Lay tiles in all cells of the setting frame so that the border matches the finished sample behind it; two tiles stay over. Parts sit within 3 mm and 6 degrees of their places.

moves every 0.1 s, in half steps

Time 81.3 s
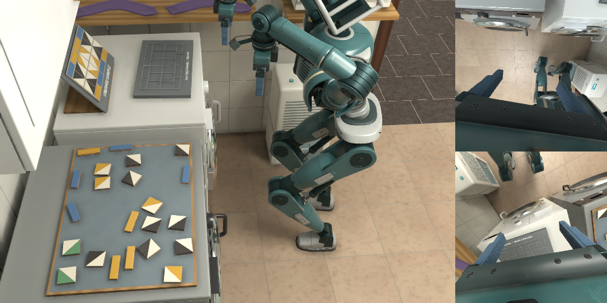C547 R501733603500600501488501401110e549691659 L526728531500600500510500599110e586693490

hold
R500494500 L500494500
R500482500e500482500 L500482500e500482500
R500466500e500464500 L500466500e500464500
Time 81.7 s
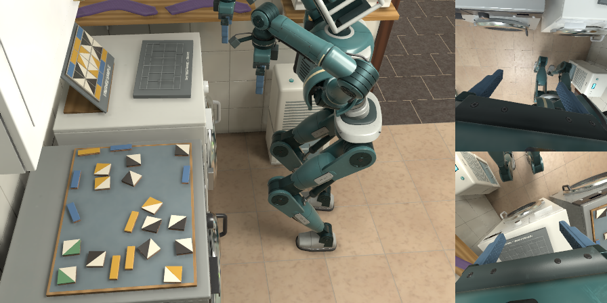C547 R501730603500600501488501401110e549690659 L526725531500600500510500599110e586692491

R500452500e500456500 L500452500e500454500
R500448500e500456497 L500448500e500454503
R500452500e500458497 L500452500e500456503
R500460500e500460500 L500460500e500460500
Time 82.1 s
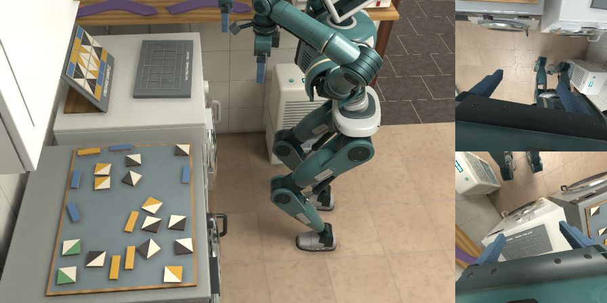C547 R501720603500600501488501401110e549680659 L526715531500600500510500599110e586682491

R500468500e500460503 L500468500e500462497
R500482500e498468504 L500480500e501472494
L500494500
hold
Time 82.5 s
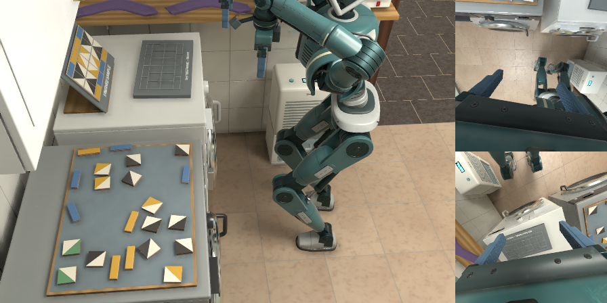C547 R501716603500600501489501401110e549674659 L526711531500600500510500599110e586676490

hold
hold
R500498500
B500501502
B501505506
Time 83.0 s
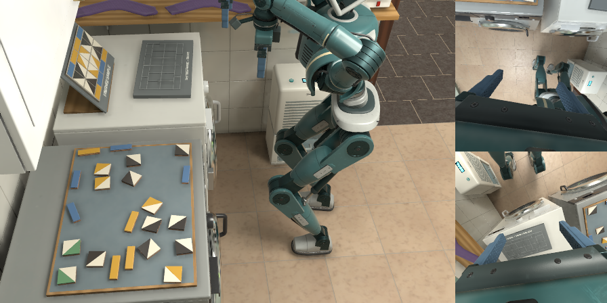C547 R501716603500600500489500401110e549674659 L526710531500600500510500600110e587676490

B503510511
B504516517
B505520522
B506524527
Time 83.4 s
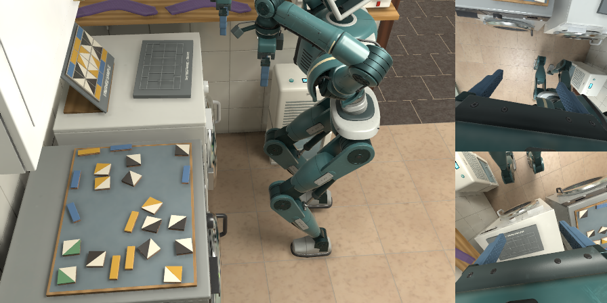C547 R498716590500600500494500400110e544674650 L527711519500600500504500600110e590676484

B507528531
B508531535
B509534538
B509536540
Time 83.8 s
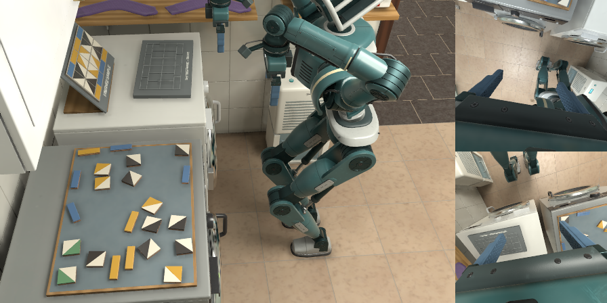C547 R495716565500600501505501400110e534674631 L532711498500600500494500600110e597676470

B509537541
B509537542
B509537541
B508536540
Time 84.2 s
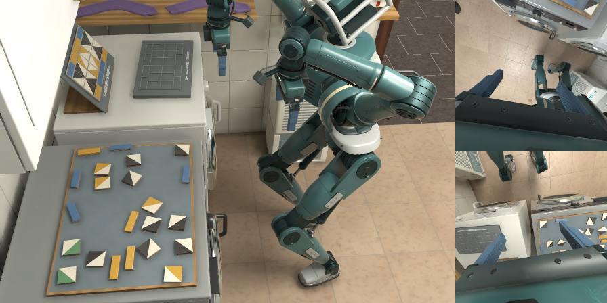C547 R495716535500600501518501402110e525674606 L540711473500600500481500598110e608676454

B508535539
B508532536
B507529533
B506526529
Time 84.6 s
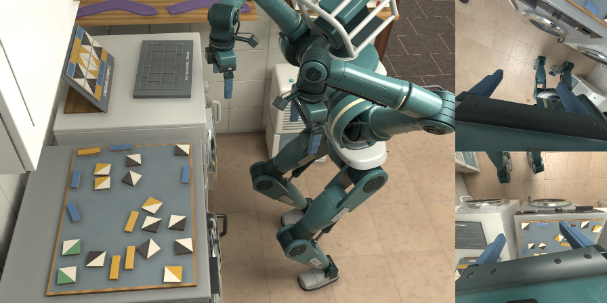C547 R498716510500600501528501404110e520674583 L549711454500600500471500596110e619676441

B505521524
B505517519
B504512514
B502507508
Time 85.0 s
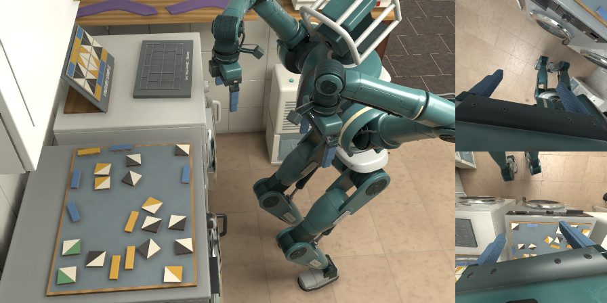C547 R500716498500600501533501406110e519674571 L554711444500600500466500594110e626676435

B501503504
B504504506
B511510515
B518517525
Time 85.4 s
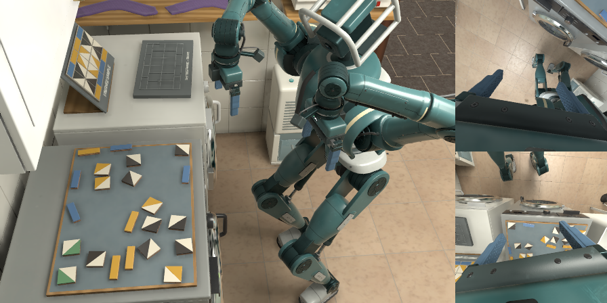C547 R500715492500600500536500407110e517674566 L556710440500600500463500593110e628676433

B524523534
B529528541
B533531547
B536535552
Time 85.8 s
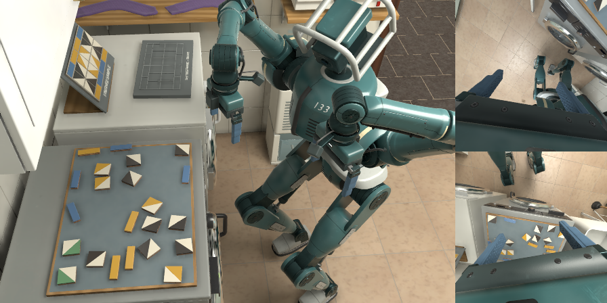C547 R499716464500600500548500412110e507674541 L561710419500600500451500587110e633676422

B538537554
B538537555
B537536553
B535534550
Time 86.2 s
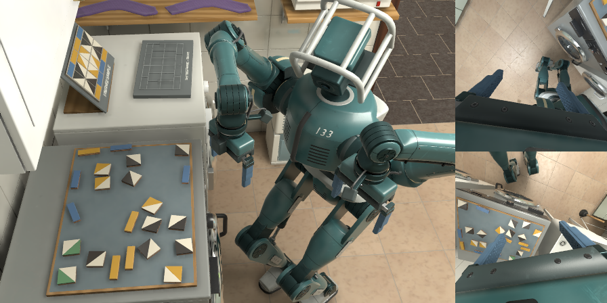C547 R504716428500600501561501421110e499674506 L572711394500600500438500578110e642676409

B532531547
B528527541
B523522533
B517516524
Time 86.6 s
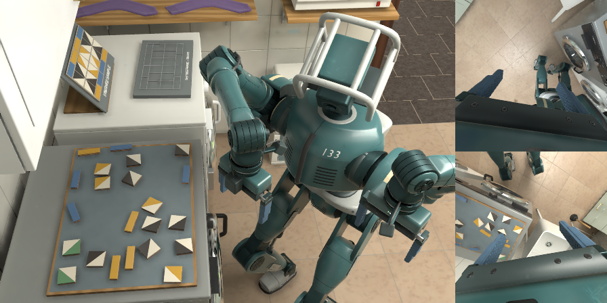C547 R510716403500600501570501429110e497674478 L582711377500600500429500570110e651676400

B510509514
B504503505
hold
hold
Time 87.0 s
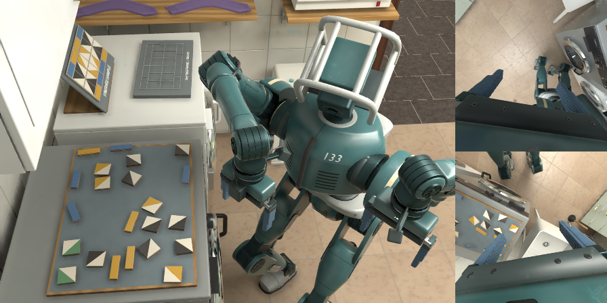C547 R511716400500600500571501430110e496674472 L584710376500600500428500569110e653676398

hold
hold
R484520502498508501460
R465542504497516502460
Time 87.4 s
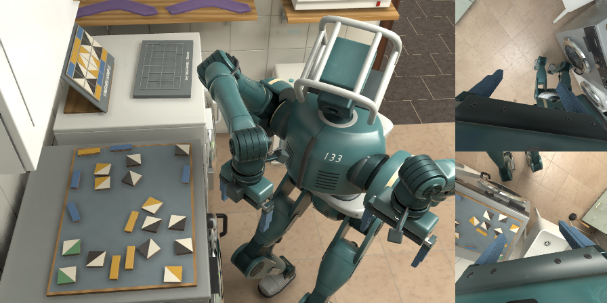C547 R509718401499600500568501427104e495674473 L584711376500600500428500569110e653676398

R444568506497526502460
R429588507496534505460e460512521
R422598507496536505468e462514519
R419598510496538505500e464518515
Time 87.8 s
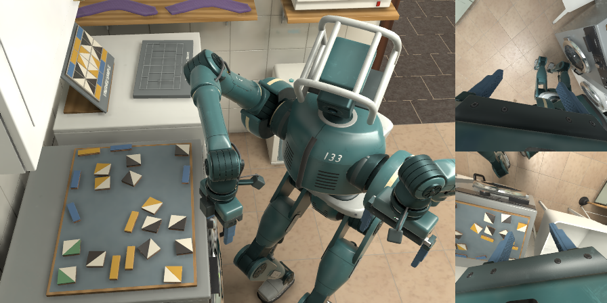C547 R494738402495600498549500413068e487677477 L584710376500600500428500569110e653676398

R419600510496538508500e466522509
R419600510496538508500e460534503
R417600511498538507500e450550501
R417600511498538507500e446560499
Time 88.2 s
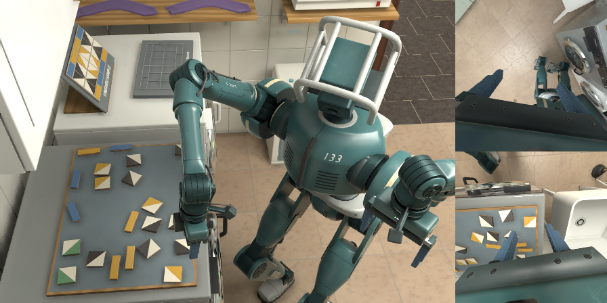C547 R476759405489599498521501402058e478685478 L584711376500600500428500569110e653677398

R425592510498536507500e448562498
R435580507498532507500e456560499
R451558505499524506500e469550499
R468538505501514504500e483532498
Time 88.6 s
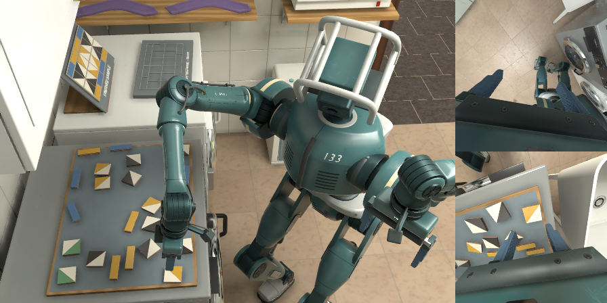C547 R463775406485599500500500400058e468697478 L584711376500600500428500569110e653676398

R484518502500506503500
hold
hold
hold
R506524495
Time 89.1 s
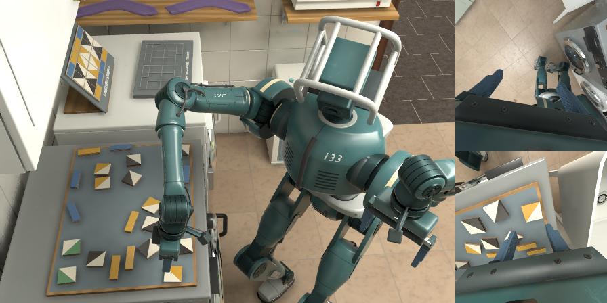C547 R462776407484599500499500400058e467699478 L584711376500600500428500569110e653676398

R510548490
R510554490
R508542491503498500500
R505524494
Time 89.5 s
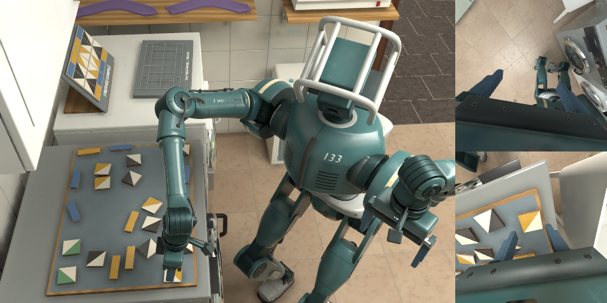C547 R464786405484599501499501400058e467704474 L584711376500600500428500569110e653676398

R502508499500500500500
R500500500
hold
R500502500
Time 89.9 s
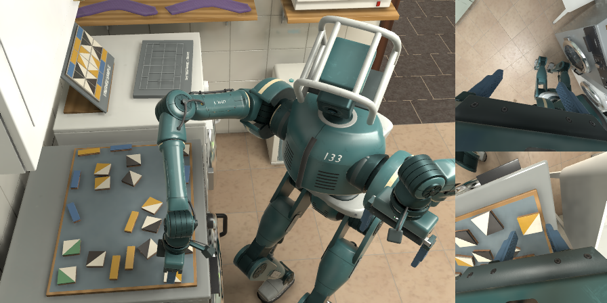C547 R464787404484599501499501400058e467704473 L584710376500600500428500569110e653676398

R500516500
R500530500e489528499
R500528500e488526501
R498518501e494514499
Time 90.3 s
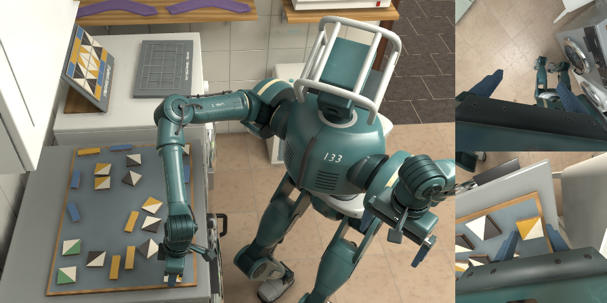C547 R464792404484599501500501400058e466708473 L584711376500600500428500569110e653676398

R500506500
hold
R500500500500500500485
R500500500
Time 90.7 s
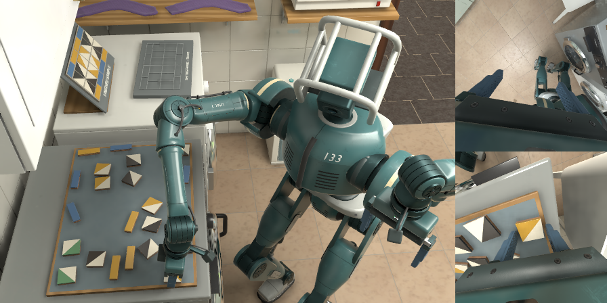C547 R464793404484599501500501400054e466709473 L584711376500600500428500569110e653676398

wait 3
R500500500500500500496
hold
hold
R500478500500500500505
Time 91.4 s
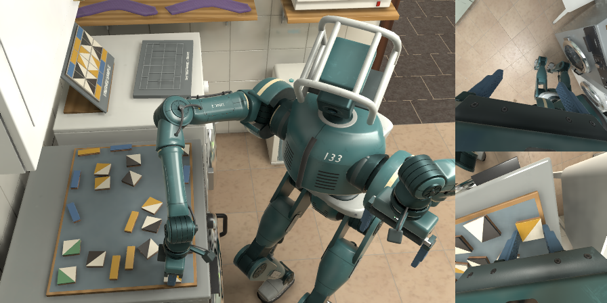C547 R464793404484599501500501400046e466709473 L584711376500600500428500569110e653676398

R498458504
R484448522500504500500
R467454549499510498500
R446466577499516498500
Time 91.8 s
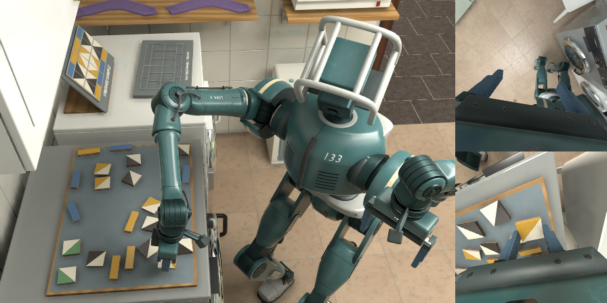C547 R459782411485599501495500400046e464704480 L584711375500600500428500569110e653676398

R435480599499520498500e462500601
R431492607500522500500e463512609
R431498607500522500500e471524609
R432500608500522500500e479528610
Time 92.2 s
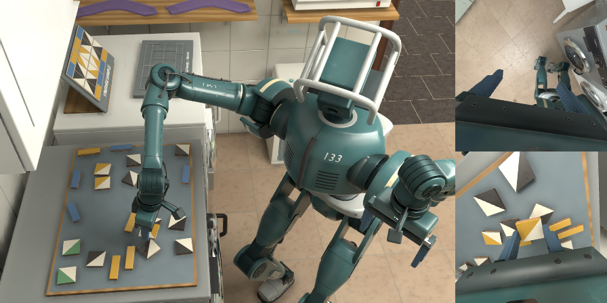C547 R445781434485599502479499402046e457706503 L584711376500600500428500569110e653676398

R432500611499524498500e487530611
R435500611499524498500e493540609
R439500613500522500500
R441502614500522500500
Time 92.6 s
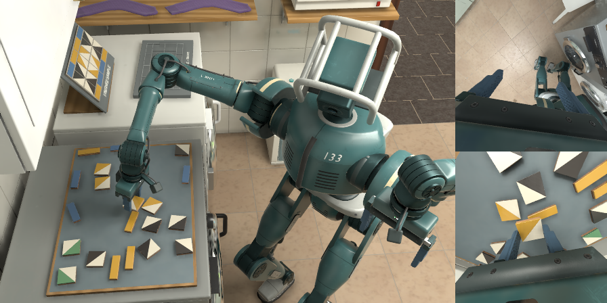C547 R431781459487599503462498407046e455714527 L584711376500600500428500569110e653676398

R445500616499524498500e519544597
R449500618499524498500
R452500621500524500500
R458500622498524501500
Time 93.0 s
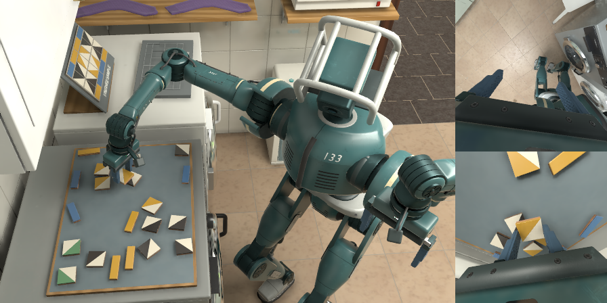C547 R420781485488599504446497416046e461723547 L584710376500600500428500569110e653676398

R464500624498526501500
R471500626500526500500
R476498625500524500500
R482500628500524500500
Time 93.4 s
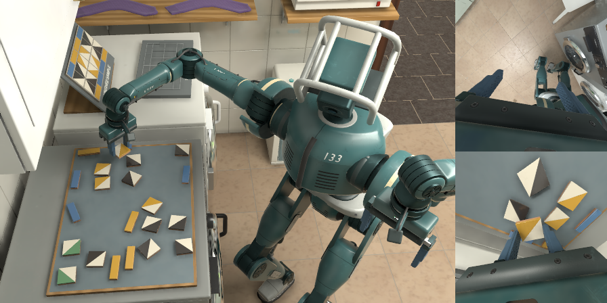C547 R415781508489599505433496426046e470733562 L584711376500600500428500569110e653676398

R490500627500524500500
R497500626500526500500e549550540
R502500627497526500500e550554535
R508502628497524500500
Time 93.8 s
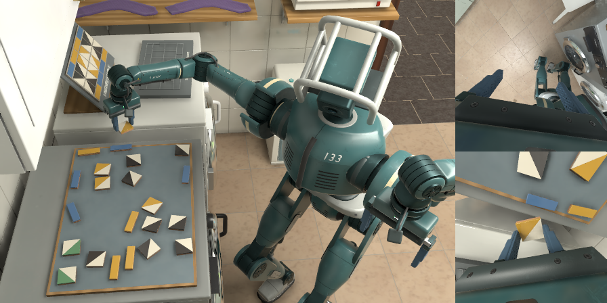C547 R414781540490599505419495442046e482744572 L584711376500600500428500569110e653676398

R515500627500524500500e550520532
R520500626500524500500e554502534
R523498624500524500500e553490532
R528498625498524501500e555486531
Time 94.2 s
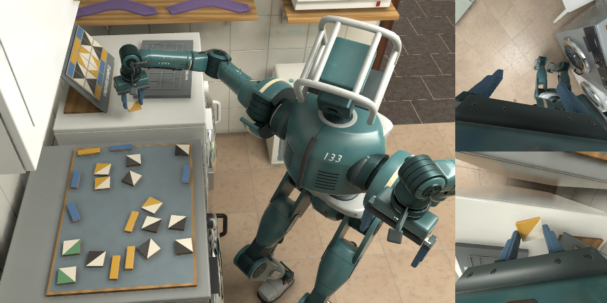C547 R419781567491599505410494457046e493746579 L584711376500600500428500569110e653676398

R533498624500524503500e552484528
R536496621501522502500e546494520
R540496621500522500500e539500515
R544498618498522501500e533500513
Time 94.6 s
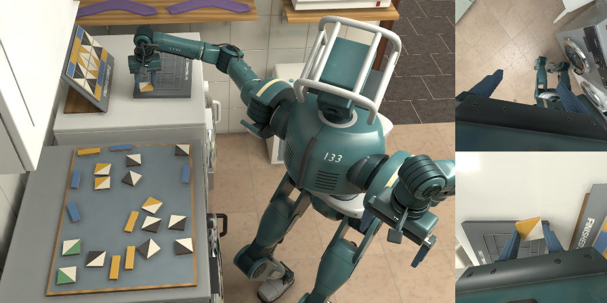C547 R427780594491599506404493473046e503745583 L584711376500600500428500569110e653676398

R544496618498522501500e527498509
R546496618500522500500e521492507
R548496617500522500500e514488505
R545496607501520502500e506482505
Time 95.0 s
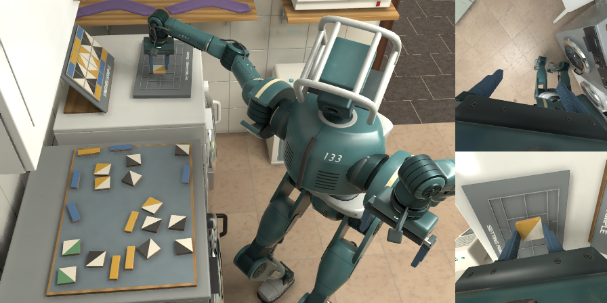C547 R437779619491599506401492490046e508743585 L584710376500600500428500569110e653676398

R538498592501518502500e495480504
R528498569500514500500e490486497
R517498545500508500500
R506500521
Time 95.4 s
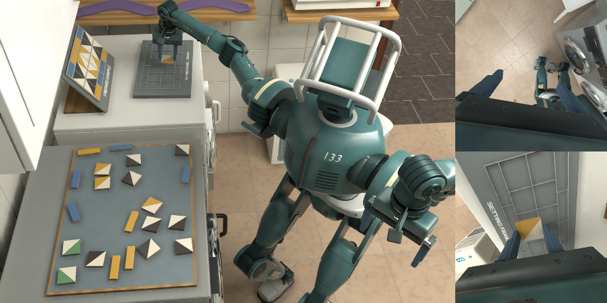C547 R443779633492599506400492499046e507740585 L584711376500600500428500569110e653676398

R502500506
hold
hold
R498516497
R495532496
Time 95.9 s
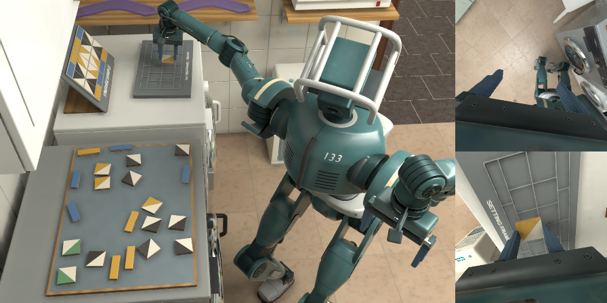C547 R443780633492599507400492498046e507740585 L584711376500600500428500569110e653676398

R495534496501500502500
R498528497
R500516497
R499504498
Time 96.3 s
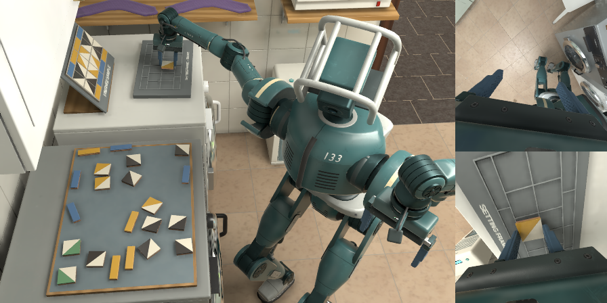C547 R442786632491599507400491498046e508743585 L584710376500600500428500569110e653676398

hold
hold
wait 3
R501498502
hold
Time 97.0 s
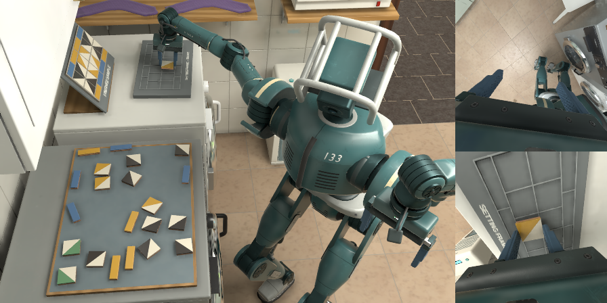C547 R442786632491599507400491498046e508743585 L584711376500600500428500569110e653676398

R500500500
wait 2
R500508500
R500516500
R500518500
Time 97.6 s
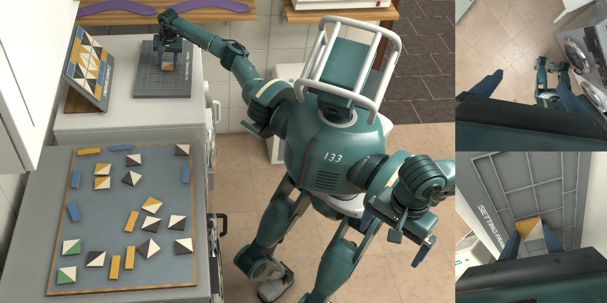C547 R442788632491599507400491498046e508743585 L584711376500600500428500569110e653676398

R498512501
R502506503
R505502506502500499500
R505504504510500490500
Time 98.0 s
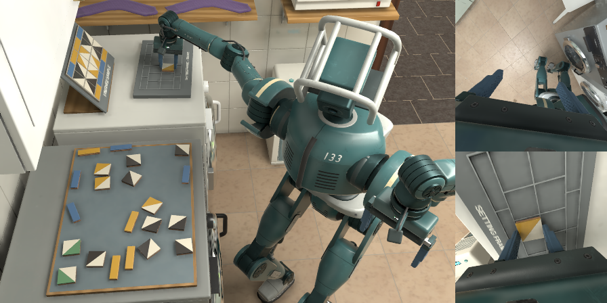C547 R443790633491599508400491498046e508744585 L584711376500600500428500569110e653676398

R500506500517500482500
R500506500513500487500
R500502500505500496510
R503502500500500500507
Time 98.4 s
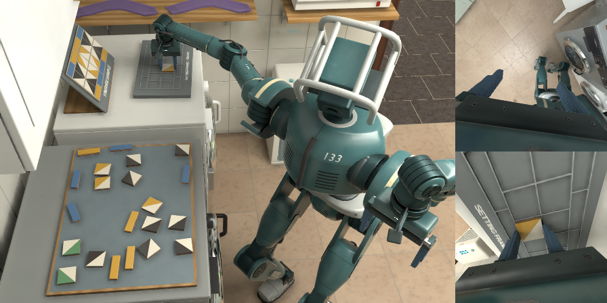C547 R443791633500599516400500498046e507743585 L584711376500600500428500569110e653676398

hold
hold
hold
hold
R498482501e496500498
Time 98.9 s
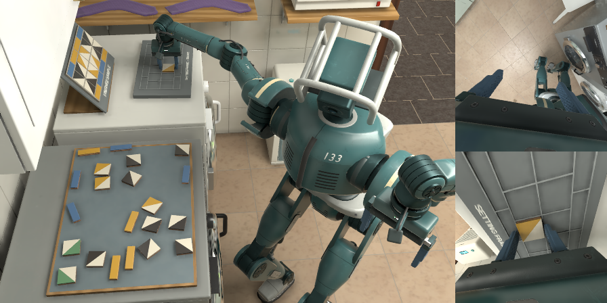C547 R443791633500599516400500498053e507743585 L584711376500600500428500569110e653676398

R499464496
R498460468
R498464436499500498495
R496476404
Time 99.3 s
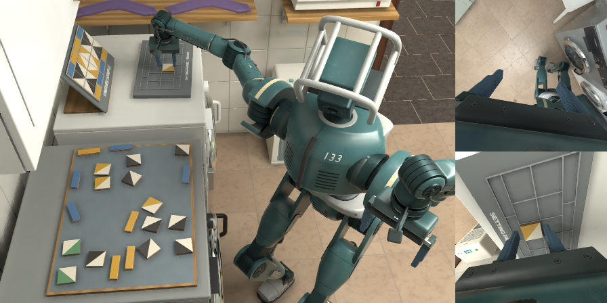C547 R442782623500599516400500498048e509742586 L584710376500600500428500569110e653676398

R493488384497500500495e537490509
R495496372e535480509
R496498371496500501495e518472507
R495502370e507480502
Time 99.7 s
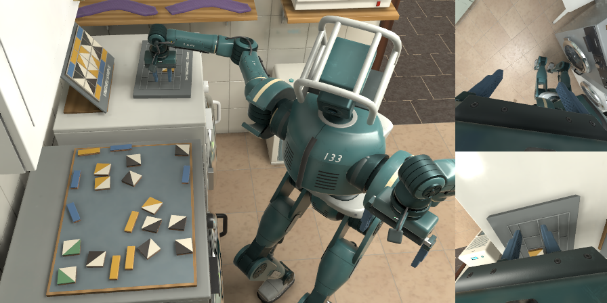C547 R441781596499599514400499498039e516739587 L584710376500600500428500569110e653676398

R494502368494500499495e493472501
R494502368
R494502368496500498495
R494500371496498501500
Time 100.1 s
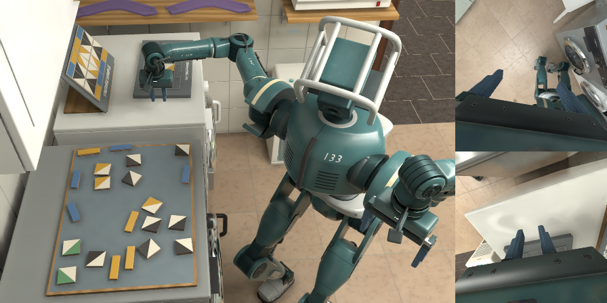C547 R440782568500599512400500497029e512735587 L584710376500600500428500569110e653677398

R495502370496498501500
R495502370494500499500e440502481
R494500371e429504474
R494500371497500500500e425502469
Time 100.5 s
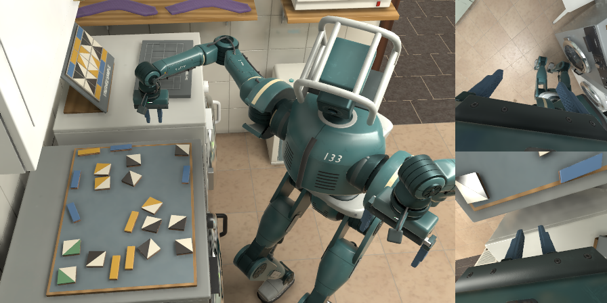C547 R439782544500599510400500497029e500735583 L584710376500600500428500569110e653677398

R495500370496500501500e422498462
R495500372e419494454
R495500372496500501500e417494445
R495502372
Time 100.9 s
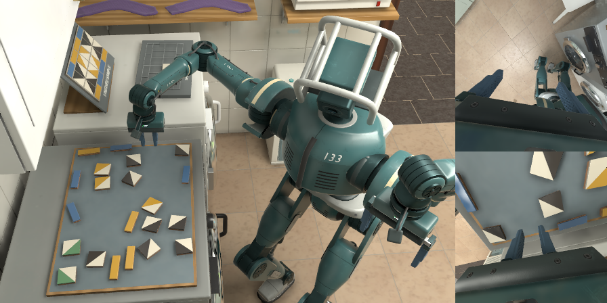C547 R438782513499600508400499497029e482734573 L584711376500600500428500569110e653676398

R496500371496498498500
R495500372
R496500371496500501500
R495500372496500501500e439490405
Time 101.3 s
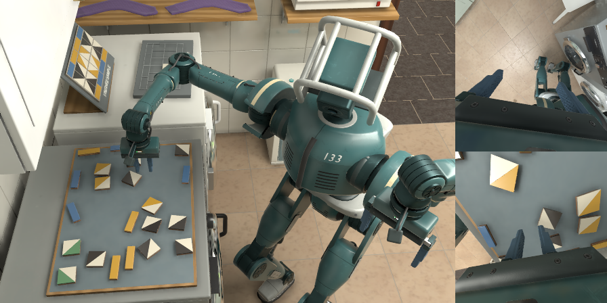C547 R437782485499600506400500496029e465733555 L584710376500600500428500569110e653677398

R495500372496500501500e446486398
R495500372496500501500e452490393
R495500372e461492388
R496500374497500500500
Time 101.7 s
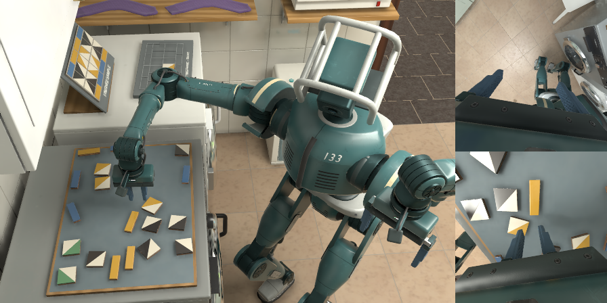C547 R436782457499600504400500497029e454730531 L584710376500600500428500569110e653676398

R496500374496498501500
R498500373496498501500
R496502374496500501500
R495510385497500500500
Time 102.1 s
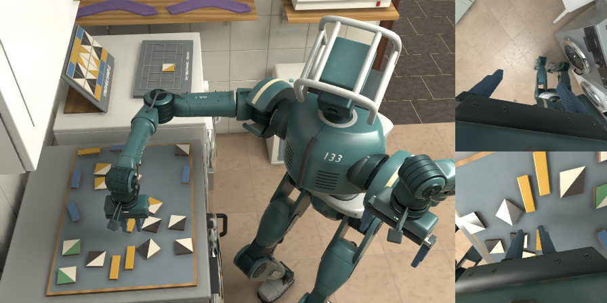C547 R435782433499600502400500496029e451730505 L584711376500600500428500569110e653676398

R495520402497498500500
R496526432
R496526462
R496516485
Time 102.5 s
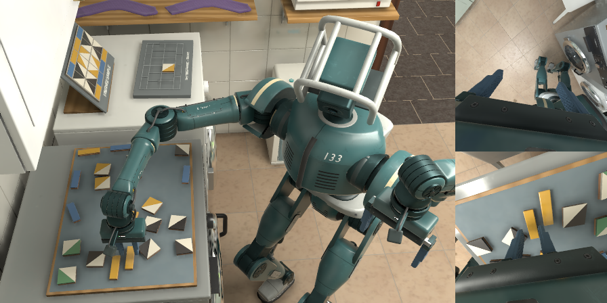C547 R435787417500600501400500496029e454732489 L584711376500600500428500569110e653676398

R498506497498500501500
hold
hold
hold
hold
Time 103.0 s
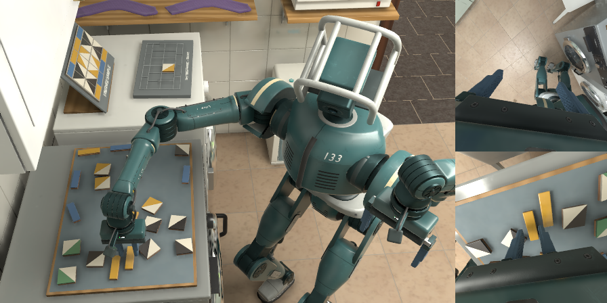C547 R434787417499600500400499496029e454732489 L584711376500600500428500569110e653676398

R500512500
R500522500499500498500
R498524501
R498520501
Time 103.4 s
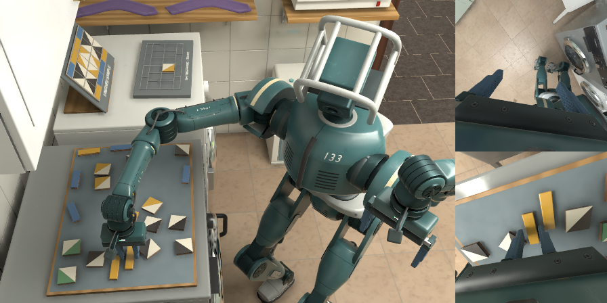C547 R434791417500600500400500496029e454734489 L584711376500600500428500569110e653676398

R500514500
R500508500
R500504500
hold
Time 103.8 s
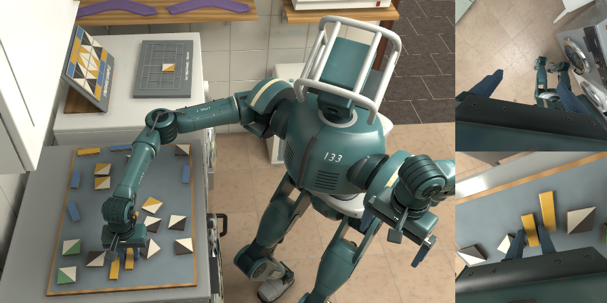C547 R434793417500600500400500496029e454735489 L584711376500600500428500569110e653676398

R500500500500500500488
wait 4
R500500500500500500496
hold
hold
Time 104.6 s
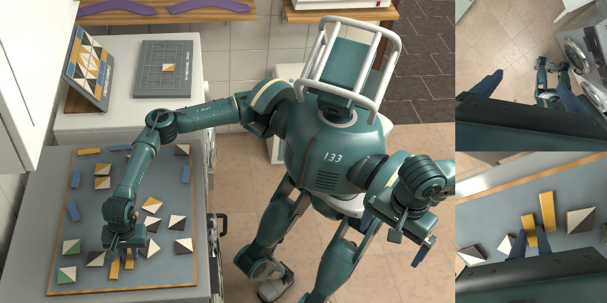C547 R434793417500600500400500496021e454735489 L584711376500600500428500569110e653676398

R500478500500500500505
R501458504
R503448530
R505452562502500499500
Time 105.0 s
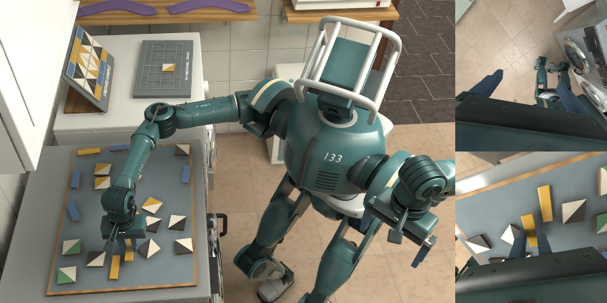C547 R435785421500600500400500496021e453732492 L584711375500600500428500569110e653676398

R508466595502500496500
R512482620
R513494631502502496500e499494630
R513498634502502496500
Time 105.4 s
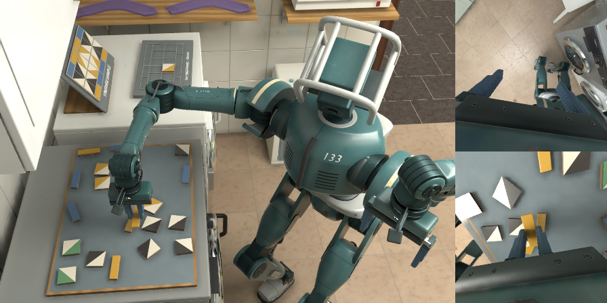C547 R437781447502600501400502496021e451730517 L584711376500600500428500569110e653677398

R512500633504500495500
R512500633502500493500
R513502634
R513502634502500496500
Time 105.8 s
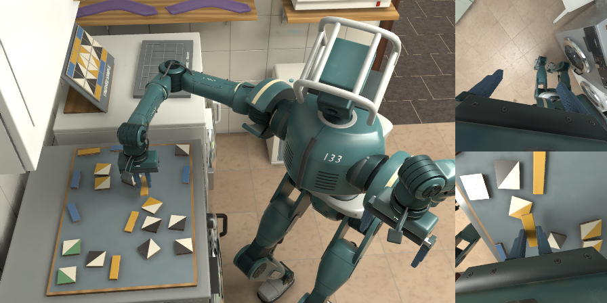C547 R440781475505600501400505496021e458731543 L584711376500600500428500569110e653677398

R513500634504500495500
R512500633
R512500633502500496500
R512500633502500496500
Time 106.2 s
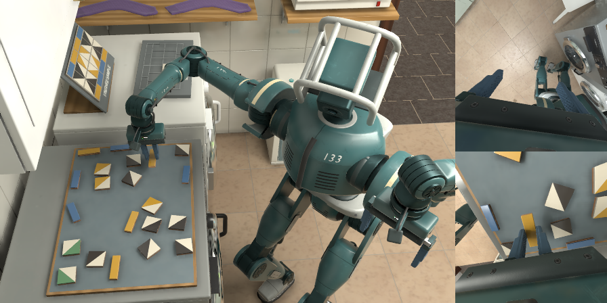C547 R443781504508600502400508497021e474733565 L584711376500600500428500569110e653677398

R513500634502500496500
R513500631504500495500e588508561
R513500631e586510552
R512502633502500496500e586492545
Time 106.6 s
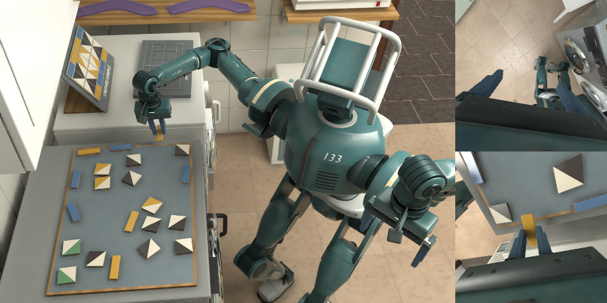C547 R445781529511599503401511497021e493735580 L584710376500600500428500569110e653677398

R512500633502500496500e583466535 Le502498499
R512500630502500496500e574462526
R512498633503500498500e565464518
R511498631503500498500e555472513
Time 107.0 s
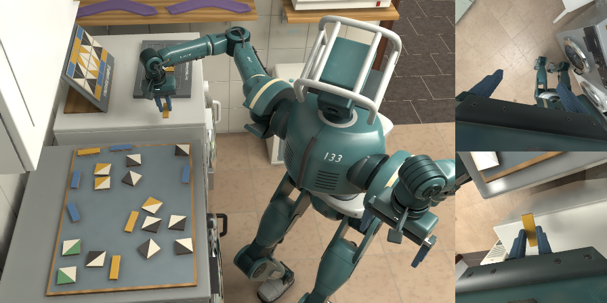C547 R448781562514599504401514497021e509728586 L584710376500600500428500569110e653676398

R512498630502500496500
R512500630502500496500
R513502631502500496500
R514504629503500498500e507500502
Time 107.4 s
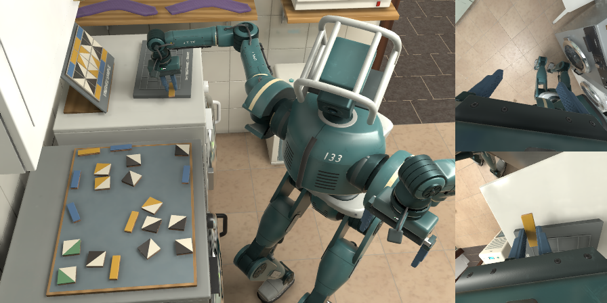C547 R451781590517598504401517498021e517725587 L584710376500600500428500569110e653676398

R512510620503500498500e498508501
R508520602503500498500
R504528570
R502528539502500499500
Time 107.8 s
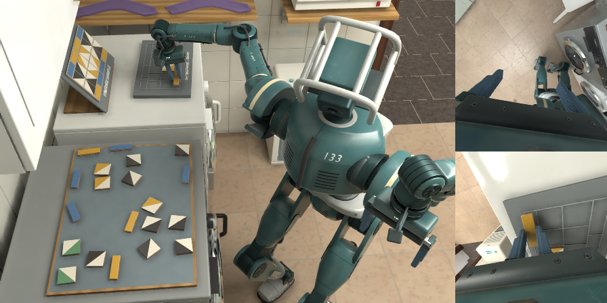C547 R453785608518598505402518498021e516726587 L584711376500600500428500569110e653676398

R499518516
hold
hold
hold
hold
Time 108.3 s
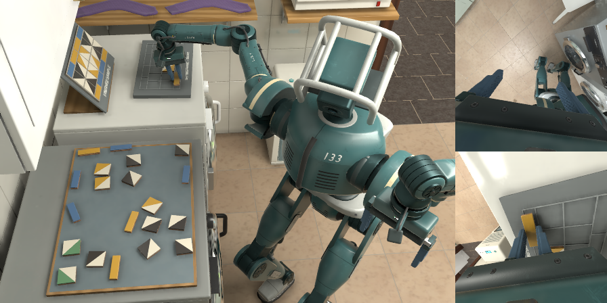C547 R453787610519598506402519498021e515727587 L584711376500600500428500569110e653676398

hold
R499500498
hold
R499502498
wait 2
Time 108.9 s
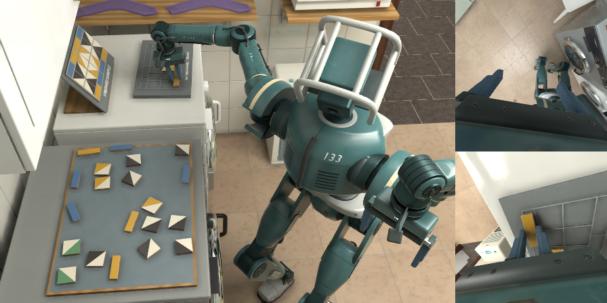C547 R453787610519598506402519498021e515727587 L584711376500600500428500569110e653676398

R500506500
R501514502
R500514503
R498510501
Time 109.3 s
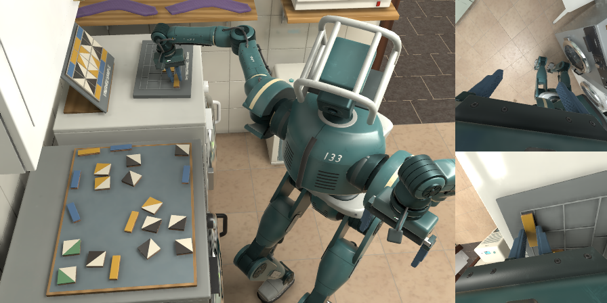C547 R453790610519598506402519498021e515727587 L584710376500600500428500569110e653676398

R498506497
R495502494500500503500
R496506495493500521500
R500508500488500537500
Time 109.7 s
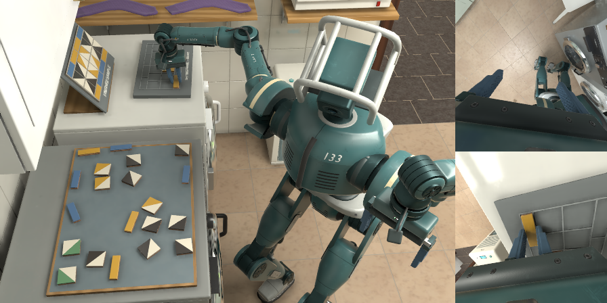C547 R453791610509600502400509498021e518728588 L584711375500600500428500569110e653676398

R500506500492500529500
R500504500497500510510
R500502500500500500507
hold
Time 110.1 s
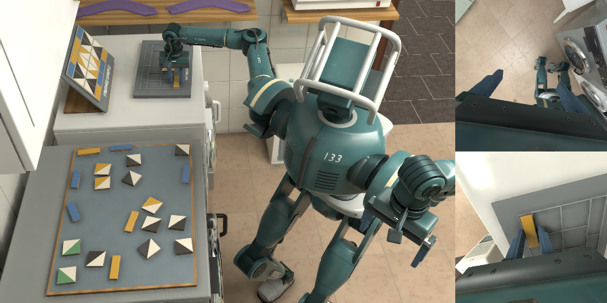C547 R452791610500600500400500498028e525731588 L584711376500600500428500569110e653676398

R501500502
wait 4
R501500502
Re498510501
hold
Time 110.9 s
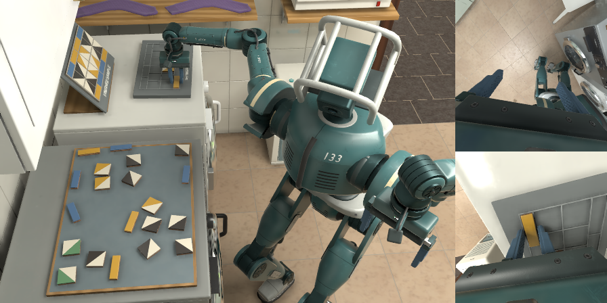C547 R453791610500600500400500498028e525731588 L584710376500600500428500569110e653676398

hold
hold
R500482500
R501464494
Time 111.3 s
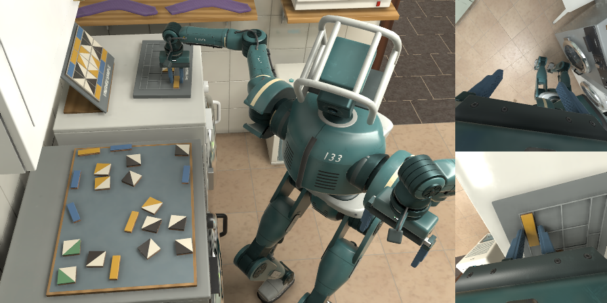C547 R453791610500600500400500498028e525731588 L584711376500600500428500569110e653676398

R500458464500496500500
R499464430500492500530
R496476397500488500500
R496490377499486498500e503500500
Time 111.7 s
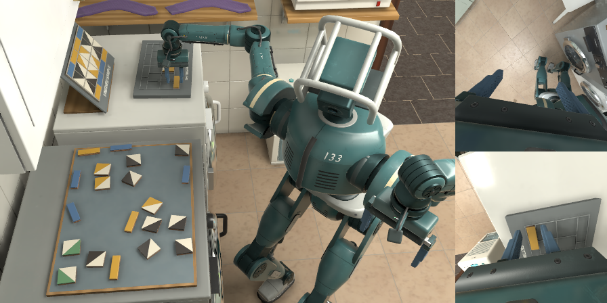C547 R452782596500600500400500492043e527727588 L584711376500600500428500569110e653676398

R495498367499484498500
R493500364498484501500
R495500362498486501500
R495500362499486498500e455504497
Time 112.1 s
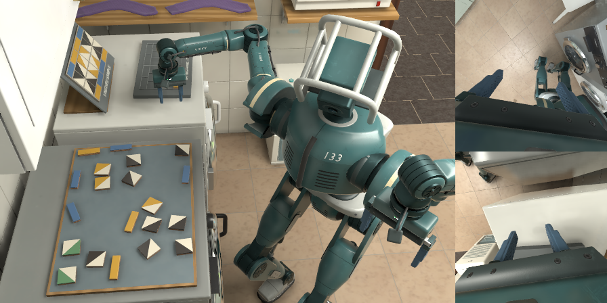C547 R451782567500600500402500481058e524727588 L584711376500600500428500569110e653676398

R496502364499484498500e438506492
R495500362498484501500e426506486
R495500362498486501500e418504483
R493500364499486498500e404508474
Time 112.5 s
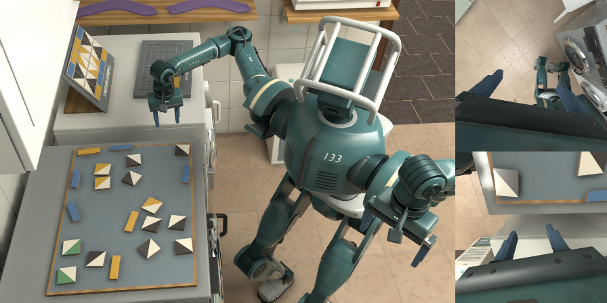C547 R450782538500600500405500470058e508728586 L584710376500600500428500569110e653676398

R494502365499484498500
R496502364500484500500
R496500364498484501500
R496500364497484500500
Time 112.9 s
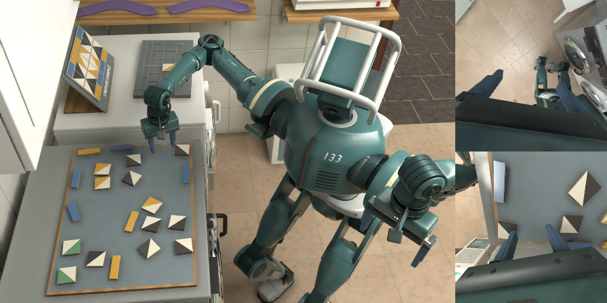C547 R449782508500600501409500459058e484730574 L584711376500600500428500569110e653676398

R496500364497486500500
R496500364500486500500
R496500364500484500500
R496500364498484501500e427514380
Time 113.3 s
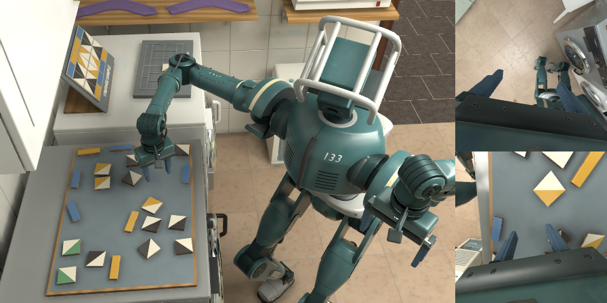C547 R448782479501600501414501449058e463735552 L584711376500600500428500569110e653676398

R496500364498486501500e442510376
R496498364498484501500e454504372
R499500364499484498500
R497502368500484500500
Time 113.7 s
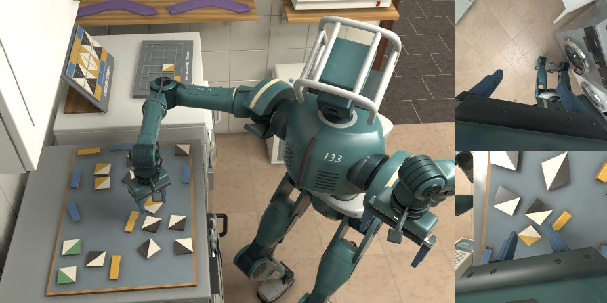C547 R448782453500600501420501441058e452736524 L584711376500600500428500569110e653677398

R496510377498486501500
R495516390498488501500
R496524422498490501500
R497526457
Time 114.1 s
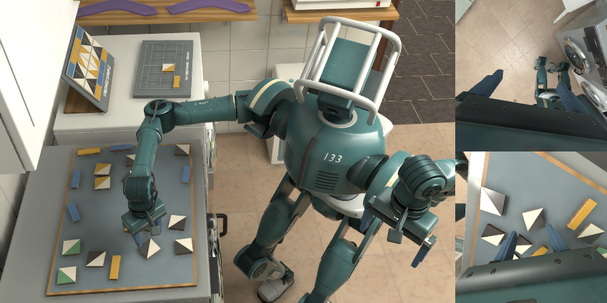C547 R447785426500600501426501433058e452737501 L584711375500600500428500569110e653677398

R498518484
hold
hold
hold
hold
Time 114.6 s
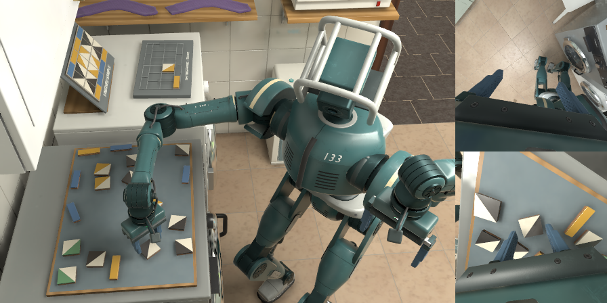C547 R447787424500600500426500432058e452738499 L584711376500600500428500569110e653677398

hold
R497500500
hold
hold
hold
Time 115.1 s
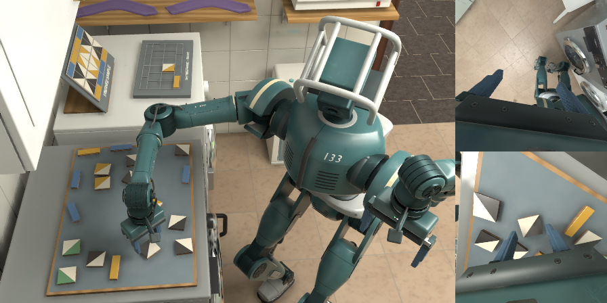C547 R446787424500600500427500432058e452738499 L584711376500600500428500569110e653677398

R500518500
R500534500
R501530502
R500516500
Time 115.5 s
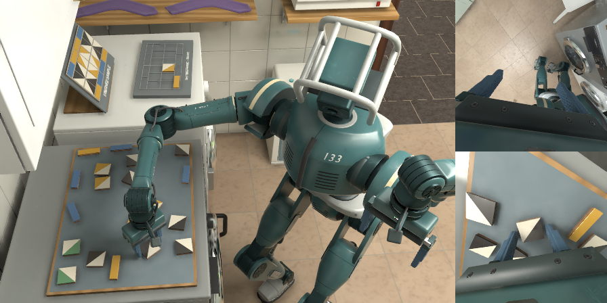C547 R447793424500600500427500432058e452740499 L584711376500600500428500569110e653677398

R500506500
hold
R500500500500500500485
R500500500
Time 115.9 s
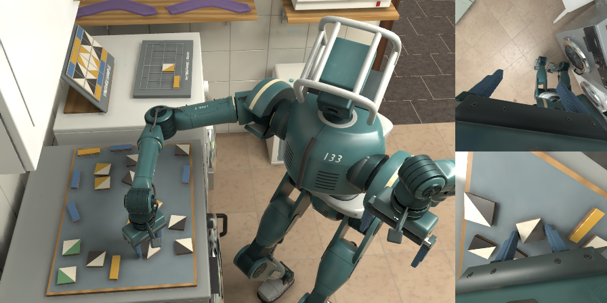C547 R447793424500600500427500432051e452741499 L584711376500600500428500569110e653677398

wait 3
R500500500500500500496
hold
hold
R500478500500500500505
R501458504
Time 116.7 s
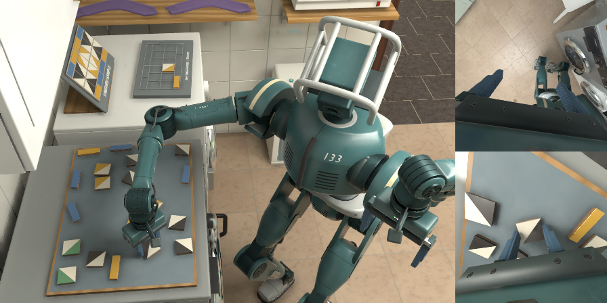C547 R447792424500600500426500432046e452740499 L584711376500600500428500569110e653677398

R500446530500510500500
R499450561500522500500
R496464596497536500500
R496482622497544500500
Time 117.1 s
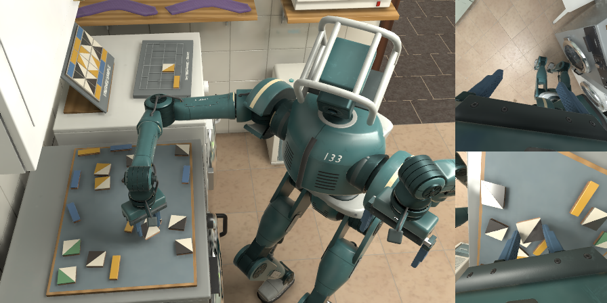C547 R446782437499600499417499444046e451737512 L584711375500600500428500569110e653677398

R496494632497548500500
R499500635500548500500
R499500635500548500500
R497500634500550500500
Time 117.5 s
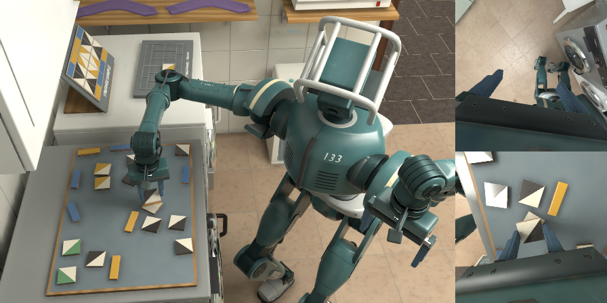C547 R446781465498600498403498477046e457736541 L584711376500600500428500569110e653677398

R497502634498550501500
R497500634498548501500
R496500635498548501500
R496500635498548501500
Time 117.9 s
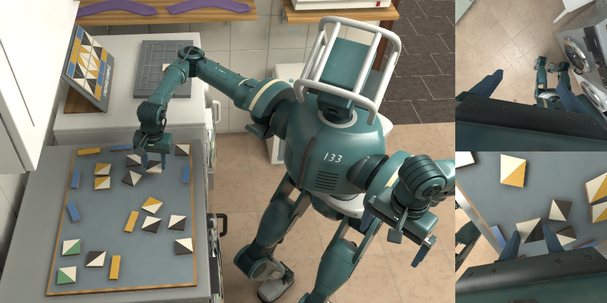C547 R445781494496600497401497514046e474732566 L584711376500600500428500569110e653677398

R497500634500548500500e601482581
R497500634501548502500e604488569
R496500635500548503500e605492558
R497500636500548503500e600494544
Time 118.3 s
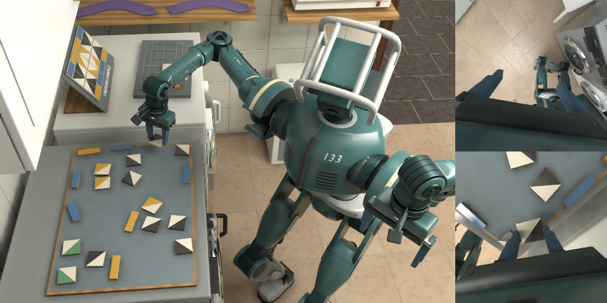C547 R445781523494600498413496549046e497728582 L584711376500600500428500569110e653677398

R496498635501548502500e587492531
R496500635502548503500e581492523
R496500635502548503500e571494516
R499498635500548503500e559500510
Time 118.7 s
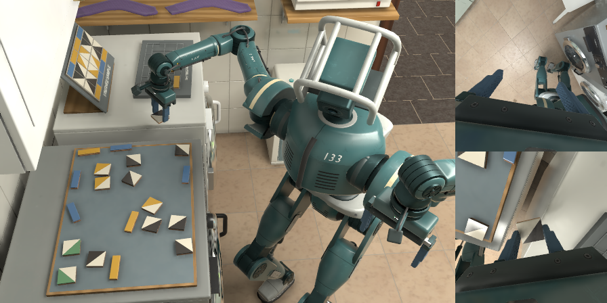C547 R444781549492600500432494573046e515727587 L584711376500600500428500569110e653677398

R499498635501548502500e549502508
R499500635502548503500
R496502632502548503500
R496502632502548503500
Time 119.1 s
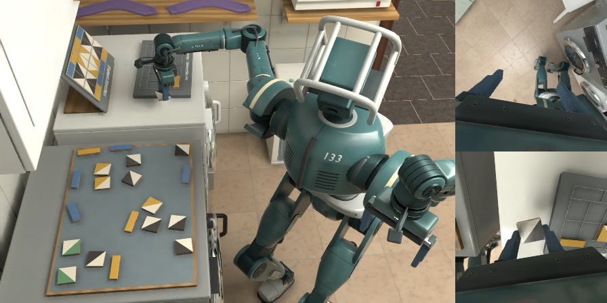C547 R443781582491599504467493594046e523727588 L584711376500600500428500569110e653676398

R497508624502544503500e503504500
R499518607501538502500e490510500
R499526574503526500500e487508500
R496528541503514500500e487510500
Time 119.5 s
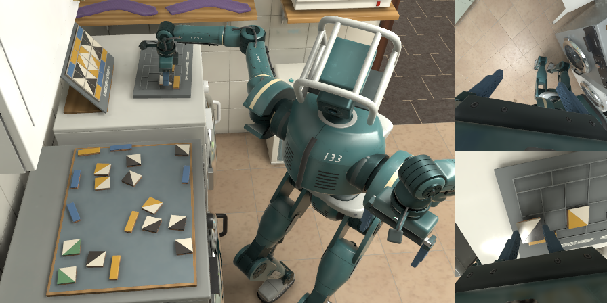C547 R444785605492599507495492600046e522728588 L584711376500600500428500569110e653677398

R497516515501506502500
hold
R499500498
hold
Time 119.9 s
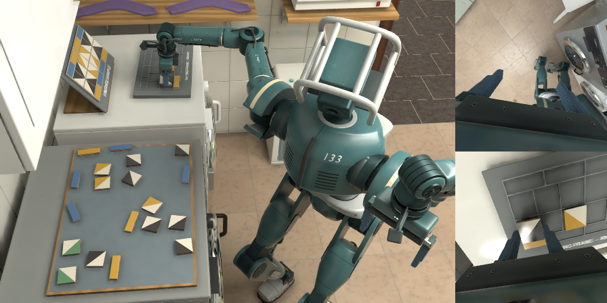C547 R443787607491599508498492600046e522729588 L584710376500600500428500569110e653677398

hold
R499508498
R500514497
R500516500
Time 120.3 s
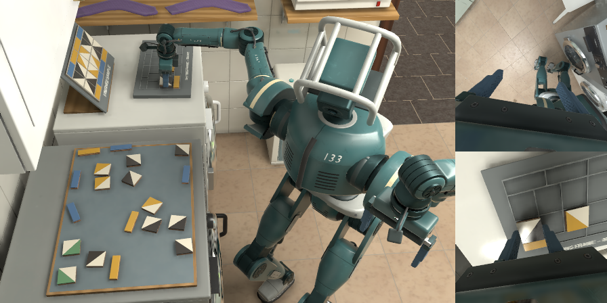C547 R443788607491599508498492600046e522730588 L584711376500600500428500569110e653677398

R501512502
R503506498
R505502494499500498500
R505504496491500489500
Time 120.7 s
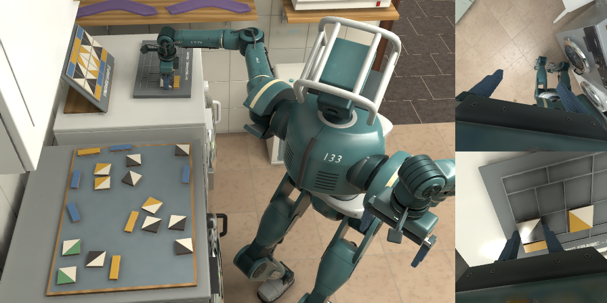C547 R444790606492599508498492600046e522730588 L584711376500600500428500569110e653677398

R500506500484500482500
R498506501487500487500
R500502500496500495510
R502500499500500500507
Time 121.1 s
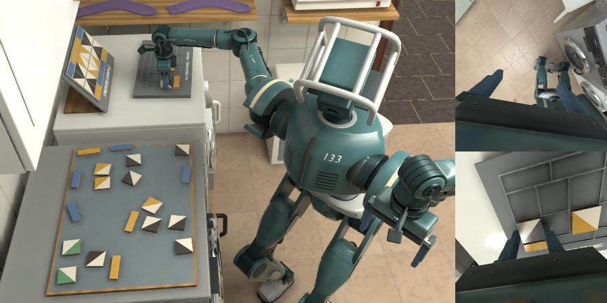C547 R444791606500600500498500600051e516730587 L584711376500600500428500569110e653677398

R500500500
hold
hold
hold
R500484500
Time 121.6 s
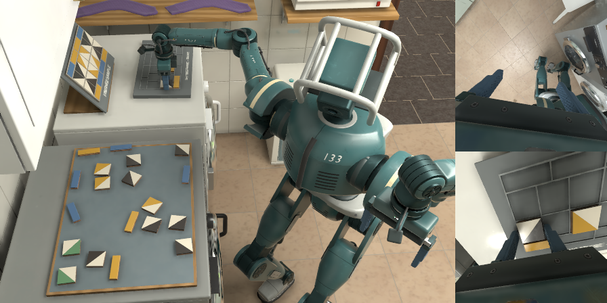C547 R444791606500600500498500600053e516730588 L584711376500600500428500569110e653677398

R499466496
R494460466
R489464433498500501505e503492500
R482476402500500503500e503498500
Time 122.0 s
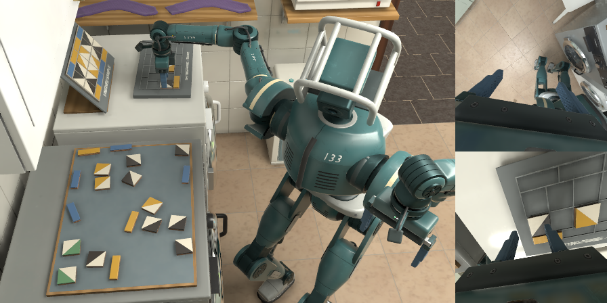C547 R443784601500600500498500600054e517728587 L584710376500600500428500569110e653677398

R479488382e492502499
R476496372500500503500
R477500369
R478502370500500503500
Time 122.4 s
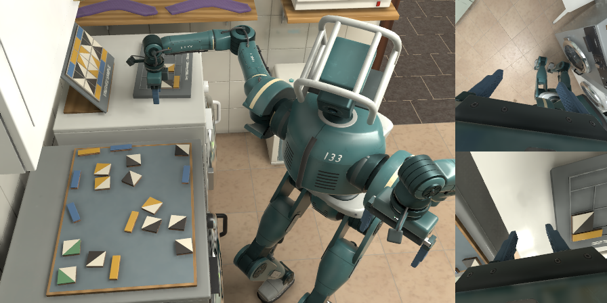C547 R438782576498600500498500600058e513727587 L584711376500600500428500569110e653676398

R476500372498500504500e446506486
R476500372e441508483
R476500372500500503500e430506476
R478500370500502503500e427510471
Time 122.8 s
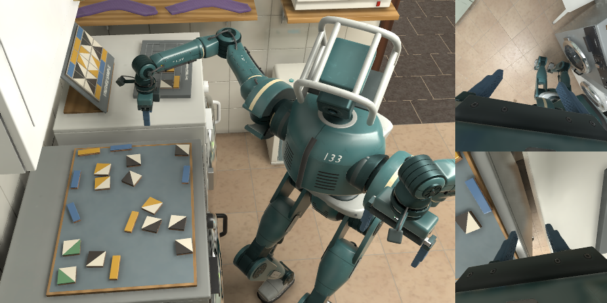C547 R433782544495600500498500600058e500728583 L584711376500600500428500569110e653677398

R476500372498502504500
R476500372498500504500
R478500370
R478500370500500503500
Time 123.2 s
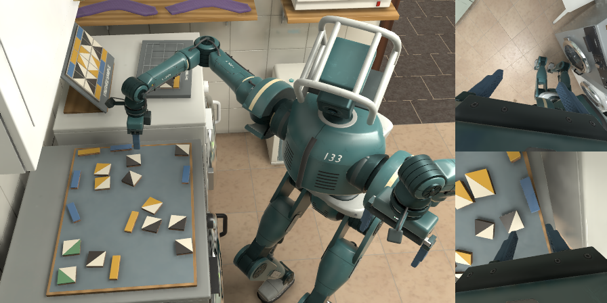C547 R428782516493600500498500600058e482730573 L584711376500600500428500569110e653677398

R478502370500500503500
R476500372498500504500
R478500373
R478500370500500503500e433510400
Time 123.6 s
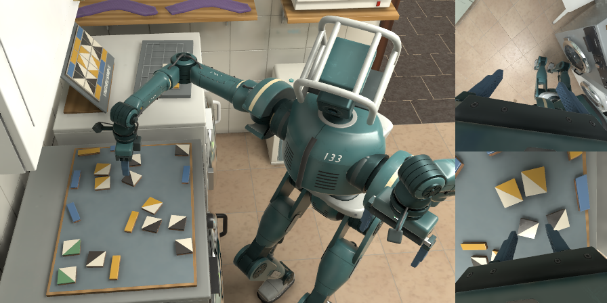C547 R423782492491600500498500600058e464734554 L584711376500600500428500569110e653677398

R478500370501500504500
R478498370499500506500
R479500372
R478500373498500504500
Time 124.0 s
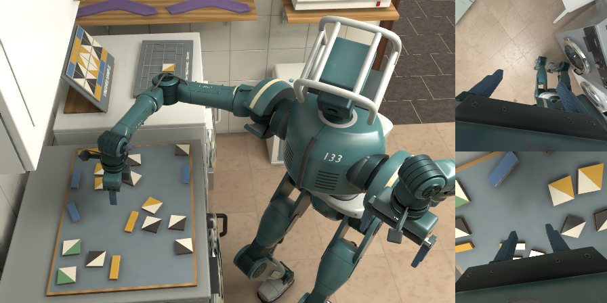C547 R418782460488599500498500600058e453736529 L584711376500600500428500569110e653676398

R478502373
R476502372500500503500
R478502373501500504500
R479508382499500506500
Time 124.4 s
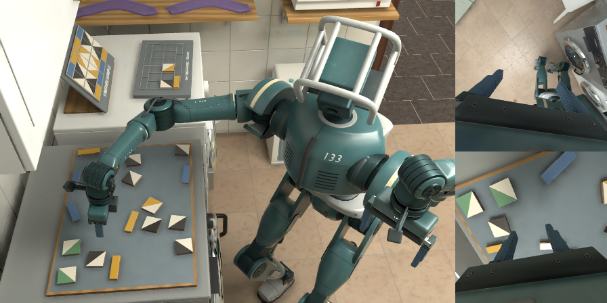C547 R413782432486599501499499600058e452736500 L584711376500600500428500569110e653676398

R482518398
R486524430
R489524460
R493518485
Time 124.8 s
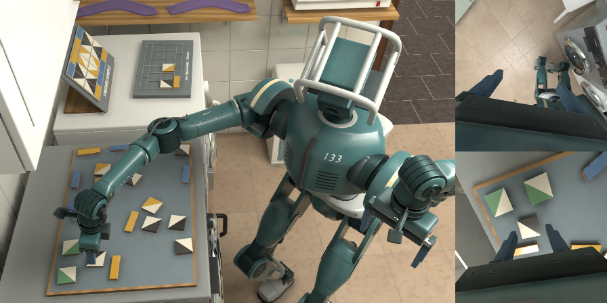C547 R411786417485599500499499600058e458736480 L584711375500600500428500569110e653676398

hold
hold
hold
R500518500
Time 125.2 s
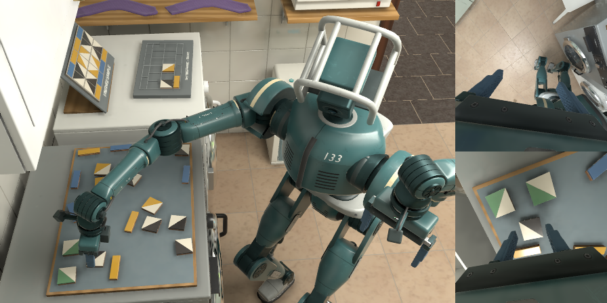C547 R410787416484599500499500600058e458736480 L584711376500600500428500569110e653676398

R499534498
R500530500
R500514500
R500506500
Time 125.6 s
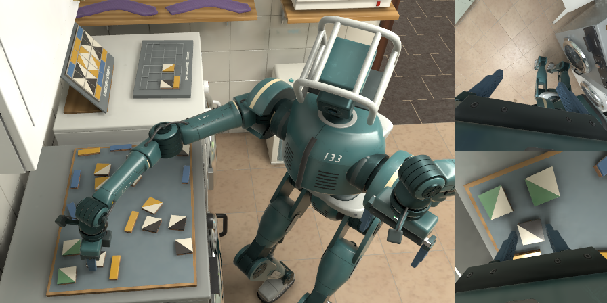C547 R410792415484599500499500600058e458739480 L584711376500600500428500569110e653676398

hold
hold
R500500500500500500485
hold
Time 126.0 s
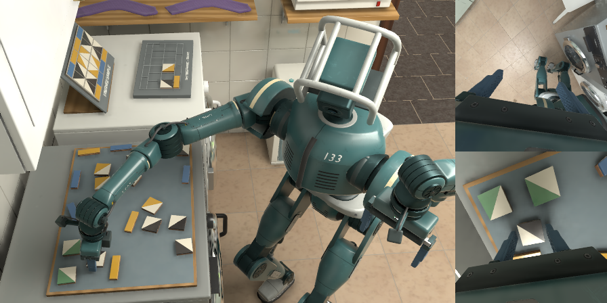C547 R410793415484599500499500600056e458739479 L584711376500600500428500569110e653676398

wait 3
R500500500500500500496
hold
hold
R500478500500500500505
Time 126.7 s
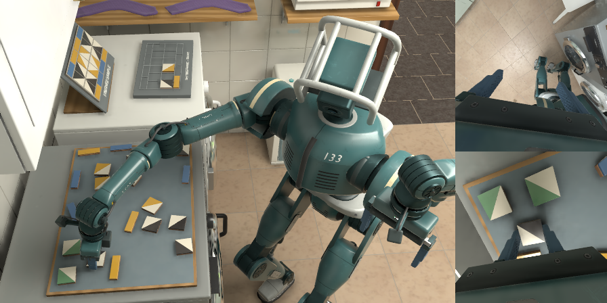C547 R410793415484599500499500600046e458739479 L584711376500600500428500569110e653676398

R501456504
R502446529498500501500
R505450559
R508466595498500501500
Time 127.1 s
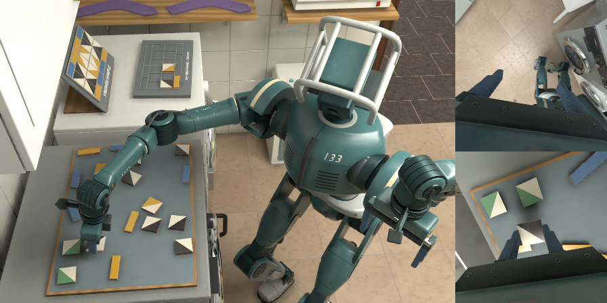C547 R411782424483599499499501600046e455735488 L584711376500600500428500569110e653676398

R511480618
R512492633500500500500
R512498633500500500500
R513502631498500501500
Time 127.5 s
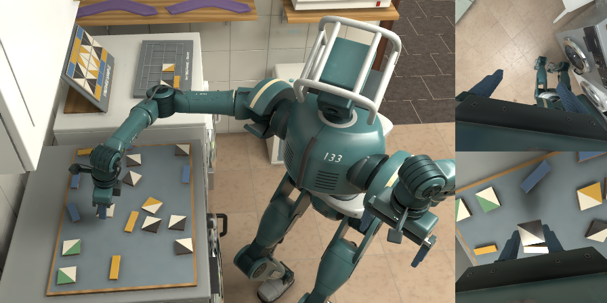C547 R413780452482598498498502600046e452736518 L584711376500600500428500569110e653676398

R515500633
R515500633500500500500
R512500630498500501500
R512502633
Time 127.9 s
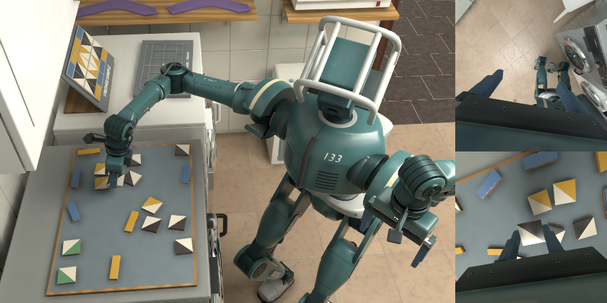C547 R417780480481598496498503600046e459735545 L584711376500600500428500569110e653676398

R512500633
R513500631500500500500
R512500630498500501500
R512500630e584486582
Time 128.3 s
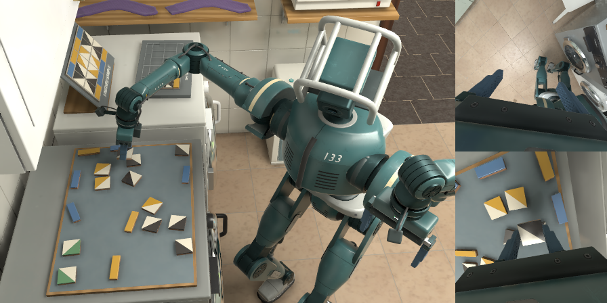C547 R419781508480598495498504600046e475731567 L584711376500600500428500569110e653676398

R512500630498500501500
R514500629
R514500629498500501500
R512498630e583498542
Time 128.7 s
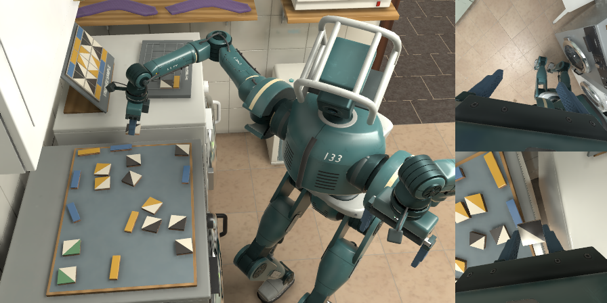C547 R422781536480598494498506600046e494728580 L584711376500600500428500569110e653676398

R513500631500500503500
R513500631
R513500631
R514498629498498501500e548508513
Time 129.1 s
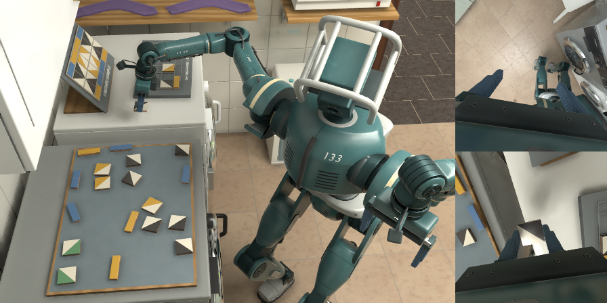C547 R425781565478597493498507600046e509728586 L584711376500600500428500569110e653676398

R512500627e537512509
R512500630498500501500e522510506
R512502627e512510503
R514512619500500503500
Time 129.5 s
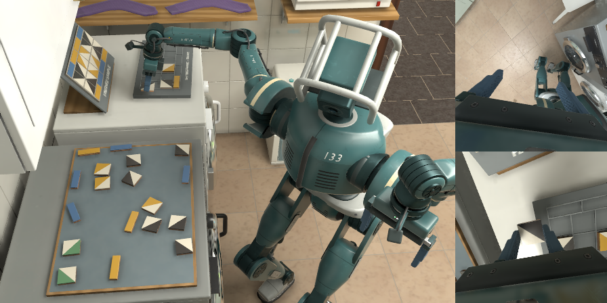C547 R428781593477597491497509600046e515731587 L584710376500600500428500569110e653676398

R510522601
R506526569
R503526536
R501518514
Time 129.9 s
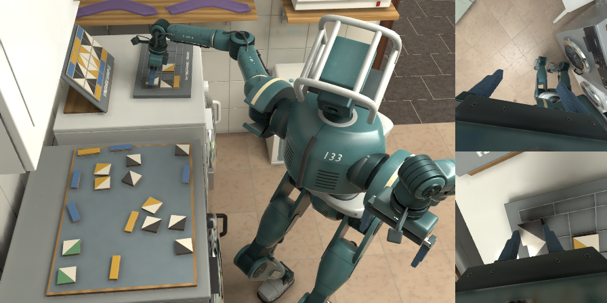C547 R429786605477597491497509600046e514733587 L584711376500600500428500569110e653676398

R500506503500500500500
hold
hold
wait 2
R500508500
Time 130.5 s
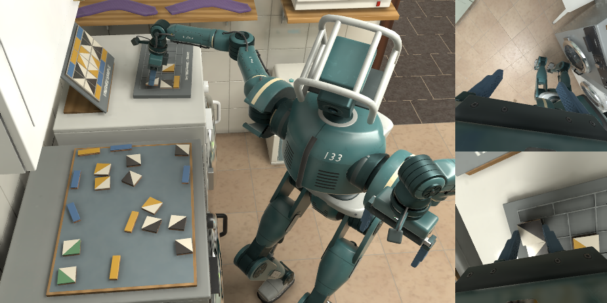C547 R429787606477597491497509600046e514733587 L584711376500600500428500569110e653676398

R501516502
R501516502
R501510502
R504506502
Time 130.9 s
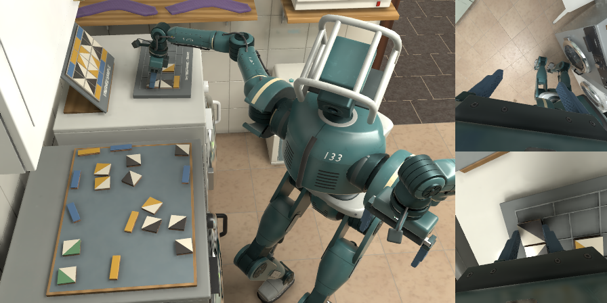C547 R429790606477597491497509600046e514734587 L584711376500600500428500569110e653676398

R506502505502500499500
R504504505510500490500
R500508500518500484500
R500506500513500487500
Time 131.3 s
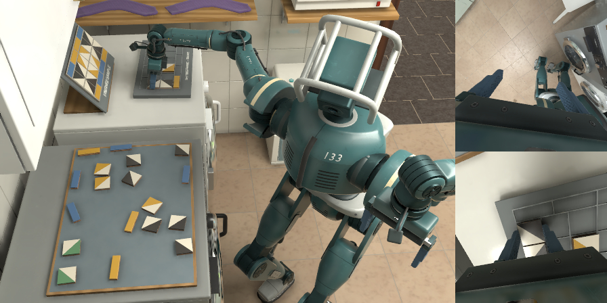C547 R430791606484599499498500600046e512732587 L584711375500600500428500569110e653676398

R500504500505500496510
R500502500500500500507
hold
hold
hold
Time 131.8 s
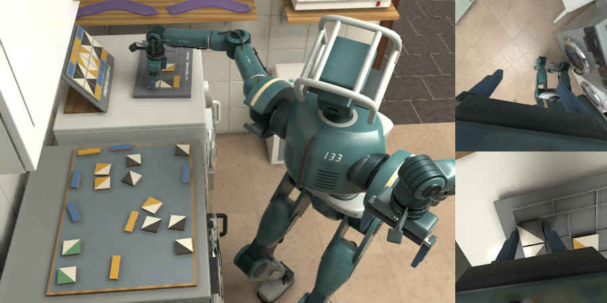C547 R430791606485599500498500600053e511731586 L584711376500600500428500569110e653676398

hold
hold
R500482500e500500500
R498464494e500494500
R492460471500498500500e500492500
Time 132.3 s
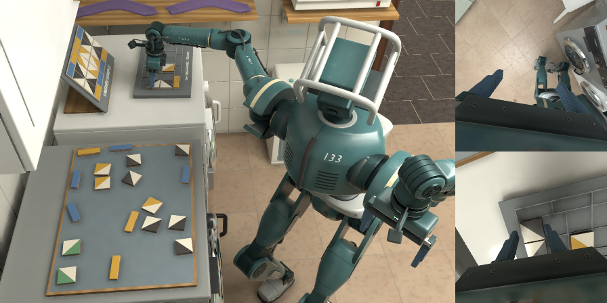C547 R430786605485599499497500600053e511731586 L584710376500600500428500569110e653677398

R482466441500494500530
R473478410500492500500
R467488389500490500500
R465494380500490500500e467496490
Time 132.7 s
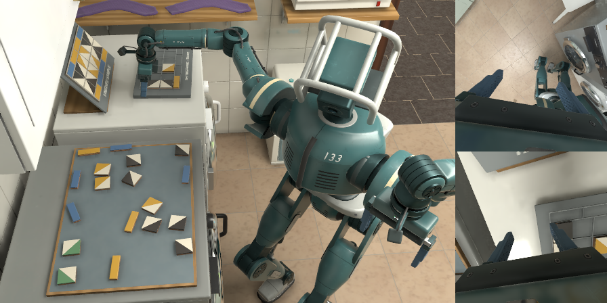C547 R425782588485599499492500600074e508728586 L584711376500600500428500569110e653676398

R464500379500490500500e457506487
R464500381500490500500
R464500381500488500500
R465502380500488500500
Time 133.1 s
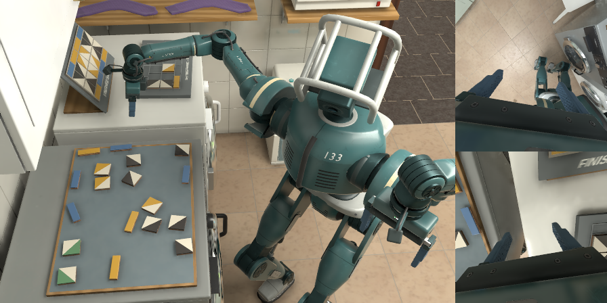C547 R416782559485599498483499599083e498728582 L584711376500600500428500569110e653676398

R464500379498490501500e437508468
R464500379498490501500e432514461
R465500380499488498500
R464498379500488500500
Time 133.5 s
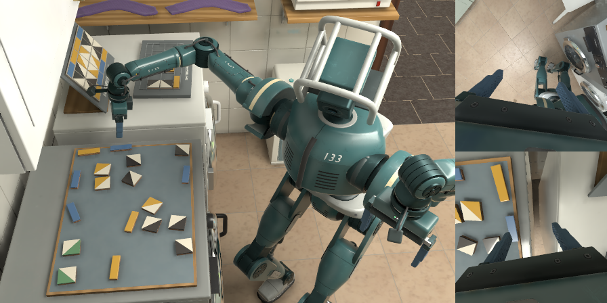C547 R409782536485599496476500597083e483730574 L584710376500600500428500569110e653677398

R464502379500490500500
R465500380500490500500
R465500380498490501500
R465500380498490501500
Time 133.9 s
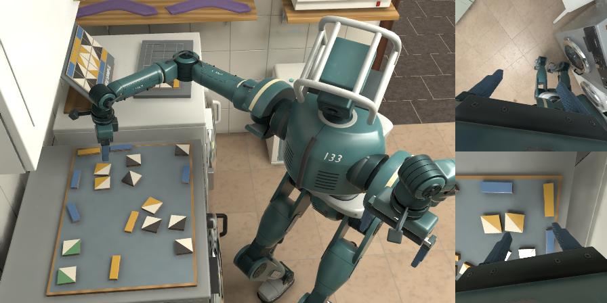C547 R400782506485599495468500595083e468733559 L584710376500600500428500569110e653676398

R465500380500488500500
R465500380500488500500e445504403
R465500380500490500500
R464500379498490501500
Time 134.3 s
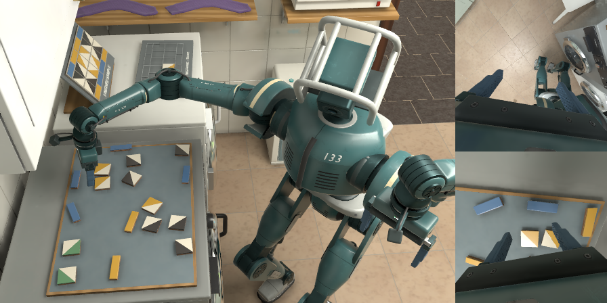C547 R393782480487599494460500592083e456735538 L584710376500600500428500569110e653677398

R467504379498490501500
R469510392500490503500
R475516408501492502500
R481524436500494500500
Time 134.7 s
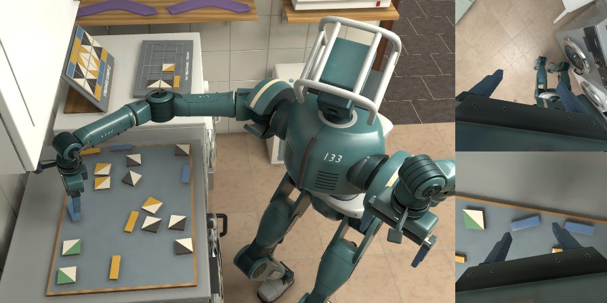C547 R387784458487599493454500589083e451735512 L584711376500600500428500569110e653677398

R487526464
R493516488
hold
R500500500
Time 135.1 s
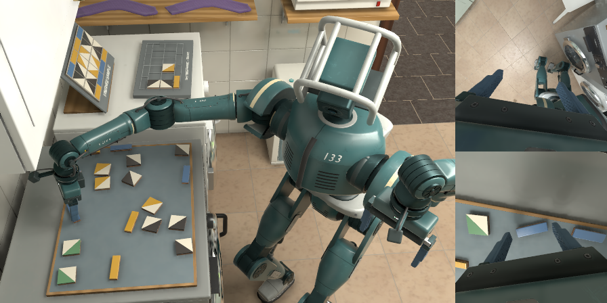C547 R385787455486599493453500588083e451736506 L584711376500600500428500569110e653677398

hold
R501504502
R501518502500498500500
R500532500500496500500
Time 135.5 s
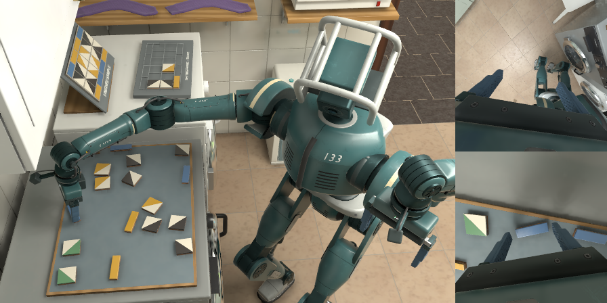C547 R386790455486599493452500588083e451737506 L584711376500600500428500569110e653677398

R500528500
R500516500
hold
hold
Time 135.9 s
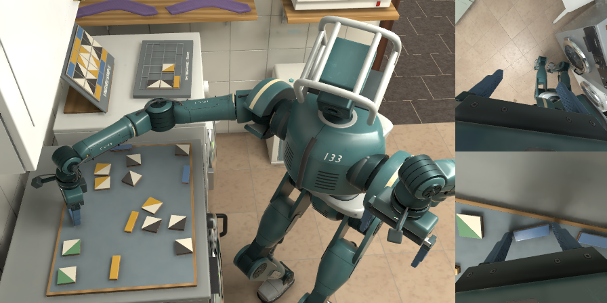C547 R386793455486599493452500588083e452739506 L584711376500600500428500569110e653677398

R500500500500500500485
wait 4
R500500500500500500495
hold
hold
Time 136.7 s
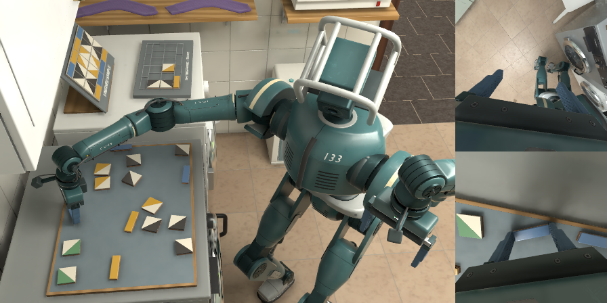C547 R386793455486599493452500588071e452739506 L584711376500600500428500569110e653677398

R500480500
R501458504
R506446528498502501500
R513452556498506501500
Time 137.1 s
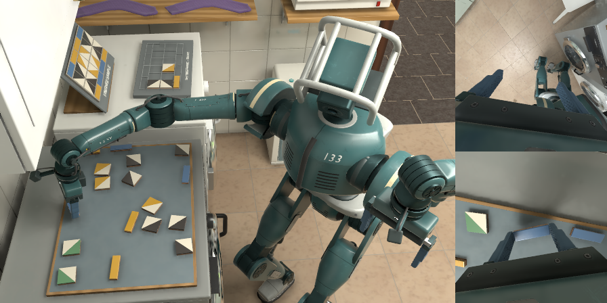C547 R386786457486599493452500588071e451736510 L584711375500600500428500569110e653677398

R517464588497508502500
R525480610497510502500
R529492622497510502500
R527498623497510502500
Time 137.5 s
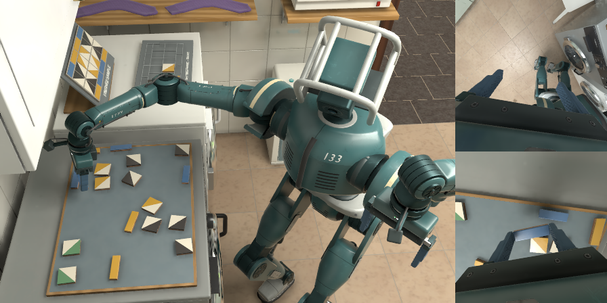C547 R391780479483598491458501591071e455735535 L584711376500600500428500569110e653677398

R527500623498510501500
R527500623498512501500
R527500623497512502500
R527500623498510504500
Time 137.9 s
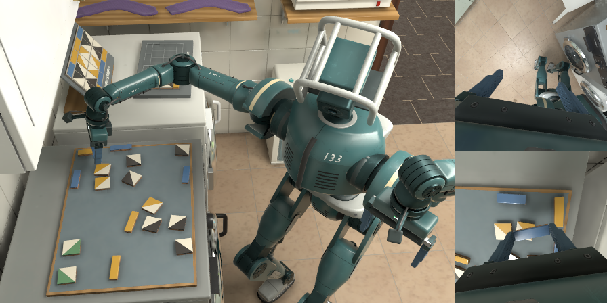C547 R396781503481598491465502594071e467734558 L584711376500600500428500569110e653677398

R527500623498510504500
R527500623498512504500
R527498623497512502500e573486562
R527498623498510501500e570494552
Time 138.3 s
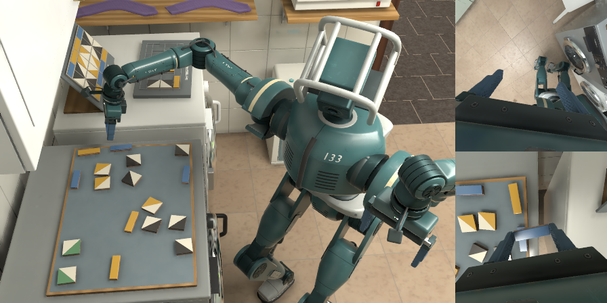C547 R403780533476597491474503597071e483730573 L584710376500600500428500569110e653676398

R526500624500510503500e570494544
R527502623498512504500e568494539
R528500625498512504500e563496532
R527498623498510504500e558500526
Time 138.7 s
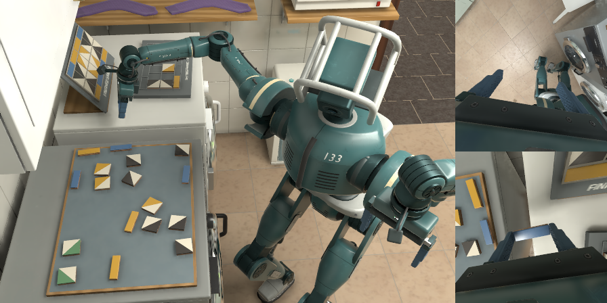C547 R409780560473596491482504598071e497729582 L584710376500600500428500569110e653676398

R526498624498510504500e549504520
R527500623500512503500
R527502623500512503500
R527504623498512504500
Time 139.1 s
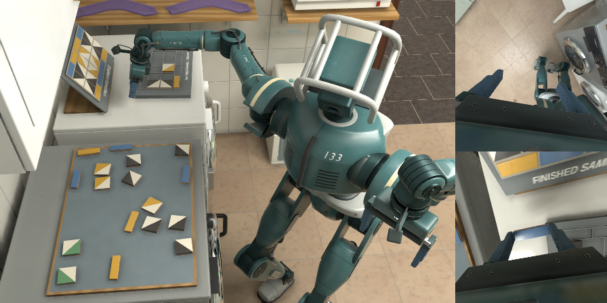C547 R415780587470595492490505599071e507729585 L584711376500600500428500569110e653676398

R526510612498510504500e519514505
R522520594500508503500e507516502
R513526563501506502500e503514500
R507526535e501512502
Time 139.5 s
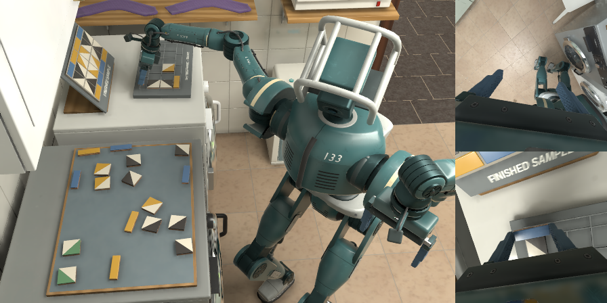C547 R420784607467594493496506600071e509732586 L584711376500600500428500569110e653677398

R501516514
hold
hold
hold
hold
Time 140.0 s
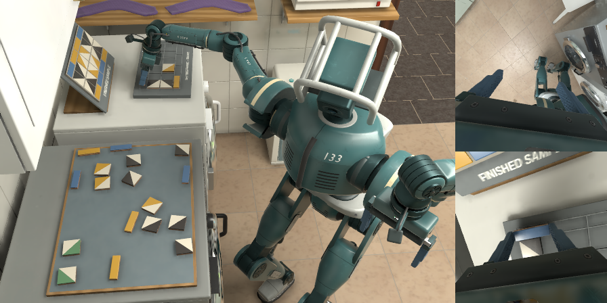C547 R420786609467594494497505600071e508733586 L584711376500600500428500569110e653676398

hold
R502500499
hold
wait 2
R500508500
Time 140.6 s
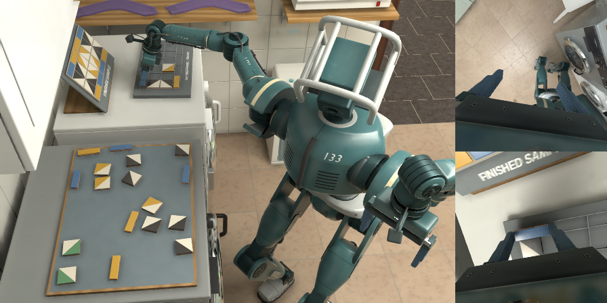C547 R420786609467594494496505600071e509733586 L584711376500600500428500569110e653676398

R500516500
R500518500
R500512500
R502506503
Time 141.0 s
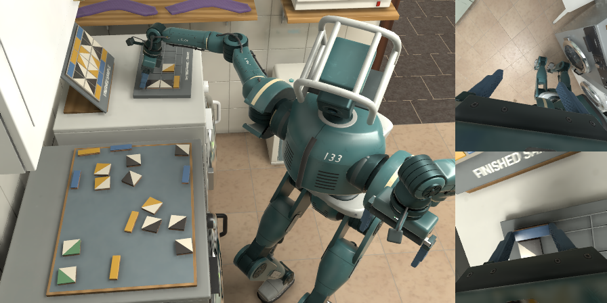C547 R420790609467594494496505600071e509734586 L584710376500600500428500569110e653676398

R506502505500502497500
R502504503505502481500
R500508500512500463500
R500506500511500471500
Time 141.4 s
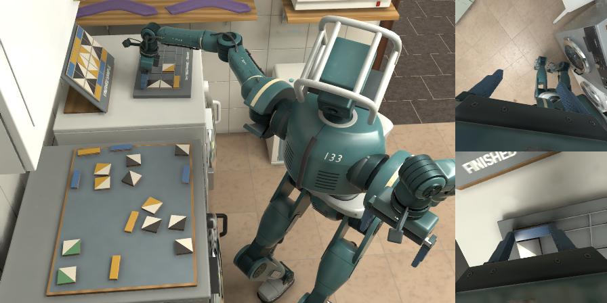C547 R420790609480598498497502600071e501731583 L584711376500600500428500569110e653676398

R500504500504500489510
R501502502500500500506
hold
hold
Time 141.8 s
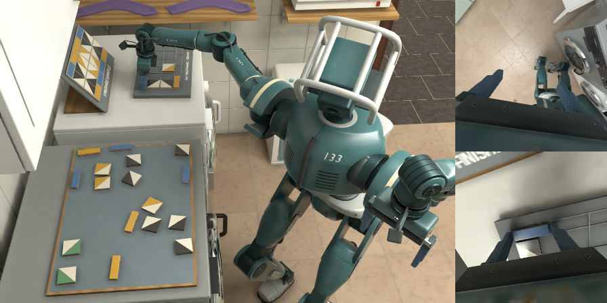C547 R421791609485599500498500600077e499731583 L584711376500600500428500569110e653676398

hold
hold
R500482500
R498464494
R492460471
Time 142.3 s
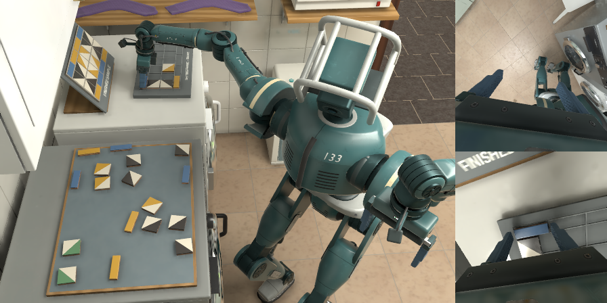C547 R420787609485599500498500600077e499729583 L584710376500600500428500569110e653676398

R482466441500498497506e493492498
R470478412e485494494
R462488393499500496500e473496488
R463496384499500496500e468500485
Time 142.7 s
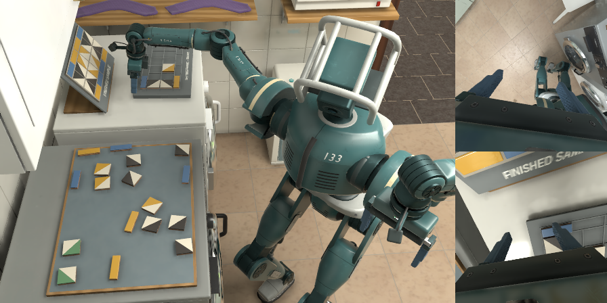C547 R415782591487599500497500600083e496728581 L584710376500600500428500569110e653676398

R462500383499498496500e458502479
R462500383501498494500e451504472
R462500383e445508469
R462502383499498496500
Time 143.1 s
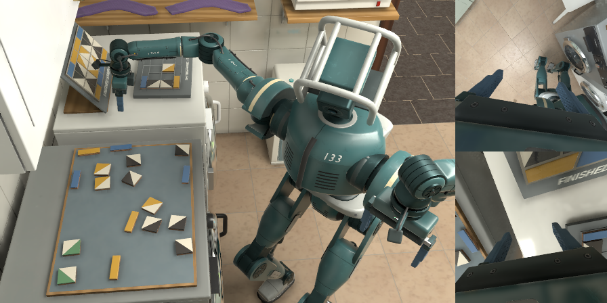C547 R406782566490600500496499600083e486729576 L584710376500600500428500569110e653676398

R462500383
R463502384499500496500
R462500383499500496500
R462500383501498494500
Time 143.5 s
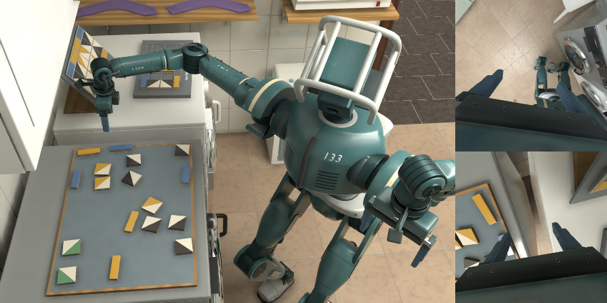C547 R398782540493600500495500600083e473732565 L584711376500600500428500569110e653676398

R462500383
R462500383500498497500
R463502384500498497500
R462502383499498496500
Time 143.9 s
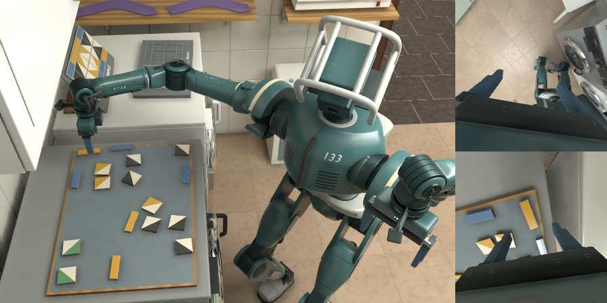C547 R390782515496600500494500600083e460735546 L584710376500600500428500569110e653676398

R463504384499500496500
R467510392500500497500
R473518410500498497500
R481522439
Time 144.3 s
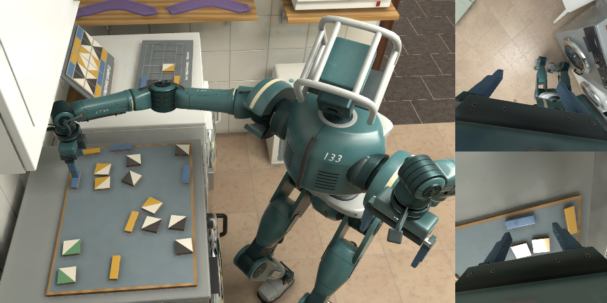C547 R383784492500600500493500600083e452736521 L584711375500600500428500569110e653676398

R487524467
R493516488
hold
R500500500
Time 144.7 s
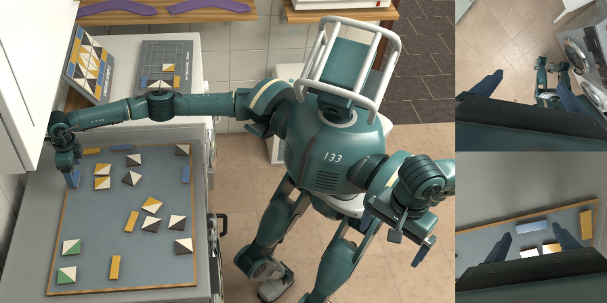C547 R381787487500600500493500600083e451737514 L584710376500600500428500569110e653676398

hold
R500502500
R500518500
R498532501500502500500
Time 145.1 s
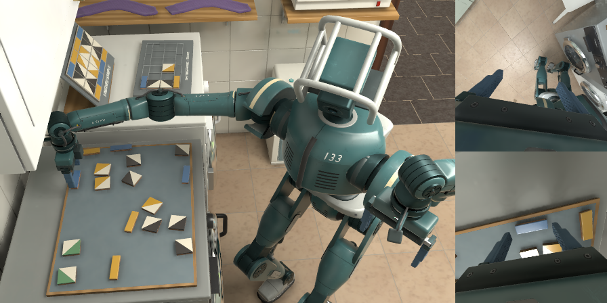C547 R381789487499600500493500600083e451737515 L584711376500600500428500569110e653676398

R498530501
R500518500
hold
hold
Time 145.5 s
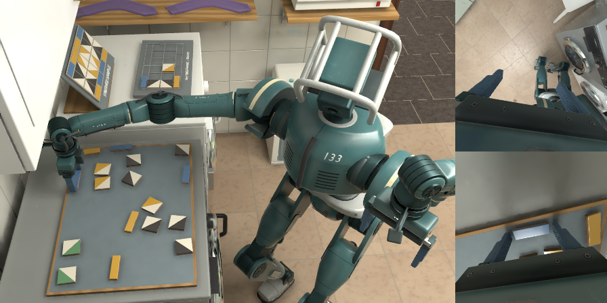C547 R381793487499600500494500600083e452739514 L584711376500600500428500569110e653676398

hold
R500500500502500499484
hold
hold
hold
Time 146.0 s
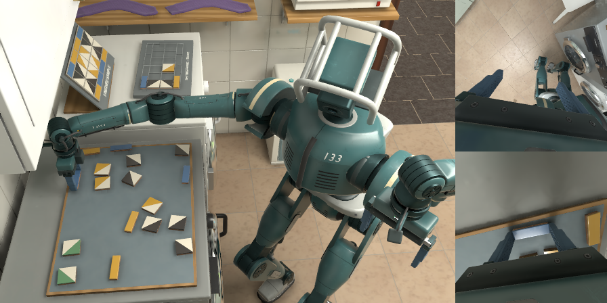C547 R381793487500600501494499600072e452739513 L584711376500600500428500569110e653676398

hold
hold
R500500500500500500495
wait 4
R500478500
R501458504
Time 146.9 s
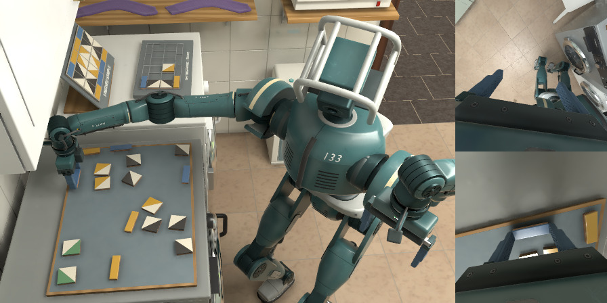C547 R381790487500600501494499600071e451738514 L583711376500600500428500569110e653676398

R511448524498500501500
R526450550498500501500
R541464582498500504500e522488630
R552480604498500504500
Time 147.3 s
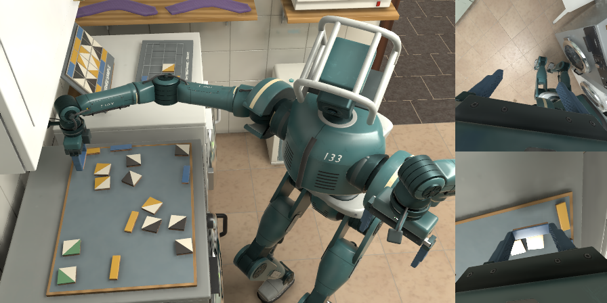C547 R388781501497600500494500600071e454735531 L584711376500600500428500569110e653676398

R557492613497502502500
R558496614497502502500
R558500614500500503500
R558500614500500503500
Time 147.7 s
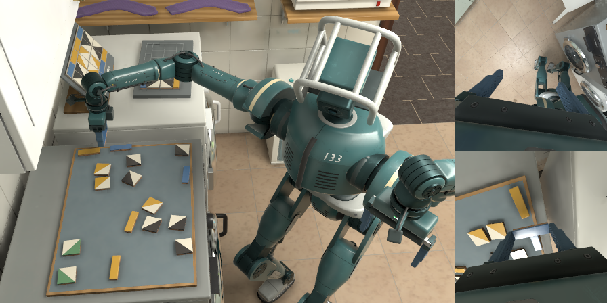C547 R400781525495600499494501600071e468733559 L584710376500600500428500569110e653677398

R557498613498500504500
R557498613
R557500613498502504500
R555500614e590484557
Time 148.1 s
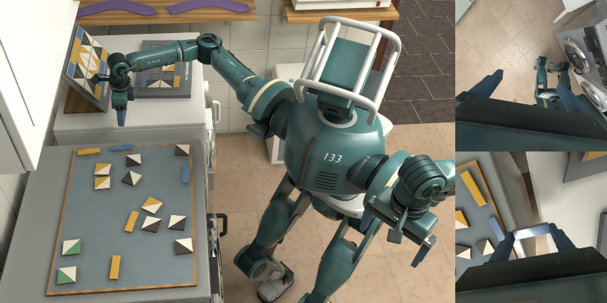C547 R413781550491600497495502600071e486728575 L584711376500600500428500569110e653677398

R555500614500500503500e584492546
R557500613498500504500e581494539
R557500613498502504500e581496533
R558500614500502503500e575498525
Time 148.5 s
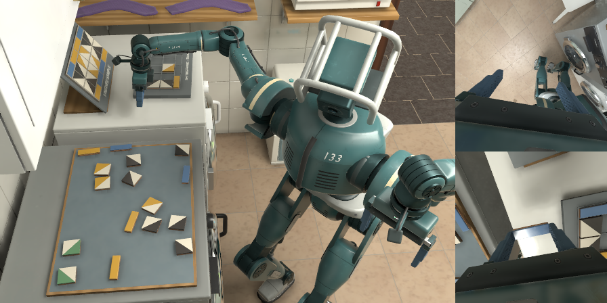C547 R425781575489599496496504600071e504727584 L584710376500600500428500569110e653676398

R557500613500500503500e568500519
R557500613500500503500e564504514
R558498614498502504500e559504510
R557498613498502504500e546508507
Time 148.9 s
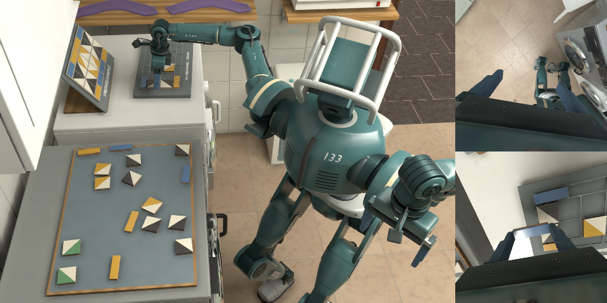C547 R438780599486599494496505600071e518727588 L584710376500600500428500569110e653676398

R558500614500502503500e536510505
R555504610501500504500
R551512602501500504500
R545522587500502503500
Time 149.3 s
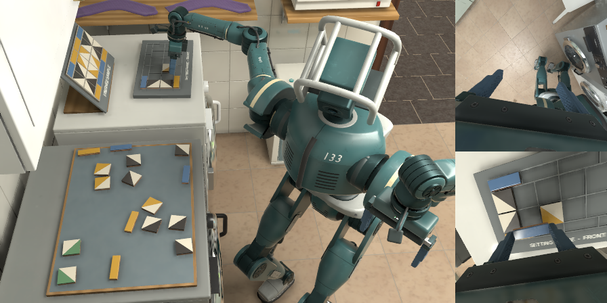C547 R449782622483598494496506600071e524729588 L584711376500600500428500569110e653676398

R531528560
R516528533501500502500
R504518512
hold
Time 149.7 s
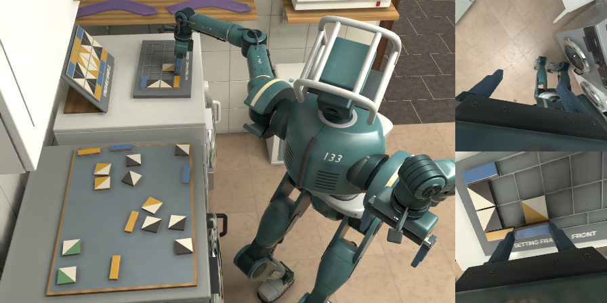C547 R453787628482598494497505600071e524732588 L584710376500600500428500569110e653676398

hold
hold
R500508500
R500514500
R500516500
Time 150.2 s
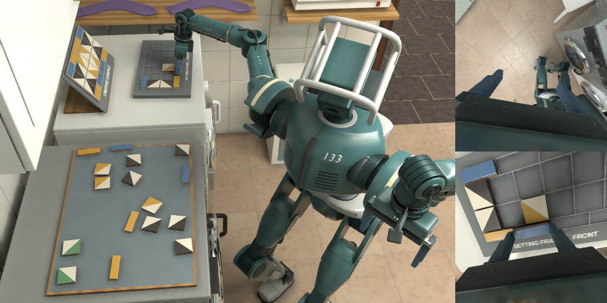C547 R453789628482598494497505600071e524733588 L584711376500600500428500569110e653676398

R500512500
R502506503
R505502506499500496500
R501502504498500478500
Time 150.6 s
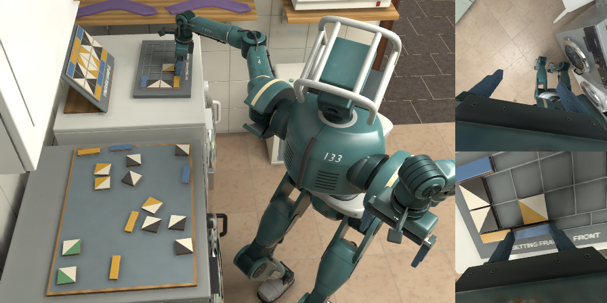C547 R453790629483598494497506600071e524733588 L584711376500600500428500569110e653676398

R498502501502500463500
R500504500504500472500
R500502500500500490510
R501500502500500500507
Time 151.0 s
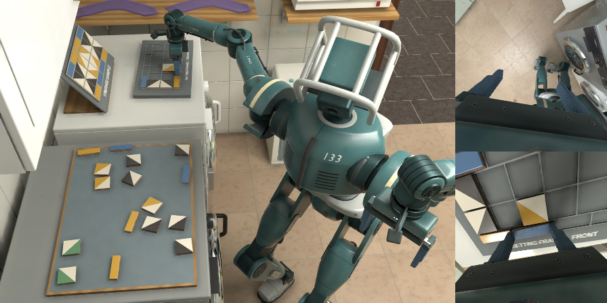C547 R453790629501600494498506600071e512731587 L583711376500600500428500569110e653676398

hold
hold
hold
hold
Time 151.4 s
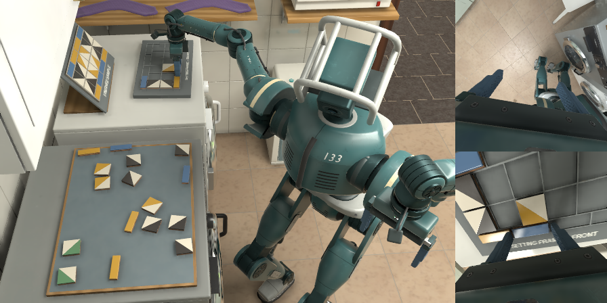C547 R453791629500600495498505600078e512731587 L584711376500600500428500569110e653676398

R499484498
R498466494
R499460466e526486505
R497466434500498500495
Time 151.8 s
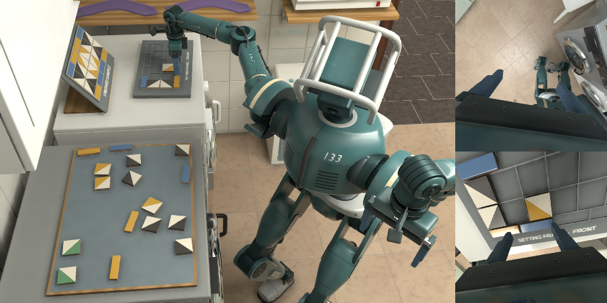C547 R453784624500600495497505600078e515728587 L584710376500600500428500569110e653676398

R495478402
R496490381502498499495
R496496371502496499500
R497500368500496500495e526494500
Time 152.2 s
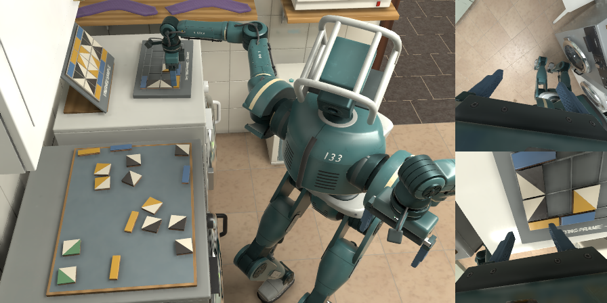C547 R452782599501600496495504600066e525724588 L584711376500600500428500569110e653676398

R497500368e513500500
R498500370498498501495
R498500370500498500500
R499502369e473498498
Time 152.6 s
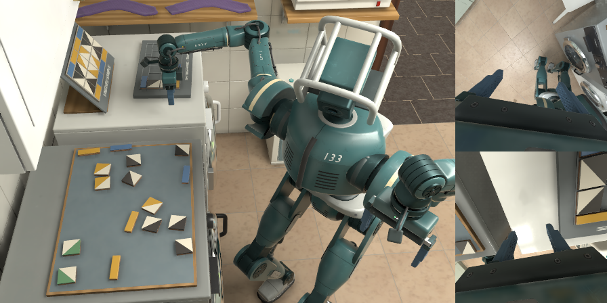C547 R452782571500600497494503600060e526723588 L584710376500600500428500569110e653676398

R499502369499498498500e463504498
R502502369e454502496
R504502368500496500500e444500493
R507500368500496500497e433504489
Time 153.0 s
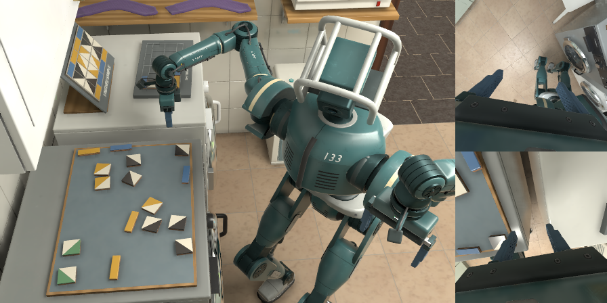C547 R452782543501600498491502600060e516723587 L584711376500600500428500569110e653676398

R509500371e422506482
R511500370498498501500e415510475
R512500369e403514464
R515500372500498500500e395522452
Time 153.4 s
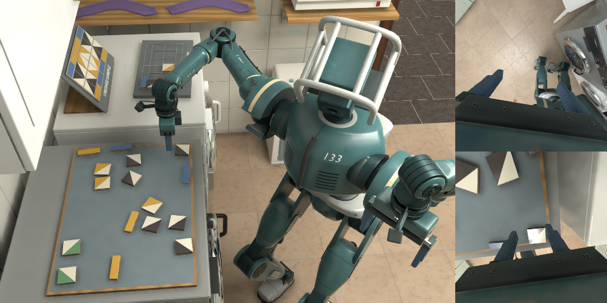C547 R455782515500600498490502599057e497726581 L584710376500600500428500569110e653677398

R515502372
R516502371500498500500
R522500372
R522500372500498500500
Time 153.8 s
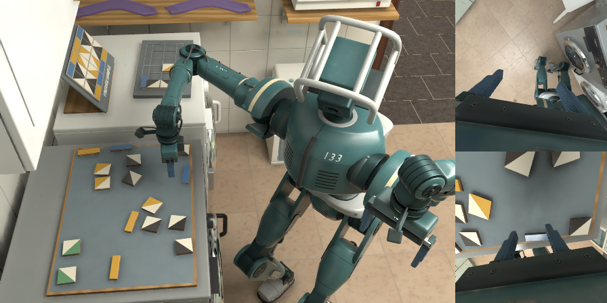C547 R459782487500600499488501599057e473731565 L584711376500600500428500569110e653676398

R523500373
R525500372500498500500
R525500372500496500500
R526500374
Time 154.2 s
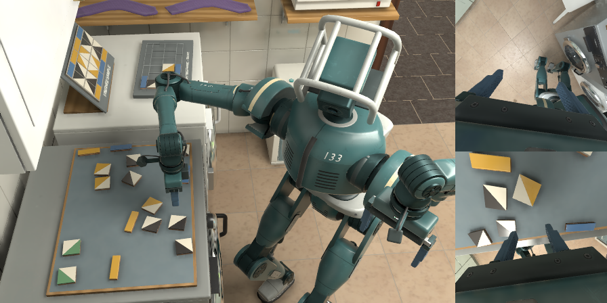C547 R464782459500600500486500599057e456738537 L584710376500600500428500569110e653676398

R529500374500498500500
R529502374500498500500
R526510384e496504377
R522518402500498500500
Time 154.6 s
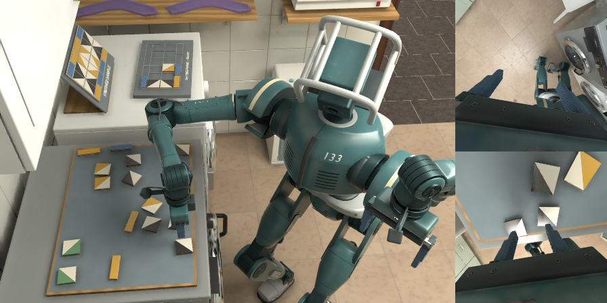C547 R470783434500600501486499599057e452741508 L584711375500600500428500569110e653676398

R516524432
R511526461497498500500
R503518485
hold
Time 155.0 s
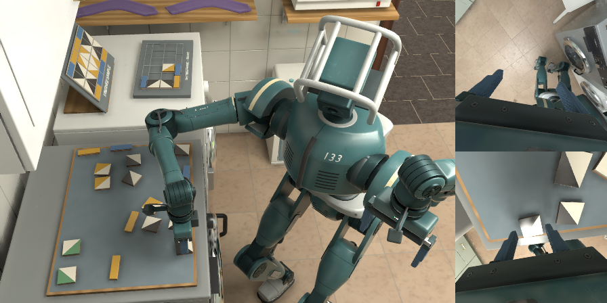C547 R471788426500600500485500599057e453743498 L584710376500600500428500569110e653676398

hold
hold
R500518500
R500534500
R500530500
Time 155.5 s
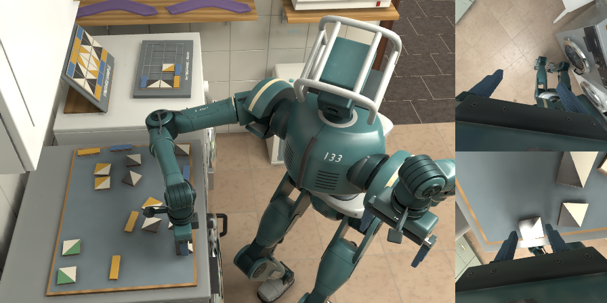C547 R472791426500600500484500599057e453745499 L584711376500600500428500569110e653676398

R500516500
hold
hold
R500500500500500500486
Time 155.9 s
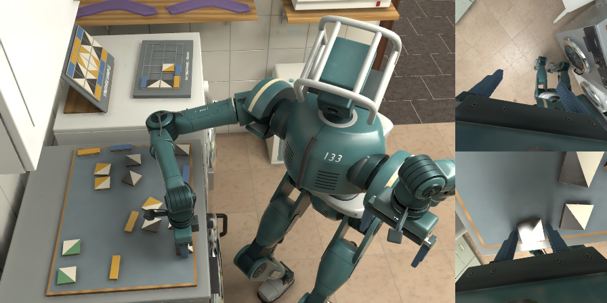C547 R471793426500600500484500599057e453745499 L584711376500600500428500569110e653676398

hold
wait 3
R500500500500500500496
hold
hold
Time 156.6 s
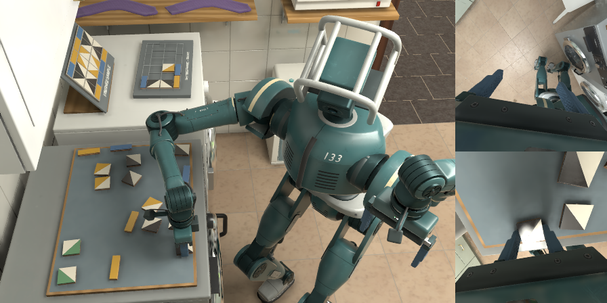C547 R471793426500600500484500599046e453745499 L584711376500600500428500569110e653676398

R500478500500500500505
R499456506500498500500
R496446528500492500500
R493450559500488500500
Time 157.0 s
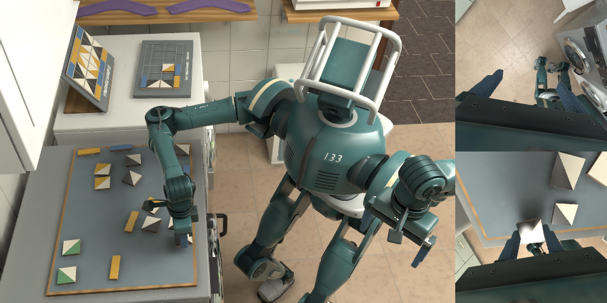C547 R471785430500600500481500598046e452742501 L584711375500600500428500569110e653676398

R485464595499480498500
R481480619499474498500
R481494632500472497500
R482498633500472497500
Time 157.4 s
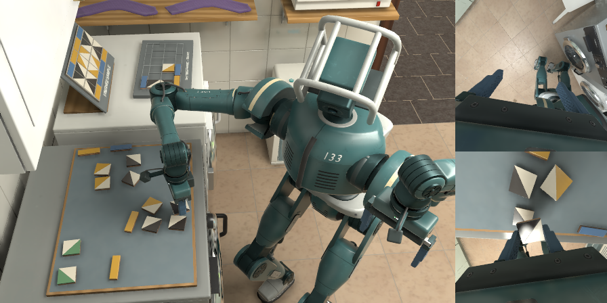C547 R467781456502600499463502593046e453739526 L584711376500600500428500569110e653676398

R482500633500472497500
R479500633502472499500
R479500633502472499500
R482500633500472497500
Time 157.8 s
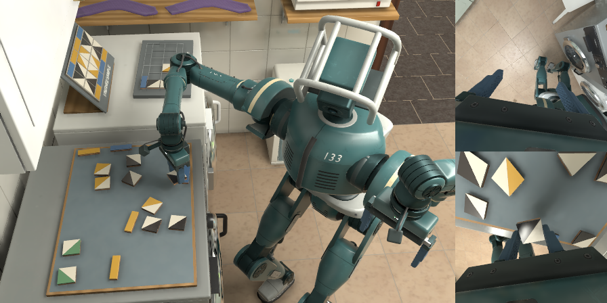C547 R463781484503600499444503583046e466734556 L584711376500600500428500569110e653676398

R482500630500472497500
R481500632502472499500e608470593
R481500632503470498500
R479500633502470496500
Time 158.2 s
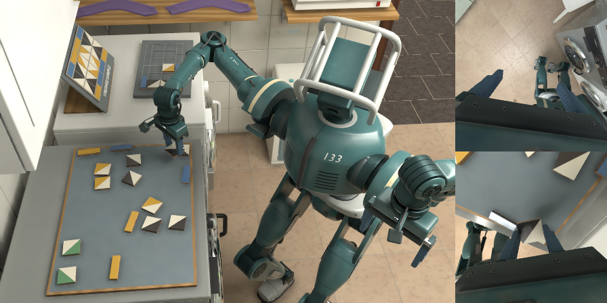C547 R459781509505600500430504571046e489727577 L584711376500600500428500569110e653677398

R481500632500472497500
R480500634502472499500e594486536
R482498633502470499500e581496526
R481498632503470498500e563496517
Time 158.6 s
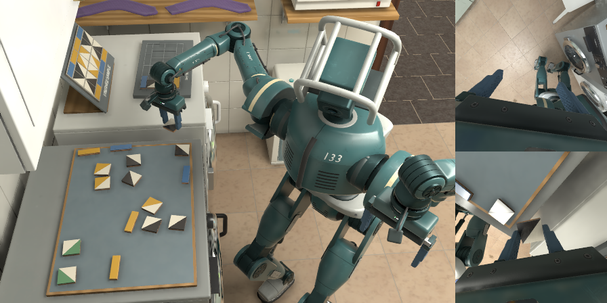C547 R455781542507600501415506553046e510724586 L584711376500600500428500569110e653676398

R481500632503470498500e551494511
R481500632503470498500e535498506
R479500633502472499500e529500505
R479498633502472499500e514500502
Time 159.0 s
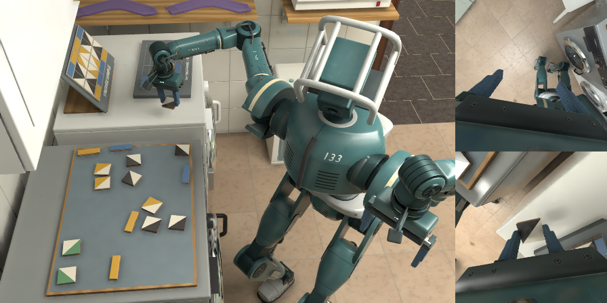C547 R451781570508600503406507534046e519723587 L584710376500600500428500569110e653676398

R479498633503470498500e503500500
R481500632503470498500e492502499
R478500631503470498500e478502497
R478502628503472498500e471506495
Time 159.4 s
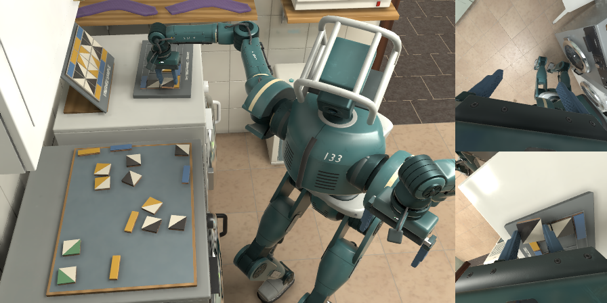C547 R447781599509599506401509513046e517724587 L584710376500600500428500569110e653677398

R479510620503474500500
R481520603503476500500
R486526569504482499500
R489528539503490500500
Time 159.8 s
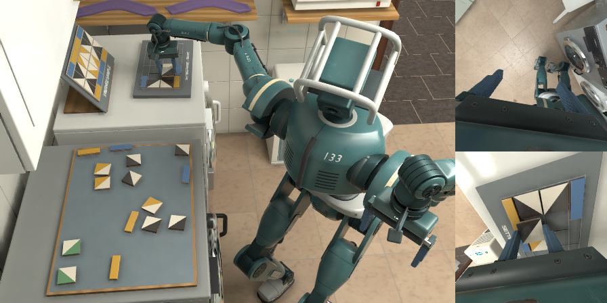C547 R444785618509599508400509499046e509726586 L584710376500600500428500569110e653676398

R492518516
R495506504500498500500
hold
hold
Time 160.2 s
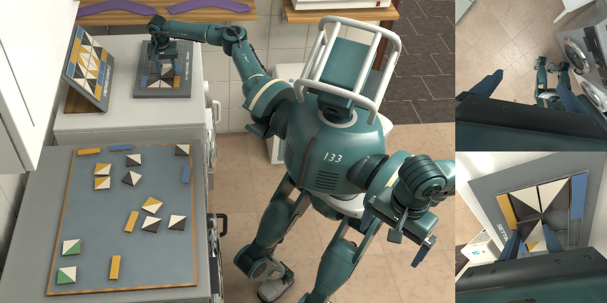C547 R443787620509599509400509498046e508727585 L584711376500600500428500569110e653676398

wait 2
R499508498
R499516498
R500516500
R500510500
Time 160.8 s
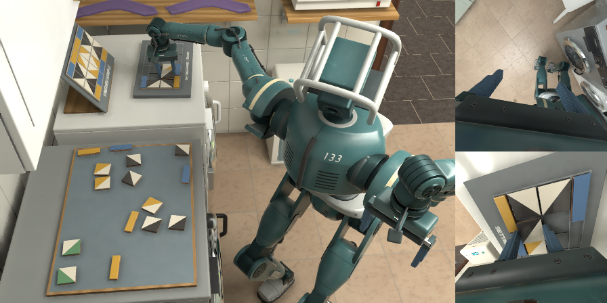C547 R443789619509599509400509498046e507728585 L584711376500600500428500569110e653676398

R498506497
R496502495
R498502497490500500500
R499502498483500501500
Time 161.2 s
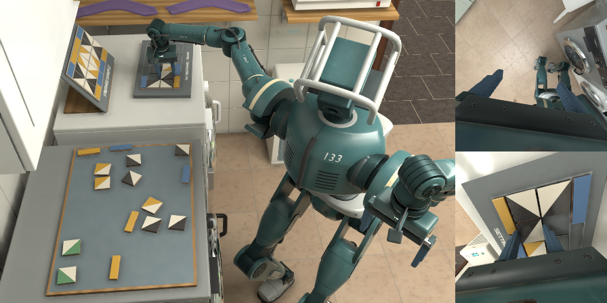C547 R443790619509599506400509498046e506728585 L584711376500600500428500569110e653676398

R499502498487500500500
R500502500496500498510
R500500500500500500507
hold
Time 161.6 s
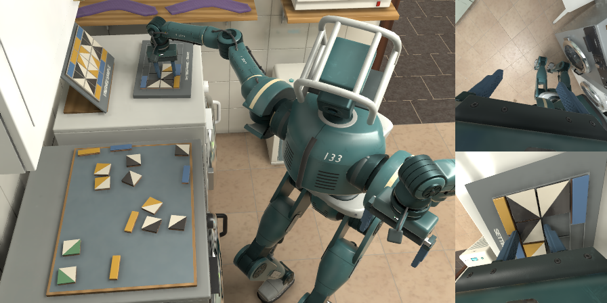C547 R443791619509600500400509497051e504729585 L584711376500600500428500569110e653676398

hold
hold
hold
R500484500
R501466494
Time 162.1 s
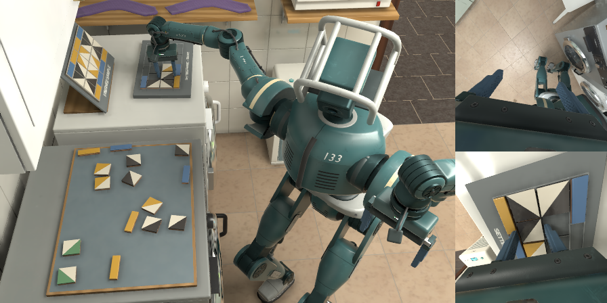C547 R443789619509600500400509497053e505729585 L584710376500600500428500569110e653676398

R499460466
R494466431500500500495e526492508
R490478399498500501500
R488490377500500503495
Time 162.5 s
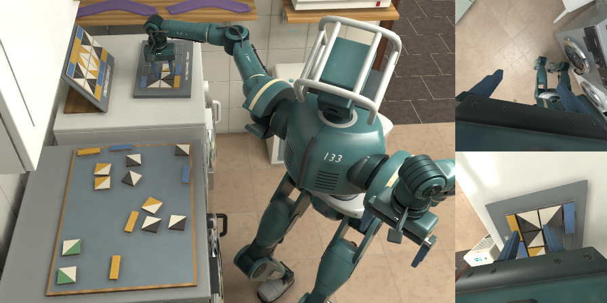C547 R442782606508600500400508497048e510726586 L584711376500600500428500569110e653676398

R489496369500500503495
R488500367
R488500367498500501495e485504497
R487500366e472508494
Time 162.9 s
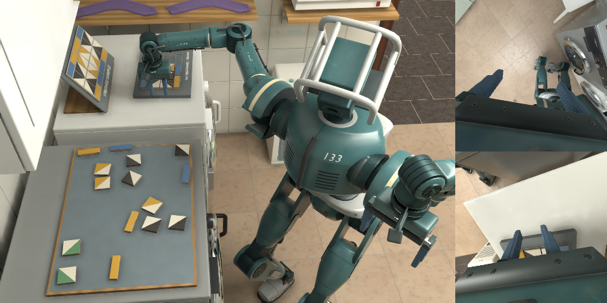C547 R439782577507600501400507497038e510725586 L584711376500600500428500569110e653676398

R487502366498500501495e461506489
R489502365e453504486
R489500369498500501500e444506480
R489500369e434508473
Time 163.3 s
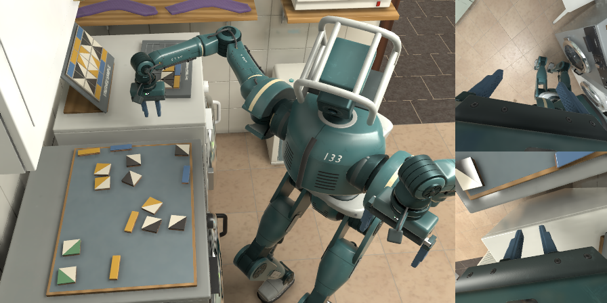C547 R437782552506600501400506497033e500726583 L584711376500600500428500569110e653677398

R488502367498500501500e430512468
R488500367e423516459
R488500367498500501500
R488500367
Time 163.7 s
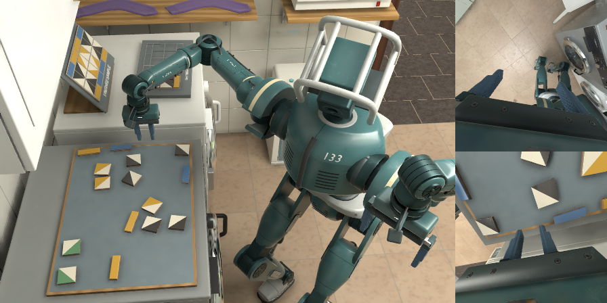C547 R434782520505600501400505497033e484729574 L584710376500600500428500569110e653676398

R488502367500500503500
R489500369
R489500369
R489500369498500501500
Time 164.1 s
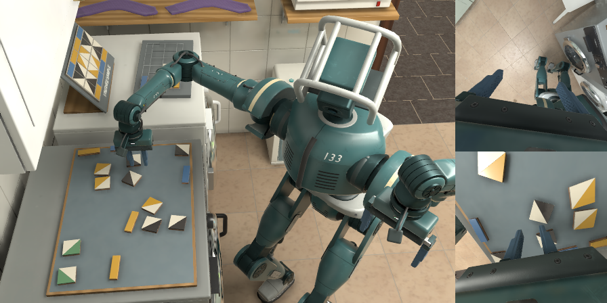C547 R432782494504600501400504497033e466734556 L584711376500600500428500569110e653676398

R488500367
R489500369500498503500e449512388
R491500368e459504385
R490500366
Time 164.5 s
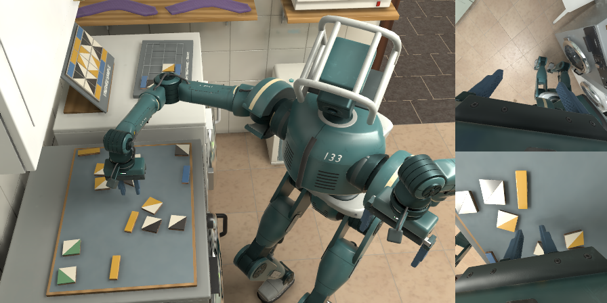C547 R430782462502600501400502496033e454737532 L584710376500600500428500569110e653676398

R488500367498500501500
R488500370498500504500
R489502369
R491504371
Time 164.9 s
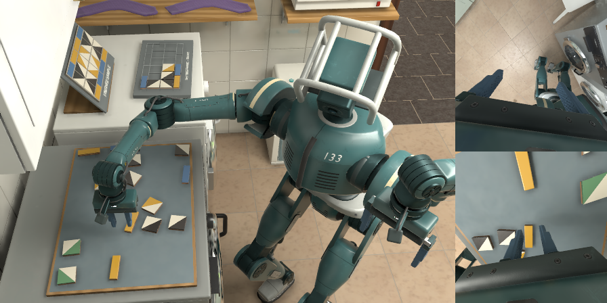C547 R427782433501600501400501497033e452737503 L584710376500600500428500569110e653676398

R490510379
R489518395
R492524428498498504500
R495526458
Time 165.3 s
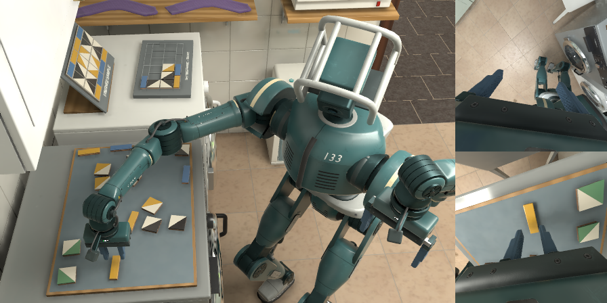C547 R426785411500600501400500496033e459736478 L584711375500600500428500569110e653676398

R495518484
hold
R498502501
hold
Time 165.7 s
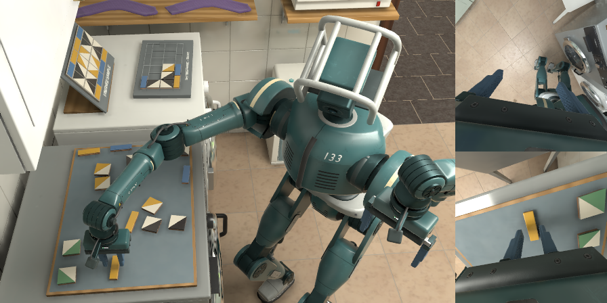C547 R425787409499600500400499496033e460737476 L584711376500600500428500569110e653676398

R498504501
R497518500
R498532501
R500528500
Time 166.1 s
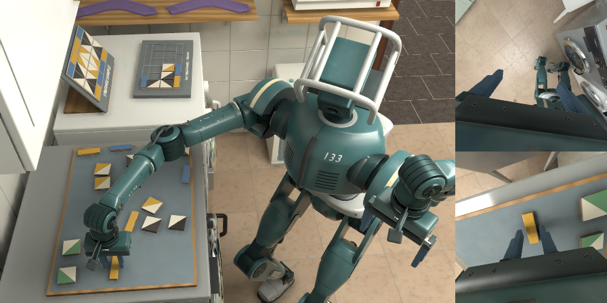C547 R425791409499600500400499496033e460739476 L584711376500600500428500569110e653676398

R500516500
hold
R500502500
R500500500500500500485
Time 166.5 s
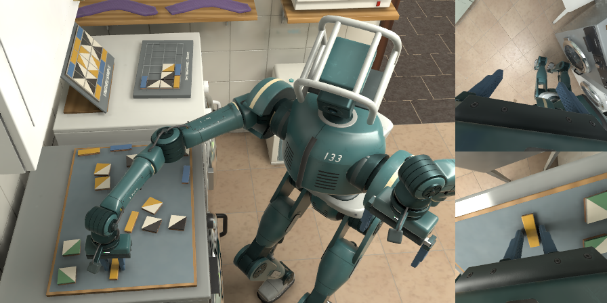C547 R425793409499600500400499496033e460740476 L584711376500600500428500569110e653676398

hold
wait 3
R500500500500500500496
hold
hold
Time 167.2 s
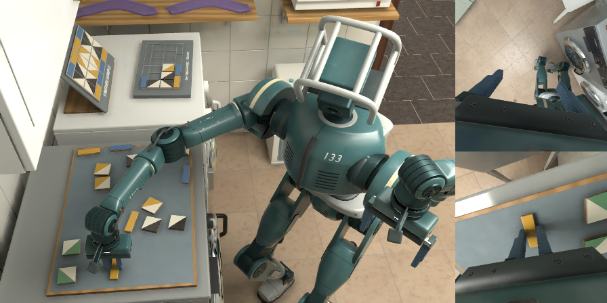C547 R425793409499600500400499496021e460740476 L584711376500600500428500569110e653676398

R500478500500500500505
R500456500
R500446500
R500448500
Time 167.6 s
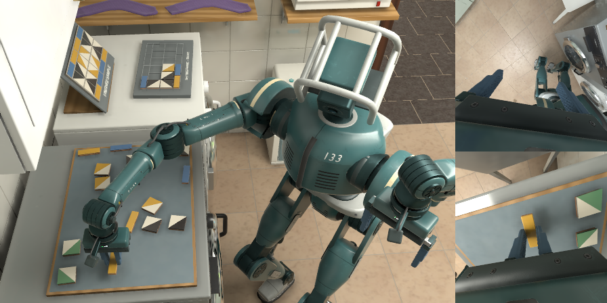C547 R425784409499600500400499496021e460736476 L584711376500600500428500569110e653676398

R500456500
R500466500
R500482500
hold
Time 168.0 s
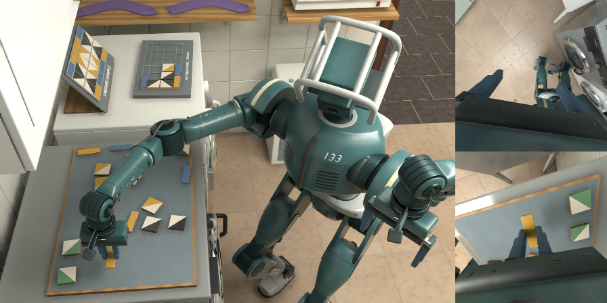C547 R425778409499600500400499496021e460732475 L584711376500600500428500569110e653676398

hold
B499499500
B493495500
B482487500
B470479500
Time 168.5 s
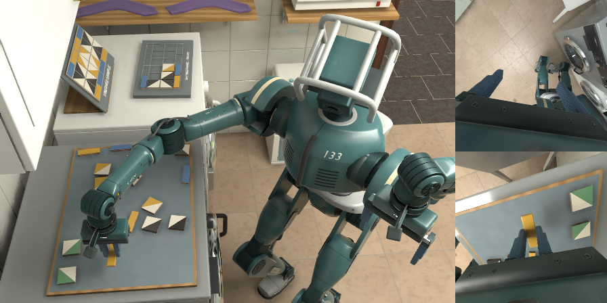C547 R426779412499600501400499496021e461732479 L584711379500600501428500569110e653676402

B461474500
B458472500
B461473500
B468477500
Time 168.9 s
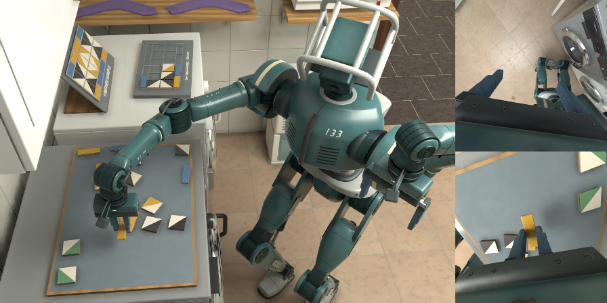C547 R429778431499600500400499496021e464732500 L588710398500600500428500569110e657676423

B479485500
B491494500
B495495500
B492490501
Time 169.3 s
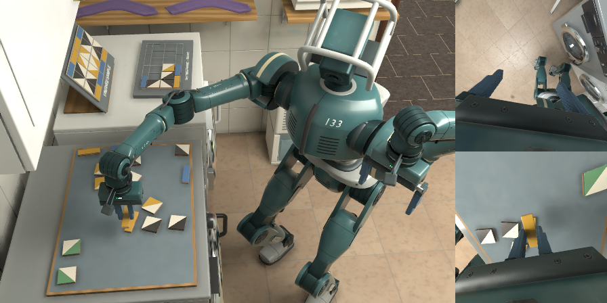C547 R430778441499600500400499496021e465732507 L589710408500600500428500569110e658676431

B484481501
B477474501
B473469500
B473469501
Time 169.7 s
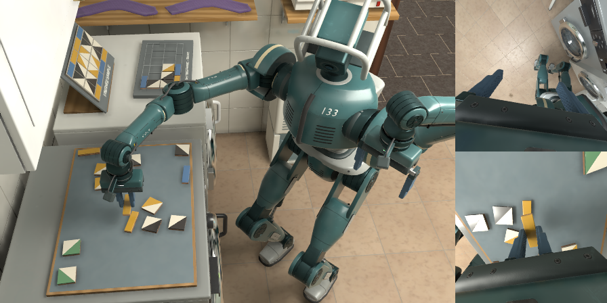C547 R429778454499600500400499495021e464732520 L588711421500600500428500569110e657676444

B474470501
B477475501
B483481500
B490489500
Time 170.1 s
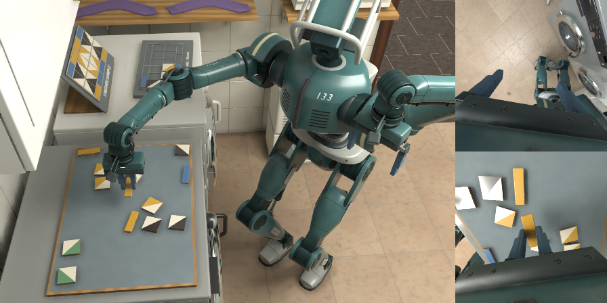C547 R428778469499600500400499495021e463732535 L587710437500600500428500569110e656676459

hold
hold
hold
hold
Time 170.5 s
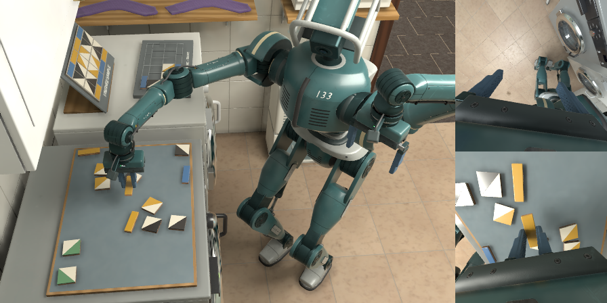C547 R428778470499600500400499495021e463732536 L587711437500600500428500569110e656676460

hold
hold
hold
R502500526
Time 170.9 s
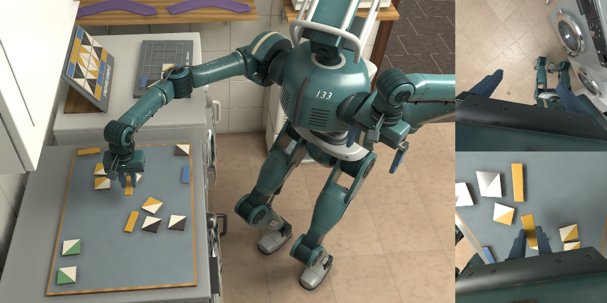C547 R428778470499600500400499495021e463732536 L587711437500600500428500569110e656676460

R506502554
R509504587500500497500
R513504609501500494500
R514504623
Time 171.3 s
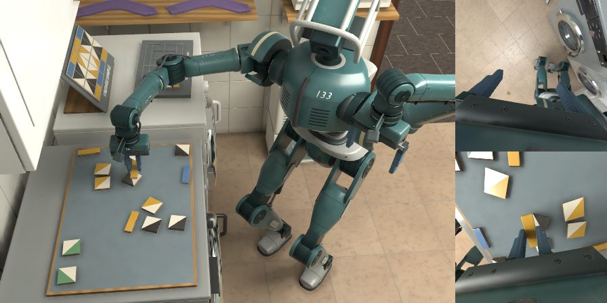C547 R431779490501600500400501495021e456735557 L587711437500600500428500569110e656676460

R514504629502502496500
R515506630504502495500
R515506627504500495500
R515504627504500495500
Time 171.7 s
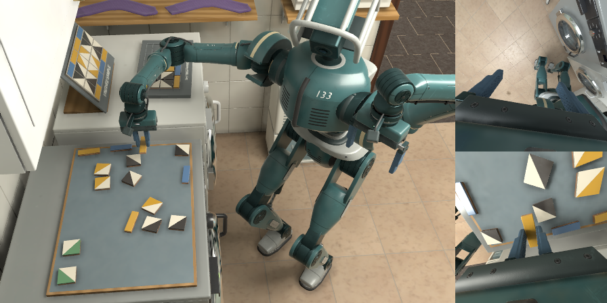C547 R434780514503600501400503496021e455737584 L587711437500600500428500569110e656676460

R515502630
R515500630502500496500
R515500630501500494500
R514500629502500493500
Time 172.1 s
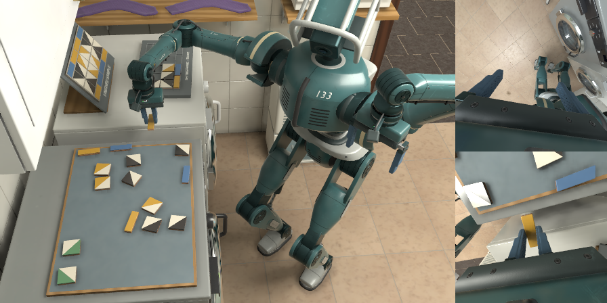C547 R437781545506600502400506496021e463735609 L587711437500600500428500569110e656676460

R514500629
R515498627502500496500
R515500627502502496500
R515500627502502496500e579480573
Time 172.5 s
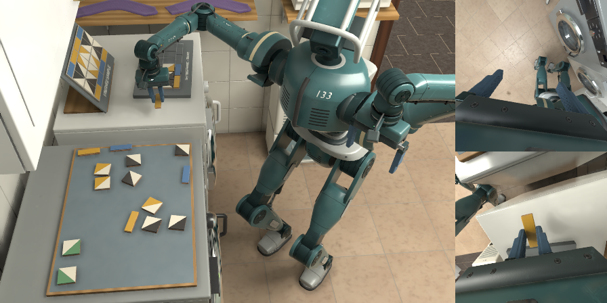C547 R440781570509600503400509497021e479730629 L587711437500600500428500569110e656676460

R515500627502500496500e582482563
R515498627502500496500e578484551
R514498629502500496500e577486544
R514500626502500496500
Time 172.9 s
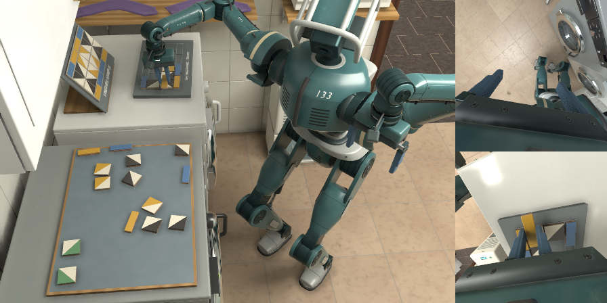C547 R443781597512599503401512497021e497727641 L587710437500600500428500569110e656676460

R515500627
R515500627503500498500
R515500627502500496500e553494517
R515500627504502495500e543500513
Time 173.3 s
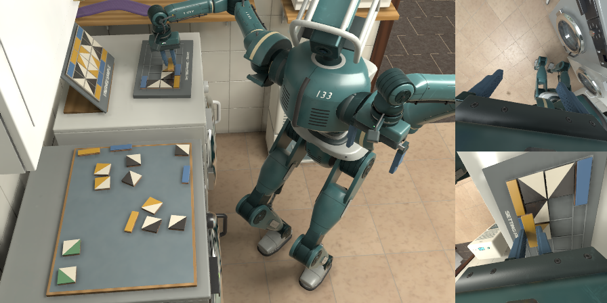C547 R447781628515599504401515497021e510724646 L587711437500600500427500569110e656676460

R515498627
R515500627502500496500
R516504625502500496500
R511512613e501506502
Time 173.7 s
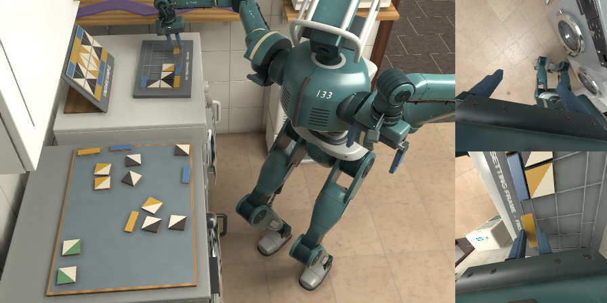C547 R451781655518598505402518498021e516723648 L587711437500600500428500569110e656676460

R509522597503500498500
R506528564
R503528533
R500518513
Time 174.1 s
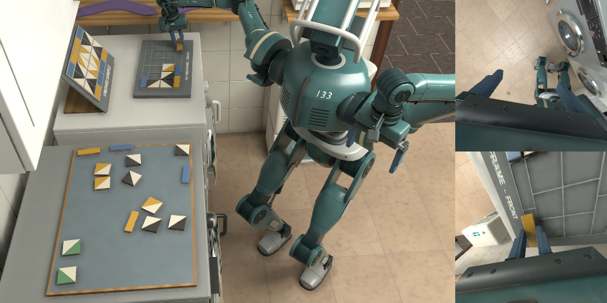C547 R452787668519598506402519499021e515725648 L587710437500600500428500569110e656676460

hold
hold
hold
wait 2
R500500497
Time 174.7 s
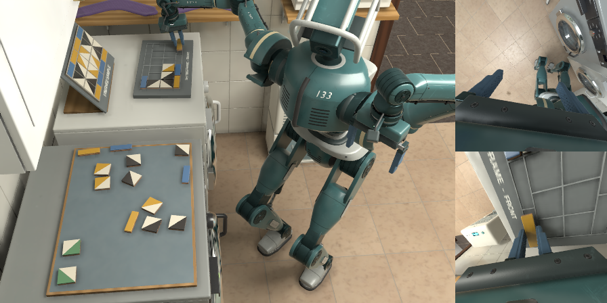C547 R452787668519598506402519499021e515725648 L587711437500600500428500569110e656676460

hold
R499500498
hold
hold
R501508502
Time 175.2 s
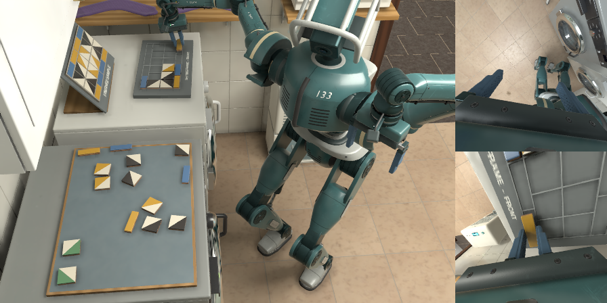C547 R452787667519598506402519499021e515725648 L587711437500600500428500569110e656676460

R501516502
R498516501
R497512500
R498506497
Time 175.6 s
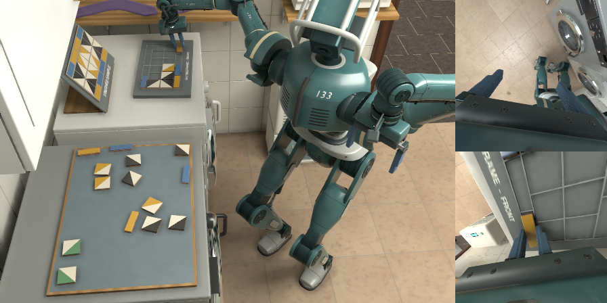C547 R452790668519598506402519499021e514726648 L587711437500600500428500569110e656676460

R495502494500500503500
R496504495493500521500
R502508499487500535500
R500506500491500527500
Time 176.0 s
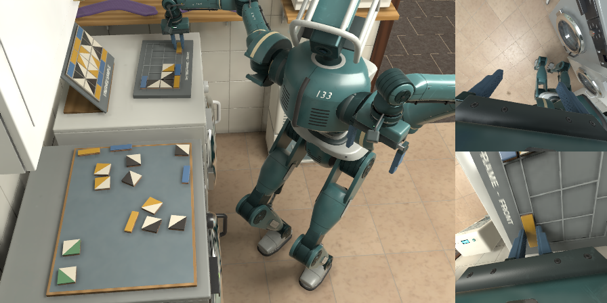C547 R451791667509600503400509498021e522728649 L587711437500600500428500569110e656676460

R501504502497500510510
R500502500498500501507
hold
hold
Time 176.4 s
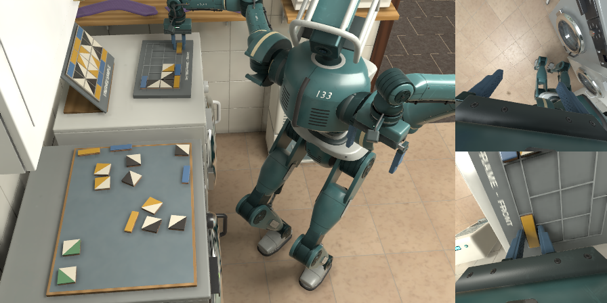C547 R451792667500600499400500498028e524729649 L587711437500600500428500569110e656676460

hold
hold
R500482500e500498500
R501466494e503496500
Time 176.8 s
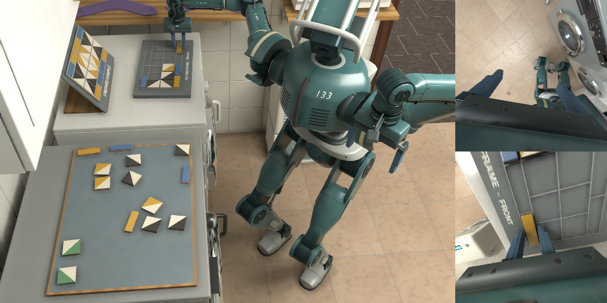C547 R451789667500600499400500498028e524729649 L587711437500600500428500569110e656676460

R504460469
R506464439502500499505
R509474407
R512486382500500500500
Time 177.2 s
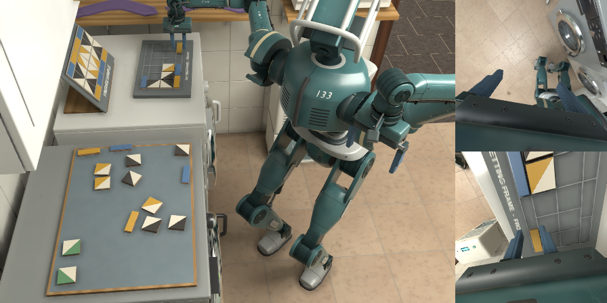C547 R453782651501600500400501498033e527725649 L587711437500600500428500569110e656676460

R513496373e510496500
R513500373e497502500
R513502373499502498500e482502499
R512500372e472500499
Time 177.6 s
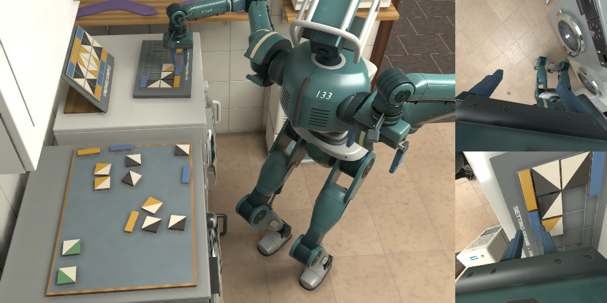C547 R456782624501600501400501499033e527725649 L587710437500600500428500569110e656676460

R511500370498502501500e459500496
R514502371e445502492
R513502373e432502487
R512500372e418508483
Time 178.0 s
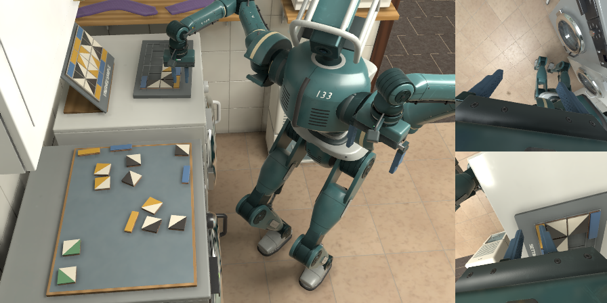C547 R459782596500600501400500499033e516725648 L587710437500600500428500569110e656676460

R512500372
R514500371497502500500
R512500372
R513500373
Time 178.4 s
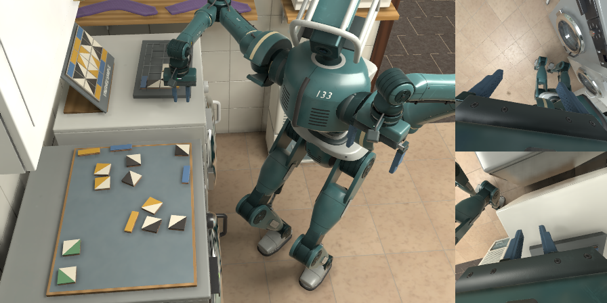C547 R462782568500600500400500500033e493727640 L587711437500600500428500569110e656676460

R513502373500502500500
R513502373
R512500372
R512500372
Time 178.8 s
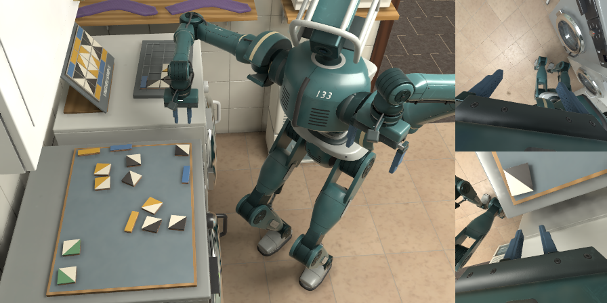C547 R464782541500600501400500501033e469734619 L587710437500600500428500569110e656676460

R513500373497502500500e429522373
R515500372e444514369
R515500372
R513502373500500500500
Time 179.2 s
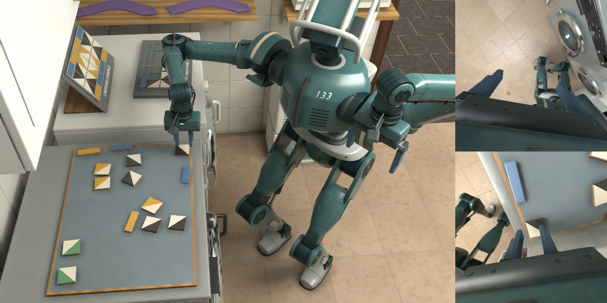C547 R467782513500600500400500502033e456738590 L587710437500600500428500569110e656677460

R513510386
R511518403
R507524431
R503526462
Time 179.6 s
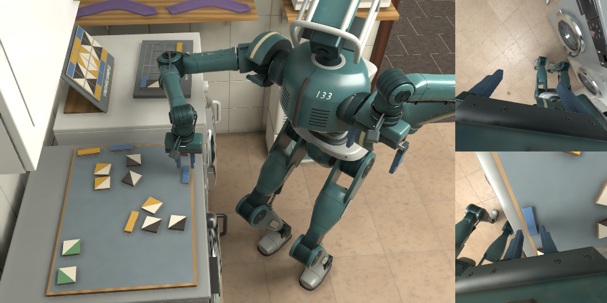C547 R469786495500600501400500502033e454741568 L587711437500600500428500569110e656677460

R501518484
hold
hold
hold
R500500500500502500500
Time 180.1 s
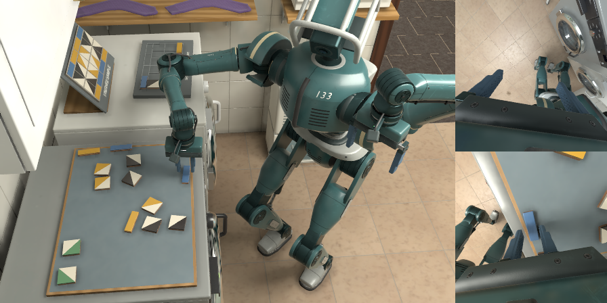C547 R469788494500600501400500502033e455742567 L587711437500600500428500569110e656677460

R500502500
R500516500
R498530501
R498528501
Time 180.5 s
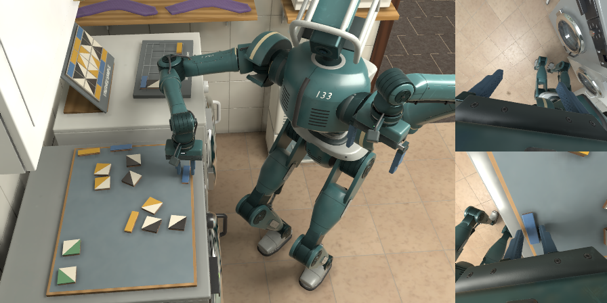C547 R469792494500600501400500503033e455743567 L587711437500600500428500569110e656677460

R498518501
hold
hold
R500500500500500500485
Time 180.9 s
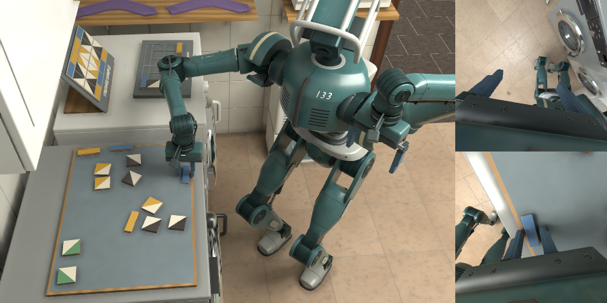C547 R469793494500600501400500503033e455744567 L587711437500600500428500569110e656677460

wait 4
R500500500500500500496
hold
hold
R500478500500500500505
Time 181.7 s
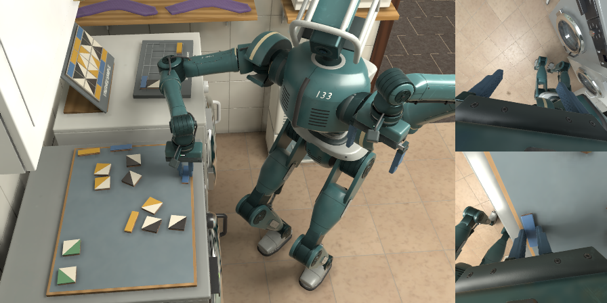C547 R469793494500600501400500503021e455744567 L587711437500600500428500569110e656677460

R501456504
R498446530499500498500
R493450563500500497500
R488464598500500497500
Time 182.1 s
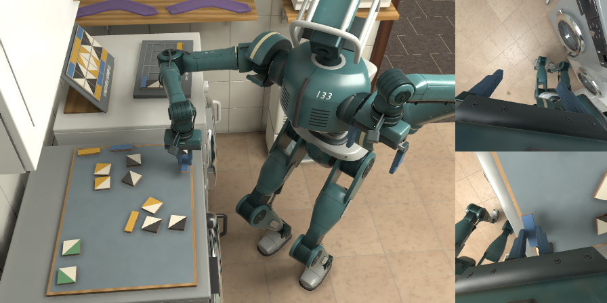C547 R469785498501600500400501503021e454740574 L587711437500600500428500569110e656677460

R486482622502498496500
R486494635502498493500
R485500638
R485502638504498495500
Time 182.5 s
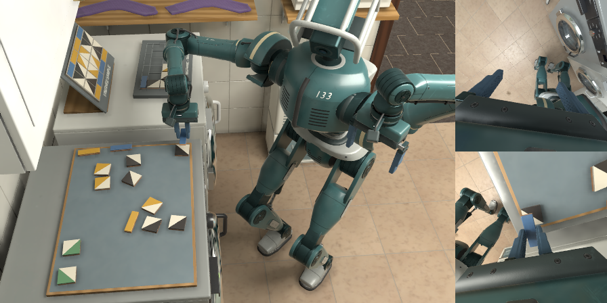C547 R466781525504600500400504502021e460737602 L587711437500600500428500569110e656677460

R486500635504498495500
R486500635504498495500
R484500636504498495500
R484500636
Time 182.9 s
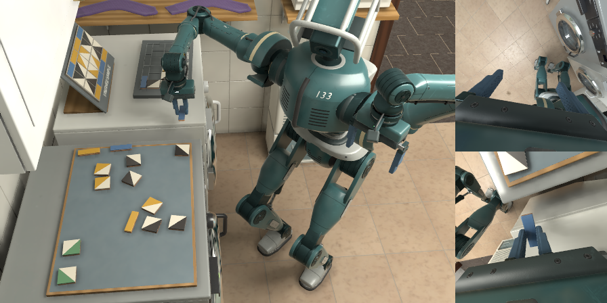C547 R462781558508600502400508500021e478731629 L587711437500600500428500569110e656677460

R486500635502500496500e607478582
R486500635504498495500
R484500636504498495500
R486500635504498495500
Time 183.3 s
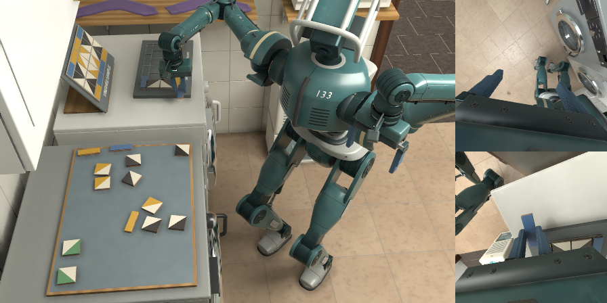C547 R459781587512599503401512500021e501726643 L587711437500600500428500569110e656676460

R486498635502498496500
R486500635504498495500e562490518
R486500635504498495500e547498512
R484500636504498495500e533496507
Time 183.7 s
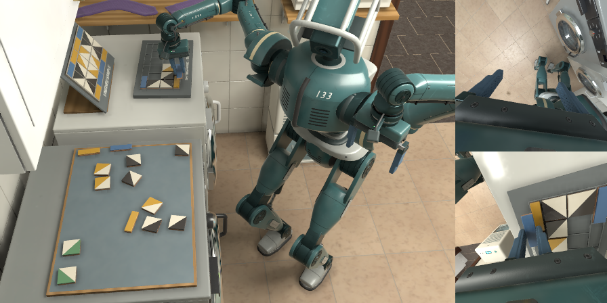C547 R456781616516599504401516499021e515724648 L587711437500600500427500569110e656677460

R485500633e524496504
R486510625503498498500e508496501
R487520607502498496500e497502500
R489528574
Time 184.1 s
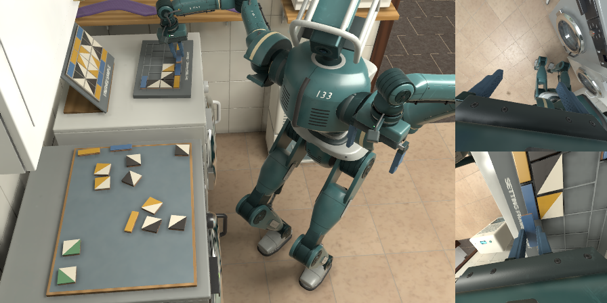C547 R454783643519598505402519498021e518723648 L587711437500600500428500569110e656676460

R492528539
R494518515503498500500
R497506502
hold
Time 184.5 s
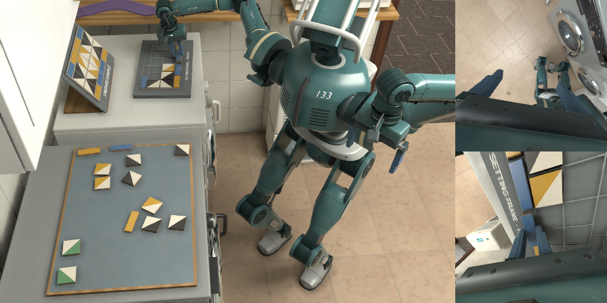C547 R453787649519598506402519498021e517724648 L587711437500600500428500569110e656676460

hold
R500508500500502500500
R500516500
R500516500
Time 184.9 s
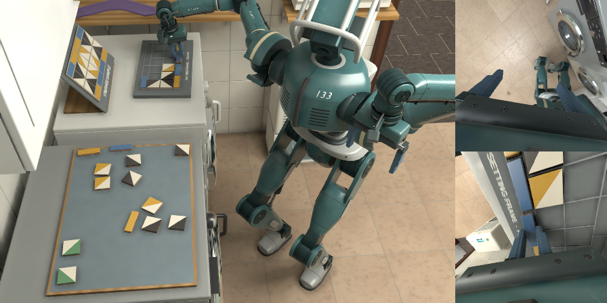C547 R453789649519598506402519498021e517724648 L587711437500600500428500569110e656676460

R497512500
R495506496
R495502494500500503500
R498504497493500521500
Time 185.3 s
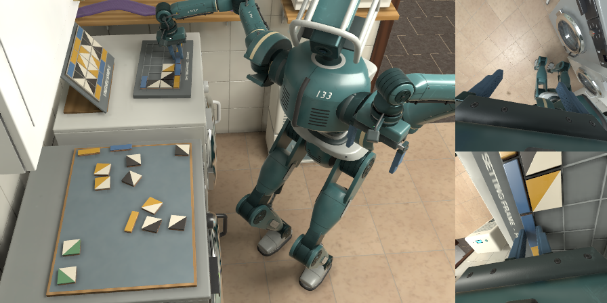C547 R452790648518598506402518498021e516724648 L587711437500600500428500569110e656676460

R501508502488500537500e575522512
R501506502491500527500e557524509
R500502500496500508510
R499502498500500500507
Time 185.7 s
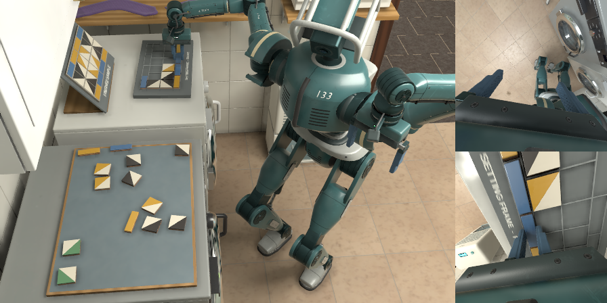C547 R452791648500600500400500498023e527728650 L587710437500600500428500569110e656676460

R500502500500500500500
R501500502
hold
hold
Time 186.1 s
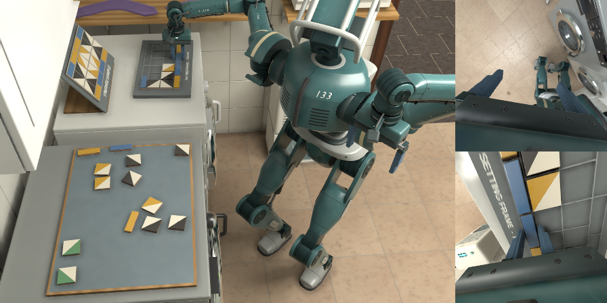C547 R452792648500600500400500498028e527728650 L587711437500600500428500569110e656676460

R502482499
R501464494
R500460467
R498464436500502500530
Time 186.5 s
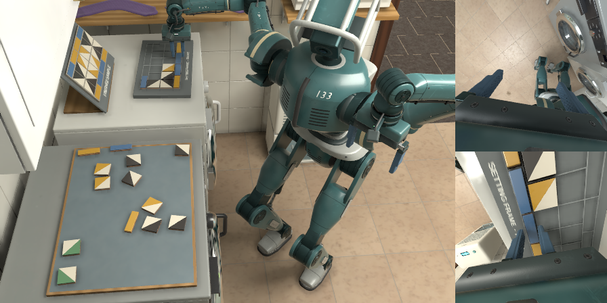C547 R452786645500600500400500498028e527726649 L587710437500600500428500569110e656676460

R496476404497504500500e483494498
R495488382496504501500e476502498
R496496371497504500500e462504497
R496500371497506500500e448500492
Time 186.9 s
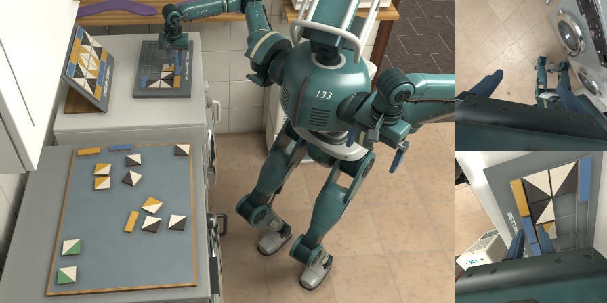C547 R451782621500600499400500501028e522725649 L587710437500600500428500569110e656676460

R495502370494506499500e441502490
R496500371e433506486
R496500371497504500500e424508480
R496500371496506501500e413512469
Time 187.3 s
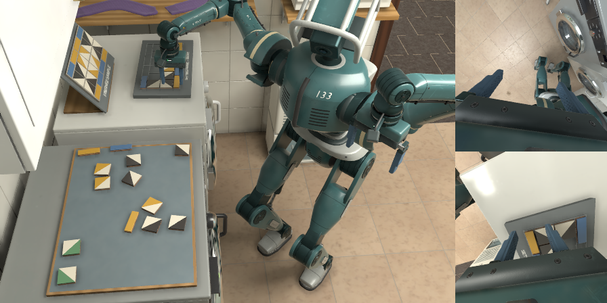C547 R451782593500600497400500504058e507726645 L587710437500600500428500569110e656677460

R496500371496506501500e409514461
R496500371496506501500
R498502370497506500500
R496500371496504501500
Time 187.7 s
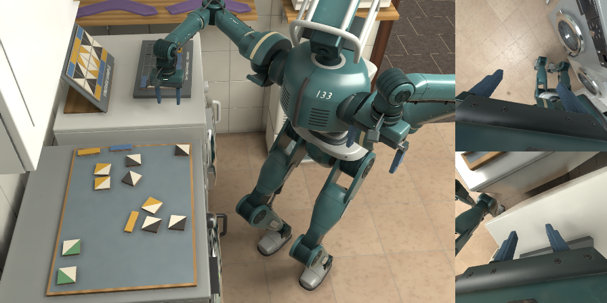C547 R450782565500600495400500509058e486729635 L587710437500600500428500569110e656676460

R496500371496504501500
R496498371496506501500
R496500371494506499500
R496500371496504501500
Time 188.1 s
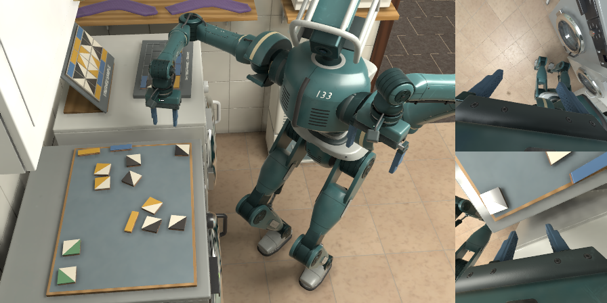C547 R449782537499600492401500512058e467735615 L587711437500600500428500569110e656676460

R496500371496504501500e442510386
R496500371496504501500e453504384
R496498371496506501500e465510383
R498500373e475510380
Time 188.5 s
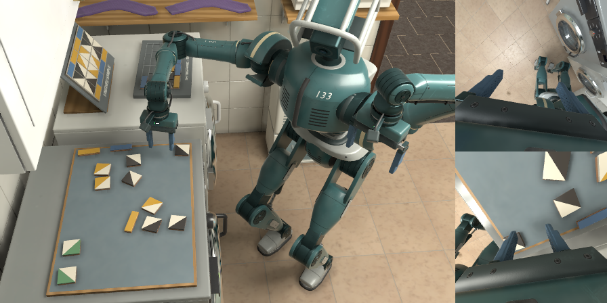C547 R448782509498599490401500516058e456737589 L587710437500600500428500569110e656676460

R496502371497504500500
R496500371496506501500
R496500371
R495500372497504502500
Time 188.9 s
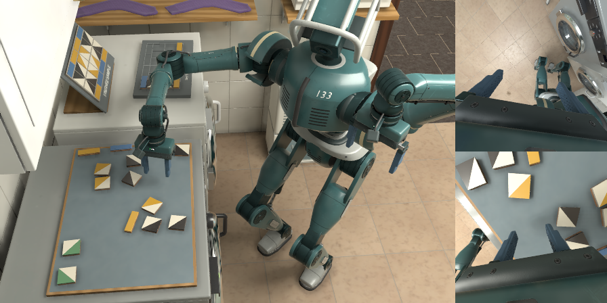C547 R448782481498599488402501519058e455738562 L587711437500600500428500569110e656676460

R495500372497506502500
R496502374496504501500
R496510384496504501500
R496518400497504502500
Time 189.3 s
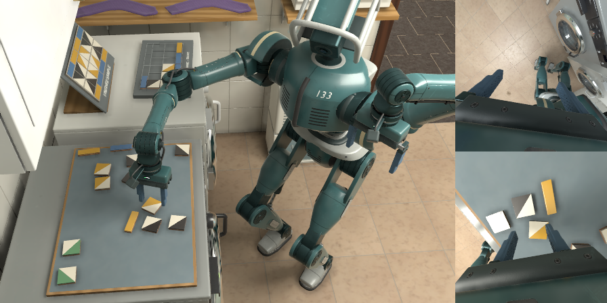C547 R447782457498599487403501522058e463736535 L587711437500600500428500569110e656676460

R494524431497502502500
R495524461
R493516485
R496506495498500501500
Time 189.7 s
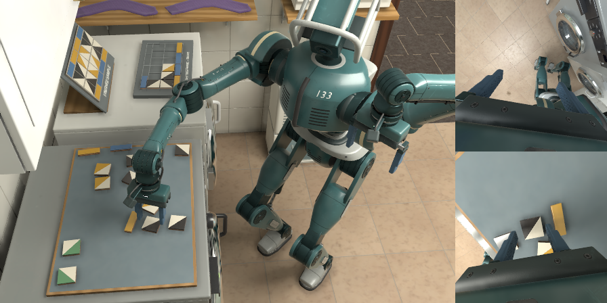C547 R446787444497599486403500524058e471737524 L587711437500600500428500569110e656676460

hold
hold
R500518500
R500534500
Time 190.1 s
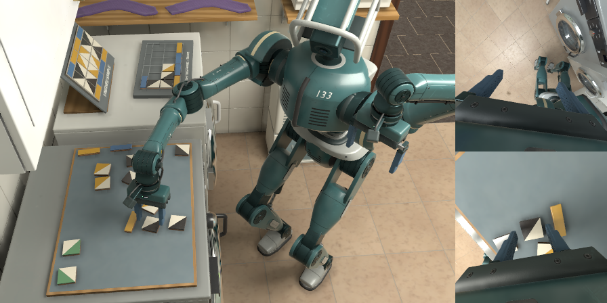C547 R446788444496599485403500524058e471738524 L587710437500600500428500569110e656676460

R498530501
R500516500
R500506500
R500502500
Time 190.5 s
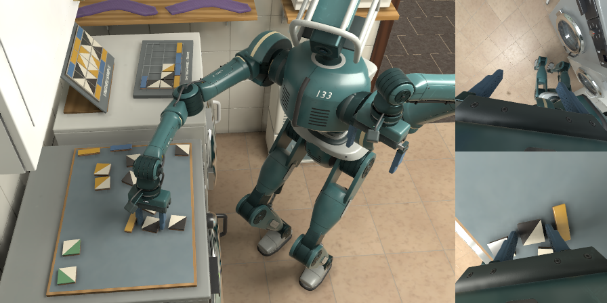C547 R446793444496599485403500524058e471740524 L587711437500600500428500569110e656676460

R500500500500498500485
R500500500
R500500500500500500500
hold
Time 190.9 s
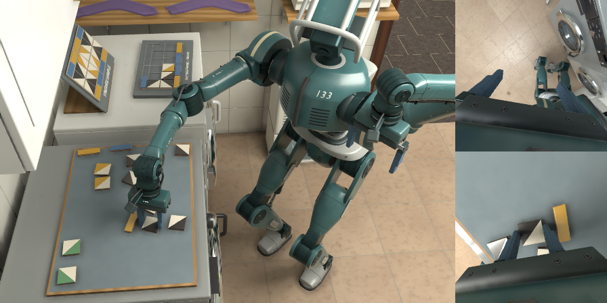C547 R446793444496599485403500523046e471740524 L587711437500600500428500569110e656676460

hold
R500500500500500500496
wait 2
R500478500500500500505
R499458506
R499446528
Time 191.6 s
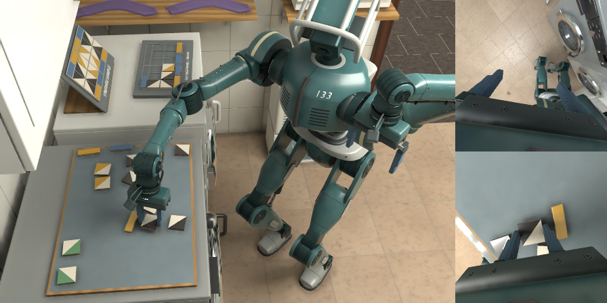C547 R446790444496599485403500523046e471738525 L587711437500600500428500569110e656676460

R498450562500498500500
R496464596500496497500
R496480622502496496500
R497494634502496496500
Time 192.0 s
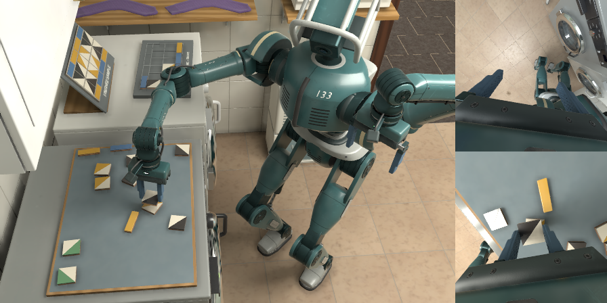C547 R446781463497599485402500521046e459736545 L587711437500600500428500569110e656676460

R497500636502496496500
R499500635502494496500
R497500636503494498500
R497500636503496498500
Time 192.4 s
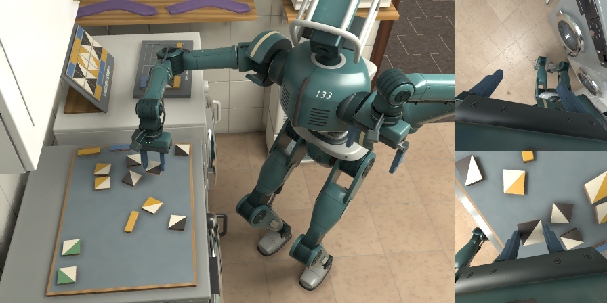C547 R445780489499599485402502518046e454738574 L587711437500600500428500569110e656676460

R497502636502496496500
R499502635502496496500
R497502636503494498500
R497500636503494498500
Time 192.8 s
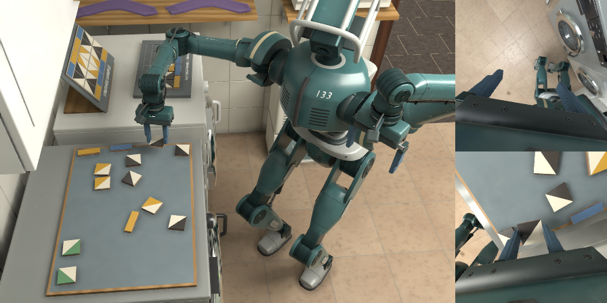C547 R445781522501599487401503515046e460736602 L587711437500600500428500569110e656676460

R496500635502496496500
R496500635502496496500
R497500636503494498500
R497500634
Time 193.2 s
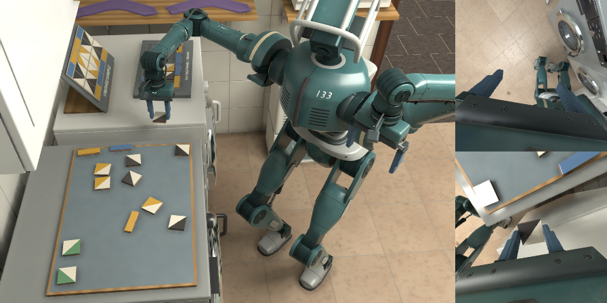C547 R444781551504599488401505511046e475731625 L587711437500600500428500569110e656676460

R499500635502496499500e587478577
R499500635503496498500e586484565
R497500634502496496500e580486552
R496500635502496496500e576490542
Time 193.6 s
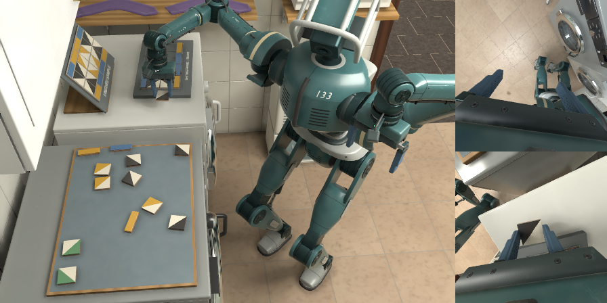C547 R444781580506599489401507508046e494727640 L587710437500600500428500569110e656676460

R497500634503494498500
R497500634
R497500634503496498500
R499500632503494498500
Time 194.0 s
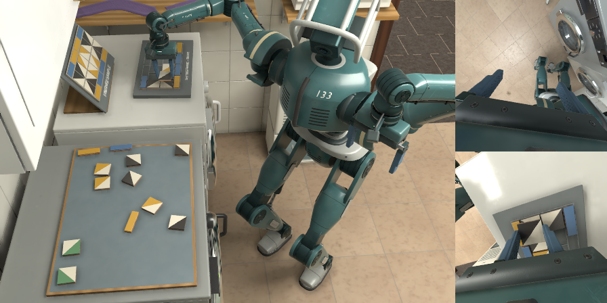C547 R443781609508599490401509505046e507725646 L587711437500600500428500569110e656676460

R497500634503494498500e533500510
R497500634502496499500
R496500632502496499500
R496500632503494498500
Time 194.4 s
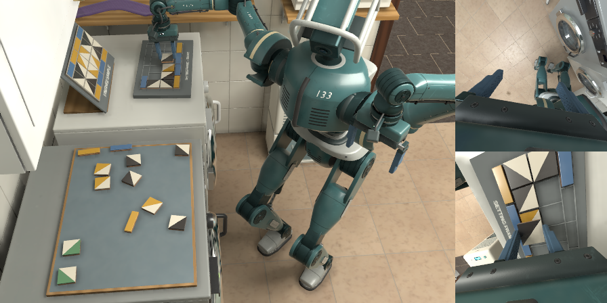C547 R443781638510599491401510502046e513725647 L587710437500600500428500569110e656676460

R496502632503494498500
R496510622504496499500e475508494
R497520606504496499500e471518492
R498528572e469516493
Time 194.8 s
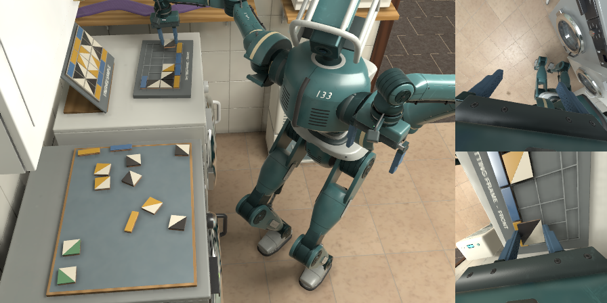C547 R443783665511599492401511499046e508726646 L587710437500600500428500569110e656676460

R496530541
R497518515
R497506502
R499500498500498500500
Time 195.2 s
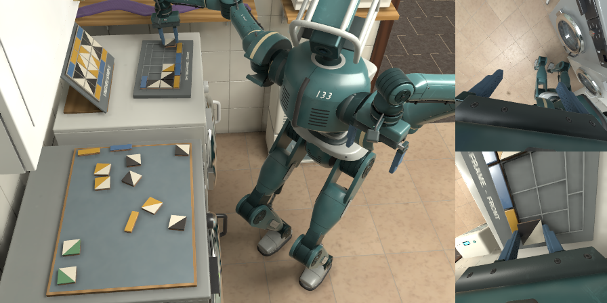C547 R442787670512599493401511498046e505727645 L587710437500600500428500569110e656676460

hold
hold
R499508498
R499516498
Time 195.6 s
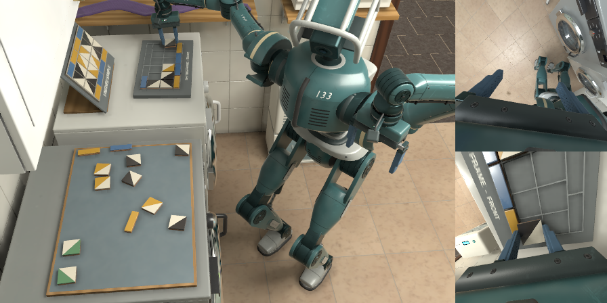C547 R442787670512599493401511498046e505728645 L587711437500600500428500569110e656676460

R499516498
R499510498
R498506497
R496502495498502501500
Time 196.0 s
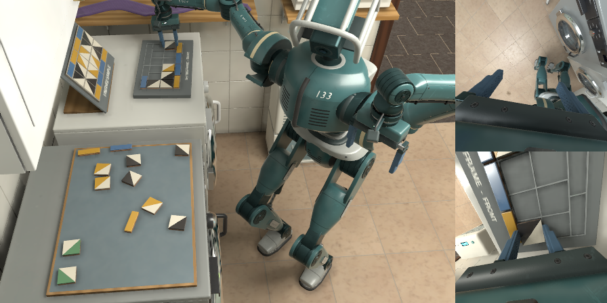C547 R442790670512599493401511498046e505728645 L587711437500600500428500569110e656676460

R498502497490502500500
R499504498484500499500
R500504500487500500500
R500502500494500499510
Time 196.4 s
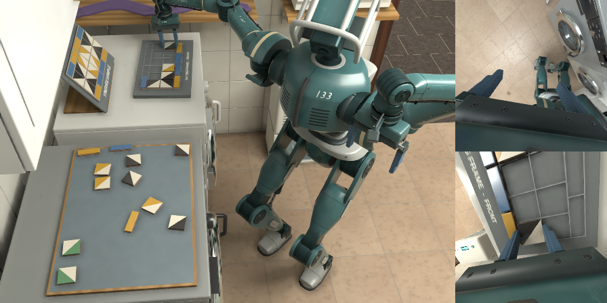C547 R442790669511598485401511497046e503730644 L587710437500600500428500569110e656676460

R500502500500500500507
hold
hold
hold
hold
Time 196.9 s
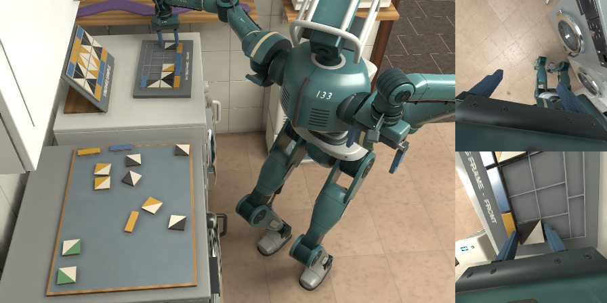C547 R442790669511598485401511497053e502730644 L587711437500600500428500569110e656676460

R500484500
R501466494
R500460467500502500500
R501466433501506502505
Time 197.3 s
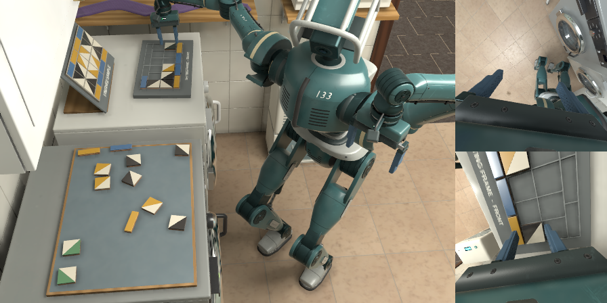C547 R442784664511598485401511499055e504728645 L587710437500600500428500569110e656676460

R500478399503508500500e545490513
R501490378501508502500e534500511
R501498370501508502500
R502500369501510502500
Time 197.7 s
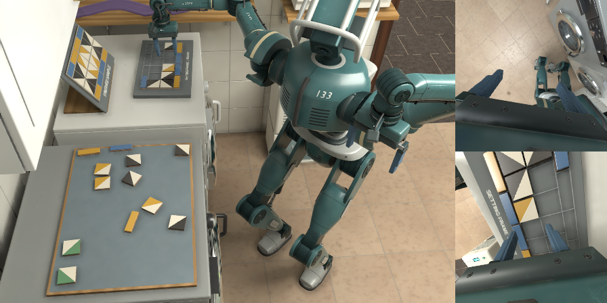C547 R442782639509599487401510505058e512726647 L587711437500600500428500569110e656676460

R501500368501510502500
R501500368501510502500e481502495
R501500368501510502500e471506492
R501500368502510503500e460506488
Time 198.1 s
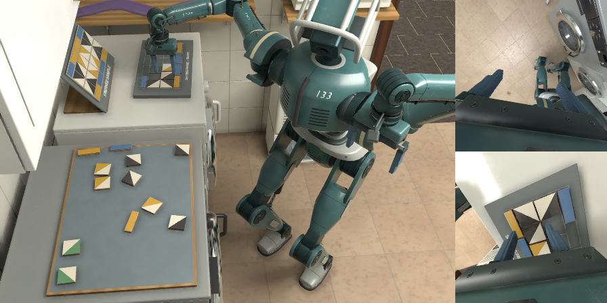C547 R442782610507599489401508513058e509726646 L587710437500600500428500569110e656676460

R501500368501508502500
R501502368501510502500
R501502370501510502500
R501500370501510502500
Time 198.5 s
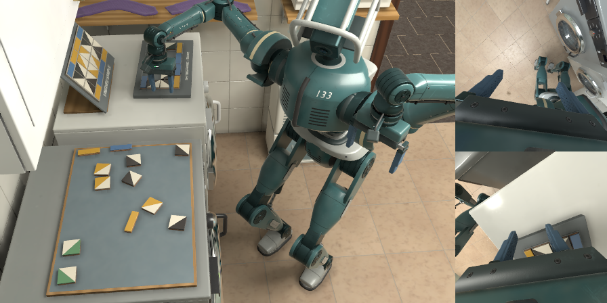C547 R443782582504599490402506520058e496726641 L587711437500600500428500569110e656676460

R502500369501510502500
R502500369503510500500
R502500369503510500500
R502500369503510500500
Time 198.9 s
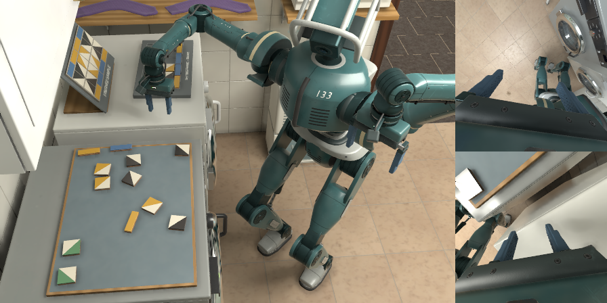C547 R443782553503600492404505527058e477731627 L587711437500600500428500569110e656676460

R502502369501510502500
R502500369501510502500
R504500371503510500500e436518382
R502500369504508502500
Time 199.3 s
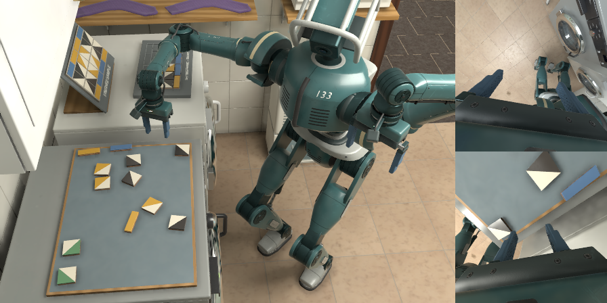C547 R444782525502600495406504534058e461736604 L587711437500600500428500569110e656676460

R501498368502508503500
R504500368501510502500
R502502369503510500500
R504502371503508500500
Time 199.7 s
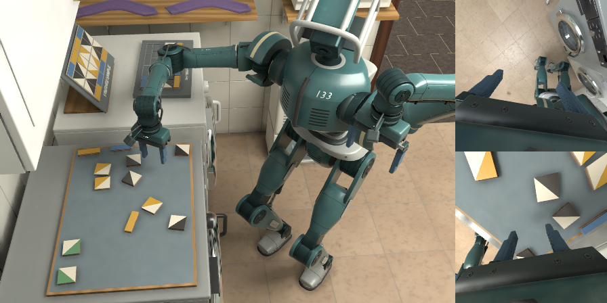C547 R444782496501600498409502540058e454738575 L587710437500600500428500569110e656676460

R504500368501508502500
R502502372501508502500
R502510382503508500500
R503520396501508502500
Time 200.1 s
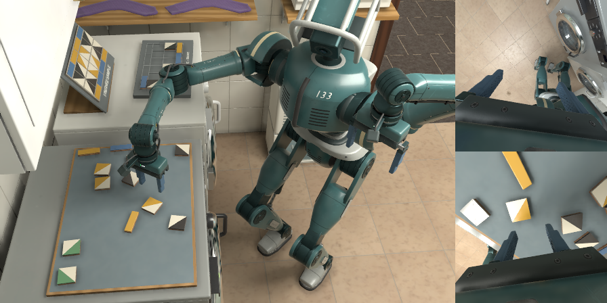C547 R445783470501600500411500546058e459737546 L587711437500600500428500569110e656676460

R500524429
R499526460500502503500
R498518484
R498506494500500500500
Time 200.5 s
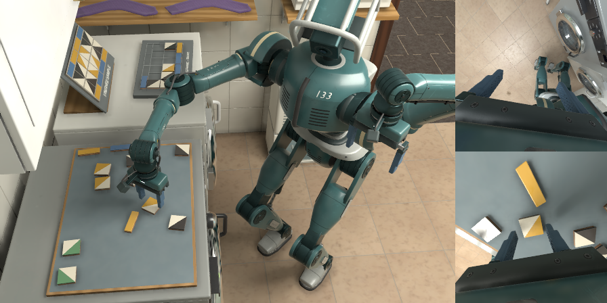C547 R445787462499600500412499548058e464738534 L587711437500600500428500569110e656676460

hold
hold
R498518501
R498534501499498498500
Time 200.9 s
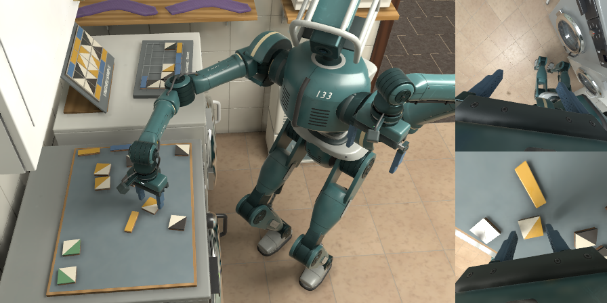C547 R445789462499600500412499548058e464739534 L587710437500600500428500569110e656676460

R498530501
R500516500
hold
hold
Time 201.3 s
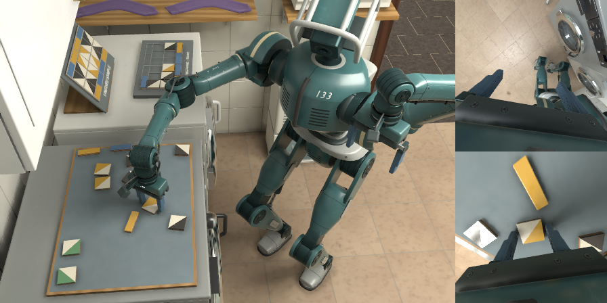C547 R445793462500600500412500547058e464741534 L587711437500600500428500569110e656676460

R500500500500500500485
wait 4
R500500500500500500496
hold
hold
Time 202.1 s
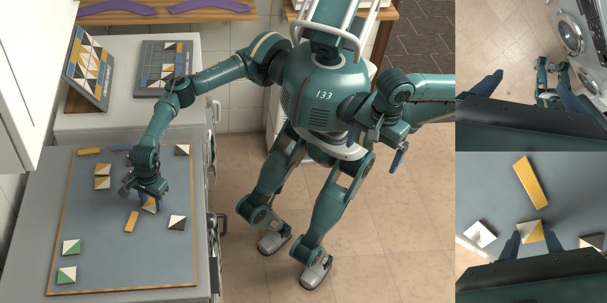C547 R445793462500600500412500547046e464741534 L587711437500600500428500569110e656676460

R500480500500500500505
R499458506
R499446531498506501500
R499448561498512501500
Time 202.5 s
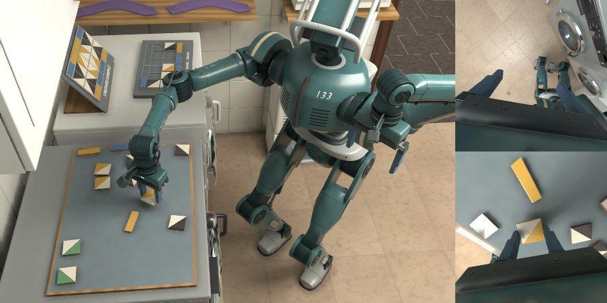C547 R445785466499600499413500550046e462738538 L587711437500600500428500569110e656676460

R498464598499516498500
R498480621499520498500
R499494632499522498500
R500498637499522498500
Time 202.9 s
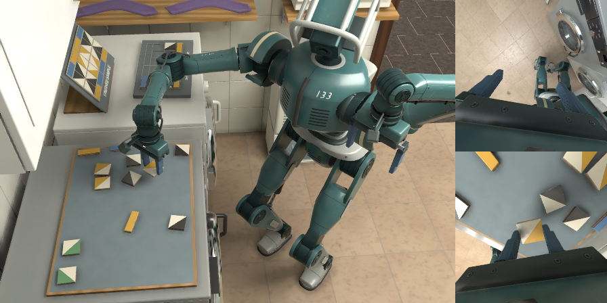C547 R444781492499600498421501562046e455738563 L587711437500600500428500569110e656676460

R498500638499522498500
R497500636499522498500
R499502635499522498500
R499502635499524498500
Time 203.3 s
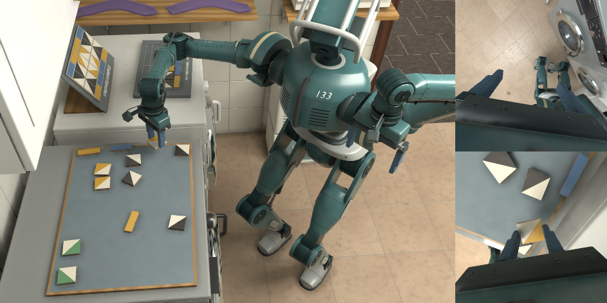C547 R444781521499600496433502574046e457738593 L587711437500600500428500569110e656676460

R499500635499524498500
R499500635499522498500
R499500635497522500500
R497500634497522500500
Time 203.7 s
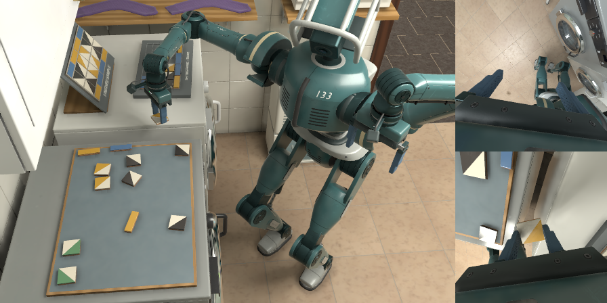C547 R444781547499600494445504583046e471733620 L587711437500600500428500569110e656676460

R497500634498522501500
R497500634498522501500e595478580
R499500635500522500500e600482570
R497500634497522500500e596484555
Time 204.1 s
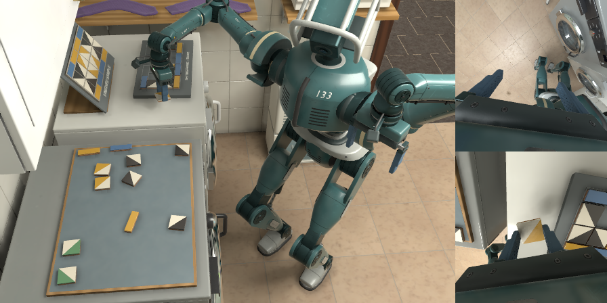C547 R443781580497600493461506592046e492727639 L587711437500600500428500569110e656676460

R497500634498522501500
R499498635498522501500
R499500635500522500500
R497500636498522501500e568500519
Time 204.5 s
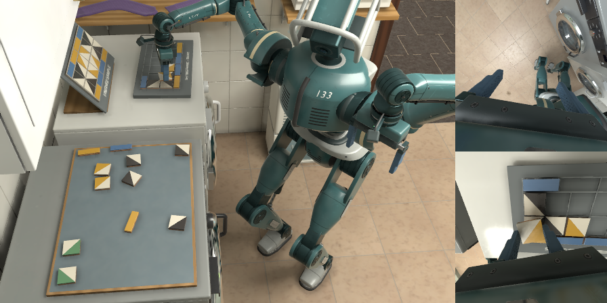C547 R443781609495600491477507597046e511724647 L587711437500600500428500569110e656676460

R496500632498522501500e553504512
R498502631498522501500e542502508
R499510622498520501500e529502505
R499520607500518503500e518508504
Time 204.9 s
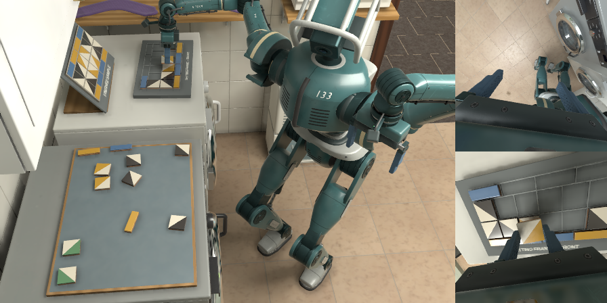C547 R443782636493599490492510599046e521725649 L587710437500600500428500569110e656676460

R498526575501514502500e504510502
R497528542
R498518514
R500506503
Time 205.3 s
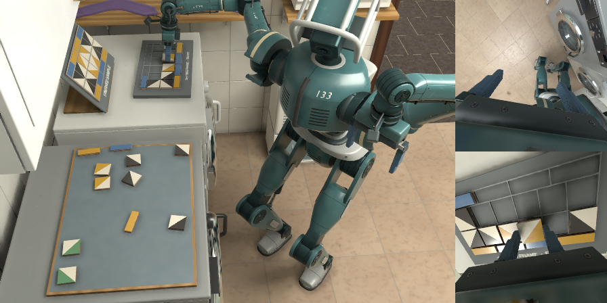C547 R442787644492599491497509600046e522727649 L587711437500600500428500569110e656676460

R500500500500502500500
hold
hold
R500508500
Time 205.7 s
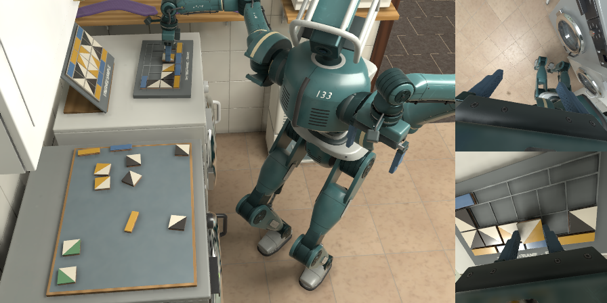C547 R442787645492599491498509600046e522727649 L587711437500600500428500569110e656676460

R502514499
R499514498
R500512500
R504506502
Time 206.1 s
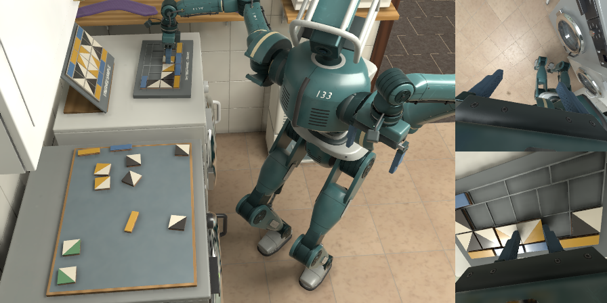C547 R442790644492599491497509600046e521727649 L587711437500600500428500569110e656676460

R506502505
R502502503500500490500
R500504500501500482500
R500504500502500486500
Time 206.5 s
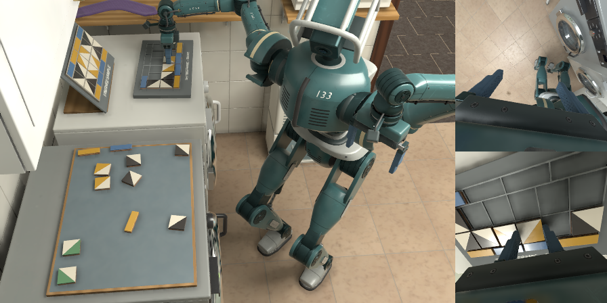C547 R443791645499600491498509600046e518727648 L587711437500600500427500569110e656676460

R501502502502500496510
R501500502500500500507
R500500500
hold
hold
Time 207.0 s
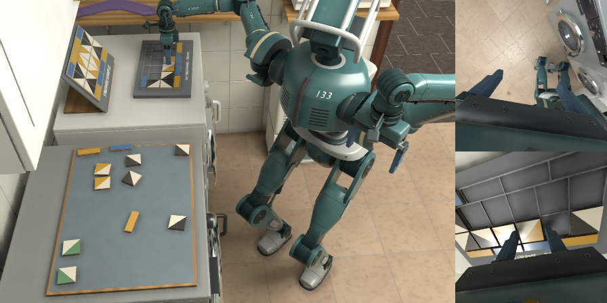C547 R443791645501600491498509600053e517726648 L587711437500600500428500569110e656676460

hold
R500482500
R501466494
R506462465e508494501
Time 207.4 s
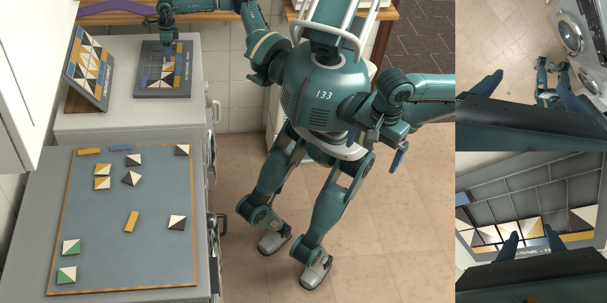C547 R443786644501600491498509600053e518725648 L587710437500600500428500569110e656676460

R512466430502500499505e508496501
R517478398503500500500
R521490377
R522498369503502500500
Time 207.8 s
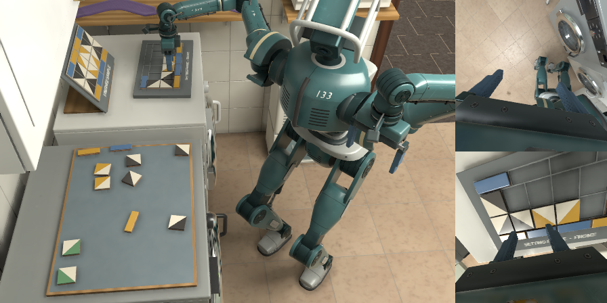C547 R447782621500600493498507600058e519723648 L587711437500600500428500569110e656676460

R524500368e469498493
R523500366e454508490
R521500367502500499500e437508483
R523502366e422508474
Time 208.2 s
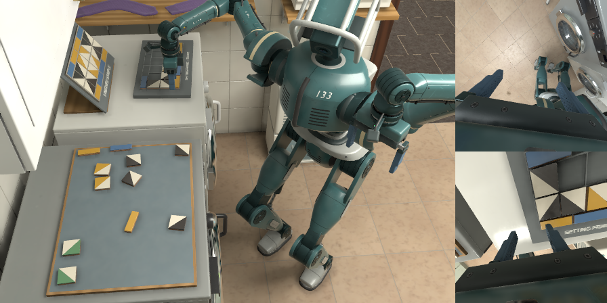C547 R452782592501600496499504600058e509723646 L587711437500600500428500569110e656676460

R524502368502502499500e414512468
R523500366e403520456
R524500368502502499500
R523500366503502500500
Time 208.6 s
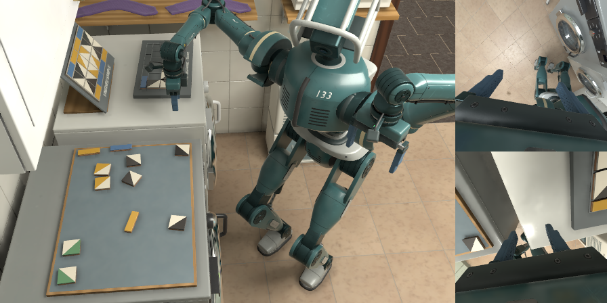C547 R457782563501600498500502600058e488727636 L587710437500600500428500569110e656676460

R523502366
R524502368
R524502370500502500500
R521508377503502500500
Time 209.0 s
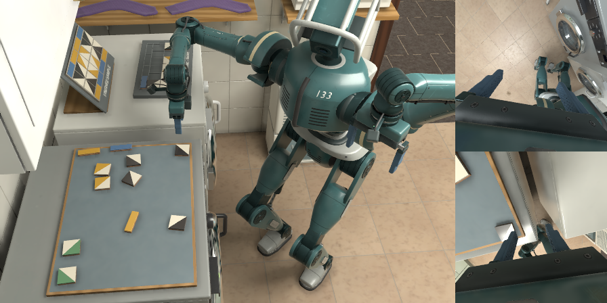C547 R461782538500600499501501600058e466735614 L587710437500600500428500569110e656676460

R519516391
R514524426
R508528458e487510457
R504518482
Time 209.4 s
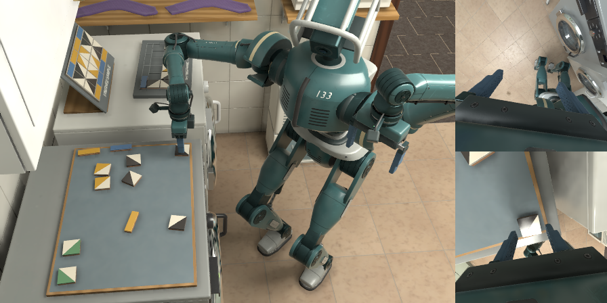C547 R465788521500600500501500600058e458741596 L587711437500600500428500569110e656676460

hold
hold
hold
hold
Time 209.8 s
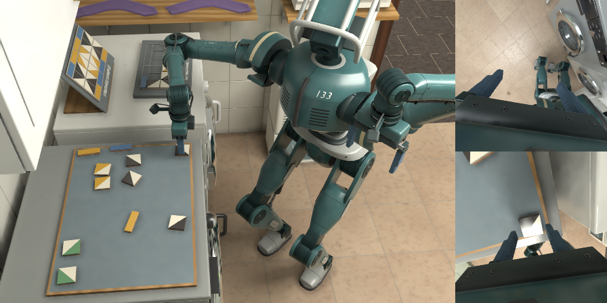C547 R465788521500600500501500600058e458740595 L587710437500600500428500569110e656676460

R498518501
R498534501
R498530501502498499500
R498516501
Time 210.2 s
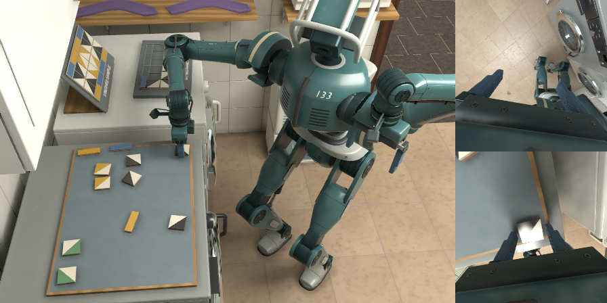C547 R464793521501600501500499600058e458742596 L587711437500600500428500569110e656676460

R499506498
hold
hold
R501500502500500500485
hold
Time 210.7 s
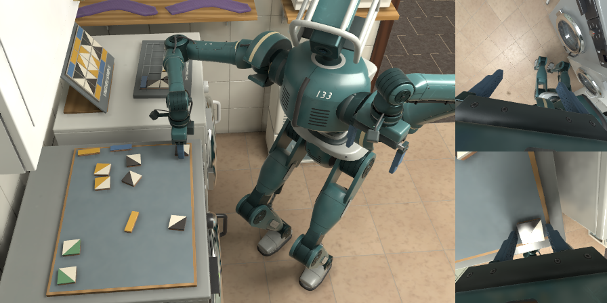C547 R464793521501600501500499600054e458742596 L587711437500600500428500569110e656676460

R500500500
hold
hold
R500500500500500500496
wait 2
R500478500500500500505
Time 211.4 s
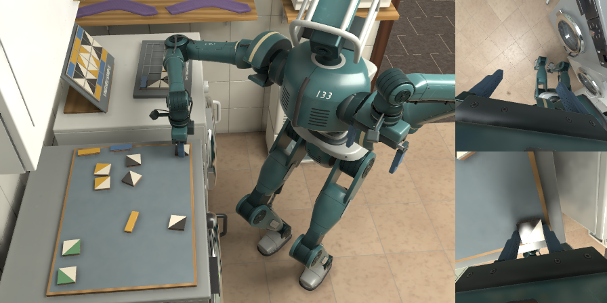C547 R464793521501600501500499600046e458742596 L587711437500600500428500569110e656676460

R500458503
R491448525498500501500
R482450555498500501500
R469464587497500502500
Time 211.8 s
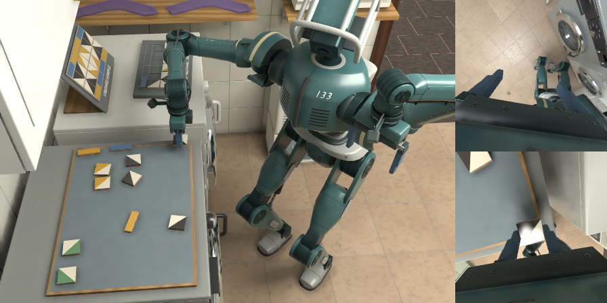C547 R462783526500600500500500600046e460738601 L587711437500600500428500569110e656676460

R462480608
R459492620497498502500
R459498620498498504500
R458500622498498504500
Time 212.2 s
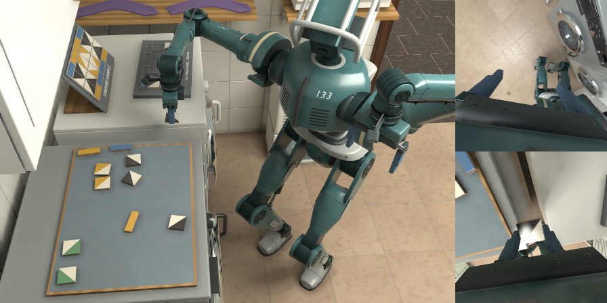C547 R454781551498600497499503600046e475731625 L587711437500600500428500569110e656676460

R458500622498500504500e588472578
R458500622498500504500
R458500622497498502500
R458500622497498502500
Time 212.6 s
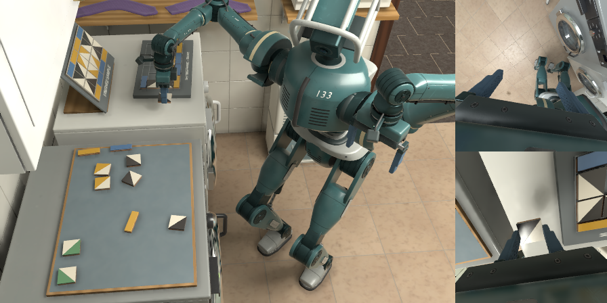C547 R446781574496600495499505600046e493726640 L587711437500600500428500569110e656676460

R458498622e562492531
R459500620498498504500e550500522
R459502617498498504500
R463510609
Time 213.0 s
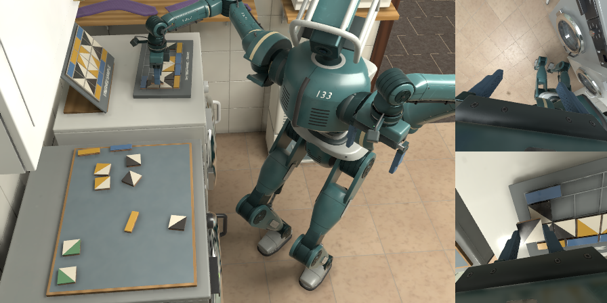C547 R436781603494599492498508600046e505724645 L587710437500600500428500569110e656676460

R468520593500500503500
R478526563
R487526535
R494516512
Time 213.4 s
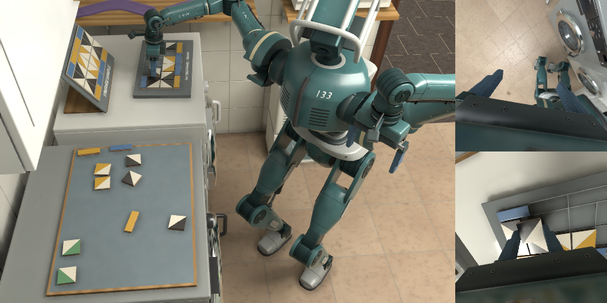C547 R431786618493599491497509600046e506724645 L587710437500600500428500569110e656676460

R498506504
hold
hold
R500508497
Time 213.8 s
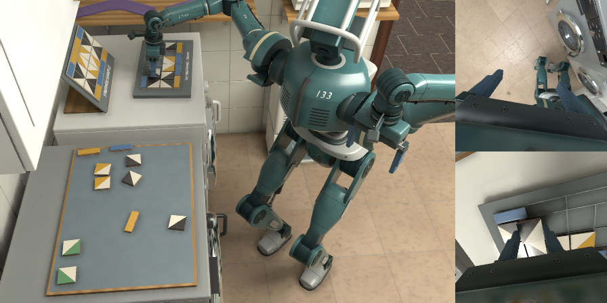C547 R430787619492599491497508600046e506724645 L587711437500600500428500569110e656676460

R500516497
R502516499e501510502
R500512500498500501500
R501506502
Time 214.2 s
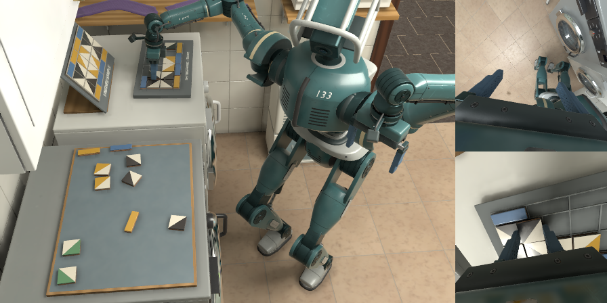C547 R430790619492599491497509600046e506726645 L587710437500600500428500569110e656676460

R504502505500500497500
R502502503500500490500
R500502500501498484500
R500502500500498487500
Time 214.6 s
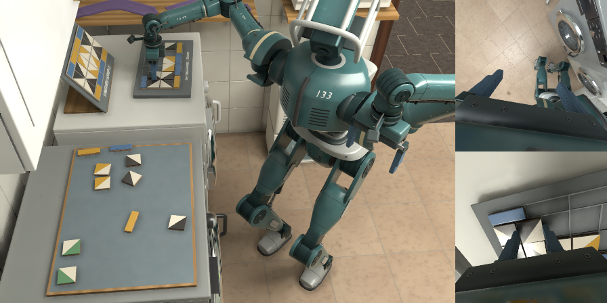C547 R431791619499600491497509600046e503726644 L587711437500600500428500569110e656676460

R500502500501500494510
R501500502502500499507
hold
R500500500
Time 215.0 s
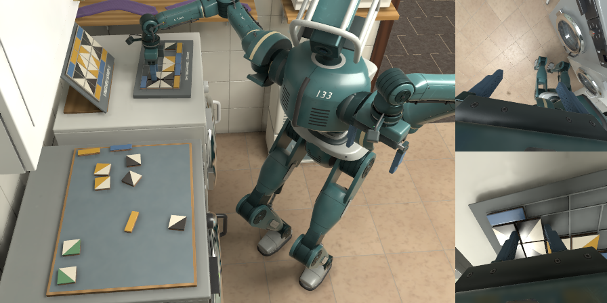C547 R431791619501600492497508600053e502726644 L587711437500600500428500569110e656676460

hold
hold
R500484500
R498466494
R493460465
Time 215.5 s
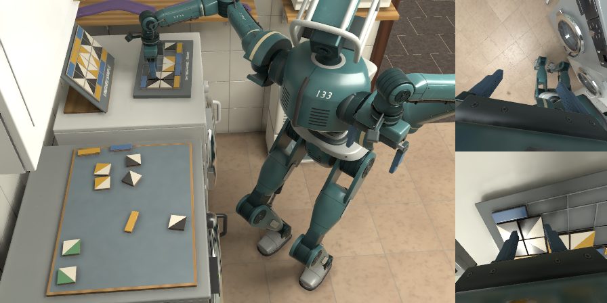C547 R431786618501600492497508600053e502725644 L587710437500600500428500569110e656676460

R488466429501498502495
R480480396503496500500
R474490376503494500495e428516462
R473498367503494500500e420524453
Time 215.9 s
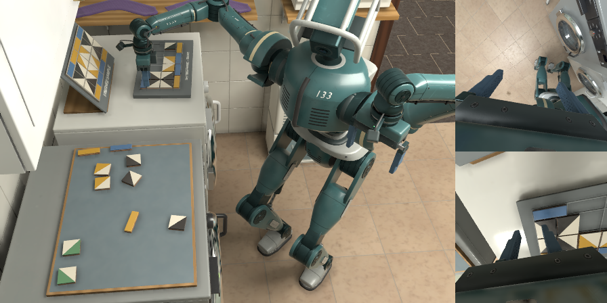C547 R427782598501600493495507600043e492726639 L587711437500600500427500569110e656676460

R473498367503496500495e417526443
R475500367503496500500
R474502366503494500495
R474502368503494500500
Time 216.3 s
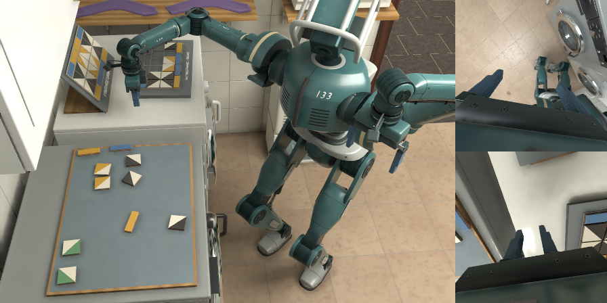C547 R420782566501600496490504599033e474732624 L587710437500600500428500569110e656676460

R473500367503496500500
R473500367503496500500e435518393
R474502368504494502500
R477508376502494503500
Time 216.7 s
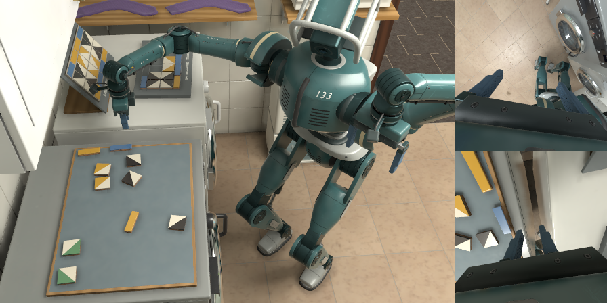C547 R414782537501600499486501599033e460737601 L587710437500600500428500569110e656676460

R481518391501496502500
R485524425501498502500
R491526459501498502500
R495518484
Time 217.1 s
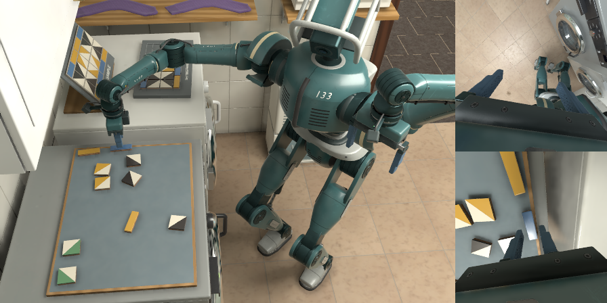C547 R412787523500600501485499599033e455739584 L587711437500600500428500569110e656676460

R499508496
hold
R500500500
R500502500
R500516500
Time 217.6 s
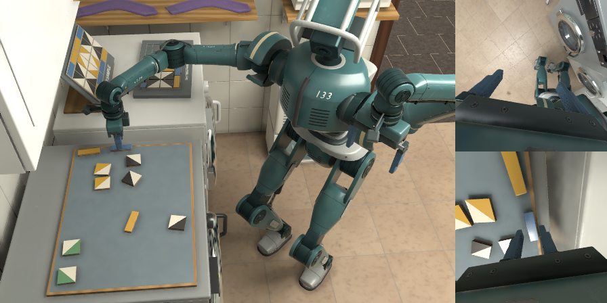C547 R412788523500600500485500599033e455739584 L587711437500600500428500569110e656676460

R501532502500502500500
R501530502
R501516502
R501506502
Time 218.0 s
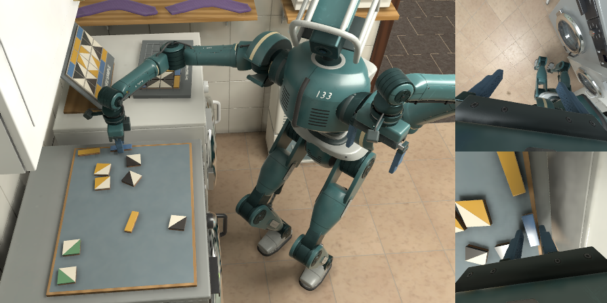C547 R412793523500600500486500599033e455741584 L587711437500600500428500569110e656676460

hold
hold
R500500500500500500485
hold
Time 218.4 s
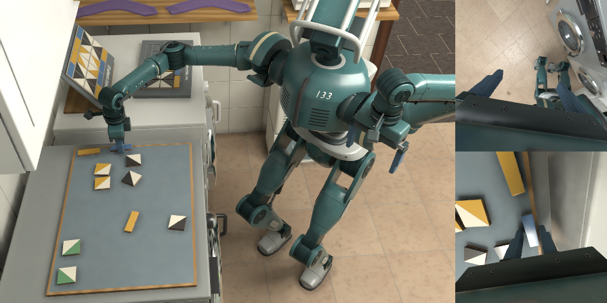C547 R412793523500600500486500599029e455741584 L587711437500600500428500569110e656676460

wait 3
R500500500500500500496
hold
hold
R500478500500500500505
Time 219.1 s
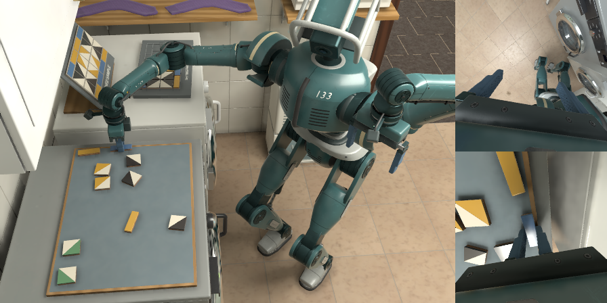C547 R412793523500600500486500599021e455741584 L587711437500600500428500569110e656676460

R499456506
R501446527500492500500
R503450556502484499500
R506464589504474499500
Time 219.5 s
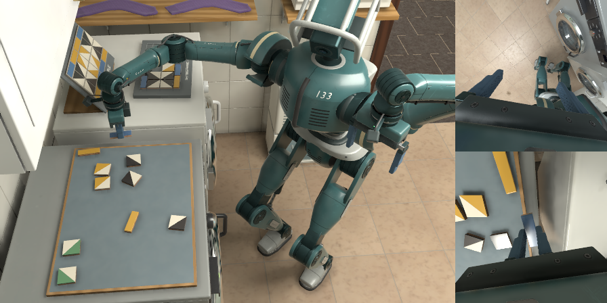C547 R412782531500600501477499597021e456738589 L587711437500600500428500569110e656676460

R507480614504468499500
R507494626504464499500
R506498629506464501500
R508500628506464501500
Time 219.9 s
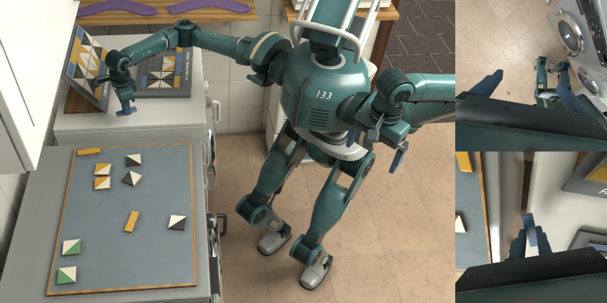C547 R414781559498600504453495588021e463735609 L587711437500600500428500569110e656676460

R508500628506462501500
R505500628506462501500
R505500628504464502500
R507498626504464502500
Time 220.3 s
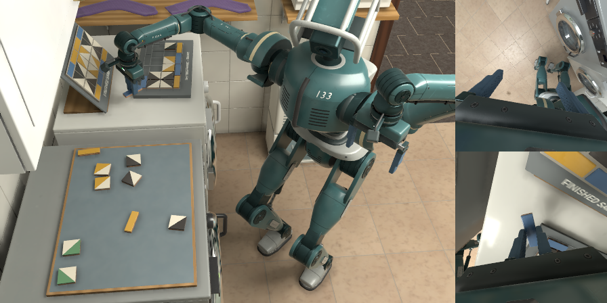C547 R415781583496600507433493574021e476731626 L587711437500600500428500569110e656676460

R507498626505464504500
R505500628505464504500e561486549
R505500628505462504500
R506500625505462504500
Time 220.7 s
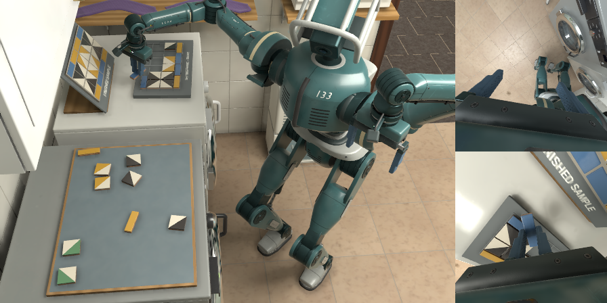C547 R417781614491599508414488549021e490728637 L587711437500600500428500569110e656676460

R507500626505464504500
R506498625502464503500
R505500628502462503500e540502519
R505500628504462505500e532508515
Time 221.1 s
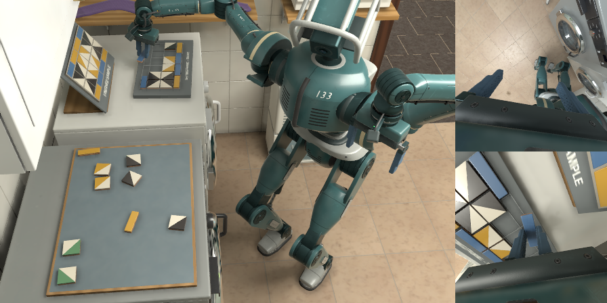C547 R418781638487599507405486527021e500726643 L587711437500600500428500569110e656676460

R507504623504462505500e523506510
R506512612504466505500e512510506
R505520595504472505500
R502526564502480503500
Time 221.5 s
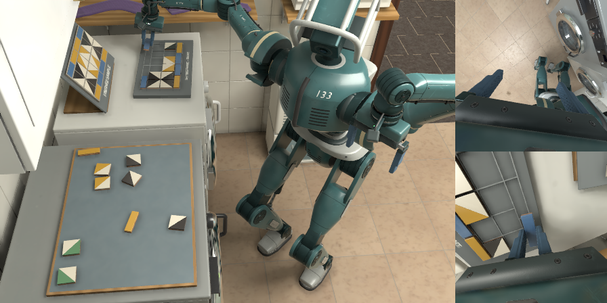C547 R419784664482598505402482502021e503728644 L587710437500600500428500569110e656676460

R503528536503488500500
R500516513
hold
R499500498
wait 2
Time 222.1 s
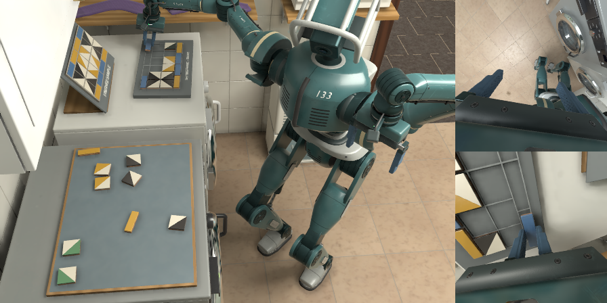C547 R419787667482598505402482498021e502729644 L587711437500600500428500569110e656676460

R500508500
R500516500
R500516500
R502512499
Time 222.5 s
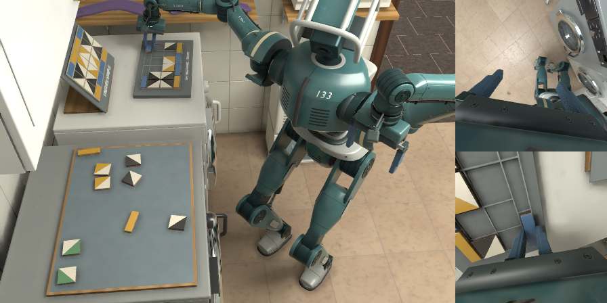C547 R419790667482598505402482498021e502730644 L587710437500600500428500569110e656676460

R503506498
R506502495498500497500
R503504498494500482500
R498506501491500466500
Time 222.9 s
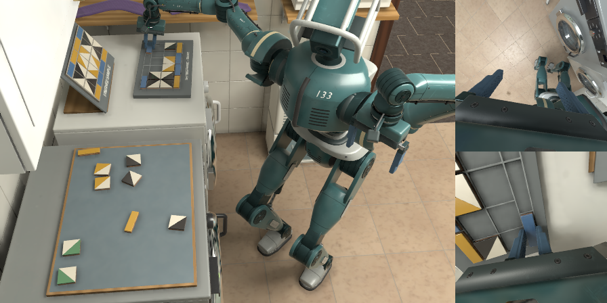C547 R420790667487599503401487498021e499730643 L587711437500600500428500569110e656676460

R497508500492500471500
R499504498497500487510
R500502500500500497507
hold
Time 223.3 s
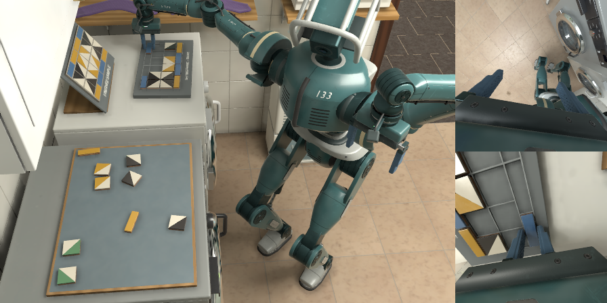C547 R420791667501600500400501499028e488731637 L587711437500600500428500569110e656676460

R500500500
hold
hold
hold
R500498500
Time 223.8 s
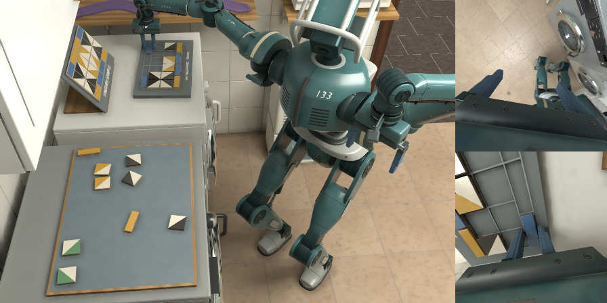C547 R420791667501600500400501499028e488731637 L587711437500600500428500569110e656676460

R500482500
R501466494
R503462468498500501500
R503464435497502500505
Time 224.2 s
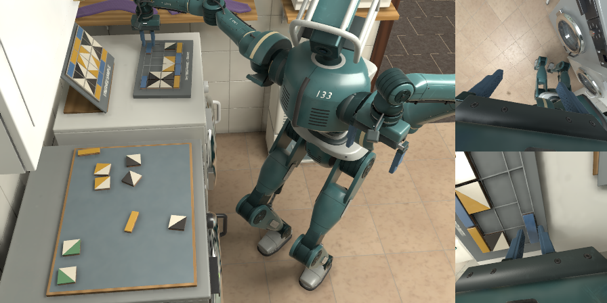C547 R420786664500600499400500499028e491729638 L587711437500600500428500569110e656676460

R504474404497502500500e535498519
R506486381496502501500
R506494371494504499500
R507500368494504499500
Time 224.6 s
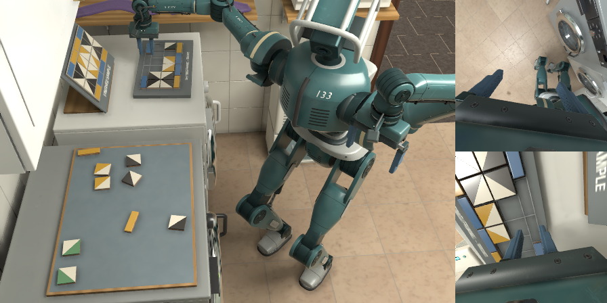C547 R421782640500600497400500501033e496728641 L587710437500600500428500569110e656676460

R505502367494504499500
R507500368493504501500e488508494
R507500368493504501500
R507500368494502499500
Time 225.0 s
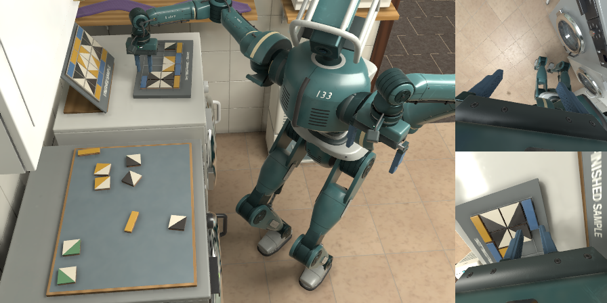C547 R423782611499600493400500504033e494729640 L587711437500600500428500569110e656676460

R507500368494502499500
R507500368493504501500
R506502371493504501500
R505500370494504499500
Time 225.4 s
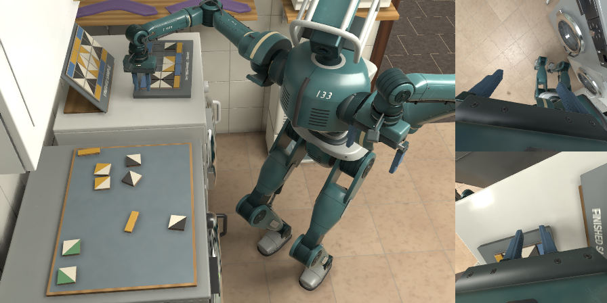C547 R424782583499599489400500506033e485730634 L587710437500600500428500569110e656676460

R507500368494504499500
R507500368
R506500371496502501500
R506500371493504501500
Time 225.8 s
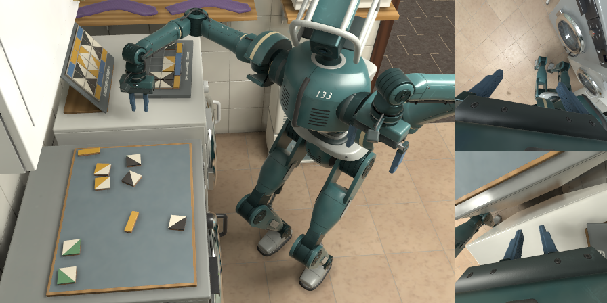C547 R425782554499599487400500508033e472733622 L587711437500600500428500569110e656676460

R508500370493504501500
R506500371496504501500e448508416
R505498370494504502500e454502412
R507498368
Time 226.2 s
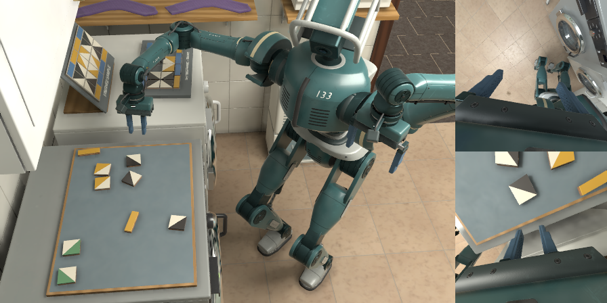C547 R427782526498598483401500511033e460735603 L587711437500600500428500569110e656676460

R508500370494502499500
R507500368493504501500
R506500371494504502500
R506500371494504502500
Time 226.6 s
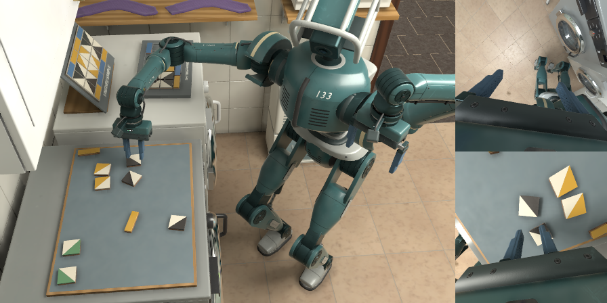C547 R428782498497598479401500514033e454736580 L587710437500600500428500569110e656676460

R506500371
R506500371496502501500
R506500371494504502500
R506502371494504502500
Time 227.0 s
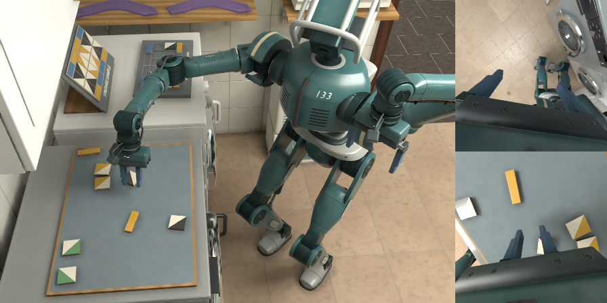C547 R430782469496597476401500516033e456736553 L587711437500600500428500569110e656676460

R505508382494504502500
R504516398
R500524429
R499526460497500502500
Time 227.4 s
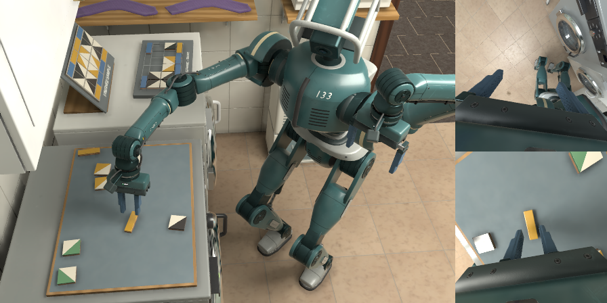C547 R431785448495596474402500518033e467736529 L587711437500600500428500569110e656676460

R496518485
hold
hold
hold
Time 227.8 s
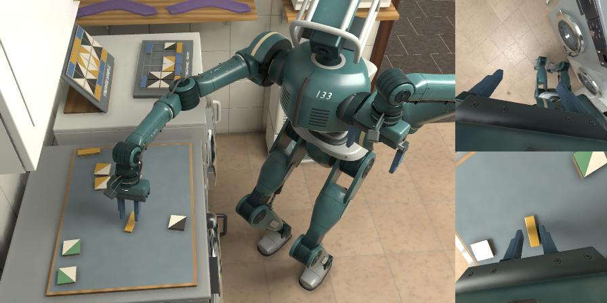C547 R431787446494596473402499518033e468737528 L587711437500600500428500569110e656676460

R500518500
R500534500
R500530500502502499500
R500514500
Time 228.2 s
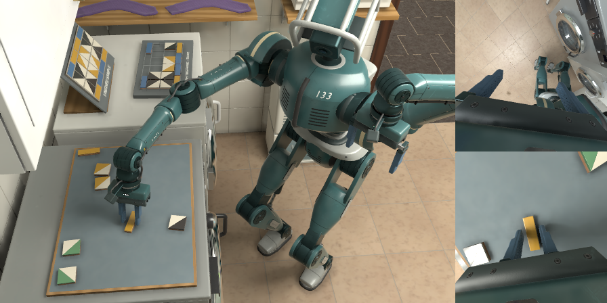C547 R431792445494596473402500519033e469739527 L587711437500600500428500569110e656676460

R500506500500500500500
hold
hold
R500500500500500500485
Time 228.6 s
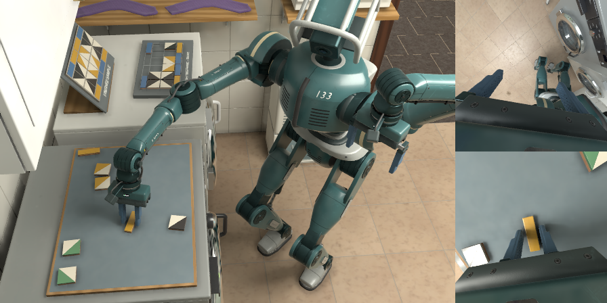C547 R431792446494596473402499518033e469739527 L587711437500600500428500569110e656676460

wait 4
R500500500500500500496
hold
hold
R500478500500500500505
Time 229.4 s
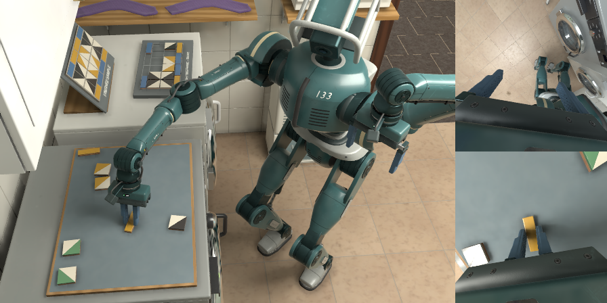C547 R431792446494596473402499518021e469739527 L587711437500600500428500569110e656676460

R499456506
R498446527
R496450556498498501500
R493466592498496501500
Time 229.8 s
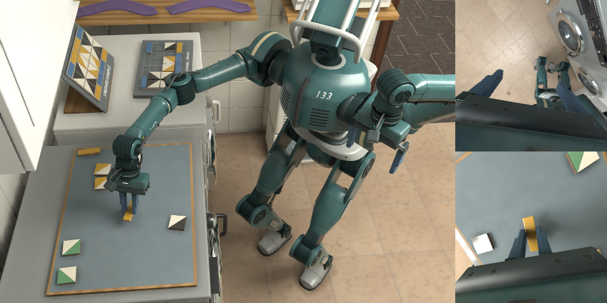C547 R431783451494596473402499518021e463736536 L587711437500600500428500569110e656676460

R494480616500496503500
R492492627500496503500
R494498629500496503500
R494500629501496502500
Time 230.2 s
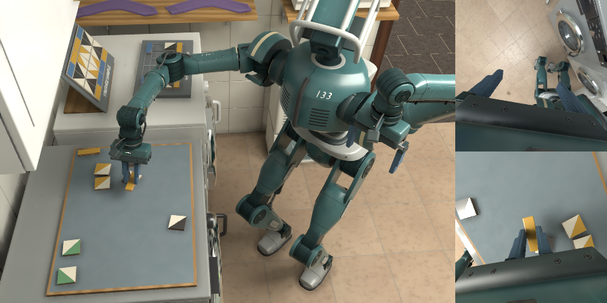C547 R429780478492596472401496515021e454737565 L587711437500600500428500569110e656676460

R494500629501496502500
R492502630501496502500
R492502630500496503500
R491500629500496503500
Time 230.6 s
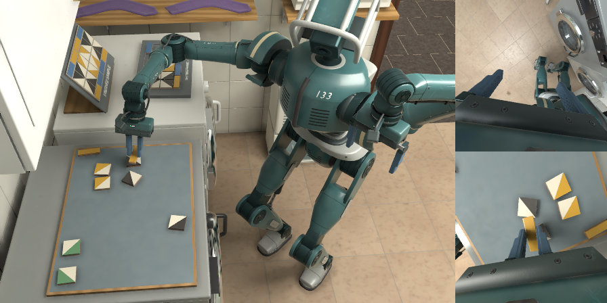C547 R428780506491595471401494512021e457737592 L587711437500600500428500569110e656676460

R492500627500496503500
R492500627500496503500
R492500627500496503500
R492500627500496503500
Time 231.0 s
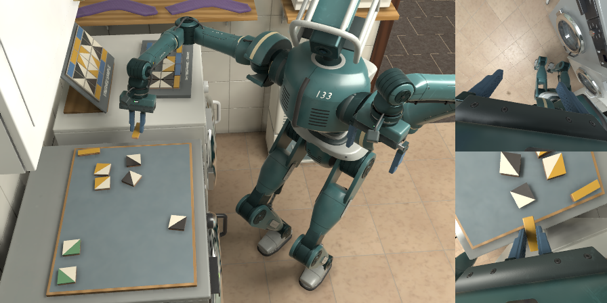C547 R426780533489595470401492510021e467734616 L587711437500600500428500569110e656676460

R494500629502496503500
R492500627501496504500
R494500626500496503500e570488567
R492500627500496503500e573490558
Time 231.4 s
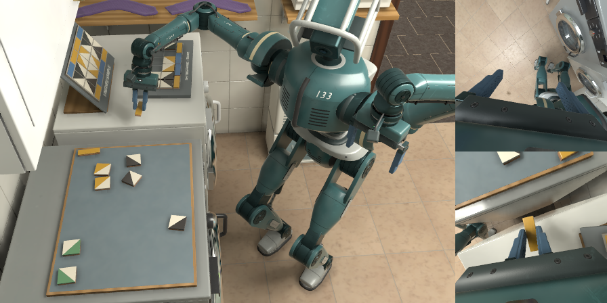C547 R425780561488595470401489507021e483730633 L587710437500600500428500569110e656676460

R492500627500496503500e567492547
R492500627501496502500
R492500627500496503500
R492500627500496503500
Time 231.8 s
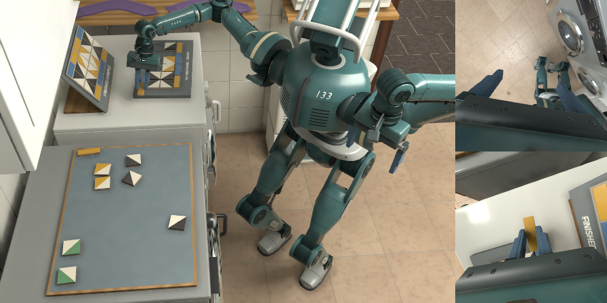C547 R423780589487594469401487504021e497728642 L587711437500600500428500569110e656677460

R494500626500496503500
R493500625501496504500e531508514
R492500627501496504500
R492500627500496503500
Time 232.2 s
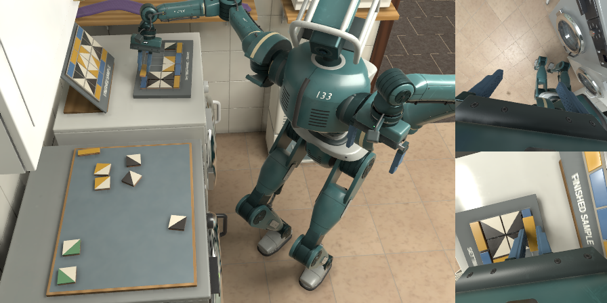C547 R422780616485593468401484501021e504729645 L587711437500600500428500569110e656677460

R494502623500496503500
R494512613500496503500
R494524596500496503500
R495530565
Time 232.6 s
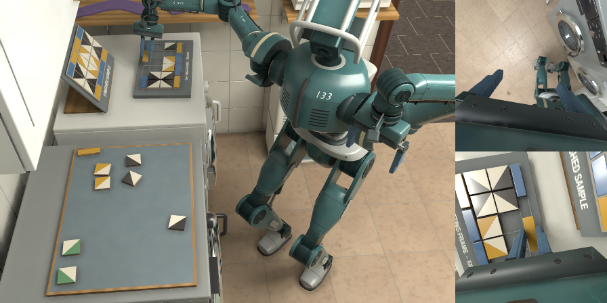C547 R421782639484593466401483499021e503731644 L587710437500600500428500569110e656677460

R497528535
R498516514501500502500
R500506503
hold
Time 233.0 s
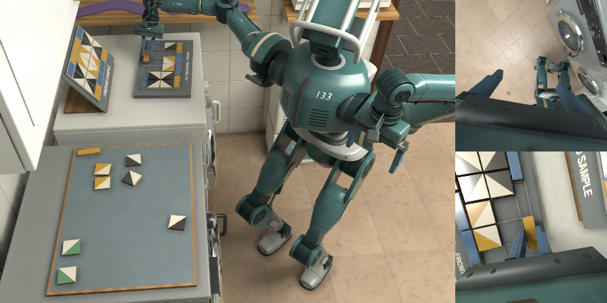C547 R420786646484593466402482498021e502732644 L587711437500600500428500569110e656677460

hold
R500508500
R500514500
R500514500
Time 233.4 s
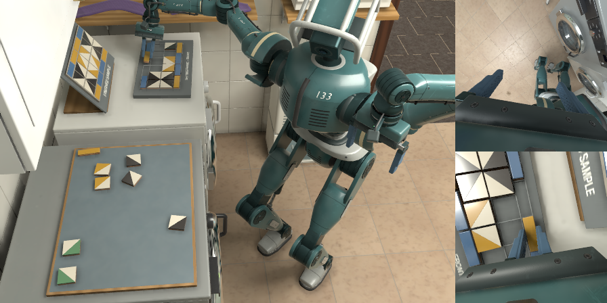C547 R420788646483593466402482498021e502732644 L587711437500600500428500569110e656677460

R500512500
R502506503
R505502506502500496500
R504506505507500479500
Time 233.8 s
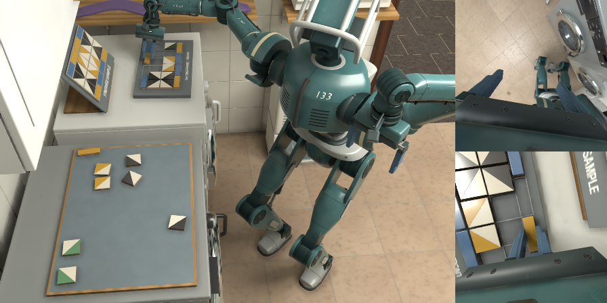C547 R421790646484593467402483498021e501732644 L587711437500600500428500569110e656677460

R498508501513500465500
R497508500511500471500
R500504500504502489510
R501502502500500500507
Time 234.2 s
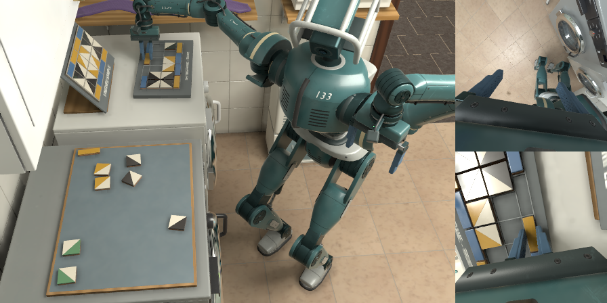C547 R420791646502596473400501498024e491731638 L587711437500600500428500569110e656677460

hold
hold
hold
hold
R500482500
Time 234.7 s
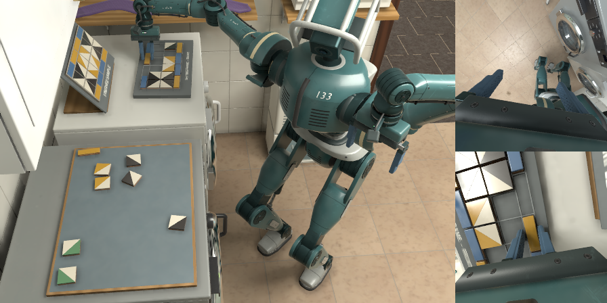C547 R420791646501596473400500497028e491731639 L587711437500600500428500569110e656677460

R501466494500502500500
R504460466502510499500e525496513
R507464431503520500505
R509476397503528500500
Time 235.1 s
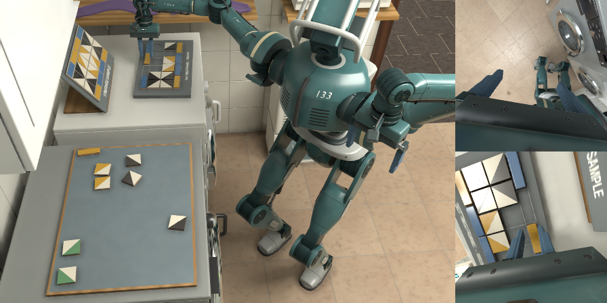C547 R421783639499596474400500505031e496729641 L587710437500600500428500569110e656676460

R510488379502534499500
R508494367502538499500
R505498367502538499500e500500500
R500500366502538499500
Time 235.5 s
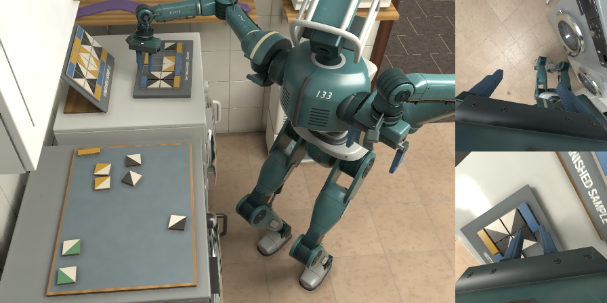C547 R423782611493597477405500531033e500728643 L587710437500600500428500569110e656676460

R491500368502540499500
R487502369502540499500
R479502369502540499500
R469502372502540499500
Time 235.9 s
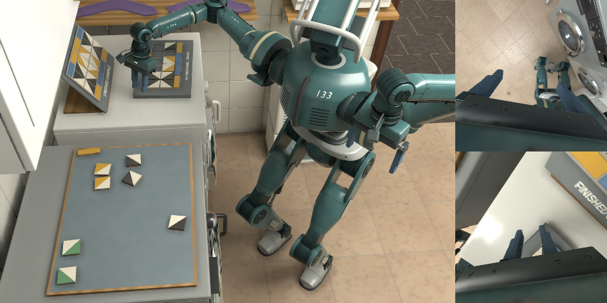C547 R420782583487598482418500557033e488728637 L587711437500600500428500569110e656676460

R462500373500542497500
R454500376500542497500
R447500379500540497500
R439502383502540499500
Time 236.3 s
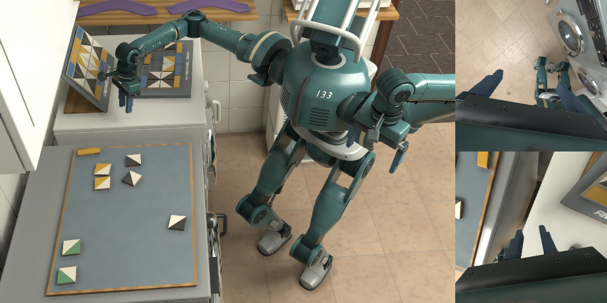C547 R412782559485598487436500577033e469734618 L587710437500600500428500569110e656676460

R435500386502540499500e429520376
R429500388500538497500e441508366
R426500395500536497500
R432508406502532499500
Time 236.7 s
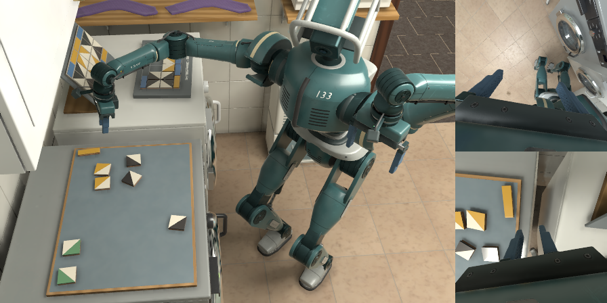C547 R395782532485599493464501593033e456736589 L587710437500600500428500569110e656676460

R440516420502528499500
R455522442500522500500
R470526465500514500500
R482518486
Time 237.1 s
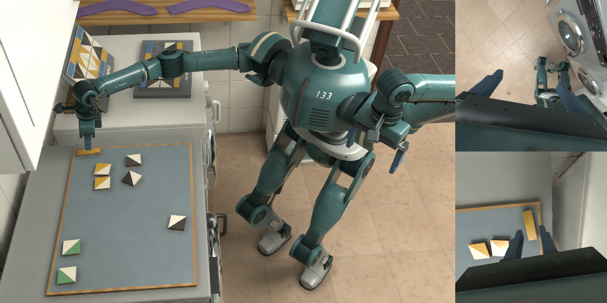C547 R386786518485599497479500598033e454736564 L587711437500600500428500569110e656676460

R492506496501502502500
hold
hold
hold
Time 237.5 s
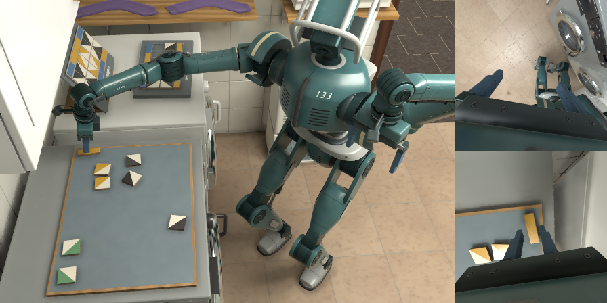C547 R385787518485599498480499598033e455736562 L587711437500600500428500569110e656676460

hold
hold
R500502503
hold
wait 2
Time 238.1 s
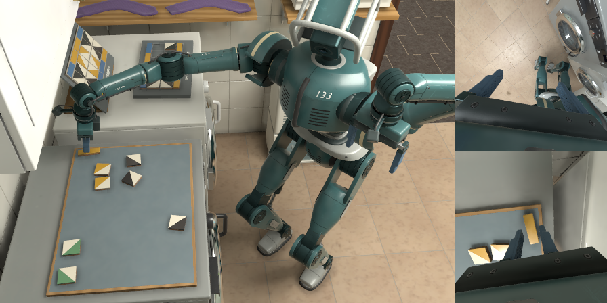C547 R385787518484599498480499598033e455737562 L587711437500600500428500569110e656676460

R500516500
R500532500
R500530500
R502518499
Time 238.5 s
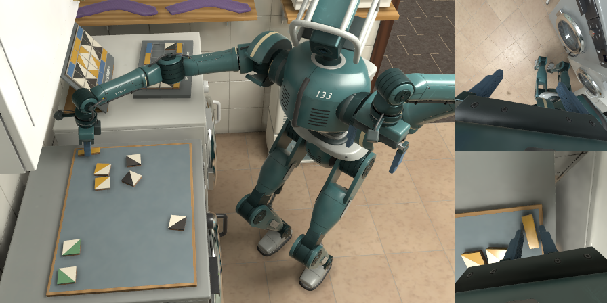C547 R385792518485599498480499598033e455739562 L587711437500600500428500569110e656676460

hold
R500502500
hold
R500500500500500500485
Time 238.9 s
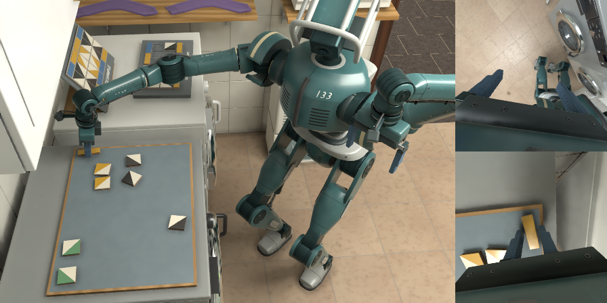C547 R385793518485599498480499598032e455739562 L587711437500600500428500569110e656676460

hold
hold
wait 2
R498500501500500500496
hold
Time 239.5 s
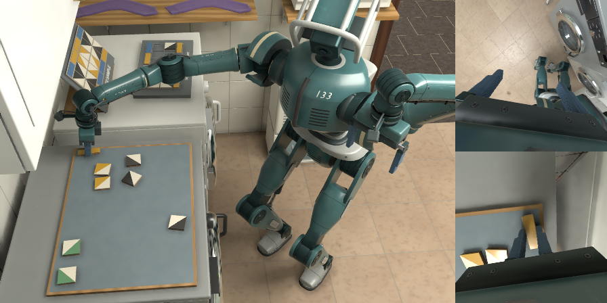C547 R385793518485599497480499598021e455739562 L587711437500600500428500569110e656676460

hold
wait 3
R500500497
hold
R502500499
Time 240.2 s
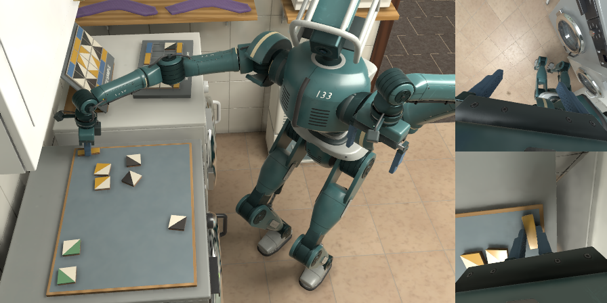C547 R385793518485599498480499598021e455739562 L587711437500600500428500569110e656676460

hold
hold
R500478500500500500505
R501456504500502500500
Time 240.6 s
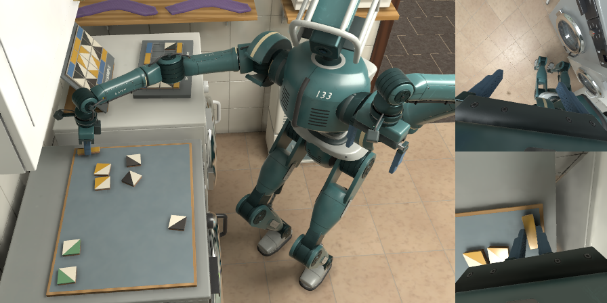C547 R385791518485599497480499598021e455738562 L587711437500600500428500569110e656676460

R514446525500512500500
R528452552503524500500
R544466583504538499500
R557480603505548496500
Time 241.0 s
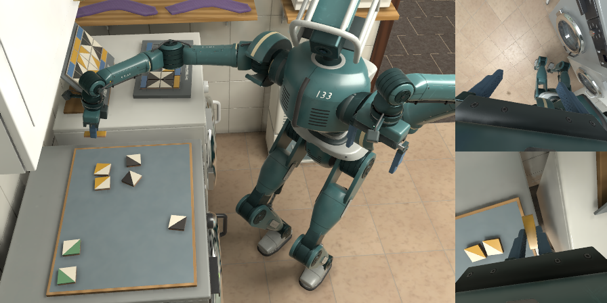C547 R392781531484599503502497600021e454736578 L587711437500600500428500569110e656676460

R561490615505554496500
R561496617506556495500
R558500620505556494500
R555502620505556494500
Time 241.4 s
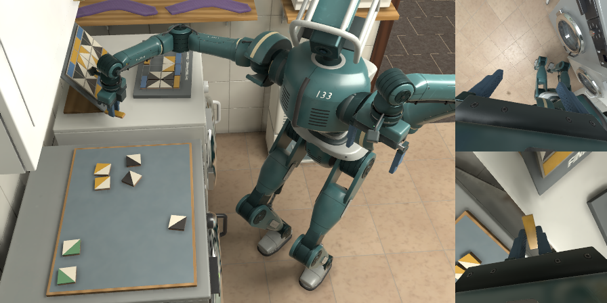C547 R405780556490599512541493591021e460736602 L587711437500600500428500569110e656676460

R549502622505556494500
R546500624504556495500
R538500625502556493500
R533500624502556493500
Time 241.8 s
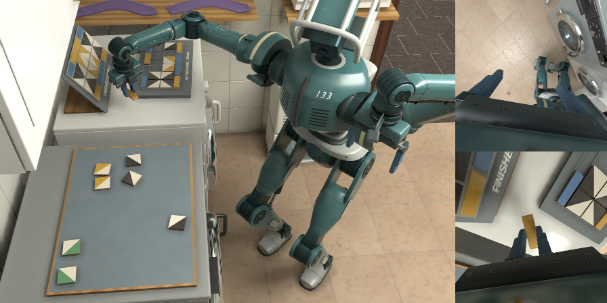C547 R414780583500599516574489566021e470733620 L587710437500600500428500569110e656676460

R528500625502556493500
R524500626502556493500
R520500624501554492500
R516504622499552493500e535492531
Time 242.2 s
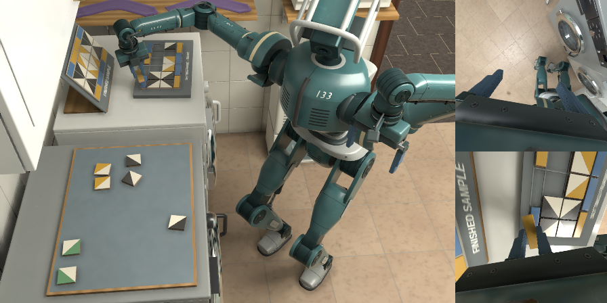C547 R419781610512598514594484530021e480730631 L587711437500600500428500569110e656676460

R513512611501548494500e528498524
R511520595502542496500e517500515
R506526564500528497500
R501526534500514500500
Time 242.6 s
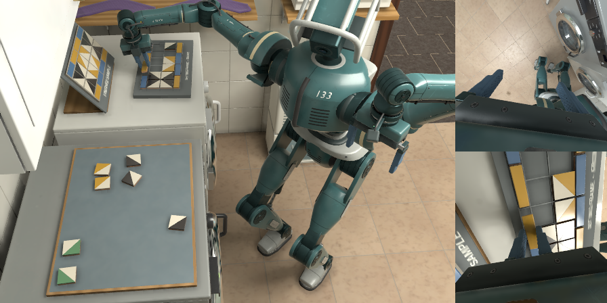C547 R421784627518598510598481505021e485730634 L587710437500600500428500569110e656676460

R501518514500506500500
hold
R500500500
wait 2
R500508500
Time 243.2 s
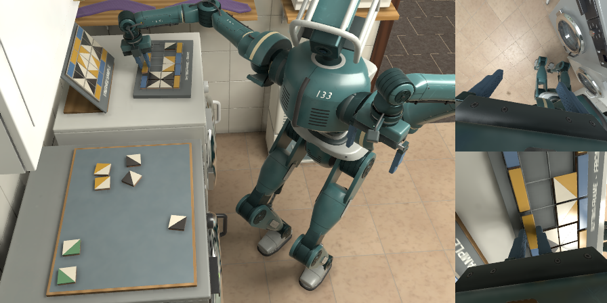C547 R421787628518598510598481503021e485729634 L587711437500600500428500569110e656676460

R500516500
R499516498
R497512500
R497506502
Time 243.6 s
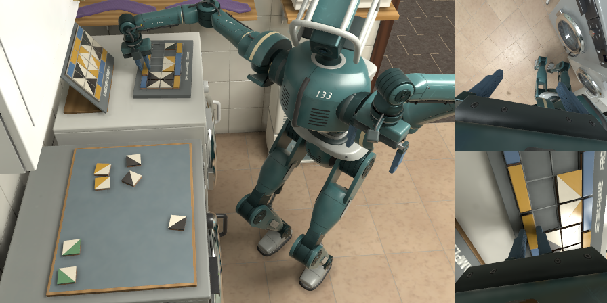C547 R421790628518598510598481503021e485730634 L587711437500600500428500569110e656676460

R496502505502500503500
R498504504506500521500
R501506502511500537500
R502506499506500528500
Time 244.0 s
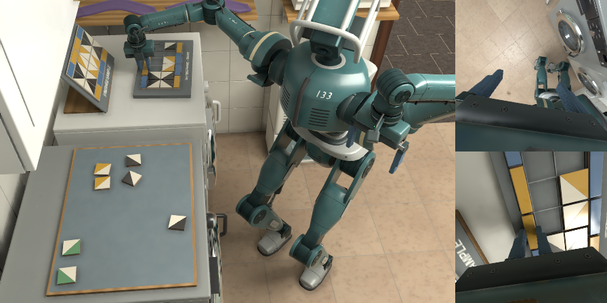C547 R420790629508599513600491502021e491728638 L587711437500600500428500569110e656676460

R502502499502500509510
R499502498500500500507
hold
hold
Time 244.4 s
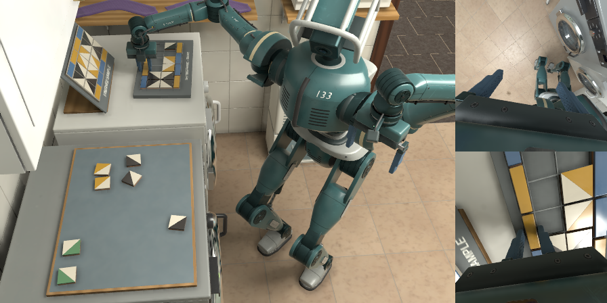C547 R420791629500599515600500502028e493727639 L587711437500600500428500569110e656676460

hold
hold
R500482500
R499464496
R497460470498500501500
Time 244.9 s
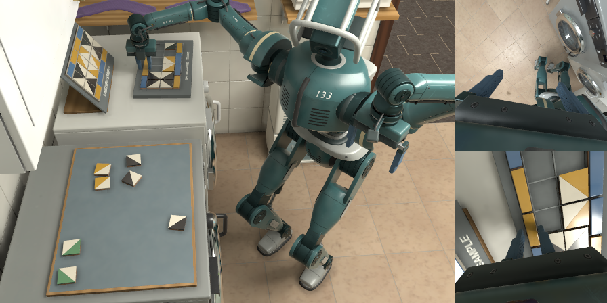C547 R420787628500599515600500502028e493727639 L587710437500600500428500569110e656676460

R492466438496500501530
R486476404493500501500
R482488382492502499500
R480498374492502499500
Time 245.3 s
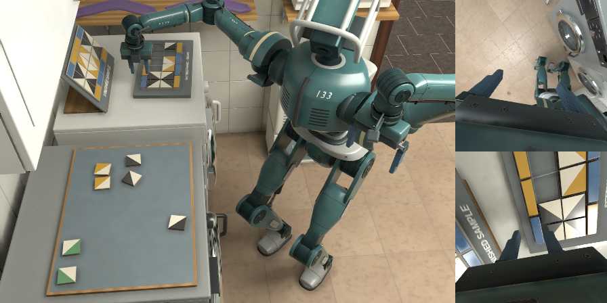C547 R418782610500599511600500502048e486728635 L587711437500600500428500569110e656676460

R480500374492502499500
R482500375490502500500
R482500372490502500500
R482502372492500499500
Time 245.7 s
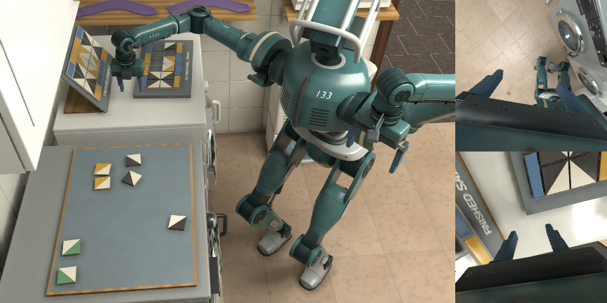C547 R414782582500600504600500500058e474732624 L587710437500600500428500569110e656676460

R480500374492500499500
R480500374490502500500e449512428
R480500374491502502500e454508422
R480500374491500502500e458504416
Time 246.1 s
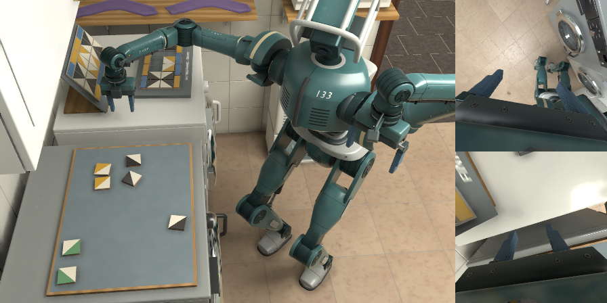C547 R409782555500600498600500499058e463735608 L587710437500600500428500569110e656676460

R480500374491500502500
R482500375490502500500
R482500375490502500500
R482502375491502502500
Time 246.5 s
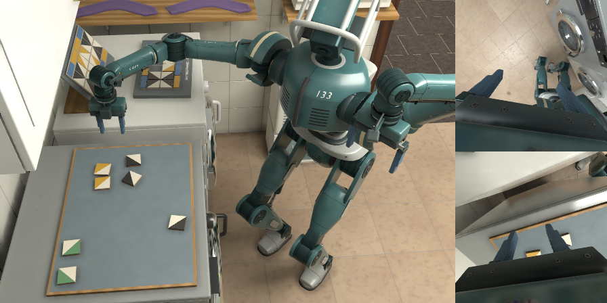C547 R405782527500600492600500498058e455736587 L587710437500600500428500569110e656676460

R483502377491502502500
R483510387493500501500
R485518403493500501500
R490524435
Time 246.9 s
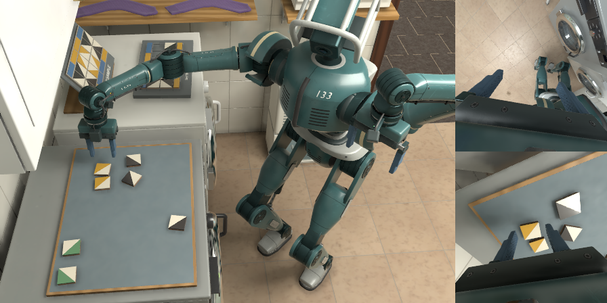C547 R402783505500599487600500498058e455737563 L587711437500600500428500569110e656676460

R493524462497500502500
R496516485
hold
hold
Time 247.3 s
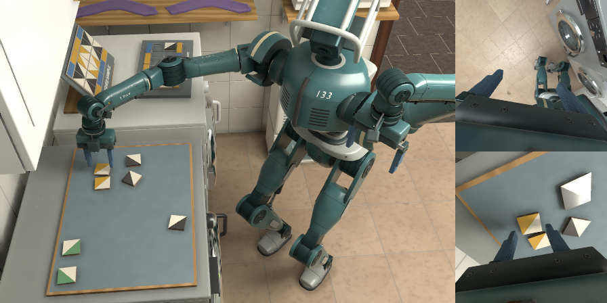C547 R401787497499599485600501498058e456738557 L587710437500600500428500569110e656676460

hold
hold
hold
R498500501
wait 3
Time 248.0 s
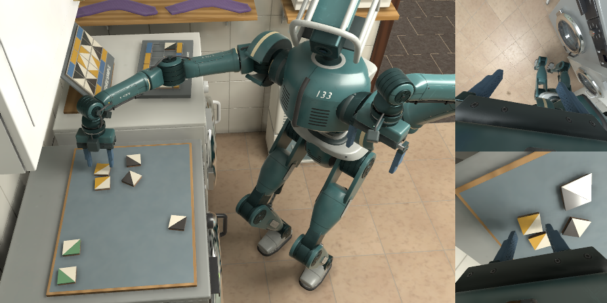C547 R400787498499599485600501498058e456738557 L587711437500600500428500569110e656676460

R500518500
R500534500
R500530500
R500516500
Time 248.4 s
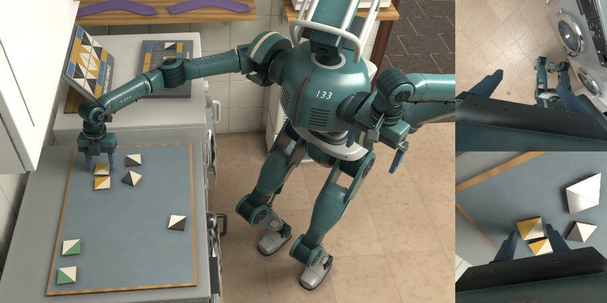C547 R400792498499599485600501498058e456740557 L587711437500600500428500569110e656676460

hold
hold
R500500500500500500485
hold
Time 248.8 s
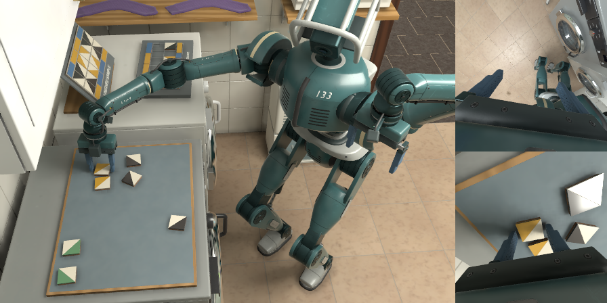C547 R400793498499599485600501498058e456740557 L587711437500600500428500569110e656676460

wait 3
R500500500500500500496
hold
hold
R500478500499500498505
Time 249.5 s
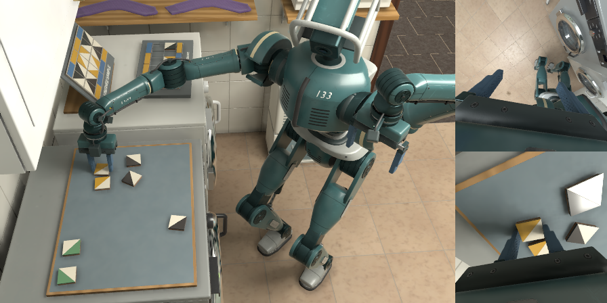C547 R401793498499599485600500498046e456740557 L587711437500600500428500569110e656676460

R501456504
R506446528501490502500
R513450559501480502500
R520464594501468502500
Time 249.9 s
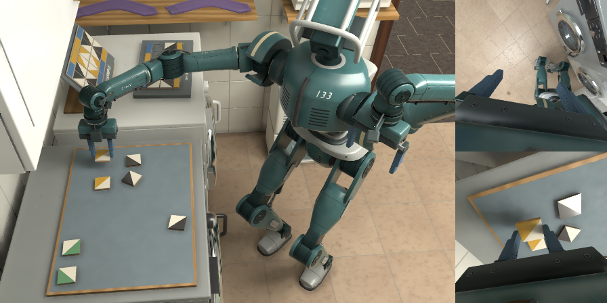C547 R402782506500599485600501508046e454737565 L587711437500600500428500569110e656676460

R526480619501458502500
R529494629502456503500
R529498632502454503500
R531500631501454502500
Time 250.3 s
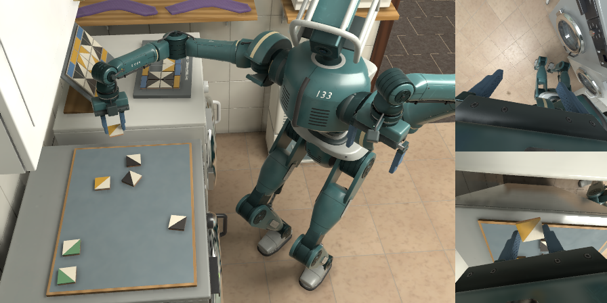C547 R409780534502599487591504540046e457737593 L587711437500600500428500569110e656676460

R531500631501454502500
R529500632501454502500
R528500630501454504500
R528500630501454504500
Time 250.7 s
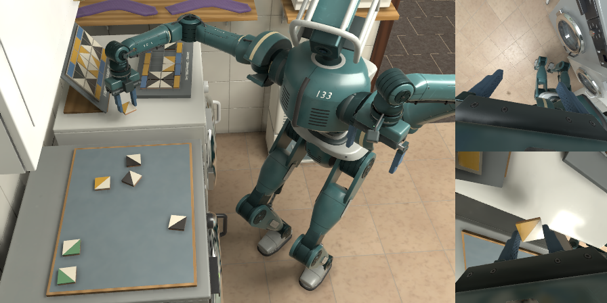C547 R414780559503599488575505566046e468734616 L587711437500600500428500569110e656676460

R529500629500454503500
R529500629500454503500
R528500628500456503500e566482563
R528500630500456503500e569490556
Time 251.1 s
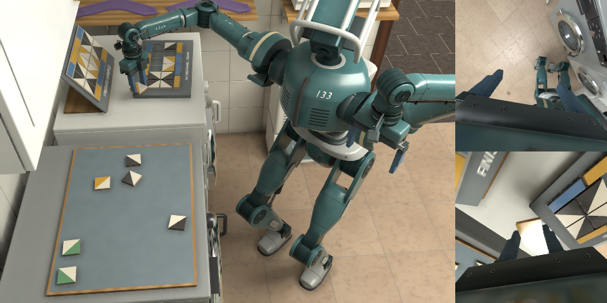C547 R421780587505599489549507587046e482729632 L587711437500600500428500569110e656676460

R526500629500454503500
R528500630500454503500
R530502626500454503500
R528510618500458503500
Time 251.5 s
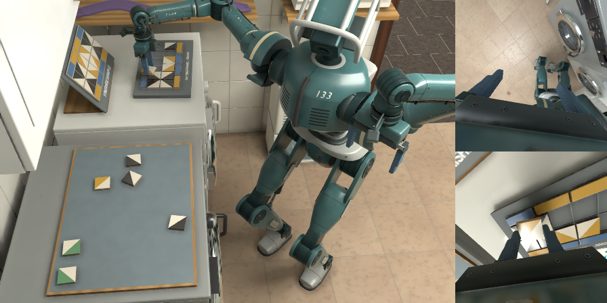C547 R428781618507599490513510599046e496727641 L587711437500600500428500569110e656676460

R521520602500464503500
R514526570498474501500e523504510
R508528539498484501500e512510506
R502518516
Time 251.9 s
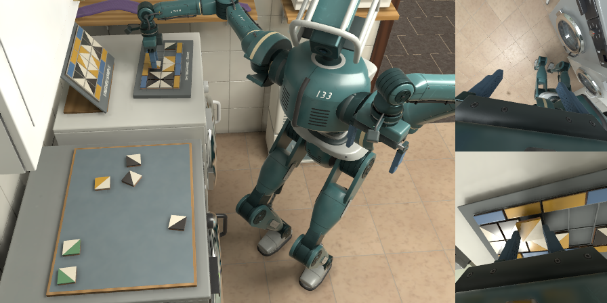C547 R430786632507599489497511599046e501727643 L587710437500600500428500569110e656676460

hold
hold
hold
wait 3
R500500497
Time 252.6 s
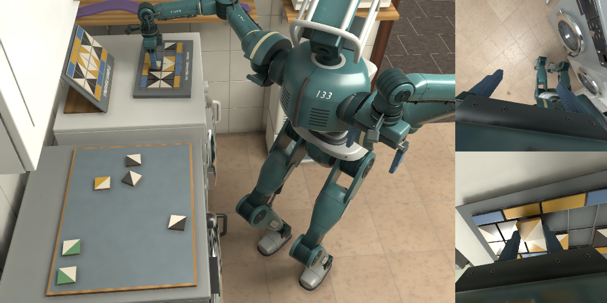C547 R430787632507599490497511599046e501727644 L587711437500600500428500569110e656676460

hold
hold
hold
R501508502
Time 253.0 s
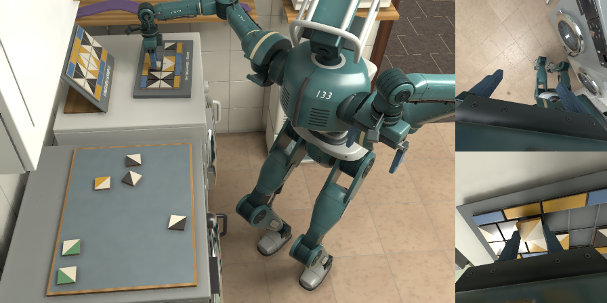C547 R430787631507599490497511599046e501727644 L587711437500600500428500569110e656676460

R501516502
R500514500
R500510500
R502506503
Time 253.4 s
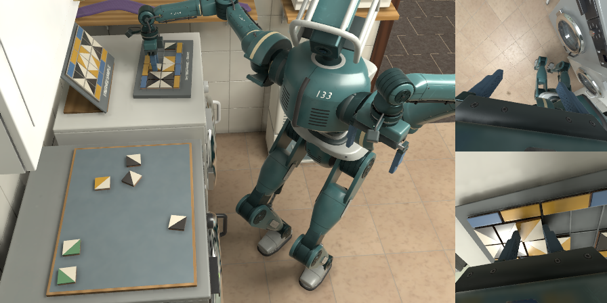C547 R431790632507599490497511599046e501727644 L587711437500600500428500569110e656676460

R505502504502500499500
R504502502501500492500
R500502500501500484500
R500502500501500484500
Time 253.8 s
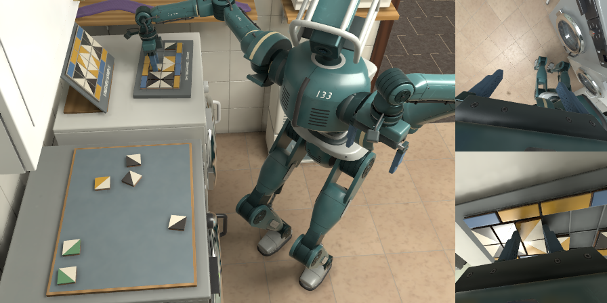C547 R431790632513599490497510599046e498727642 L587711437500600500428500569110e656676460

R500502500501500494510
R500500500500500500507
hold
hold
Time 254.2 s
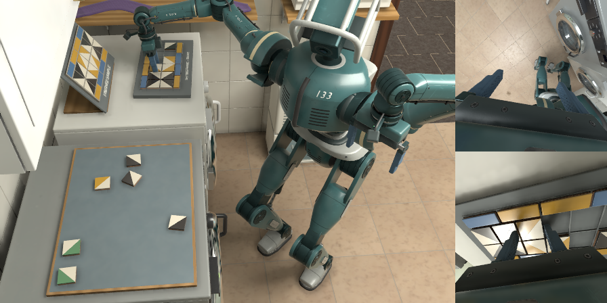C547 R431790632516598490498510599053e497727642 L587711437500600500428500569110e656676460

hold
hold
R500482500
R499466496
R495462468501500502500
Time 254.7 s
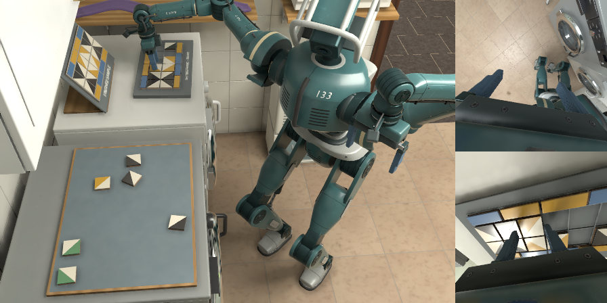C547 R431787631516598490498510599053e497727642 L587710437500600500428500569110e656676460

R489468433502498506505
R480480399502498509500e480508490
R475492380500498510500e467512483
R475498373501498512500e460512478
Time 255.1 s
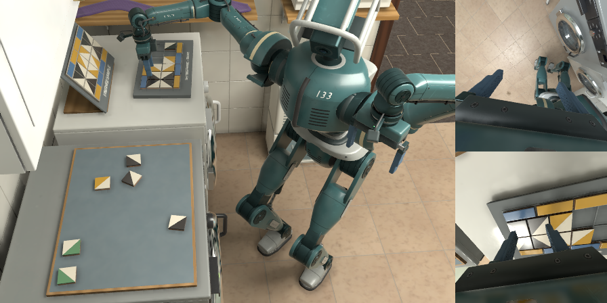C547 R427782612510599492496509600058e493728639 L587711437500600500428500569110e656676460

R475500373503498510500
R474498371501498512500
R475500370501498512500
R476500372500498510500
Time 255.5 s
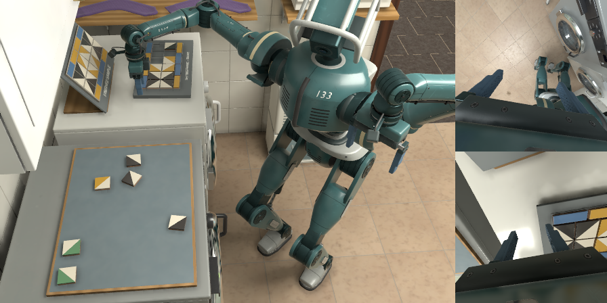C547 R421782584502600494493506600058e482730632 L587711437500600500428500569110e656676460

R475502370500496510500
R475502373501498512500
R475500373501498512500
R475500373501498512500
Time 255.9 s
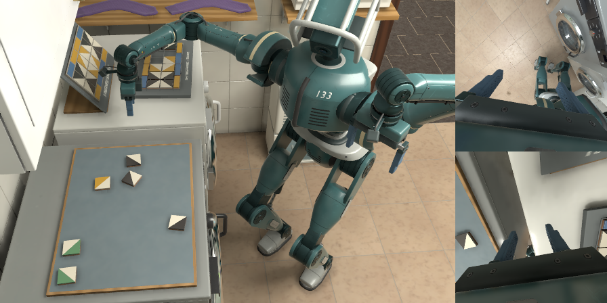C547 R416782556494600495491504599058e468734616 L587711437500600500428500569110e656676460

R475500370501498512500
R476500372501498512500e455508403
R475498373500496513500
R474498371500496513500
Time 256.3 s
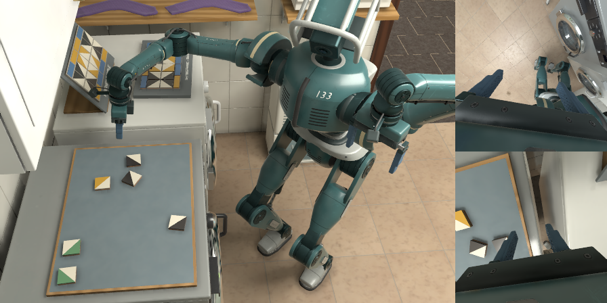C547 R411782528485599496489503599058e457737594 L587711437500600500428500569110e656676460

R476500372500498510500
R476502372500498510500
R474502376501498512500
R476508384501498512500
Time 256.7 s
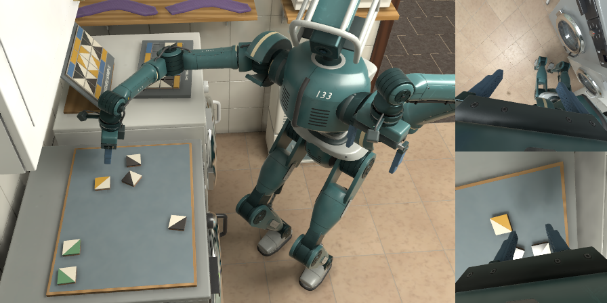C547 R405782500478597496487501599058e454737567 L587710437500600500428500569110e656676460

R482518398500498510500
R486524430499498508500
R489524460
R493518485
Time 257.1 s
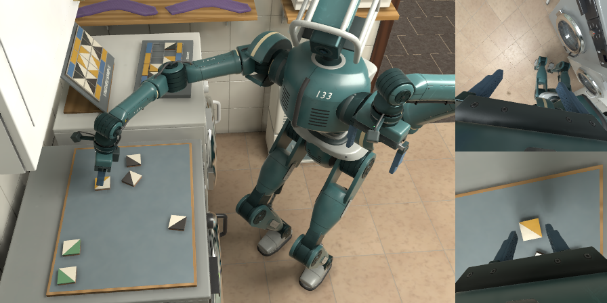C547 R402786484473596496486500599058e458738549 L587711437500600500428500569110e656676460

hold
hold
hold
hold
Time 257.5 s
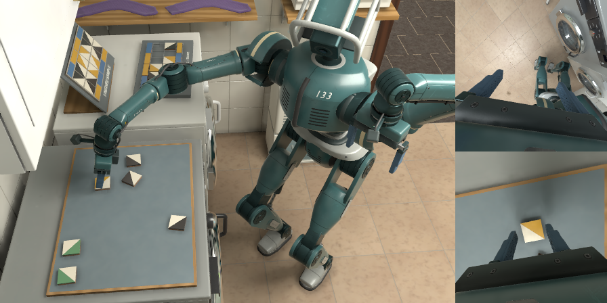C547 R402787483473596496486500599058e458738548 L587711437500600500428500569110e656676460

hold
R500500503
hold
hold
hold
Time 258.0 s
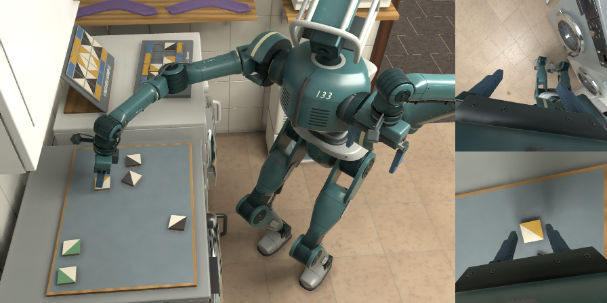C547 R402787484473596496486500599058e458738549 L587711437500600500428500569110e656676460

R500518500
R500534500
R500532500
R500516500
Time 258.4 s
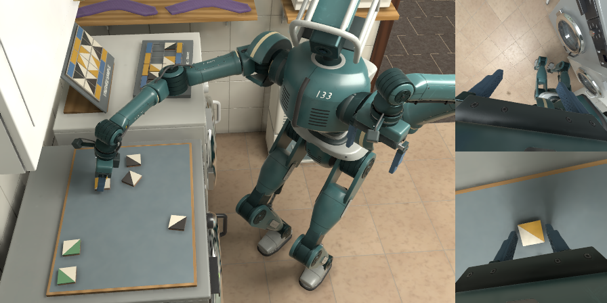C547 R402792484473596496486500599058e458740549 L587711437500600500428500569110e656676460

R502506499
hold
R500500500
R500500500500498500485
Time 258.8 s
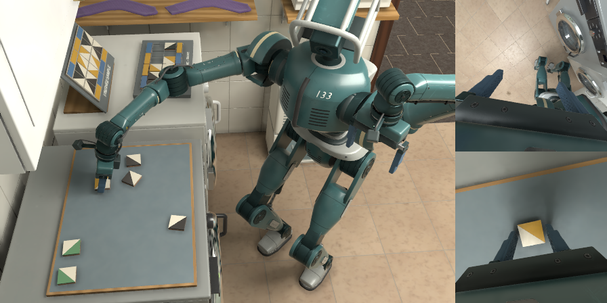C547 R402793483473596496486500599058e458741549 L587711437500600500428500569110e656676460

hold
R500500500500500500500
hold
hold
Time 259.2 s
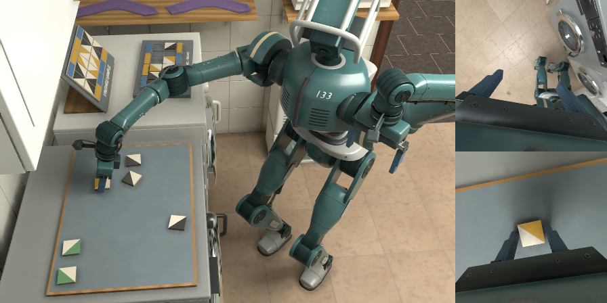C547 R402793483473596496485500599050e458741549 L587711437500600500428500569110e656676460

hold
hold
hold
R500478500500500500495
R501456504
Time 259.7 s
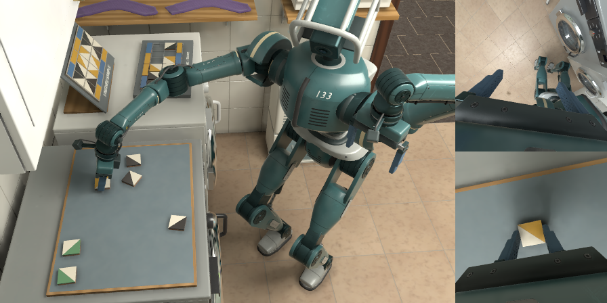C547 R402791483473596496485500599046e458740549 L587711437500600500428500569110e656676460

R505446529
R510450558499502498500
R514466593
R518480618498502497500
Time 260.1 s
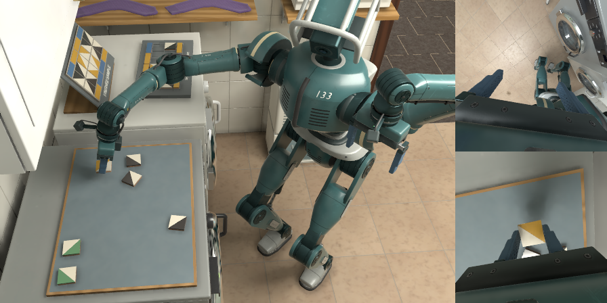C547 R403782492473596496486501599046e455737563 L587711437500600500428500569110e656676460

R521492628498504497500
R522498630498504497500
R522502630499502496500
R522502632499502496500
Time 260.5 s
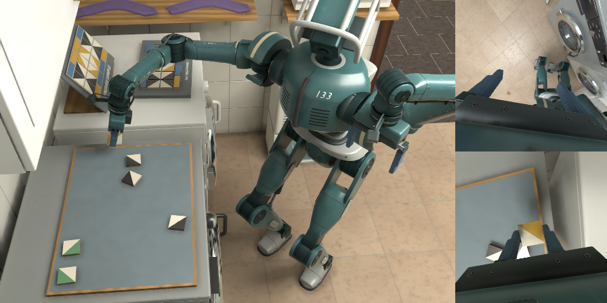C547 R409780523474596494488503599046e457737593 L587711437500600500428500569110e656676460

R521500631498502497500
R521500631498502497500
R522500630498502497500
R524500628498504497500
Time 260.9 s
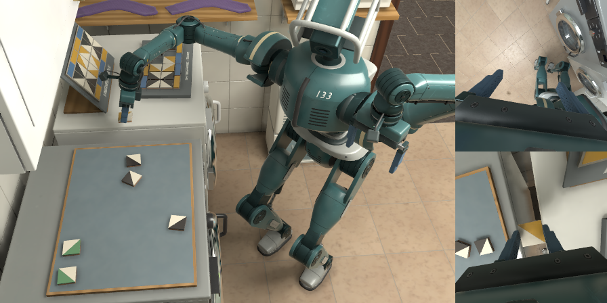C547 R413780551476597493490505599046e468734617 L587711437500600500428500569110e656676460

R522500630498504497500
R522500630498502497500e580478580
R521500628499502496500e580484567
R521500628498502497500e580486557
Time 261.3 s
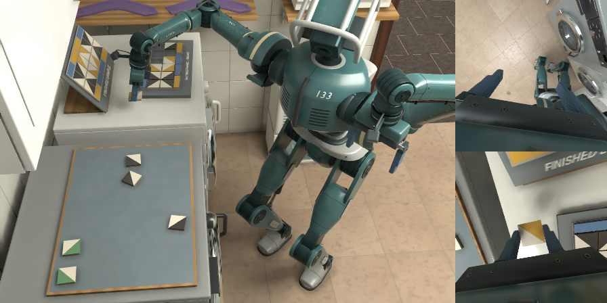C547 R418780579478597491492507599046e486729635 L587710437500600500428500569110e656676460

R521500628498504497500e578488548
R521500628e573490539
R522500630499502498500e571494533
R522500630498502497500e562494525
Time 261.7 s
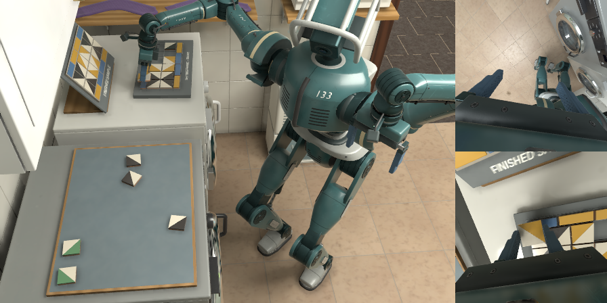C547 R423780607480597490494509599046e503727644 L587711437500600500428500569110e656676460

R521500628498504497500e552498518
R520502626e544504514
R519510617499502498500e536504510
R518520602499502498500e521506507
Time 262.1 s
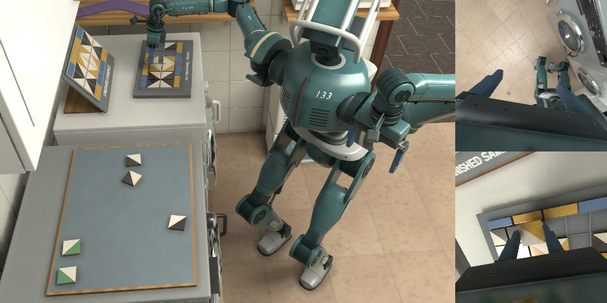C547 R427781631481597488496511599046e513727647 L587710437500600500428500569110e656676460

R513526569499502498500e508510504
R507528538
R502518516
hold
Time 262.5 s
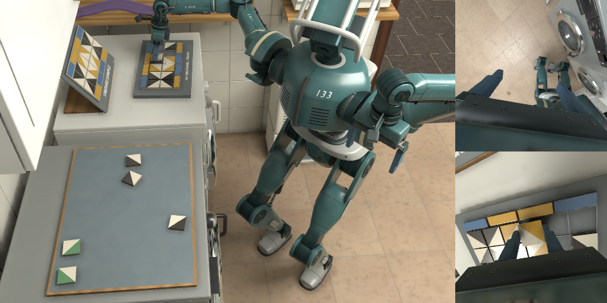C547 R429787644482598487497512599046e514729648 L587711437500600500428500569110e656676460

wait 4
R499500498
hold
hold
hold
R500508500
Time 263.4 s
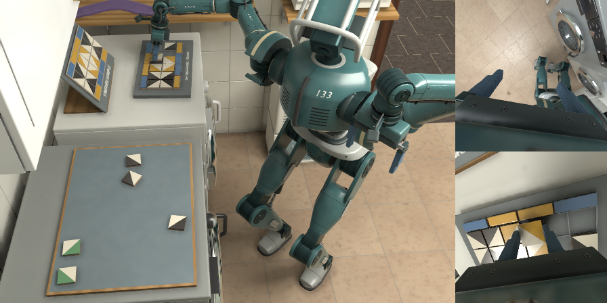C547 R429787644482598488498512599046e514729648 L587711437500600500428500569110e656676460

R500514500
R500516500
R500512500
R498506501
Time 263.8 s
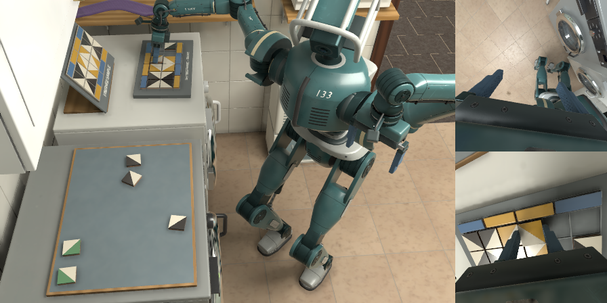C547 R429790644482598488498512599046e514730648 L587711437500600500428500569110e656676460

R495502504
R497500502500502510500
R500502500501502517500
R503502500501500514500
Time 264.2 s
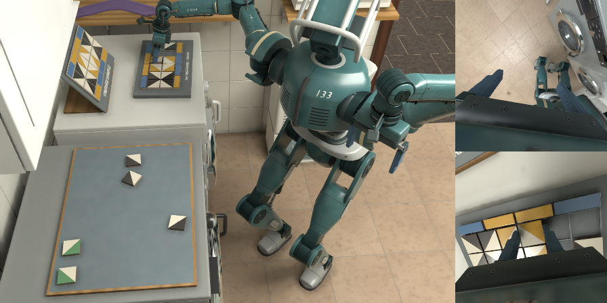C547 R429790645475596488498512599046e517730649 L587711437500600500428500569110e656676460

R501502502499500506510
R498500501500500500507
R500500500
hold
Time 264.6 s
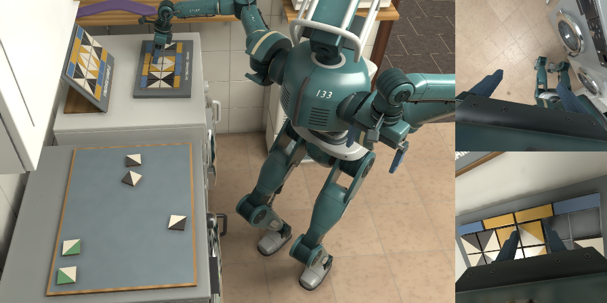C547 R429790645473596488497512599053e518731649 L587711437500600500428500569110e656676460

hold
hold
R500482500
R501466494
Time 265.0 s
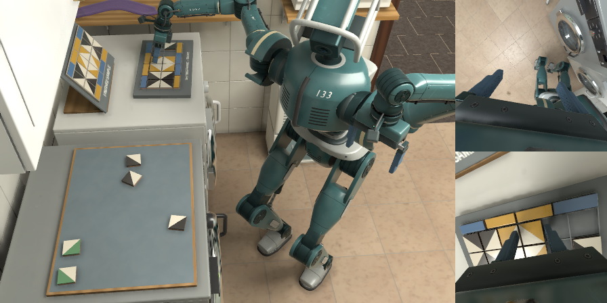C547 R429788645473596488497512599053e518730649 L587710437500600500428500569110e656676460

R507462467e506492501
R511468436500502497505e506492501
R518478405502502496500
R520490386502502496500
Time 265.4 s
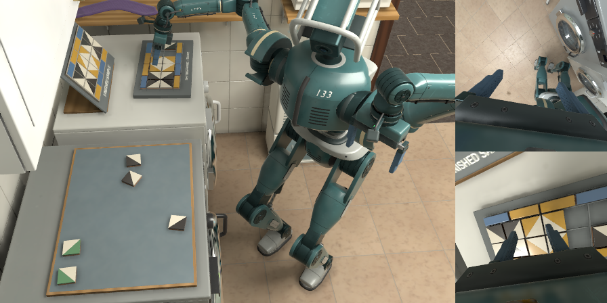C547 R432782629475596489499511599058e519727649 L587710437500600500428500569110e656676460

R523498376501502494500
R522500374501502494500e469494493
R522502374501502494500e456496489
R523500373501502494500e445496484
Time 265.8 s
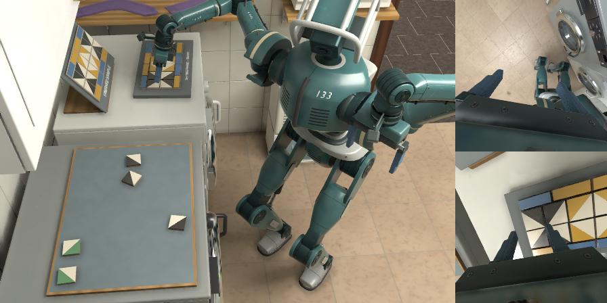C547 R436782605478597491500510600058e513725647 L587711437500600500427500569110e656676460

R524500375501502494500e433504479
R523502376501502494500
R522502374502502496500
R524502375502502496500
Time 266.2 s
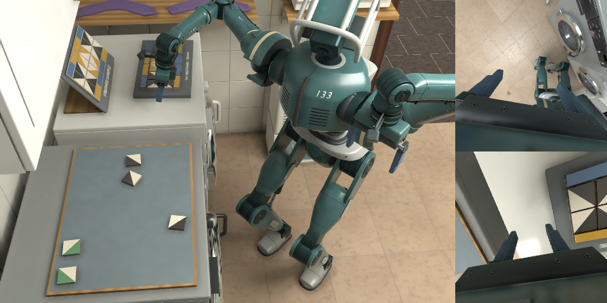C547 R442782574482598493502507600058e497726641 L587711437500600500428500569110e656676460

R524500375501502494500
R523500376501502494500
R523500373501502494500
R522500374501504494500
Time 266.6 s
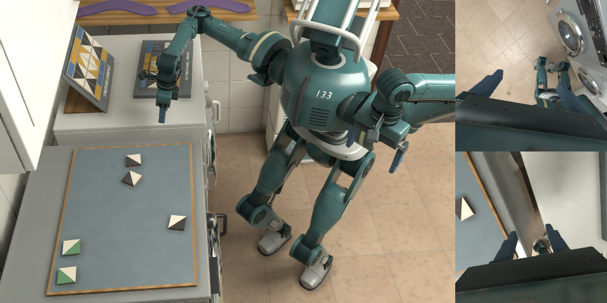C547 R447782547485599495504506600058e475731626 L587711437500600500428500569110e656676460

R522500374501504494500
R524502375501502494500
R524500375501502494500e441520379
R524500375501502494500
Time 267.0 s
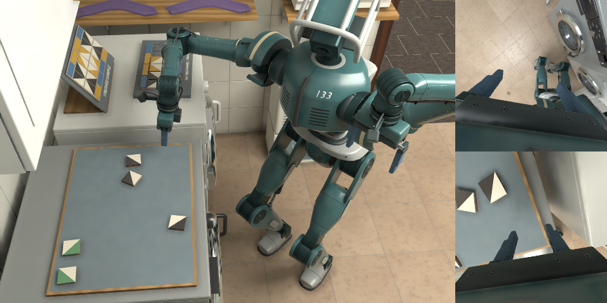C547 R452782520490599496507504600058e459738600 L587711437500600500428500569110e656676460

R523500373502500496500
R524502375502500496500
R524500375501502494500
R525500372501502494500
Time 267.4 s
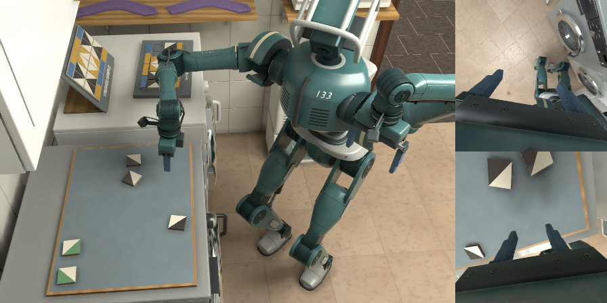C547 R457782493493600498508502600058e454740571 L587710437500600500428500569110e656676460

R524500375501502494500
R524500375499502496500
R523500376499502496500
R523504376501502494500
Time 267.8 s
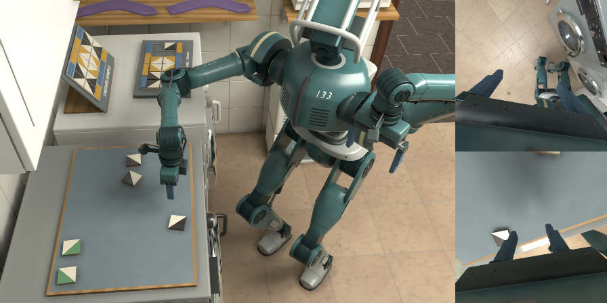C547 R462782466497600500510500600058e460740543 L587710437500600500428500569110e656676460

R521512387
R518518402499500498500
R511524433499500498500
R505526461
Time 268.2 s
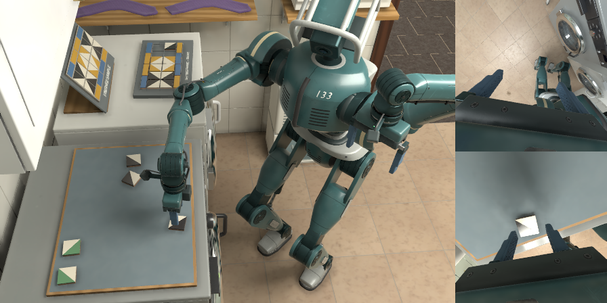C547 R465786448499600501511499599058e472738523 L587711437500600500428500569110e656676460

R499518483
hold
hold
hold
hold
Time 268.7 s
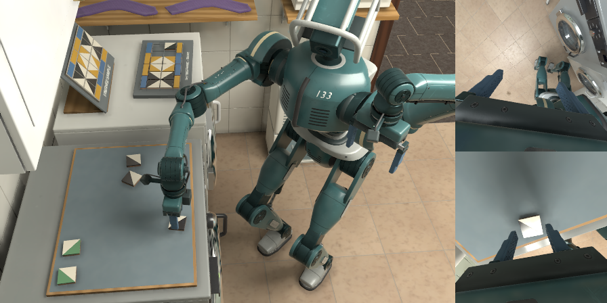C547 R465787446499600500510500599058e474739521 L587711437500600500428500569110e656676460

R500518500
R500534500
R500530500
R500514500
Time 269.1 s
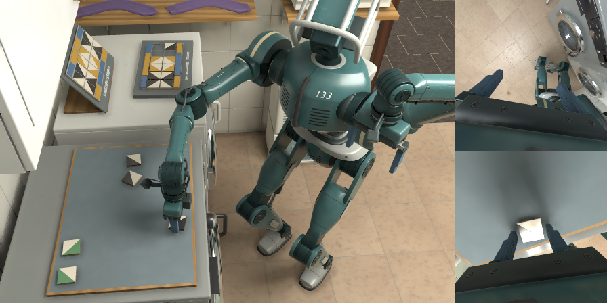C547 R465792446499600500510500599058e474741521 L587711437500600500428500569110e656676460

R500506500
hold
hold
R500500500500500500485
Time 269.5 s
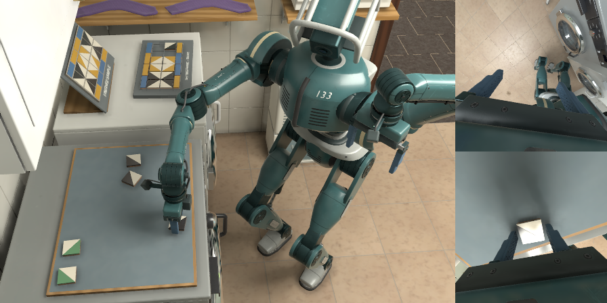C547 R465793446499600500510500599058e474742521 L587711437500600500428500569110e656676460

hold
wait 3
R500500500500500500496
hold
hold
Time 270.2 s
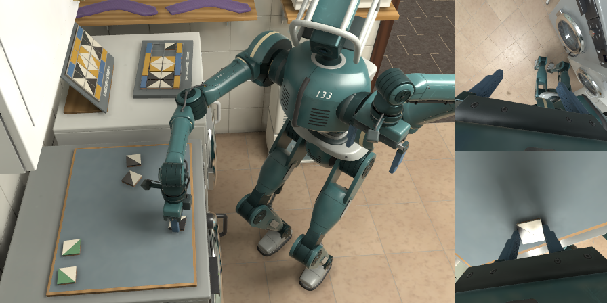C547 R465793446499600500510500599046e474742521 L587711437500600500428500569110e656676460

R500478500500500500505
R501456504
R498446530500494500500
R492448562500486500500
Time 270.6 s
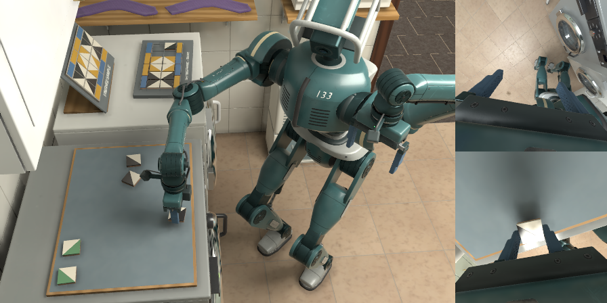C547 R465784451499600500507500600046e471739524 L587711437500600500428500569110e656676460

R486462597498478501500
R485480621498472501500
R485494633500468500500
R486498635500468500500
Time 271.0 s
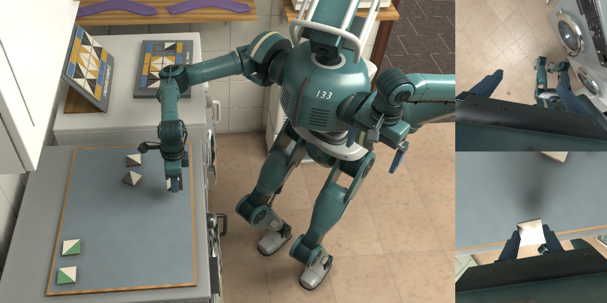C547 R462780476498600498486502599046e458739548 L587711437500600500428500569110e656676460

R485500633500468500500
R484502636500468500500
R484500636500468500500
R486500635500468500500
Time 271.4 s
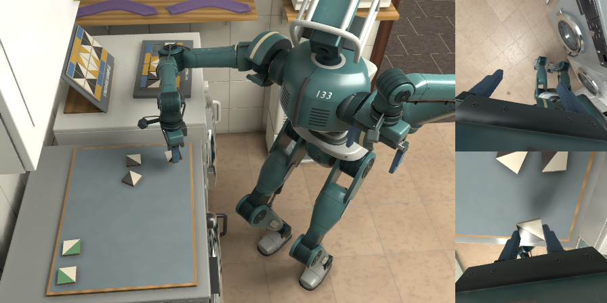C547 R459780506498600496463503593046e454740578 L587711437500600500428500569110e656676460

R485500633498468501500
R486502635497468500500
R485500633499470498500
R483500635500470500500
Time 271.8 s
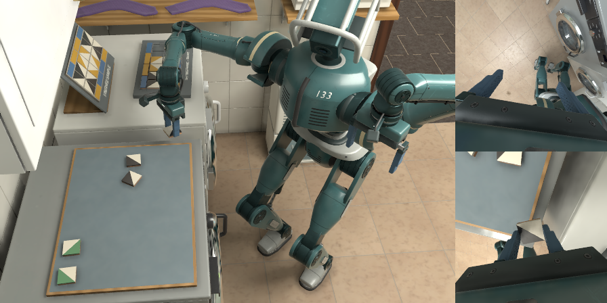C547 R456780531499600494445504584046e463737608 L587711437500600500428500569110e656676460

R485500633498468501500
R487500634498468501500
R486500635500468500500e602466598
R485500633500468500500e603474580
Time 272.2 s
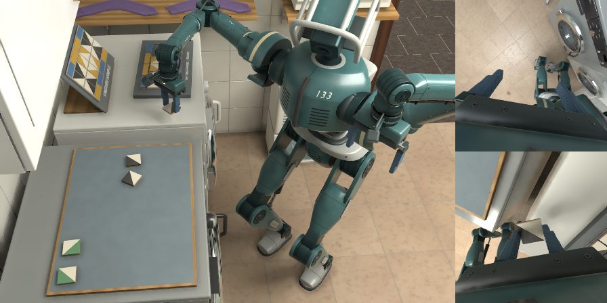C547 R452781563500600492425505566046e483728633 L587711437500600500428500569110e656676460

R483500635499468498500e601478566
R486500635499468498500e595482550
R486498635500468500500e585488538
R486498635500468500500e575490528
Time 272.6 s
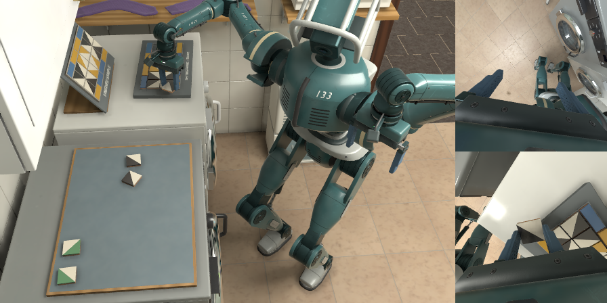C547 R449780592503600491412507547046e504725644 L587710437500600500428500569110e656676460

R486500635499468498500e560492519
R486500635499468498500e545500513
R485498633500468500500e532504508
R486500632500468500500e522506506
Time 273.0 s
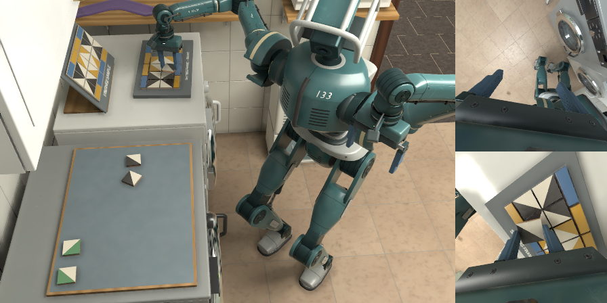C547 R446780622506599490404508526046e515724648 L587711437500600500427500569110e656676460

R487500634499468498500
R486502632499468498500
R486510619500470500500
R488522605502474499500
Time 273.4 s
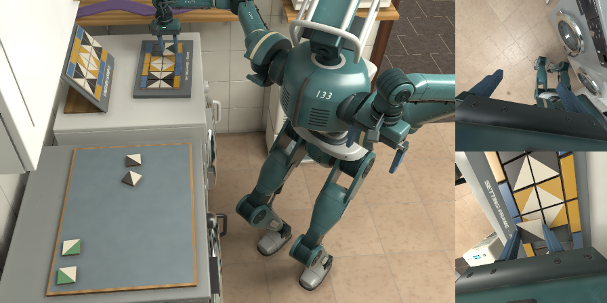C547 R444782649509599490400509504046e515725648 L587711437500600500428500569110e656676460

R491528573502482499500
R493528541502490499500
R494518515
R497506502501498502500
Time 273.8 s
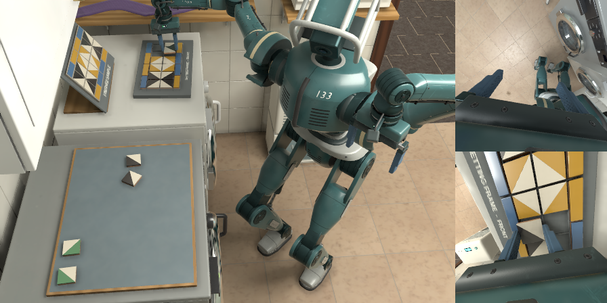C547 R443787657510599491401510497046e511726647 L587710437500600500428500569110e656676460

hold
hold
R497510500
R497518500
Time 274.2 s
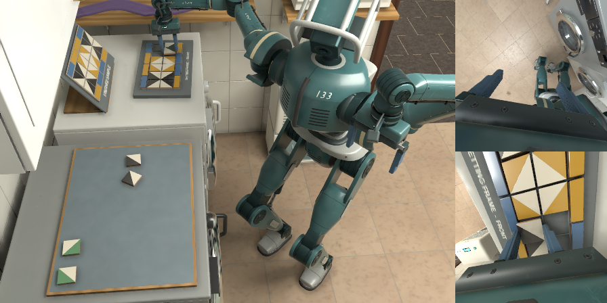C547 R443788657510599491400510497046e511726647 L587711437500600500428500569110e656676460

R497516500e500512500
R500510500
R498506501
R495502504502500499500
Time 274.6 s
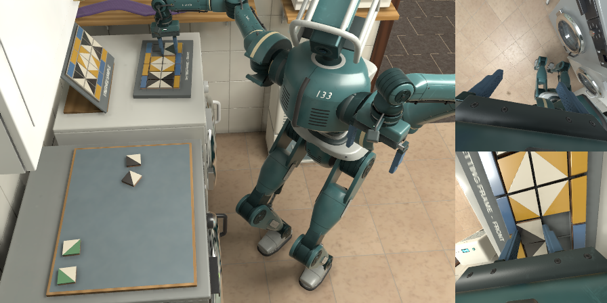C547 R442790657510599491400509497046e510728647 L587711437500600500428500569110e656676460

R497502502510500500500
R500502500516500501500
R500502500513498500500
R500502500506498501510
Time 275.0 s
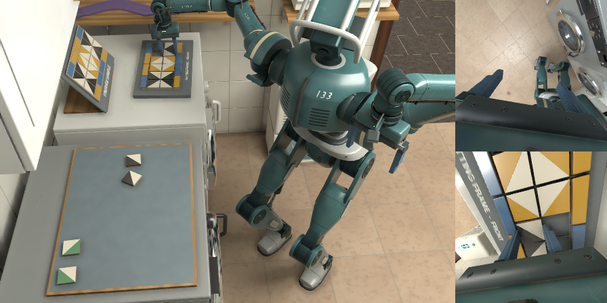C547 R442791657510599500401510497046e510727647 L587711437500600500428500569110e656676460

R498500501501500502507
R500500500
hold
hold
R500500500
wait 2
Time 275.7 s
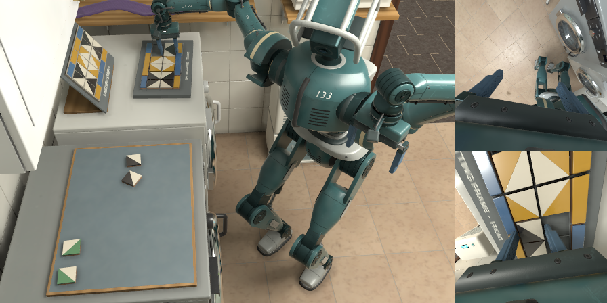C547 R442791658509600500400509497053e511727647 L587711437500600500428500569110e656676460

R500482500
R499466493
R497462464500504500500
R494466431500506500505
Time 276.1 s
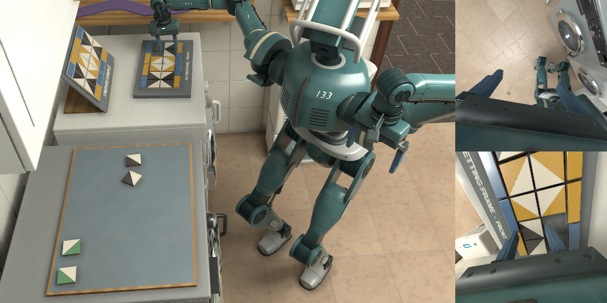C547 R442785654509600500400509499053e511725647 L587710437500600500428500569110e656676460

R490478399500508500500e493496498
R488490377501510502500e485506497
R485496367500510503500
R487500366500510503500
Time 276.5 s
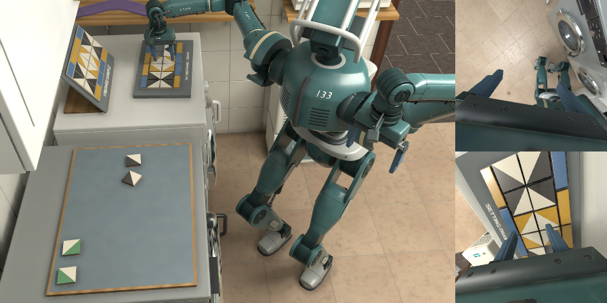C547 R440782633508600500400508504058e508724646 L587710437500600500428500569110e656676460

R487500366498512501500
R487500366498512501500e446510479
R485500367500512503500e439516474
R487500369500512503500e429520464
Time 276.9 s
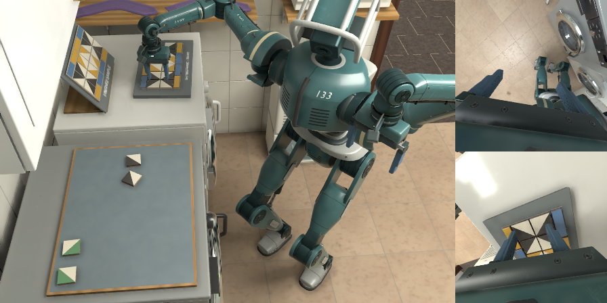C547 R436782600506600500401506514058e496726641 L587711437500600500428500569110e656676460

R487502366498510501500
R487502366498510501500
R487500366500512503500
R487500366500512503500
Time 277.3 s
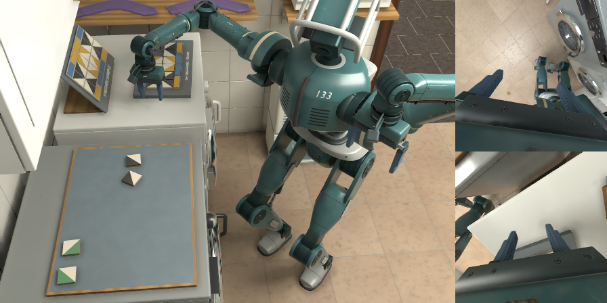C547 R434782571505600499402505521058e479730630 L587710437500600500428500569110e656676460

R488500367500512503500
R487500369500512503500
R485500367500510503500
R487500366500510503500
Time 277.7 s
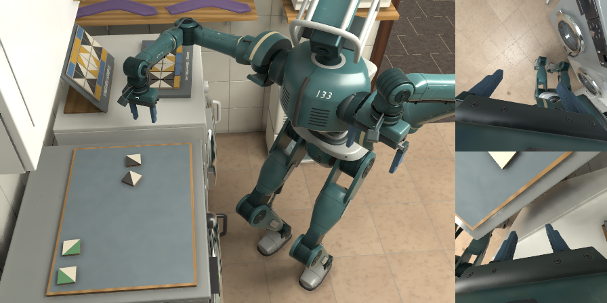C547 R431782542503600499405503530058e463736609 L587710437500600500428500569110e656676460

R490500366500510503500e452514383
R488500367500510503500e462504380
R487500369500512503500
R487502369501512502500
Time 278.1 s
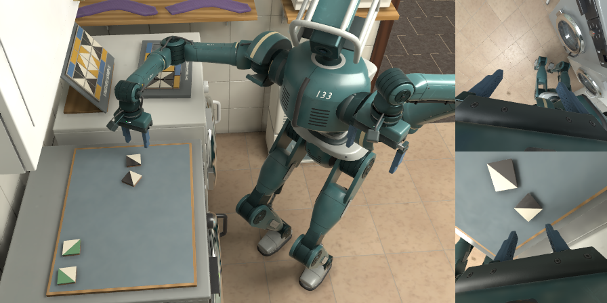C547 R428782513501600500407501538058e455738583 L587711437500600500428500569110e656676460

R488510377501510502500
R491520393500508503500
R492526428
R495526458498502501500
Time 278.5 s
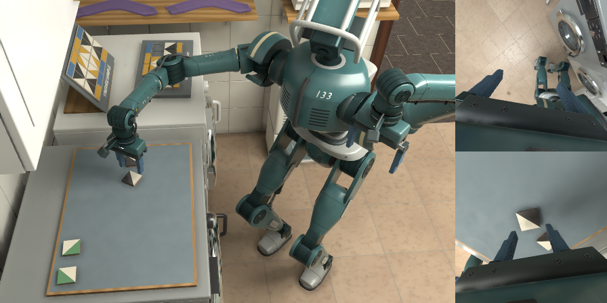C547 R426785492500600501410500543058e455739559 L587711437500600500428500569110e656676460

R495518484
hold
hold
hold
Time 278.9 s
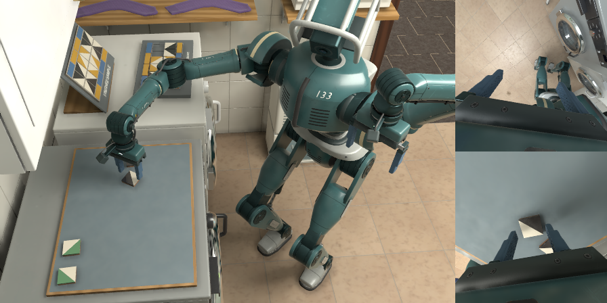C547 R426787489500600500410500543058e456739557 L587711437500600500428500569110e656676460

hold
R500518500
R500534500
R500530500
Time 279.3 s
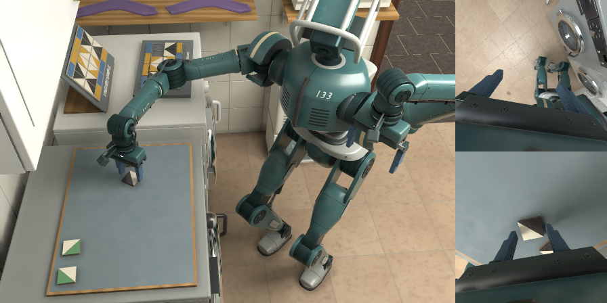C547 R426791489500600500410500543058e456741558 L587711437500600500428500569110e656676460

R500516500
hold
R500502500
R500500500500500500485
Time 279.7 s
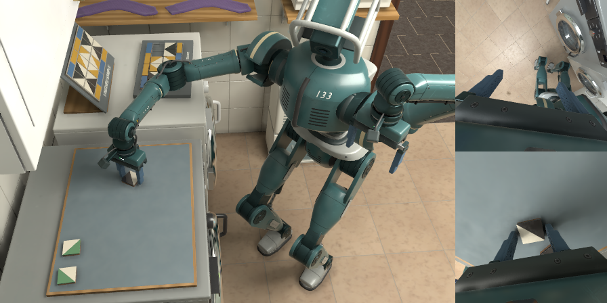C547 R426793489500600500410500543058e456742558 L587711437500600500428500569110e656676460

hold
hold
hold
hold
hold
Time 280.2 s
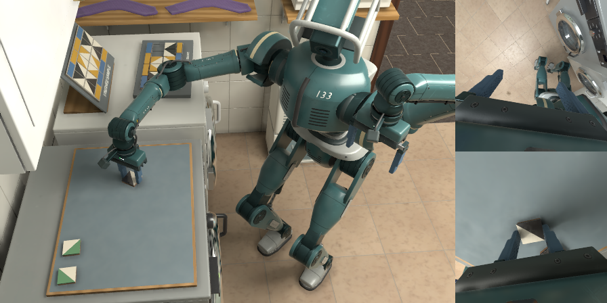C547 R426793489500600500410500543046e456742558 L587711437500600500428500569110e656676460

R500478500500500500495
R499456506
R500446530500506500500
R502450562500512500500
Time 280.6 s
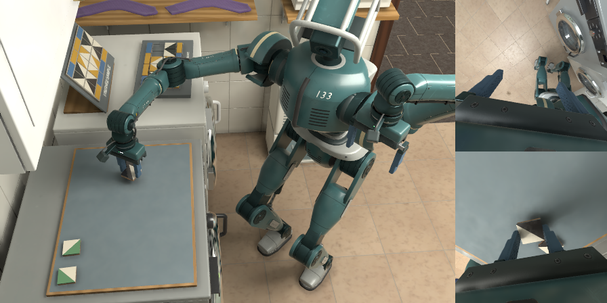C547 R426787490500600500410500544046e455739560 L587711437500600500428500569110e656676460

R502464597497518500500
R502480623497524500500
R503492634498526497500
R503498634498524497500
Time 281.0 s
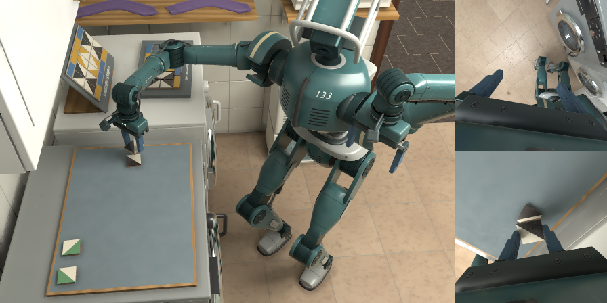C547 R426781516500600498419501559046e455738585 L587710437500600500428500569110e656676460

R503500634499524498500
R503502634499526498500
R503500634497526500500
R503500634497524500500
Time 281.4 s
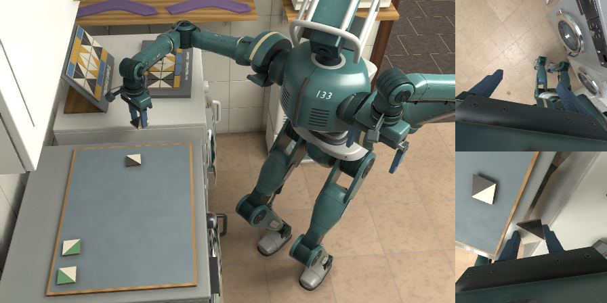C547 R427781545500600496431503573046e465735612 L587711437500600500428500569110e656676460

R503500634497524500500
R503500634497526500500
R503500634497526500500
R503498632497524500500e579476566
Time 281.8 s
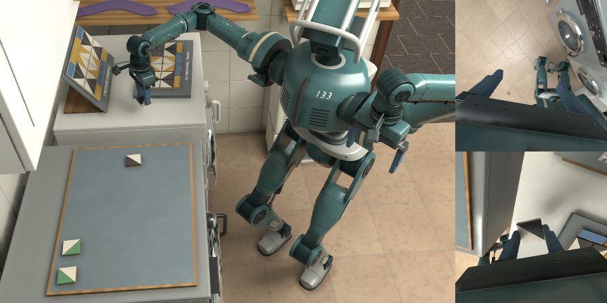C547 R428781574499600493446505584046e481729631 L587711437500600500428500569110e656676460

R502498633498524501500e574482554
R501500636498524501500e574488546
R503500634498526501500
R503500634498526501500
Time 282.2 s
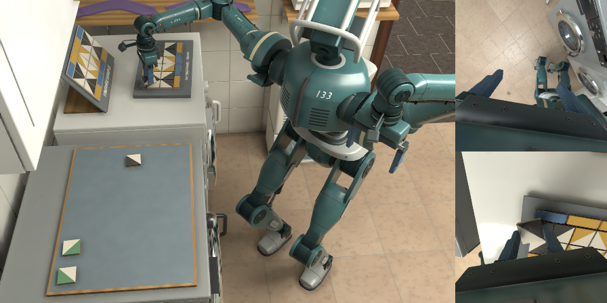C547 R428781603497600492463507593046e497726642 L587710437500600500428500569110e656676460

R502500633498524501500
R502500633498524501500e541500517
R501500636498526501500
R503502634498526501500
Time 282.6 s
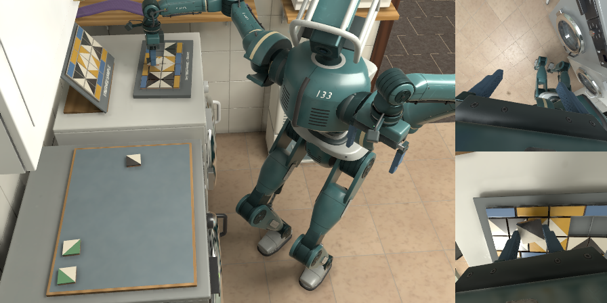C547 R429781632494599490481508598046e507725645 L587710437500600500428500569110e656676460

R503510622498522501500
R501520606498520501500
R501528573500514500500
R501528540501506502500
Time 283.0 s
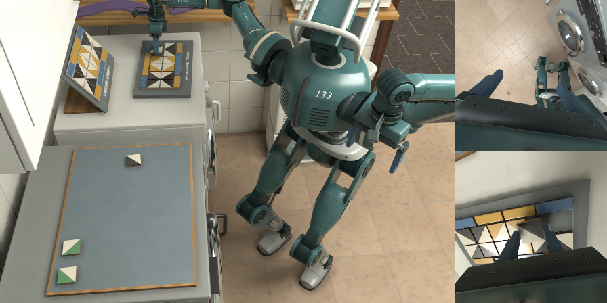C547 R429785655492599490496510599046e507726646 L587710437500600500428500569110e656676460

R499518516501502502500e498514501
hold
hold
hold
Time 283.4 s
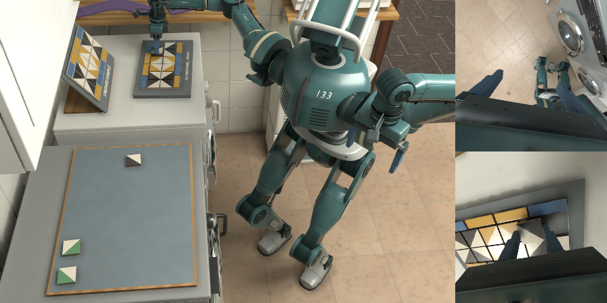C547 R429787657492599490497509600046e507728646 L587710437500600500428500569110e656676460

R500506500
R500516500
R500516500
R500510500
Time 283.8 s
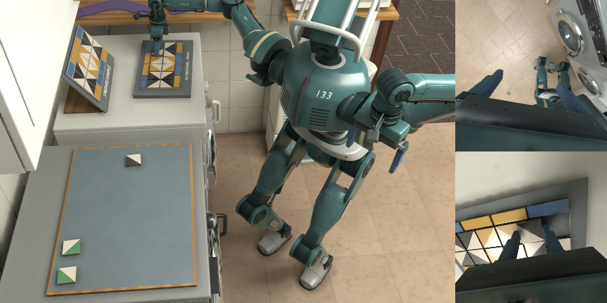C547 R429790657492599490497509599046e507728646 L587710437500600500428500569110e656676460

R503506500
R504502502500500497500
R502502503500500490500
R500502500501500484500
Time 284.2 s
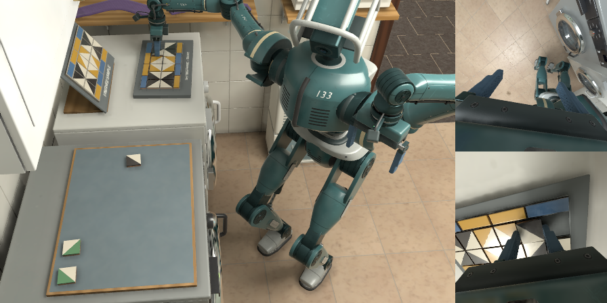C547 R430790657496599490497510599046e506728645 L587711437500600500428500569110e656676460

R500502500502500486500
R500502500501500494510
R501500502500500500507
hold
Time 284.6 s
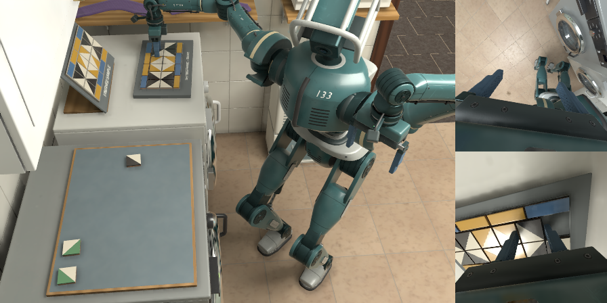C547 R430791658500600491498509600053e502728644 L587711437500600500428500569110e656676460

hold
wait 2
R500482500
R499466493
R499462466
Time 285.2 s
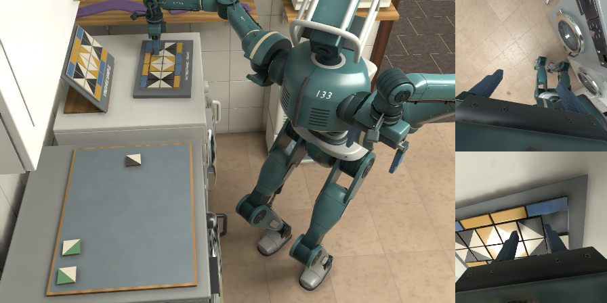C547 R430787657500600491498509600053e503727644 L587710437500600500428500569110e656676460

R497466434502498499505
R495478402503496500500e507494502
R495490380503496500500e500498500
R496496371e489500496
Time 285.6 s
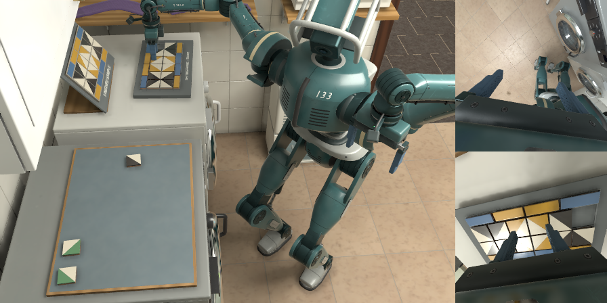C547 R429782637500600493495507600058e504725644 L587710437500600500428500569110e656676460

R496500371502496499500e474500490
R495502370e466504486
R495500370500496500500e457504480
R495500370501496502500e450508475
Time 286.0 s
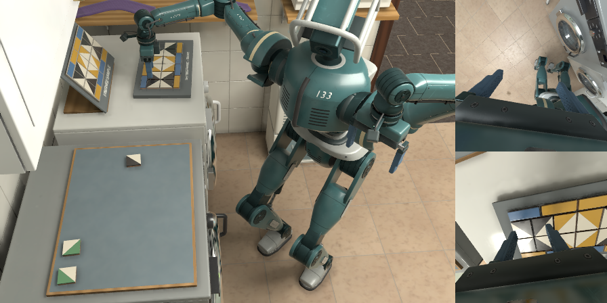C547 R428782613501600494493506600058e497725641 L587710437500600500428500569110e656676460

R496502371503496500500e443514469
R495500370e433520459
R495500372500498500500
R496500371500496500500
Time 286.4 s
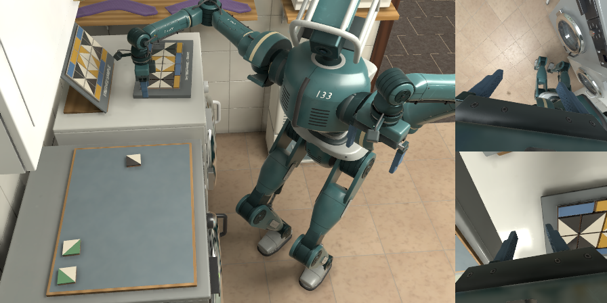C547 R427782581500600496490504599058e483729633 L587710437500600500428500569110e656676460

R496502371502496499500
R495502370503496500500
R495500370
R496498371501496502500
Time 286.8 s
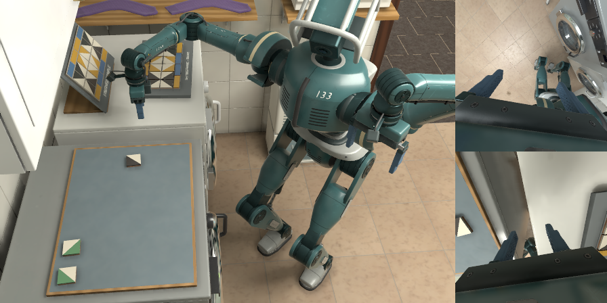C547 R426782553501600498488502599058e468735616 L587711437500600500428500569110e656676460

R496500371
R495502372503496500500e452512393
R495504372
R496508381501496502500
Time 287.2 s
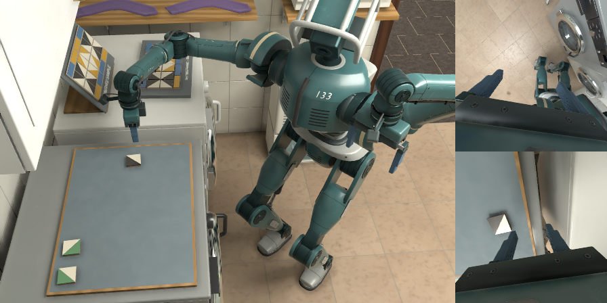C547 R425782525500600500485500599058e457738592 L587711437500600500428500569110e656677460

R498518400
R497526431500498500500
R498526461
R498518484
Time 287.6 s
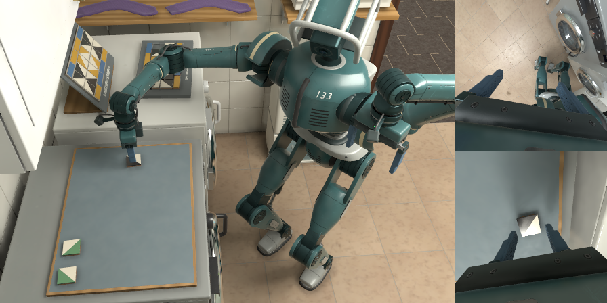C547 R425787509500600501483499599058e454740577 L587711437500600500428500569110e656677460

R499506496
hold
hold
R501518502
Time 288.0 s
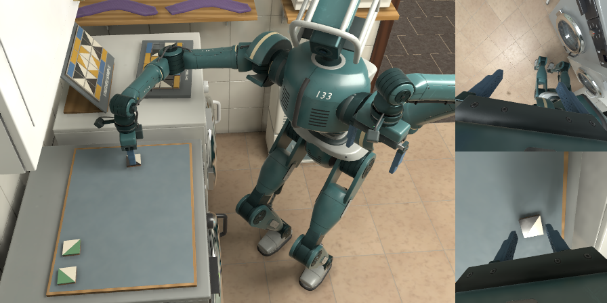C547 R424788508500600500483500599058e454741577 L587711437500600500428500569110e656677460

R501532502
R500530500
R498516501
R500506500
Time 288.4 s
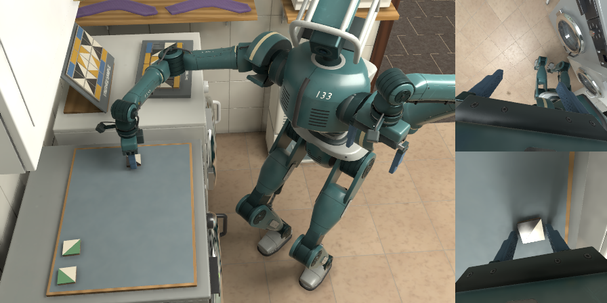C547 R425793508500600500483500599058e455743577 L587711437500600500428500569110e656677460

hold
hold
R500500500500500500485
hold
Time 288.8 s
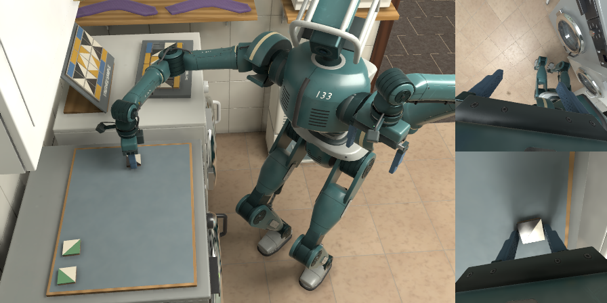C547 R425793508500600500483500599048e455743577 L587711437500600500428500569110e656677460

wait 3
R500500500500500500496
hold
hold
R500478500500500500505
R501458504
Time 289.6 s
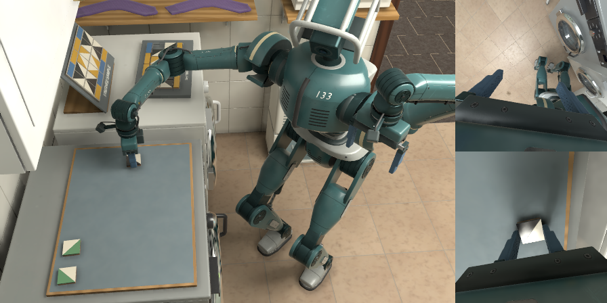C547 R425792508500600500483500599046e455742577 L587711437500600500428500569110e656677460

R501446527
R501448557
R501464593498502501500
R504480619498504501500
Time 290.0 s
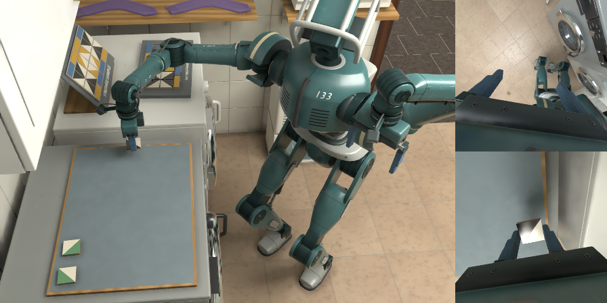C547 R425782517500600500483500599046e456739588 L587711437500600500428500569110e656677460

R504492629498504501500
R504498629498502501500
R504502629498502501500
R502500630498504501500
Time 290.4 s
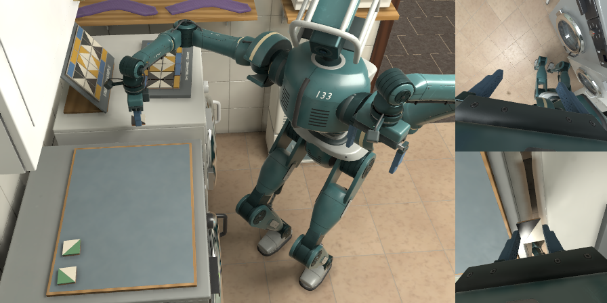C547 R426781548498600498486502599046e466735613 L587711437500600500428500569110e656677460

R504498629498504501500
R504498629498504501500
R504500629498504501500
R504500629498502501500
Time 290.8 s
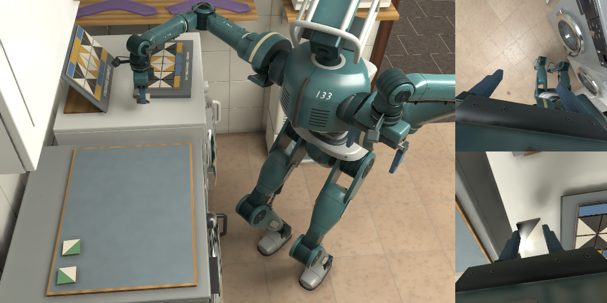C547 R426781573497600496489503599046e481729631 L587711437500600500428500569110e656677460

R504500629498502501500
R502500630498504501500e569482543
R504498629498504501500e563492535
R504498629498504501500e558494529
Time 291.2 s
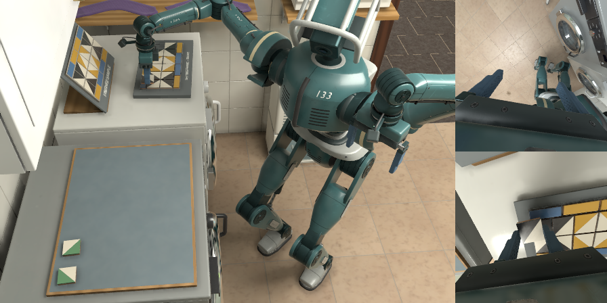C547 R427781604496600494491505599046e497725641 L587710437500600500428500569110e656676460

R504500629498504501500e550496522
R502500630500504503500e541498517
R502500630500504503500
R504500629498502501500
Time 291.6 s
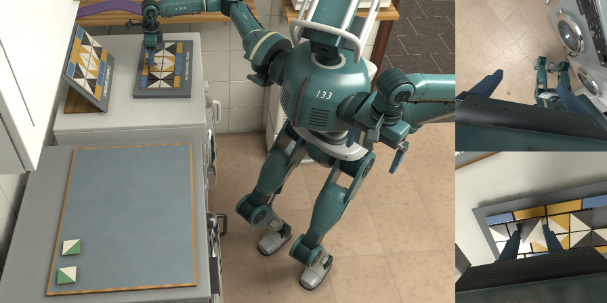C547 R428781632494600493495507600046e506725645 L587711437500600500428500569110e656676460

R504500629498502501500
R504502626500504503500
R504510616500504503500e486518498
R502520600e477518493
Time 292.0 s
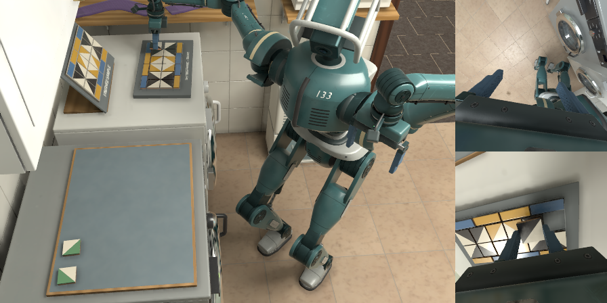C547 R429782660493599491497509600046e506726645 L587711437500600500428500569110e656676460

R500528566e477514493
R499528538501500502500
R498516514
hold
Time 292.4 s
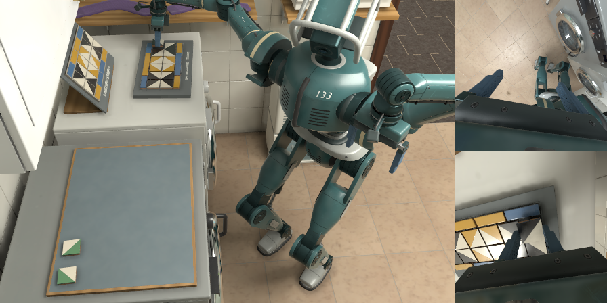C547 R429787670492599491497509600046e503729644 L587710437500600500428500569110e656676460

hold
hold
R500508500
R500518500
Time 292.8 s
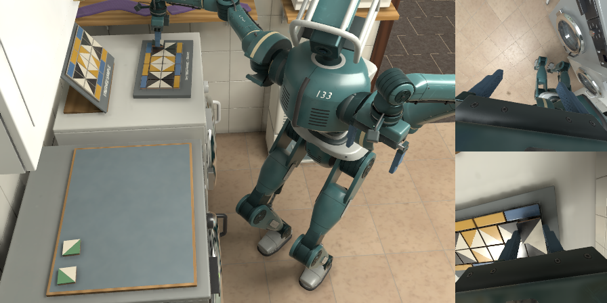C547 R429787670492599492497508600046e503729644 L587711437500600500428500569110e656676460

R500518500
R500512500
R504504502
R505502504500500497500
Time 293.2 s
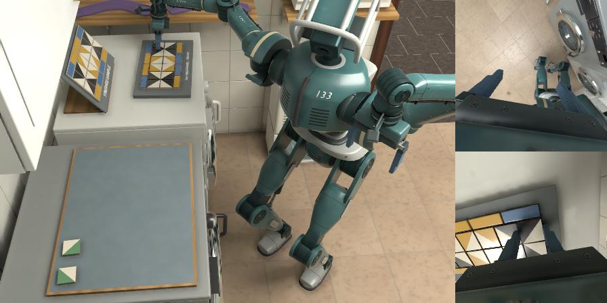C547 R429790670492599491497508600046e503730644 L587711437500600500428500569110e656676460

R502502503500500490500
R500502500499500483500
R500502500502500486500
R500502500501500494510
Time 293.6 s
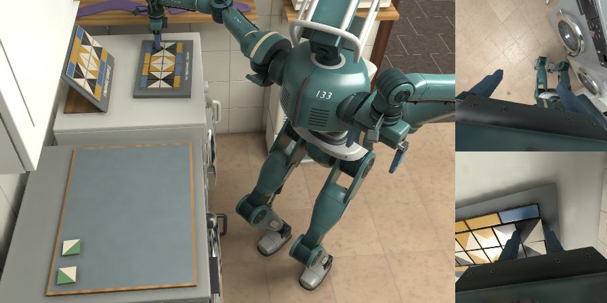C547 R430791670501600492498508600046e497730641 L587711437500600500428500569110e656676460

R500500500500500500507
hold
hold
hold
hold
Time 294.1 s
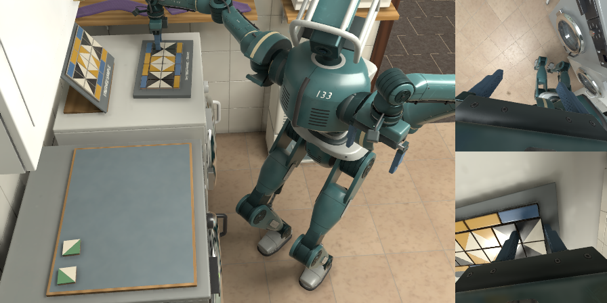C547 R430791670501600492498508600053e496730641 L587711437500600500428500569110e656676460

R500484500
R500464497
R504442479
R506432455502500499537
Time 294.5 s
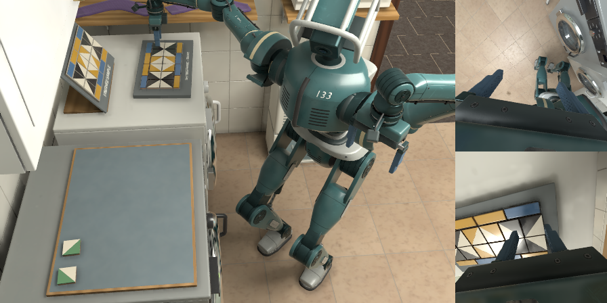C547 R430783668501600492498508600053e498727642 L587710437500600500428500569110e656676460

R510444421503500500500e542482518
R513466393
R516484377503500500500
R518496367
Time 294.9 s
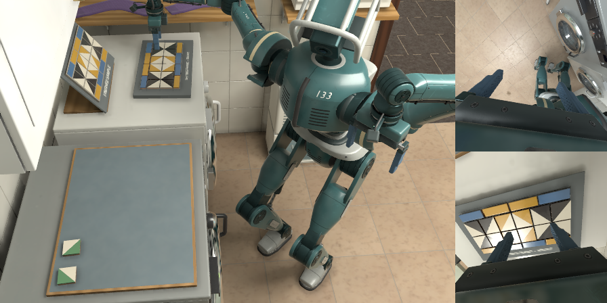C547 R432775651500600494498506600076e507723645 L587710437500600500428500569110e656676460

R519502364502500499500
R517500365e493500498
R516490364500500500500e481506495
R515480367500500500500e470506490
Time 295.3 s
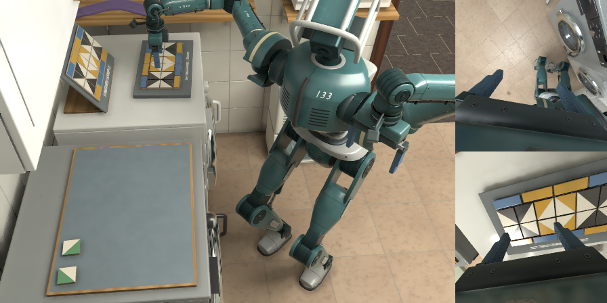C547 R436774618500600496498504600090e507722645 L587710437500600500428500569110e656676460

R517474368502500499500
R515472367502500499500
R515472367502500499500
R517472368502500499500
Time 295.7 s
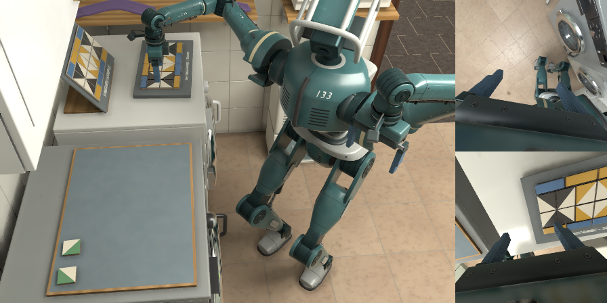C547 R440767590500600499498501600090e495723640 L587711437500600500428500569110e656676460

R517474378
R514476391500500500500
R512482417
R508488445500500500500
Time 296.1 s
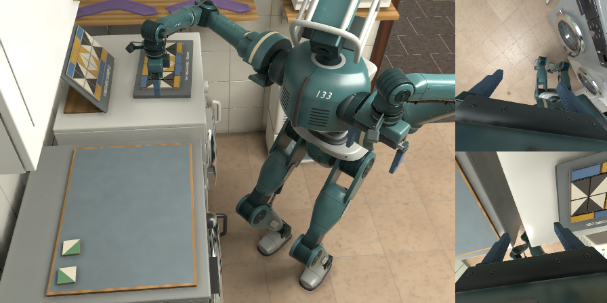C547 R443762567500600500497500600090e479728629 L587711437500600500428500569110e656676460

R504494472
R500498490500500500500
hold
hold
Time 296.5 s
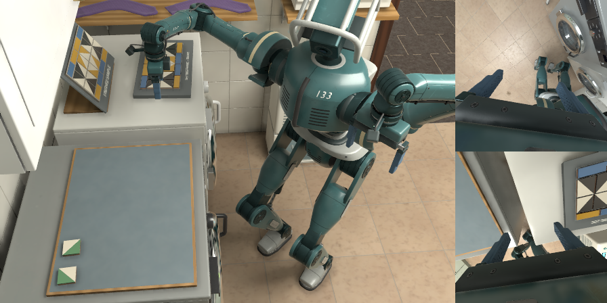C547 R443761563500600500498500600090e476729627 L587710437500600500428500569110e656676460

hold
hold
hold
hold
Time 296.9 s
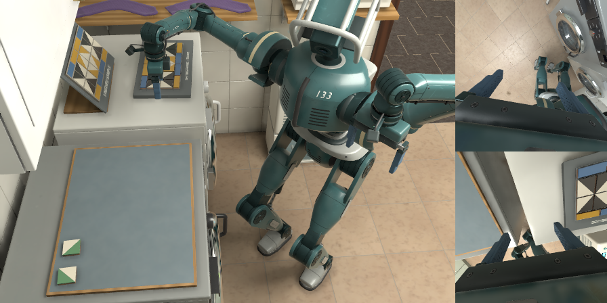C547 R443762563500600500498500600090e476729627 L587711437500600500428500569110e656676460

hold
hold
hold
hold
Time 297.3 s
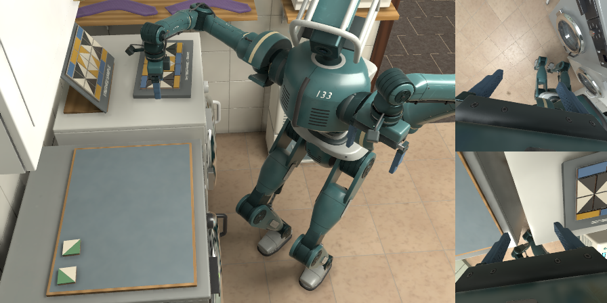C547 R443762563500600500498500600090e476729627 L587711437500600500428500569110e656676460

done
